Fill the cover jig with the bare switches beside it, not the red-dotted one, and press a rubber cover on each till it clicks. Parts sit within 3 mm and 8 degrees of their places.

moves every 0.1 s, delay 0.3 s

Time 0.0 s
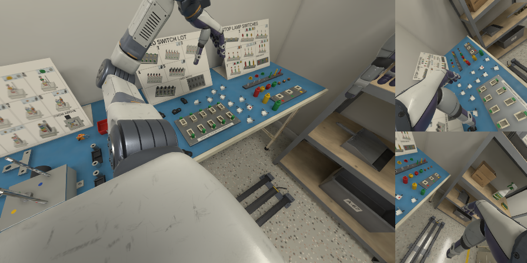C551 R587536312500600500586500551096t515488623i521606624m504606625r487607622l472604602e595505223 L512551380500600500414500449096t515512623i521394624m504394625r487393622l472396602e432558355 E560551

hold
B501500502
B502500507
B504500514
B507500521
B510500527
B512499534
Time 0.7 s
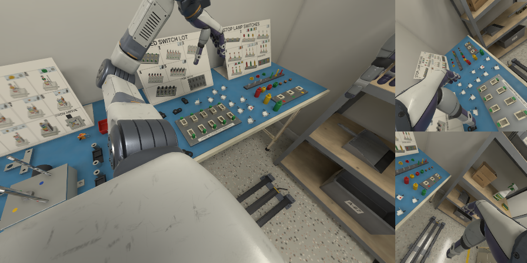C551 R587536312500600500586500551096t515488623i521606624m504606625r487607622l472604602e595505222 L512551380500600500414500449096t515512623i521394624m504394625r487393622l472396602e432558355 E560551

B514499541
B517499547
B519498552
B522496558
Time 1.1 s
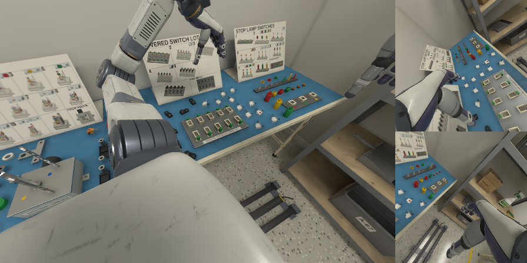C551 R587536312500600500586500551096t515488623i521606624m504606625r487607622l472604602e594505221 L512551380500600500414500449096t515512623i521394624m504394625r487393622l472396602e433558355 E560551

B524495562
B527494567
B528491570
B529489573
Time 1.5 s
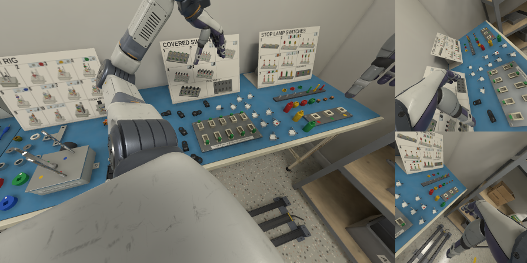C551 R587536312500600500586500551096t515488623i521606624m504606625r487607622l472604602e594505220 L512551380500600500414500449096t515512623i521394624m504394625r487393622l472396602e434558356 E560551

B531487577
B532484580
B532482581
B531479582
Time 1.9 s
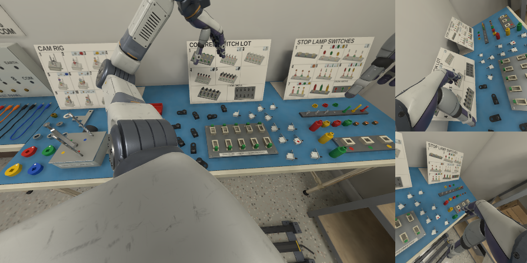C551 R587536312500600500586500551096t515488623i521606624m504606625r487607622l472604602e593505220 L512551380500600500414500449096t515512623i521394624m504394625r487393622l472396602e434559356 E560551

B530476584
B530475584
B528474583
B525472582
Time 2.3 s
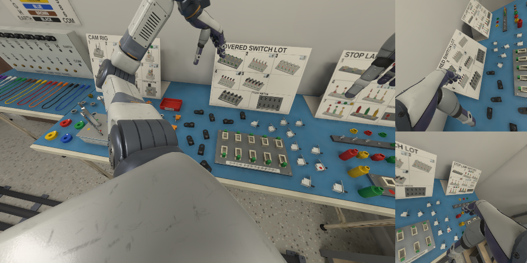C551 R587536312500600500586500551096t515488623i521606624m504606625r487607622l472604602e595505223 L512551380500600500414500449096t515512623i521394624m504394625r487393622l472396602e431558354 E560551

B522471580
B520471578
B517472575
B514472571
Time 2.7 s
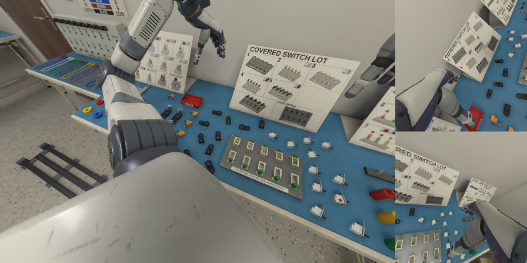C551 R587536312500600500586500551096t515488623i521606624m504606625r487607622l472604602e593505220 L512551380500600500414500449096t515512623i521394624m504394625r487393622l472396602e433559357 E560551

B512474567
B510476563
B507478558
B505479554
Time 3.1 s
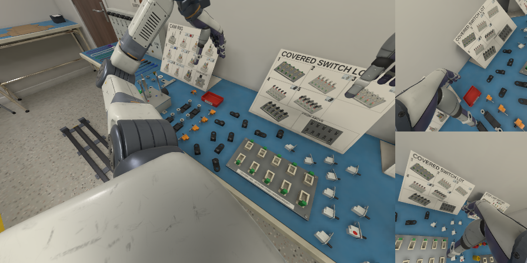C551 R587536312500600500586500551096t515488623i521606624m504606625r487607622l472604602e594505221 L512551380500600500414500449096t515512623i521394624m504394625r487393622l472396602e434559357 E560551

B504482548
B504484543
B502487536
B501489529
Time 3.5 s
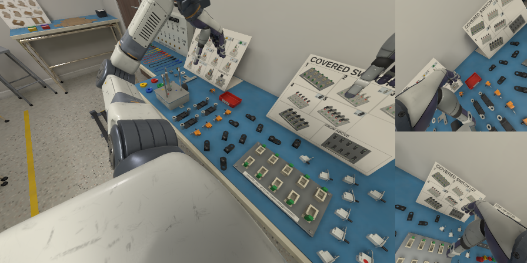C551 R587536312500600500586500551096t515488623i521606624m504606625r487607622l472604602e594505222 L512551380500600500414500449096t515512623i521394624m504394625r487393622l472396602e433559357 E560551

B501492522
B500495516
B500497509
hold
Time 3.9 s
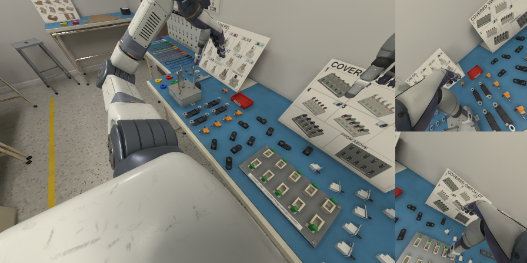C551 R587536312500600500586500551096t515488623i521606624m504606625r487607622l472604602e595505223 L512551380500600500414500449096t515512623i521394624m504394625r487393622l472396602e432559356 E560551

hold
hold
hold
hold
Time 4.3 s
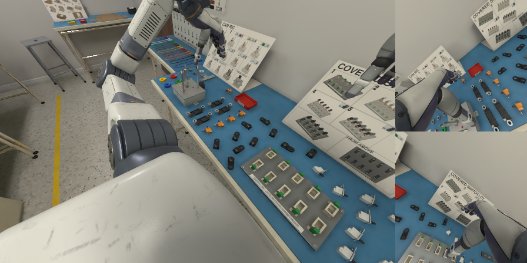C551 R587536312500600500586500551096t515488623i521606624m504606625r487607622l472604602e595505223 L512551380500600500414500449096t515512623i521394624m504394625r487393622l472396602e432558355 E560551

E495500
E476500
E446500
E413501
E385501
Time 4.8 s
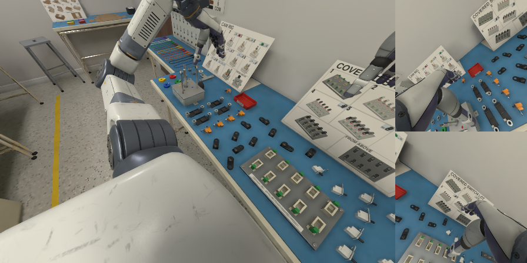C551 R586536313500600500586500552096t515488623i521606624m504606625r487607622l472604602e595505224 L510551380500600500414500448096t515512623i521394624m504394625r487393622l472396602e430558354 E559551

E369501
E365500
E376500
E400500
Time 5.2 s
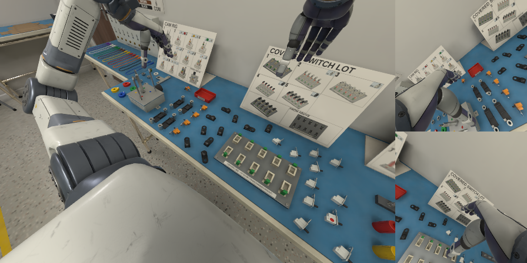C551 R557536335500600500566500575096t515488623i521606624m504606625r487607622l472604602e593505253 L464551376500600500434500425096t515512623i521394624m504394625r487393622l472396602e396558327 E541551

E435501
hold
hold
hold
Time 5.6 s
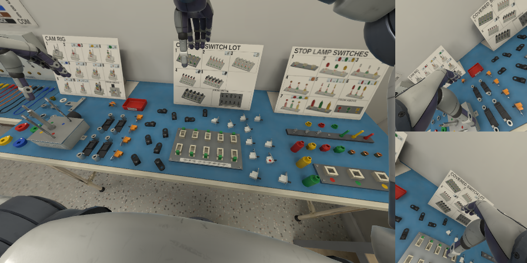C551 R490536349500600500513500599096t515488623i521606624m504606625r487607622l472604602e565505301 L390551331500600500487500401096t515512623i521394624m504394625r487393622l472396602e361558253 E508552

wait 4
Lm500503500
Li498500500m500520498r500513502l500503502
Li496500500m500547483r501546492l502524507
Li495500500m502557459r502562468l506556494
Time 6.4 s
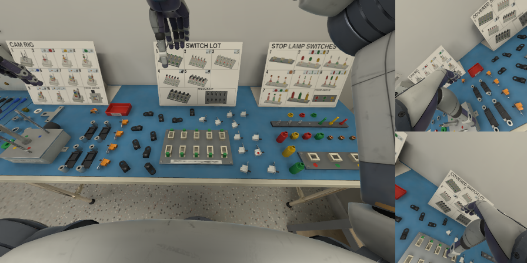C552 R481536348500600500506500600096t515488623i521606624m504606625r487607622l472604602e560505306 L383551323500600500495500400096t515512623i521394624m504394625r487393622l472396602e360558242 E503552

Li496500500m502541454r502551450l507562465
Lm502517466r501522455l505540454
Lr501505476l502511463
Lm500501495r501501493l500500487
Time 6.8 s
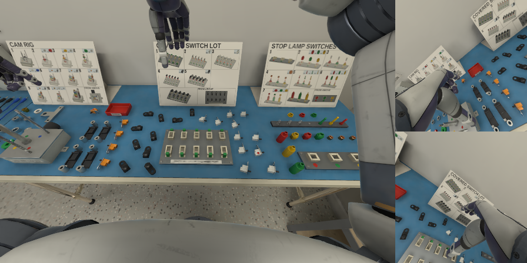C552 R481536348500600500506500600096t515488623i521606624m504606625r487607622l472604602e560505306 L383551323500600500495500400075t515512623i517394624m505449599r488448604l475437606e360558242 E503552

Lm500500498r501500498l501500497
Rm500497500 Lr500500498l500500498
Ri498500500m500480498r500487501l500497502 Lr500500498l501500498
Ri496500500m501453483r500460494l502476507 Lr500500498
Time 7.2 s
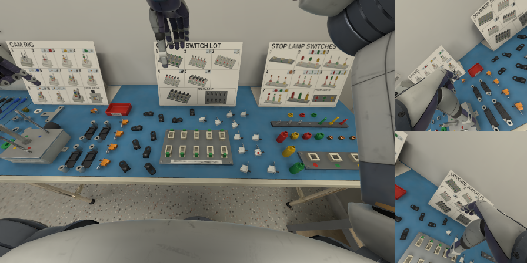C552 R481536348500600500506500600096t515488623i521606624m504606625r487607622l472604602e560505306 L383551323500600500495500400072t515512623i515395624m506457574r490460570l479462563e360558242 E503552

Ri495500500m502443459r502439468l506444494 Lr500500498l500499499
Ri496500500m502459454r503448450l507438465
Rm501483466r502474452l505460454
Rm501497485r501494473l502489463
Rl500500487
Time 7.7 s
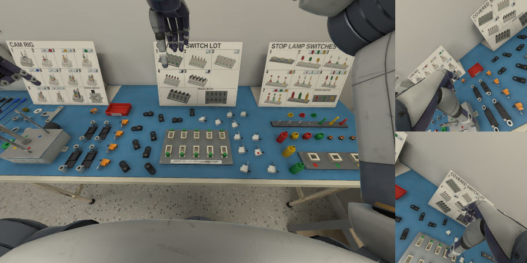C552 R481536348500600500506500600080t515488623i518606624m505561609r487566615l474578609e560505306 L383551323500600500495500400072t515512623i515395624m506456574r490460567l479462560e360558242 E503552

Rl501500497
R500498500r500500499l501500498 L500498500
R500493500e500493500 L500493500e500493500
R500485500e500485500 L500485500e500485500
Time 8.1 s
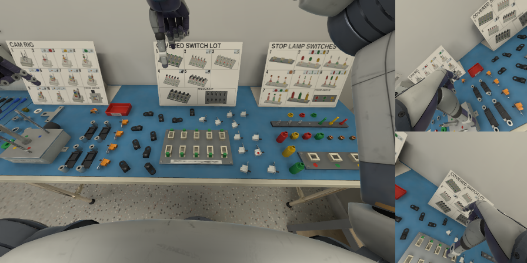C552 R481536348500600500506500600072t515488623i515605624m506544575r490540567l479538562e560505306 L383551323500600500495500400072t515512623i515395624m506456574r490460566l479461560e360558242 E503552

R500479500e500479500 L500479500e500479500
R500475499l500501499e499477499 L500474499e500476501
R500475500e499478499 L500475500e500477501
R500477500e500479500 L500478500e500478501
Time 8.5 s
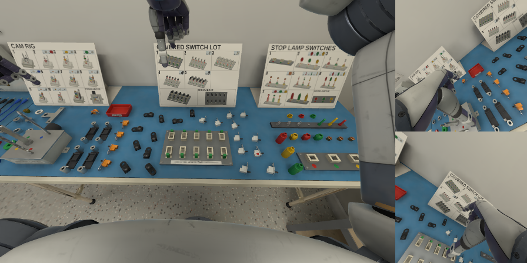C552 R481536348500600500506500600072t515488623i515605624m506544575r490540566l479538561e560505306 L383551323500600500495500400072t515512623i515395624m506456574r490460566l479461560e360558242 E503552

R500478500e500478500 L500478500e500478500
R500479500e500478500 L500478500e500478500
R500478500e500478500 L500478500e500478500
R500479500e500479500 L500479500e500479500
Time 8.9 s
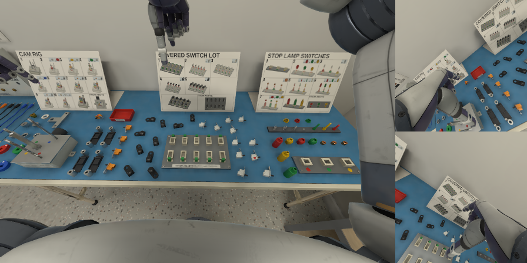C552 R481534348500600500506500600072t515488623i515605624m506544575r490540566l479539560e560504305 L383549323500600500495500400072t515512623i515395624m506456574r490460566l479461560e360557243 E503552

R500480500e500479500 L500479500e500479500
R500481500e500480500 L500480500e500480500
R500480500e500480500 L500480500e500480500
R500480500e500480500 L500481500e500481500
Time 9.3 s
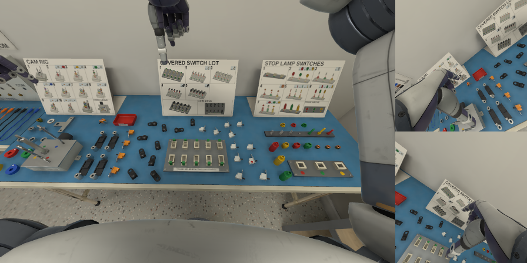C552 R481534348500600500506500600072t515488623i515605624m506544575r490540566l479539560e560504305 L383549323500600500495500400072t515512623i515395624m506456574r490460566l479461560e360557243 E503552

R500480500e500480500 L500481500e500480500
R500482500e500481501 L500482500e500481499
R500487500e501482502 L500486500e500484498
R500493500 L500493500e500492497
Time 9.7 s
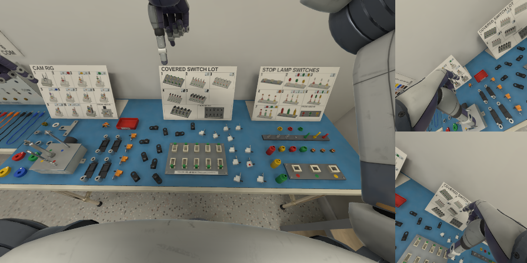C552 R481534348500600500506500600072t515488623i515605624m506544575r490540566l479539560e560504305 L383549323500600500495500400072t515512623i515395624m506456574r490460566l479461560e360557243 E503552

hold
hold
hold
hold
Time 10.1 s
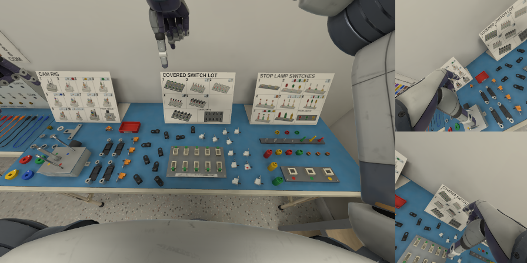C552 R481536348500600500506500600072t515488623i515605624m506544575r490540566l479539560e560505306 L383551323500600500495500400072t515512623i515395624m506456574r490460566l479461560e360558242 E503552

hold
R508505494489504503500t500508501i500487501 L507512500504507491500t500492501i500513501
R515512488477508506500t500512501i500483501 L514526500508514480500t500488501i500517501
R517517482467511509500t500513501i500485501e514511506 L521535501513518471500t500487501i500515501
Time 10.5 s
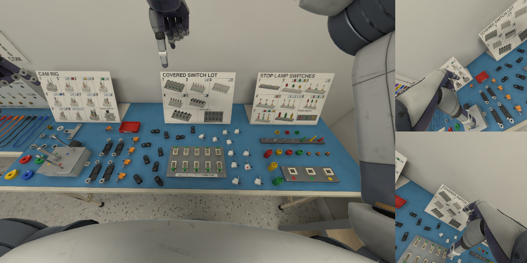C552 R481536348500600500506500600072t515488623i515605624m506544575r490540566l479539560e560505306 L383551323500600500495500400072t515512623i515395624m506456574r490460566l479461560e360558242 E503552

R513519477461511511500t500513500i500487500e515510505 L527535504516519465500t500487500i500513500
R505518474458512514500t500513500i500486500e512516508 L533531508517519461500t500487500i500514500
R495519474458513515500t500513500i500488500e508529513 L538526514516518460500t500487500i500512500
R484519477458514516500t500512500i500495500e503539517 L545523522510519461500t500488500i500512500e520542515
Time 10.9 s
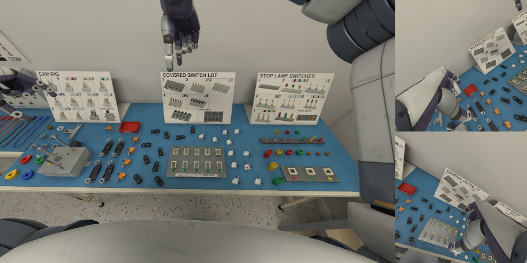C552 R486541341488593466515535592051t515500624i515589625m506544575r490540566l479539560e564508308 L391562324530595510478518404051t515500624i515411625m506456574r490460566l479461560e362571236 E503552

R475519481460515515500t500511500i500496500 L549521529503521467500t500489500i500506500
R469520486463516513500t500503500i500495500m500500499r500500499 L549519531495522479500t500491500i500504500
R467519489467517510500t501515497i502480496m500500497r500500498l500500498 L545517528489520492500t500495500
R467517491471517508500t500501500i500498500m500499500r500501500l500499500 L541514524487519501500t501491498i501514497m500500499r500500499l500500499
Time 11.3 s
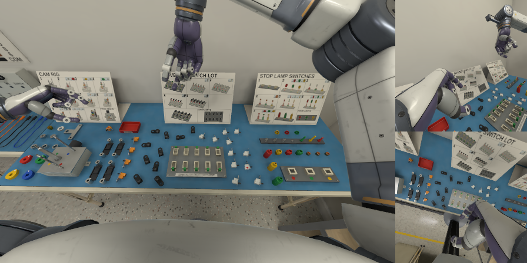C552 R483547330465561429517579559031t515513624i515576625m506544575r490540566l479539560e568519313 L406570329573567512472546416031t515487624i515425625m506456574r490460566l479461560e370592235 E503552

R468517493474516506500t501517497i501486497m500500499r500501499l500500499 L537513520485517508500t500497500i499503500m500500501r500499500e503485554
R468518496476516504500t499495501i498510502m500500502r500500501l500500501 L534512519484515514500t500493499i500506499m501500500r500500499e510489556
R467519498477517503500i499507501 L532513519484513517500t501480495i502515495m500500498r500500498l500500498
R461524498473520501500e491532502 L530515520483513524500t500497500i500504500m500500499r499500500l501500500
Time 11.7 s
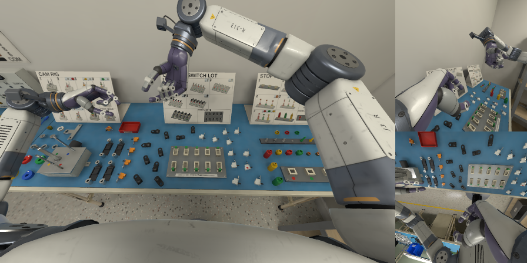C552 R467553324438512423511599507015t516524623i516565624m506543573r490540565l479539559e566537317 L428578340582553476452539422015t516475624i516435624m506456573r490460566l479461559e371590254 E503552

R455530498469523499500t500496501 L529518519482512532500t500505502i499494502m500500501r500500501
R452535500466526497500 L522522519483509539500t499512503m500500502l500500501
R451539502465528495500 L513527518486506543500l500500501
R452542502464528493500 L499530514490503542500e524474537
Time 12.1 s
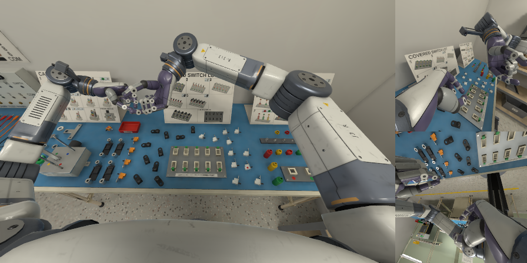C552 R454559324422488438505596474021t515522624i515572625m506544574r490540566l478539559e562550319 L439583346562561451433509427000t516463621i517445622m506456572r490460565l479461558e377585278 E503552

R454544502464528492500 L487530510494502539500e513470524
R458545502465528490500 L479516502497501526500e499472509
R463546502465529489500 L478499494e488479496
R469546504465530490500 L485493492501500502500e487488492
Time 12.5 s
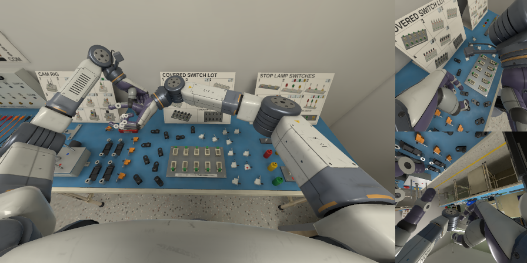C552 R430577327404474489490567426023t515520625i515573625m506544575r490540566l478539560e555566317 L441596353511571430441448438015t515474624i515433626m506456574r490460566l479461560e389575299 E503552

R474545505466530490500 L494496496
R481544507467531490500
R488542509467532491500
R495540511468533493500
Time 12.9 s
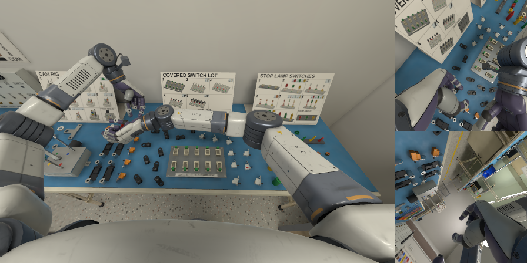C552 R416596331408494538462528412023t515520625i515573625m506544575r490540566l478539560e549577315 L434597352499571429449439439015t515474624i515432626m506456574r490460566l479461560e387566301 E503552

R501536514469535494500e485508494
R509533516471536495500e490521489
R516531518473537495500e493537481
R525528521474539496500
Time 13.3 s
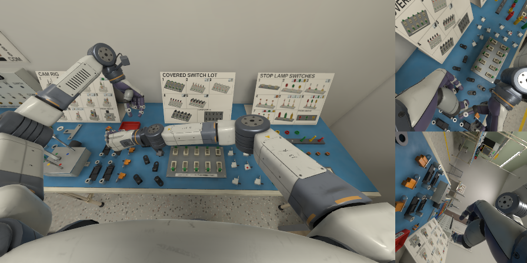C552 R413614336434530569427496432022t515521625i515573625m506544575r490540566l478539560e541579312 L434597352499571429449439439015t515474624i515432626m506456574r490460566l479461560e387566300 E503552

R532524524476540498500
R539519526479541499500e496521486
R544515527482542500500e497506495
R550511528484544501500e499497501
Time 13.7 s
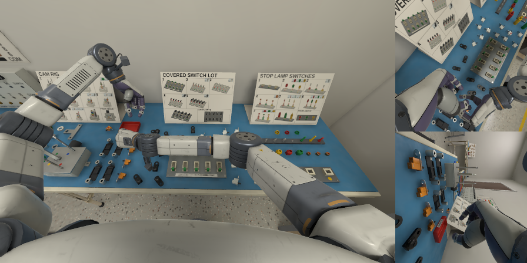C552 R420627343471559576404484476022t515521625i515573625m506544575r490540566l478539560e538592306 L434597352499571429449439439015t515474624i515432626m506456574r490460566l479461560e387566300 E503552

R555507529486544501500e501491506
R559503527489543501500e504485511
R560500525491542501500e506483512
R562496524493542501500e507482512
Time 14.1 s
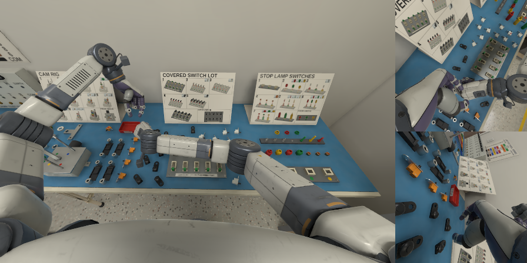C552 R443636355517581556413486546022t515521625i515573625m506544575r490540566l478539560e537596302 L434597352499571429449439439015t515474624i515432626m506456574r490460566l479461560e387566300 E503552

R562494522494540500500e509483511
R564490519495540500500e511479513
R564488517496539500500e513478513
R565485515498539500500e515476513 L500500500
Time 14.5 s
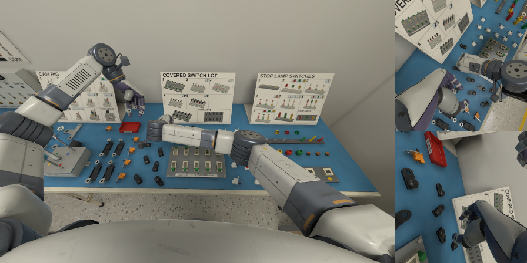C552 R465636363538587531448493585022t515521625i515573625m506544575r490540566l478539560e540591307 L434597352499571429449439439015t515474624i515432626m506456574r490460566l479461560e387566300 E503552

R563484513498538500500e515476512
R545492510498534499500e501482507
R520505507499527499500e481489502
R493520504500516499500e466498495
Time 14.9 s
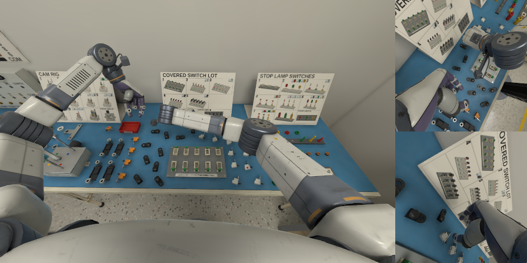C552 R495632369546589498508498600022t515521625i515573625m506544575r490540566l478539560e546582312 L434597352499571429449439439015t515474624i515432626m506456574r490460566l479461560e387566300 E503552

R477530501500506499500e457506489
R481533498
R496529497
R505518498
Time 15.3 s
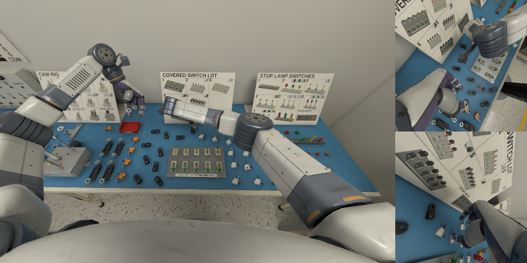C552 R500636371543588481540500592022t515521625i515573625m506544575r490540566l478539560e541578313 L434597352499571429449439439015t515474624i515432626m506456574r490460566l479461560e387566300 E503552

hold
R500501500
R499500500
hold
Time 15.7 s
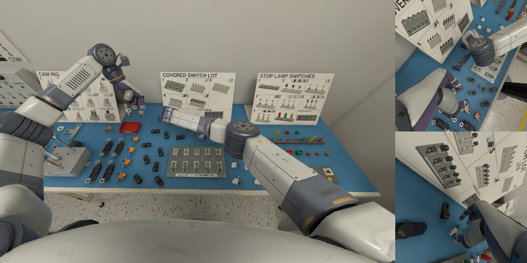C552 R498646370543588481540500592022t515521625i515573625m506544575r490540566l478539560e533582309 L434597352499571429449439439015t515474624i515432626m506456574r490460566l479461560e387566300 E503552

R503503499
R512510494500501500500
R517517491t500507500i500496500
R516520492
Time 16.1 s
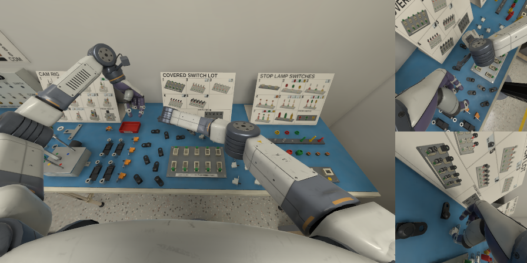C552 R498646370543588481540500592022t515521625i515573625m506544575r490540566l478539560e534583309 L434597352499571429449439439015t515474624i515432626m506456574r490460566l479461560e387566300 E503552

R511518494t500507500i500495500
R506510497t500506500i500495500
R501504499t500505500
Rt500505500i500495500
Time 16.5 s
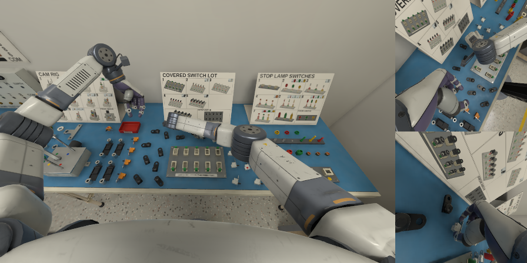C552 R504653366543588481540500591015t515526625i515570625m506544575r490540566l478539560e540587309 L434597352499571429449439439015t515474624i515432626m506456574r490460566l479461560e387566300 E503552

Rt500503499i500497499
Rt501508498i501492498m500500498r500500498l501500499
Rt502513496i502487496m500500497r500500497l501500497
R500500500t502514495i502486496
Rt502515495i502485496m500500497r500500497
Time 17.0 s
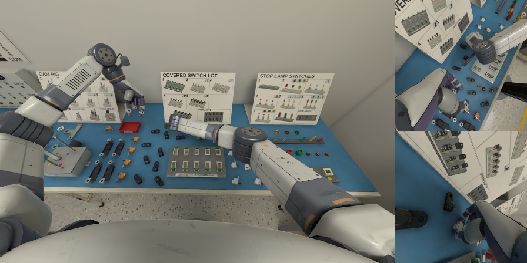C552 R505654366543588481540500591011t515530625i515567626m506544575r490540566l478539560e541588308 L434597352499571429449439439015t515474624i515432626m506456574r490460566l479461560e387566300 E503552

Rm500500497r500500497l501500498
Rt501514496m500500497l501501498
R500499500m500500497r500500497l501501498 L501500500
R500488499500499500500m500500497l500500498 L512502499
R499474497500497499500m500500497r500501497l500500498e511487509 L527505498
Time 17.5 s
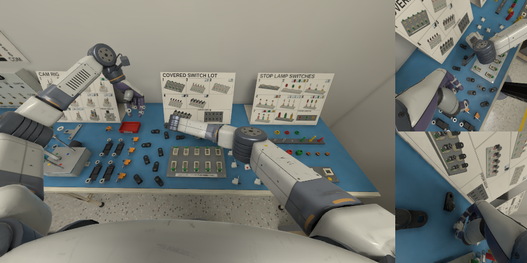C552 R505655366543588481540500591009t515531624i515566625m507544571r490540562l479539557e541588308 L434597352499571429449439439015t515474624i515432626m506456574r490460566l479461560e387566300 E503552

R497467484499487493500 L543508497
R495469467499474485500m500500497r500501498l500501498 L553510497
R493476456498466481500e522505500 L557512496
R492481453498463479500e519514495 L559512496
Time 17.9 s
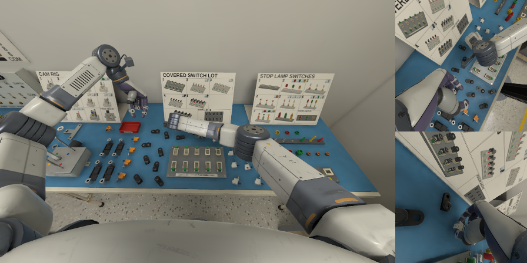C552 R505649365544588482539500592009t515531624i515566625m507544567r490540559l479540554e544586310 L439598351499571429449439439015t515474624i515432626m506456574r490460566l479461560e389567301 E503552

R493484456498463479500m500501498r500501499l500501499 L558512496
R494484458498462479500 L559511496
R495484465498463479500 L559512496
R496484472498463479500r499501499 L559512496e537505516
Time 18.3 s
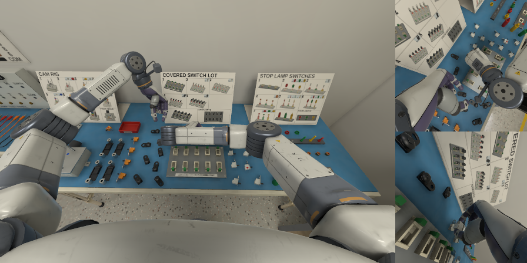C552 R503638351567574505495497600009t515531624i515566625m507544564r490541557l479541552e552586311 L462603350499571429449439439015t515474624i515432626m506456574r490460566l479461560e398571308 E503552

R496484479498463479500e509475509 L554512496500500500500
R496485483498463479500e511471509 L548512494
R498485487498466481500e512468508 L533513491
R500485491498470483500e513465507 L517514488
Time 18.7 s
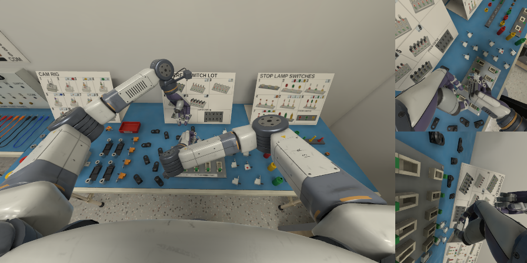C552 R501631338573556538450506587009t515531624i515566625m507545562r490542556l478542551e557579314 L484607349499571429449439440015t515474624i515432626m506456574r490460566l479461560e413575315 E503552

R501488500499478488500 L506510491
R503491509499487493500e517484501
R503495510e515494500
Re506501499
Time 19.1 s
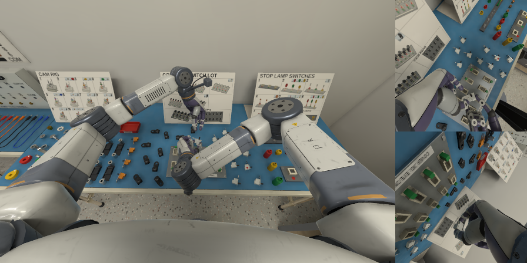C552 R499624333558538572418527551009t515531624i515566625m507545562r490542556l478542551e561566317 L501612346499570429449438440015t515474624i515432626m506456574r490460566l479461560e422577317 E503552

R500499501500500500500
R500500500
hold
L499502498
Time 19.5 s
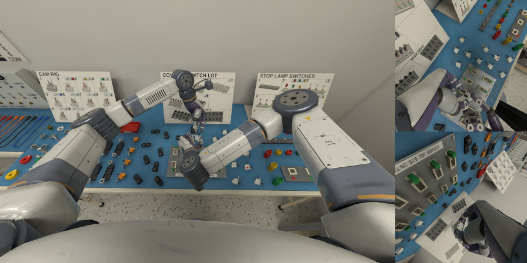C552 R500621335548534581414535537009t515531624i515566625m507545562r490542556l478542551e567562317 L502614344499571429449439440015t515474624i515432626m506456574r490460566l479461560e422578317 E503552

L498507493500502500500
L498512489t500495500i500506500
L499512488500502499500
L499509490t500495500i500506500
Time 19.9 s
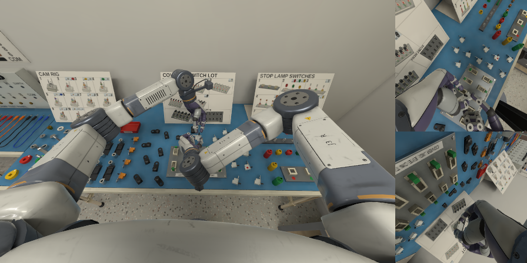C552 R500621336548533581414535537009t515531624i515566625m507545562r490542556l478542551e567562318 L502614344499571429449439439015t515474624i515432626m506456574r490460566l479461560e422578317 E503552

L499505495500500500500t500496500i501506500
Lt500496500i501506500
Lt500496500i501503500
Lt500496500i500501499
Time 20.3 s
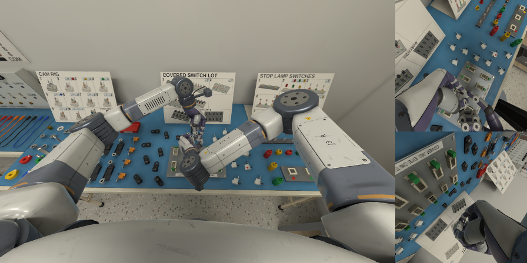C552 R500621336548534581414535537009t515531624i515566625m507545562r490542556l478542551e567562318 L501619339498571429447439441008t515470624i515438626m506456574r490460566l479461560e420581315 E503552

R500500500 Lt500497499i501507498
Rt500508498i501491498 Lt501492497i502513496m500500497r500500497l500500498
Rt500501500i500498500 Lt501487495i503518494
Rt500498500i500502500 Lm500500497r500500497l501500497
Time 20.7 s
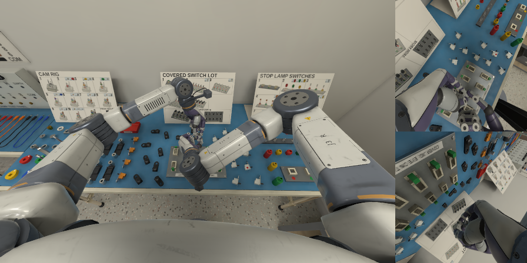C552 R500621336548534581414535537009t515531624i515566625m507545562r490542556l478542551e567562317 L501619339498571429448439441004t515467625i516440626m506456574r490460566l479461560e420581315 E503552

Rt501496500i500504500 Lm500500497r500500497l501499497
Rt501494500i500505500m500499502r500499501l500499501 Lm500500497r500500497
Rt501494500i500505500m500499506r500497503l500500503 Li502515495m500500497r500500497l500500498
Rt500496500i500501500m500498507r500499506l500499503 Lt502487496m500500497r500500497l500500498
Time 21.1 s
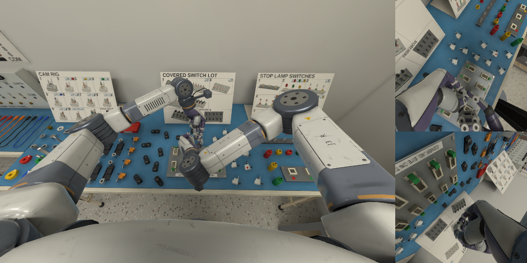C552 R500620336548534581414535537011t514530624i515566626m507545562r490542556l478542551e567562318 L501619339498571429448439441001t515466624i517442626m506456572r490460564l478461558e420581315 E503552

Rm500499507r500499505l501497504
R499499498t500498500i500501500m499500506l501498505 Lm500500497r500499497l500499498
R497498495m500500502r500500502l500500503
R494496489m500500502r500500502l500501503 L500499501m500500497l500499498
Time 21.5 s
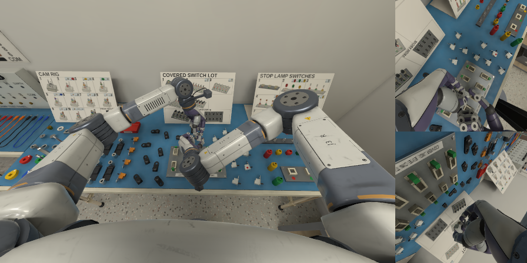C552 R500621336548534581414535537019t515523624i515572626m507543567r490540559l478541553e567562318 L501619339498571429448439441002t515466624i517443626m506456568r490460560l479460555e420581315 E503552

R490493483m500501502r500500502l500500502 L500497503r499499499
R489493480499502502500m500500502r500500502 L498497506502502498500
R493497482497509507500m500501502r500500502 L491498510507508494500m500499499r499499499l500499499
R502504491495516514500r500500502 L482503513514515490500
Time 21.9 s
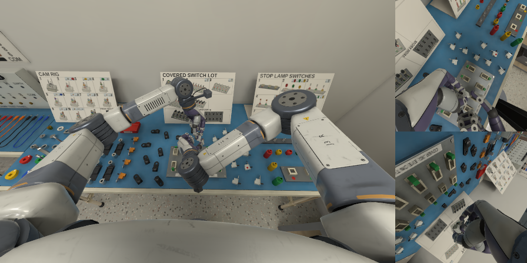C552 R499620333548534581414535537021t515521624i515573626m507543572r490540563l478540558e565562318 L501619339498571429448439441002t515466624i517443626m506456565r490459557l478459552e420581315 E503552

R514513506493524521500e518525493 L474510513520523485500
R524519521492528526500l501500500e533525489 L468516509524527482500t503486496i501514495r500499499
R528522535491530527500e542524486 L464518502526529480500
R528522544491529526500e541519485 L464519493526529480500
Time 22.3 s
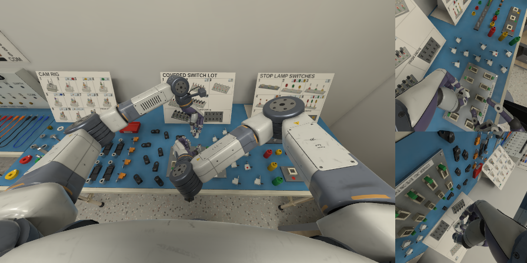C552 R497619327553542573415528545022t515521624i515573626m507544574r490540565l478539559e562568317 L497619344496578437436450441002t515466624i517443626m506455563r490458556l478458551e416581314 E503552

R527521550492527524500 L463520484526530481500
R525521549493523522500 L464523479524528482500
R523523544494519518500 L468529479521525484500
R520525534496514513500 L477533484516519487500
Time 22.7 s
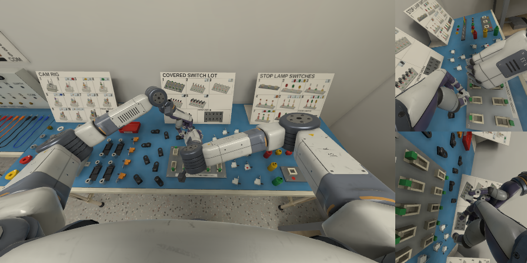C552 R506628336557568546431509572022t515521624i515573626m507544575r490540566l479539559e577578312 L485626346499594466410484459002t516466624i516443626m507455563r490458556l478458551e398588300 E503552

R514524520499507507500 L488531492509510493500
R508520508 L496524498
R503510502e502501499 L500512500
hold
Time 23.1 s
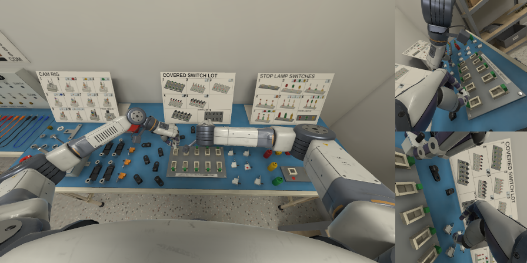C552 R517639355545587520459501591022t515521624i515573626m507544575r490540566l479539559e586584306 L471638339518598498402518498002t516466624i516443626m507455563r490457556l478458551e385593283 E503552

hold
hold
R505511503499503500500 L502504500499500500500
R510522506499506500500t500505500i500494500 L503507500
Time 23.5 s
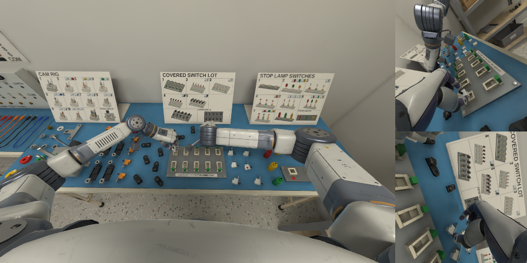C552 R519644358543588519460500592022t515521624i515573626m507544575r490540566l479539559e587585305 L470644338519598500402519501002t516466624i516443626m507455563r490457556l478458551e385595280 E503552

R512526506499505500500 L502508500
R510522505i500494500 L501505500
R507513503t500504500i500494500 L499503500t501486496r500499500
Rt500504500i501494500 L498501500500500501500
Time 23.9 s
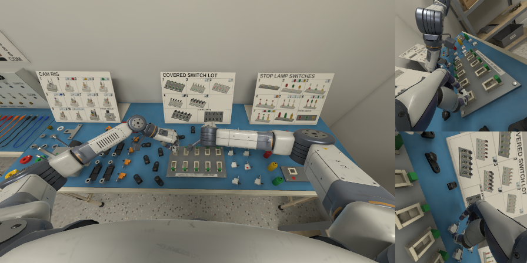C552 R520647358544588517463500593022t515521624i515573626m507544575r490540566l479539559e587587305 L471645338519598499402519501002t516466624i516443626m507455563r490457556l478458551e386596281 E503552

Rt500504500i501494500 L499502499500500505500
Rt500502500i501496499 L502502499500500509500
Rt500507498i501491497m500500498r500500498l500500499 L503502498500500510500
Rt501513496i502486495m500500497r500500497l500500497 L503501498500500508500
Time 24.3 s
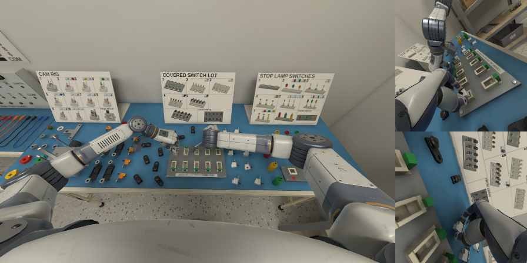C552 R524654360544588515466501594012t515527624i515565626m507544575r490540566l479539559e587590303 L471647338519598499402519501002t516466624i516443626m507455563r490457556l478458551e386596281 E503552

Rt501515495i502486495l501500497 L502501498500500505500
Rt502516496i502486496m500500497r500500497 L502501499
Rm500500497r500500497l501501498
Rm500500497l500500498
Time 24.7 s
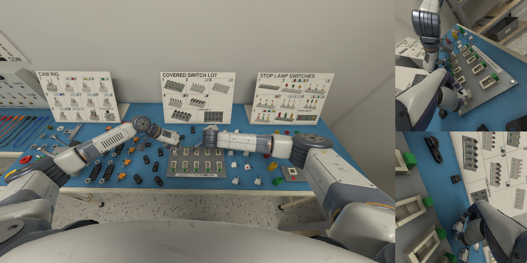C552 R524654360544588515466501594011t515527624i516563625m507544573r490540565l479539558e587590303 L471648338507600499400507501002t516466624i516443626m507455563r490457556l478458551e387595284 E503552

Rt501514496i502485495m500500497r500500497l500500498 L500501500
Rm500500497r500501497l500500498
hold
Rm500500497r500501497l500501498 Lt500493498i501507497
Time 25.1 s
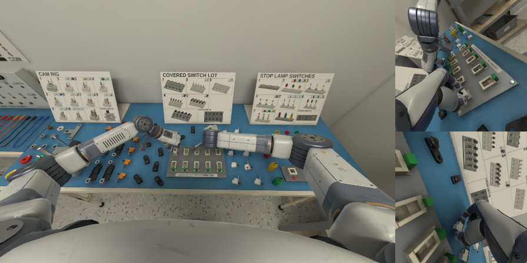C552 R524654360544588515466501594010t515528624i515563626m507544569r490540561l479540555e587590303 L471648337505600499400505501002t516466624i516443626m507455563r490457556l478458551e388595284 E503552

Lt501500500i500501500
Rm500500497r500501498l500501498 Lt500502500i500498500
Lt500504500i499496500
Lt500510500i499489499m500500502r500501502l500501501
Rm500501499r500502499l500501499 Lt500511500i499488499m500499504r500504504l501502505
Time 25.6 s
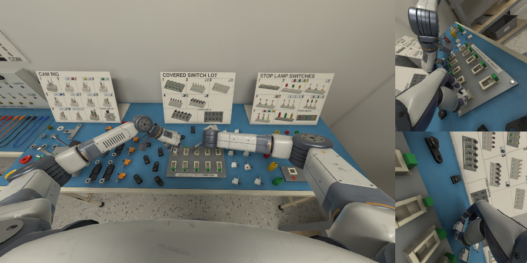C552 R524654360544588515466501594011t515528624i515563625m507544565r490541557l478540552e587590303 L471648337505600499400505501003t516466624i516442626m507455563r490457556l478458551e388595284 E503552

Lt500511500i500493500m500501504r500501505l500502503
Lt499501500m500501507r500501503l501502506
R500491499 Lr500499505
R500476498501499499500e504487505 Lt500496500i500501500m500499504l501501504
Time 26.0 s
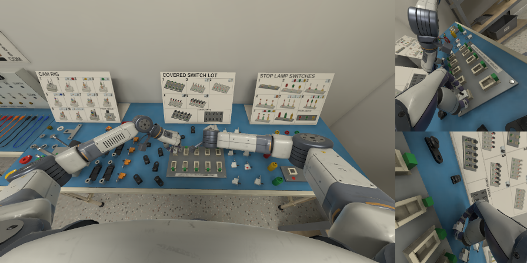C552 R524654360544588515466501594011t515528624i515563625m507544564r490542556l478541551e587590303 L471648337505600499400505501016t516475624i515433625m507455565r490458558l478459552e388595284 E503552

R499465489503491492500 L500498500m500500502
R498463475505480482500 L500496500m500500502r500500502l500500501
R494467465507472475500 L500487500t500499500l500500501
R487471462508469473500e495477512 L500473500m500500502r500501501e494488504
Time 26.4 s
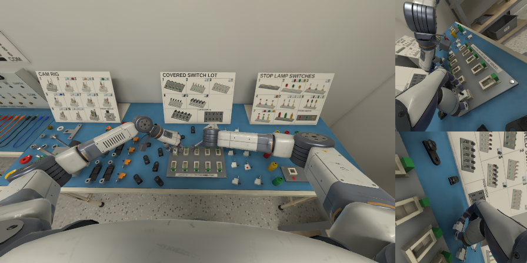C552 R524650359545588516465500594011t515528624i515563625m507545563r490543556l478542550e588588304 L471648337505600499400505501018t515476624i515431626m507456571r490459563l479461558e388595284 E503552

R476474461509468472500e481478516 L501458501500499500500r500501501e493482508
R465476463508469473500e466481519 L502447502498497501500
R458478467507472475500e457484519 L509441504494492504500
R458480472507475478500e453482517 L517441507488485507500
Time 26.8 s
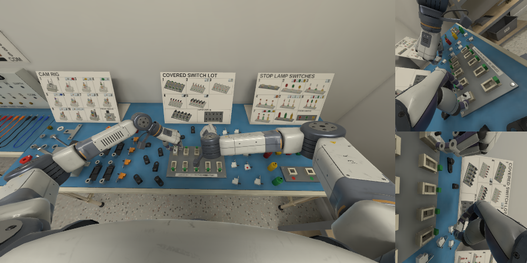C552 R521635348558569543435508576011t515528624i515563625m507545563r490543556l478542550e589578307 L471643337505600499400505501016t515475624i515431626m507456573r490459565l478461560e386593285 E503552

R467484484505481483500e464484512 L527446511482478511500i500501500
R482488498503488489500e482485507 L533452515478472514500
R494493506501494494500 L537459516476468516500
R500497505 L538468516475467517500
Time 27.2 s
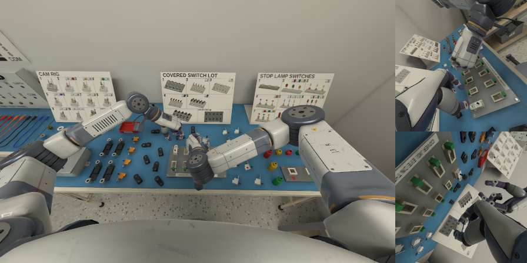C552 R506625335554541574416528546011t515528624i515563625m507545563r490543556l478542550e574571315 L475619339501600491401500489016t515475624i515431626m507456574r490460566l478461560e388584294 E503552

R500499502500499500500 L537480515475467517500
L535490514476466516500
L528509508480472513500
L518530500487482509500
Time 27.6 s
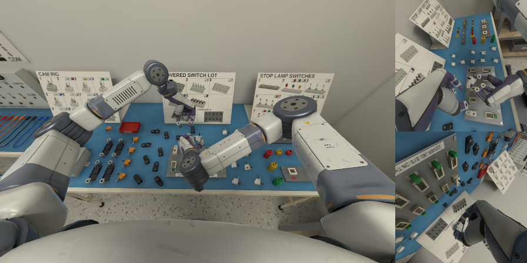C552 R500621335549533581414536537011t515528624i515563625m507545563r490543556l478542550e568566316 L489602343491589456417469454016t515475624i515432626m507456574r490460566l478461560e406575312 E503552

L508540495494491504500
L502535494498497501500
L499523496
L500510498
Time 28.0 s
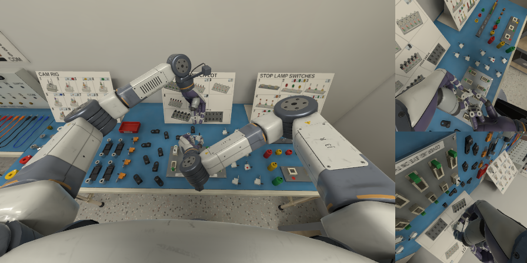C552 R500621335548533581414536537011t515528624i515563625m507545563r490543556l478542550e568566316 L501604346498572430447440440016t515475624i515432626m507456574r490460566l478461560e422573319 E503552

hold
hold
hold
L499505494502500499500
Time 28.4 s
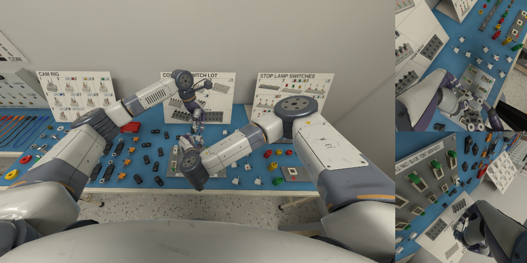C552 R500621336548533581414536537011t515528624i515563625m507545563r490543556l478542550e569566317 L502614344499570429449438440016t515475624i515432626m507456574r490460566l478461560e422578317 E503552

L499510487503500499500t500496500i500506500
L499512485e489506494
Rt502515496i502486496 L500510489t500496500i500507499e493503496
L500507494t500496500i501507499
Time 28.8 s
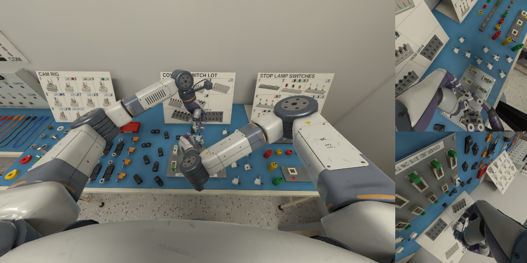C552 R500621335548533581414536537011t515528624i515563625m507545563r490543556l478542550e569566316 L502615344500571430449440439016t515475624i515432626m507456574r490460566l478461560e421579317 E503552

Lt500496500i501506500
Lt500496500
Lt500496500i500499500
Lt500499500i500504499
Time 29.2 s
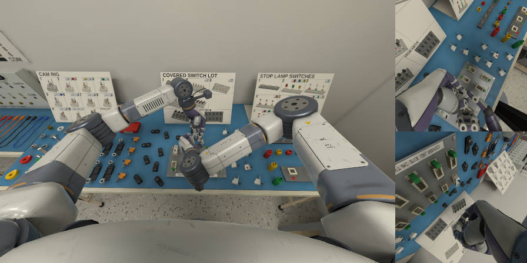C552 R500621336548533581414536537011t515528624i515563626m507545563r490543556l478542550e569566317 L502619339500572431448441438008t515470624i516439625m507456574r490460566l478461560e418581315 E503552

Rt501511497i502489497 Lt500494498i501510497m500500498r500500499l500500499
Rt500504499i500496499 Lt501489496i502515495m500500497r500500497l501500497
Rt500499500i500501500 Lt501486495i503516494
Rt501497500i500503500 Lm500500497r500500497l501499497
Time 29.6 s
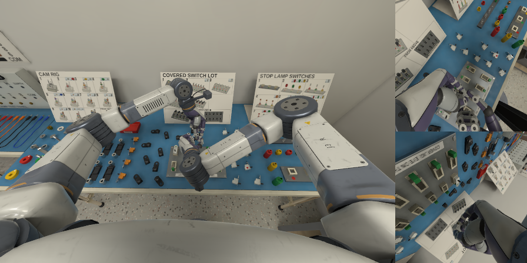C552 R500621335548533581414536537011t516528624i515563626m507545563r490543556l478542550e569566317 L502619339500572431448441438004t515467625i516440626m507456574r490460566l478461560e418581315 E503552

Rt501495500i500505500 Lm500500497r500500497l501499497
Rt501494500i500507500m500498503r500498504l500498504 Lm500500497
Rt500497500i500505500m499499506l500499503 Lm500500497r500500497l500500498
Rr500498507l501498506 Lm500500497r500500497l500500498
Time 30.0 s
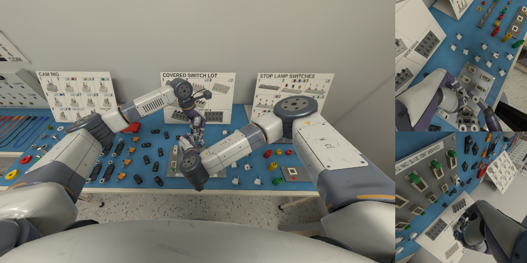C552 R500621335548533581414536537014t515526624i515565626m507545563r490543556l478542550e569566317 L502620339500572431448441438002t515466624i516443625m507456571r490460563l479461557e418581315 E503552

R499500499t499499500i500502500m499500506l501499502
R498498496m500500506r500500503l501498503 Lm500500497r500499498l500499498
R495496491r500500502l501499503 L500499501
R491494485m500500502r500500502 L500497502
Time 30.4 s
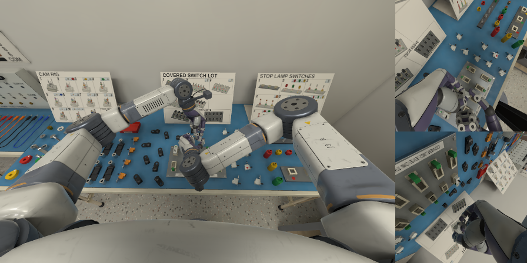C552 R500621336548533581414536537021t516522624i515571626m506544568r490541560l478540554e569566317 L502619339500572431448441438002t515466624i517443625m507456567r490460559l479460554e418581315 E503552

R488492481m500500501l500500502 L500496504501501499500m500499498r500499499l500499499
R492494486m500500501r500500502 L496498509506506496500
R498498495500501501500l500501501 L492501512511513492500
R507499500500507504500 L487508513518521487500t502487496i502514495r499499499
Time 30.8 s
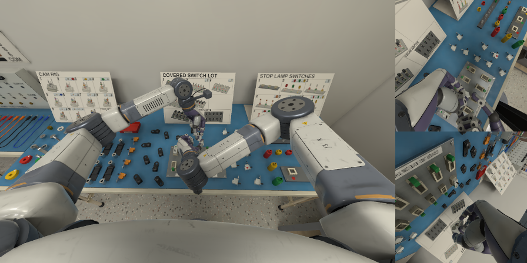C552 R499620333548533581414536537022t515521624i515573626m506544573r490541564l479538558e566567317 L501619339500572431448441438002t515466624i517443625m507456565r490459558l479459552e418581315 E503552

R516498503499514508500 L484515511523527483500
R530501514499520512500 L480519505525529482500
R542506527499523515500e539509491 L479519497526530481500
R549508534499525516500e545505489 L479519487526530481500
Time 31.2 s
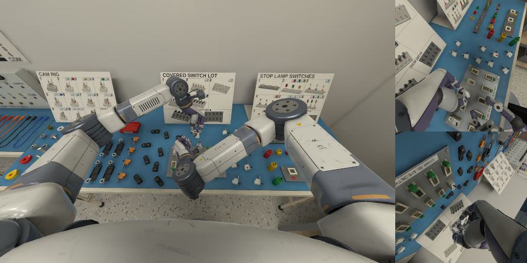C552 R497618328550534579415533540022t515521624i515573626m506543574r490541566l479539559e564569317 L498620344497582443432457441002t515466624i517443625m507455563r490458557l478459551e414582313 E503552

R550509536499525516500 L480521480525529482500
R548510538499526516500 L481527478522526484500
R546511540500528517500 L484533481519522486500
R543514543499530519500e523509487 L490533489511513491500
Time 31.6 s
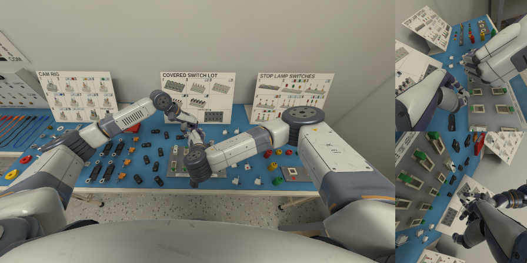C552 R513620337564548560426518565022t515521624i515573626m506543574r490541566l479539559e578572313 L490628345504597477405496468002t515466624i517443625m507455563r490458556l478458551e400589301 E503552

R540517547499532520500e514510490 L496527496504505497500
R536519549499533521500e505512493 L500515501
R534521549499534522500e498514495
R530524542500530519500e494513497 L500501500
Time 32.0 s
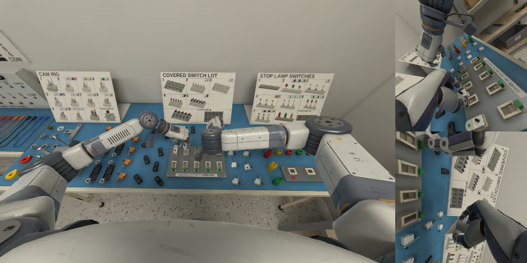C552 R533625353569566531455504589022t515521624i515573626m506543574r490541566l479539559e592576307 L485640338519598500402519500002t515466624i517443625m507455563r490458556l478458551e391596288 E503552

R526527533500524515500e493512498
R518526518500513509500
R510522507
R504513500
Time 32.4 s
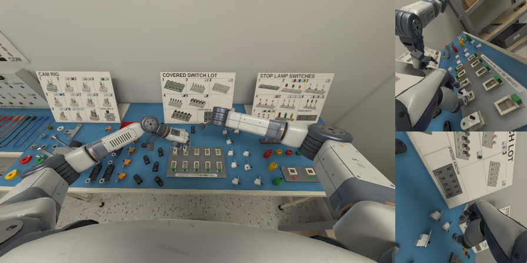C552 R547635371554584500501500600022t515521624i515573626m506543574r490541566l479539559e592582305 L484644338519598500402519501002t515466624i517443625m507455563r490458556l478458551e392597287 E503552

R501504499
hold
hold
hold
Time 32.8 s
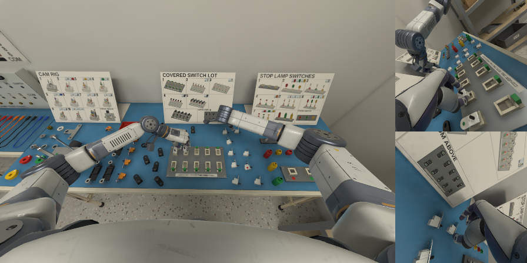C552 R552644375546588493513501599022t515521624i515573626m506543574r490541566l479539559e591585303 L484644338519598500402519501002t515466624i517443625m507455563r490458556l478458551e392597287 E503552

R506511501500503499500 L501503500500497500500
R512521502500505499500t500505500i500493499 L502506500500495500500
R514525501500504500500 L502507500500496500500
R512521500i500494500 L501506500500498500500
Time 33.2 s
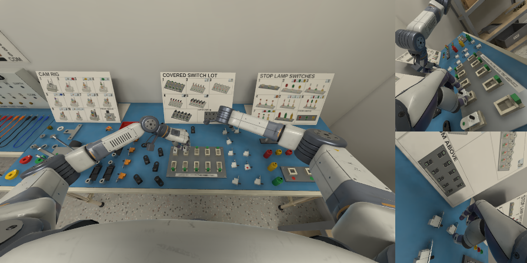C552 R552644375546588494513500599022t515521624i515573626m506543574r490541566l479539559e592585303 L484645338519598500402519500002t515466624i517443625m507455563r490458556l478458551e392597287 E503552

R507514499t500504500i500496500 L499503500
R503505499t500504500i500496500 L498501500500500501500
Rt500504500i500495500 L499501500500500505500
Rt500501500i500499500 L502501499500500508500
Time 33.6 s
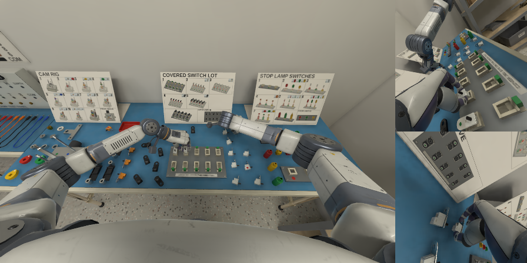C552 R558654376546588491518500598015t515525624i515567625m506543574r490541566l479539559e591589301 L485647338519598501402519495002t515466624i517443625m507455563r490458556l478458551e392599286 E503552

Rt501505498i501494498m500500499r500500499l500500499 L503502498500500509500
Rt501511497i502489496m500500497r500500497l500500497 L503502497500500508500
Rt501514496i502486496 L502502498500500505500e503496507
Rm500500497r500500497 L501502500
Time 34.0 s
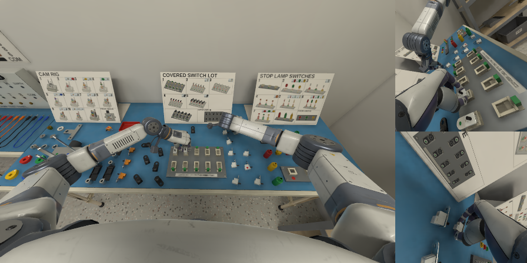C552 R558654376546588492518500598012t515527625i515565626m506544574r490541566l479539559e591590301 L485648338512599501401512496002t515466624i517443625m507455563r490458556l478458551e392598287 E503552

Rm500500497r499500497l501501498 Lt504487496r500499499
Rm500500497l501501498
Rm500500497r500500497l501501498
Rm500500497r500501497l500500498
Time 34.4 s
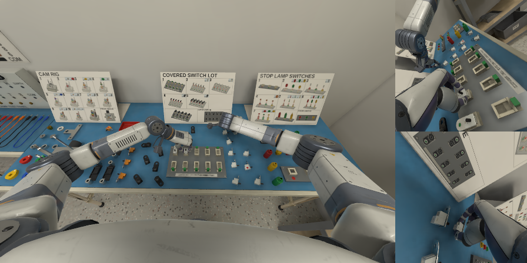C552 R558654376546588492518500598010t515528624i516563625m506544571r491541563l479539557e591590301 L485648337506600501400506495002t515466624i517443625m507455563r490458556l478458551e394596290 E503552

hold
R499492499m500500497r500501497l500500498 Lt501493498i501507498
R497477497500498499500e507488503 Lt499500500i500501500
R488468487501492495500m500500497r500501498l500501498 Lt500502500i500498500
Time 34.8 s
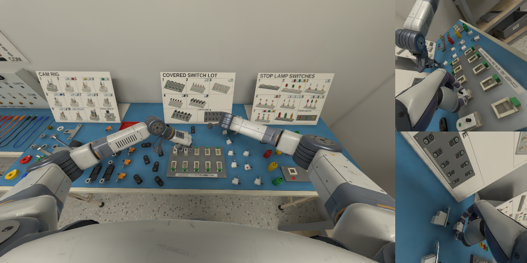C552 R558654376546588492518500598010t515528624i516563625m507544567r490541559l479540554e591590301 L485648338506600501400506495002t516466624i517443625m507455563r490457556l478458551e394596290 E503552

R474469472501483490500 Lt500504500i499496500
R463477459500477485500 L500499500t500509500i499490499m500500502r500501502l500501502
R458482454500474483500m500501499r499501499l500501499e496494505 L500497500t500510500i499489499m500501506r500503503l500501504
R456485452500472483500e490494508 L500487500i499493500m500501504r500502506l500501503
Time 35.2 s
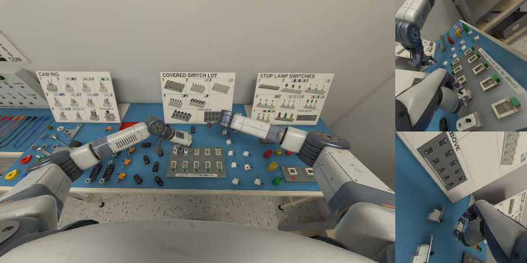C552 R555645372551586496510498600010t515528624i515563625m507544564r490542557l478541552e594586302 L485648337506600501400506495005t515468624i516441626m507455563r490457556l478458551e394596290 E503552

R456486452500472482500e486495510 L500474500t500501500m499501508r500501504l501501505
R456486454500471481500e478494513 L499460502498497502500
R452485458500468480500e472491516 L498449505493492505500t500497501i500501500m500500502r500500502l501501504
R450484464500466479500e466487518 L496446509486484508500m500500502r500500502
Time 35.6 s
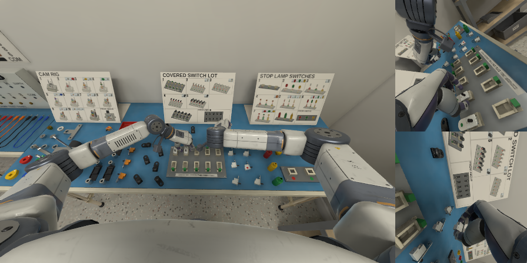C552 R538637354567572520472500596011t515528624i515563625m507545563r490543556l478542551e593583303 L485645337506600501400506496019t515477624i515431625m507456568r490460560l478460554e393596290 E503552

R448483470501465478500e462481520 L495450513480476511500m500500502r500500502
R450482476501465478500 L499458516476471514500m500500502r500500502l500500501
R454483481500467480500 L508465517475469515500m500500501r500500502
R467485491500474485500 L522471516474469515500m500500501r500500502
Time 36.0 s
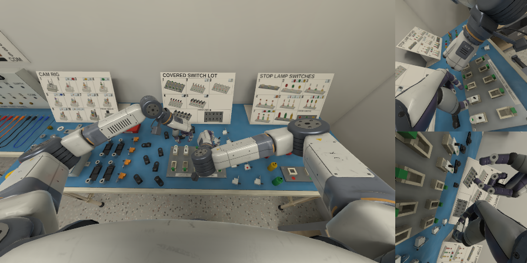C552 R518629339568551553433513573011t515528624i515563625m507545563r489543556l478542551e583580310 L484625339499599488402496479016t516475625i515431626m506456572r490460563l479461559e393588296 E503552

R482488503500484490500 L535475515474469516500
R495493509500492495500 L539486511477472515500
L535502506481476512500
L524514500487483508500
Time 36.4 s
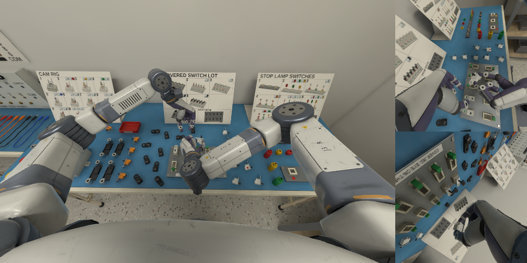C552 R501622334550534580414533540011t515528624i515563625m507545563r489543556l478542551e570571316 L489610345493586450424463447015t516474625i515431626m506457574r490460565l478461559e405579310 E503552

L510521495
L502518494
R499500500
L500503499
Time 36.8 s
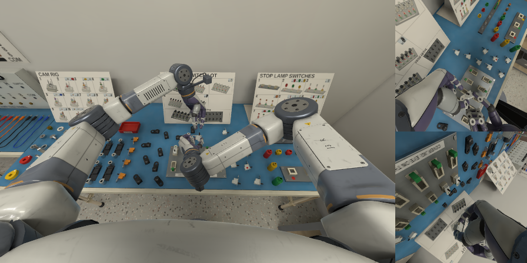C552 R500621336548533582414535536011t515528624i515563625m507545563r489543556l478542551e569567316 L501610345499571429449439440015t516474625i515431626m506457574r490460566l478461559e422576318 E503552

hold
L500500500500500500500
L499500499
L499505494500500499500
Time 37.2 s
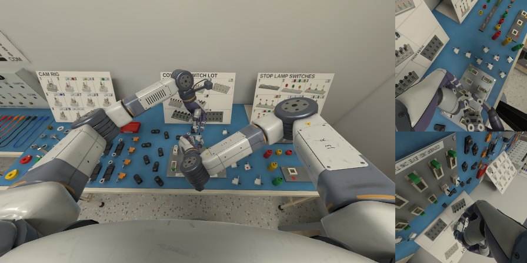C552 R500621336548533582414535536011t515528624i515563625m507545563r489543556l478542551e569567316 L502614344499571429449439439015t516474625i515431626m506457574r490460566l478461559e422578317 E503552

L499510489t499494500i500506500e491505495
L499511487500500499500
L499510489t500494500i500506500
L500506494t500494500i500506500
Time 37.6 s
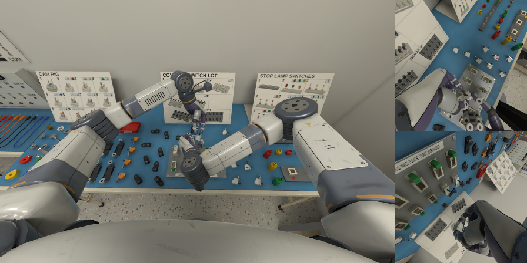C552 R500621336548533582414535536011t515528624i515563625m507545563r489543556l478542551e570567316 L502616343500571429448440439015t516474625i515431626m506457574r490460566l478461559e421579316 E503552

Lt500494500i500506500
Lt500494500i501506500
L500500500t501496499i501504499
Lt501491497i502509497m500500498r500500499l501500499
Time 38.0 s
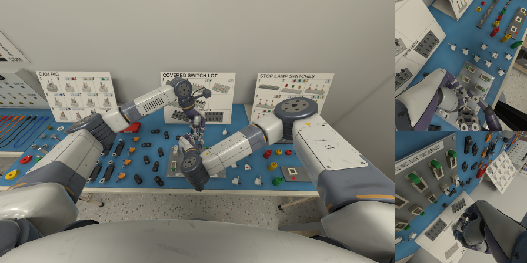C552 R500621336548533582414535536011t515528624i515563625m507545563r489543556l478542551e570567316 L501619339500571429448440439004t515467625i515439626m506457574r490460566l478461559e419581315 E503552

Rt501510498i501490497 Lt501486494i502514494m500500497r500500497l501500497
Rt501503499i501497499 Lt501485494i502515494
Rt500499500i500501500 Lt501485495i502516495m500500497r500500497
Rt500497500i500503500 Lm500500497r500500497l501500498
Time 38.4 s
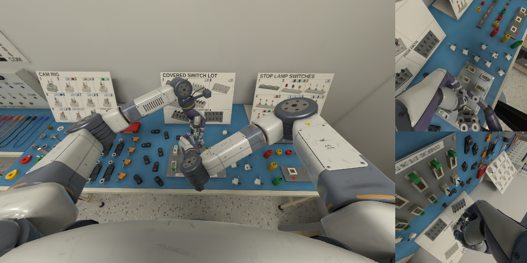C552 R500621336548533582414535536011t515528624i515563625m507545563r489543556l478542551e570567316 L501619339500571429448440439002t515465625i516440626m506456574r490460565l479461559e419581315 E503552

Rt501495500i500505500 Lm500500497l501500498
Rt501496500 Lt502485495m500500497r500500497l500500498
Rt501498500i500504500m500499502r500499502l500499501 Lm500500497r500500497l500500498
Rm500499506r500498504l500498504
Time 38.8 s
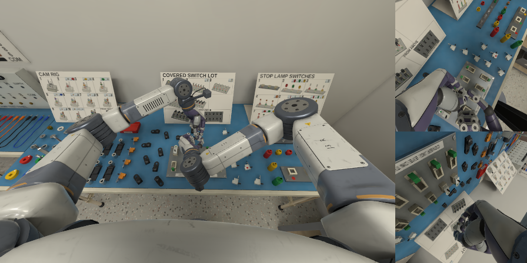C552 R500621336548533582414535536014t514526624i515565625m507545563r489543556l478542551e570567316 L501619339500571429448440439001t515465624i516441626m506456570r490460562l479461556e419581315 E503552

Rt500498500i500503500r500499503l501498506 Li503514494m500500497r500499497l500499498
R498498496i500503500m500500506r500499506l501499503
R495496491m500500506l501500502 L500499501
R491494484r500500504l500500502 L500498502m500499498r500499499l500499499
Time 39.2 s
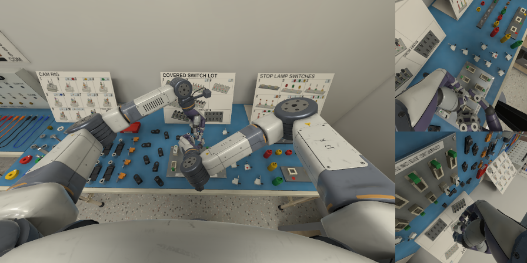C552 R500621336548533582414535536019t515523624i515570625m507544566r490541558l478541553e569567316 L501619339500571429448440439001t515465624i516442626m507456567r490460559l479461553e419581315 E503552

R489490480500501500500t500501500i500499500m500500504r500499504l501499504e483500503 L499497503501501499500
R494479482499503503500t500505499i500495499m500500501r500499502l501499503 L494497504506507496500
R504470488498507506500t500502500i500498500m500500501r500499502 L488498504512513492500m500500499r499499499l500499499
R526477503496514512500t500504500i500496500m499500500 L481504500518520487500
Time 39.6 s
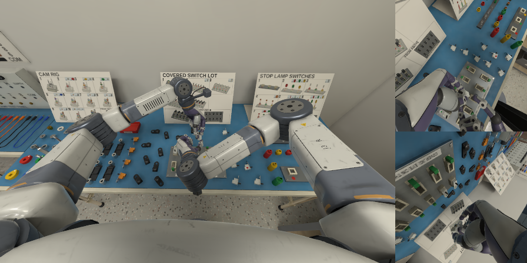C552 R498619331548533581414535536022t515521624i515573625m507544573r490541564l478540557e567568316 L501618340500571429448440439001t515465624i517442625m507456564r490459557l478459552e419581315 E503552

R545491518494520517500t500498501i500502501 L477510495523526483500
R555503527493524520500t500504499i500496499m500500499r500500499e564507483 L482515493526529481500
R555509530493525522500t500498500i500501500m500500501r500501500e562508477 L491518492526530481500
R549517534492527524500e553512474 L503522492526530481500
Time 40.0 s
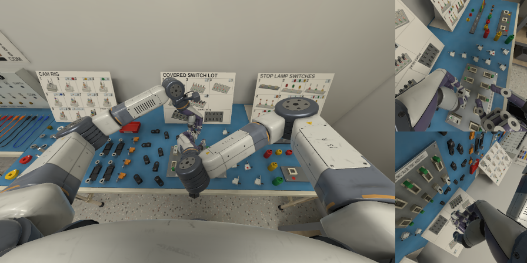C552 R504610329554543573416526547017t515525624i515570625m506543574r490540566l479539559e569567317 L496619341497584445428460444001t515465624i517442625m507455563r490458556l478458551e413582312 E503552

R543525537491529525500t500497501m500500501 L511526492525529482500t503485495i501514495r500499500
R535534538491529526500 L514532493523526484500
R528541535493527524500 L513536495518520487500
R521546526495520517500 L508534497511512492500
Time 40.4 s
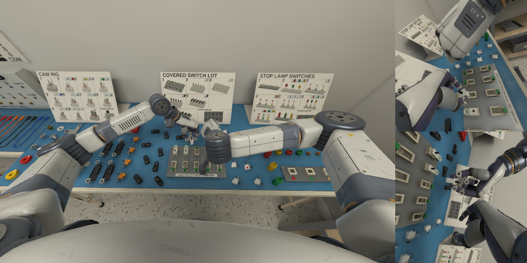C552 R525616341557569544434508574018t515524624i516570625m506543575r490540566l479539559e594571308 L494628339506598481403501474001t515465624i517442625m507455563r490458556l478458551e400590301 E503552

R514546515497511509500e505518488 L503527499
R509538507499504504500e502513492 L500515500501501499500
R505528503e501510494 L499506499
R502515501
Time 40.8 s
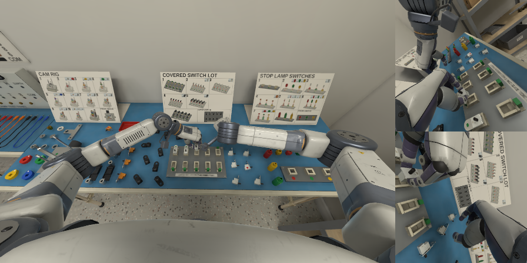C552 R536634352545587518461501592019t515523624i516571625m506543575r490541566l479539559e603581298 L498642338519598500402519500001t516465624i516441625m507455563r490457556l478458551e400599293 E503552

R500505500
hold
hold
hold
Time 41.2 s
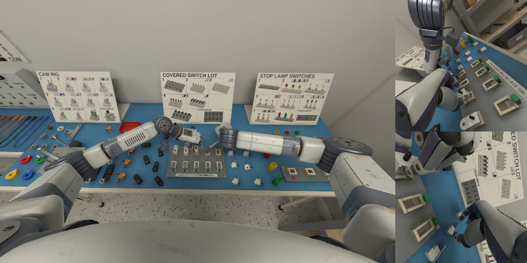C552 R538644354543588517463500593019t515523624i516571625m506543575r490541566l479539559e604585296 L498644338519598500402519501001t516465624i516441625m507455563r490457556l478458551e401601292 E503552

R505511502501501500500 L501503500
R511521504501503500500t500506500i499496500 L501506500501500500500
R514525505 L501507500
R512521505t500506500i500495500 L500505500
R507513502t500505500i500495500 L498503500
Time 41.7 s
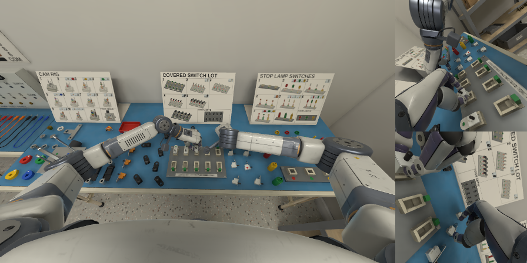C552 R538644354543588517463500593019t515523624i516571625m506543575r490541566l479539559e604586295 L498644338519598500402519501001t516465624i516441625m507455563r490457556l478458551e401601292 E503552

R502505500t500499500i500495500 L497502500500500501500
Rt500503499i500496499 L499501500500500505500
R500501500t501508497i502492497m500500497r500500498l500500499 L502501499500500509500
Rt501515496i502488496r500500497l500500497 L503502498500500510500e506492512
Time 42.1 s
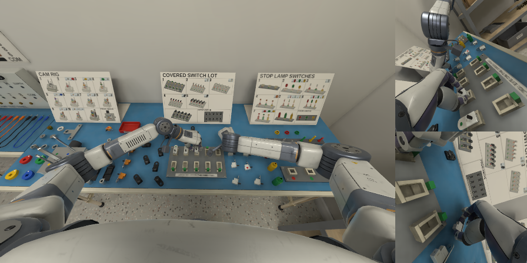C552 R543654356544588516466500594011t515528625i515567626m506543575r490541566l479539559e604589293 L498647338519598501402519501001t516465624i516441625m507455563r490457556l478458551e401602292 E503552

Rt501515496i502487496m500500497l501500497 L503502497500500508500
Rm500500497r500500497 L502502499501500505500
Rm500500497r500500497l501501498
Rm500500497l500500498 L501501500
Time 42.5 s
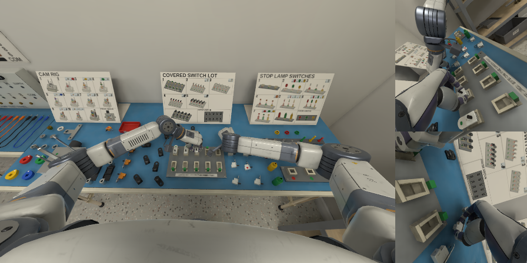C552 R543654356544588517466500594010t515529624i516565625m506543572r490541565l479539558e604589293 L498648337509600500400509501001t516464624i516441625m507455563r490457556l478458551e402600295 E503552

Rt502513496m500500497r500500497l500500498
Rm500500497l500500498
hold
Rm500500497r500501497l500501498
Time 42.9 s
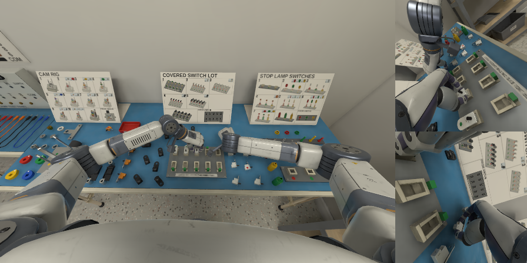C552 R543654356544588517466500594009t515530624i515565625m506544569r490540561l479540555e605589293 L499648337505600501400505501001t516464624i516441625m507455563r490457556l478458551e404599296 E503552

Lt501493498i501508498
Lt499500500i500501500
Rm500501498r500501499l500501499 Lt500502500i500498500
Lt500504500i499496500
Lt500509499i499491499m500500502r500501502l500501501
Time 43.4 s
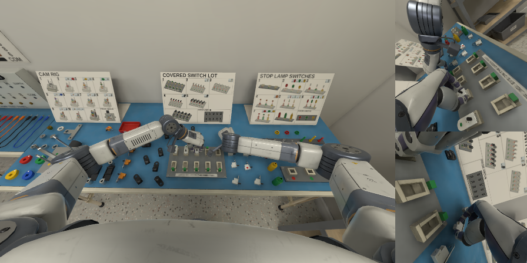C552 R543654356544588517466500594009t515530624i515565625m507544565r490541558l478540552e605589293 L499648337505600501400505501001t516464624i516441626m507455563r490457556l478458551e404599296 E503552

Rr500501499l500501499 Lt500510500m500503504r500503503l501503503
Lt500506500i500495500m500501507r500502506l500501504
Lm500500504r500501504l501501503
Lm500500503r500500503l501501506
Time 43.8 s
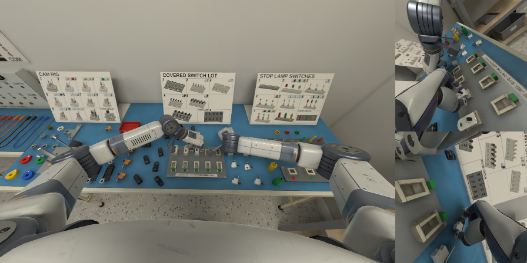C552 R543654356544588517466500594010t515530624i515565625m507545563r490542557l478541551e605589293 L499648337505600501400505501008t515469624i515436626m507455563r490457556l478458551e404599296 E503552

Li500501500m500500502r500500502
L500499500r500500502
L500496500m500500502r500500502
L500487501499499500500m500500502r500500502
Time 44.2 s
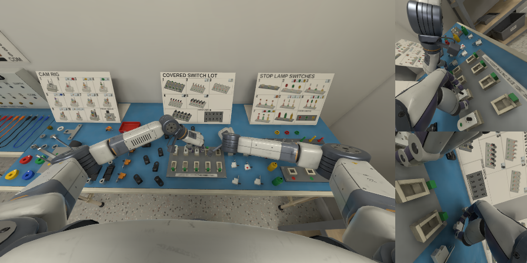C552 R543654356544588517466500594010t515530624i515565625m507545563r490543556l478542551e605589293 L499648337505600501400505501016t515475624i515431626m507457569r490459561l478460556e404599296 E503552

L500474503498498501500m500500502r500500502
R499491499500500499500 L501464513493491504500m499500502r500500502
R496475496500498498500e503488506 L504460530485481509500m499500502
R486466486502492494500e500485509 L506461540478472514500m500499502
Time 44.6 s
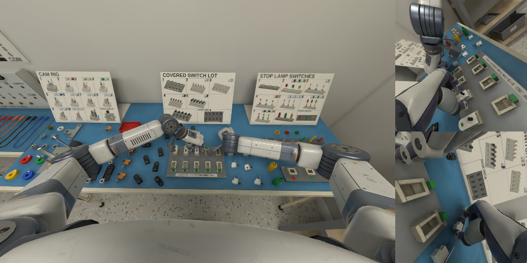C552 R543654356544588517466500594010t515530624i515565625m507545563r490543556l478542551e605589293 L499647337505600501400505501016t515475624i515431626m507457571r490460564l479461559e404598297 E503552

R472467471504484486500e490489514 L506466539475468516500
R460471458506478480500e477495519 L505468527475467516500m500499501
R454475455507475478500e467497523 L503470511476467516500
R450477459508472476500e457496526 L501472498477468515500
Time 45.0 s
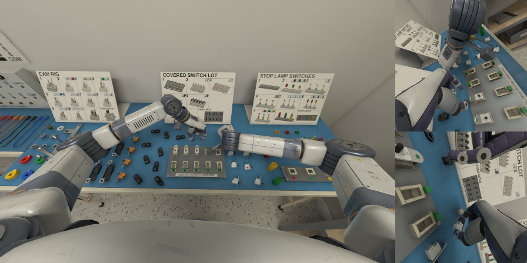C552 R541646353546586520461500592010t515530624i515565625m507545563r490543556l478542551e605585295 L500630347496598481403491477015t515475624i515431626m506457573r490460566l479461559e411590307 E503552

R446476466508469473500e447491529 L501476489478470514500
R446476478508468472500e445483529 L501485485482477511500
R449476489508469473500e448476525 L500498484489486507500
R461479500507475478500e462474518 L500505486494493504500
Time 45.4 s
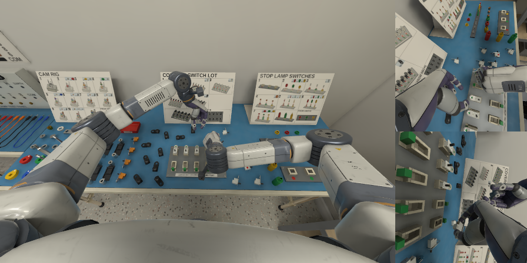C552 R525635339557570543436506577010t515530624i515565625m507545563r490543556l478542551e593583304 L501618352492585449425461447016t515475624i515431626m506456574r490460566l479461559e422580317 E503552

R478484510504484486500
R493491512501492494500
R499496508500497498500
R501499502500500500500
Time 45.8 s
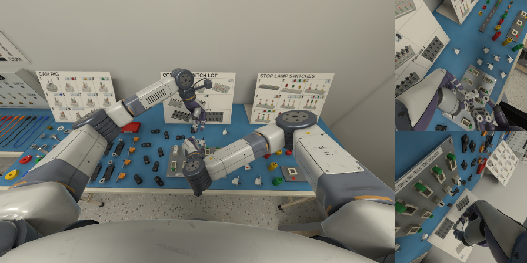C552 R502623332551537577414531542010t515530624i515565625m507545563r490543556l478542551e572575314 L502614345499571429449439440016t515475624i515431626m506456574r490460566l479461559e423579317 E503552

hold
hold
L499506494
L499511489501500499500t500495500i500506500
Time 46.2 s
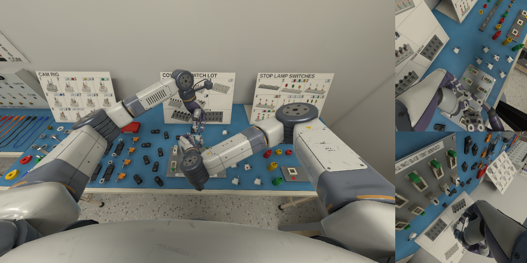C552 R500620336548533581414535536010t515530624i515565625m507545563r490543556l478542551e571571315 L502614344499570429449439440016t515475624i515431626m506456574r490460566l479461559e422579317 E503552

L499513487
R499500500 L500511489i500506500
L500506493t500496500i501506500
Lt500497500i501506500
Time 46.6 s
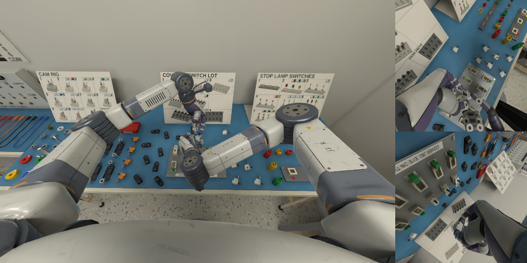C552 R500620335548534581414535536010t515530624i515565625m507545563r490543556l478542551e571571315 L501616342499571429449439439015t515474624i515432626m506456574r490460566l479461559e421581316 E503552

L500500500t500496500i501506500
Lt500496500i500503500
Lt500499500i500504499
Rt501510498i502490498 Lt500495498i501509497m500500499r500500499
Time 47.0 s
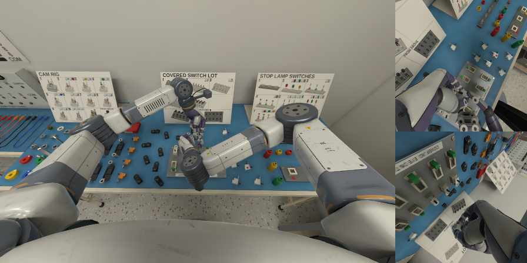C552 R500620336548534581414535536010t515530624i515565625m507545563r490543556l478542551e571571315 L501619339500571430449440439005t515469624i516440626m506456574r490460566l479461559e420583314 E503552

Rt500503499i500497499 Lt500489496i502514495m500500497r500500497l500500498
Rt500499500i500501500 Lt501486495i503516494l501500497
Rt501497500i500503500 Lm500500497r500500497
Rt501496500i500504500 Lm500500497r500500497l501499497
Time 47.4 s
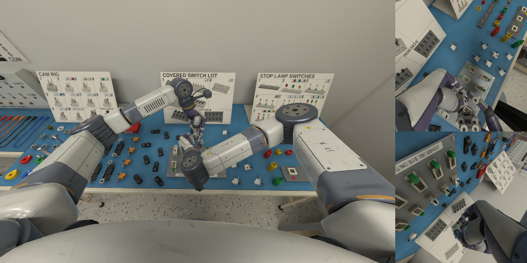C552 R500620335548534581414535536010t515530624i515565625m507545563r490543556l478542551e571571315 L501619339500571430449440439004t515468625i516442626m506456574r490460566l479461559e420583314 E503552

Lm500500497
Rt500497500i500501500m500499502r500499502l500499501 Lm500500497r500500497l500500498
Rt500498500i500501500m500499506r500499504l500498504 Lm500500497r500500497l500500498
Rt500496500i500503500m500498507l501497504
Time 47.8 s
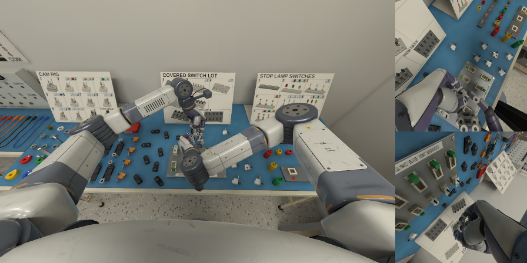C552 R500620336548534581414535536014t515527624i515568625m507545563r490543556l478542551e571571315 L501619339500571430448440439001t515466624i516443626m506456571r490460562l479461556e419583314 E503552

R498499496m500499507r500499506l501498505 L500500501m500500497r500499497l500499498
R495497491m500500506
R491494485r500499505 L500498502t502487496m500500497l500499498
R490492479499499499500r500500502l500500502 L500496503501501499500
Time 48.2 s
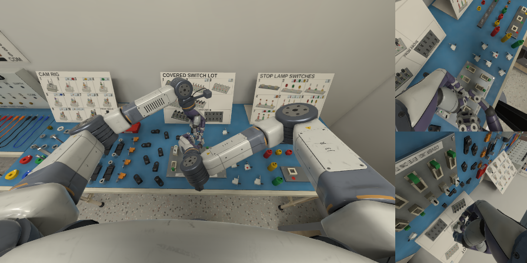C552 R500621336548534581414535536017t515524624i515570625m507543567r490541559l478540553e571571315 L501619339500571430448440439002t515466624i517443626m506456567r490460559l479461554e419583314 E503552

R499493473493495498500r500500502 L503497504505506496500m500499498r500499499l500499499
R512496471486489497500l500500502e522490499 L506501503511513492500
R534502476477483494500e557478493 L510508499518521487500
R552508481470478492500l501500501e585465481 L512514495524527483500r499498499l500499500
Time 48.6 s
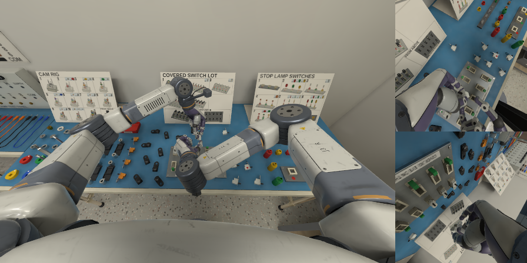C552 R497618330547534581414536535021t515521624i515573625m507543574r490540565l479539557e567572315 L501618340500571430448440439002t515466624i517443626m506456564r490459557l478459551e420582315 E503552

R559511484467476492500 L513518492526529481500
R559511484466475492500 L512519491526529481500e483518483
R556510485466476493500 L510519491525529481500
R553510488468478494500 L508519492524527482500
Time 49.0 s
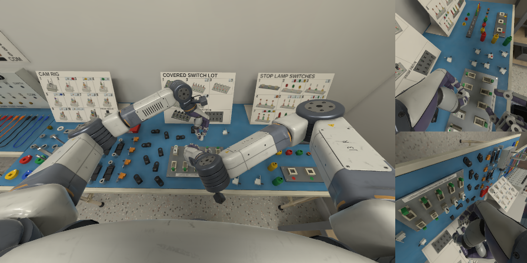C552 R509620319533555577413549503022t515521624i515573625m507543574r490540566l478539559e587564312 L505622341496586450423465446002t515466624i517443626m506455563r490458556l478459551e417586312 E503552

R551511490469479494500 L507523494521524484500
R552511490469478494500 L507530495518521486500
R553512490467477493500 L505532497513515491500
R554514489467476493500 L502528498506507496500
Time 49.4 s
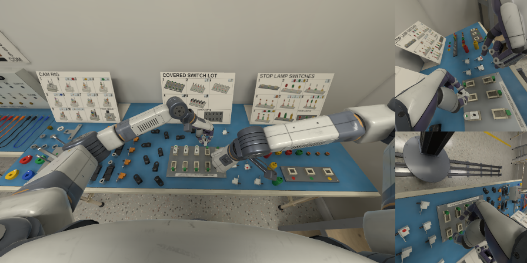C552 R531626312518583553427548451022t515521624i515573625m507543574r490540566l479539559e615548296 L510630339507598484403504477002t515466624i517443626m506455563r490457556l478458551e411594305 E503552

R551518489469478493500 L500519499
R544523490473481493500 L500510500
R531525493482487495500
R516525496492494497500 L500500500
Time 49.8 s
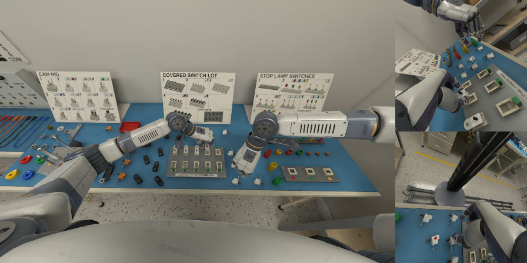C552 R553631306515597518453522414022t515521624i515573625m507543574r490540566l479539559e621547289 L512642338519598500402519501002t515466624i517443626m506455563r490457556l478458551e410601299 E503552

R506519498
hold
hold
R501500500500500500500
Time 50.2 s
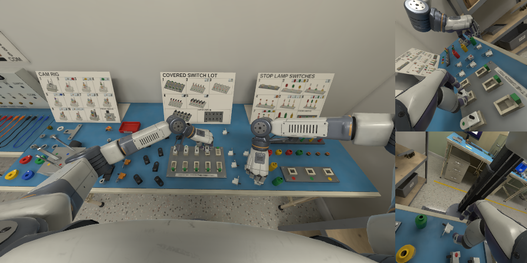C552 R566641302519598494472500404022t515521624i515573625m507543574r490540566l479539559e619554292 L512645338519598500402519501002t515466624i517443626m506455563r490457556l478458551e411602298 E503552

R501500500
hold
R500502500 L500501500500499500500
R503513499499501500500e498503502 L501503500500497500500
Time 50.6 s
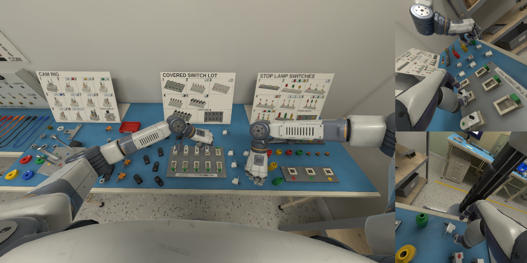C552 R567643302520598495472500404022t515521624i515573625m507543574r490540566l479539559e619555292 L512644338519598500402519501002t515466624i517443626m506455563r490457556l478458551e411602298 E503552

R505523498t500504500i500496500 L502506499500495500500
R506526498500501500500 L501506499
R505522499i500496500 L500505500
R503513499t500503500i500496500 L499503500
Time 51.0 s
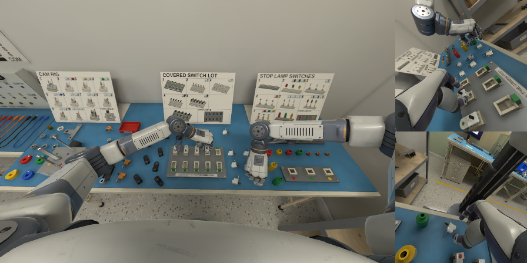C552 R567644302520598494472500404022t515521624i515573625m507543574r490540566l479539559e618556293 L512645338519598500402519500002t515466624i517443626m506455563r490457556l478458551e410602298 E503552

R501505500t500503500i500496500 L498501500500500501500
Ri500496500 L499501500500499505500t503487496
Rt499503500i500496500 L502501499501500509500
Rt499503500i500495500 L503502498500500510500
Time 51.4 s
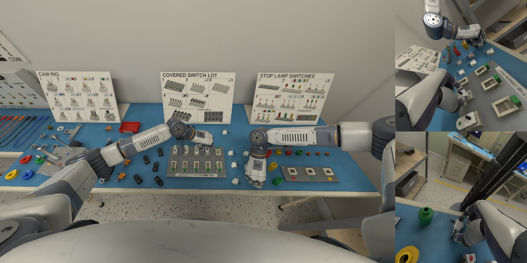C552 R569654301520598493471500404016t515525624i515569625m507543574r490540566l479539559e617560293 L513647338519598501402519497002t515466624i517443626m506455563r490457556l478458551e410603297 E503552

Rt500499500i500499500 L502502497500500508500
Rt501505499i501494498m500500499r500500499 L502502499500500505500
Rt501510497i502489496m500500497r500500497l500500498 L501502499
Rt501514496i502487496
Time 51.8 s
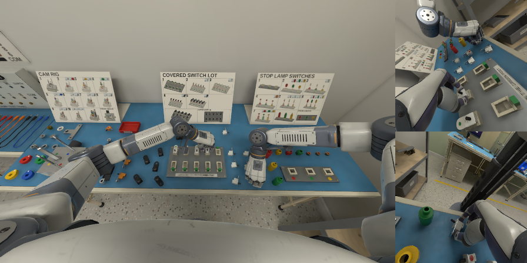C552 R569654301520598494471500404012t515527624i515565626m507543574r490540566l479539559e617560293 L513648337509600501401509496002t516466624i517443626m506455563r490457556l478458551e413602300 E503552

Rm500500497r500500497l501500497
Rt501514497m500500497r500500497l501501497
Rm500500497
Rm500500497r499500497l500500498 Li502514495
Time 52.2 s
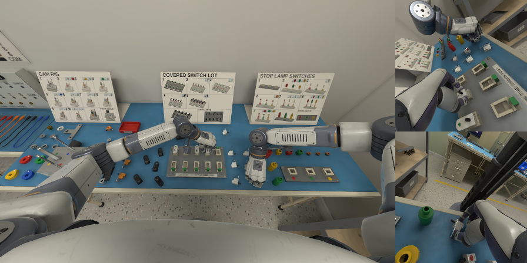C552 R570654301520598494471500404011t515528624i516563625m507543572r491540564l479539558e617560293 L513648337505600501400505496002t516466624i517443626m506455563r490457556l478458551e414601301 E503552

R499491500500501499500i502487496m500500497r499500497l500500498 Lt501494499i501507498
R498476501499502499500 Lt500501500i500499500
R492467506496511496500m500500497r500501497l500501498e500485502 Lt500502500i500498500
R483468513492525492500e492490509 Lt500504500i499496500
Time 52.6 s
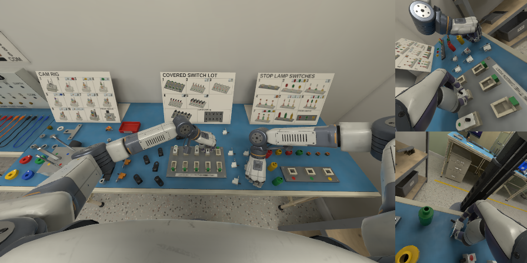C552 R570654301520598494471500404010t515529624i516564625m507543568r490540560l479540555e617560293 L513648337505600501400505496002t516466624i517443626m506455563r490457556l478458551e414601301 E503552

R477474519488534488500e487496513 L500499501t500509500i499489499m500501503r500502502l500501502
R475480521486538487500t502513496m500501498r500501499l500501499e485500514 L500497501m500502504r500501504l500501503
R476484520487538487500e488501511 L500486501i499493500m500501508r500502507l501502506
R477484519487537487500e493499506 L500471500t499500500i499498500l501501503
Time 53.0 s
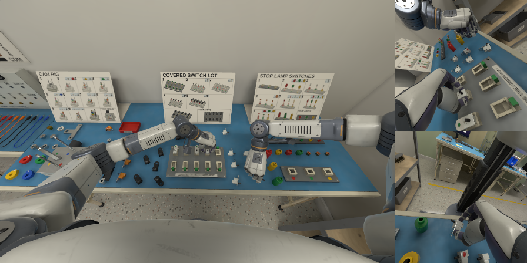C552 R566643303524596485454497411010t515529624i516564625m507543565r490541557l479540552e617556294 L513648337505600501400505496006t516469624i516440626m506455563r490457556l478458551e414601301 E503552

R477484519487537487500m500501499r500502499e496502503 L501456499501501500500m500500506r500500504l501502504
R478484520487538487500e500505500 L502445497502504500500i500501500r500500502l501501503
R478484519488538487500e504502497 L505443492506512502500r500500502
R479484518488537487500e508503493 L509448484512524505500m500500502e510470523
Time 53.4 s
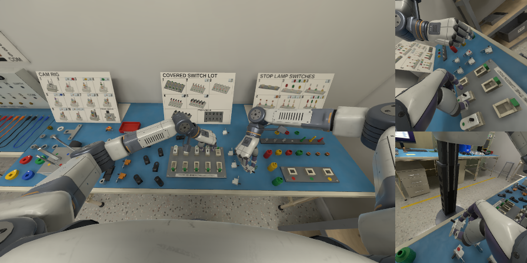C552 R556635310524585453414496449010t516529624i516564625m507544563r490542556l478541551e612556298 L513643337505600501400505496018t515476624i515431625m506457570r490459562l478460556e414599302 E503552

R480484516488536487500e508500493 L512454478517533506500r500500501l500500501
R482487512488533488500e508497493 L513464476519537507500r500501501
R484489504491525491500e510499491 L513471475519538507500
R487492495495516495500e512501488 L512474476519538507500r500501501
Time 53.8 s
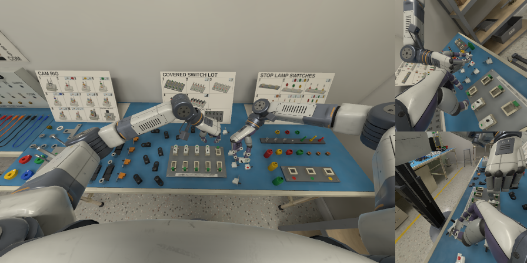C552 R546626317506571430400509500011t516529624i516564625m507545562r490543556l478541551e613556298 L515619334503599510401502514016t515475624i515431625m506457573r490459564l479461559e415589309 E503552

R492496492498508498500 L511478476519538507500
L512482476520539507500
R499501498 L511489477520538507500
L511492477520538507500
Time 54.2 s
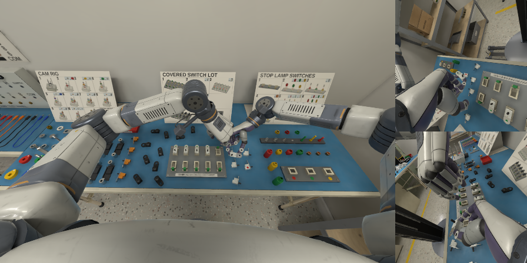C552 R539621320489561422408524532011t516529624i516564625m507545562r490543556l478541551e617556294 L520607326505594533419485556016t515475624i515431625m506457574r490460565l479461559e424577318 E503552

L511497478519538507500
L511502479519538507500
L511516486515531506500
L510534495509519503500
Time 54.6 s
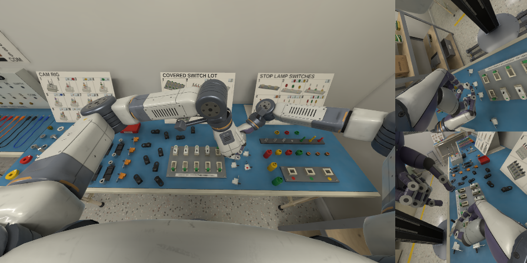C552 R537622318486561422410525536011t516529624i516564625m507545562r490543556l478541551e618557293 L526600315523581554469454583016t515475624i515431625m506457574r490460566l479461559e434569322 E503552

R500500501 L507540502504508501500
L504534504
L502520503500501500500
L501508501
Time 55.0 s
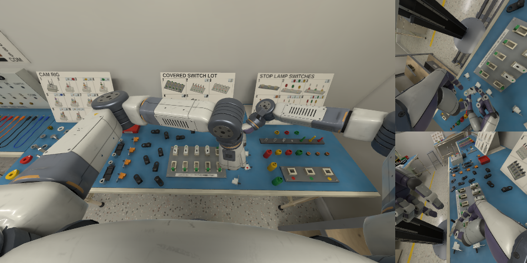C552 R537622318486561422410525536011t516529624i516564625m507545562r490543556l478541551e617557294 L531606310541571557508435576016t515475624i515431625m506457574r490460566l479461559e441568323 E503552

hold
L499500500
hold
L500501501
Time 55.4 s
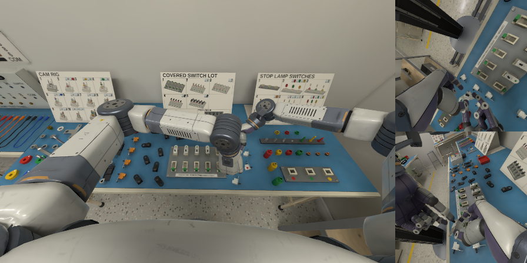C552 R537622318486561422410525536011t516529624i516564625m507545562r490543556l478541551e618557293 L533616311543571556511434574016t515475624i515431625m506457574r490460566l479461559e441572322 E503552

L503506505501502500500
L505512509502504499500t500496500i500505500
L507513511
L506510509501502500500t500496500i500505500
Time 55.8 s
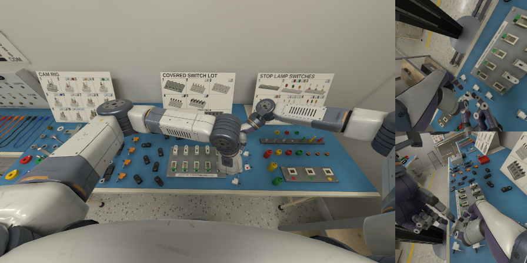C552 R537622318486561422410525536011t516529624i516564625m507545562r490543556l478541551e618557293 L532616311543571556511434575016t515475624i515431625m506457574r490460566l479461559e441572322 E503552

Lt500496500i500506500
L501502501500500500500i500506500
Lt500497500i500506500
Lt500496500i501506500
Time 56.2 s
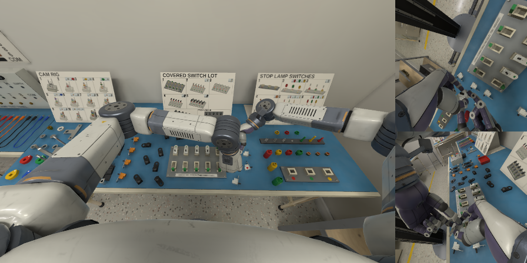C552 R537622318486561422410525536011t516529624i516564625m507545562r490543556l478541551e618557293 L535621315545569556513433573010t515471624i515436626m506457574r490460566l479461559e442574321 E503552

Lt500501500i500503500
Rt501509498i501491498 Lt500495499i501507498m500500499r500500499
Rt500503499i500497499 Lt501490496i502512495m500500497r500500497l501500498
Rt500499500i500501500 Lt502485495i503514494
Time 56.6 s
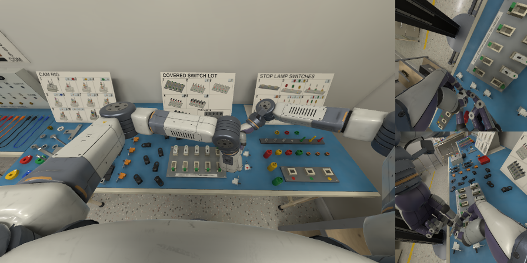C552 R537622318486561422410525536011t516529624i516564625m507545562r490543556l478541551e618557293 L535621315545569556513433573004t515468624i516441626m506457574r490460566l479461559e442574321 E503552

Rt500496500i500503500 Lm500500497r500500497l501500497
Rt499496500i500504500 Lt501486496i502514495m500500497r500500497l501500497
Rt500496500 Lm500500497
Rt500498500m500499502r500499501l500499501 Lm500500497r500500497l500500498
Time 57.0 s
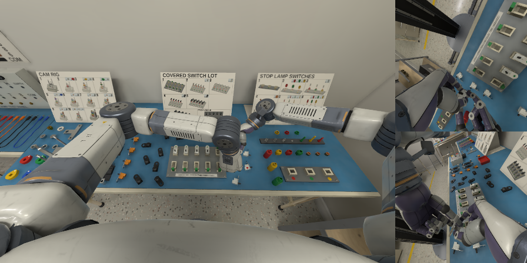C552 R537622318486561422410525536012t516528624i515565625m507545562r490543556l478541551e617557293 L535621315545569556513433573002t515467624i516443625m506457573r490460564l479461558e442574321 E503552

Rt500499500i500502500m500499506r500499502l500499504 Lt502487496m500500497r500499497l500500498
R500499501t500497500i500504500r500498506l500499503
R501497504t499497500m499500506r500499504l501499506 L500499500m500500497r500499497l500499498
R501493509m499500506r500498506 L499499499
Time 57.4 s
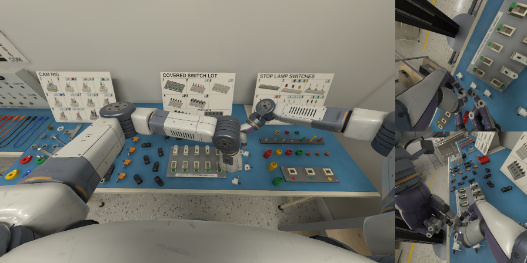C552 R537622318486561422410525536018t516524624i515569625m507545562r490543556l478541551e617557293 L535621315545569556513433573001t515466624i516443625m507457569r490460561l479461555e442574321 E503552

R502488515r500499505l501499504 L499498498m500500497r500499498l500499498
R505484520501498500500m500500502l500500502 L497497498499498500500
R514482521502491503500m500500502 L495496500494491498500
R524483517504482507500l500500501e488497512 L494498504489483496500m500499499r500498499l500499499
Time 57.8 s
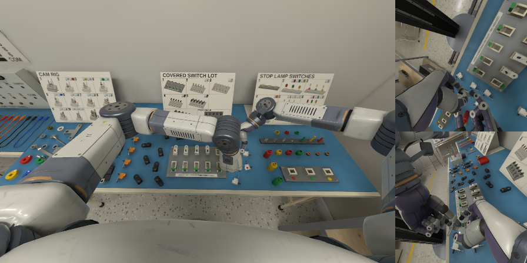C552 R537620320486561422410525536022t515521624i515573625m506544570r490541561l479539557e617556294 L535621315545569556513433573002t515467624i516443625m507456566r490459557l479460553e441574321 E503552

R534489508507471510500r500500501 L495504510483474494500
R540494499509463513500 L496509516479467493500
R543497493510460514500 L497511519477463492500
R542498491510459514500e498499501 L497511520476463492500
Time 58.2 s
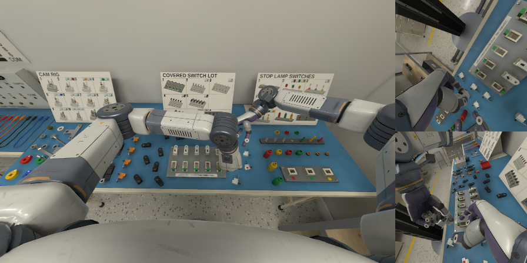C552 R542614327491562422407521529022t515521624i515573625m506544573r490540565l479539559e614555297 L533620315542572556506437577002t515467624i516443625m507456564r490459556l478460551e439576321 E503552

R534501491510459514500e496496504 L496511520476463492500
R521503491510459514500 L495511521477464492500
R503507491510459514500 L495511521478464492500
R487511491510459514500 L495512522477463492500
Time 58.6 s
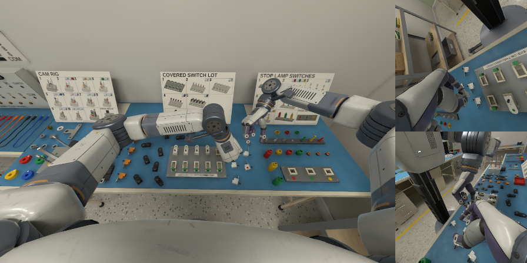C552 R562612326519575436404501472022t515521624i515573625m506544574r490540566l479539560e612555299 L531624322522586545454468583002t515467624i516443625m507455563r490457556l478459551e432585317 E503552

R476514491510459513500e484502512 L495512521477463492500
R472515491510461513500e485500511 L494514520478465492500
R472514492509464513500e486501510 L494520518480468493500e489517484
R475513493508468512500 L496527515484474495500
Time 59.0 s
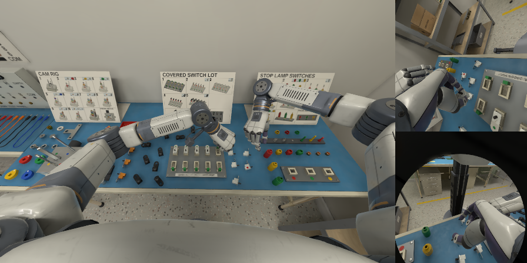C552 R565615324531588464437491423022t515521624i515573625m506544574r490540566l479539560e609555301 L528629330514596523415500552002t515467624i516443625m507455563r490457556l478459551e426593311 E503552

R481510495506474510500 L498528509491485497500
R488507496505482507500 L499526502
R494503498503491503500 L500515500500499500500
R498501499501497501500
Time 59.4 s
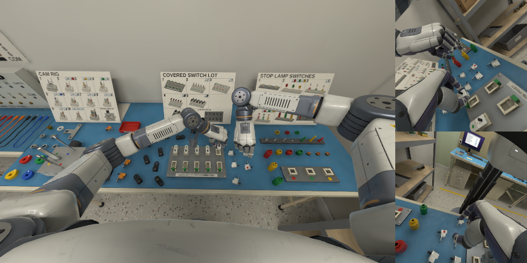C552 R554621322526596493486496401022t515521624i515573625m506544574r490540566l479539560e603557305 L527637337518598501402518506002t515467624i516443625m507455563r490457556l478459551e422601304 E503552

hold
hold
L502503499501499500500
L503506499
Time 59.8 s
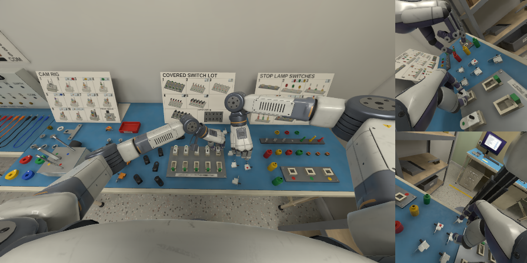C552 R550623321521598501503501400022t515521624i515573625m506544574r490540566l479539560e602557306 L526645338519598499402519501002t515467624i516443625m507455563r490457556l478459551e422604302 E503552

L503506499501499499500
L501504501
L499503500
L498502500500500501500
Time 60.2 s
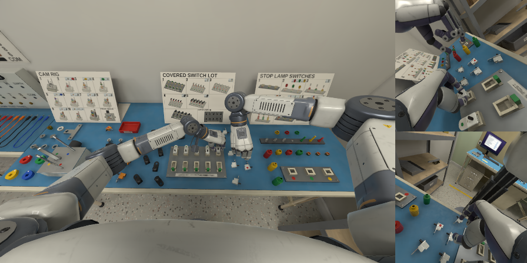C552 R550623321521598501503500400022t515521624i515573625m506544574r490540566l479539560e602557306 L527646337519598500402519500002t515467624i516443625m507455563r490457556l478459551e423605301 E503552

L499502499500500505500
L502501499500500509500
L503501498500500510500
L503502498500500508500
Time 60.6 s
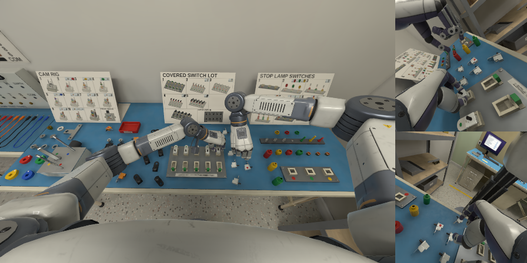C552 R550623321521598501503500400022t515521624i515573625m506544574r490540566l479539560e602557306 L527647337519598501402519500002t515467624i516443625m507455563r490457556l478459551e422605301 E503552

L502502499500500505500
R499500500
L500501500
L500501500
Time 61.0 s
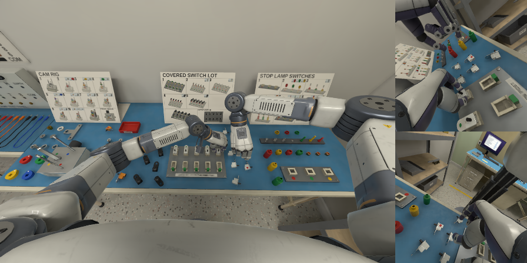C552 R550623321521598501503500400022t515521624i515573625m506544574r490540566l479539560e602557306 L527648337507600501400507500002t515466624i516443625m507455563r490457556l478459551e426603304 E503552

hold
Lt503487497r499500500l500499500
hold
Lt501494499i501507498
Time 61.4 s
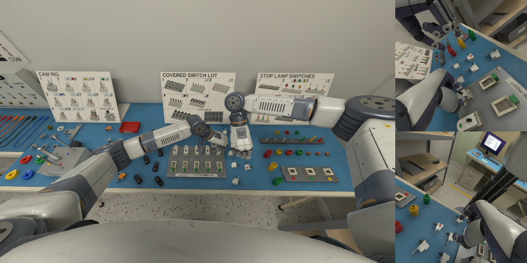C552 R550623321521598501503500400022t515521624i515573625m506544574r490540566l479539560e602557306 L527648337505600501400505500002t515466624i516443625m507455563r490457556l478459551e427603304 E503552

Lt500500499i500501500r501500500l500501500
Lt500502500i500498500r501500500
Lt500504500i500496500
Lt500508500i499489499m500500502r500501502l501500501
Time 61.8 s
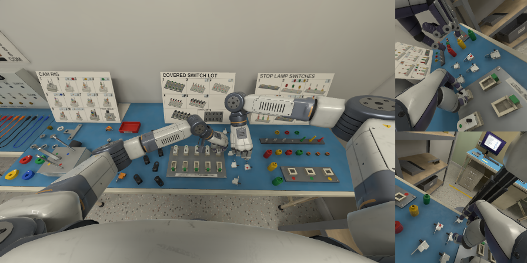C552 R550623321521598501503500400022t515521624i515573625m506544574r490540566l479539560e602557306 L527648337505600501400505500003t515467624i516443626m507455563r490457556l478458551e427603305 E503552

L500500500t500510500i499489499m500501505r500503503l501502505
Li499493500m500501504r500502506l501501504
Lt501501500m500501507r499501504
Lt500498500r499500503l500500502
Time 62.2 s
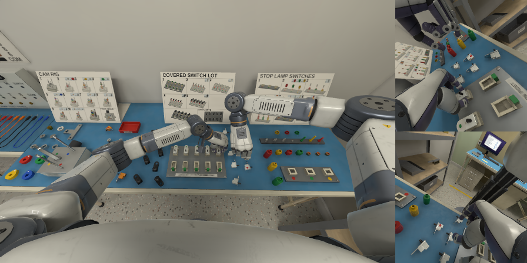C552 R550623321521598501503500400022t515521624i515573625m506544574r490540566l479539560e602557306 L527648337505600501400505500012t515473624i515436625m507456564r491458557l478459551e427603304 E503552

Li500501500m499500505r500500502
L500499500r500500502l500500502
L500496500m500500502r500500502
L500486499500499500500r500500502l500500502
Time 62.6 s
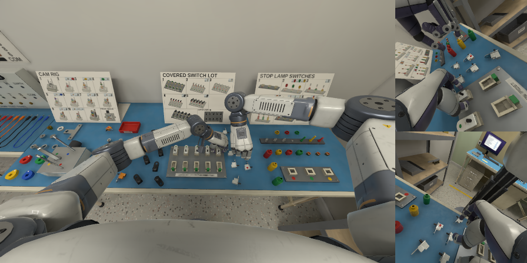C552 R550623321521598501503500400022t515521624i515573625m506544574r490540566l479539560e602557306 L527648337505600501400505500017t515476624i515431626m507457571r490459562l478460556e427603304 E503552

L499471497501497499500r500500502
R509500500 L497458489505492498500m500499501r500500502
R523499500e514487492 L493450475511483497500l501500501
R532502499e518483489 L490448463516476496500
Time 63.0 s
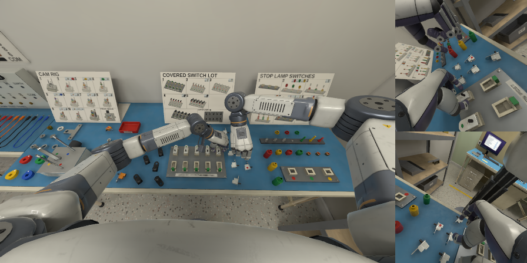C552 R550623321521598501503500400022t515521624i515573625m506544574r490540566l479539560e602557306 L527645336505600501400505499016t515475624i515431626m507457573r490460564l478460558e427602305 E503552

R530507499 L489447457519471494500
R510514499 L490449458519470493500l500501501
R476520500 L491452461518471493500
R454524502 L492458467516474494500
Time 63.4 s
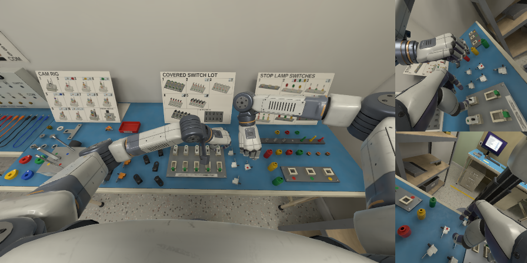C552 R560624321521598501503501400022t515521624i515573625m506544574r490540566l479539560e607553303 L524623326507598520404513474016t515475624i515431626m507456574r490460566l479460559e419601303 E503552

R450528502e460518522 L492468474512479496500
R464529501 L495480483508486498500
R484528499 L499491491
R498521499
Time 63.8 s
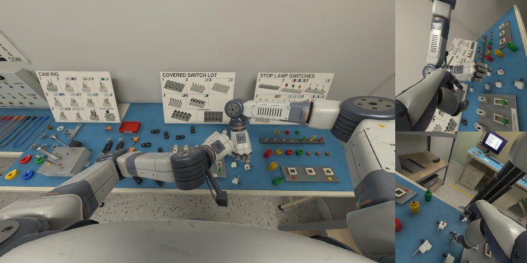C552 R549632321521598501503500400022t515521624i515573625m506544574r490540566l479539560e601558306 L520604311504589546423532445016t515475624i515431626m507456574r490460566l478461560e428609300 E503552

R502511500
hold
hold
R500499500
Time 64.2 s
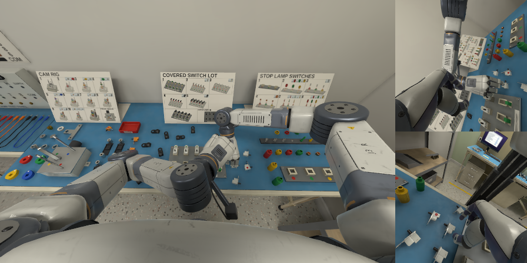C552 R543643321521598501503500400022t515521624i515573625m506544574r490540566l479539560e592565310 L519601308501586551428536440016t515475624i515431626m507456574r490460566l478461560e437610300 E503552

hold
hold
R503512500
R505523500500499500500t500504500i499496500
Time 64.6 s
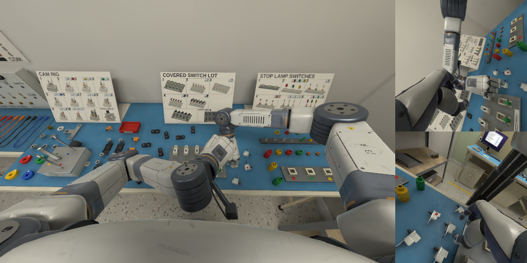C552 R543643321521598501503500400022t515521624i515573625m506544574r490540566l479539560e593565310 L519601308501586550428536440016t515475624i515431626m507456574r490460566l478461560e437610300 E503552

R506528500
R505524500i500496500e495511500
R504515500t500503500i500495500e498504500
R501505500500500500500t500503500i500495500
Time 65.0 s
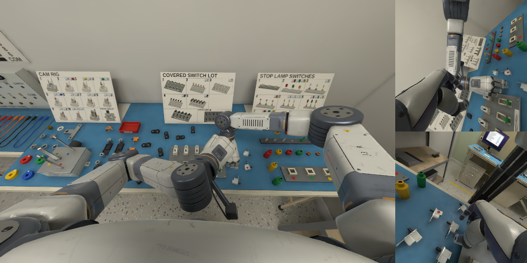C552 R544648321521598501503500400022t515521624i515573625m506544574r490540566l479539560e592568309 L519601308501586550428536440016t515475624i515431626m507456574r490460566l478461560e437610300 E503552

Rt500503500i500495500
Rt500503500i500495500
Rt500503500i501495500
Rt500501500i500497499
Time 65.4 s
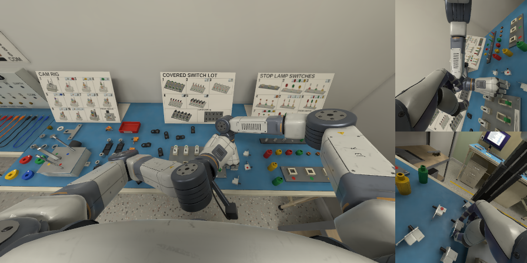C552 R545654321521598501503500400014t515526624i515567625m506544574r490540566l479539560e591570309 L519601308501586550428536440016t515475624i515431626m507456574r490460566l478461560e437610300 E503552

Rt500507498i501492497m500500499r500500498l500500498
Rt501512497i502488496m500500497r500500497
Rt501514496i502487496l501500497
Rt501514496m500500497r500500497l501501497
Rm500500497r500500497
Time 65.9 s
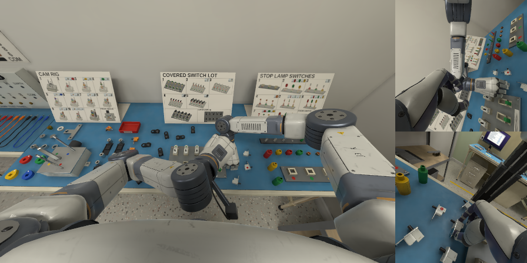C552 R545654321521598501504500400012t515527624i515564625m506544574r490540566l479539559e591571309 L519601308501586550428536440016t515475624i515431626m507456574r490460566l478461560e437610300 E503552

R500490500499501500500m500500497l501500498 L508502503497500500500
R500474501497503499500m500500497r499500497l500500498 L521507507491500500500
R499467503491512497500 L534512511486500500500
R498472504481524495500m500500497r500500497l500500498 L541516513483500500500
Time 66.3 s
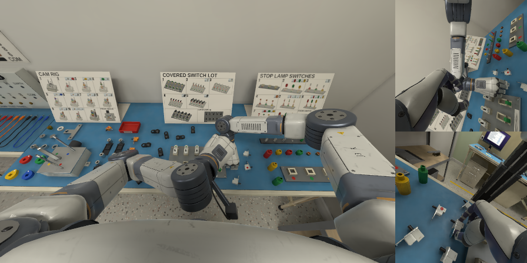C552 R545654321521598501504500400010t515528624i516563625m506544570r491540562l479540556e591571309 L519601308501586550428536440016t515475624i515431626m507456574r490460566l478461560e437610300 E503552

R497480505474533493500e487511503 L535519513485500500500
R497486505472536492500m500500497r500501498l500501498e487517501 L520520511491500500500
R497489505472537491500e491520498 L508516507496500500500
R498490504472537491500t502513497m500501498e497521494 L501508502
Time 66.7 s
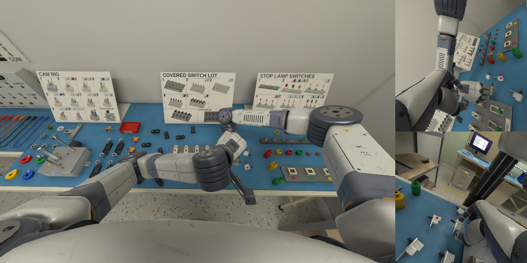C552 R545643322523596484486487402010t515528624i516563625m506544567r490540559l479540554e591568310 L532605312500594534428524435016t515475624i515431626m507456574r490460566l478461560e447611299 E503552

R499490503472537492500m500501498r500501499l500501499e504521491
R501490502472536492500
R501491502472536492500e524524478
R501491501472536492500r499502499e535527467
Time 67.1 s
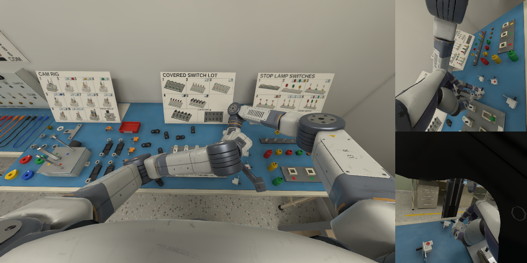C552 R544637322515581443443460429010t515528624i516563625m506544564r490541557l478541552e588576309 L537612315500597526428518433016t515475624i515431626m507456574r490460566l478461560e450613297 E503552

R502491500472537492500e543529457
R502490499472537492500e546527448
R502490497473536492500e546523441
R501489496475533493500e541518438
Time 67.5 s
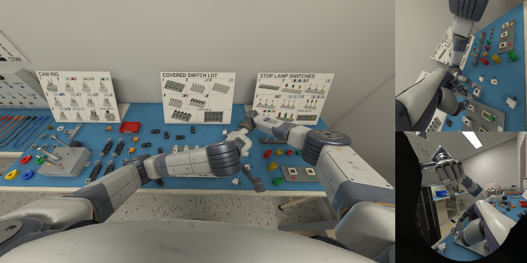C552 R542631322480547414413452494011t516528624i516563625m506545562r490542556l478542551e597586300 L537612314500597526428518433016t515475624i515431626m507456574r490460566l478461560e449613297 E503552

R498488494480527494500e532512444
R494487490487518496500e523506457 L500500500
R493490491493510498500e513502474
R496495495
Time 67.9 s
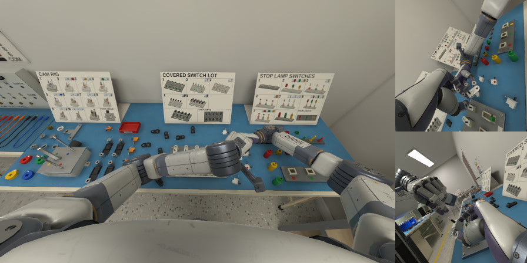C552 R541626321441518421420471553011t516528624i516563625m506545562r490543556l478542551e614595278 L537612315500597526428518433016t515475624i515431626m507456574r490460566l478461560e449613297 E503552

hold
hold
hold
L500508503499502499500
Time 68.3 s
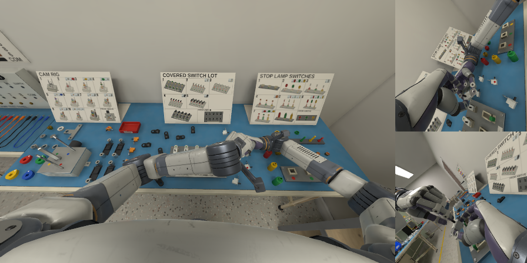C552 R539622319429511431430482569011t516528624i516563625m506545562r490543556l478542551e621597266 L537612315500597526428518433016t515475624i515431626m507456574r490460566l478461560e449613297 E503552

L500515507498504498500t500496500i500506500
L499517507
L500514505499502500500i500506500
L500509502500501500500t500497501i501506500
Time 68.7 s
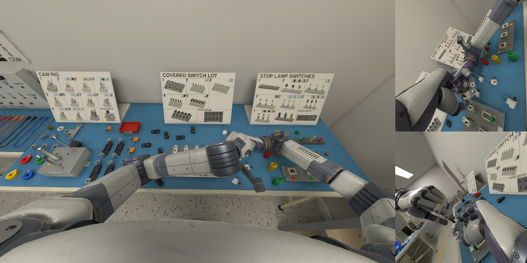C552 R539622319428511431430482570011t516528624i516563625m506545562r490543556l478542551e621597266 L537613315501597526427518434016t515475624i515431626m507456574r490460566l478461560e448613297 E503552

Lt500497500i501506500
Lt500496500i501506500
Lt500495500
Li500501499
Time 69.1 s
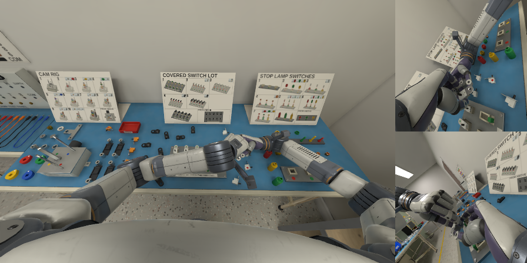C552 R539622319428511431430482570011t516528624i516563625m506545562r490543556l478542551e621597265 L537619317502597524425518436009t515471624i515438626m507456574r490460566l478461560e444615295 E503552

Rt500510497i501490497 Lt501497499i501506498
Rt500503499i500497499 Lt501492497i502512496m500500497r500500498l501499498
Rt500499500i500501500 Lt501487495i502517494r500500497
Rt500497500i500503500 Li502516494m500500497l501499497
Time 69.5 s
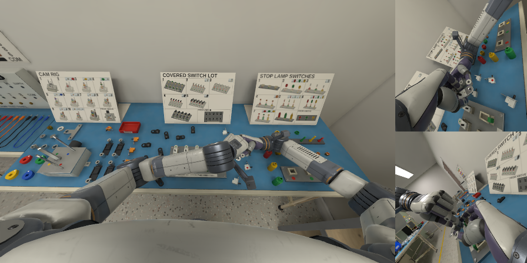C552 R539622318428511431430482569011t516528624i516563625m506545562r490543556l478542551e621597265 L537619317503597524426518436005t515468625i516441626m507456574r490460566l478461560e444615295 E503552

Rt500496500i500505500 Lt501487496m500500497r500500497l501500497
Lm500500497r500500497
Rm500499503r500499502l500499501 Lm500500497l500500498
Ri500502500m500499506r501497503l500500503 Lm500500497r500500497l500500498
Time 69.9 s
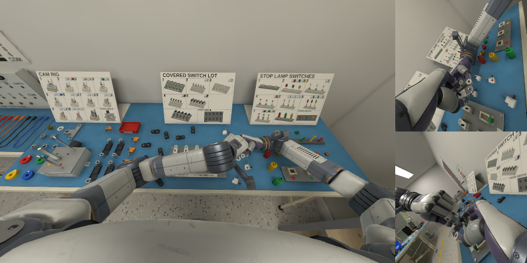C552 R539621318428511431430482569013t516527624i515565625m506545562r490543556l478542551e621597265 L537619317503597524426518436002t515467624i516443625m507456572r490460564l479461558e444615295 E503552

R500500501t500497500i500504500r500499505l501498504
R503500503m500500506r500499503l501498506 Li502514495m500500497r500499497l500499498
R508499507t499498500m500500506r500501505e497503502 L501499500
R514498513r500499505l500499504 L501497500m500500497r500499498l500499498
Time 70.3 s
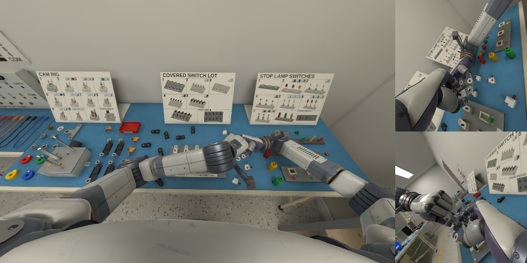C552 R539622319428511431430482570018t516523624i515569625m506544564r490542557l478541552e621597265 L537619317503597524425518436002t515467624i516444625m507456568r490460561l479460555e444615295 E503552

R518498518501501498500m500500502r500499505 L498495499
R518498521503503491500m500500502 L486496499499504500500m500499498r499499498l500499499
R514499521506507481500 L471499500498509499500
R503502516509511470500 L454507501497514499500e435494495
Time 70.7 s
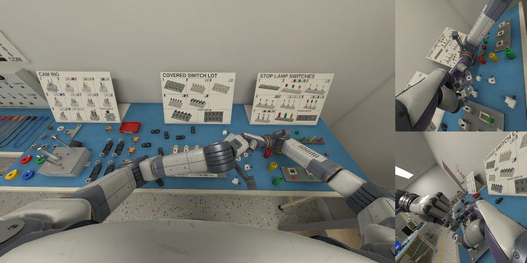C552 R542621322428511431430482569022t515521624i515573625m506544573r490541563l478539558e620597266 L537619317503597524425518436002t515467624i516444625m507456565r490459558l479459552e444615295 E503552

R493505509511514462500 L443513502496518498500e417487489
R489506504511515461500 L440515503496519498500
R488506504511515463500e517457502 L443516504496518498500
R489506504511513467500e509456513 L450515504496516498500
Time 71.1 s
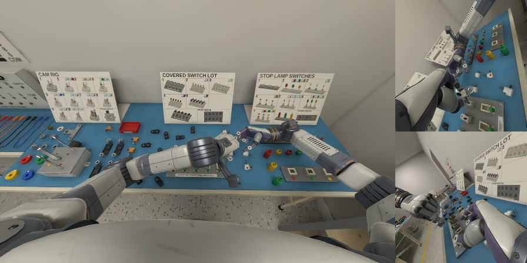C552 R547622330428535440434494575022t515521624i515573625m506544574r490540566l478539559e624590267 L526619317506597522419517445003t515467624i516444625m507455563r490458556l478458551e429614294 E503552

R491506504510511470500e502464518 L455514504496514499500
R491506503509510473500e495480520 L459512504497513499500
R490507503509511471500 L457513504497514499500
R488508505510512468500 L453515504496515498500
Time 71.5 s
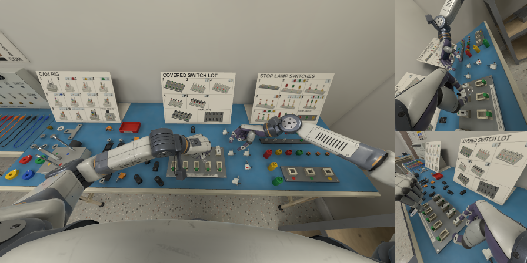C552 R543627333449577461452512587022t515521624i515573625m506544574r490540566l478539559e632572268 L504625318513598514407517467003t515467624i516444625m507455563r490458556l478458551e397603287 E503552

R487509507511514464500 L450518504496516498500
R485511508512516461500 L454524504497515498500
R485514508512516460500e433510563 L464528503497512499500
R487519507512515462500e425507558 L480528501498507499500
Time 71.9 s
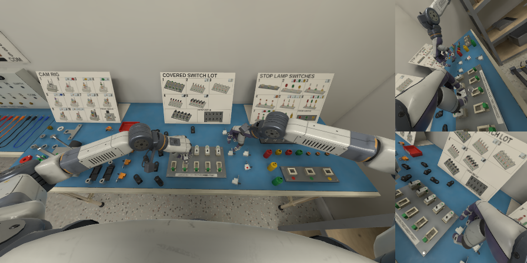C552 R541630334475594476469516594022t515521624i515573625m506544574r490540566l478539559e627567279 L488629319516598508403517483003t515467624i516444625m507455563r490458556l478458551e380590278 E503552

R492523506510512467500 L493524500
R499525502506507479500 L500514499
R505523499502503491500 L502504499500500501500
R506514498
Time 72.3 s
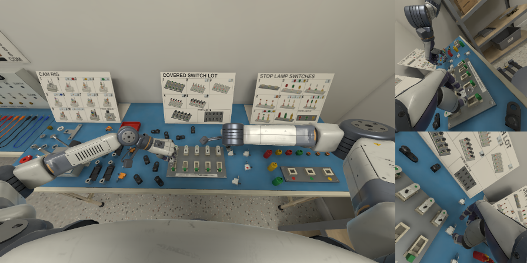C552 R536636338530595494501507600022t515521624i515573625m506544574r490540566l478539559e603571302 L470641320520598500402520501003t515467624i516444625m507455563r490458556l478458551e375587272 E503552

R503505499 L501499500
hold
hold
hold
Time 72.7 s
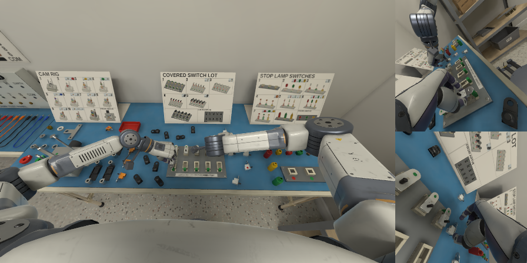C552 R537644339547588496508500600022t515521624i515573625m506544574r490540566l478539559e592576307 L470644320519598500402519501003t515467624i516444625m507455563r490458556l478458551e376588272 E503552

hold
R507510500500499500500 L502503500500499500500
R512520499500498501500t500504500i500496500 L503505500499498500500
R514525499 L502506500499498500500
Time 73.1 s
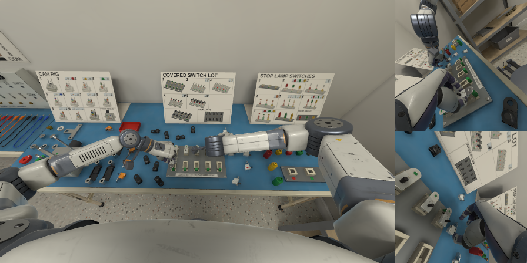C552 R538644338547588496508500600022t515521624i515573625m506544574r490540566l478539559e592576307 L470644320519598500402519501003t515467624i516444625m507455563r490458556l478458551e376588272 E503552

R513522499t500504500 L501505500
R508513500t500503500i500496500e503502497 L499503500
R502504500t500503500i500496500 L498501500500500501500
Rt500503500 L499502501500500505500
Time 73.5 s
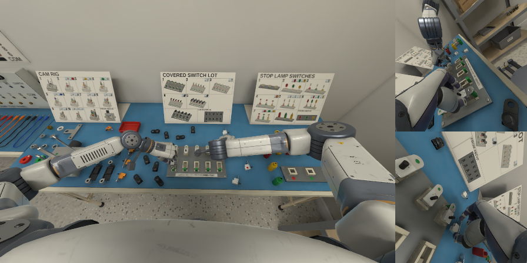C552 R541651338547588497506500600019t515523624i515571625m506544574r490540566l478539559e595579304 L471646320519598499402519499003t515467624i516444625m507455563r490458556l478458551e376589272 E503552

Rt500503500i500496500 L502502501500500508500
Rt500504500i500496500 L503502502500500510500
Rt500499500i500496500 L503502503500500508500
R500500500t500504499i500496499m500500499 L502501502500500505500t502486495i502513495m500500499r500499500
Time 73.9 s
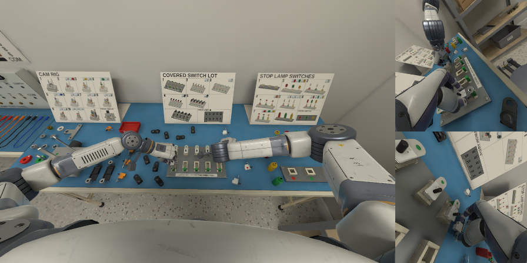C552 R543654338546588497506500600013t515527624i515567625m506544574r490540566l478539559e596580304 L471647320517599499401517499003t515467624i516444625m507455563r490458556l478458551e377589273 E503552

Rt501509497i501491497m500500497r500500497l501501498 L501502500
Rt502515496i502488496
Rt501514496m500500497r500500497l501501497
Rt501514496i502488496m500500497r500500497l501500498
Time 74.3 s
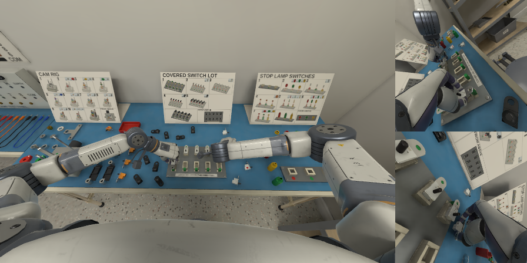C552 R543654338546589497506500600012t515527624i515565626m506544574r490540566l478539559e596579304 L471648320506600499400506499003t515467624i516444625m507455563r490458556l478458551e379590277 E503552

Rm500500497r500500497l501500498
Rt501513497m500500497r500500497l500500498
R500491500499501500500 Lt501493498i501507498
R499474501498504502500m500500497r500501497l500500498 Lt500500501i500501500
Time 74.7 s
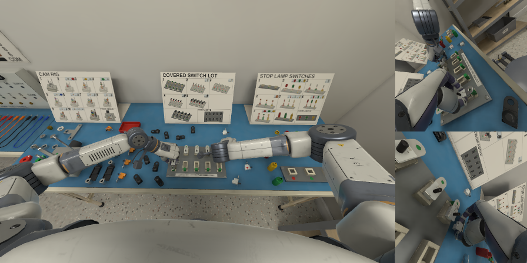C552 R543654338546589497506500600010t515529624i516564625m507544571r490540563l479540556e596580304 L471648320505600499400505499003t515467623i516444625m507455562r490457556l478458551e379590277 E503552

R497467503493513506500 Lt500502500i500498500
R496475505485526511500m500500497r500501497l500501498e497494504 Lt500504500i499496500
R494484507480536515500e492501504 L500499500t500508499i499489499m500500502r500501502l500501501
R493489507478539516500m500501497r500501498l500501498e492506502 L500497501t500509500i499488499m500503504r500501504l500502504
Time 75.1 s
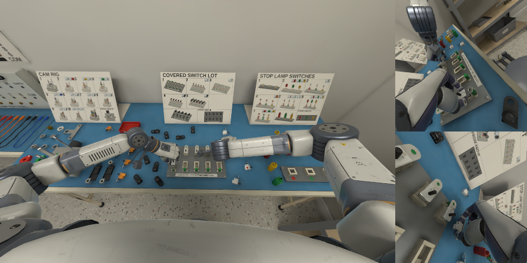C552 R543650338545589495508502600010t515529624i516564625m507544567r490540560l479540554e597578304 L471648320505600499400505499004t515468624i516443626m507455562r490457556l478458551e379590277 E503552

R494493505478539517500e494506501 L501488501t500506501i499492500m500501505l500501503
R495494504478538517500e497500502 L503476500501501499500t500500501m499501508r500501506l501501505
R496494504478538517500r499502499l500501499e499502500 L513467502506502497500t500497500r500501505l501501504
R495495503479538517500e501509496 L528466505514505494500i500501500m500500502r500501505l501501504
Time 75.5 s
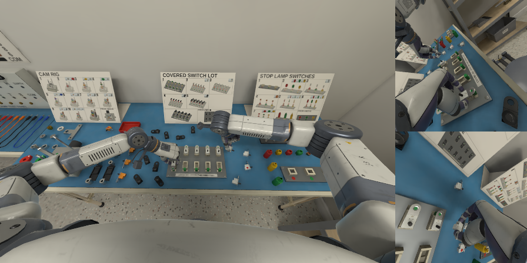C552 R540642339517589457548530582010t515529624i516564625m507544564r490541557l478541552e595577305 L471648320505600499400505499015t515475624i515434625m507455564r490458558l478459553e379590277 E503552

R495496501478539517500e504514492 L542469508521507491500m500500502r500500502
R496496500478539517500 L549473510524509489500m500500502r500500502
R496496500478539517500 L551476511525509488500l500500501
R495496499479538517500 L550478511525509487500m500500502
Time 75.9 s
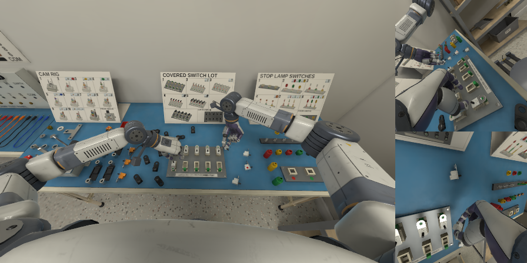C552 R536638340465569437569564533010t515529624i516564625m507545563r490543556l478542551e595579304 L477636322510599509400509503017t515475624i515431626m506457571r490459564l479461558e379588279 E503552

R493496498479538517500 L548481510524509488500
R493496496478538517500 L543485511522508490500
R492496496478538516500 L536493512517506492500m500499501
R491495496480535515500e522520464 L524502512510503495500
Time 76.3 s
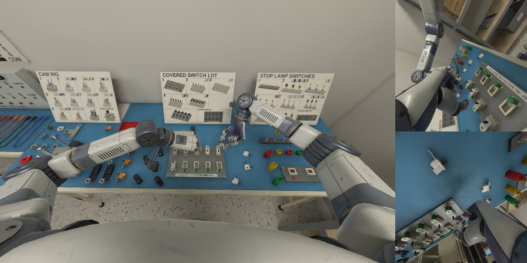C552 R531635340419536453552581473010t515529624i516564625m507545563r490543556l478542550e599587298 L499625328528587540405522521016t515475624i515431625m506457573r490460566l478461560e388595285 E503552

R487493495485528513500e518515469 L513506509
R483491494491518508500 L504504504501500499500
R484492494495509504500 L500501501
R491496496498503502500
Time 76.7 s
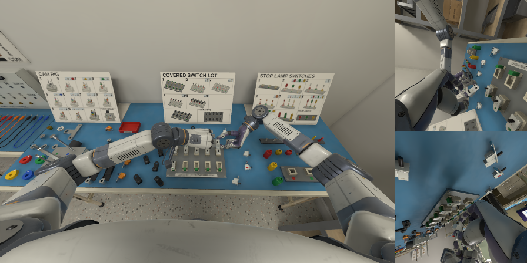C552 R527632341400507497507572431010t515529624i516564625m507545563r490543556l478542550e607597285 L514621333542572556410525535016t515475624i515431625m506457574r490459566l478461560e397601289 E503552

R498500499
hold
hold
L504505505500499500500
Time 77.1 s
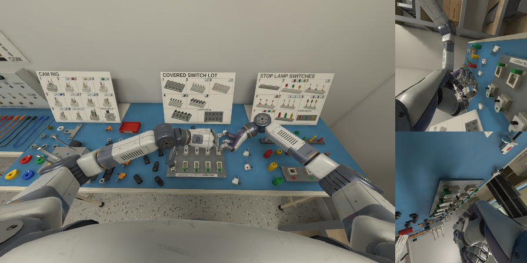C552 R522629339401500515489565425010t515529624i516564625m507545563r490543556l478542550e610599279 L516622335542571557410525535016t515475624i515431625m506456574r490459566l478461560e398602289 E503552

L507511509499498500500t500496500i500505500
L508513511
L506511509i500505500
L504506505t500497500i501506500
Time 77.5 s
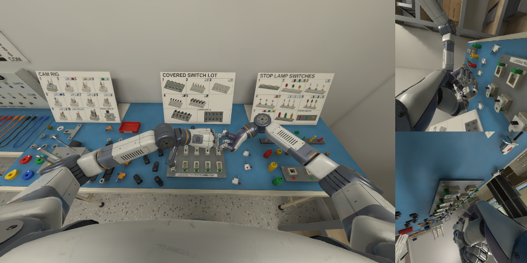C552 R522629339401500514489566425010t515529624i516564625m507545563r490543556l478542550e609599279 L515622335542571557410525535016t515475624i515431625m506456574r490459566l478461560e399602289 E503552

Lt500497500i501506500
Li501506500
Lt500497500i500506500
Lt500501500i500503500
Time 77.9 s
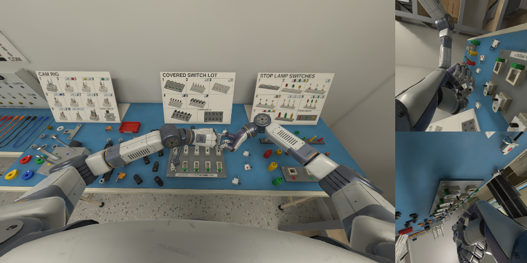C552 R522629339401500514489566425010t515529624i516564625m507545563r490543556l478542550e609599279 L519627339541571557409526533009t515471624i515437626m506456574r490459566l478461560e402604290 E503552

Rt501510498i501491498 Lt501496499i501506498m500500499r500500499l501500499
Rt500504499i500497499 Lt501490497i502511495m500500497r500500497l501500497
Rt500499500i500501500 Lt501485495i502513494
Rt500497500i500503500 Lt501487496i502512495m500500497r500500497
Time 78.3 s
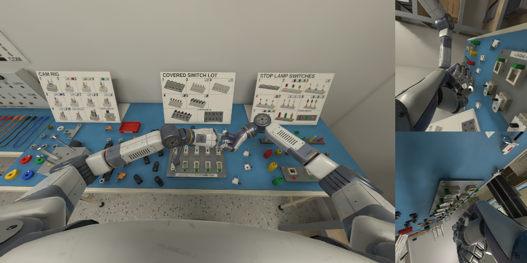C552 R522629339401500514489566425011t515529624i516564625m507545563r490543556l478542550e609599279 L519627339541571557409526533005t515469624i516442626m506456574r490459566l478461560e402604291 E503552

Rt500496500i500503500 Lt501487496i502513495m500500497r500500497l501500497
Lt501488497m500500497
Rt500497500i500502500m500499502r500499502l500499501 Li502513496m500500497r500500497
Ri500502500m500499506r500498504l500499503 Lm500500497r500500497l500500498
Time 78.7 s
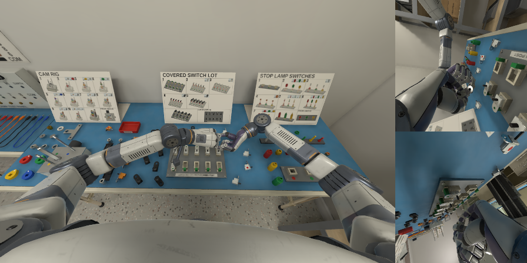C552 R522629339401500514489566425013t515527624i515566625m507545563r490543556l478542550e609599279 L519627339541571557409526533002t515467623i516443625m506456571r490460563l479461557e402604291 E503552

R501500500t501497500i500504500r501497505l501498506
R505500499m500500506r500499506l501499504 Lm500500497r500499497l500499498
R510500498t500498500m500500506r500499504l501498504 L499499500
R518500497l501499503 L499497498
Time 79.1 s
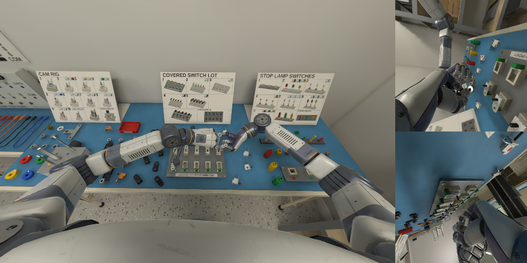C552 R522629339401500514489566425017t515524624i515569625m507544564r490543556l478542551e610599279 L519627339541571557409526533002t515467624i516444625m507456568r490460560l479461555e402604291 E503552

R524500497501499500500t500499500r500500502 L496496496499500501500m500500497r500499499l500499499
R528500501505492497500m499500502r500500502 L487497491494499502500
R526501507510483494500r500500502l500500502 L476499485487497503500
R515501515515474490500r500500502 L464504481479495506500m500499499r499499499l500499499
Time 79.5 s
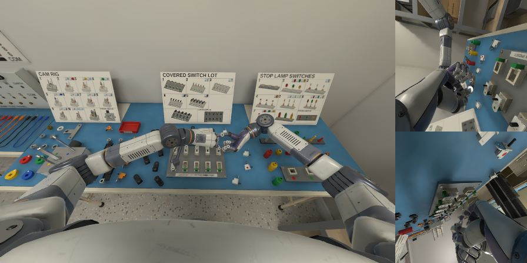C552 R526629339401500514489566425021t515522624i515572625m507544573r490540563l479539557e612599277 L518626339541571557409526533002t515467624i516444625m507456565r490459557l479460552e402604290 E503552

R502501520519467488500 L455510478472494508500
R495500523522463486500 L450514477469493509500
R493500523523462486500 L451517478469493508500
R493500522522463486500 L459522481474494507500
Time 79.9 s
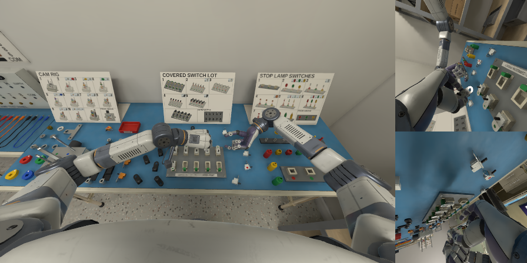C552 R536630340400507494509575434022t515521624i515572625m506544574r490540565l479539559e610594284 L509627333535582545407526525003t515467624i516444625m507455563r490458557l478459551e395600288 E503552

R493500521522463486500e466472532 L469527485479496506500
R493500520522463486500e471473525 L482528492488498504500
R492500520523463486500e475476520 L493524498
R492500519523463486500 L499515499
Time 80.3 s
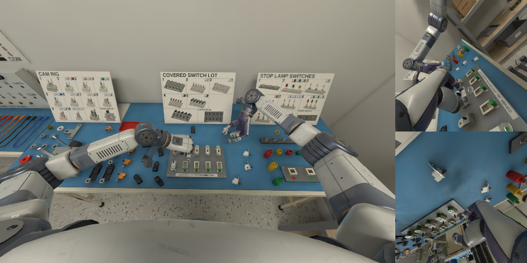C552 R535631348420533451549584476022t515521624i515573625m506544574r490540566l479539560e595585302 L489634322523597510403522506003t515467624i516444625m507455562r490458556l478458551e384593282 E503552

R492500517522463486500 L501505500500500500500
R492501516523463486500
R491502515523463486500
R492502514523463486500 L500500500
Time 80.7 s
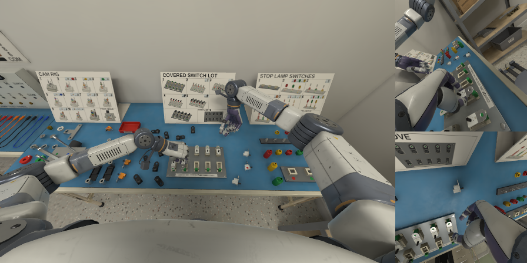C552 R534633354455560434562574525022t515521624i515573625m506544574r490540566l479539560e584575310 L484644319519598500402519502003t515467624i516444625m507455562r490458556l478458551e383594279 E503552

R493502513522463487500e504487502
R494502513522463487500
R495504512522464487500
R497510511520467488500
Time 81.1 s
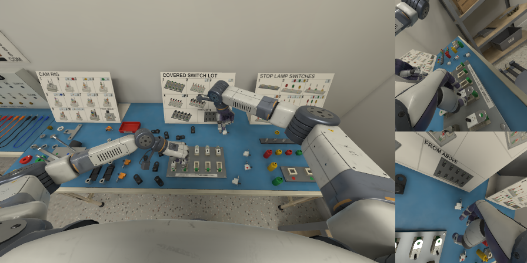C552 R533634362509586450543542580022t515521624i515573625m506544574r490540566l479539560e581571313 L484645319519598500402519502003t515467624i516444625m507455562r490458556l478458551e383594279 E503552

R500516510517472490500
R504521506511482494500 L500500500
R507522503504493498500
R506515501
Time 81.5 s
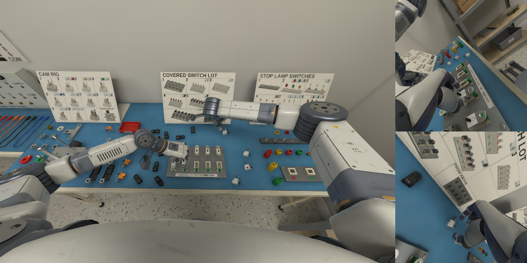C552 R532636369542591492499509600022t515521624i515573625m506544574r490540566l479539560e584567313 L484644319519598500402519502003t515467624i516444625m507455562r490458556l478458551e383594279 E503552

hold
hold
hold
R506510503501503500500e498502500 L501503500499498500500
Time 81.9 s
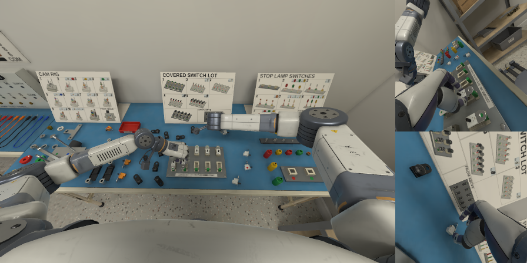C552 R534644372547588507483501599022t515521624i515573625m506544574r490540566l479539560e586571311 L484644319519598500402519502003t515467624i516444625m507455562r490458556l478458551e383594279 E503552

R512521505501505501500t500504500i500496500 L502506501498496500500
R514525504500505501500 L502507501
R512522502t500504500 L501506500
R507513501t500504500i500496500 L499503500t502487496i502512495r500499499
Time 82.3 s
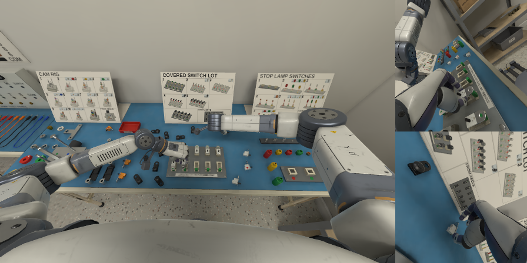C552 R536647373547588507486500599022t515521624i515572625m506544574r490540566l479539560e586571311 L485645319519598499402519500003t515467624i516444625m507455562r490458556l478458551e383594279 E503552

Ri500496500 L498501500500500501500
R500500500t500503500 L499502501500500505500
Rt500503500i500496500 L502502501500500509500
Rt500504500i500496500 L503502502500500510500
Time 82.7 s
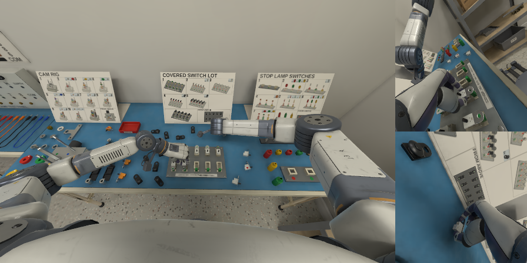C552 R540654373546588505489500599015t515526624i516568625m506544574r490540566l479539560e586576309 L484647319519598499402519498003t515467624i516444625m507455562r490457556l478458551e384595279 E503552

Rt499500500i500499500 L503502503500500508500
Rt500505498i500495498m500500499r500500499l500500499 L502501502500500505500
Rt501510497i501489497m500500497r500500497l501500497 L501501501
Rt501514496i501487496
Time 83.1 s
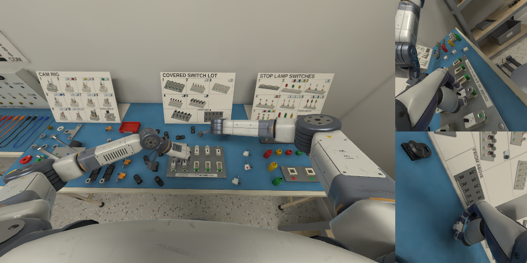C552 R539654373546588505489500599011t515528624i516566626m506544574r490540566l479539560e586576309 L485648320508600498400508498002t515467624i516443625m507455562r490457556l478458551e386595282 E503552

Rm500500497r500500497
Ri502488496m500500497r500500497l501501497
Rm500500497
Rm500500497r500500497
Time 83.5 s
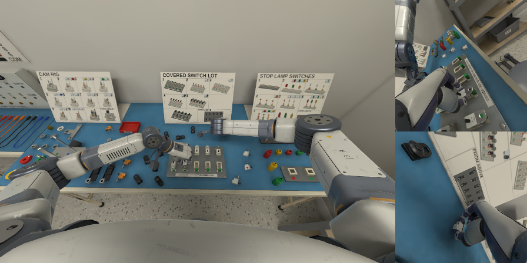C552 R540654373546588505489500599010t515529624i515564625m506544572r490540564l479539558e586576309 L485648320505600499400505498002t515467624i516443625m507455562r490457556l478458551e388596284 E503552

R500491500501499500500m500500497r500500497l500500498 Lt501494498i501506498
R499476498502497499500 Lt501500500i500501500
R497466491506488497500t501514497m500500497r500501497l500500498e519479498 Lt500502500i500498500
R494466480513474495500e531477492 Lt500504500i500496500
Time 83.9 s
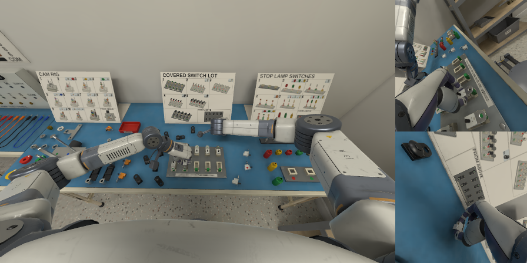C552 R540654373546588505489500599010t515529624i516564625m506544569r490540561l479540555e586576309 L485648320505600499400505498002t515467624i516443625m507455562r490457556l478458551e388596284 E503552

R493472472518464494500m500500497l500501498e538481485 L500499499t499508500i499490499m500500502r500501502l500501501
R492479469519461493500 L501496499t500509500i499490500m500503504r500503503l501502505
R492482469520461493500t502513496m500501498r499501499 L501487500t500506500i499493500m500501505r500501505l500501504
R492484469520460493500e538493473 L500474500t500500501m500501508r500501504l501502504
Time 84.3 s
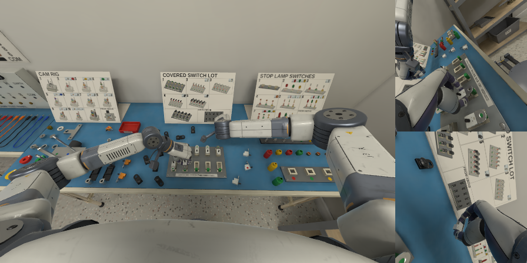C552 R538641369546584529464488592010t515529624i516564625m506544565r490541557l479540552e595569308 L485648320505600498400505498007t515470624i516440625m507455562r490457556l478458551e388596284 E503552

R493484470520460493500e537493470 L503459503500502498500r500499505l500501504
R494483471520459493500r500502499l500501500e538498463 L508448508499506496500m500500502r500501505l501501504
R495485474518463494500e537506458 L513449512498510494500t500499500m499500502r500501504
R497489480515470495500e530514459 L516460514497513494500m499500502r500501503
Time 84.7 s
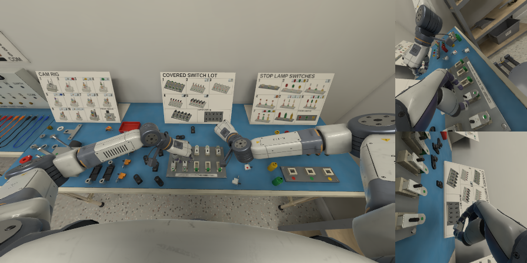C552 R534633359529568568424473559010t515529624i516564625m506545563r490542556l478541551e610565299 L485643320505600499400505498018t515477624i515432625m507456568r490459560l478460555e387594285 E503552

R498492484513475495500e522517463 L517470515496513493500l500500501
R498492487512477495500e517513469 L516474515496513493500m500500502
R498492488511479496500e511504480 L515475515497512493500
R499494489509481496500 L516478514498512493500
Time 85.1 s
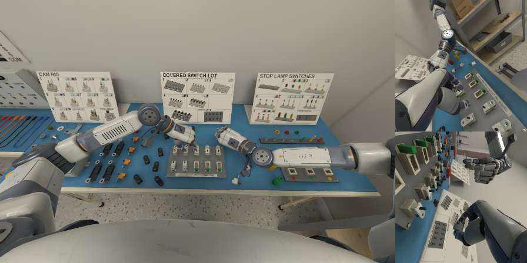C552 R530625348490544589404473503010t516529624i516564625m506545563r490543556l478542551e624566283 L491622325513599495402514513015t515475625i515431625m506457572r490460566l479461559e390589293 E503552

R499493489509481496500 L516479514498513493500
R498493490510480496500 L516480514497513493500
R495490488512476496500 L522475520496517490500
R493487486514471495500 L530469528495523487500
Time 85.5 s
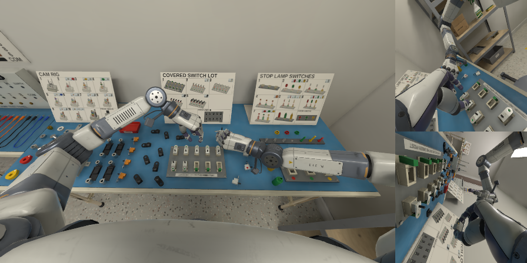C552 R529622344469533589405480474010t516529624i516564625m506545563r490543556l478542551e630568274 L497613330521597488407523527015t515475625i515431625m506457574r490460566l478461559e400589301 E503552

R492486492512475495500 L535476529495525486500
R490488502507484496500 L535492524495523487500
R491492505503492498500 L525509513497515492500
L512519502499506497500
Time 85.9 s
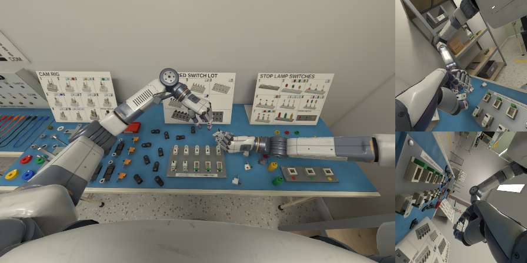C552 R526616337438519576422495438010t516529624i516564625m506545563r490543556l478542551e628556281 L509600340532591474425541551015t515475625i515431625m506457574r490460566l478461559e418587312 E503552

L503517498
R499499499 L500508498500500500500
hold
hold
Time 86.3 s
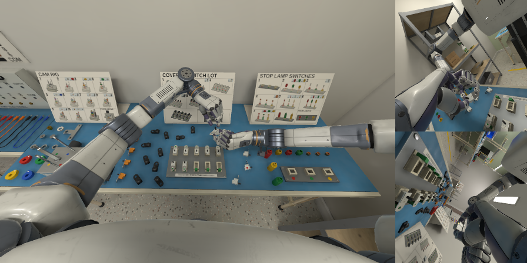C552 R522613338431518570429500430010t516529624i516564625m506545563r490543556l478542551e624550286 L518604343535586464440550562015t515475625i515431625m506457574r490460566l478461559e438584317 E503552

hold
L501508497500499500500
L503514494501498499500t500494500i500504500
L505516494
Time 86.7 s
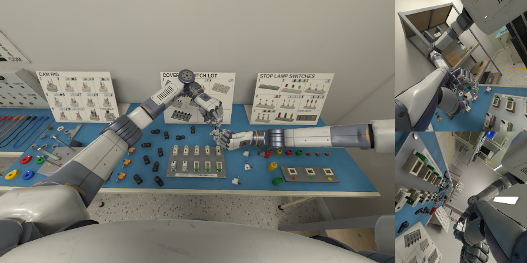C552 R522613338431518570429500430010t516529624i516564625m506545563r490543556l478542551e624550286 L518605343535586464440550562015t515475625i515431625m506457574r490460566l478461559e438585317 E503552

L505513495i500504500
L504508497t500495500i500504500
Lt500495500i500504500
Lt500495500i500504500
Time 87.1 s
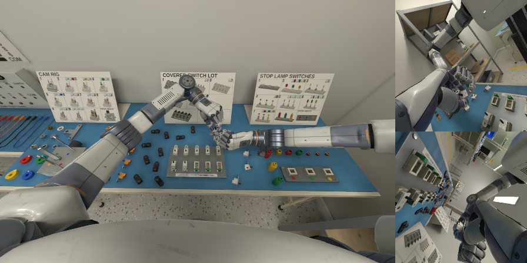C552 R522613338431518570429500430010t516529624i516564625m506545563r490543556l478542551e624550286 L519610341536586465439550561009t515470625i515434625m506457574r490460566l478461559e438588316 E503552

Lt500499500i501505500
Li501505500
Rt500510498i501490498 Lt500497499i500501500
Rt500503499i500497499 Lt500491497i500505498m500500499r500500499l500500499
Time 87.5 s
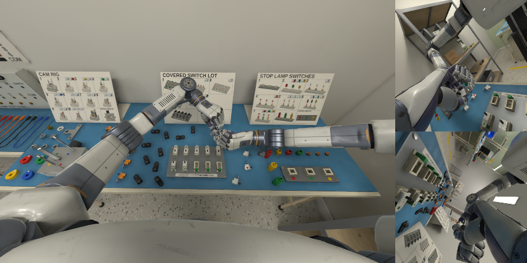C552 R522613338431518570429500430010t516529624i516564625m506545563r490543556l478542551e624550286 L520611341536586465439550561003t515466625i515438625m506457574r490460566l478461559e438590315 E503552

Rt500499500i500501500 Lt501485495i501509496m500500497r500500497l501500497
Rt500497500i500503500 Lt501483494i502513495
Rt501496500i501504500 Lt502485495m500500497r500500497l501499497
Ri500503500 Lm500500497r500500497l501499497
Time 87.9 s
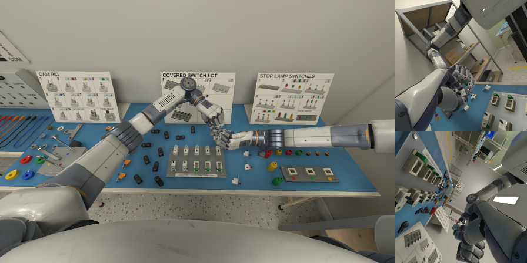C552 R522613338431518570429500430011t515529624i515565625m506545563r490543556l478542551e624550286 L520611341536586465439550561002t515465624i516440625m506457574r490460566l478461559e438590315 E503552

Rt500497500m500499503r500499502l500499501 Lm500500497
Rm500500506r500496504l500500503 Lm500500497r500500497l500500498
Rt500496500i500503500m500500506r500499505l500499503 Lm500500497r500500497l500500498
R503499497t500497500m500500506r500497505l501498506
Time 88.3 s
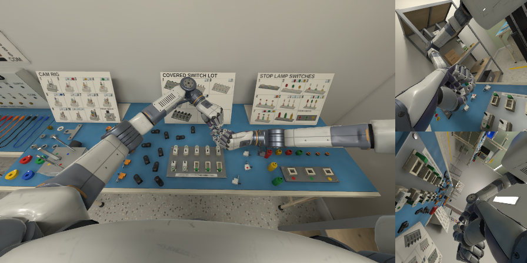C552 R522613338431518570429500430016t516525624i516569625m506545563r490543556l478542551e624550286 L520611341536586465439550561000t515464624i516440625m506456570r490460562l479460556e438590315 E503552

R507498493m500499505r500500506 Lm500500497r500499497l500499498
R513496487l500500503 L499497501
R517495481500502501500m500500502l500500502 L497497500500499501500m500500497
R519498476497509503500m500500502r500500502 L490502495501492504500e475504495
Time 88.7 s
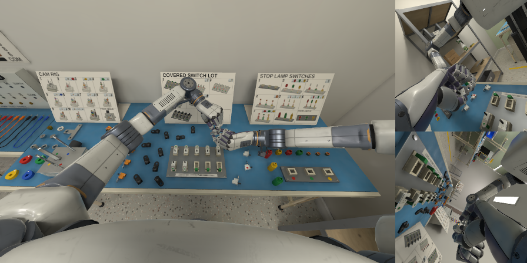C552 R523613337431518570429500430021t515522624i516572625m506544570r490540562l478540556e624549286 L520611341536586465439550561000t515464624i516440625m506456567r490460559l479460553e438590315 E503552

R517501474493517505500 L483509487502485506500m500499498r500499499l500499499e455511487
R509504479491521506500l501500501 L479516481503482507500
R502505486491522506500 L481519479503482507500
R499507490491522506500 L483522480503482508500r499498499
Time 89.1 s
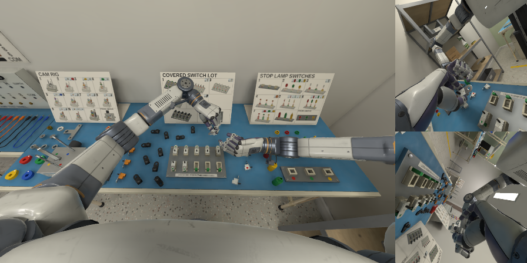C552 R530612329437518575423496437022t515521624i516572625m506543573r490540566l478539559e630549276 L517612340535588469433547557000t515464624i516440625m506456564r490459557l478459552e434590314 E503552

R499508491491521506500 L484522481503482508500
R499508492491521506500e500527485 L484521481503482507500
R499507492491522506500 L484522480503482507500
R498507492491522506500 L483523479503482507500
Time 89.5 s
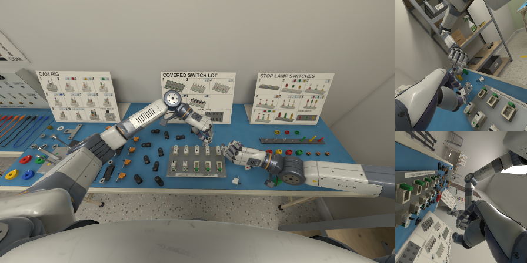C552 R533614324461525589408481465022t515521624i516572625m506543574r490540566l479539560e637561261 L509620332531593482415536539001t515464624i516440625m507455563r490458556l478458551e414595305 E503552

R497508492489527507500 L484528480503482507500
R497511491486534508500 L484535481503482507500
R498514489484539509500e466552532 L488537485502486506500
R498514488483541510500e455559532 L494531492
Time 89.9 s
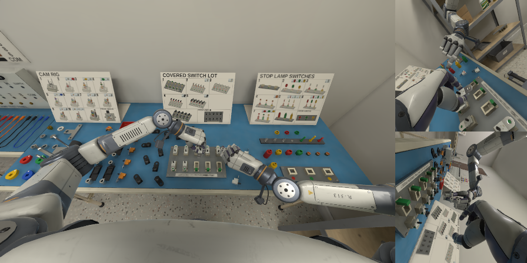C552 R533617321484533593404471494022t515521624i516572625m506543574r490540566l479539560e636571258 L503629325525596493405526519001t515464624i516440625m507455563r490457556l478458551e400597295 E503552

R498513489483542511500e446562527 L499520499
R499513491483541511500e440561517 L500509501500500500500
R499512491484540510500e439563498
R499511491485538509500e439562478
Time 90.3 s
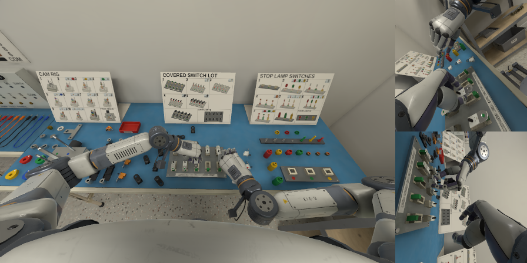C552 R534623317524554581420464548022t515521624i516572625m506543574r490540566l479539560e624590269 L498642319519598500402519501001t515464624i516440625m507455563r490457556l478458551e393599286 E503552

R499510492486536509500e434562454
R500509494487533509500e427558436
R502510495488532508500e419546431
R505514495488532507500e417530439
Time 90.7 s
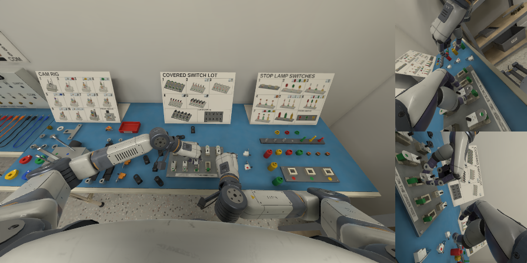C552 R534629310552577537471475592022t515521624i516572625m506543574r490540566l479539560e600615268 L498645319519598500402519501001t515464624i516440625m507455563r490457556l478458551e393600286 E503552

R507519494488533507500e421515451
R508524494491527505500e440505461 L500500500
R509525495496514502500e472500470
R508519497499505500500
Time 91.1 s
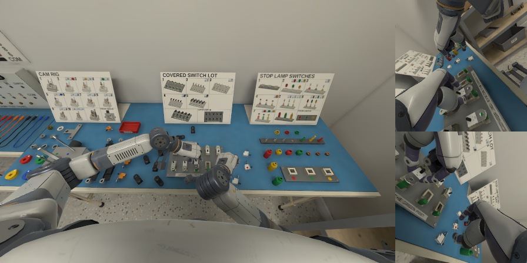C552 R535635306549587497517493598022t515521624i516572625m506543574r490540566l479539560e569634243 L498644320519598500402519501001t515464624i516440625m507455563r490457556l478458551e393600286 E503552

R504509499501501500500 Lt503487496
hold
hold
hold
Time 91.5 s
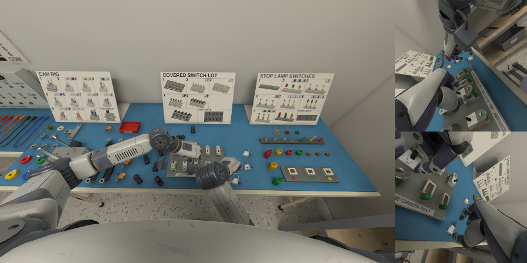C552 R538643303544588482535501594022t515521624i516572625m506543574r490540566l479539560e554635230 L498644319519598500402519501001t515464624i516440625m507455563r490457556l478458551e393600286 E503552

hold
hold
R506511499500501500500 L500504500
R512521497500502500500t500504500i500496500 L500507500501501499500
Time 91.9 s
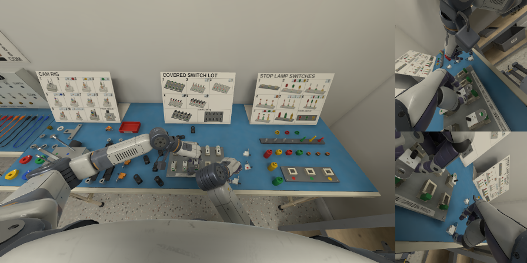C552 R538644303544588483535500594022t515521624i516572625m506543574r490540566l479539560e554635229 L498644319519598500402519501001t516464624i516440625m507455563r490457556l478458551e393600286 E503552

R513525496 L500507499
R511521496i499496500 L500505499
R507513497t499504500i499496500 L499503500
Ri499496500 L498502501500500501500
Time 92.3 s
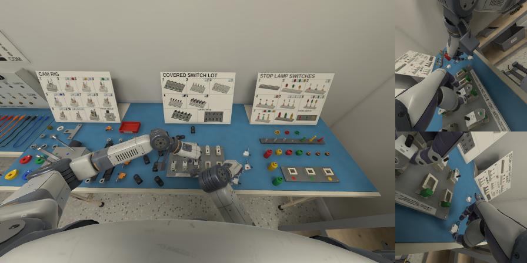C552 R541650303544588482537500593019t515523624i516571625m506543574r490540566l479539560e556635227 L498646319519598500402519502001t516464624i516440625m507455563r490457556l478458551e393601285 E503552

Rt500503500i500496500 L499502501500500505500
Rt500504500i500495500 L502501502500500509500
L503501502500500510500
Ri501496499r500500499 L503502503500500508500t500488496i502514495
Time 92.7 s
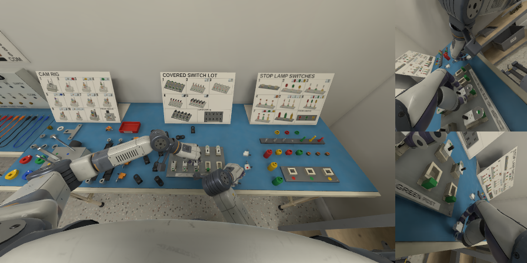C552 R544654302544588482537500593013t515527624i515567625m506543574r490540566l479539560e560635223 L498648319518598500402518502001t516463624i516440625m507455563r490457556l478458551e393601285 E503552

Rt501508498i502492498m500500498r500500497l500500498 L502502502500500505500
Rt501513496i502487496m500500497 L502501500
Rt501514496r500500497l501500497
Rt501514496i501486496m500500497r500500497 L500501500
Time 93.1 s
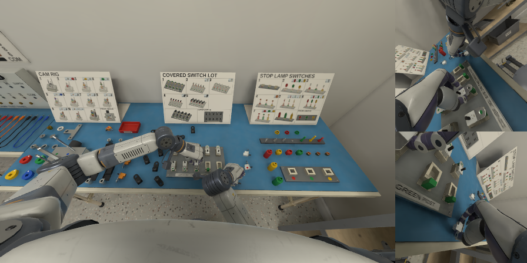C552 R543654302544588482537500593011t515528625i515565626m506543574r490540566l479539560e560635223 L498648320506600500400506502001t516463624i516440625m507455563r490457556l478458551e397601289 E503552

Rm500500497r500500497l501501498 L500501500
Rm500500497r500500497l500500498
Rm500500497r500500497l500500498
R499492501500499499500 Lt501494498i501507498
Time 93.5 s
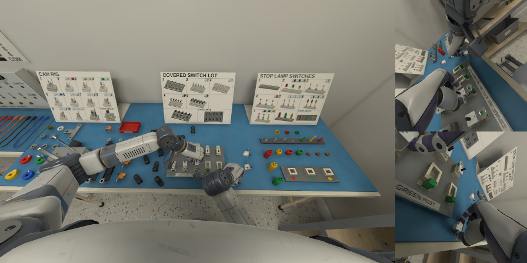C552 R543654302544588482537500593010t515529624i515564625m506544571r490540562l479539556e560635223 L499648320505600500400505502001t516463624i516440625m507455563r490457556l478458551e398601290 E503552

R498477501500498498500m500500497r500501497l500501498 Lt501500500i500501500
R491469501500491491500 Lt500502500i500498500
R481473501500480481500m500500497l500501498 Lt500504500i500496500
R474480502500472473500e504500508 L500500500t500510500i500492500m500500502r500501502l500501501
R473487502500469470500m500501498r500501499l500501498e507500504 L500497500t500512500i500492500m500503504r501503503l501503503
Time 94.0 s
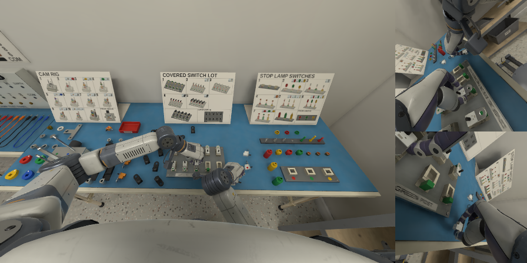C552 R543650302545588483536500593010t515529624i515564625m506544567r490540559l479540554e559635225 L499648320505600500400505502001t515464624i516440625m507455563r490457556l478458551e398601290 E503552

R473490501500468470500 L500487500i500495500m500501507r500501505l501502505
R474492501500468470500 L500474500t500503500i500499500m500500506r500501503
R475492501500468470500m500501499r499501499 L500460501501501499500m500500506r500499505
R476492501500469471500 L500448501501503499500m500500502r500501505l500499503
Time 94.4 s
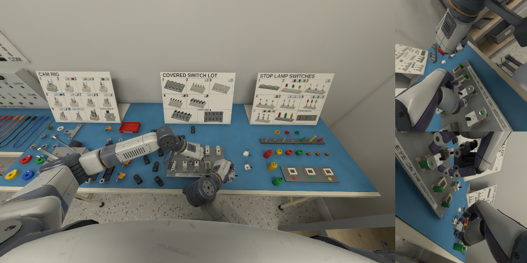C552 R536641303571571501506494600010t515529624i515564625m507544564r490541557l478541552e560635229 L499648320505600500400505502010t515470624i516434625m507455564r490458557l478459551e398601290 E503552

R477492501500469471500 L498443499503510496500m500500502r500501505
R478492501500468470500e529494516 L495444498506521491500m500500502l500500502
R480492501500468471500e531493519 L493452498509531488500l500500501
R480491502500468471500e532491520 L492460499511536485500m500500502
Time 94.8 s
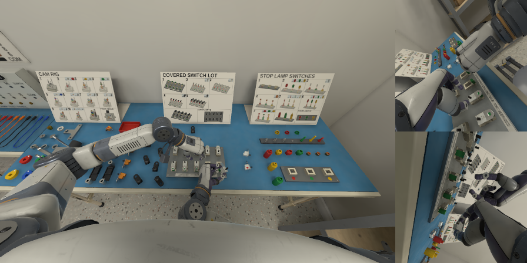C552 R524635305585531543454504589010t515529624i515564625m507545563r490542556l478542551e568635233 L498633320506600501400506504016t515475624i516431625m507457572r490459563l479460556e396595293 E503552

R481490503500468470500e531489522 L492467499511538484500l500500501
R481490503500469470500e531486525 L492471500512538484500
R482490504500470472500e529484528 L492475500512539484500
R483489506499472474500 L493481500511539484500l501501501
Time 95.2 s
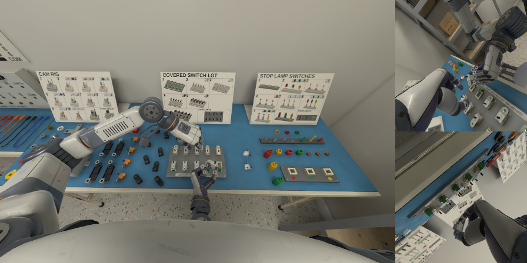C552 R516631307567501574428526564011t515529624i515564625m507545563r490542556l478542551e580632240 L497614320520598507408516537016t515475624i516431625m507457573r490460566l478460558e394589297 E503552

R485488509499478480500 L493486501511538484500
R487486513500486488500 L493489502512539484500
R491489511500493494500 L493494502512539484500
R496494506 L495501501511539484500e521496515
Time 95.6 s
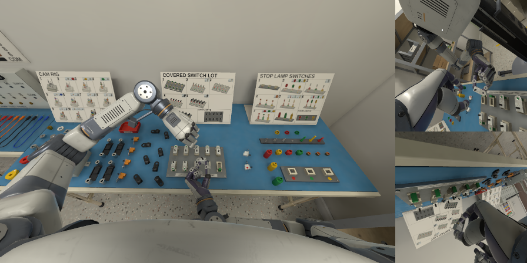C552 R506626309525481595425558531011t515529624i515564625m507545563r490542556l478542551e592626251 L494602319546589505446523581016t515475624i516431625m507457574r490460566l478460559e398588300 E503552

L499515499509532487500e511488513
L505533498506520492500e504492507
L506539498503509497500e504505500
L505534498e504510497
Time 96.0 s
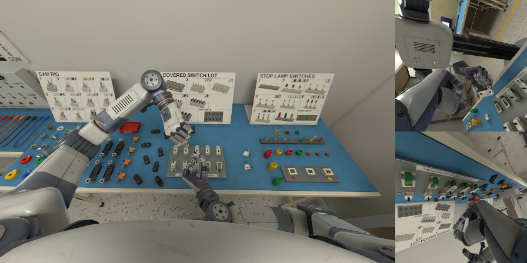C552 R501621313504479598431570518011t515529624i515564625m507545563r490542556l478542551e593623258 L492597319564576489502513599016t515475624i516431625m507457574r490460566l479461560e406589305 E503552

L503522499
L502510499
hold
hold
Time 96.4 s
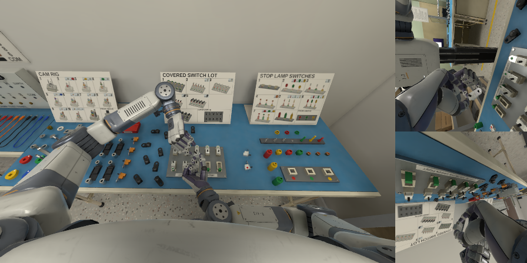C552 R501621313504479598431570518011t515529624i515564625m507545563r490542556l478542551e593623258 L494611318567570477529504596016t515475624i516431625m507457574r490460566l479461560e408589306 E503552

hold
L505505498501499500500
L510510496t499496500i499504500
L512512495501499500500
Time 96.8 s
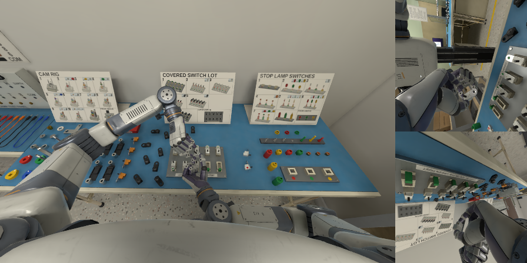C552 R501621313504479598431570518011t515529624i515564625m507545563r490542556l478542551e593623259 L494613317567571477528504596016t515475624i516431625m507457574r490460566l479461560e408589306 E503552

L510510497t500496500i500504500
L505506498t500496500i500505500
Li500505500
L500500500t500497500i500505500
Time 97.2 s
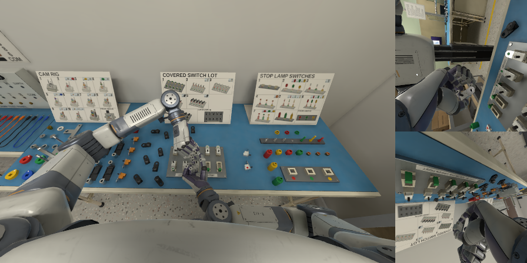C552 R501621313504479598431570518011t515529624i515564625m507545563r490542556l478542551e593623258 L498617316567571479527503596011t515472624i515434625m507457574r490460566l479461560e410591306 E503552

Lt500497500i501505500
Lt500496500i501505500
Rt501510497i502489497r500501500 Lt500501500i501505500
Rt500504499i500496499r500501500 Lt500497499i500504498
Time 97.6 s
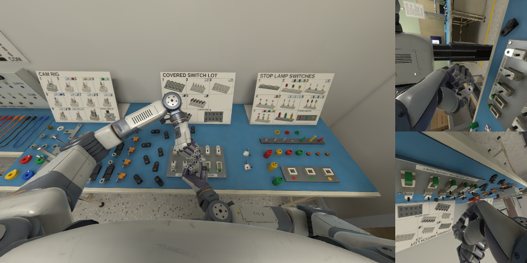C552 R501621313504479598431570518011t515529624i515564625m507545563r490542556l478542551e593623258 L499618316567571479527502596006t515469624i515439626m507457574r490460566l479461560e411592305 E503552

Rt500499500i500501500r500499500 Lt501491497i501509496m500500498r500499498l500500498
Rt500497500i500503500r500499500 Lt502485496i502513495m500500497r500500497
Rt500495500i500505500 Lt501486496l501500497
Rt500494500i500506500m500499505r500499504l500498504 Lm500500497r500500497l501499497
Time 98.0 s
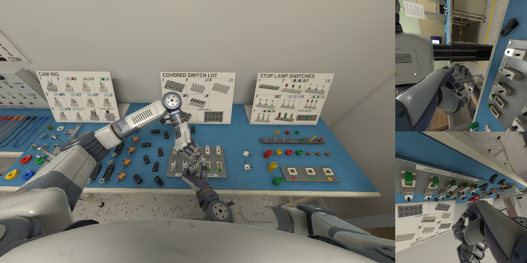C552 R501621313504479598431570518011t515529624i515564625m507545563r490543556l478542551e593623258 L499618316567571479527502596005t515469624i516442626m507457574r490460566l479461560e410592306 E503552

Rt500497500i500504500m500499506l500499503 L500500500m500500497r500500497
Rr500499507l501498506 Lm500500497r500500497l500500498
R500500499t500498500i500502500m500500506 Li502512495m500500497r500500497l500500498
R500501495m500500502r500500504l500500503
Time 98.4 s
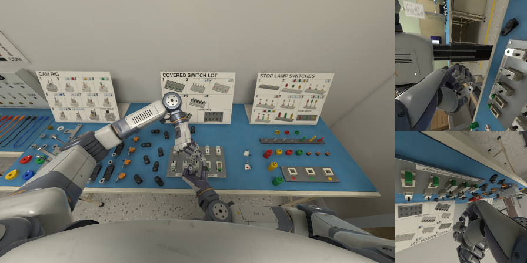C552 R501621313504479598431570518019t514523624i515570626m507545565r490541558l478541552e593623258 L499618316567571479527502596002t515466624i516443625m507457570r490460562l479461556e410592306 E503552

R500502490i500501500m500500502r500500502l500500502 L499499500m500500497r500499497l500499498
R499504482t501499500m500500502r500500502l500500502 L498498501
R499505476 L497496501499498500500t502487496i502512496m500500497r500499498l500499498
R498506473 L497497502497492502500
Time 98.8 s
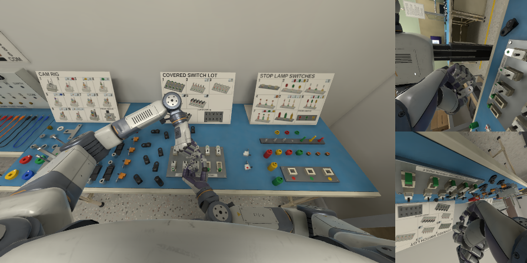C552 R501621312504479598431570518022t514521624i515573626m507544571r490541564l478540557e593623258 L499618316567571479527502596002t515466624i516443625m507456567r490460559l479460554e411592305 E503552

R499506473m500500502r500500501 L498499502494485506500
R499505478e499503489 L504505501490475509500m500499498r499499499l500499499
R499504483 L510510500487467512500
R499502491 L512513500485464513500
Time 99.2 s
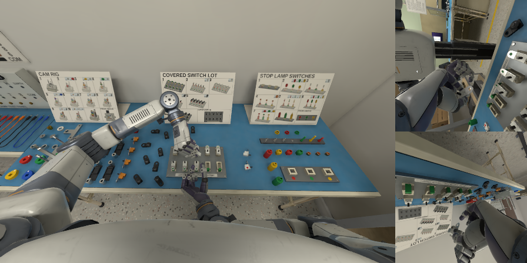C552 R500623302504479598431570517022t515521624i515573626m507544572r490541566l478539559e593625252 L498617317567572482520506598002t515466624i516443625m507456564r490459557l478459552e409592305 E503552

L513514501485464513500r500499499e486504487
L513514501485463513500e486502488
L514513501485463513500e488501490
L514514501485463513500e490500493
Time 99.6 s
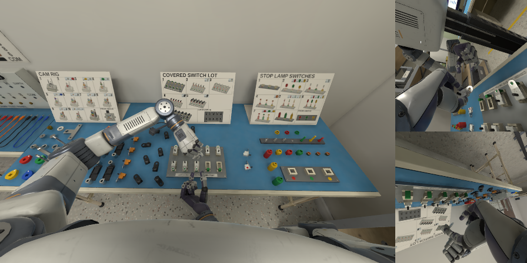C552 R500624296504479598431570518022t515521624i515573626m507544574r490540566l478539559e592626248 L502621317558581497472524593002t515466624i516443625m507455563r490458556l478458551e404594300 E503552

L514514501485462513500
L514514502486463513500
L514516502486464512500
L513522502488468511500
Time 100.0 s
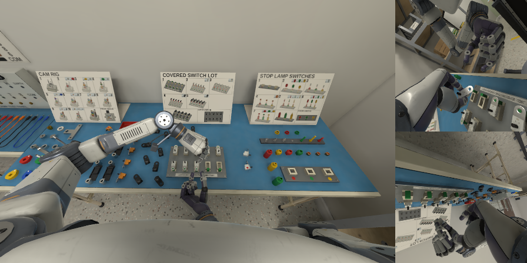C552 R500625296504479598431570518022t515521624i515573626m507544574r490540566l478539559e592626248 L507628318540591505425530558002t515466624i516443625m507455563r490457556l478458551e400595297 E503552

L511527502490474509500
L506528501494485505500
L502525500
L500514500
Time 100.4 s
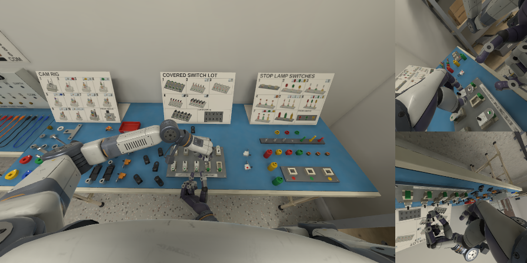C552 R500624296504479598431570518022t515521624i515573626m507544574r490540566l478539559e592626248 L511636319522598501403522511002t515466624i516443625m507455563r490457556l478458551e400595297 E503552

L500505499
hold
hold
hold
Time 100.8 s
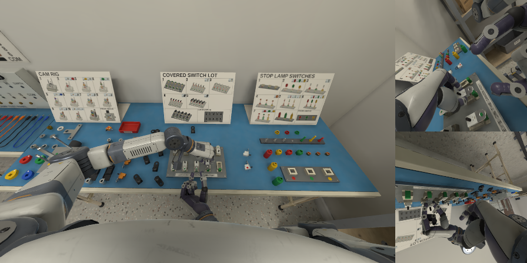C552 R500624296504479598431570518022t515521624i515573626m507544574r490540566l478539559e592626248 L512644319519598499402519501002t515466624i516443625m507455563r490457556l478458551e402599295 E503552

L500503501499499500500
L501507502499498500500
L502507501
L501505500
L499503500499500500500
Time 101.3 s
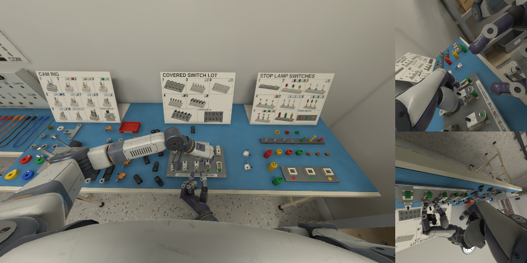C552 R500624296504479598431570518022t515521624i515573626m507544574r490540566l478539559e592626248 L512645319519598499402519501002t515466624i516443625m507455563r490457556l478458551e402599295 E503552

L498502500499500501500
L499501501500500505500
L502501501501500509500
L503502502500500510500
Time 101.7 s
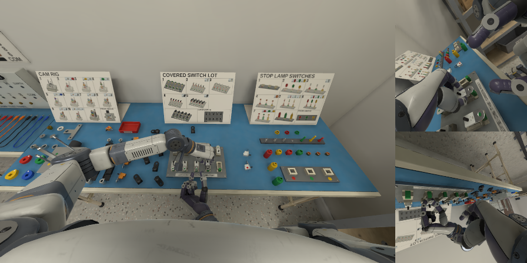C552 R500624296504479598431570518022t515521624i515573626m507544574r490540566l478539559e592626248 L512647319519598499402519500002t515466624i516443625m507455563r490457556l478458551e403600295 E503552

L503503503500500508500
L502502502500500505500
L501501500
hold
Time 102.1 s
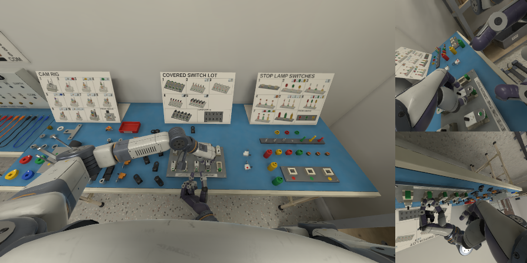C552 R500624296504479598431570518022t515521624i515573626m507544574r490540566l478539559e592626248 L512648320510600499400510500002t515466624i516442625m507455563r490457556l478458551e406599298 E503552

L500501500
hold
hold
Lt501494498i501507498
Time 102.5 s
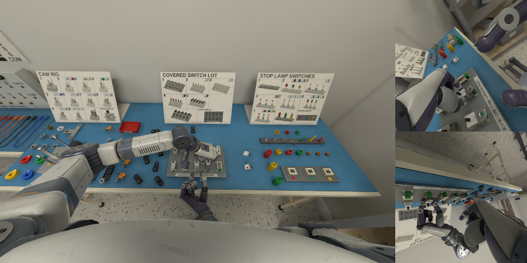C552 R500624296504479598431570518022t515521624i515573626m507544574r490540566l478539559e592626248 L513648320505600499400505499002t516466624i516443625m507455563r490457556l478458551e408599300 E503552

Lt500501500i500501500
Lt500502500i500498500
Lt500504500i500496500
Lt500508500i499490500m500500502r500501502l500501501
Lt500509500i499490500m500503504r500503503l500500503
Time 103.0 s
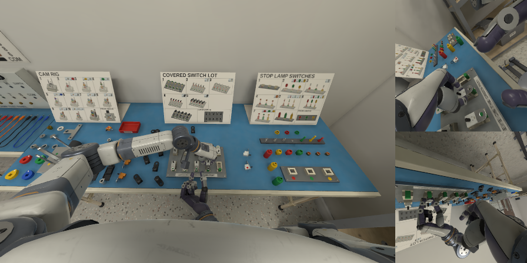C552 R500624296504479598431570518022t515521624i515573626m507544574r490540566l478539559e592626248 L513648320505600499400505500003t516467624i516442625m507455563r490457556l478458551e408599300 E503552

Lt499506501i499494500m500501507r500502506l500501504
Lt500501501r500501504l501503504
Lt500499500m499500506r500500503l501502505
Lm499500505r500500502
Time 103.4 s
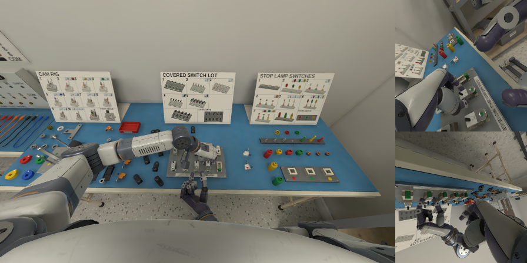C552 R500624296504479598431570518022t515521624i515573626m507544574r490540566l478539559e592626248 L513648320505600499400505500014t516474624i515434626m507456564r490459557l478459552e408599299 E503552

R504501502500504504500 L500498500r500500502
R512503506499512512500 L500496500r500500502l500500502
R520505510498521520500 L500487500m500499501r500500502
R525505512497527527500 L499474499501501500500m500499501r500500502
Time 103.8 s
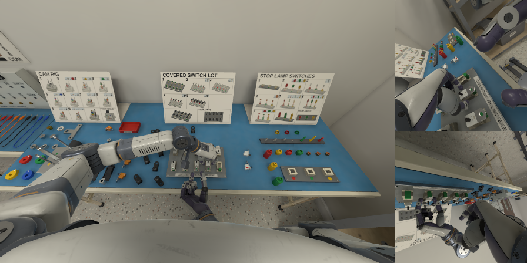C552 R500624296504479598431570518022t515521624i515573626m507544574r490540566l478539559e592626248 L513648320505600499400505500016t515475624i515431625m506457572r490460562l478461558e408599299 E503552

R529505514497531530500e483508483 L494459498504504500500r500500502
R530505516497532531500e482507487 L486449495509510500500
R531505518497532532500e481507489 L479444492512515499500
R532504520497532532500e480507492 L476443490515518499500
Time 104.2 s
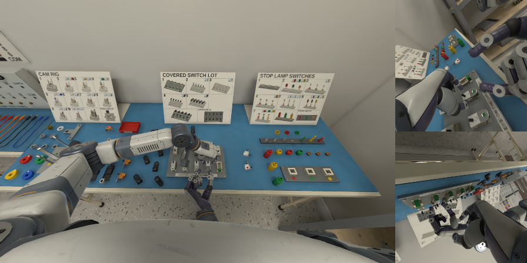C552 R508626300534487593422551536022t515521624i515573626m507544574r490540566l478539559e589629242 L513643320505600499400505500016t515475624i515431626m506457574r490460565l478461559e408597301 E503552

R533504525497532531500 L474444489516519499500
R534504531496532531500 L474444489516519499500
R536504537496532531500 L473444490516519499500
R537503542497532531500 L473444490516519500500
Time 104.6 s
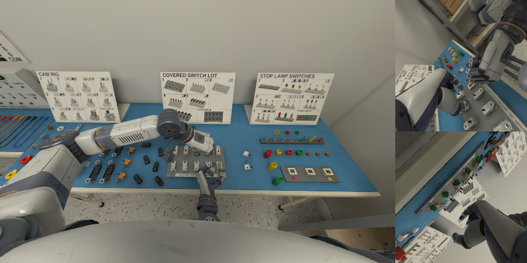C552 R523630307572516568431519569022t515521624i515573626m507544574r490540566l478539559e582632237 L505620318508599515402505520016t515475624i515431626m506456574r490460566l478461560e399585303 E503552

R537503545497532532500 L473444490516519500500
R538504545497532532500e473501527 L474444490516519499500
R538507542497530530500 L473444491516519499500
R537511537498526527500 L473445491516519500500e481471486
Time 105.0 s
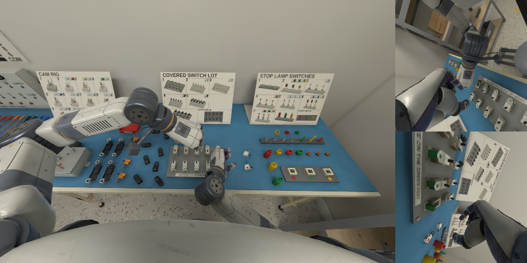C552 R539633320580553529466499594022t515521624i515573626m507544574r490540566l478539559e572634240 L495597314516592535411498546016t515475624i515431626m506456574r490460566l478461560e389572301 E503552

R530517526499519520500 L474447491515519500500
R520521513500510510500e504499502 L476450492514518499500
R510517503e512500497 L480458494512515499500
R504509500 L484467495510511499500
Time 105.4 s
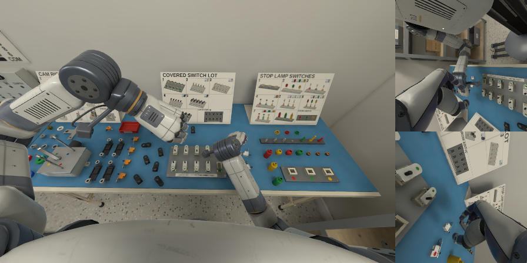C552 R553637335555584496510499599022t515521624i515573626m507544574r490540566l478539559e562634250 L484573310528582550426485566016t515475624i515431626m506456574r490460566l478461560e381560295 E503552

R500502500500499500500 L491479497506507500500
L496491500
hold
hold
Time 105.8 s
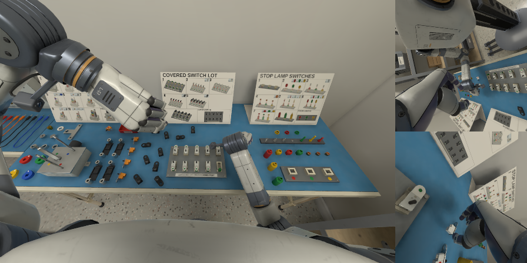C552 R559644338546588491519500598022t515521624i515573626m507544574r490540566l478539559e564633250 L476555307541571557442473577016t515475624i515431626m506456574r490460566l478461560e376553291 E503552

hold
R506510501500504500500e512498502
R512521501501508500500t500504500i500494500e523496503
R515525500e528496501
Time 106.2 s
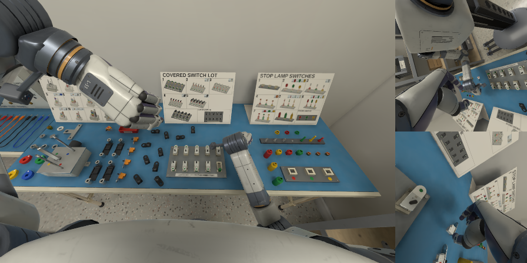C552 R558644338546588491519500598022t515521624i515573626m507544574r490540566l478539559e564633250 L475552307542570557444471577016t515475624i515431626m506456574r490460566l478461560e376553291 E503552

R512522498500503500500t500504500i500494500e525496498
R507513498t500503501i500494500e515497498
Rt499503500i500494500
Rt499504500i500494500
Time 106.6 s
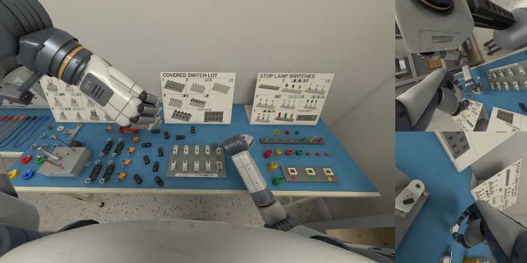C552 R562651338546588488526499597018t515523624i515569626m507544574r490540566l478539559e572632251 L475552307542570557444471577016t515475624i515431626m506456574r490460566l478461560e376553291 E503552

Rt500501500i500498500
Rt501506499i501493498r500500499
Rt502512497i502488496m500500497r500500497l501500498
Rt502516496i503485495
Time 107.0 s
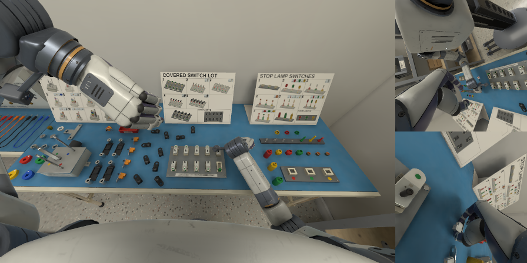C552 R564654338546588488527500596013t515526625i515564626m507544574r490540566l478539559e576632251 L475553307542570557444471577016t515475624i515431626m506456574r490460566l478461560e376553291 E503552

Rm500500497r500500497l501501497
Rt501516495i502486495m500500497r500500497
Rt501516496m500500497l500500498
Rm500500497r500500497l500500498
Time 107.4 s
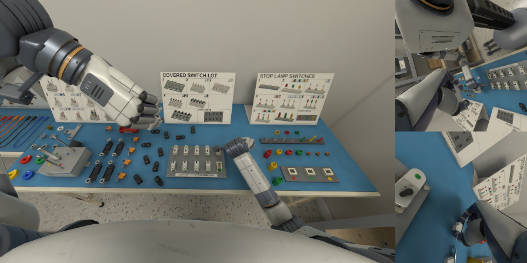C552 R564654338546588488527500596011t515526625i515562626m507544573r490540564l479539558e575632251 L475553307542570557444471577016t515475624i515431626m506456574r490460566l478461560e376553291 E503552

R499491500 L502507504500503500500
R499474500500499499500m500500497r500501497l500501498 L506520512499507499500
R490462499502492492500 L510534521498511499500
R477462498505482480500m500500497r500501497l500501498 L514544527498514499500
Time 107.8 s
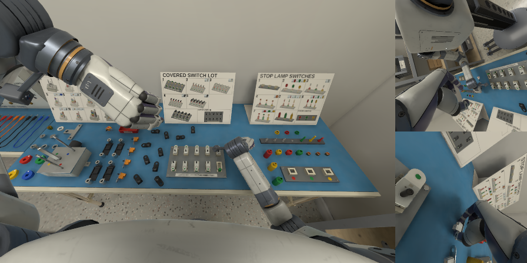C552 R564654338546588488527500596011t515527624i515562625m507544569r490540561l479540555e575632251 L475553307542570557444471577016t515475624i515431626m506456574r490460566l478461560e376553291 E503552

R466470495508474470500 L516550530499516499500e516530512
R463479494509471467500m500500497r500501498l500501498 L516551531499517498500e518528512
R462484493509470466500 L516551531499517499500
R463486494510469465500 L516552531498517499500
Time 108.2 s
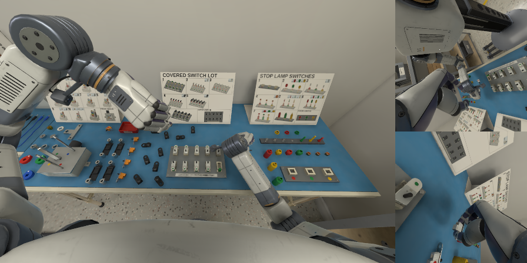C552 R560641338558582497514493599011t515527624i515562625m507544566r490541558l478541553e577631254 L479565315551571549455474585016t515475624i515431626m506456574r490460566l478461560e380562293 E503552

R464487494510469465500e523490507 L517550530499516499500
R466488494509469465500e525487510 L517546527499514499500
R467488494509469465500e527485511 L516538521499510500500
R469489495509469466500 L514527513500505500500
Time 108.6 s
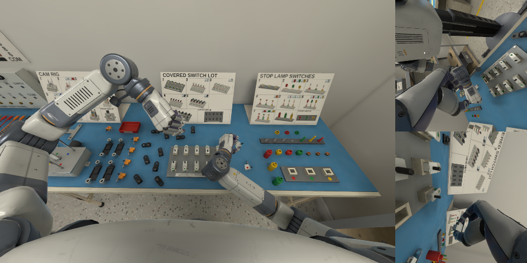C552 R547632337581550531472485595011t515527624i515562625m507544563r490542556l478542551e584628255 L485584325561571535474476594016t515475624i515431626m506456574r490460566l478461560e389574299 E503552

R469489495510469465500 L511516507501502500500
R469489496510469465500
R470489497509469465500
R471488498509469465500e531466523
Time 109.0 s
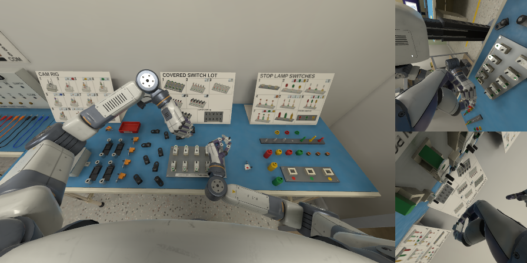C552 R530624336567498574426502567011t515527624i515562625m507544563r490542556l478542551e594622259 L493603335568571521492479597016t515475624i515431626m506456574r490460566l478461560e399582304 E503552

R473487499509470466500e528463526 L500500500
R473487501509471468500e523462527
R475489503507476474500
R478491506504484483500
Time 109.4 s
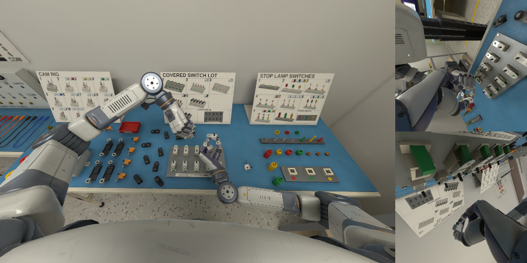C552 R516618335519463591413536533011t515527624i515562625m507544563r490542556l478542551e606612267 L494605336568570521493478597016t515475624i515431626m506456574r490460566l478461560e400582305 E503552

R484494506502491490500
R491497504
hold
hold
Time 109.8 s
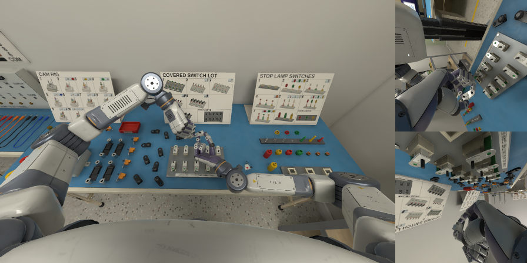C552 R504614335474455586425565511011t515527624i515562625m507544563r490542556l478542551e611600277 L494605336568570521492478597016t515475624i515431626m506456574r490460566l478461560e400582305 E503552

R501500500
hold
hold
L506505501500498499500
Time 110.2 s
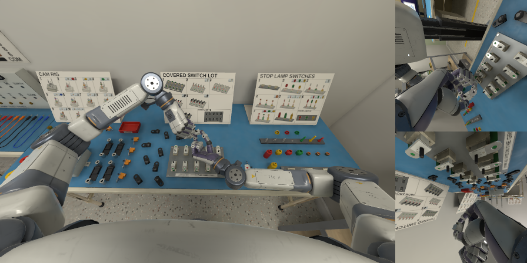C552 R501613336470456584427567509011t515527624i515562625m507544563r490542556l478542551e611598279 L494605336568570521492478597016t515475624i515431626m506456574r490460566l478461560e400582305 E503552

L512510501501497498500t499496500i500506500
L513512502
L511510503501499500500t500496500
L506506502t500496500i500506500
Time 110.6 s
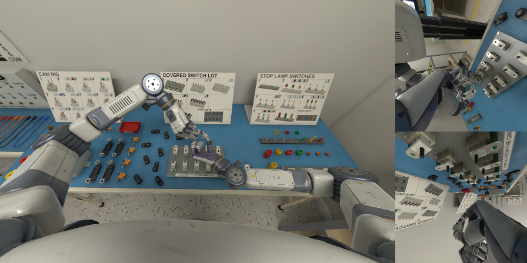C552 R502613336470456584427567509011t515527624i515562625m507544563r490542556l478542551e611598279 L496606337568570523490478597016t515475624i515432626m506456574r490460566l478461560e400583305 E503552

Li501506500
L500500500t500497500i501506500
Lt500496500i501506500
Lt501497499i501505498
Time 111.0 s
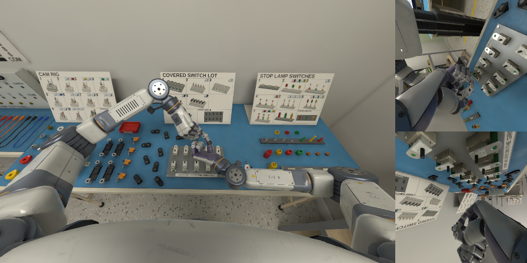C552 R502613336470456584427567509011t515527624i515562625m507544563r490542556l478542551e611598279 L500609337568569524489477597007t515470624i515439626m506456574r490460566l478461560e403585305 E503552

Rt501512497i502489497m500501500r500501500 Lt501492498i502510496m500500498r500499498l501500498
Rt500504499i500496499m500501500 Lt501487496i502514494m500500497r500500497
Rt500499500i500501500m500499500r500499500 Lt501487496l501499497
Rt501497500i500503500m500499500r500499500 Lt501487496i502514495m500500497r500500497
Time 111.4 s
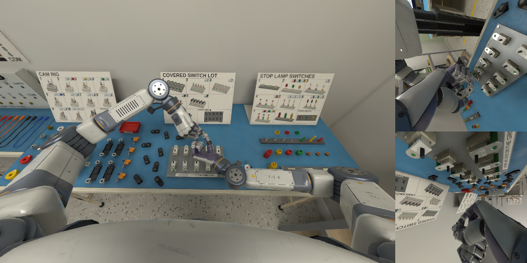C552 R502613336470456584427567509011t515527624i515562625m507544563r490542556l478542551e611598279 L500609337568569524489477597005t515469624i516442626m506456574r490460566l478461560e403585305 E503552

Rt501495500i500505500 Lm500500497r500500497l501500497
Rt500494500i500508500m500500504r500499504l500498504 Lm500500497l500500498
Rt500498500i500506500m499500507l500499503 Lm500500497r500500497l500500498
Ri500503500m499500508r500499507l501498506 Lm500500497l500500498
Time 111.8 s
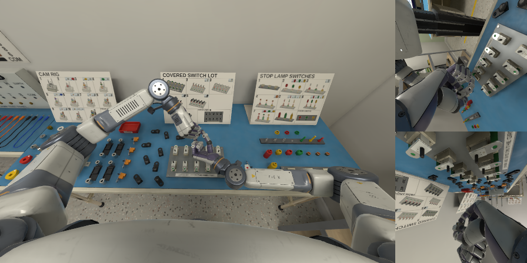C552 R502613336470456584427567509014t515526625i515564626m507544563r490542556l478542551e611598279 L500609337568569524489477597002t515467624i516443625m506456571r490460563l479460557e403585305 E503552

R500500499t500499500i500502500m499500506l500500503
R501502496m500500505r500500504l500500503 Lm500500497r500499497l500499498
R503505491l500500502 L499499500
R506508484r500500502 L498498499
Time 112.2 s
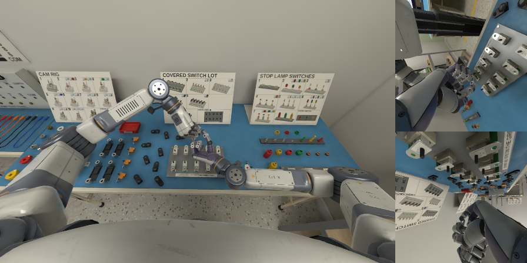C552 R502613336470456584427567509021t516522624i515571626m506544570r490540562l478540556e611598279 L500609337568569524489477597002t515467624i516444625m506456567r490460559l479460554e403585305 E503552

R509510480499501501500m500500501 L497496498m500499498r500499499l500499499
R517508484493505506500l500500501
R526502494486510512500 L499499500
R534491511478515519500e514490491 Lt502488496m500500499r499499499
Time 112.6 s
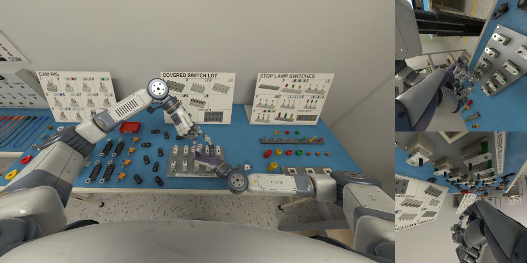C552 R504615331470456585427567509023t515520624i515573626m506544574r490540565l478540558e612599276 L499609337568569524489477597002t515467624i516444625m506456565r490459557l478459552e403585305 E503552

R538482527472520524500l501499501e513483502 L500501500499499500500
R539477536470521525500 L503502496494492501500
R539476538469522526500 L507505491489484503500
R540476535469522526500 L515512486483475505500e499506496
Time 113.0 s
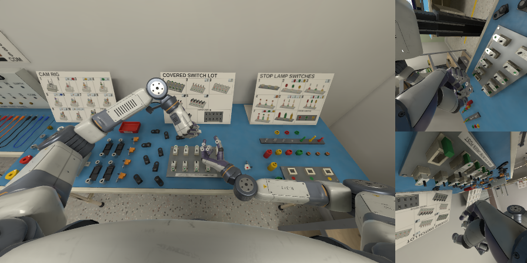C552 R516615333492474596416553508023t515520624i515573626m506543574r490540566l478540559e617599270 L499608337568569524489477597003t515467624i516444625m506455563r490458556l478458551e402585305 E503552

R541475531469522526500 L524520483478468506500e502509496
R541476516469521526500 L528523483476465506500
R542477501469521526500 L529524484476464506500
R542477482468522526500 L529524484476464506500
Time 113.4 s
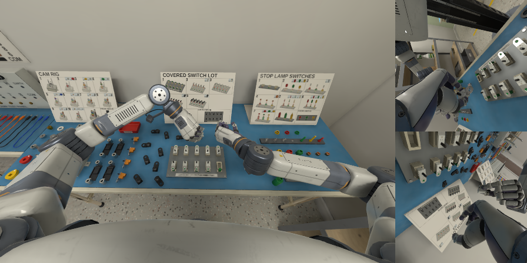C552 R534607348525522594405524519023t515520624i515573626m506543574r490540566l479539560e622588274 L503612333557578528463494593003t515467624i516444625m506455563r490458556l478458551e402587304 E503552

R542477470468522526500 L529523484476464506500
R543478464469521526500 L529524484476464506500
R544479463469521525500 L529526485476464506500
R542481465470520524500 L525531487479468505500
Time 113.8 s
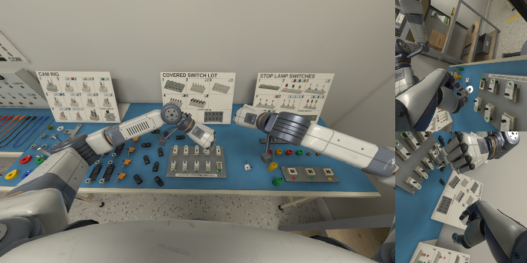C552 R550600346533565569408504540023t515520624i515573626m506543574r490540566l479539560e630573270 L513622327538590523426514566003t515467624i516444625m506455563r490458556l478458551e405592302 E503552

R538483469473519522500 L520535490483474504500
R530487476479515518500 L511533494490485502500
R522491483484510513500 L504527498
R512496491491505507500 L500516500
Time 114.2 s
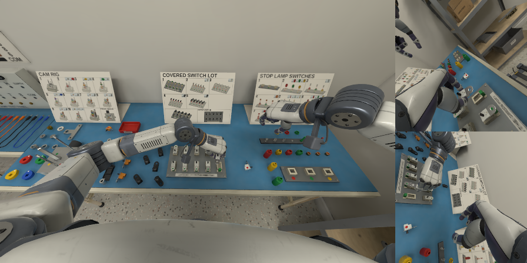C552 R569591328514597520427497568023t515520624i515573626m506543574r490540566l479539560e640558251 L524635320521598504403520511003t515467624i516444625m506455563r490458556l478458551e412599301 E503552

L499506501
R500501500
hold
hold
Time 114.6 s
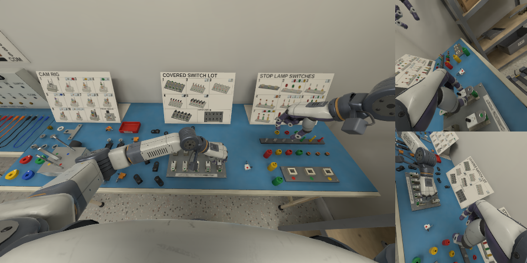C552 R576588321500600501436499577023t515520624i515573626m506543574r490540566l479539560e642552239 L526644319519598500402520501003t515467624i516444625m506455563r490458556l478458551e415605298 E503552

L502503499500497501500
L503506499499494501500
L502506499499495500500
L501505500
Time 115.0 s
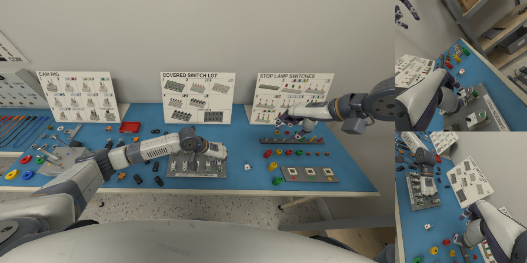C552 R576588321500600500436500577023t515520624i515573626m506543574r490540566l479539560e642552239 L526645319519598500402519501003t515467624i516444625m506455563r490458556l478458551e415605298 E503552

L499503500
L498502500500500501500
L499501501500500505500
L502501501500500509500
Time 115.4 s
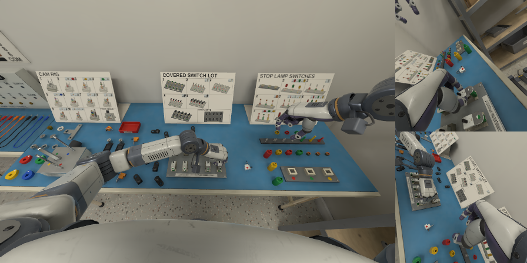C552 R576588321500600500436500577023t515520624i515573626m506543574r490540566l479539560e642552239 L527647319519598500402519495003t515467624i516444625m506455563r490458556l478458551e416607296 E503552

L503502502500500510500
L503502503500500509500
L502502502
L501502500
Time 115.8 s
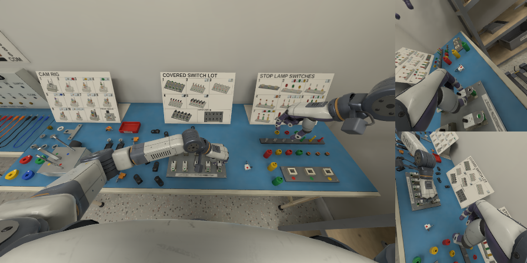C552 R576588321500600500436500577023t515520624i515573626m506543574r490540566l479539560e642552239 L527647319511599500401511495002t515467624i516443625m506455563r490458556l478458551e418606298 E503552

hold
hold
hold
Lt501494499i501507498
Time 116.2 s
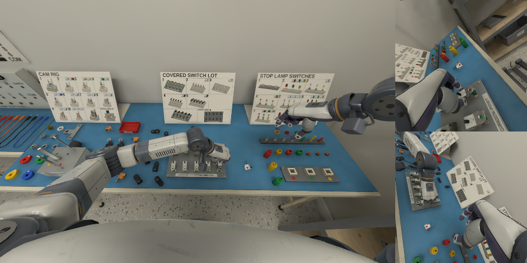C552 R576588321500600500436500577023t515520624i515573626m506543574r490540566l479539560e642552239 L527648320505600500400505495002t515467624i516444625m506455563r490458556l478458551e422605301 E503552

Lt500499500i500501500
Lt500502500i500498500
Lt500504500i500496500
Lt500508500i499490499m500500502r500501502l500501502
Lt500508500i499489499m500499504r501503503l500502504
Li499493500m500501505r500501506l500501503
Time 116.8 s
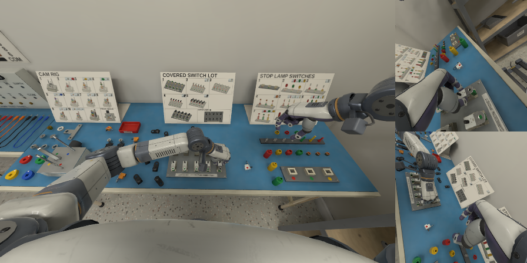C552 R576588321500600500436500577023t515520624i515573626m506543574r490540566l479539560e642552239 L527648320505600500400505495004t515468624i516442626m506455563r490458556l478458551e422605301 E503552

Lt500500501m500502507r500501504l501502503
Lt500498500m500501506r500500503l501502503
Lm500499504r500500502
L500499500t500499500m500500502r500500502l501500502
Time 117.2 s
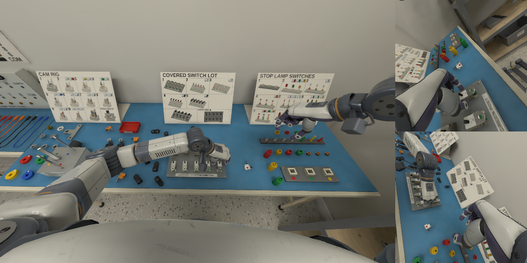C552 R576588321500600500436500577023t515520624i515573626m506543574r490540566l479539560e642552239 L527648320505600500400505495018t515476624i515432625m506455566r490460559l478460554e422605301 E503552

L500496500m500500502r500500502
L500489500t500504500i500496500r500500502l500500501
L500478500t500504500m500500502r500500502l500500501
L500469500r500500502l500500501
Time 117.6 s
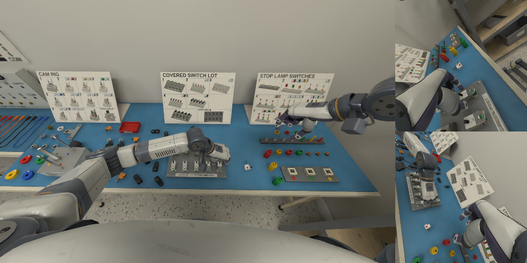C552 R576588321500600500436500577023t515520624i515573626m506543574r490540566l479539560e642552239 L527648320505600500400505495016t515474624i515431625m506456572r490460563l479462557e422605301 E503552

L500463500l500499501
L500464500
L500472500
L500482500
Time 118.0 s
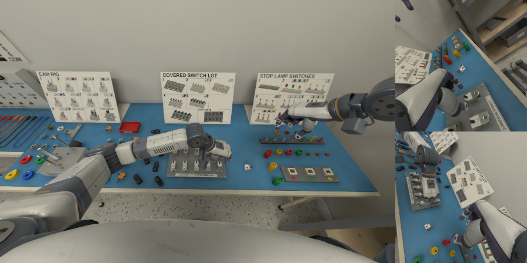C552 R576588321500600500436500577023t515520624i515573626m506543574r490540566l479539560e642552239 L527640320505600500400505495021t515478624i515428625m507456574r490460565l479462559e421603303 E503552

L500492500
hold
hold
hold
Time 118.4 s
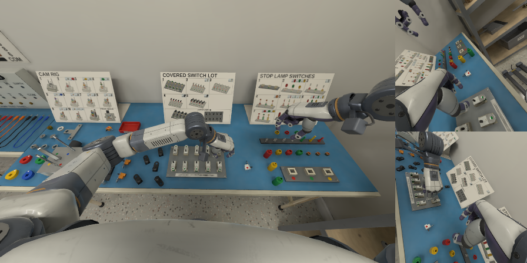C552 R576588321500600500436500577023t515520624i515573626m506543574r490540566l479539560e642552239 L527628320505600500400505495021t515478624i515428625m507456574r490460566l478461559e422598306 E503552

R500497500 L500498500e500495502
R500491500e500491500 L500491500e500488502
R500483500e500482500 L500483500e500481501
R500477500e500478501 L500477500e501477501
R500476500e500478501 L500476500e501477501
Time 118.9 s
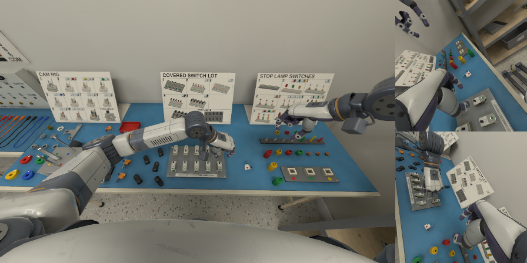C552 R576588321500600500436500577023t515520624i515573626m506543574r490540566l479539560e642552239 L527627319505600500400505495021t515478624i515428625m507456574r490460566l478461559e422598307 E503552

R500479500e500479500 L500479500e501479500
R500486500e500483499 L500486500e500485499
hold
hold
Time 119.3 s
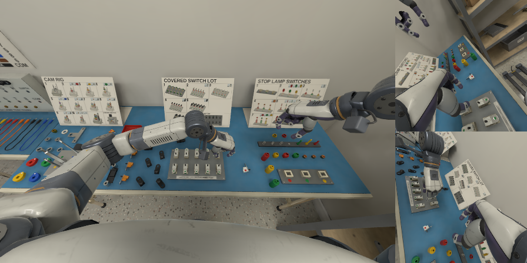C552 R576587321500600500436500577023t515520624i515573626m506543574r490540566l479539560e642552239 L527627320505600500400505495021t515478624i515428625m507456574r490460566l478461559e422597308 E503552

hold
hold
R500500500
L500500501
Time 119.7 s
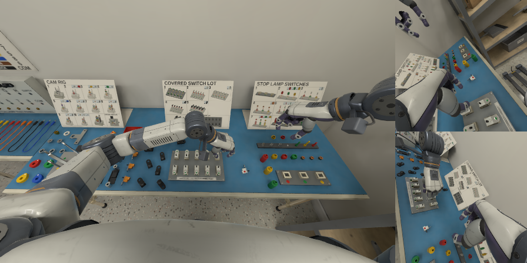C552 R576588321500600500436500577023t515520624i515573626m506543574r490540566l479539560e642552239 L527628320505600500400505495021t515478624i515428625m507456574r490460566l478461559e422597307 E503552

L495500509500500501500
L488502520
L480509534
L474517544500500501500
L470522549
L470523549500500501500
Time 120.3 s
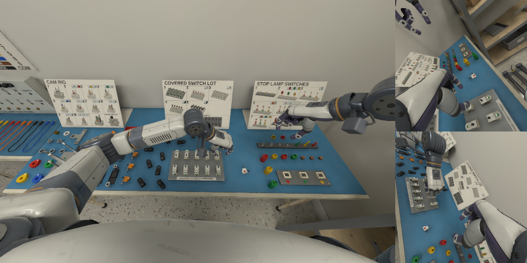C552 R576588321500600500436500577023t515520624i515573626m506543574r490540566l479539560e642552239 L525628324504600500400504495021t515478624i515428625m507456574r490460566l478461559e420596308 E503552

L469524550500500502500
L470524550
L470524551
L471523549501500501500
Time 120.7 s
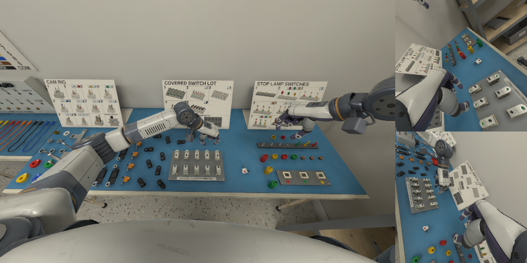C552 R576588321500600500436500577023t515520624i515573626m506543574r490540566l479539560e642552239 L513636343503600500400503495021t515478624i515428625m507456574r490460566l478461559e416595307 E503552

L473524546501499502500
L476525540
L484524527
L492523513501500501500
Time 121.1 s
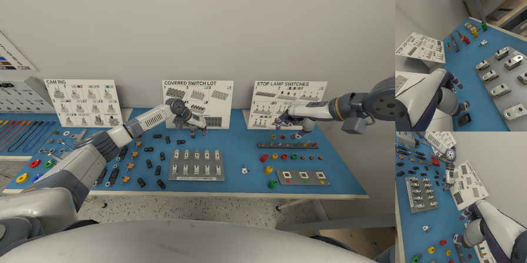C552 R576588321500600500436500577023t515520624i515573626m506543574r490540566l479539560e642552239 L500646364501600500400501495021t515478624i515428625m507456574r490460566l478461559e419594308 E503552

L498516504
L499507501
hold
hold
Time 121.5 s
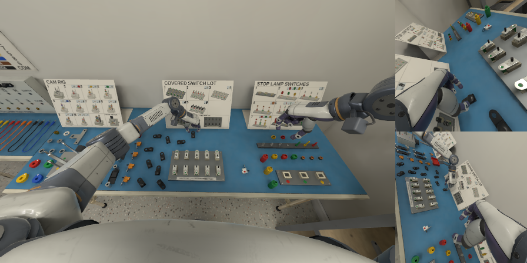C552 R576588321500600500436500577023t515520624i515573626m506543574r490540566l479539560e642552239 L493656376500600500400500495021t515478624i515428625m507456574r490460566l478461559e426594310 E503552

hold
L501509500
L501519500t500495500i500505500
L501522500
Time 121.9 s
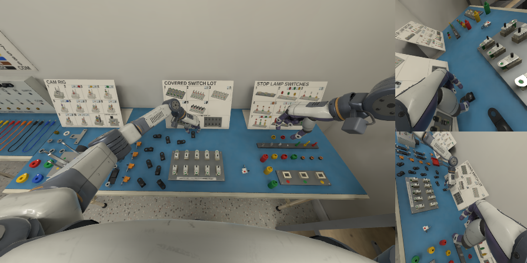C552 R576588321500600500436500577023t515520624i515573626m506543574r490540566l479539560e642552239 L493658376500600500400500495021t515478624i515428625m507456574r490460566l478461559e427595310 E503552

L500518500500499499500t500495500i500505500
L500511500t500496500i500505500
L500504500500500500500t500496500i500505500
Lt500496500i500505500
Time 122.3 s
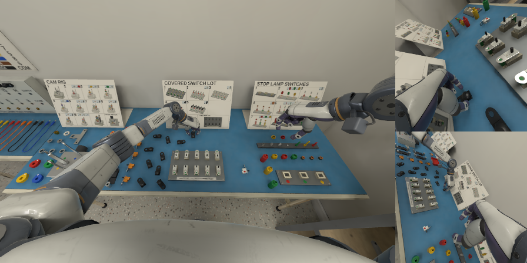C552 R576588321500600500436500577023t515520624i515573626m506543574r490540566l479539560e642552239 L493663376500600500400500495019t515476624i515430626m507456574r490460566l478461559e430597310 E503552

Lt500496500
Lt500496499i500505499m500500499
Lt500491497i501510497m500500497r500500497l501500498
L500499500t501486496i502515495
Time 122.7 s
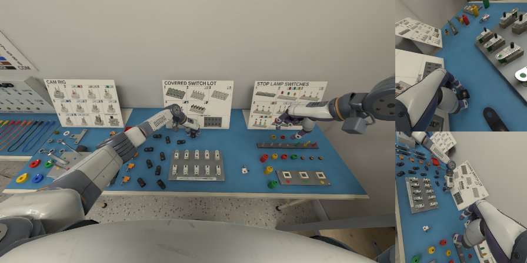C552 R576588321500600500436500577023t515520624i515573626m506543574r490540566l479539560e642552239 L493667376500600500400500494011t515471625i515435626m507456574r490460566l478461559e432598309 E503552

L500495500t501487496m500500497r500500497l501500497
L501482499t501486496i502514496m500500497r500500497e488492502
L504468495501500500500i502513496m500500497r500500497l501500498
L515465480503501500500m500500497r500500497l500500498
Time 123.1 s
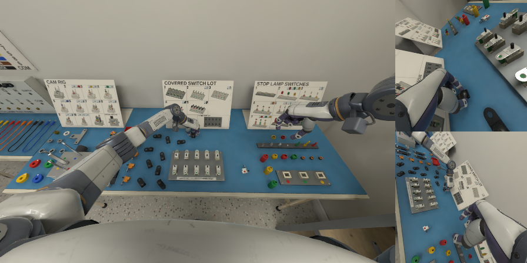C552 R576588321500600500436500577023t515520624i515573626m506543574r490540566l479539560e642552239 L493666376500600500400500494007t515470624i515438625m507456572r490460564l479461558e431598309 E503552

L529472463506502500500m500500497r500500497l500500498
L538481453508502500500
L541488449509502500500m500500497r500499497l500499498
L541492448509503500500
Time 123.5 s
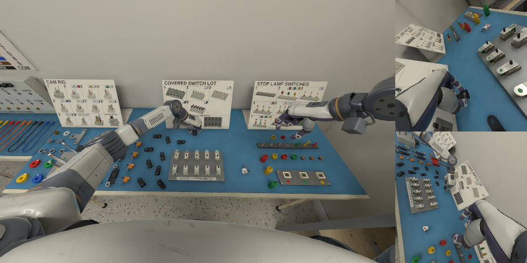C552 R576588321500600500436500577023t515520624i515573626m506543574r490540566l479539560e642552239 L496656373500600502400500495007t515469624i515438625m507456569r490460561l479461555e424595309 E503552

L541493449508503500500m500500497l500499498
L539495452508502500500
L535499457507502499500m500499498r499499499l500499499
L523509471505502499500
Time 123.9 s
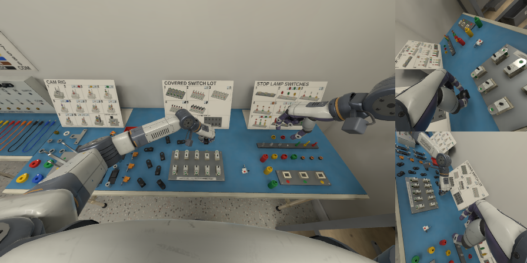C552 R576588321500600500436500577023t515520624i515573626m506543574r490540566l479539560e642552239 L514649350499599517400500499007t515469624i515438625m507456565r490459558l479460553e419598305 E503552

L511516487
L504513496r500498499l500499499
L500505499500500500500
L499501500
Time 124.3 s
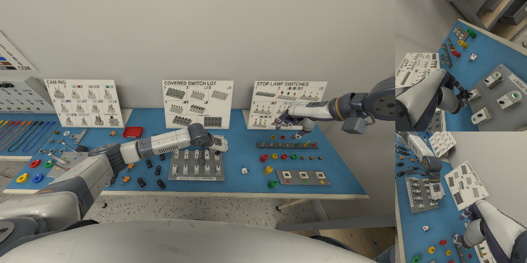C552 R576588321500600500436500577023t515520624i515573626m506543574r490540566l479539560e642552239 L526650336500597525400500501008t515469624i515438625m507455563r490459557l478459552e424604303 E503552

hold
hold
L500505501499500499500
L499509502499500498500
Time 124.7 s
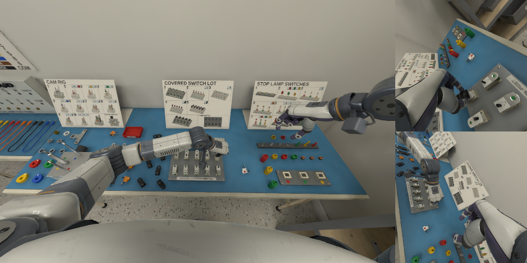C552 R576588321500600500436500577023t515520624i515573626m506543574r490540566l479539560e642552239 L527653335500597526400500501008t515469624i515438625m507455563r490457556l478458551e425605302 E503552

L499508501
L501503500
L504501500
L506501500
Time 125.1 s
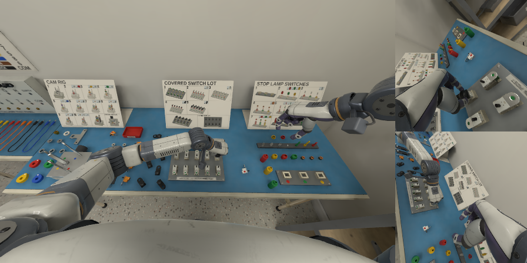C552 R576588321500600500436500577023t515520624i515573626m506543574r490540566l479539560e642552239 L527655335502597525400502501008t515469624i515438625m507455563r490457556l478458551e424606301 E503552

L503501503499500500500
L500500505497500500500
L498501505492500500500
L497502504487500500500
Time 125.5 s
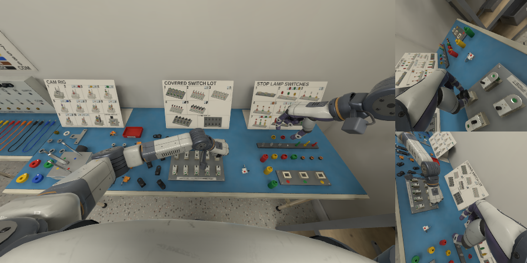C552 R576588321500600500436500577023t515520624i515573626m506543574r490540566l479539560e642552239 L528656336502597525400502501008t515470624i515439625m507455563r490457556l478458551e426606301 E503552

L497502503485500500500
L498502502486500500500
L500502501490500500500
L500503500495500500500
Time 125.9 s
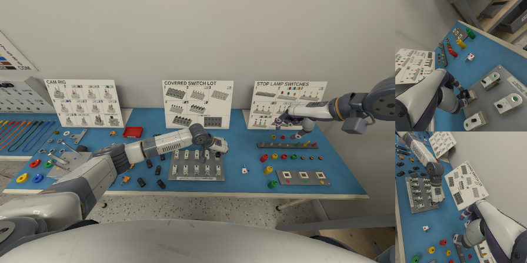C552 R576588321500600500436500577023t515520624i515573626m506543574r490540566l479539560e642552239 L528656337502599514400502501008t515469624i515438625m507455563r490457556l478458551e427605303 E503552

L501502500498500500500
L500501500
hold
hold
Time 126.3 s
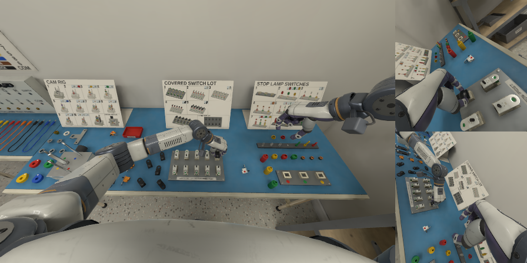C552 R576588321500600500436500577023t515520624i515573626m506543574r490540566l479539560e642552239 L527657336502600499400502501008t515469624i515438625m507455563r490457556l478458551e429604304 E503552

hold
L500502500t503477492i504521492m500500501r500500501l501501501
L500503500t505466485i507532484e500498501
L500505500t505466484
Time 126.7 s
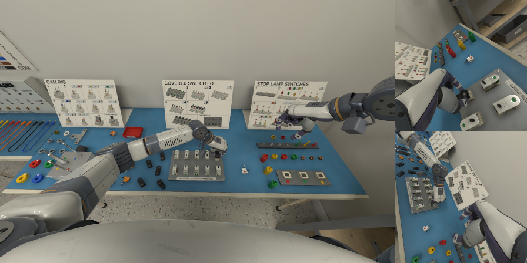C552 R576588321500600500436500577023t515520624i515573626m506543574r490540566l479539560e642552239 L527657336502600499400502501008t515469624i515438625m507455563r490457556l478458551e429604304 E503552

L500508500t505466484i506533483m500500499r500500499
L500509500l500499499
L500511500
L500513500
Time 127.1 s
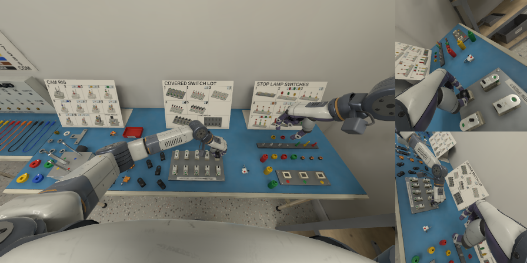C552 R576588321500600500436500577023t515520624i515573626m506543574r490540566l479539560e642552239 L527658337502600499400502500006t515468624i515439625m507455564r490457557l479459552e429604304 E503552

L500514500
L499514500
hold
hold
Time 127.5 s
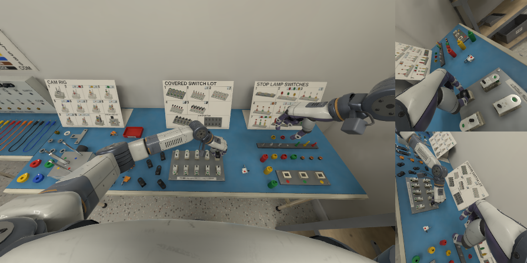C552 R576588321500600501436500577023t515520624i515573626m506543574r490540566l479539560e642552240 L528659337503600500400503501006t516468624i516440625m507455563r490457556l478458551e430604305 E503552

L500507500t501482494i503517494
L500502500500500500500t500499500i500501500
L500501500t500502500i500498500
Lt500504500i500496500
L500501500t500507500i500492500m500500502r500501502l500501501
L499498500t500502500i500497500r500502503
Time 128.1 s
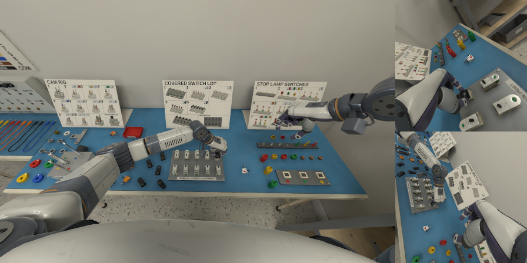C552 R576588321500600500436500577023t515520624i515573626m506543574r490540566l479539560e642552239 L528658337503600500400503501007t516470624i516439625m507455563r490457556l478458551e430604304 E503552

L495485502500497500500t500506500i500492500m500502507r500502506l501502505
L488474506500493500500i500495500m499502508r500500504l500501504
L469478515500485500500m499501508r500500503l501502504
L451489522499476501500r500500502l500501504
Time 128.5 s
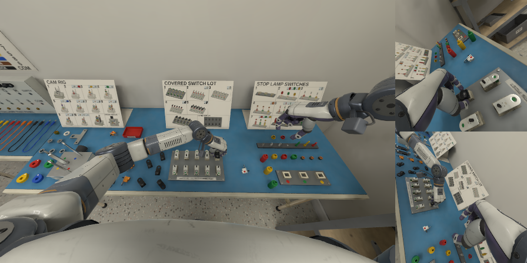C552 R576588321500600500436500577023t515520624i515573626m506543574r490540566l479539560e642552239 L527658337503600500400503501016t515475624i516433625m507455564r490458557l478459551e429604304 E503552

L441497525499471501500r500500502l501501504
L441500526500470500500m500500501r500500502l500500503
L441502527500470500500m500500501r500500502
L441502527499470501500r500500502
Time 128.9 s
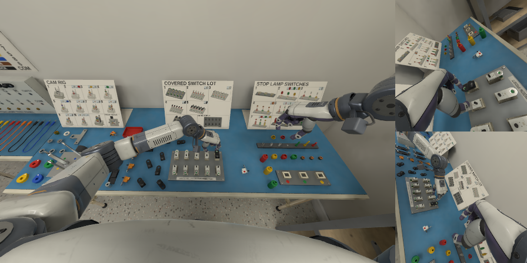C552 R576588321500600500436500577023t515520624i515573626m506543574r490540566l479539560e642552239 L515650342502600500402502480022t515479624i516428625m506457573r490459562l479461556e417601302 E503552

L442502526499471501500e471494482
L442502526500471501500r500501501
L441502527500470501500r500501501
L441502526500470501500i499500500
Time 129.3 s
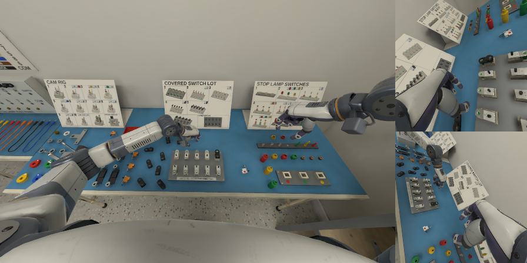C552 R576588321500600500436500577023t515520624i515573626m506543574r490540566l479539560e642551239 L490651353502600500420502440022t515479624i516427625m506457574r490459565l478461559e402601293 E503552

L441502526500470501500
L442503526499471501500
L446505525499473501500
L452508522500476501500
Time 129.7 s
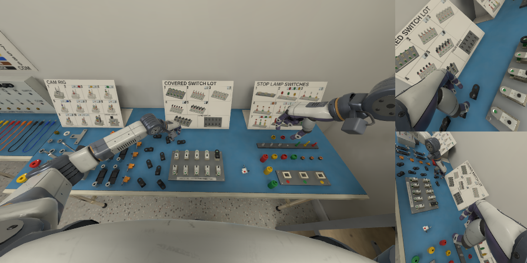C552 R576588321500600500436500577023t515520624i515573626m506543574r490540566l479539560e642552239 L469651363501600500447501415022t515479624i516427625m506457574r490460566l478461559e393599286 E503552

L469514514500484501500
L485518507500492501500e503503500
L496514502
hold
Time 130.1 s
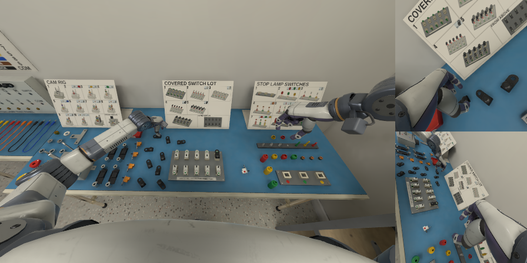C552 R576588321500600500436500577023t515520624i515573626m506543574r490540566l479539560e642552239 L443653374501600499489500401022t515479624i515427625m506457574r490460566l478461559e390599283 E503552

L501501499
hold
hold
L500509500501498500500
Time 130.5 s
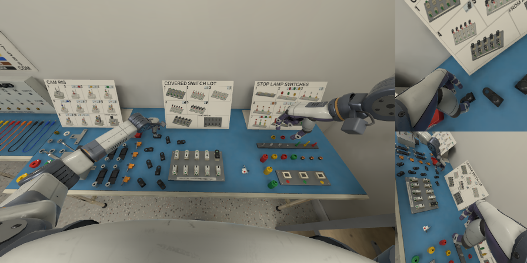C552 R576588321500600500436500577023t515520624i515573626m506543574r490540566l479539560e642552239 L439658376500600499497499400022t515479624i515427625m506457574r490460566l478461559e391600283 E503552

L500519500501497500500t500496500i500504500
L500522499
L500518500500499500500i500504500
L499511500t499497500i500504500
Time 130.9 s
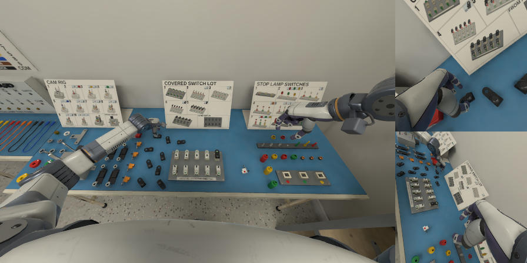C552 R576588321500600500436500577023t515520624i515573626m506543574r490540566l479539560e642552239 L439659376500600500498500400022t515479624i515427625m506457574r490460566l478461559e391601283 E503552

Li500504500
Lt500498500i500504500
Lt500497500i500504500
Li500504500
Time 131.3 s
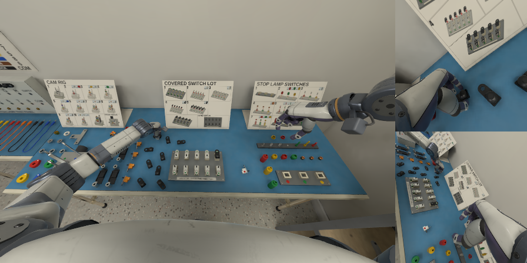C552 R576588321500600500436500577023t515520624i515573626m506543574r490540566l479539560e642552239 L439667376500600500500500400016t515475624i515431625m506457574r490460566l478461559e394604282 E503552

Lt500497500i500505500
L500499500t500497500i500505500
L501495500t500498500i500503499
L502480499500501500500t501493498i502508497m500500498r500499498l501500498
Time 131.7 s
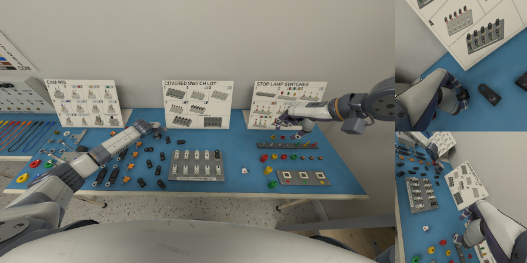C552 R576588321500600500436500577023t515520624i515573626m506543574r490540566l479539560e642552239 L439667376500600500500500400011t515472624i515435625m506457574r490460566l478461559e394604282 E503552

L506467497501504501500t501487496i502512495m500500497r500500497
L524466487502515502500l501499497
L544475475503527504500t501487497i501512497m500500497r500500497
L556484469504533504500m500500497r500500497l501500498e496493503
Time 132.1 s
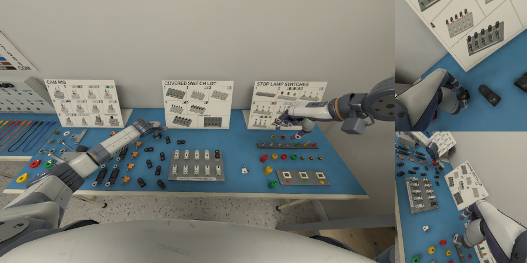C552 R576588321500600500436500577023t515520624i515573626m506543574r490540566l479539560e642552239 L439665375500600500500500400010t515472624i515437626m506457574r490460566l478461559e393603282 E503552

L559491467504536504500m500500497r500500497l500500498
L559495467504536504500i502512496m500500497r500500497l500500498
L560495467505537504500
L559496467505536504500t501487496m500500497r500499497l500499498
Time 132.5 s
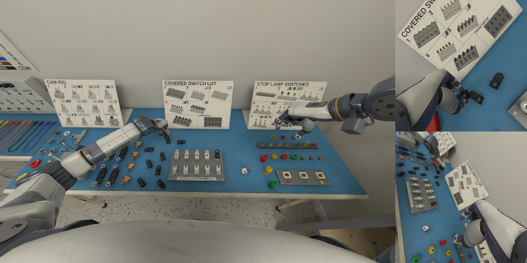C552 R576588321500600500436500577023t515520624i515573626m506543574r490540566l479539560e642552239 L455652367496600506467504406007t515470624i515439625m506456570r490460562l479460556e390599283 E503552

L559495467504536504500
L560495466504537505500m500500497l500499498
L558495468504536504500r499499498l500499498
L555498469504534504500
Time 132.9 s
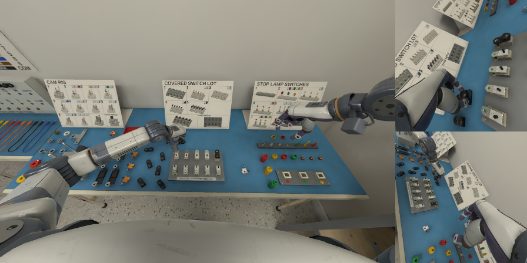C552 R576588321500600500436500577023t515520624i515573626m506543574r490540566l479539560e642552239 L476650356494599514429506430008t515470624i516439625m506456567r491460559l479460554e393599287 E503552

L549502472504531503500m500499498r499499499
L533510481503521502500e523499516
L516517491501510501500
L505513497
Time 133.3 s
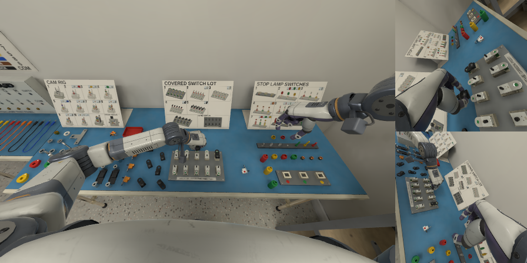C552 R576588321500600500436500577023t515520624i515573626m506543574r490540566l479539560e642552239 L503648341498597523402502481007t515470624i516439625m506456564r490458556l478458551e404598297 E503552

L501506499499501500500
hold
hold
hold
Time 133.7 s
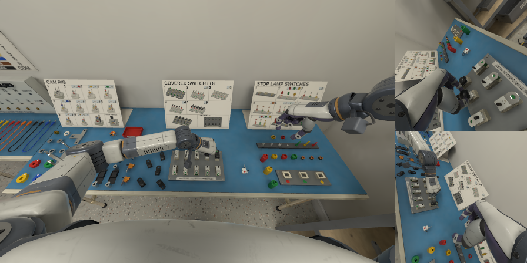C552 R576588321500600500436500577023t515520624i515573626m506543574r490540566l479539560e642552239 L513653335500597526400500502008t515470624i516439625m506455562r490458556l478458551e411598301 E503552

L499504501500499497500
L499508501500499495500
L499507501500500496500
L501503500500500498500
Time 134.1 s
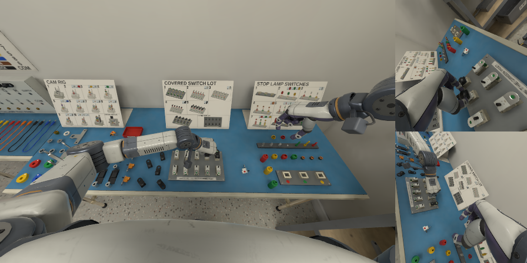C552 R576588321500600500436500577023t515520624i515573626m506543574r490540566l479539560e642552239 L513653335501597526400500502008t515470624i516439625m506455562r490458556l478458551e411598301 E503552

L504502500
L506502501
L503502503499500500500
L500502505497500500500
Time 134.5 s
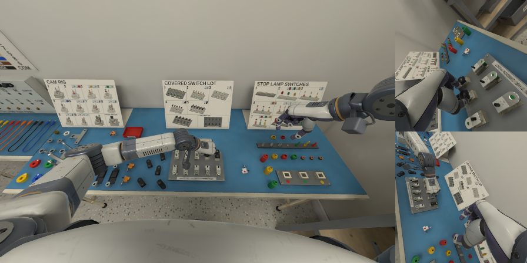C552 R576588321500600500436500577023t515520624i515573626m506543574r490540566l479539560e642552239 L513655336505596526400505502008t515470624i516439625m506455562r490458556l478458551e410600300 E503552

L497501505492500500500
L497501504487500500500
L497502503485500500500
L499502502486500500500
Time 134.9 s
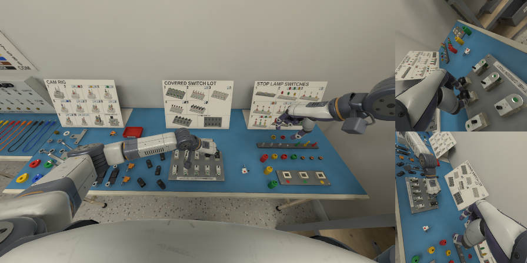C552 R576588321500600500436500577023t515520624i515573626m506543574r490540566l479539560e642552239 L514656337505597524400505501008t515470624i516439625m506455562r490458556l478458551e411600301 E503552

L500503501490500501500
L500503500495500501500
L500502500498500500500
hold
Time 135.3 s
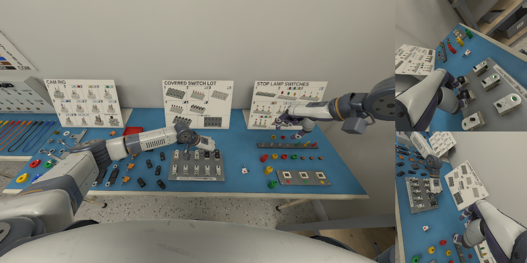C552 R576588321500600500436500577023t515520624i515573626m506543574r490540566l479539560e642552239 L513657337505600505400505500008t515470624i516439625m506455562r490458556l478458551e413598303 E503552

hold
L500501500t502484495i502515495m500500501r500499500
L500503500t504473490i505525489l500500501
L500505500t504467485i506531484
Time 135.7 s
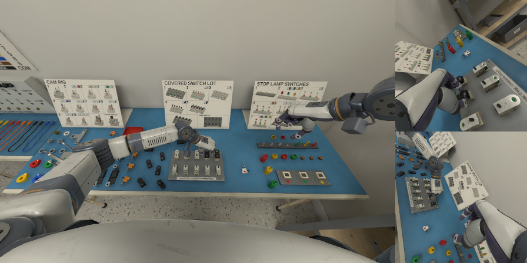C552 R576588321500600500436500577023t515520624i515573626m506543574r490540566l479539560e642552239 L513657337505600500400505500008t515470624i516439625m506455562r490458556l478458551e415598304 E503552

L500508500t505466485i507532484
L500509500l500500499
L500511500
L500513500t504467485
L499514500i507533483
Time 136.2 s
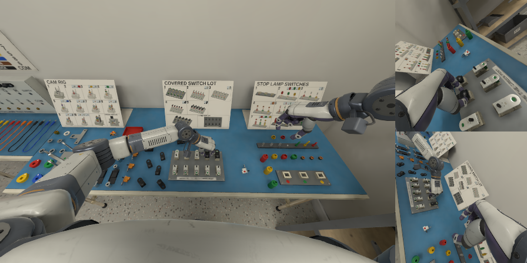C552 R576588321500600500436500577023t515520624i515573626m506543574r490540566l479539560e642552239 L513658337505600500400505500006t515469623i516440625m506455563r490457556l478458552e415598304 E503552

hold
hold
L500507500500500500500t501483494i503518493
L500502500t500499500i500500501
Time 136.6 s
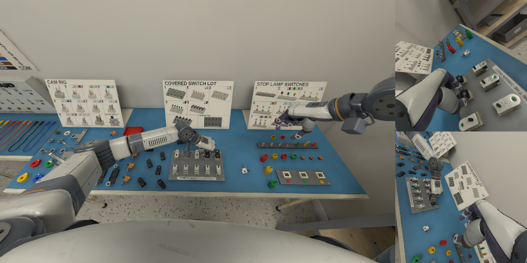C552 R576587321500600501436500577023t515520624i515573626m506543574r490540566l479539560e642552240 L514659338506600501400506500006t516468623i516440625m506455563r490457556l478458551e416599304 E503552

L500501501t500502500i500498500
Lt500503500i500496500
L499501500t500506500i500492500m500500502r500501502l500501501
L499497500t500502500i500497500m500501505r500502504
L496486502500499500500t500507501i500493500m500500504r500501504l501502505
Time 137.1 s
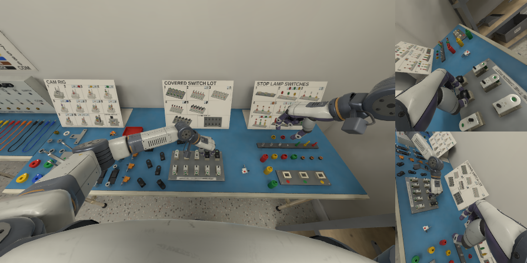C552 R576588321500600500436500577023t515520624i515573626m506543574r490540566l479539560e642552239 L513658337505600501400505500009t515471624i515438626m506455563r490457556l478458551e415598303 E503552

L490475506500498500500m500500506l501501504
L473478514500496500500t500504500r500502503
L455488522500494501500t500501500m500500505r500502504l501501503
L445497527499492502500m500501504e469486490
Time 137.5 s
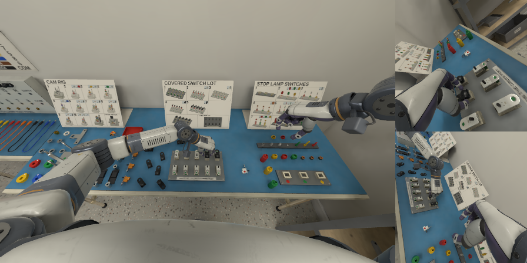C552 R576588321500600500436500577023t515520624i515573626m506543574r490540566l479539560e642552239 L512656337505600500400505499016t515475624i516432625m506456567r490459560l478460552e414598303 E503552

L444501528499492502500l501501503e471486489
L446502528500492501500r500500502e475489488
L445502528500492501500e478491488
L444503528500492502500r500499501l500500501e481492489
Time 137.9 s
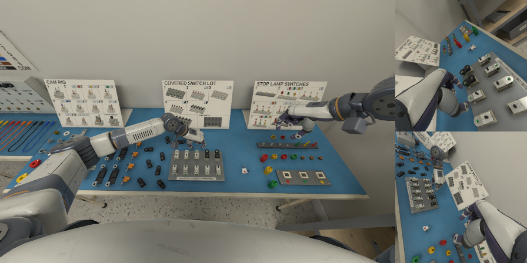C552 R576588321500600500436500577023t515520624i515573626m506543574r490540566l479539560e642552239 L496650345504600501400504491022t515479624i516428625m506456573r490461564l479461557e403592301 E503552

L446504527499492502500r500499501e485493491
L449506525499492502500e489495493
L456509523500493501500e493498495
L472515514500496501500
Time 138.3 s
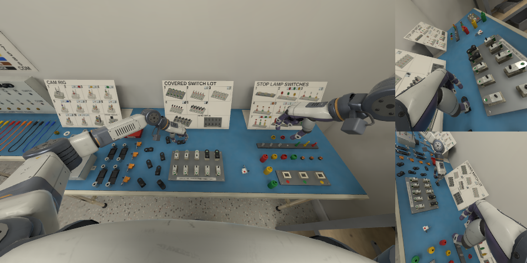C552 R576588321500600500436500577023t515520624i515573626m506543574r490540566l479539560e642552239 L476651355503600501402503481021t515479624i516428625m506457574r490461565l479462559e393588296 E503552

L487518506
L497513501
hold
hold
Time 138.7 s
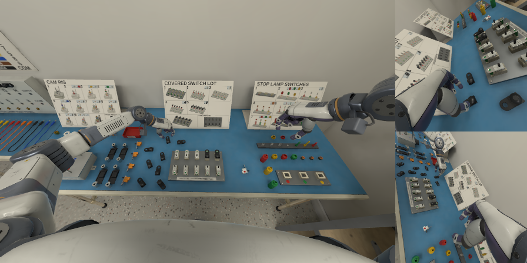C552 R576588321500600500436500577023t515520624i515573626m506543574r490540566l479539560e642552239 L456654365501600500404501471021t515479624i516428625m506457574r490460566l479461559e390587294 E503552

hold
L500510500
L500519501t500495500i500504500
L501523500
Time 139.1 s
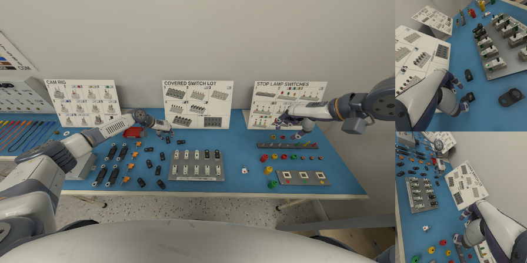C552 R576588321500600500436500577023t515520624i515573626m506543574r490540566l479539560e642552239 L454658366500600500404500471021t515479624i516428625m506457574r490460566l479461559e391589294 E503552

L501519500
L500511500t500496500i500504500
L499504500t500497500
Lt499497500i499504500
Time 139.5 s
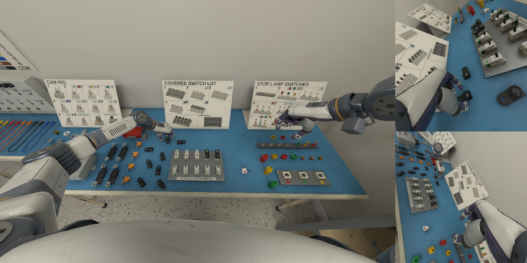C552 R576588321500600500436500577023t515520624i515573626m506543574r490540566l479539560e642552239 L455664366500600500404500471017t515475624i516430625m506457574r490460566l479461559e394592294 E503552

Lt500496500i500504500
Lt500496500i500504500
Lt500498499i500502499
L500499500t501493498i501507498m500500499r500500498l500499499
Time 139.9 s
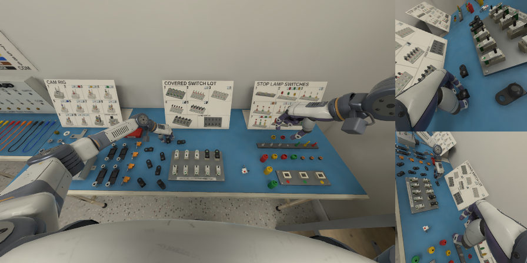C552 R576588321500600500436500577023t515520624i515573626m506543574r490540566l479539560e642552239 L454667366500600500404500471011t515472624i515434625m506457574r490460566l479461559e395593294 E503552

L501495500t501488496i502512496m500500497r500500497l501500497
L501481499l501499497
L505468496501501501500t500490497i501510497m500500497r500500497
L521466485504504501500t501490497i501510497m500500497r500500497l501499498e487484499
L539471473507508501500t501489497i501512497m500500497l500500498
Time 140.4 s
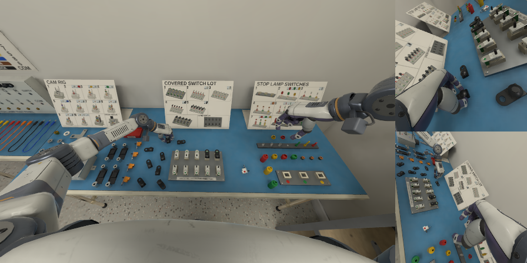C552 R576588321500600500436500577023t515520624i515573626m506543574r490540566l479539560e642552239 L455665366500600500404500471007t515469624i516437625m507457572r490460564l479461557e394593294 E503552

L549481465508510501500t502488497m500500497r500500497l500500498
L553488462509510501500
L554492462508510501500m500500497r500499497l500499498
L554493462508511501500
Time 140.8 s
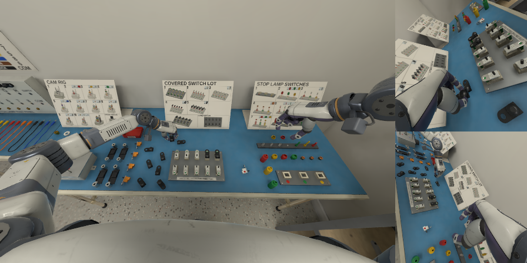C552 R576588321500600500436500577023t515520624i515573626m506543574r490540566l479539560e642552239 L463654360499600506403500476007t515469624i515437625m507457569r490460561l479460555e390587293 E503552

L551496464508510501500
L545500468507509500500t501488496i502512496m500499498r500499498l500499498
L530509478505506500500
L514515490503503500500
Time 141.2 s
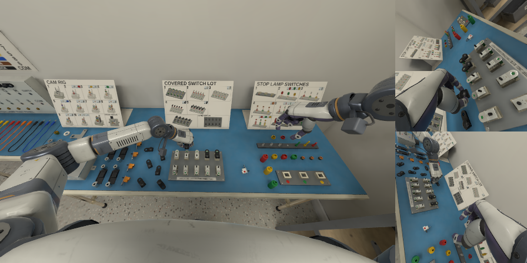C552 R576588321500600500436500577023t515520624i515573626m506543574r490540566l479539560e642552239 L488649343499598520400500493007t516469624i515437625m507457566r490459558l479459553e393590295 E503552

L504513497m500499498r499499499
hold
hold
hold
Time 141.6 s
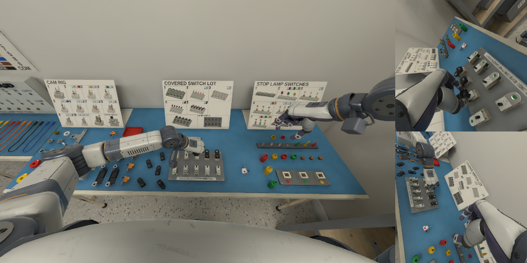C552 R576588321500600500436500577023t515520624i515573626m506543574r490540566l479539560e642552239 L499653336500596527400500500007t515469624i515438625m507456564r490458556l478459551e399596296 E503552

L499503500500501496500
L498507501499502493500
L498507501
L500504501500500498500
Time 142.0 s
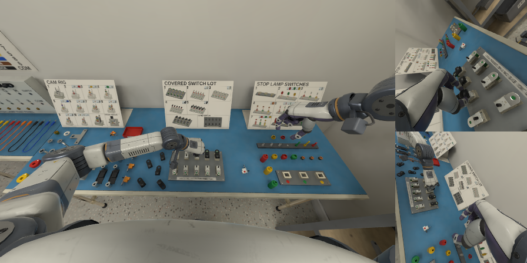C552 R576588321500600500436500577023t515520624i515573626m506543574r490540566l479539560e642552239 L499653336501596526400501501007t515469624i515438625m507455562r490458556l478459551e399596295 E503552

L504502500
L506502500
L504502503499500500500
L500502505497500500500
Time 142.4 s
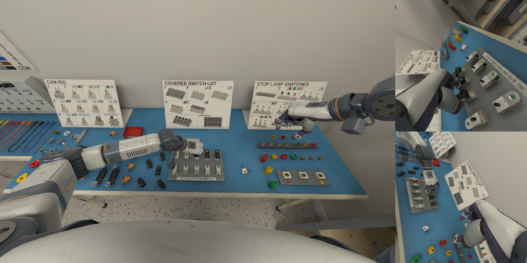C552 R576588321500600500436500577023t515520624i515573626m506543574r490540566l479539560e642552239 L499656336507596526400507502007t515469624i515438625m507455562r490458556l478459551e398597294 E503552

L497501505492500500500
L496501504487500500500e504491511
L497502503485500500500
L499502502486500500500
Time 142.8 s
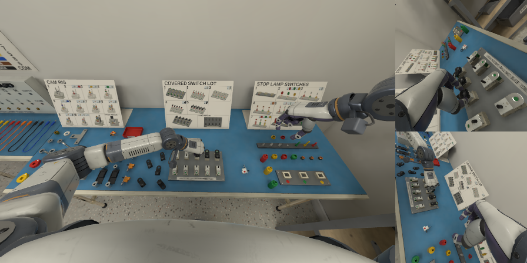C552 R576588321500600500436500577023t515520624i515573626m506543574r490540566l479539560e642552239 L500656337507597524400507502008t516469624i515438625m507455562r490458556l478459551e399597295 E503552

L500503501490500500500
L501503500495500500500
L500502500
hold
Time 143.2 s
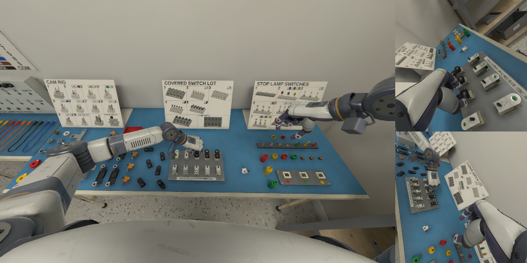C552 R576588321500600500436500577023t515520624i515573626m506543574r490540566l479539560e642552239 L499657337507600503400507500008t516469624i515438625m507455562r490458556l478459551e402594298 E503552

hold
hold
L500501500t501484495i503514495m500500501r500499500
L500503500t502473489i504525489l500500501
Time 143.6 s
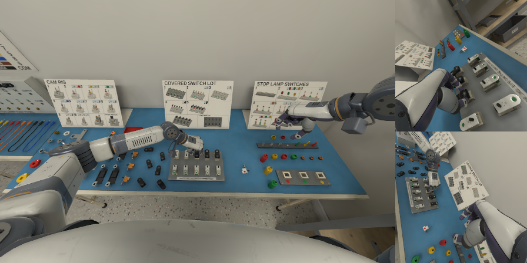C552 R576588321500600500436500577023t515520624i515573626m506543574r490540566l479539560e642552239 L499657337507600501400507500008t515469624i515438625m507455562r490458556l478459551e403595299 E503552

L500505500t503467486i506530485
L500507500t503467485i503531484
L501509499l501500500
L500511500t505468486i504530485
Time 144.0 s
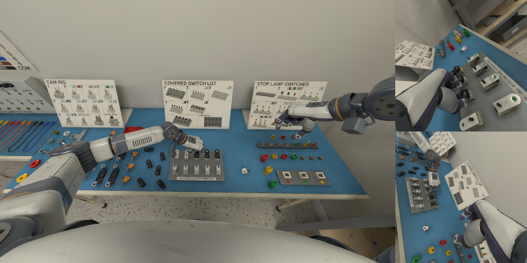C552 R576588321500600500436500577023t515520624i515573626m506543574r490540566l479539560e642552239 L499658337507600501400507500007t515468623i518438625m507455563r490457556l478459551e403595299 E503552

L500512501m500500499
L500513501
hold
hold
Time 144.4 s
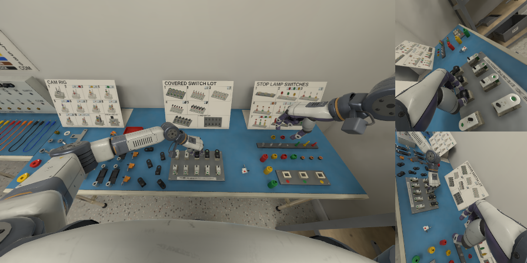C552 R576588321500600501436500577023t515520624i515573626m506543574r490540566l479539560e642552240 L499659338507600501400507500006t514467623i517439624m507455563r490457556l478458551e403596300 E503552

L500506501t502483494i502516494
L500501500t499500500i500501500
L500500501t500502500i500498500
Lt500504500i500496500
L500500500t501507500i500493500m500501503r500501502l500501501
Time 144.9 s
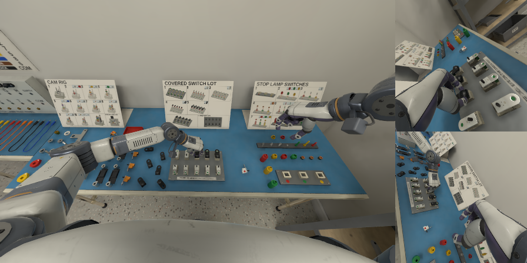C552 R576588321500600501436500577023t515520624i515573626m506543574r490540566l479539560e642552240 L499658338507600501400507500006t514468623i516439624m507455562r490457556l478458551e403596300 E503552

L499497499t501504500i500496500m500501505r500500503l500501504
L495485498t501507501i499493501m500501506r500500504l500501503
L487475496i499496501m500500506r500500504
L470479488500500501500m499500506r500500503l501502503
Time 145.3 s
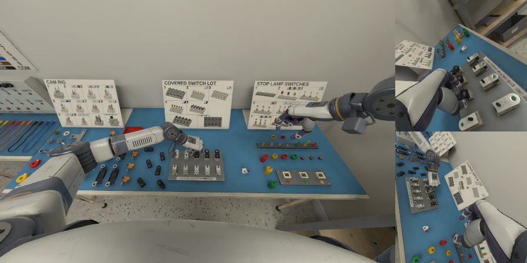C552 R576588321500600500436500577023t515520624i515573626m506543574r490540566l479539560e642551239 L499658337507600501400507500011t514471623i516435625m507455562r490457556l478458551e403595299 E503552

L452489481500501502500t500501500m499500505l501502503
L442498477500501503500r500502504l501501503e457480470
L440502476m500500502e458478466
L441503476499501502500r500502503l500500502
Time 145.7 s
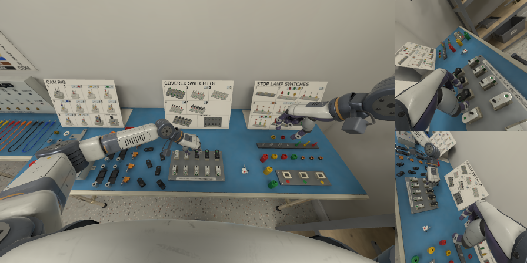C552 R576588321500600500436500577023t515520624i515573626m506543574r490540566l479539560e642551239 L492651334506600501400506500021t515478624i515428626m507456570r490458561l478460555e396591296 E503552

L442504477499501503500
L446506479
L452509481499500502500
L468515487
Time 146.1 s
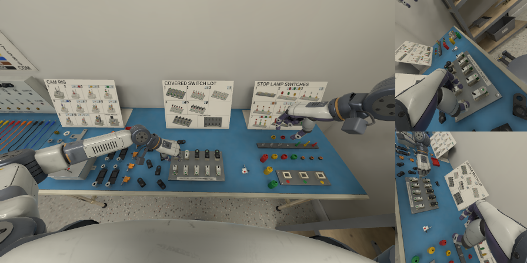C552 R576588321500600500436500577023t515520624i515573626m506543574r490540566l479539560e642551239 L468651324503600501400503501021t515478624i515428626m506456574r490460565l479461558e378583282 E503552

L485519494
L496514499
hold
L500501500500500501500
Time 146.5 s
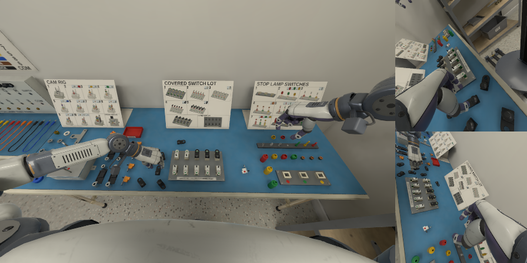C552 R576588321500600500436500577023t515520624i515573626m506543574r490540566l479539560e642552239 L449654317501600501400501501021t515478624i515428626m506456574r490460566l478462559e369576270 E503552

hold
hold
L501509500500501500500
L501518499500502500500t500496500i500506499
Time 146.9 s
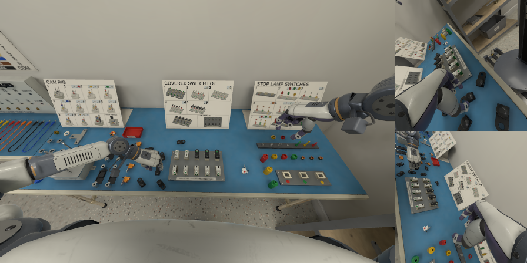C552 R576588321500600500436500577023t515520624i515573626m506543574r490540566l479539560e642552239 L447658316500600500400500501021t515478624i515428626m506456574r490460566l478462559e369577269 E503552

L501522499
L500518500t500496500i500505500
L500511500t500496500i500503500
L500504500i500503500
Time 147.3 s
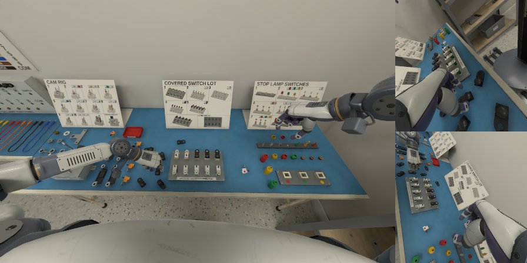C552 R576588321500600500436500577023t515520624i515573626m506543574r490540566l479539560e642552239 L448662316500600500400500503020t515478624i515428626m506456574r490460566l478462559e370579270 E503552

Lt500497500i500505500
Lt500496500
Li500504500
Lt500498500i500503499
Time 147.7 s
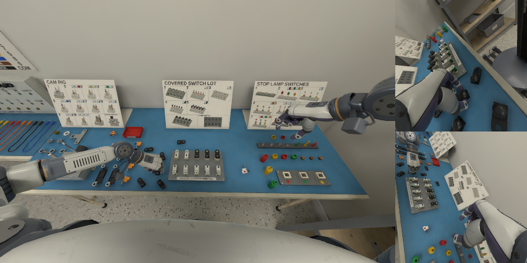C552 R576588321500600500436500577023t515520624i515573626m506543574r490540566l479539560e642552239 L448667316500600500400500503013t515473624i516434625m506456574r490460566l478462559e372581270 E503552

L500499500t501494498i501508497m500500499r500500499l501499499
L500495500t501488497i502513496m500500497r500500497l501499497
L501480501t501486496i502513496
L507466504501500500500m500500497r500500497e495484502
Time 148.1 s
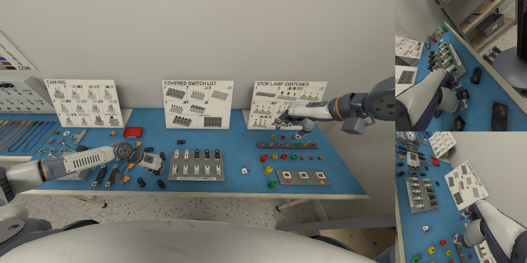C552 R576588321500600500436500577023t515520624i515573626m506543574r490540566l479539560e642552239 L448667316500600500400500503010t515471625i515436625m506456574r490460566l478462559e371581270 E503552

L525464512505500500500t501486496m500500497r500500497l501500498
L543471521508500500500m500500497l501500498
L555480527510500500500m500500497r500500497l500500498
L558487530511499499500i502512496m500500497r500499497l500500498
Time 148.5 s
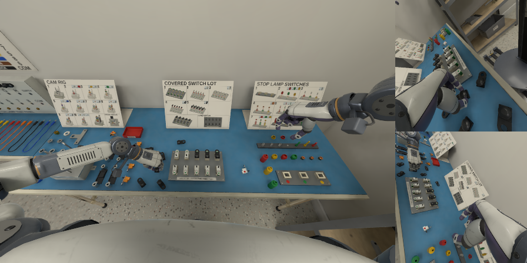C552 R576588321500600500436500577023t515520624i515573626m506543574r490540566l479539560e642552239 L450657317500600502400499503007t515470624i516439625m506456571r490460563l479461556e370578270 E503552

L557492529512499499500
L550497525511500499500m500500497r500499497l500499498
L534507517508500500500
L518515508t502487496m500500497r500499498
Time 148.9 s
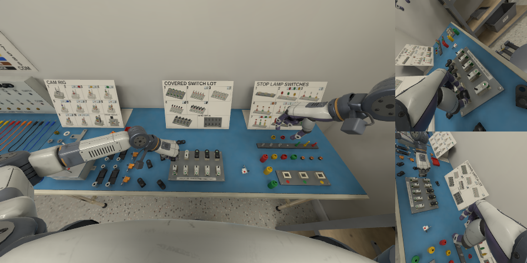C552 R576588321500600500436500577023t515520624i515573626m506543574r490540566l479539560e642552239 L472650329500599516400500502007t515470624i516439625m506456567r490460559l479460554e378583282 E503552

L505513502
L501506500501500499500m500499498r500499499l500499499
hold
hold
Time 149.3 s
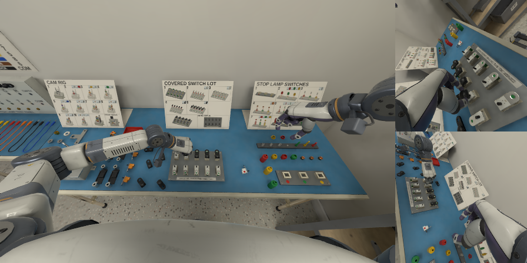C552 R576588321500600500436500577023t515520624i515573626m506543574r490540566l479539560e642552239 L484652336500597525400499502007t515470624i516439625m506456564r490459557l478460552e389590290 E503552

hold
L499505501500499498500
L498509501500498497500
L498508501500499497500
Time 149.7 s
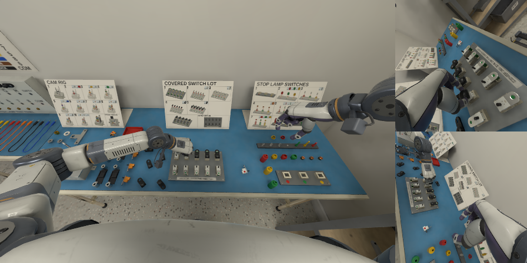C552 R576588321500600500436500577023t515520624i515573626m506543574r490540566l479539560e642552239 L485653336501597526400500502008t515469624i516438625m506455563r490458556l478459551e389591290 E503552

L501504500
L504503500
L506502501
L503502503499500500500
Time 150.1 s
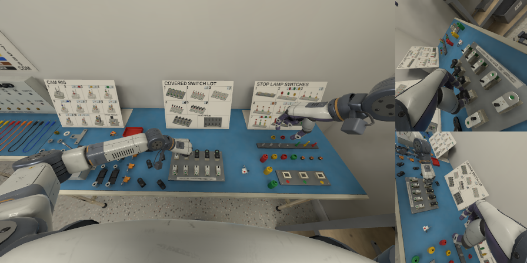C552 R576588321500600500436500577023t515520624i515573626m506543574r490540566l479539560e642552239 L485656336504597526400504501008t515469624i516438625m506455563r490458556l478459551e389592289 E503552

L500501505497500500500
L497501505492500500500
L496501504487500501500
L497502503485500501500e508495513
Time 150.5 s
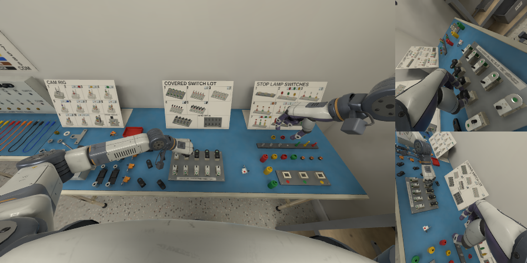C552 R576588321500600500436500577023t515520624i515573626m506543574r490540566l479539560e642552239 L486656337504597525400504501008t515470624i516439625m506455562r490458556l478459551e390593289 E503552

L499502502486500500500
L500503501490500500500
L501503500495500500500
L500502500
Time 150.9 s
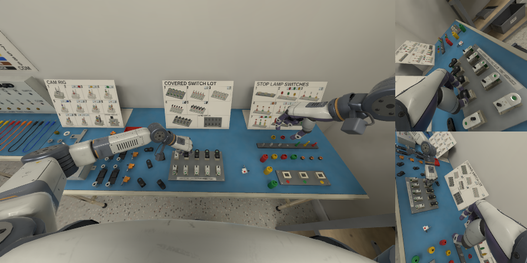C552 R576588321500600500436500577023t515520624i515573626m506543574r490540566l479539560e642551239 L485657337503600507400503500008t516469624i516439625m506455562r490458556l478459551e392591293 E503552

hold
hold
hold
L500502500t502478492i503520492m500500501
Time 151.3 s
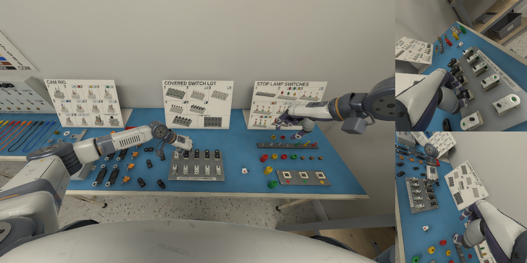C552 R576588321500600500436500577023t515520624i515573626m506543574r490540566l479539560e642552239 L485658337503600501400503500008t516469624i516439625m506455562r490458556l478459551e394591295 E503552

L500503500t504467485i506531485
L500506500t504467485r499499500
L500508501t504467485i506532484
L500509501
L500511500
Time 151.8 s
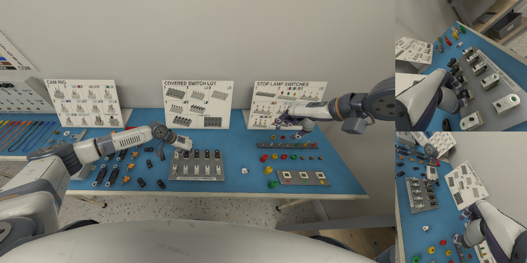C552 R576588321500600500436500577023t515520624i515573626m506543574r490540566l479539560e642552239 L485658337503600501400503500006t515468623i516439625m506455563r490458556l478459551e394592295 E503552

L499513500499500501500
L499514500
hold
hold
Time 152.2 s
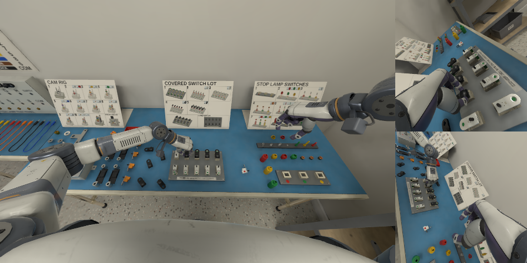C552 R576588321500600501436500577023t515520624i515573626m506543574r490540566l479539560e642552240 L485658338504600501400504500006t516468623i516439624m506455563r490457556l478459551e395592295 E503552

L499507501t501483494i502517494
L500502501500500500500t500501500i500501500
L500501501t500502500i500498500
Lt500503500i500496500
L499501500t500506500i500492500m500500502r500501502l500501501
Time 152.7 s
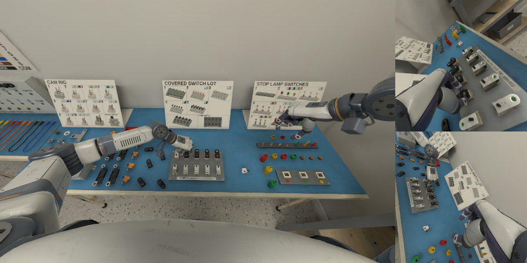C552 R576588321500600501436500577023t515520624i515573626m506543574r490540566l479539560e642552240 L485658338503600500400503500006t516468623i516439625m506455563r489457556l478459551e395592295 E503552

L499498500t500503500i500496500r500502504l501502502
L497486500500499500500t500507501i500492501m500501506r500501504l501502505
L492476501500498501500t499505501i499496501m500501508
L474480501500493501500t499504501m500501507r501502504
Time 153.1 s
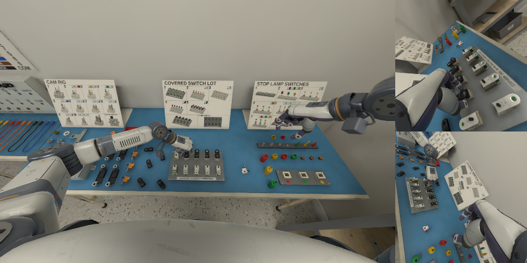C552 R576588321500600500436500577023t515520624i515573626m506543574r490540566l479539560e642552239 L485658337503600501400503500014t516473624i516433625m506455564r490458557l478459551e395592295 E503552

L456489500500488501500m500500505l500500502
L445498500499485501500r500502503e465481471
L443503500499485501500r500500502l500500502e468480471
L450507501499487501500
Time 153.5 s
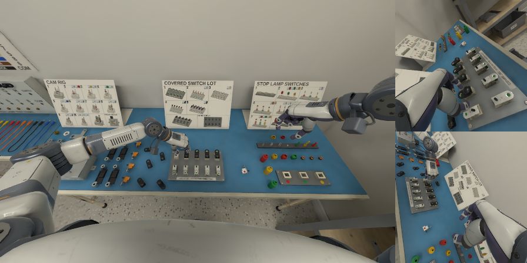C552 R576588321500600500436500577023t515520624i515573626m506543574r490540566l479539560e642551239 L477651337502600501400502493022t515479625i515428626m506456572r490460562l479461556e389588292 E503552

L458511501499489502500r500499501l501500502
L475515500500493501500r500499501
L489518500r500499501
L498513500500499500500l500500501
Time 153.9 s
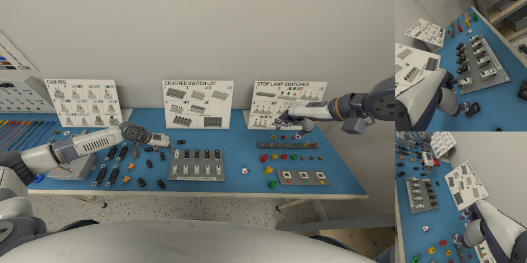C552 R576588321500600500436500577023t515520624i515573626m506543574r490540566l479539560e642551239 L456652337500600500404501473022t515479625i515428626m507456574r490461565l478461558e377581281 E503552

hold
hold
hold
L500509499
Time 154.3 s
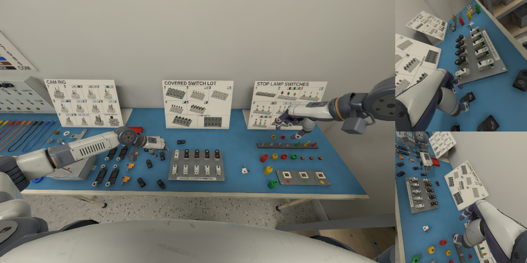C552 R576588321500600500436500577023t515520624i515573626m506543574r490540566l479539560e642551239 L451658337500600500405500468022t515479625i515428626m507456574r490460566l479461559e375581277 E503552

L500519499t500494500i500507500
L500522499
L500518500t500494500i500507500
L500511500t500494500i501507500
L500504500t500495500i501507500
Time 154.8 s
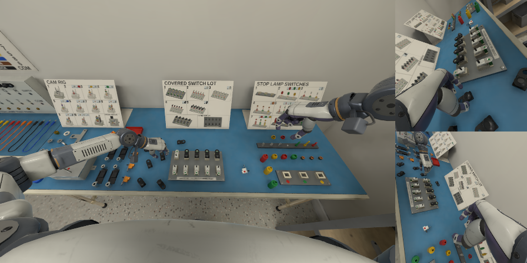C552 R576588321500600500436500577023t515520624i515573626m506543574r490540566l479539560e642552239 L451662337500600500405500468021t515478625i515429626m507456574r490460566l479461560e375583277 E503552

Lt500498500i500503500
Lt500495498i500507498l500500499
Lt501489497i502511496m500500497r500500497l500500497
Lt502485495i503515494l501500497
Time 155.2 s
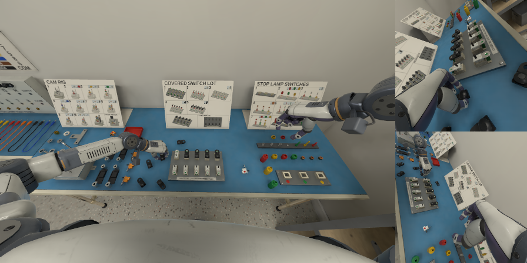C552 R576588321500600500436500577023t515520624i515573626m506543574r490540566l479539560e642552239 L451667337500600500405500468011t515472625i515436626m507456574r490460566l479461560e377585277 E503552

L499499500i502514495m500500497
L500496500t501484496m500500497r500500497l501499498
L500483500t501486496i502514496m500500497l501500498
L503470500501501500500m500500497r500500497l500500498
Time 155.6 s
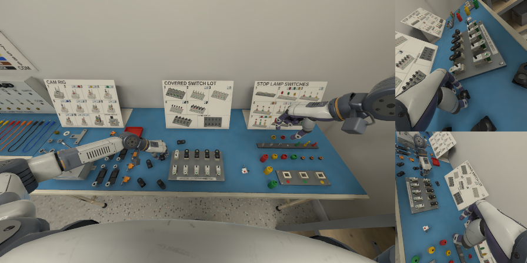C552 R576588321500600500436500577023t515520624i515573626m506543574r490540566l479539560e642552239 L451666337500600500405500468008t515470624i516439625m507456571r490460563l479461557e377585277 E503552

L518464498506509501500t501486496m500500497r500500497l500500498
L535465496512517502500
L544475495516521503500m500500497r499499497l500499498e510501516
L543488495516521503500e513505518
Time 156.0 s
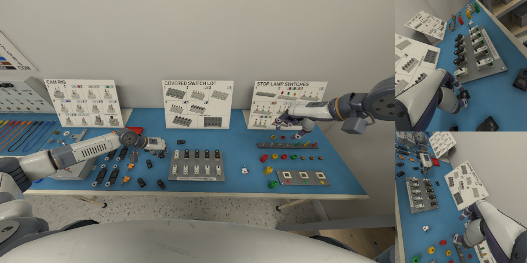C552 R576588321500600500436500577023t515520624i515573626m506543574r490540566l479539560e642552239 L452658337500600502405500470008t515470624i516439626m507456568r491460560l479461555e375582277 E503552

L529504497511514501500m500500497l500499498
L514513498505507500500
L503512499t502486496m500499498r500499499l500499499
hold
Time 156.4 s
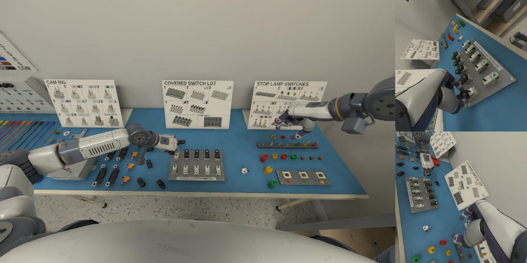C552 R576588321500600500436500577023t515520624i515573626m506543574r490540566l479539560e642551239 L469649336499597523400500498008t515470624i516439626m507456565r490459558l479460552e378582283 E503552

L500501500
Lr500499499
hold
L500502501500500499500
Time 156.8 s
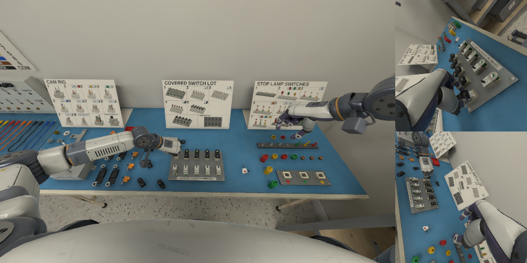C552 R576587321500600500436500577023t515520624i515573626m506543574r490540566l479539560e642552239 L471653336500597526400500502008t515470624i516439626m507455563r490458557l478459551e381585284 E503552

L500506501500500496500
L500508501500500495500
L500506501
L502503500
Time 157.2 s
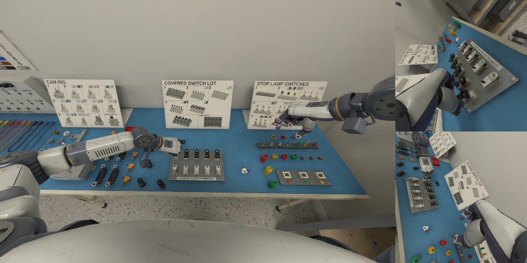C552 R576588321500600500436500577023t515520624i515573626m506543574r490540566l479539560e642552239 L471653336501597526400500502008t515470624i516439626m507455563r490458556l478458551e381585284 E503552

L506501500
L506500501
L502500504499500500500
L498501505495500500500
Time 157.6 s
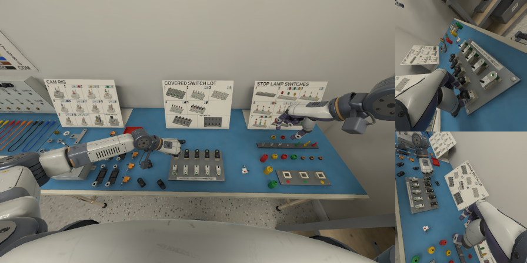C552 R576588321500600500436500577023t515520624i515573626m506543574r490540566l479539560e642552239 L472656336505597526400505502008t515470624i516439626m507455563r490458556l478458551e381586283 E503552

L497502505489500500500
L497502504485500501500
L498502503485500501500
L499502502488500500500
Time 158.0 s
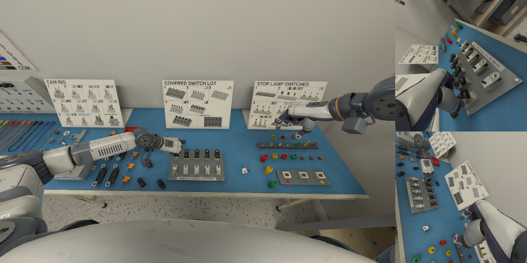C552 R576587321500600500436500577023t515520624i515573626m506543574r490540566l479539560e642552239 L472656337505598521400505501008t516471624i516440626m507455563r490458556l478458551e382587285 E503552

L500503501493500500500
L500503500497500500500
hold
hold
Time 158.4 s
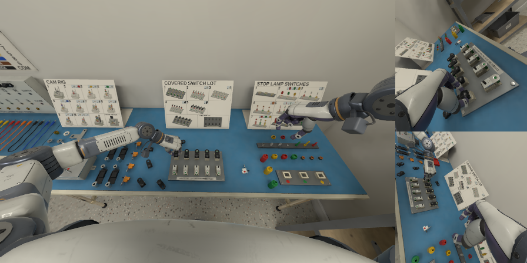C552 R576588321500600500436500577023t515520624i515573626m506543574r490540566l479539560e642552239 L471657337504600502400504500008t516471624i516440626m507455563r490458556l478458551e386587289 E503552

hold
L500502500t502475491i503521491m500501501r500500501
L500503501t504464484i506532483
L500506501r500499500
L500508500t505464484i507533483
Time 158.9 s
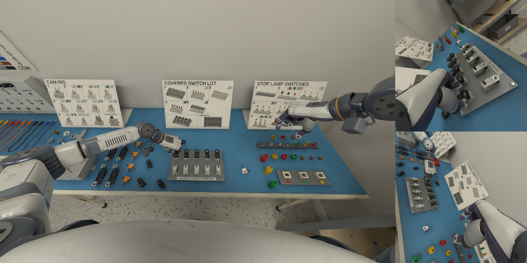C552 R576588321500600500436500577023t515520624i515573626m506543574r490540566l479539560e642552239 L471657337504600500400504500008t516471624i516440626m507455563r490458556l478458551e386588289 E503552

L500510500t504465484m500499499
L500512500
L500513500
L500514500
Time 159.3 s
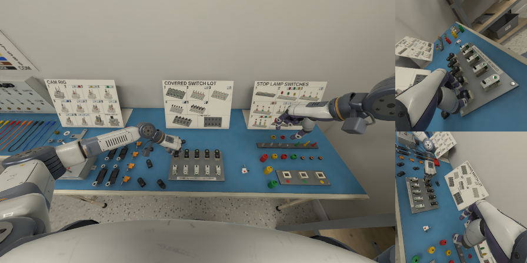C552 R576587321500600501436500577023t515520624i515573626m506543574r490540566l479539560e642552240 L472658338505600501400505500006t516469624i516441625m507456564r490457556l478458551e387588290 E503552

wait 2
L500507501t501481494i503518493
L500502500500500500500t500499500i500501500
L501501501t500502500i500498500
Lt500504500i500496500
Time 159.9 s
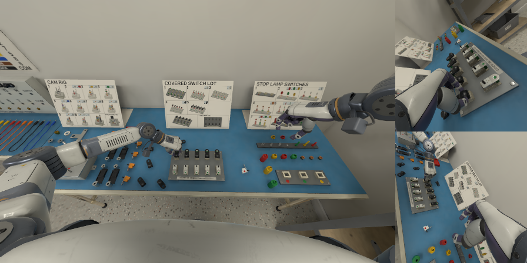C551 R576587321500600501436500577023t515520624i515573626m506543574r490540566l479539560e642552240 L472658338505600501400505500007t516469624i516441625m507455563r490457556l478458551e387589290 E503552

L500501500t500507500i500490500m500500502r500501502l500501501
L500497500500499500500t499501500i499496500m500499503r500500503l500501504
L500484502500495500500t499506500i499492500m500501506r500502505l500501503
L500473506500489500500t500503500m499502508r500500504l501502503e491484500
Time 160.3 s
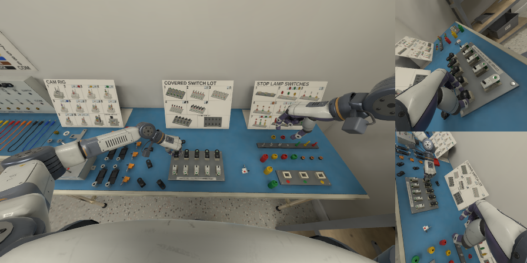C552 R576588321500600500436500577023t515520624i515573626m506543574r490540566l479539560e642551239 L472658337504600501400504500010t516472624i516439625m507455563r490457556l478458551e387588289 E503552

L500478513500476500500t500503500m499501505r500502506l501501504e491486498
L501490519499463500500e496503492
L501499522499456500500m500500502l500500504e503525485
L501501524499454501500m500500502l500500502e511538482
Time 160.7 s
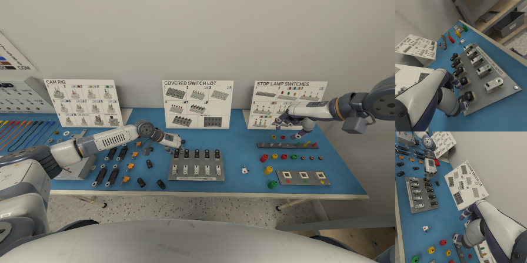C552 R576588321500600500436500577023t515520624i515573626m506543574r490540566l479539560e642552239 L472652338504600501400504493020t515478624i515429625m507456568r490458561l478460555e385585289 E503552

L500502525499453501500m500500502r500500501e519539487
L500503525499452501500m500500502
L500503525499451501500
L500503525500452501500
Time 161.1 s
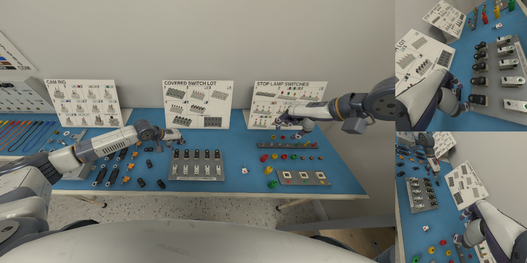C552 R576588321500600500436500577023t515520624i515573626m506543574r490540566l479539560e642551239 L472650346503600501416503446022t515479624i515428625m506456572r490460565l479461559e386592284 E503552

L500504524500454502500m500500501
L500507522499458502500
L501513515499470501500e534514510
L500520507500484501500
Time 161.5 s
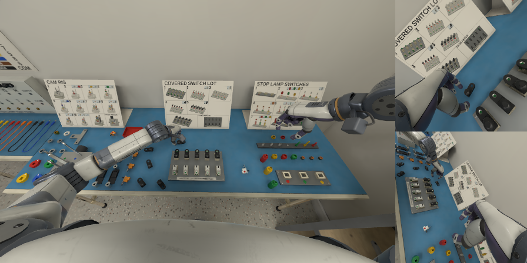C552 R576588321500600500436500577023t515520624i515573626m506543574r490540566l479539560e642552239 L472651356502600500469501405022t515479624i515427625m506456574r490459566l479461559e398606284 E503552

L500517502
L500508500500498501500
L500501500
hold
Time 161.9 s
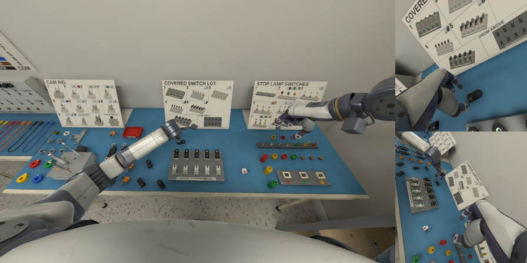C552 R576588321500600500436500577023t515520624i515573626m506543574r490540566l479539560e642552239 L471656364500600500521500402022t515479624i515427625m506457574r490459566l479461559e411613287 E503552

hold
L499510500500502500500
L498519500500504500500t500495500i500505500
L498522500
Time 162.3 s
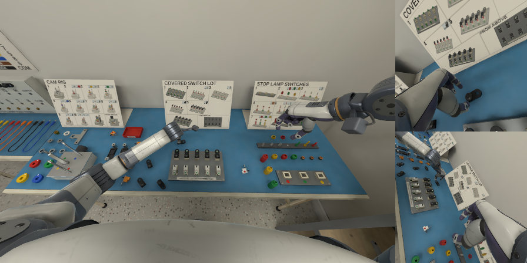C552 R576588321500600500436500577023t515520624i515573626m506543574r490540566l479539560e642552239 L471658364500600500523500403022t515479624i515427625m506457574r490459566l479461559e412613287 E503552

L500518500i500505500
L501511500t500496500i500505500
Li500505500
Lt499497500i500505500
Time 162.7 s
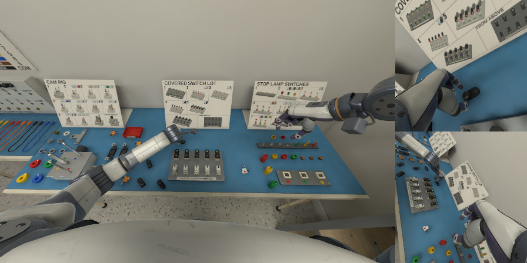C552 R576588321500600500436500577023t515520624i515573626m506543574r490540566l479539560e642552239 L471663364500600500520500402019t515477624i515429625m506457574r490459566l479461559e412614285 E503552

Lt500496500i501505500
Li500501500
Lt500498499i500504499
L500499500t501493498i501509497m500500498r500500498l500500499
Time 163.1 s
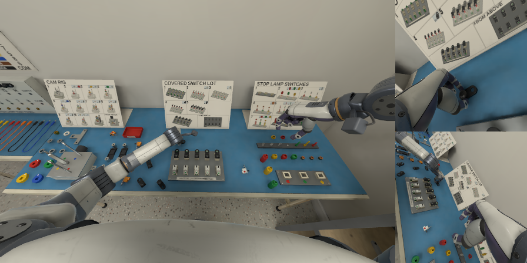C552 R576588321500600500436500577023t515520624i515573626m506543574r490540566l479539560e642552239 L471667364500600500519500402011t515472624i515435626m506457574r490459566l479461559e413615285 E503552

L500495500t501488496i502514495m500500497r500500497l501500497
L501481499499502500500t501487496i502514495m500500497
L505467496499506499500t501486496i502513496m500500497r500500497e491489507
L521465484498520497500m500500497r500500497l501500498e486487506
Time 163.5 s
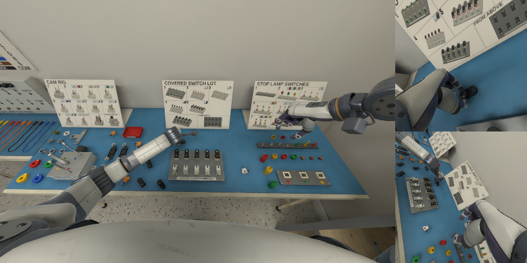C552 R576588321500600500436500577023t515520624i515573626m506543574r490540566l479539560e642552239 L471666364500600500519500402009t515471624i515437625m506456574r490459566l478461559e413615285 E503552

L538474470496535495500m500500497l500500498e485488505
L548484462495544494500m500500497r500500497l500500498e489490506
L552490460494548494500m500500497l500500498e495489509
L554493459494550493500m500500497r500500497l500499498e503489514
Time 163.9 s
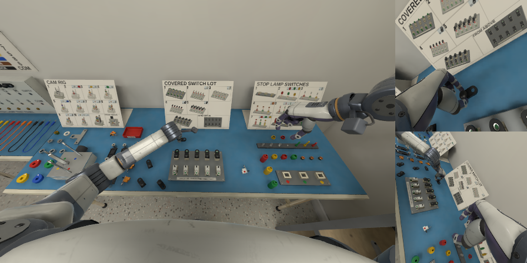C552 R576588321500600500436500577023t515520624i515573626m506543574r490540566l479539560e642552239 L475656361501600499507499400007t515470624i515439625m506456570r490460562l479461556e409612286 E503552

L555494459494550493500
L555494459494549493500i502512496m500500497r500499498l500499498
L554494460494548492500
L552496462494546493500
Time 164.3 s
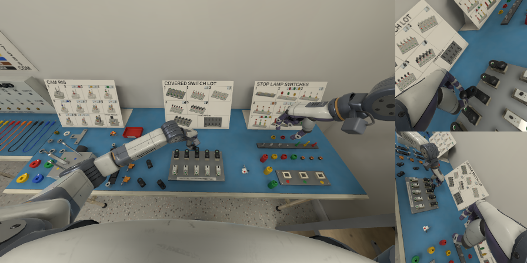C552 R576588321500600500436500577023t515520624i515573626m506543574r490540566l479539560e642552239 L496651345505599488443493418008t515470624i515439625m506456567r490460559l479460553e407608290 E503552

L547500466495542494500m500499498r499499499l500499499
L532509476496529495500
L516517489498514497500
L505514496499505499500r500498499
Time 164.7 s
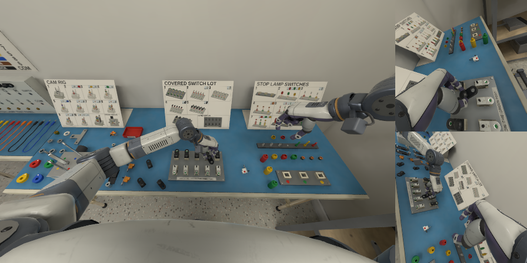C552 R576588321500600500436500577023t515520624i515573626m506543574r490540566l479539560e642552239 L518649328502598478404496473008t515470624i516439625m507456564r491459557l479459552e419605300 E503552

hold
hold
hold
hold
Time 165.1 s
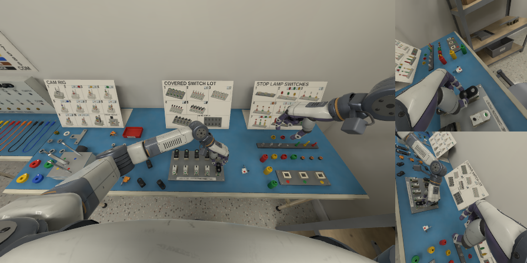C552 R576588321500600500436500577023t515520624i515573626m506543574r490540566l479539560e642552239 L527653321499597474400500501008t515470624i516439625m507455562r490458556l478458551e429606302 E503552

L500504500501498496500
L499508500502496493500
L499507499502497495500
L501504500
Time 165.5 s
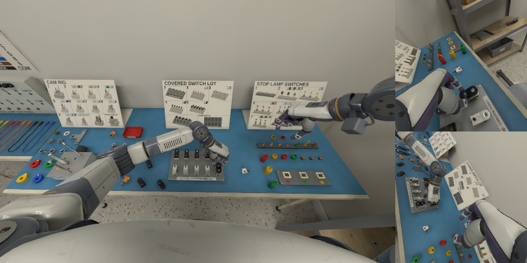C552 R576588321500600500436500577023t515520624i515573626m506543574r490540566l479539560e642552239 L527653321499597474400500501008t515470624i516439625m507455562r490457556l478458551e429607302 E503552

L504502500
L506502499
L504502497501500500500
L500502495503500500500
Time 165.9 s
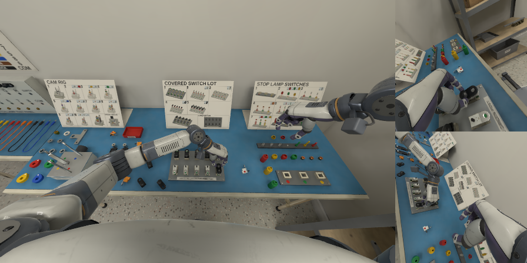C552 R576588321500600500436500577023t515520624i515573626m506543574r490540566l479539560e642552239 L527655321506597477400506498008t515470624i516439625m507455562r490457556l478458551e427609299 E503552

L497501495508500500500
L497501496513500500500
L498502497515500499500t503487496
L499502499514500499500
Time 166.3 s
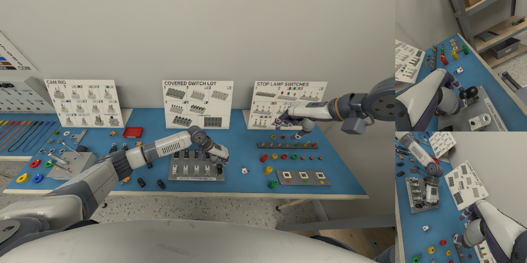C552 R576588321500600500436500577023t515520624i515573626m506543574r490540566l479539560e642552239 L528656320506597478400506498008t515470624i516439625m507455562r490457556l478458551e427609298 E503552

L499503500510500500500
L500503499505500500500
hold
hold
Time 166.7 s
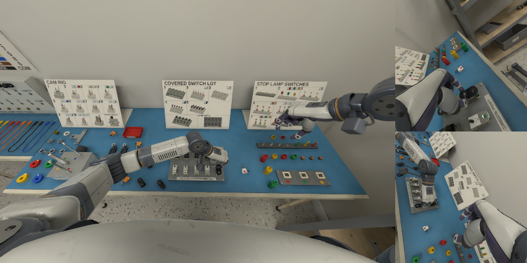C552 R576588321500600500436500577023t515520624i515573626m506543574r490540566l479539560e642552239 L527657320507600498400507499008t516470624i516439625m507455562r490457556l478458551e423610296 E503552

hold
L500502500t502478492i503520492m500500501r500501501l500500501
L500503500t504467486i506530485
L500505500t504466485i506531484
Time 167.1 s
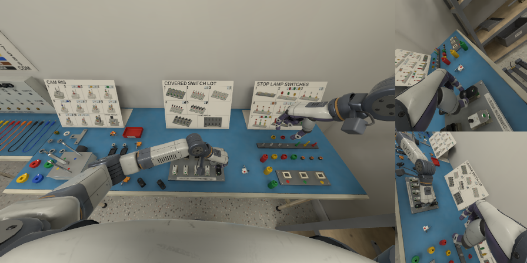C552 R576588321500600500436500577023t515520624i515573626m506543574r490540566l479539560e642552239 L527658320507600502400507499008t516470624i516439625m507455562r490457556l478458551e422611295 E503552

L500508500i506532484r500499499
L501509500l500500499
L501511499i506532484
L500512499
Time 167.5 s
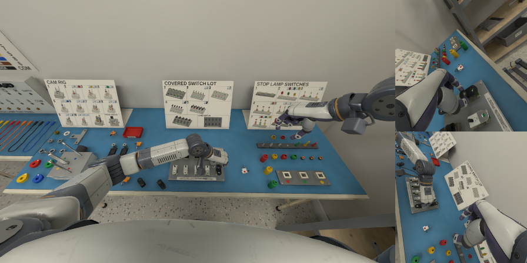C552 R576588321500600500436500577023t515520624i515573626m506543574r490540566l479539560e642552239 L527658320507600502400507499006t516469623i516440625m507455563r490458557l478458552e423611295 E503552

L500513499
hold
hold
L500507500500500500500t502483495i503517494
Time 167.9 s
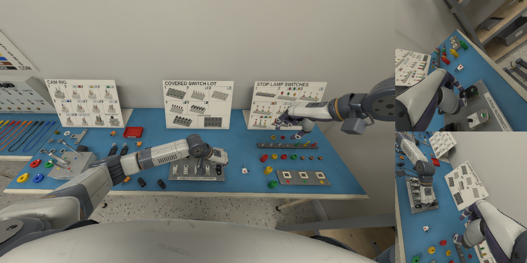C552 R576588321500600501436500577023t515520624i515573626m506543574r490540566l479539560e642552240 L528659321507600503400507499006t515468623i516440625m507455563r490457556l478458551e423611296 E503552

L500502500t501500500i500501500
L500501500t500502500i500498500
Lt500504500i500496500
L500501500t500506500i500493500m500500502r500501502l500501501
L500497500t500502500i500497500m500499503
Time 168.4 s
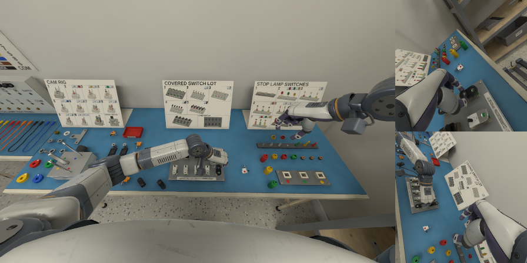C552 R576588321500600500436500577023t515520624i515573626m506543574r490540566l479539560e642552239 L527658320507600503400507499007t515469623i516439625m507455563r490457556l478459551e423611295 E503552

L497485501500503500500t500506501i500493500m500501506r500502506l501502505
L490475502500508501500m500502508r500501504l501501504
L473479503500522503500
L456489503500536505500m500500505r500502504l501500502
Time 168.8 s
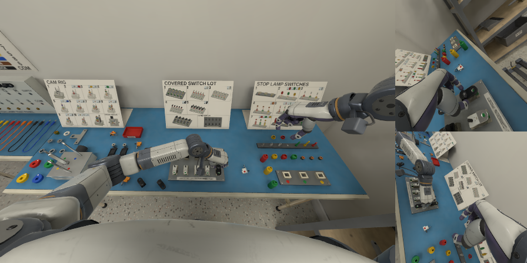C552 R576588321500600500436500577023t515520624i515573626m506543574r490540566l479539560e642552239 L527658320507600502400507500016t515474623i516433625m507455565r490458557l477459552e422611295 E503552

L447496504500543506500
L446499504499546507500i499500500l500500502
L446501503499546507500r500500502l500500502
L446502503499546507500
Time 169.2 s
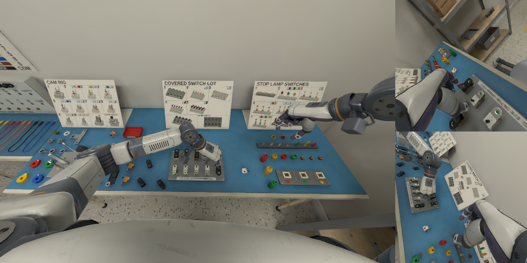C552 R576588321500600500436500577023t515520624i515573626m506543574r490540566l479539560e642552239 L514650321503600502407502536021t515479624i516428625m507457573r490460563l479461556e417603301 E503552

L446502503499546507500l500500502
L446502503499546508500
L445502504500546508500
L445502504500546508500e491480507
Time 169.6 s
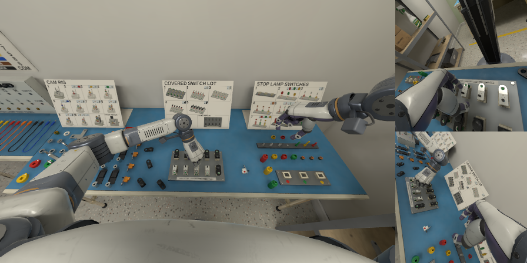C552 R576588321500600500436500577023t515520624i515573626m506543574r490540566l479539560e642552239 L491651322495600503448495585022t515479624i515428625m507456574r490460565l479461558e414594306 E503552

L446502503500545508500e489468511
L446501502500545508500e487460512
L444501503500545508500e484459508
L445502503499545507500e484463504
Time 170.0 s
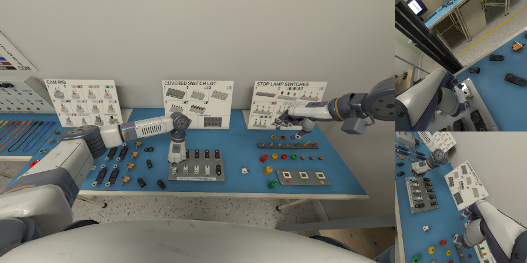C552 R576588321500600500436500577023t515520624i515573626m506543574r490540566l479539560e642551239 L468651324489599509511492599022t515479624i515428625m507456574r490460566l478461559e411587309 E503552

L448505502499542507500e484469500
L454508502500536506500e483480495
L470514501500524504500
L486518500500512502500
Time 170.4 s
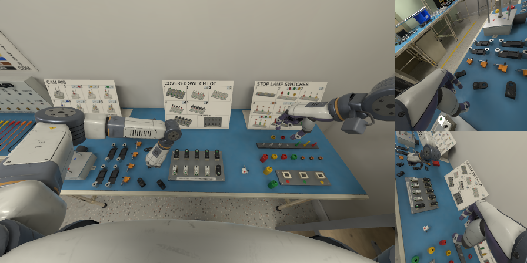C552 R576588321500600500436500577023t515520624i515573626m506543574r490540566l479539560e642551239 L446652325487598517569496572022t515479624i515428625m507456574r490460566l478461559e404571312 E503552

L497513500
L500506500
hold
L500500500
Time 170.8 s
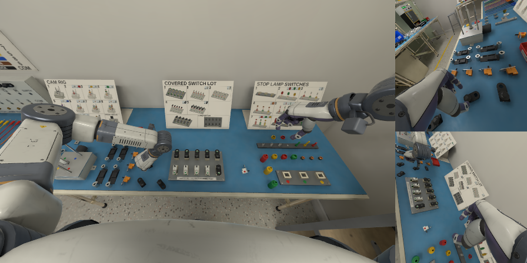C552 R576588321500600500436500577023t515520624i515573626m506543574r490540566l479539560e642552239 L435657326489597521587500549022t515479624i515428625m507456574r490460566l478461559e400567310 E503552

hold
L500505500
L499514500500501501500
L499520499t500495500i500504500
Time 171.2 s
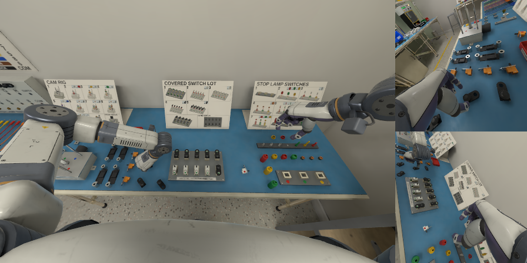C552 R576588321500600500436500577023t515520624i515573626m506543574r490540566l479539560e642552239 L435658326488597521587500549022t515479624i515428625m507456574r490460566l478461559e400568310 E503552

L500520499
L500515499t500495500i500504500
Lt500496500i500504500
Lt500496500i500504500
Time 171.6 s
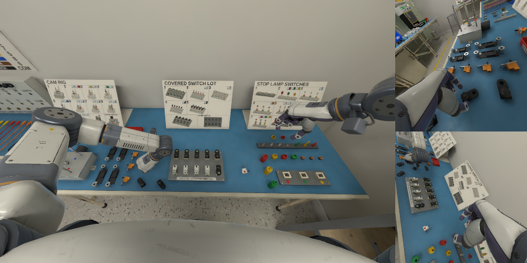C552 R576588321500600500436500577023t515520624i515573626m506543574r490540566l479539560e642552239 L435664325488597521588501548019t515477624i515429625m507456574r490460566l478461559e402571310 E503552

Lt500496500i500504500
Lt500496500i501504500
Lt500496500i501504500
Lt500498499i500503499
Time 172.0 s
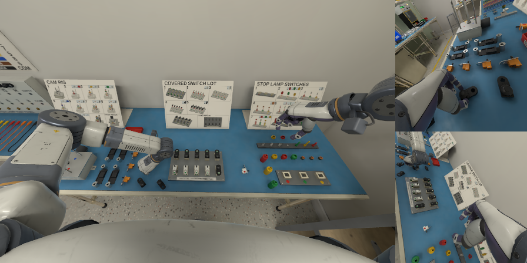C552 R576588321500600500436500577023t515520624i515573626m506543574r490540566l479539560e642552239 L435667325488597521588501548012t515472624i515434625m507456574r490460566l478461559e403573310 E503552

L500498500t500493498i500507498m500500498r500499499l501500499
L500489500m500500497r500500498l501500498
L501475501t500491498i501507498r500500497
L511468500500490501500t501491498i501508498m500500497r500500497l500500497
L528471499499474503500t501490497i501509497m500500497r500500497e519496512
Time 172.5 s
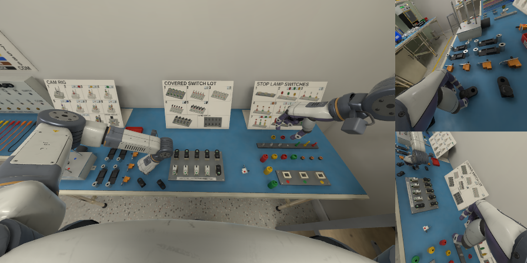C552 R576588321500600500436500577023t515520624i515573626m506543574r490540566l479539560e642552239 L435666325488597521588501548008t515470624i515436625m507456573r490460565l479461559e403573310 E503552

L542480499498462505500t502489497i502510497m500500497r500500497l500500498e538499520
L548489501498456506500t502488497i502512497m500500497r500500497l500499498e543505519
L550494501498454507500t501487496i502513496m500500497l500499498e538513512
L550497500498453506500m500500497r499499498l500499498e533518507
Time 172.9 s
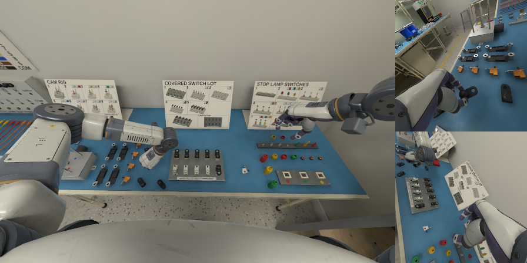C552 R576588321500600500436500577023t515520624i515573626m506543574r490540566l479539560e642552239 L440655325483597518578502562007t515469624i515437625m507456570r491460562l479460556e405569313 E503552

L548497499499454506500e526516503
L547497499499454506500t501487496m500500497r500499498l500499498e520514501
L547497500499454505500e513514499
L547498500499454505500e507511498
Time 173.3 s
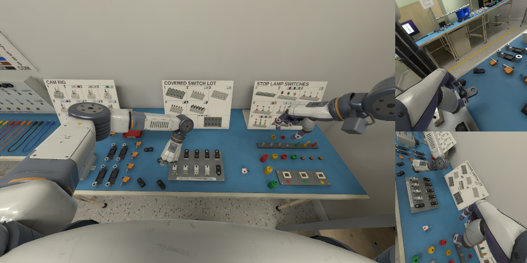C552 R576588321500600500436500577023t515520624i515573626m506543574r490540566l479539560e642552239 L462651324467594496516510598007t515468624i515437625m507456566r490460559l478459553e420573318 E503552

L546498500499454506500m499499499r500499499l500500499e500513495
L546497499499454506500e494513494
L546497499499453505500e488510493
L545497499499453505500r499499499e484505494
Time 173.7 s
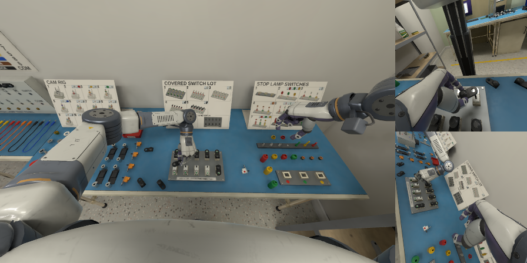C552 R576588321500600500436500577023t515520624i515573626m506543574r490540566l479539560e642552239 L479650323468592476459510591007t515468624i515437625m507456563r490459557l478458552e426578318 E503552

L543499499499455505500e484503494
L539502498499459504500e486503495
L530507499499468503500
L517516499500481501500
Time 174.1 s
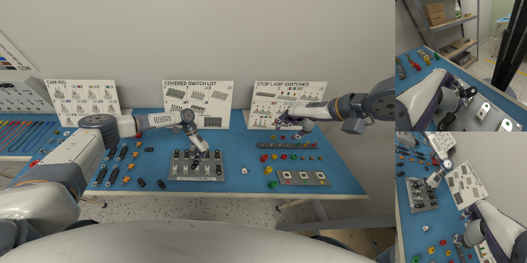C552 R576588321500600500436500577023t515520624i515573626m506543574r490540566l479539560e642552239 L499648322483589457411505546007t515468624i515437625m506455563r490458556l478459551e423582316 E503552

L507517499500492500500
L502510500t502489497i502511497
Lt501493498i501507498
Lt501495499i501505499m500500501
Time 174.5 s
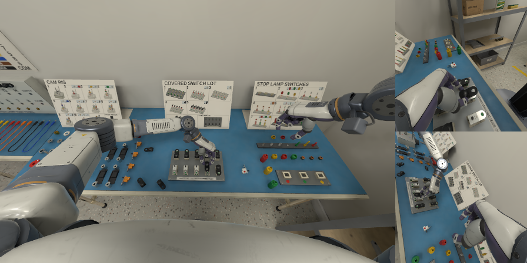C552 R576588321500600500436500577023t515520624i515573626m506543574r490540566l479539560e642552239 L512652322499587451400500502007t515468624i515437625m506455563r490458556l478459551e420584314 E503552

Lr500500501l501500501
Lm500501502
Le499509495
L501500500e498520489
Le499526485
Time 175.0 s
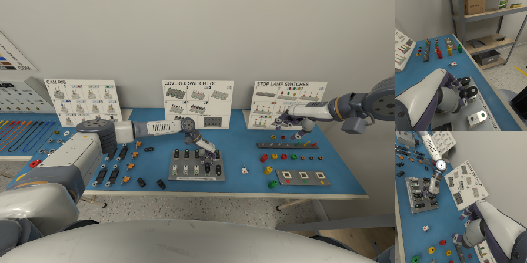C552 R576588321500600500436500577023t515520624i515573626m506543574r490540566l479539560e642552239 L512653322500587451400501501008t516469624i516436625m506455563r490458556l478459551e420585314 E503552

Le501526484
Le503526483
Le505526483
Le507526482
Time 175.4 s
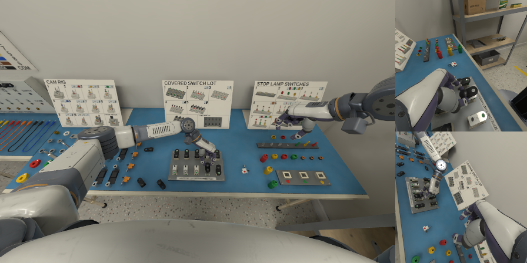C552 R576588321500600500436500577023t515520624i515573626m506543574r490540566l479539560e642552239 L513653322500587451400501501008t516469624i516436625m506456564r490458557l478459552e420592310 E503552

Le509525482
Le511525481
Le512522483
hold
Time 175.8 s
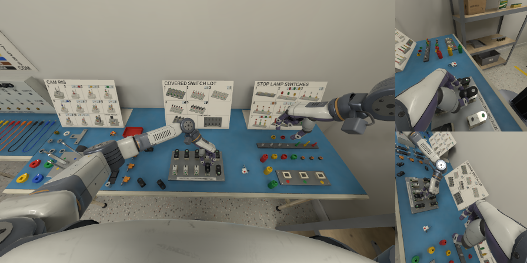C552 R576588321500600500436500577023t515520624i515573626m506543574r490540566l479539560e642552239 L513653322500587451400501501008t516469624i516436625m506456564r490458557l478459552e422603303 E503552

hold
hold
hold
L499505500500500498500
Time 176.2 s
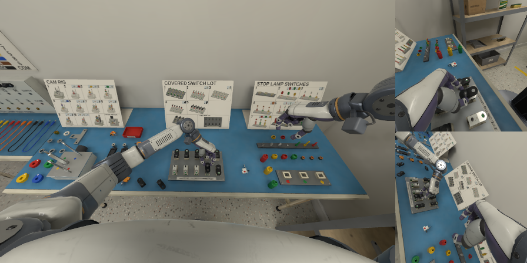C552 R576588321500600500436500577023t515520624i515573626m506543574r490540566l479539560e642552239 L512653322500587451400501501008t516469624i516436625m506456564r490458557l478459552e426611296 E503552

L499509501499500496500
L499508500
L501504500
L504502500
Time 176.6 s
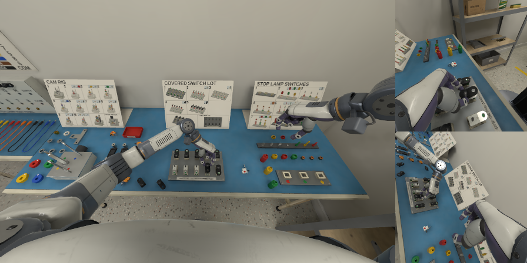C552 R576588321500600500436500577023t515520624i515573626m506543574r490540566l479539560e642552239 L512654322502587451400502501008t516469624i516436625m506456564r490458557l478459552e426611296 E503552

L506501499
L503500497501500500500
L499501495503500500500
L497501495508500500500t500492498i500507498
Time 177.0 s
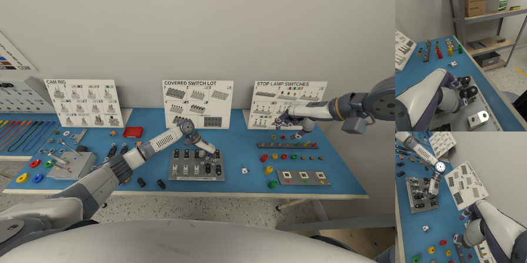C552 R576588321500600500436500577023t515520624i515573626m506543574r490540566l479539560e642552239 L513656322503587450400504501008t516469624i516436625m506456564r490458557l478459552e427612295 E503552

L496501497513500500500t501491498m500499500
L498501498515500499500i501508498m500499499
L499501499514500499500r500499499l500500499
L500502500510500500500t501495498i501506498
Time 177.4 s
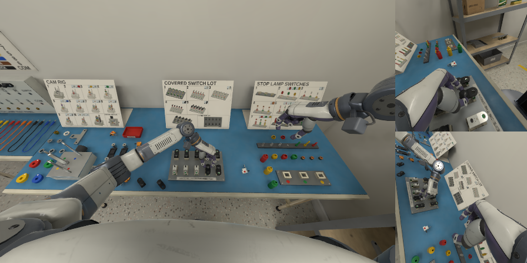C552 R576588321500600500436500577023t515520624i515573626m506543574r490540566l479539560e642552239 L513656321503591458400504502008t515469624i515437625m506456564r490458557l478459552e425613294 E503552

L500503500505500500500
Lm500500501r500501501l500500501
hold
hold
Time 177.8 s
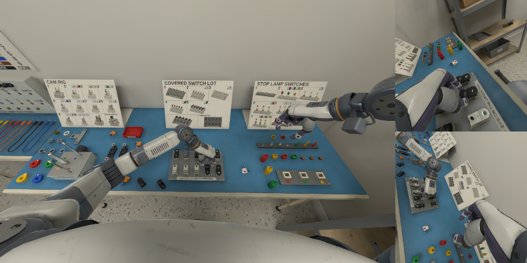C552 R576588321500600500436500577023t515520624i515573626m506543574r490540566l479539560e642552239 L513657321503596474400504502008t516469624i515437625m506455563r490457556l478459551e420613292 E503552

L500502500t500490498i501509498m500501501
L500503500t501484496i502515496l501500500
L500505500t501484495i502515495m500500499r500499499
L500508500t501481493i503519493l501500499
L500509499t501478492i504522491l500500499
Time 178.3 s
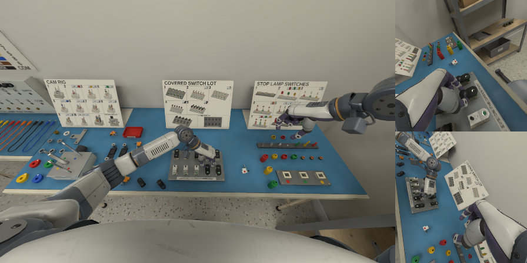C552 R576588321500600500436500577023t515520624i515573626m506543574r490540566l479539560e642552239 L513658321504597474400504502008t516469624i515437625m506455564r490458558l478459552e420613291 E503552

L500511499t501474490i504525490r500500499
L499513499500500501500t501471488i505527488
L499513499t502468486i503531485m500500499
L500512495t500466484
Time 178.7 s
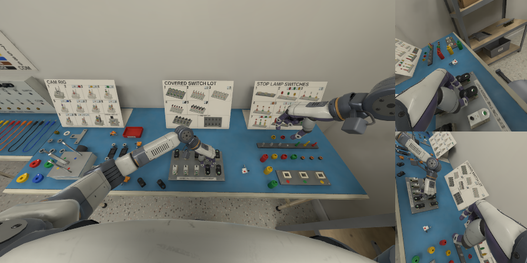C552 R576587321500600500436500577023t515520624i515573626m506543574r490540566l479539560e642552239 L513658322504597474400505503006t517468624i515438625m506455563r490457557l478459551e420614292 E503552

Li502532484
hold
hold
hold
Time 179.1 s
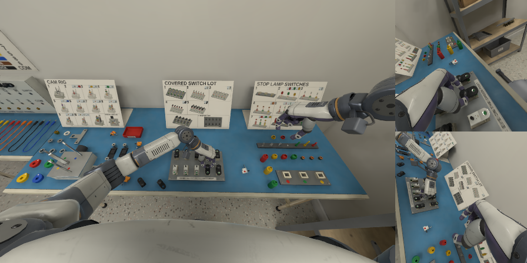C552 R576587321500600501436500577023t515520624i515573626m506543574r490540566l479539560e642552240 L513659322504597475400505503005t517467624i517439624m506455563r490457556l478459551e421614292 E503552

L499507500t501482494i502517494
L500502500t499500500i499500500
L500501500500499500500t500502500i500498500
L500501500t500504500i500496500
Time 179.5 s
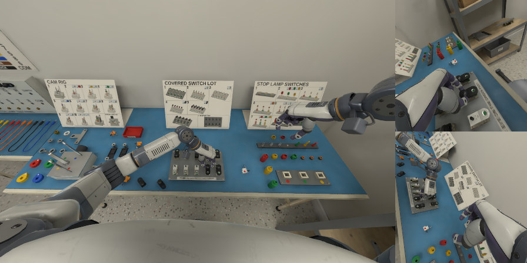C552 R576587321500600501436500577023t515520624i515573626m506543574r490540566l479539560e642552240 L513659322504597475400505503005t517467623i517439624m506455562r490457556l478459551e421614292 E503552

Lt500507500i500493500m500500502r500501502l500501501
L499497499500501500500t499504500i499496500m500501505r500502504l501501504
L497485499500503499500t499507500i499492500m500501506r500501503l500501503
L491474498501508499500i499496500m500500506r500503504l501502503
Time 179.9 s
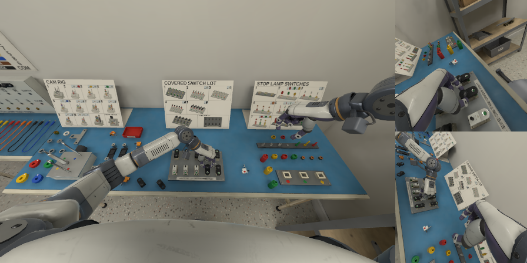C552 R576588321500600500436500577023t515520624i515573626m506543574r490540566l479539560e642552239 L513658321504597475400504502009t516470624i516436625m506455562r490457556l478459551e420614291 E503552

L473479494502522498500t499504501m500500506r500501505l501501504
L455489490503536496500m500500505l501501504
L446496487503544494500m500500504r500499503l500500503
L444500487503546494500i500500501r500500502l500500502
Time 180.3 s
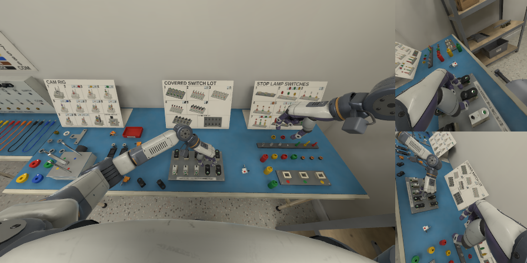C552 R576587321500600500436500577023t515520624i515573626m506543574r490540566l479539560e642552239 L512654321504597475400505505018t516476624i515429625m506456568r490459560l478460554e418612292 E503552

L444502486502546495500r500500502
L445502486502546496500
L445501486503546496500e480479506
L445501487503545495500e474465511
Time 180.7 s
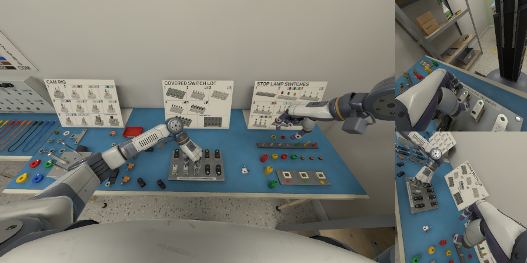C552 R576587321500600500436500577023t515520624i515573626m506543574r490540566l479539560e642552239 L491650316497598481421510560022t515479625i515427625m506456574r490460565l479461559e411606294 E503552

L443502487503545495500e471456513
L443502486503545496500e472457508
L442502486503546496500e473461502
L444502486502545495500e472470492
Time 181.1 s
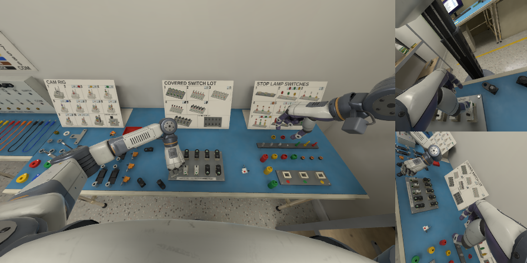C552 R576588321500600500436500577023t515520624i515573626m506543574r490540566l479539560e642552239 L468651310494599489475509596022t515479625i515427626m506456574r490460566l479461559e402597297 E503552

L447504487502542496500e473474488
L455508488502537497500e476477487
L471514493501524498500
L486518497500511499500
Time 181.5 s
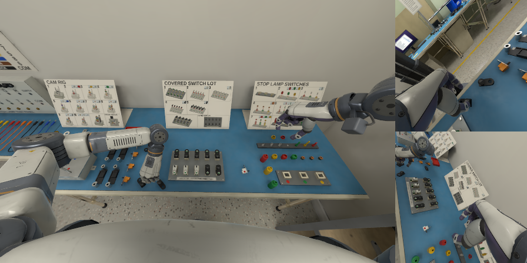C552 R576588321500600500436500577023t515520624i515573626m506543574r490540566l479539560e642552239 L444652305497600497539504592022t515479625i515427626m506456574r490460566l479461559e389581297 E503552

L496513499500503500500
L500505500
hold
hold
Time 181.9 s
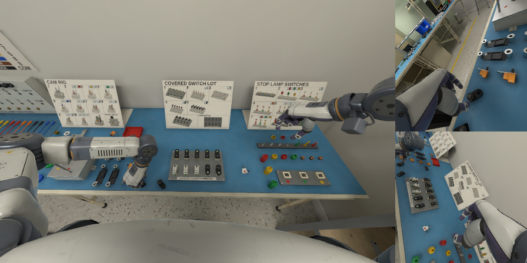C552 R576588321500600500436500577023t515520624i515573626m506543574r490540566l479539560e642552239 L432657302500600500569500572022t515479625i515427626m506456574r490460566l479461559e383576293 E503552

L500510499500501500500
L500519499t500494500i500506500
L500522499500501501500
L500518500t500494500i500507500
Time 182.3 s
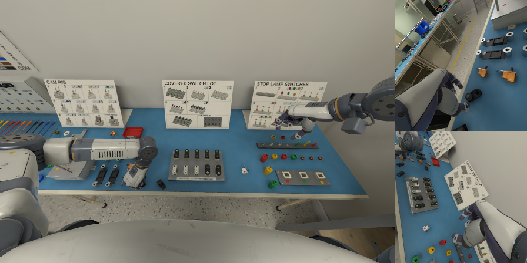C552 R576588321500600500436500577023t515520624i515573626m506543574r490540566l479539560e642552239 L431658301500600500569500572022t515479625i515427626m506456574r490460566l479461559e383577293 E503552

L500511500t500494500i500507500
Lt500495500i500507500
Lt500495500i500507500
Lt501496498i501506498
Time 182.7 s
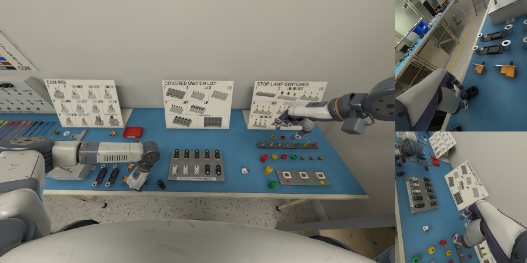C552 R576588321500600500436500577023t515520624i515573626m506543574r490540566l479539560e642552239 L431666301499600500570501571014t515474625i515433626m506456574r490460566l479461559e386581293 E503552

Lt501490497i502510496m500500498r500500498l500500498
Lt501485495i502515494m500500497r500500497l501500497
L500499500t501488497i502511497
L500496500t501493498i501506498m500500497r500500497l501499497
L501483500t501492498i501507498m500500497r500500497
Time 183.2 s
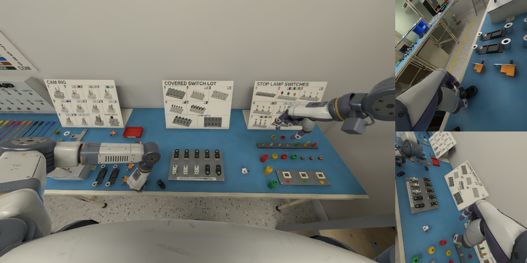C552 R576588321500600500436500577023t515520624i515573626m506543574r490540566l479539560e642552239 L431667301499600500570500571009t515471624i516438626m506456574r490460566l479461559e386581293 E503552

L504469501500496500500t501491497i501509497m500500497
L519467506499482502500t501490497i501510497m500500497r500499497l500499498
L535474511498467505500t501489497i502511497m500500497e516500517
L545484515497457506500t501488497i502512496m500500497r500499498l500499498e524508520
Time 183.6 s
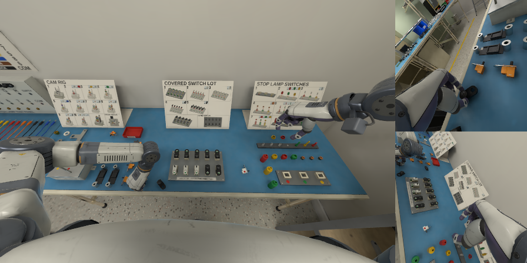C552 R576588321500600500436500577023t515520624i515573626m506543574r490540566l479539560e642552239 L431664301500600500570500571008t515470624i516438625m506456570r490460562l479460555e385580293 E503552

L548491516497454506500t501487497i502513496m500500497r500499498l500499498e523511516
L548496515497453506500e520512512
L547496514498453506500t501487496m500499498r499499498e517510509
L547496514498453506500e513509505
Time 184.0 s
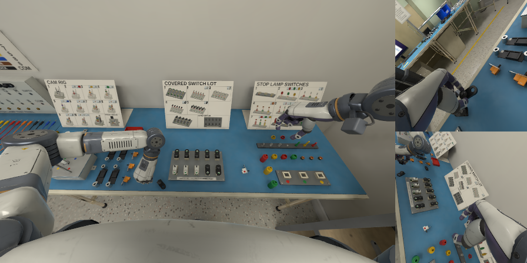C552 R576588321500600500436500577023t515520624i515573626m506543574r490540566l479539560e642552239 L443653305495600497537505593008t515470624i516438625m507456566r490459559l479459553e390579298 E503552

L547496515498453506500e509508502
L547496515498453505500m500500499r500499499l500500499e506507501
L547496515498453505500e504506500
L547496515498453505500e503505499
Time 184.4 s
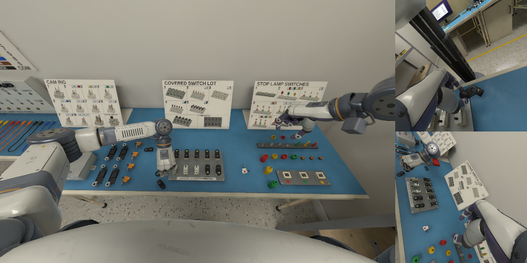C552 R576588321500600500436500577023t515520624i515573626m506543574r490540566l479539560e642552239 L463650311490599488470508595008t515469624i515438625m507455564r490458557l479458552e398583303 E503552

L546497514498453505500e503505499
L542499513498456505500e503504500
L537503512499461504500e505503502
L526511508500474503500
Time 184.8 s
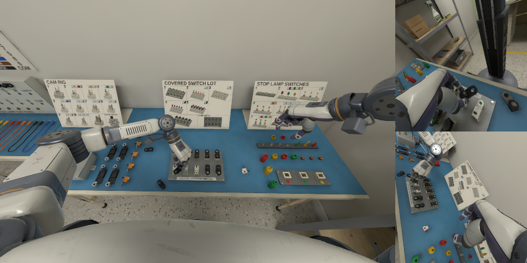C552 R576588321500600500436500577023t515520624i515573626m506543574r490540566l479539560e642552239 L482648317493597479417506555008t515469624i515438625m507455563r490457556l478458551e400586303 E503552

L512518503500488501500
L504514501500495500500
hold
L500501500
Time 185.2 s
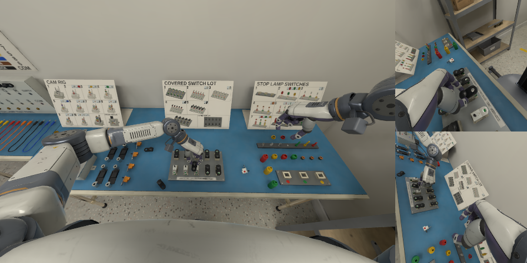C552 R576588321500600500436500577023t515520624i515573626m506543574r490540566l479539560e642552239 L497649321498596474400500509008t515469624i515438625m507455563r490457556l478458551e403587304 E503552

hold
hold
L500504500502500496500
L500508500503500494500
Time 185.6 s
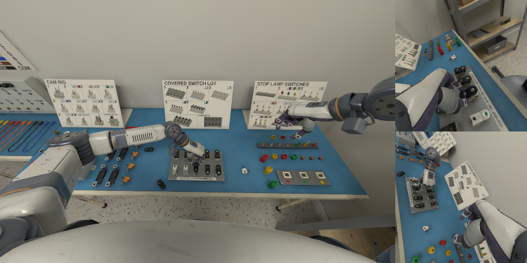C552 R576588321500600500436500577023t515520624i515573626m506543574r490540566l479539560e642552239 L499653321500596473400500502008t515469624i515438625m507455563r490457556l478458551e403589303 E503552

L500508500502500495500
L501504500
L504503500
L506502499
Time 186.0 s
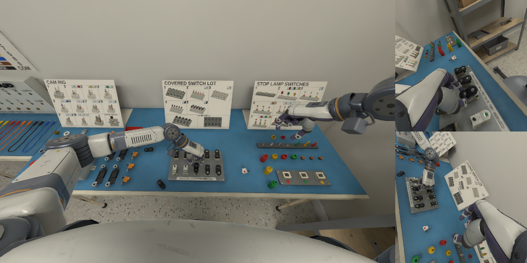C552 R576588321500600500436500577023t515520624i515573626m506543574r490540566l479539560e642552239 L499655321504597476400504502008t515469624i515438625m507455563r490457556l478458551e402591301 E503552

L504502496501500500500
L499502494503500500500
L497502494508500500500
L497502496513500500500
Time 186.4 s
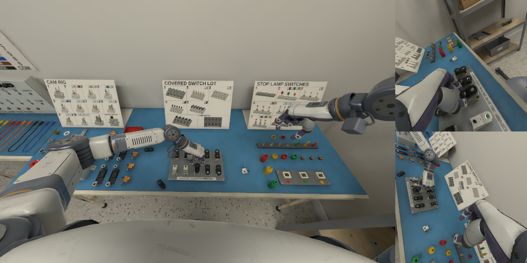C552 R576588321500600500436500577023t515520624i515573626m506543574r490540566l479539560e642552239 L500656322506597476400506502008t515470624i515439625m507455563r490457556l478458551e403592301 E503552

L498502498515500500500
L499502499514500500500
L500502499510500499500
L500503499505500500500
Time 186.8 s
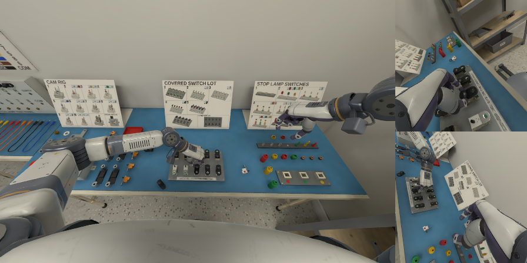C552 R576588321500600500436500577023t515520624i515573626m506543574r490540566l479539560e642552239 L499656320506599487400506502008t514470624i515439625m507455563r490457556l478458551e400591300 E503552

L500502500502500500500
L500502500
hold
hold
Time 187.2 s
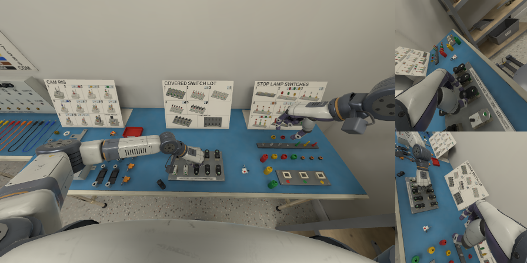C552 R576588321500600500436500577023t515520624i515573626m506543574r490540566l479539560e642552239 L499657321506600502400506503008t515470624i515439625m507455563r490457556l478458551e397591298 E503552

hold
L500502500t503477492i504521491m500500501l500500501
L500503500t504466485i506531484
L500505500i506532484
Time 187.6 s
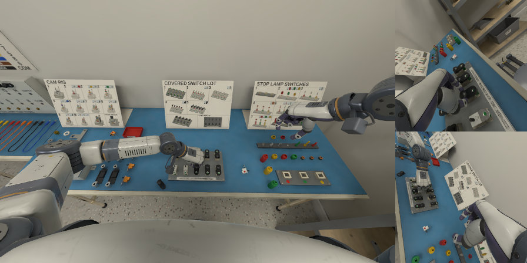C552 R576588321500600500436500577023t515520624i515573626m506543574r490540566l479539560e642552239 L499658320506600502400506503008t515470624i515439625m507455563r490457556l478458551e397591297 E503552

L500508500t505466485i506532484m500500499
L500510499l500500499
L500512499
L500513500
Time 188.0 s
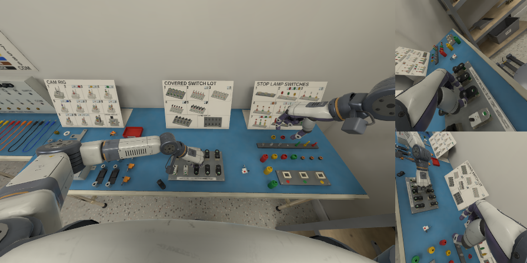C552 R576588321500600500436500577023t515520624i515573626m506543574r490540566l479539560e642552239 L499658321506600503400506503006t515469623i516440625m507455564r490457556l478458552e397591298 E503552

L500514500
hold
hold
hold
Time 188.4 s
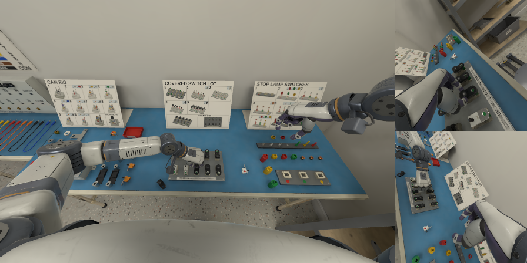C552 R576588321500600501436500577023t515520624i515573626m506543574r490540566l479539560e642552240 L499659321506600503400506503006t515469623i516440625m507455563r490457556l478458551e398592298 E503552

L500508500500500500500t503474490i505525489e500499501
L500502500t501491497i502509497e499497501
L500501500500500500500t500501500i500499500
Lt500503500i500497500
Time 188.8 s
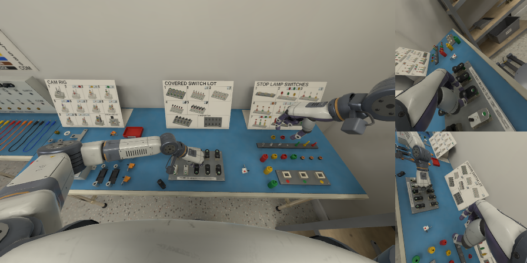C552 R576588321500600501436500577023t515520624i515573626m506543574r490540566l479539560e642552240 L499659321506600503400506503006t515469623i516440625m507455563r490457556l478458551e398592298 E503552

L500501500t500504500i500495500
L500498500t500501500i499498500m500500502r500501502l500501501
L497486502500502500500t500507500i499492500m500501505l501501504
L491475505500506500500m500501506r500502506l501501503
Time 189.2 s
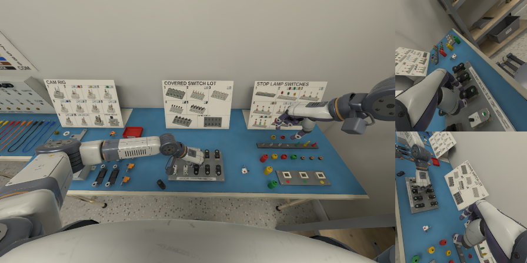C552 R576588321500600500436500577023t515520624i515573626m506543574r490540566l479539560e642552239 L499658320506600504400506503010t514471624i516438625m507455563r490457556l478458551e397591298 E503552

L475479512501515501500t501505501m500501507r500500504l501501506
L460489518500524502500r500501503l500500503
L450496524500530502500m499500505r500500502l500500503
L447499526500534501500i500499500m499500502r500500502l500500502
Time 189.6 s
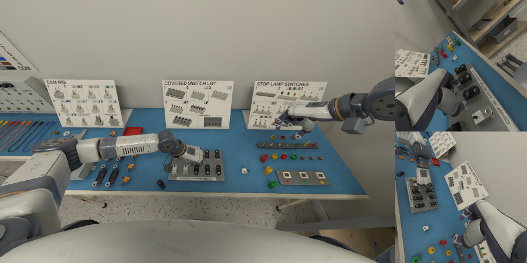C552 R576588321500600500436500577023t515520624i515573626m506543574r490540566l479539560e642552239 L497653321506600504400506507018t514477624i515431625m507456567r490459559l478460554e395588298 E503552

L446502526499534501500m500500502r500500502
L446502526499534502500m500500502r500500502
L446502525500534502500r500500502l501500501
L446502526500534502500r500500502e513491515
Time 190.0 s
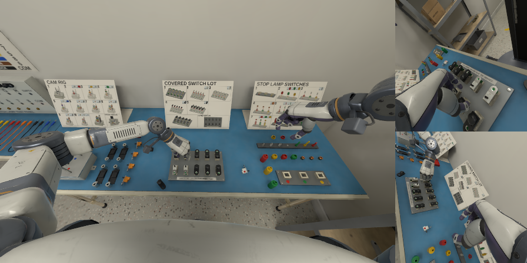C552 R576588321500600500436500577023t515520624i515573626m506543574r490540566l479539560e642552239 L481650329505600503408503540021t515479624i515428625m506457572r490459562l478460557e392582299 E503552

L446503525500534503500l501501501e516490517
L446503526501534503500r500501501e517491517
L450505524501532503500e517493515
L455508521500528503500
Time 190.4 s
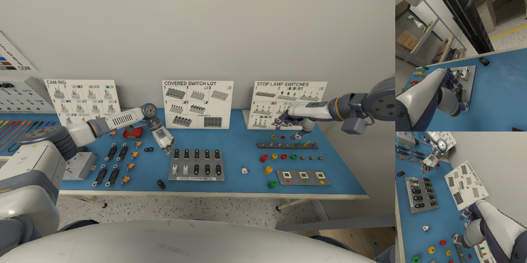C552 R576588321500600500436500577023t515520624i515573626m506543574r490540566l479539560e642552239 L456651340505600500443502582022t515479625i515427625m506457574r490459565l479460559e395579303 E503552

L469514514500519503500
L484519507500510502500
L495515502
L499507501
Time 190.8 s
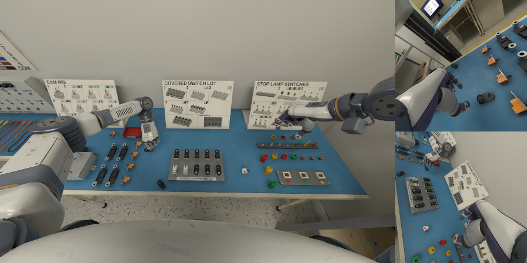C552 R576588321500600500436500577023t515520624i515573626m506543574r490540566l479539560e642552239 L435653350503600500484501599022t515479625i515427625m506457574r490460566l479461560e402577308 E503552

L500502500501500501500
hold
hold
L499509499500499501500
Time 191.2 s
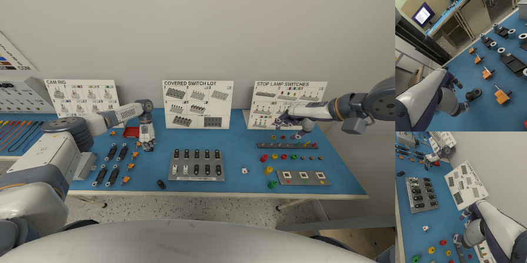C552 R576588321500600500436500577023t515520624i515573626m506543574r490540566l479539560e642552239 L431658352501600499493501600022t515479625i515427625m506457574r490460566l479461560e405579310 E503552

L499518498t500495500i500504501
L500521498
L500517500t500495500i500505500
L500511500t499495500i500507500
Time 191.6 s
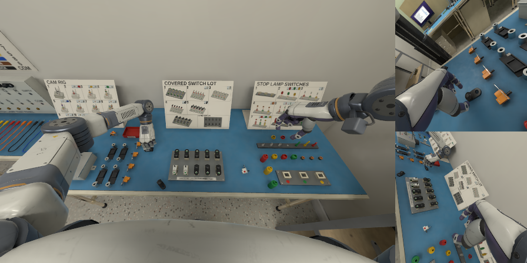C552 R576588321500600500436500577023t515520624i515573626m506543574r490540566l479539560e642552239 L431659352500600500492500600022t515479625i515427625m506457574r490460566l479461560e405579310 E503552

L500504500t499496500i500507500
Lt500496500
Lt500495500i500505500
Lt501495499i501507498m500500499r500500499
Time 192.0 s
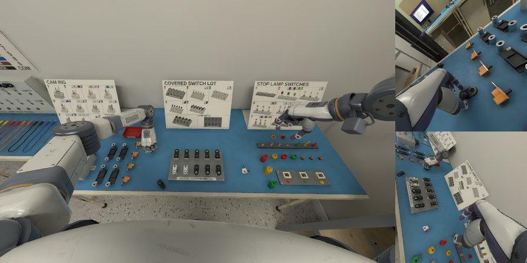C552 R576588321500600500436500577023t515520624i515573626m506543574r490540566l479539560e642552239 L431667351500600500492500600013t515473625i515432626m506457574r490460566l479461560e408583309 E503552

Lt501490497i502512496m500500497r500500497l500500498
L500499500t502486495i503516494
L500496500t501489496i502511496m500500497r500500497l501500497
L500483500500499500500t501488496m500500497r500500497
L504470498500497501500t501487496i501511496m500500497r500500497l501499497
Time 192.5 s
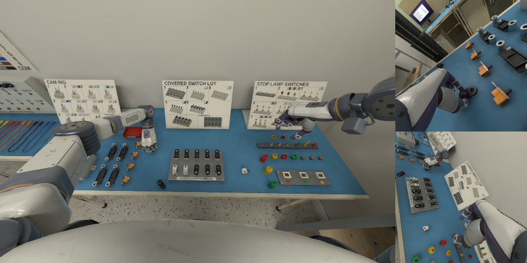C552 R576588321500600500436500577023t515520624i515573626m506543574r490540566l479539560e642552239 L431667351500600500492500600008t515470625i515437626m506457573r490460565l479461559e408583310 E503552

L519467490498485502500t501486496i502513496m500500497r500500497e484485497
L537472480495472504500e486491495
L548481474494463505500m500500497r500499497l500500498e486499492
L553489472494459505500e486506488
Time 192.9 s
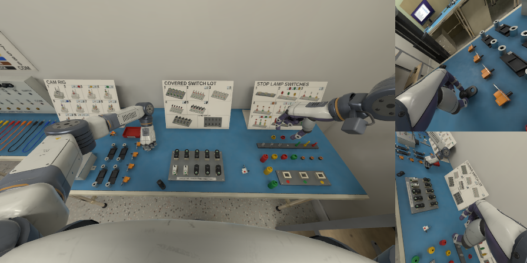C552 R576588321500600500436500577023t515520624i515573626m506543574r490540566l479539560e642552239 L431660351499600500490500599007t515469624i516438625m506456570r490460562l479461556e405580309 E503552

L554493471493457505500e486507487
L554494471493457505500m500500497r500499498l500499498e486506487
L554495470494456505500e485504487
L553494471494457504500
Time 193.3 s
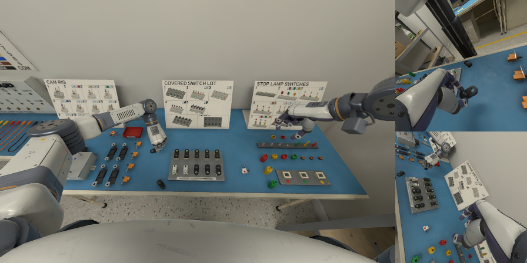C552 R576588321500600500436500577023t515520624i515573626m506543574r490540566l479539560e642551239 L446651343495600494452503588007t515469624i516438625m506456567r490460559l479460554e399578306 E503552

L550497473494460504500t502487496m500499499r499499499l500499499
L543502477495466504500
L528511485497478502500
L514517492499489500500
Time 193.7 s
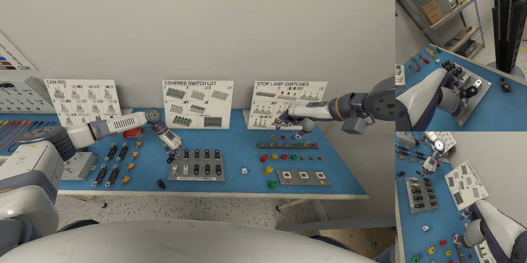C552 R576588321500600500436500577023t515520624i515573626m506543574r490540566l479539560e642552239 L471648329495598480407503536007t515469624i516438625m506456564r491459557l479459551e393580301 E503552

L504513497
L501506499
hold
hold
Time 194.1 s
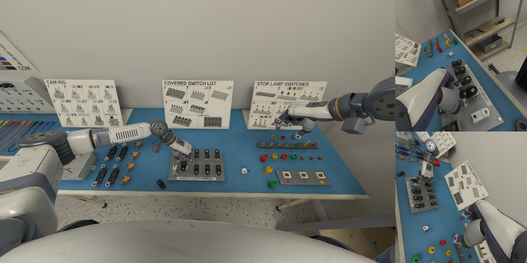C552 R576588321500600500436500577023t515520624i515573626m506543574r490540566l479539560e642552239 L483651322498596474400499504007t515469624i516438625m506455563r490458556l478458551e393583299 E503552

L500500501500499500500
hold
L500500500
hold
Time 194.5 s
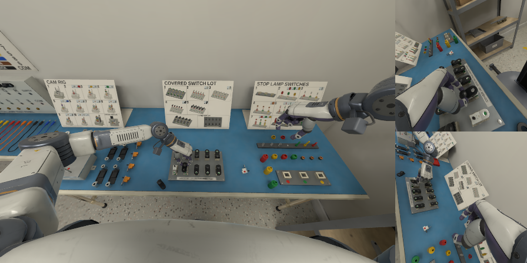C552 R576588321500600500436500577023t515520624i515573626m506543574r490540566l479539560e642552239 L484653322499596474400500502007t515469624i516438625m506455563r490458556l478458551e393584299 E503552

L500502499501500498500
L501506500502500495500
L501508500502499495500
L500506500501499497500
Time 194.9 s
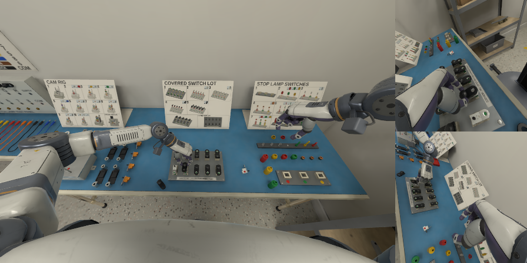C552 R576588321500600500436500577023t515520624i515573626m506543574r490540566l479539560e642552239 L484653322500597474400500501007t515469624i516438625m506455563r490458556l478458551e393584299 E503552

L502502500
L505502500
L505502498501500500500
L502502496
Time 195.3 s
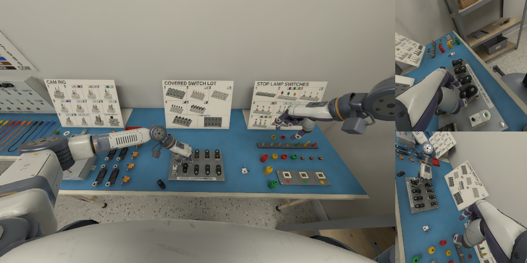C552 R576588321500600500436500577023t515520624i515573626m506543574r490540566l479539560e642552239 L485655322505597476400506501007t516469624i516438625m506455563r490458556l478458551e392586297 E503552

L498502494505500500500e494495497
L497502495511500500500
L497502497515500500500
L498502498516500499500
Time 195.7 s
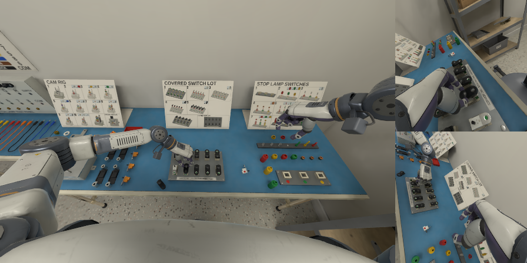C552 R576588321500600500436500577023t515520624i515573626m506543574r490540566l479539560e642552239 L486656321505597477400506501008t515470624i516439625m506455563r490458556l478458551e393586297 E503552

L499502499512500499500
L500502499507500500500
L500502500503500500500
hold
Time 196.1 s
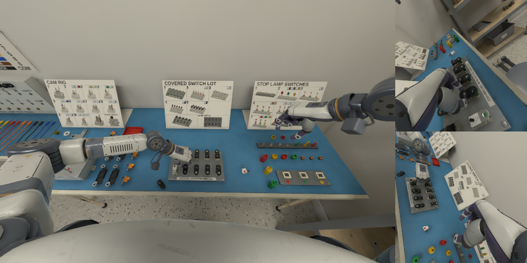C552 R576588321500600500436500577023t515520624i515573626m506543574r490540566l479539560e642552239 L485657321505600495400506502008t515470624i516439625m506455563r490458556l478458551e388584294 E503552

L500501500
hold
hold
L500502500t503482495i502515495r500499500
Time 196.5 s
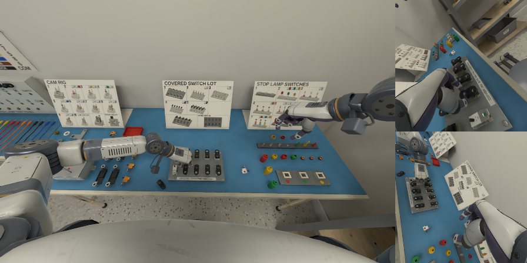C552 R576588321500600500436500577023t515520624i515573626m506543574r490540566l479539560e642552239 L485658321506600502400506502008t515470624i516439625m506455563r490458556l478458551e387584293 E503552

L500503500t504472489i504526489l500500501
L500505500t505466484i506531484
L500508500t505466484i506533483
L500509499t504467485l500500499
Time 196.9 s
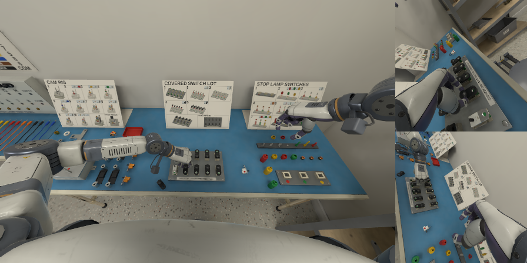C552 R576588321500600500436500577023t515520624i515573626m506543574r490540566l479539560e642552239 L485658321506600502400506502007t516469624i516439625m506455563r490458556l478458551e387584293 E503552

L500511499
L500513500
L500513500
hold
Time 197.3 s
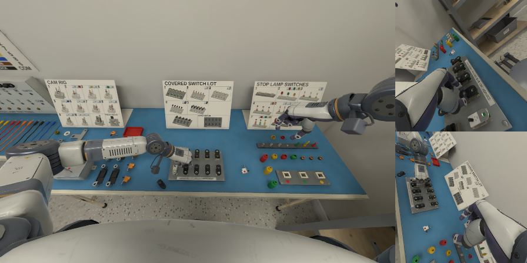C552 R576588321500600501436500577023t515520624i515573626m506543574r490540566l479539560e642552240 L485659321506600502400506502005t515468623i516439625m507455563r490457556l478458551e388585294 E503552

hold
hold
L500507500t502482494i503518493
L500501500500500500500t500499500i500500501
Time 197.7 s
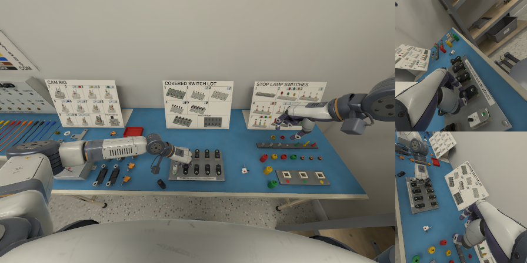C552 R576588321500600501436500577023t515520624i515573626m506543574r490540566l479539560e642552240 L485659322506600503400506502006t515468623i516440625m507455563r490457556l478458551e388585294 E503552

L500500500t500502500i500498500
Lt500504500i500496500
L500500500t500507500i500493499m500500502r500501502l500501501
L500497499t500502500i500498500m500501505r500502504
L497486498500498500500t500507500i500493500m500500504r500501504l501502505
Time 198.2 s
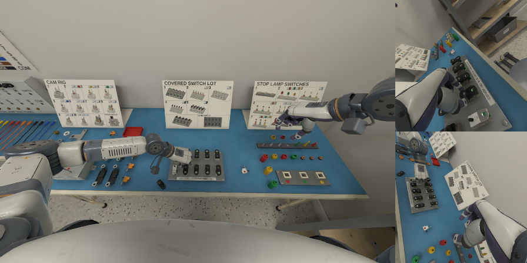C552 R576588321500600500436500577023t515520624i515573626m506543574r490540566l479539560e642551239 L485658321506600503400506502009t515470624i515437626m507455563r490457556l478458551e387585292 E503552

L491476496500494500500t500504500m500500506
L475480488499482501500m500500505r500502504l501502504
L458490478498470502500t500502501m500500505r500502504l501500504
L449498472498463502500t500501501m500501504l501500504
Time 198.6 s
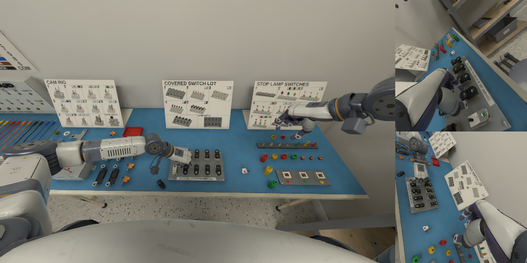C552 R576588321500600500436500577023t515520624i515573626m506543574r490540566l479539560e642552239 L484656320506600502400506501015t515475624i515432625m507456567r490459559l478460552e386584292 E503552

L448502472498462502500r500500502
L454507476498465502500r500500502
L461511480498470502500
L476516488499481501500r500499501
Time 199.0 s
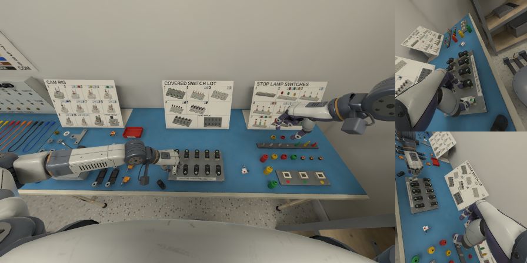C552 R576588321500600500436500577023t515520624i515573626m506543574r490540566l479539560e642551239 L472651314503600502404504471022t515479624i515428625m507456572r490460563l479461557e372578275 E503552

L489518495499491500500
L497513499
hold
hold
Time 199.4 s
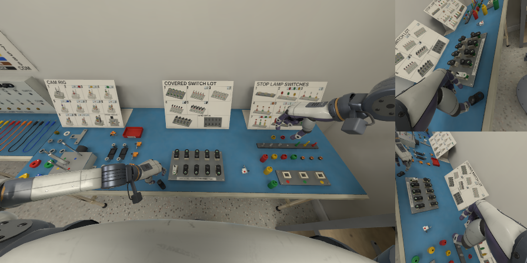C552 R576588321500600500436500577023t515520624i515573626m506543574r490540566l479539560e642552239 L453655304500600500429500430022t515479625i515428625m507457574r490460566l479461559e365574259 E503552

hold
L500510501
L500519501501501501500t500494500i499503501
L500522501
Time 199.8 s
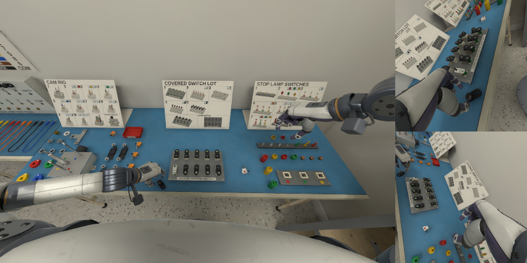C552 R576588321500600500436500577023t515520624i515573626m506543574r490540566l479539560e642552239 L453658303500600500430500428022t515479625i515428625m507457574r490460566l479461560e365575258 E503552

L500518501500500500500t500494500i500504500
L500511500t500495500i500507500
Lt500495500i501507500
Lt500495500i500506500
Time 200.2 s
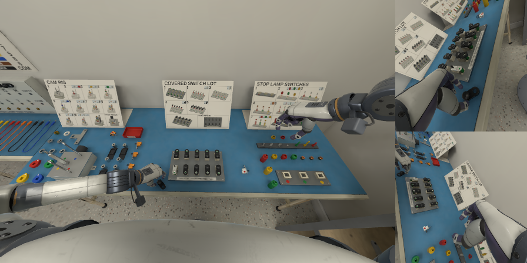C552 R576588321500600500436500577023t515520624i515573626m506543574r490540566l479539560e642552239 L453664304500600501430500429017t515475625i515429626m507457574r490460566l479461560e367579259 E503552

Lt500498500i500502500
Lt501495498i501507498
Lt501490496i502513496m500500497r500500497l500500498
L500499500t501486495i502516494
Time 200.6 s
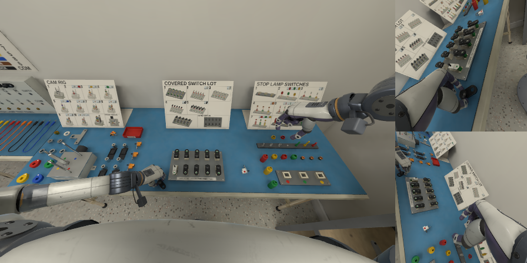C552 R576588321500600500436500577023t515520624i515573626m506543574r490540566l479539560e642552239 L453667304500600500430500429010t515470625i515435626m507457574r490460566l479461560e367580259 E503552

L500496500i502515495m500500497r500500497l501500497
L500484500i502513496m500500497r500500497l501499497
L501472501500502500500m500500497r500500497
L507470508497510499500m500500497l500500498
L514475515494518498500m500500497r500500497l500500498
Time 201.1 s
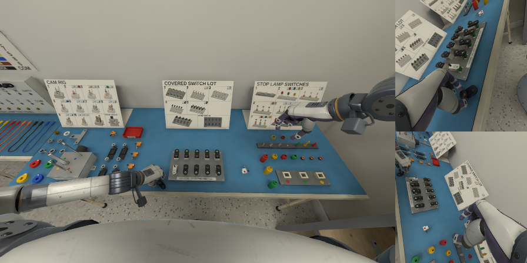C552 R576588321500600500436500577023t515520624i515573626m506543574r490540566l479539560e642552239 L453666304500600500430500429007t515469624i515438625m507457571r490460563l479461557e367580259 E503552

L517479520493522497500e507490532
L518484521492524497500m500500497r500499497l500499498
L519489521492526497500
L521492521492526497500m500500497l500499498e521512536
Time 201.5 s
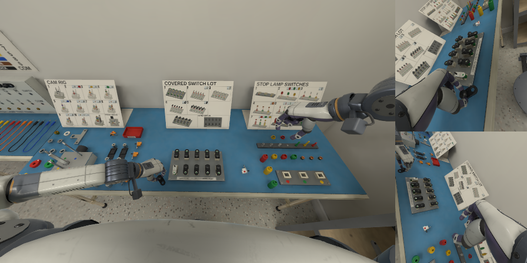C552 R576588321500600500436500577023t515520624i515573626m506543574r490540566l479539560e642552239 L455655307501600496421498439007t515469624i515438625m507457568r490460560l479460555e366574264 E503552

L523495522491528496500e528519538
L525497524490530495500m500499498r499499499
L519505519493523496500
L510514509496512498500
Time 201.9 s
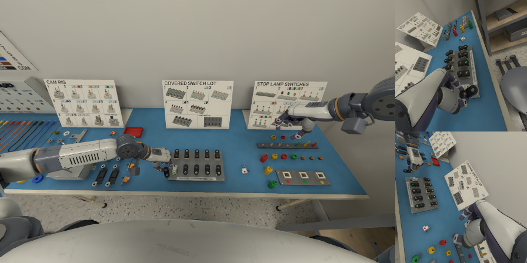C552 R576588321500600500436500577023t515520624i515573626m506543574r490540566l479539560e642552239 L463650315501599485405496470007t515469624i515438625m507457565r490459557l478459552e373574278 E503552

L503513501m500499500r500499499l500499499
L500506499
L499501499501500500500
L500500500
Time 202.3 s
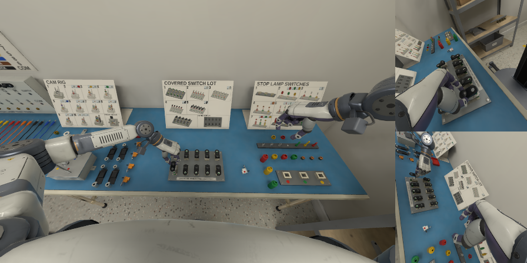C552 R576588321500600500436500577023t515520624i515573626m506543574r490540566l479539560e642551238 L470652322500597475400500502007t515469624i515438625m507456563r490458557l478459551e384582291 E503552

hold
hold
L499504500500499497500
L498508500500498494500
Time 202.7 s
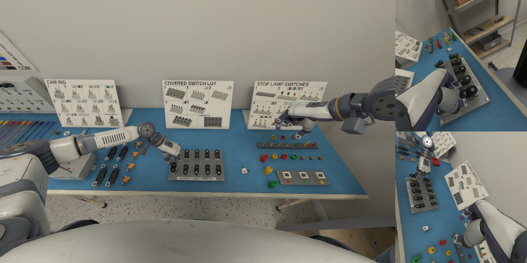C552 R576588321500600500436500577023t515520624i515573626m506543574r490540566l479539560e642552239 L471653322499597475400500503007t515469624i515438625m507455563r490458556l478458551e385583291 E503552

L498508500
L501504500
L504502500
L506502499501500500500
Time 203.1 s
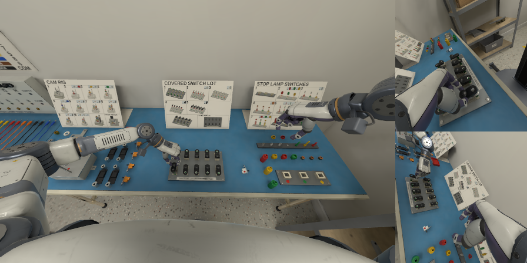C552 R576588321500600500436500577023t515520624i515573626m506543574r490540566l479539560e642552239 L470655322504597475400504501007t515469624i515438625m507455563r490458556l478458551e384584290 E503552

L503502497
L499502495503500500500
L497501495508500500500
L497501496513500499500
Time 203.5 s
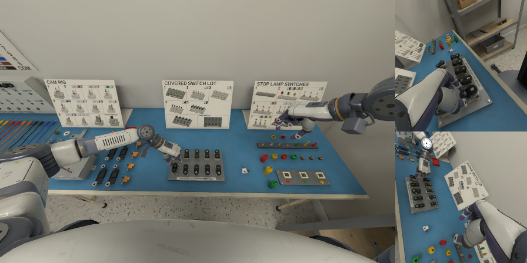C552 R576588321500600500436500577023t515520624i515573626m506543574r490540566l479539560e642552239 L472656322505597475400505501007t515469624i515438625m507455563r490458556l478458551e385585290 E503552

L497502498515500499500
L498502499515500500500t503487496r500499500
L500502499510500500500
L501503499505500499500
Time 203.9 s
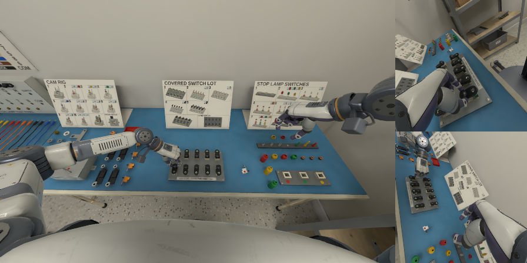C552 R576588321500600500436500577023t515520624i515573626m506543574r490540566l479539560e642551239 L471656321505598483400505501007t514469624i515438625m507455563r490458556l478458551e382584286 E503552

L501502500
hold
hold
L500501500t501483495i503516494l500500501
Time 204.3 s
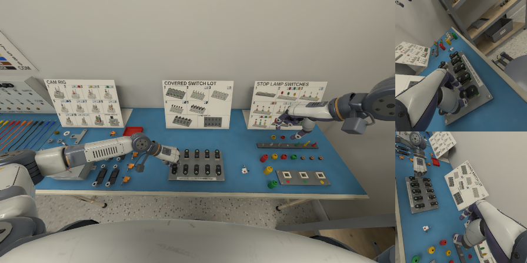C552 R576588321500600500436500577023t515520624i515573626m506543574r490540566l479539560e642552239 L471657321505600500400505502007t516469624i515438625m507455563r490457556l478458551e379583283 E503552

L500503500t503473489i505527488m500500501r500500501l501501501
L500505500t503467485i506532484
L500508500t503467485i506532484
L500509500m500500499r500500499
L500511499l500499499
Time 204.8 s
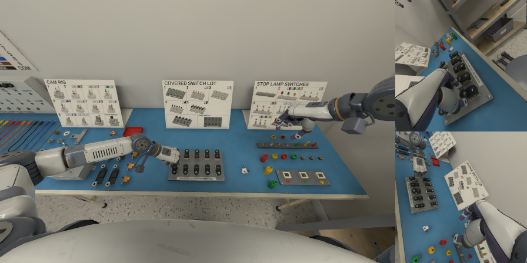C552 R576588321500600500436500577023t515520624i515573626m506543574r490540566l479539560e642552239 L471658321506600501400506502007t516468624i516438625m507455563r490457556l478458551e379583283 E503552

L500512500
L500513500
hold
hold
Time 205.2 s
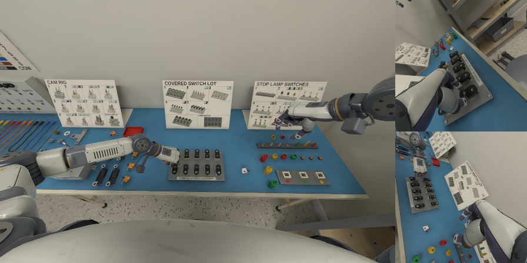C552 R576588321500600501436500577023t515520624i515573626m506543574r490540566l479539560e642552240 L471659322506600502400506502005t516467623i515439625m507455563r490457556l478459551e380584284 E503552

L500507500t502483494i503517494
L500502500500500500500t500499500i500500501
L500501500t500502500i500498500
L500501500t500504500i500496500
L500501500t500507500i500493499m500500502r500501502l500501501
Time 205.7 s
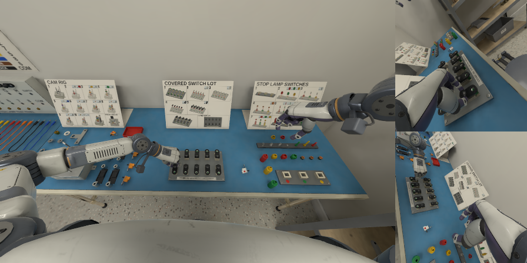C552 R576588321500600501436500577023t515520624i515573626m506543574r490540566l479539560e642552240 L471659322506600502400506502006t516467623i515439625m507455563r490457556l478458551e380584284 E503552

L500497500t500503500i500498500m500501505
L499483500499499500500t500509501i500492500m500501506r500502506l501502505e495489501
L495467501499497500500m499500506r500500504l500501503
L480457501500489501500m499500506r500501503l501501506
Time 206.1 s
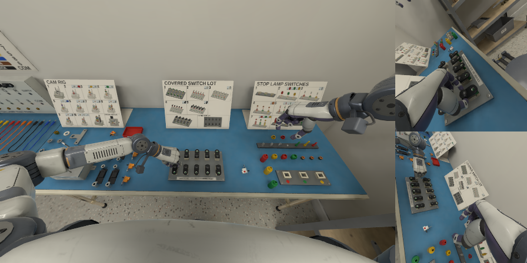C552 R576588321500600500436500577023t515520624i515573626m506543574r490540566l479539560e642552239 L471658321506600502400506502014t516473623i515433625m507455564r490458557l478458551e379584283 E503552

L465453501499480501500m499500505r500500502l500501504
L454455501499474501500l501501504
L451459502498473501500t499500500r500500502l500500502
L449461503498472502500m500500501r500500502l500500501
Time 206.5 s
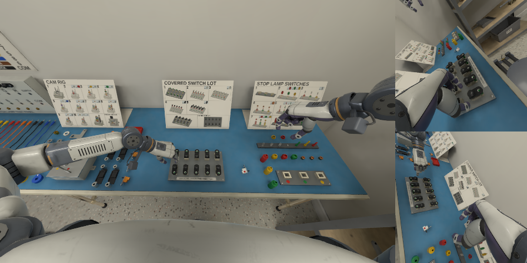C552 R576588321500600500436500577023t515520624i515573626m506543574r490540566l479539560e642551239 L465644321505600502401505491024t516480624i515426625m506456571r490459561l478460556e374577280 E503552

L450462503498471502500l500500501
L453464503498473502500r500500502
L458467502498476502500
L466474502499481501500r500501501
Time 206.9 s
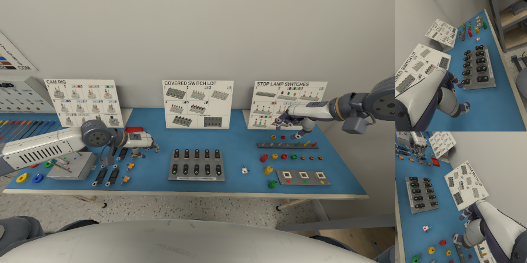C552 R576587321500600500436500577023t515520624i515573626m506543574r490540566l479539560e642551239 L445627322503600502412503453025t515481624i516426625m506456574r490459564l478461559e363561262 E503552

L476482501499486501500r500501501
L487491501499492501500
hold
hold
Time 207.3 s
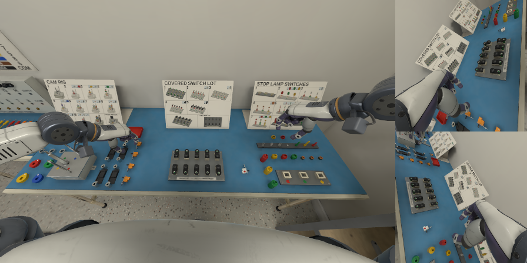C552 R576587321500600500436500577023t515520624i515573626m506543574r490540566l479539560e642552239 L430615323501600500430501429025t515481624i516426625m506456574r490459565l478461560e360549246 E503552

hold
hold
L499500500
hold
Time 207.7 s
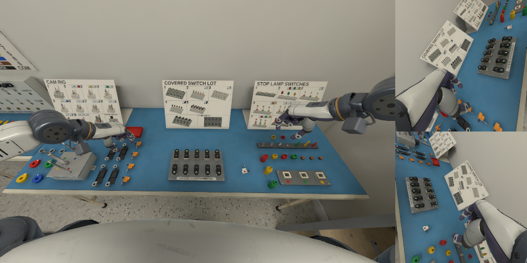C552 R576588321500600500436500577023t515520624i515573626m506543574r490540566l479539560e642552239 L426612323500600500435500424025t515481624i516426625m506456574r490460566l478461560e360547243 E503552

hold
hold
hold
hold
hold
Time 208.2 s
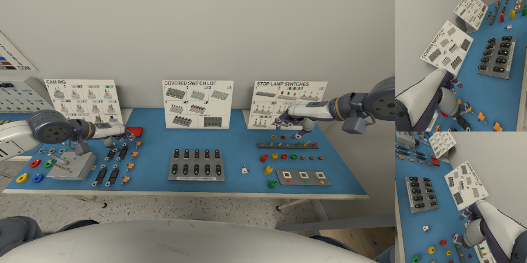C552 R576588321500600500436500577023t515520624i515573626m506543574r490540566l479539560e642552239 L426612323500600500435500424025t515481624i516426625m506456574r490460566l478461560e360547243 E503552

hold
hold
hold
hold
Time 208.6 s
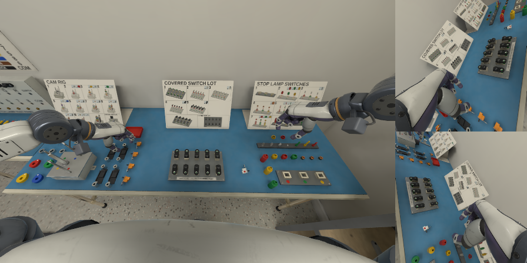C552 R576588321500600500436500577023t515520624i515573626m506543574r490540566l479539560e642552239 L426612323500600500435500424025t515481624i516426625m506456574r490460566l478461560e360547243 E503552

hold
hold
hold
hold
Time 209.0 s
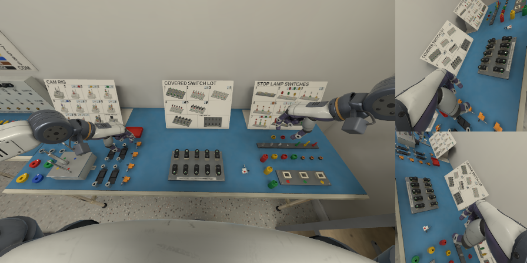C552 R576588321500600500436500577023t515520624i515573626m506543574r490540566l479539560e642552239 L426612323500600500435500424025t515481624i516426625m506456574r490460566l478461560e360547243 E503552

done
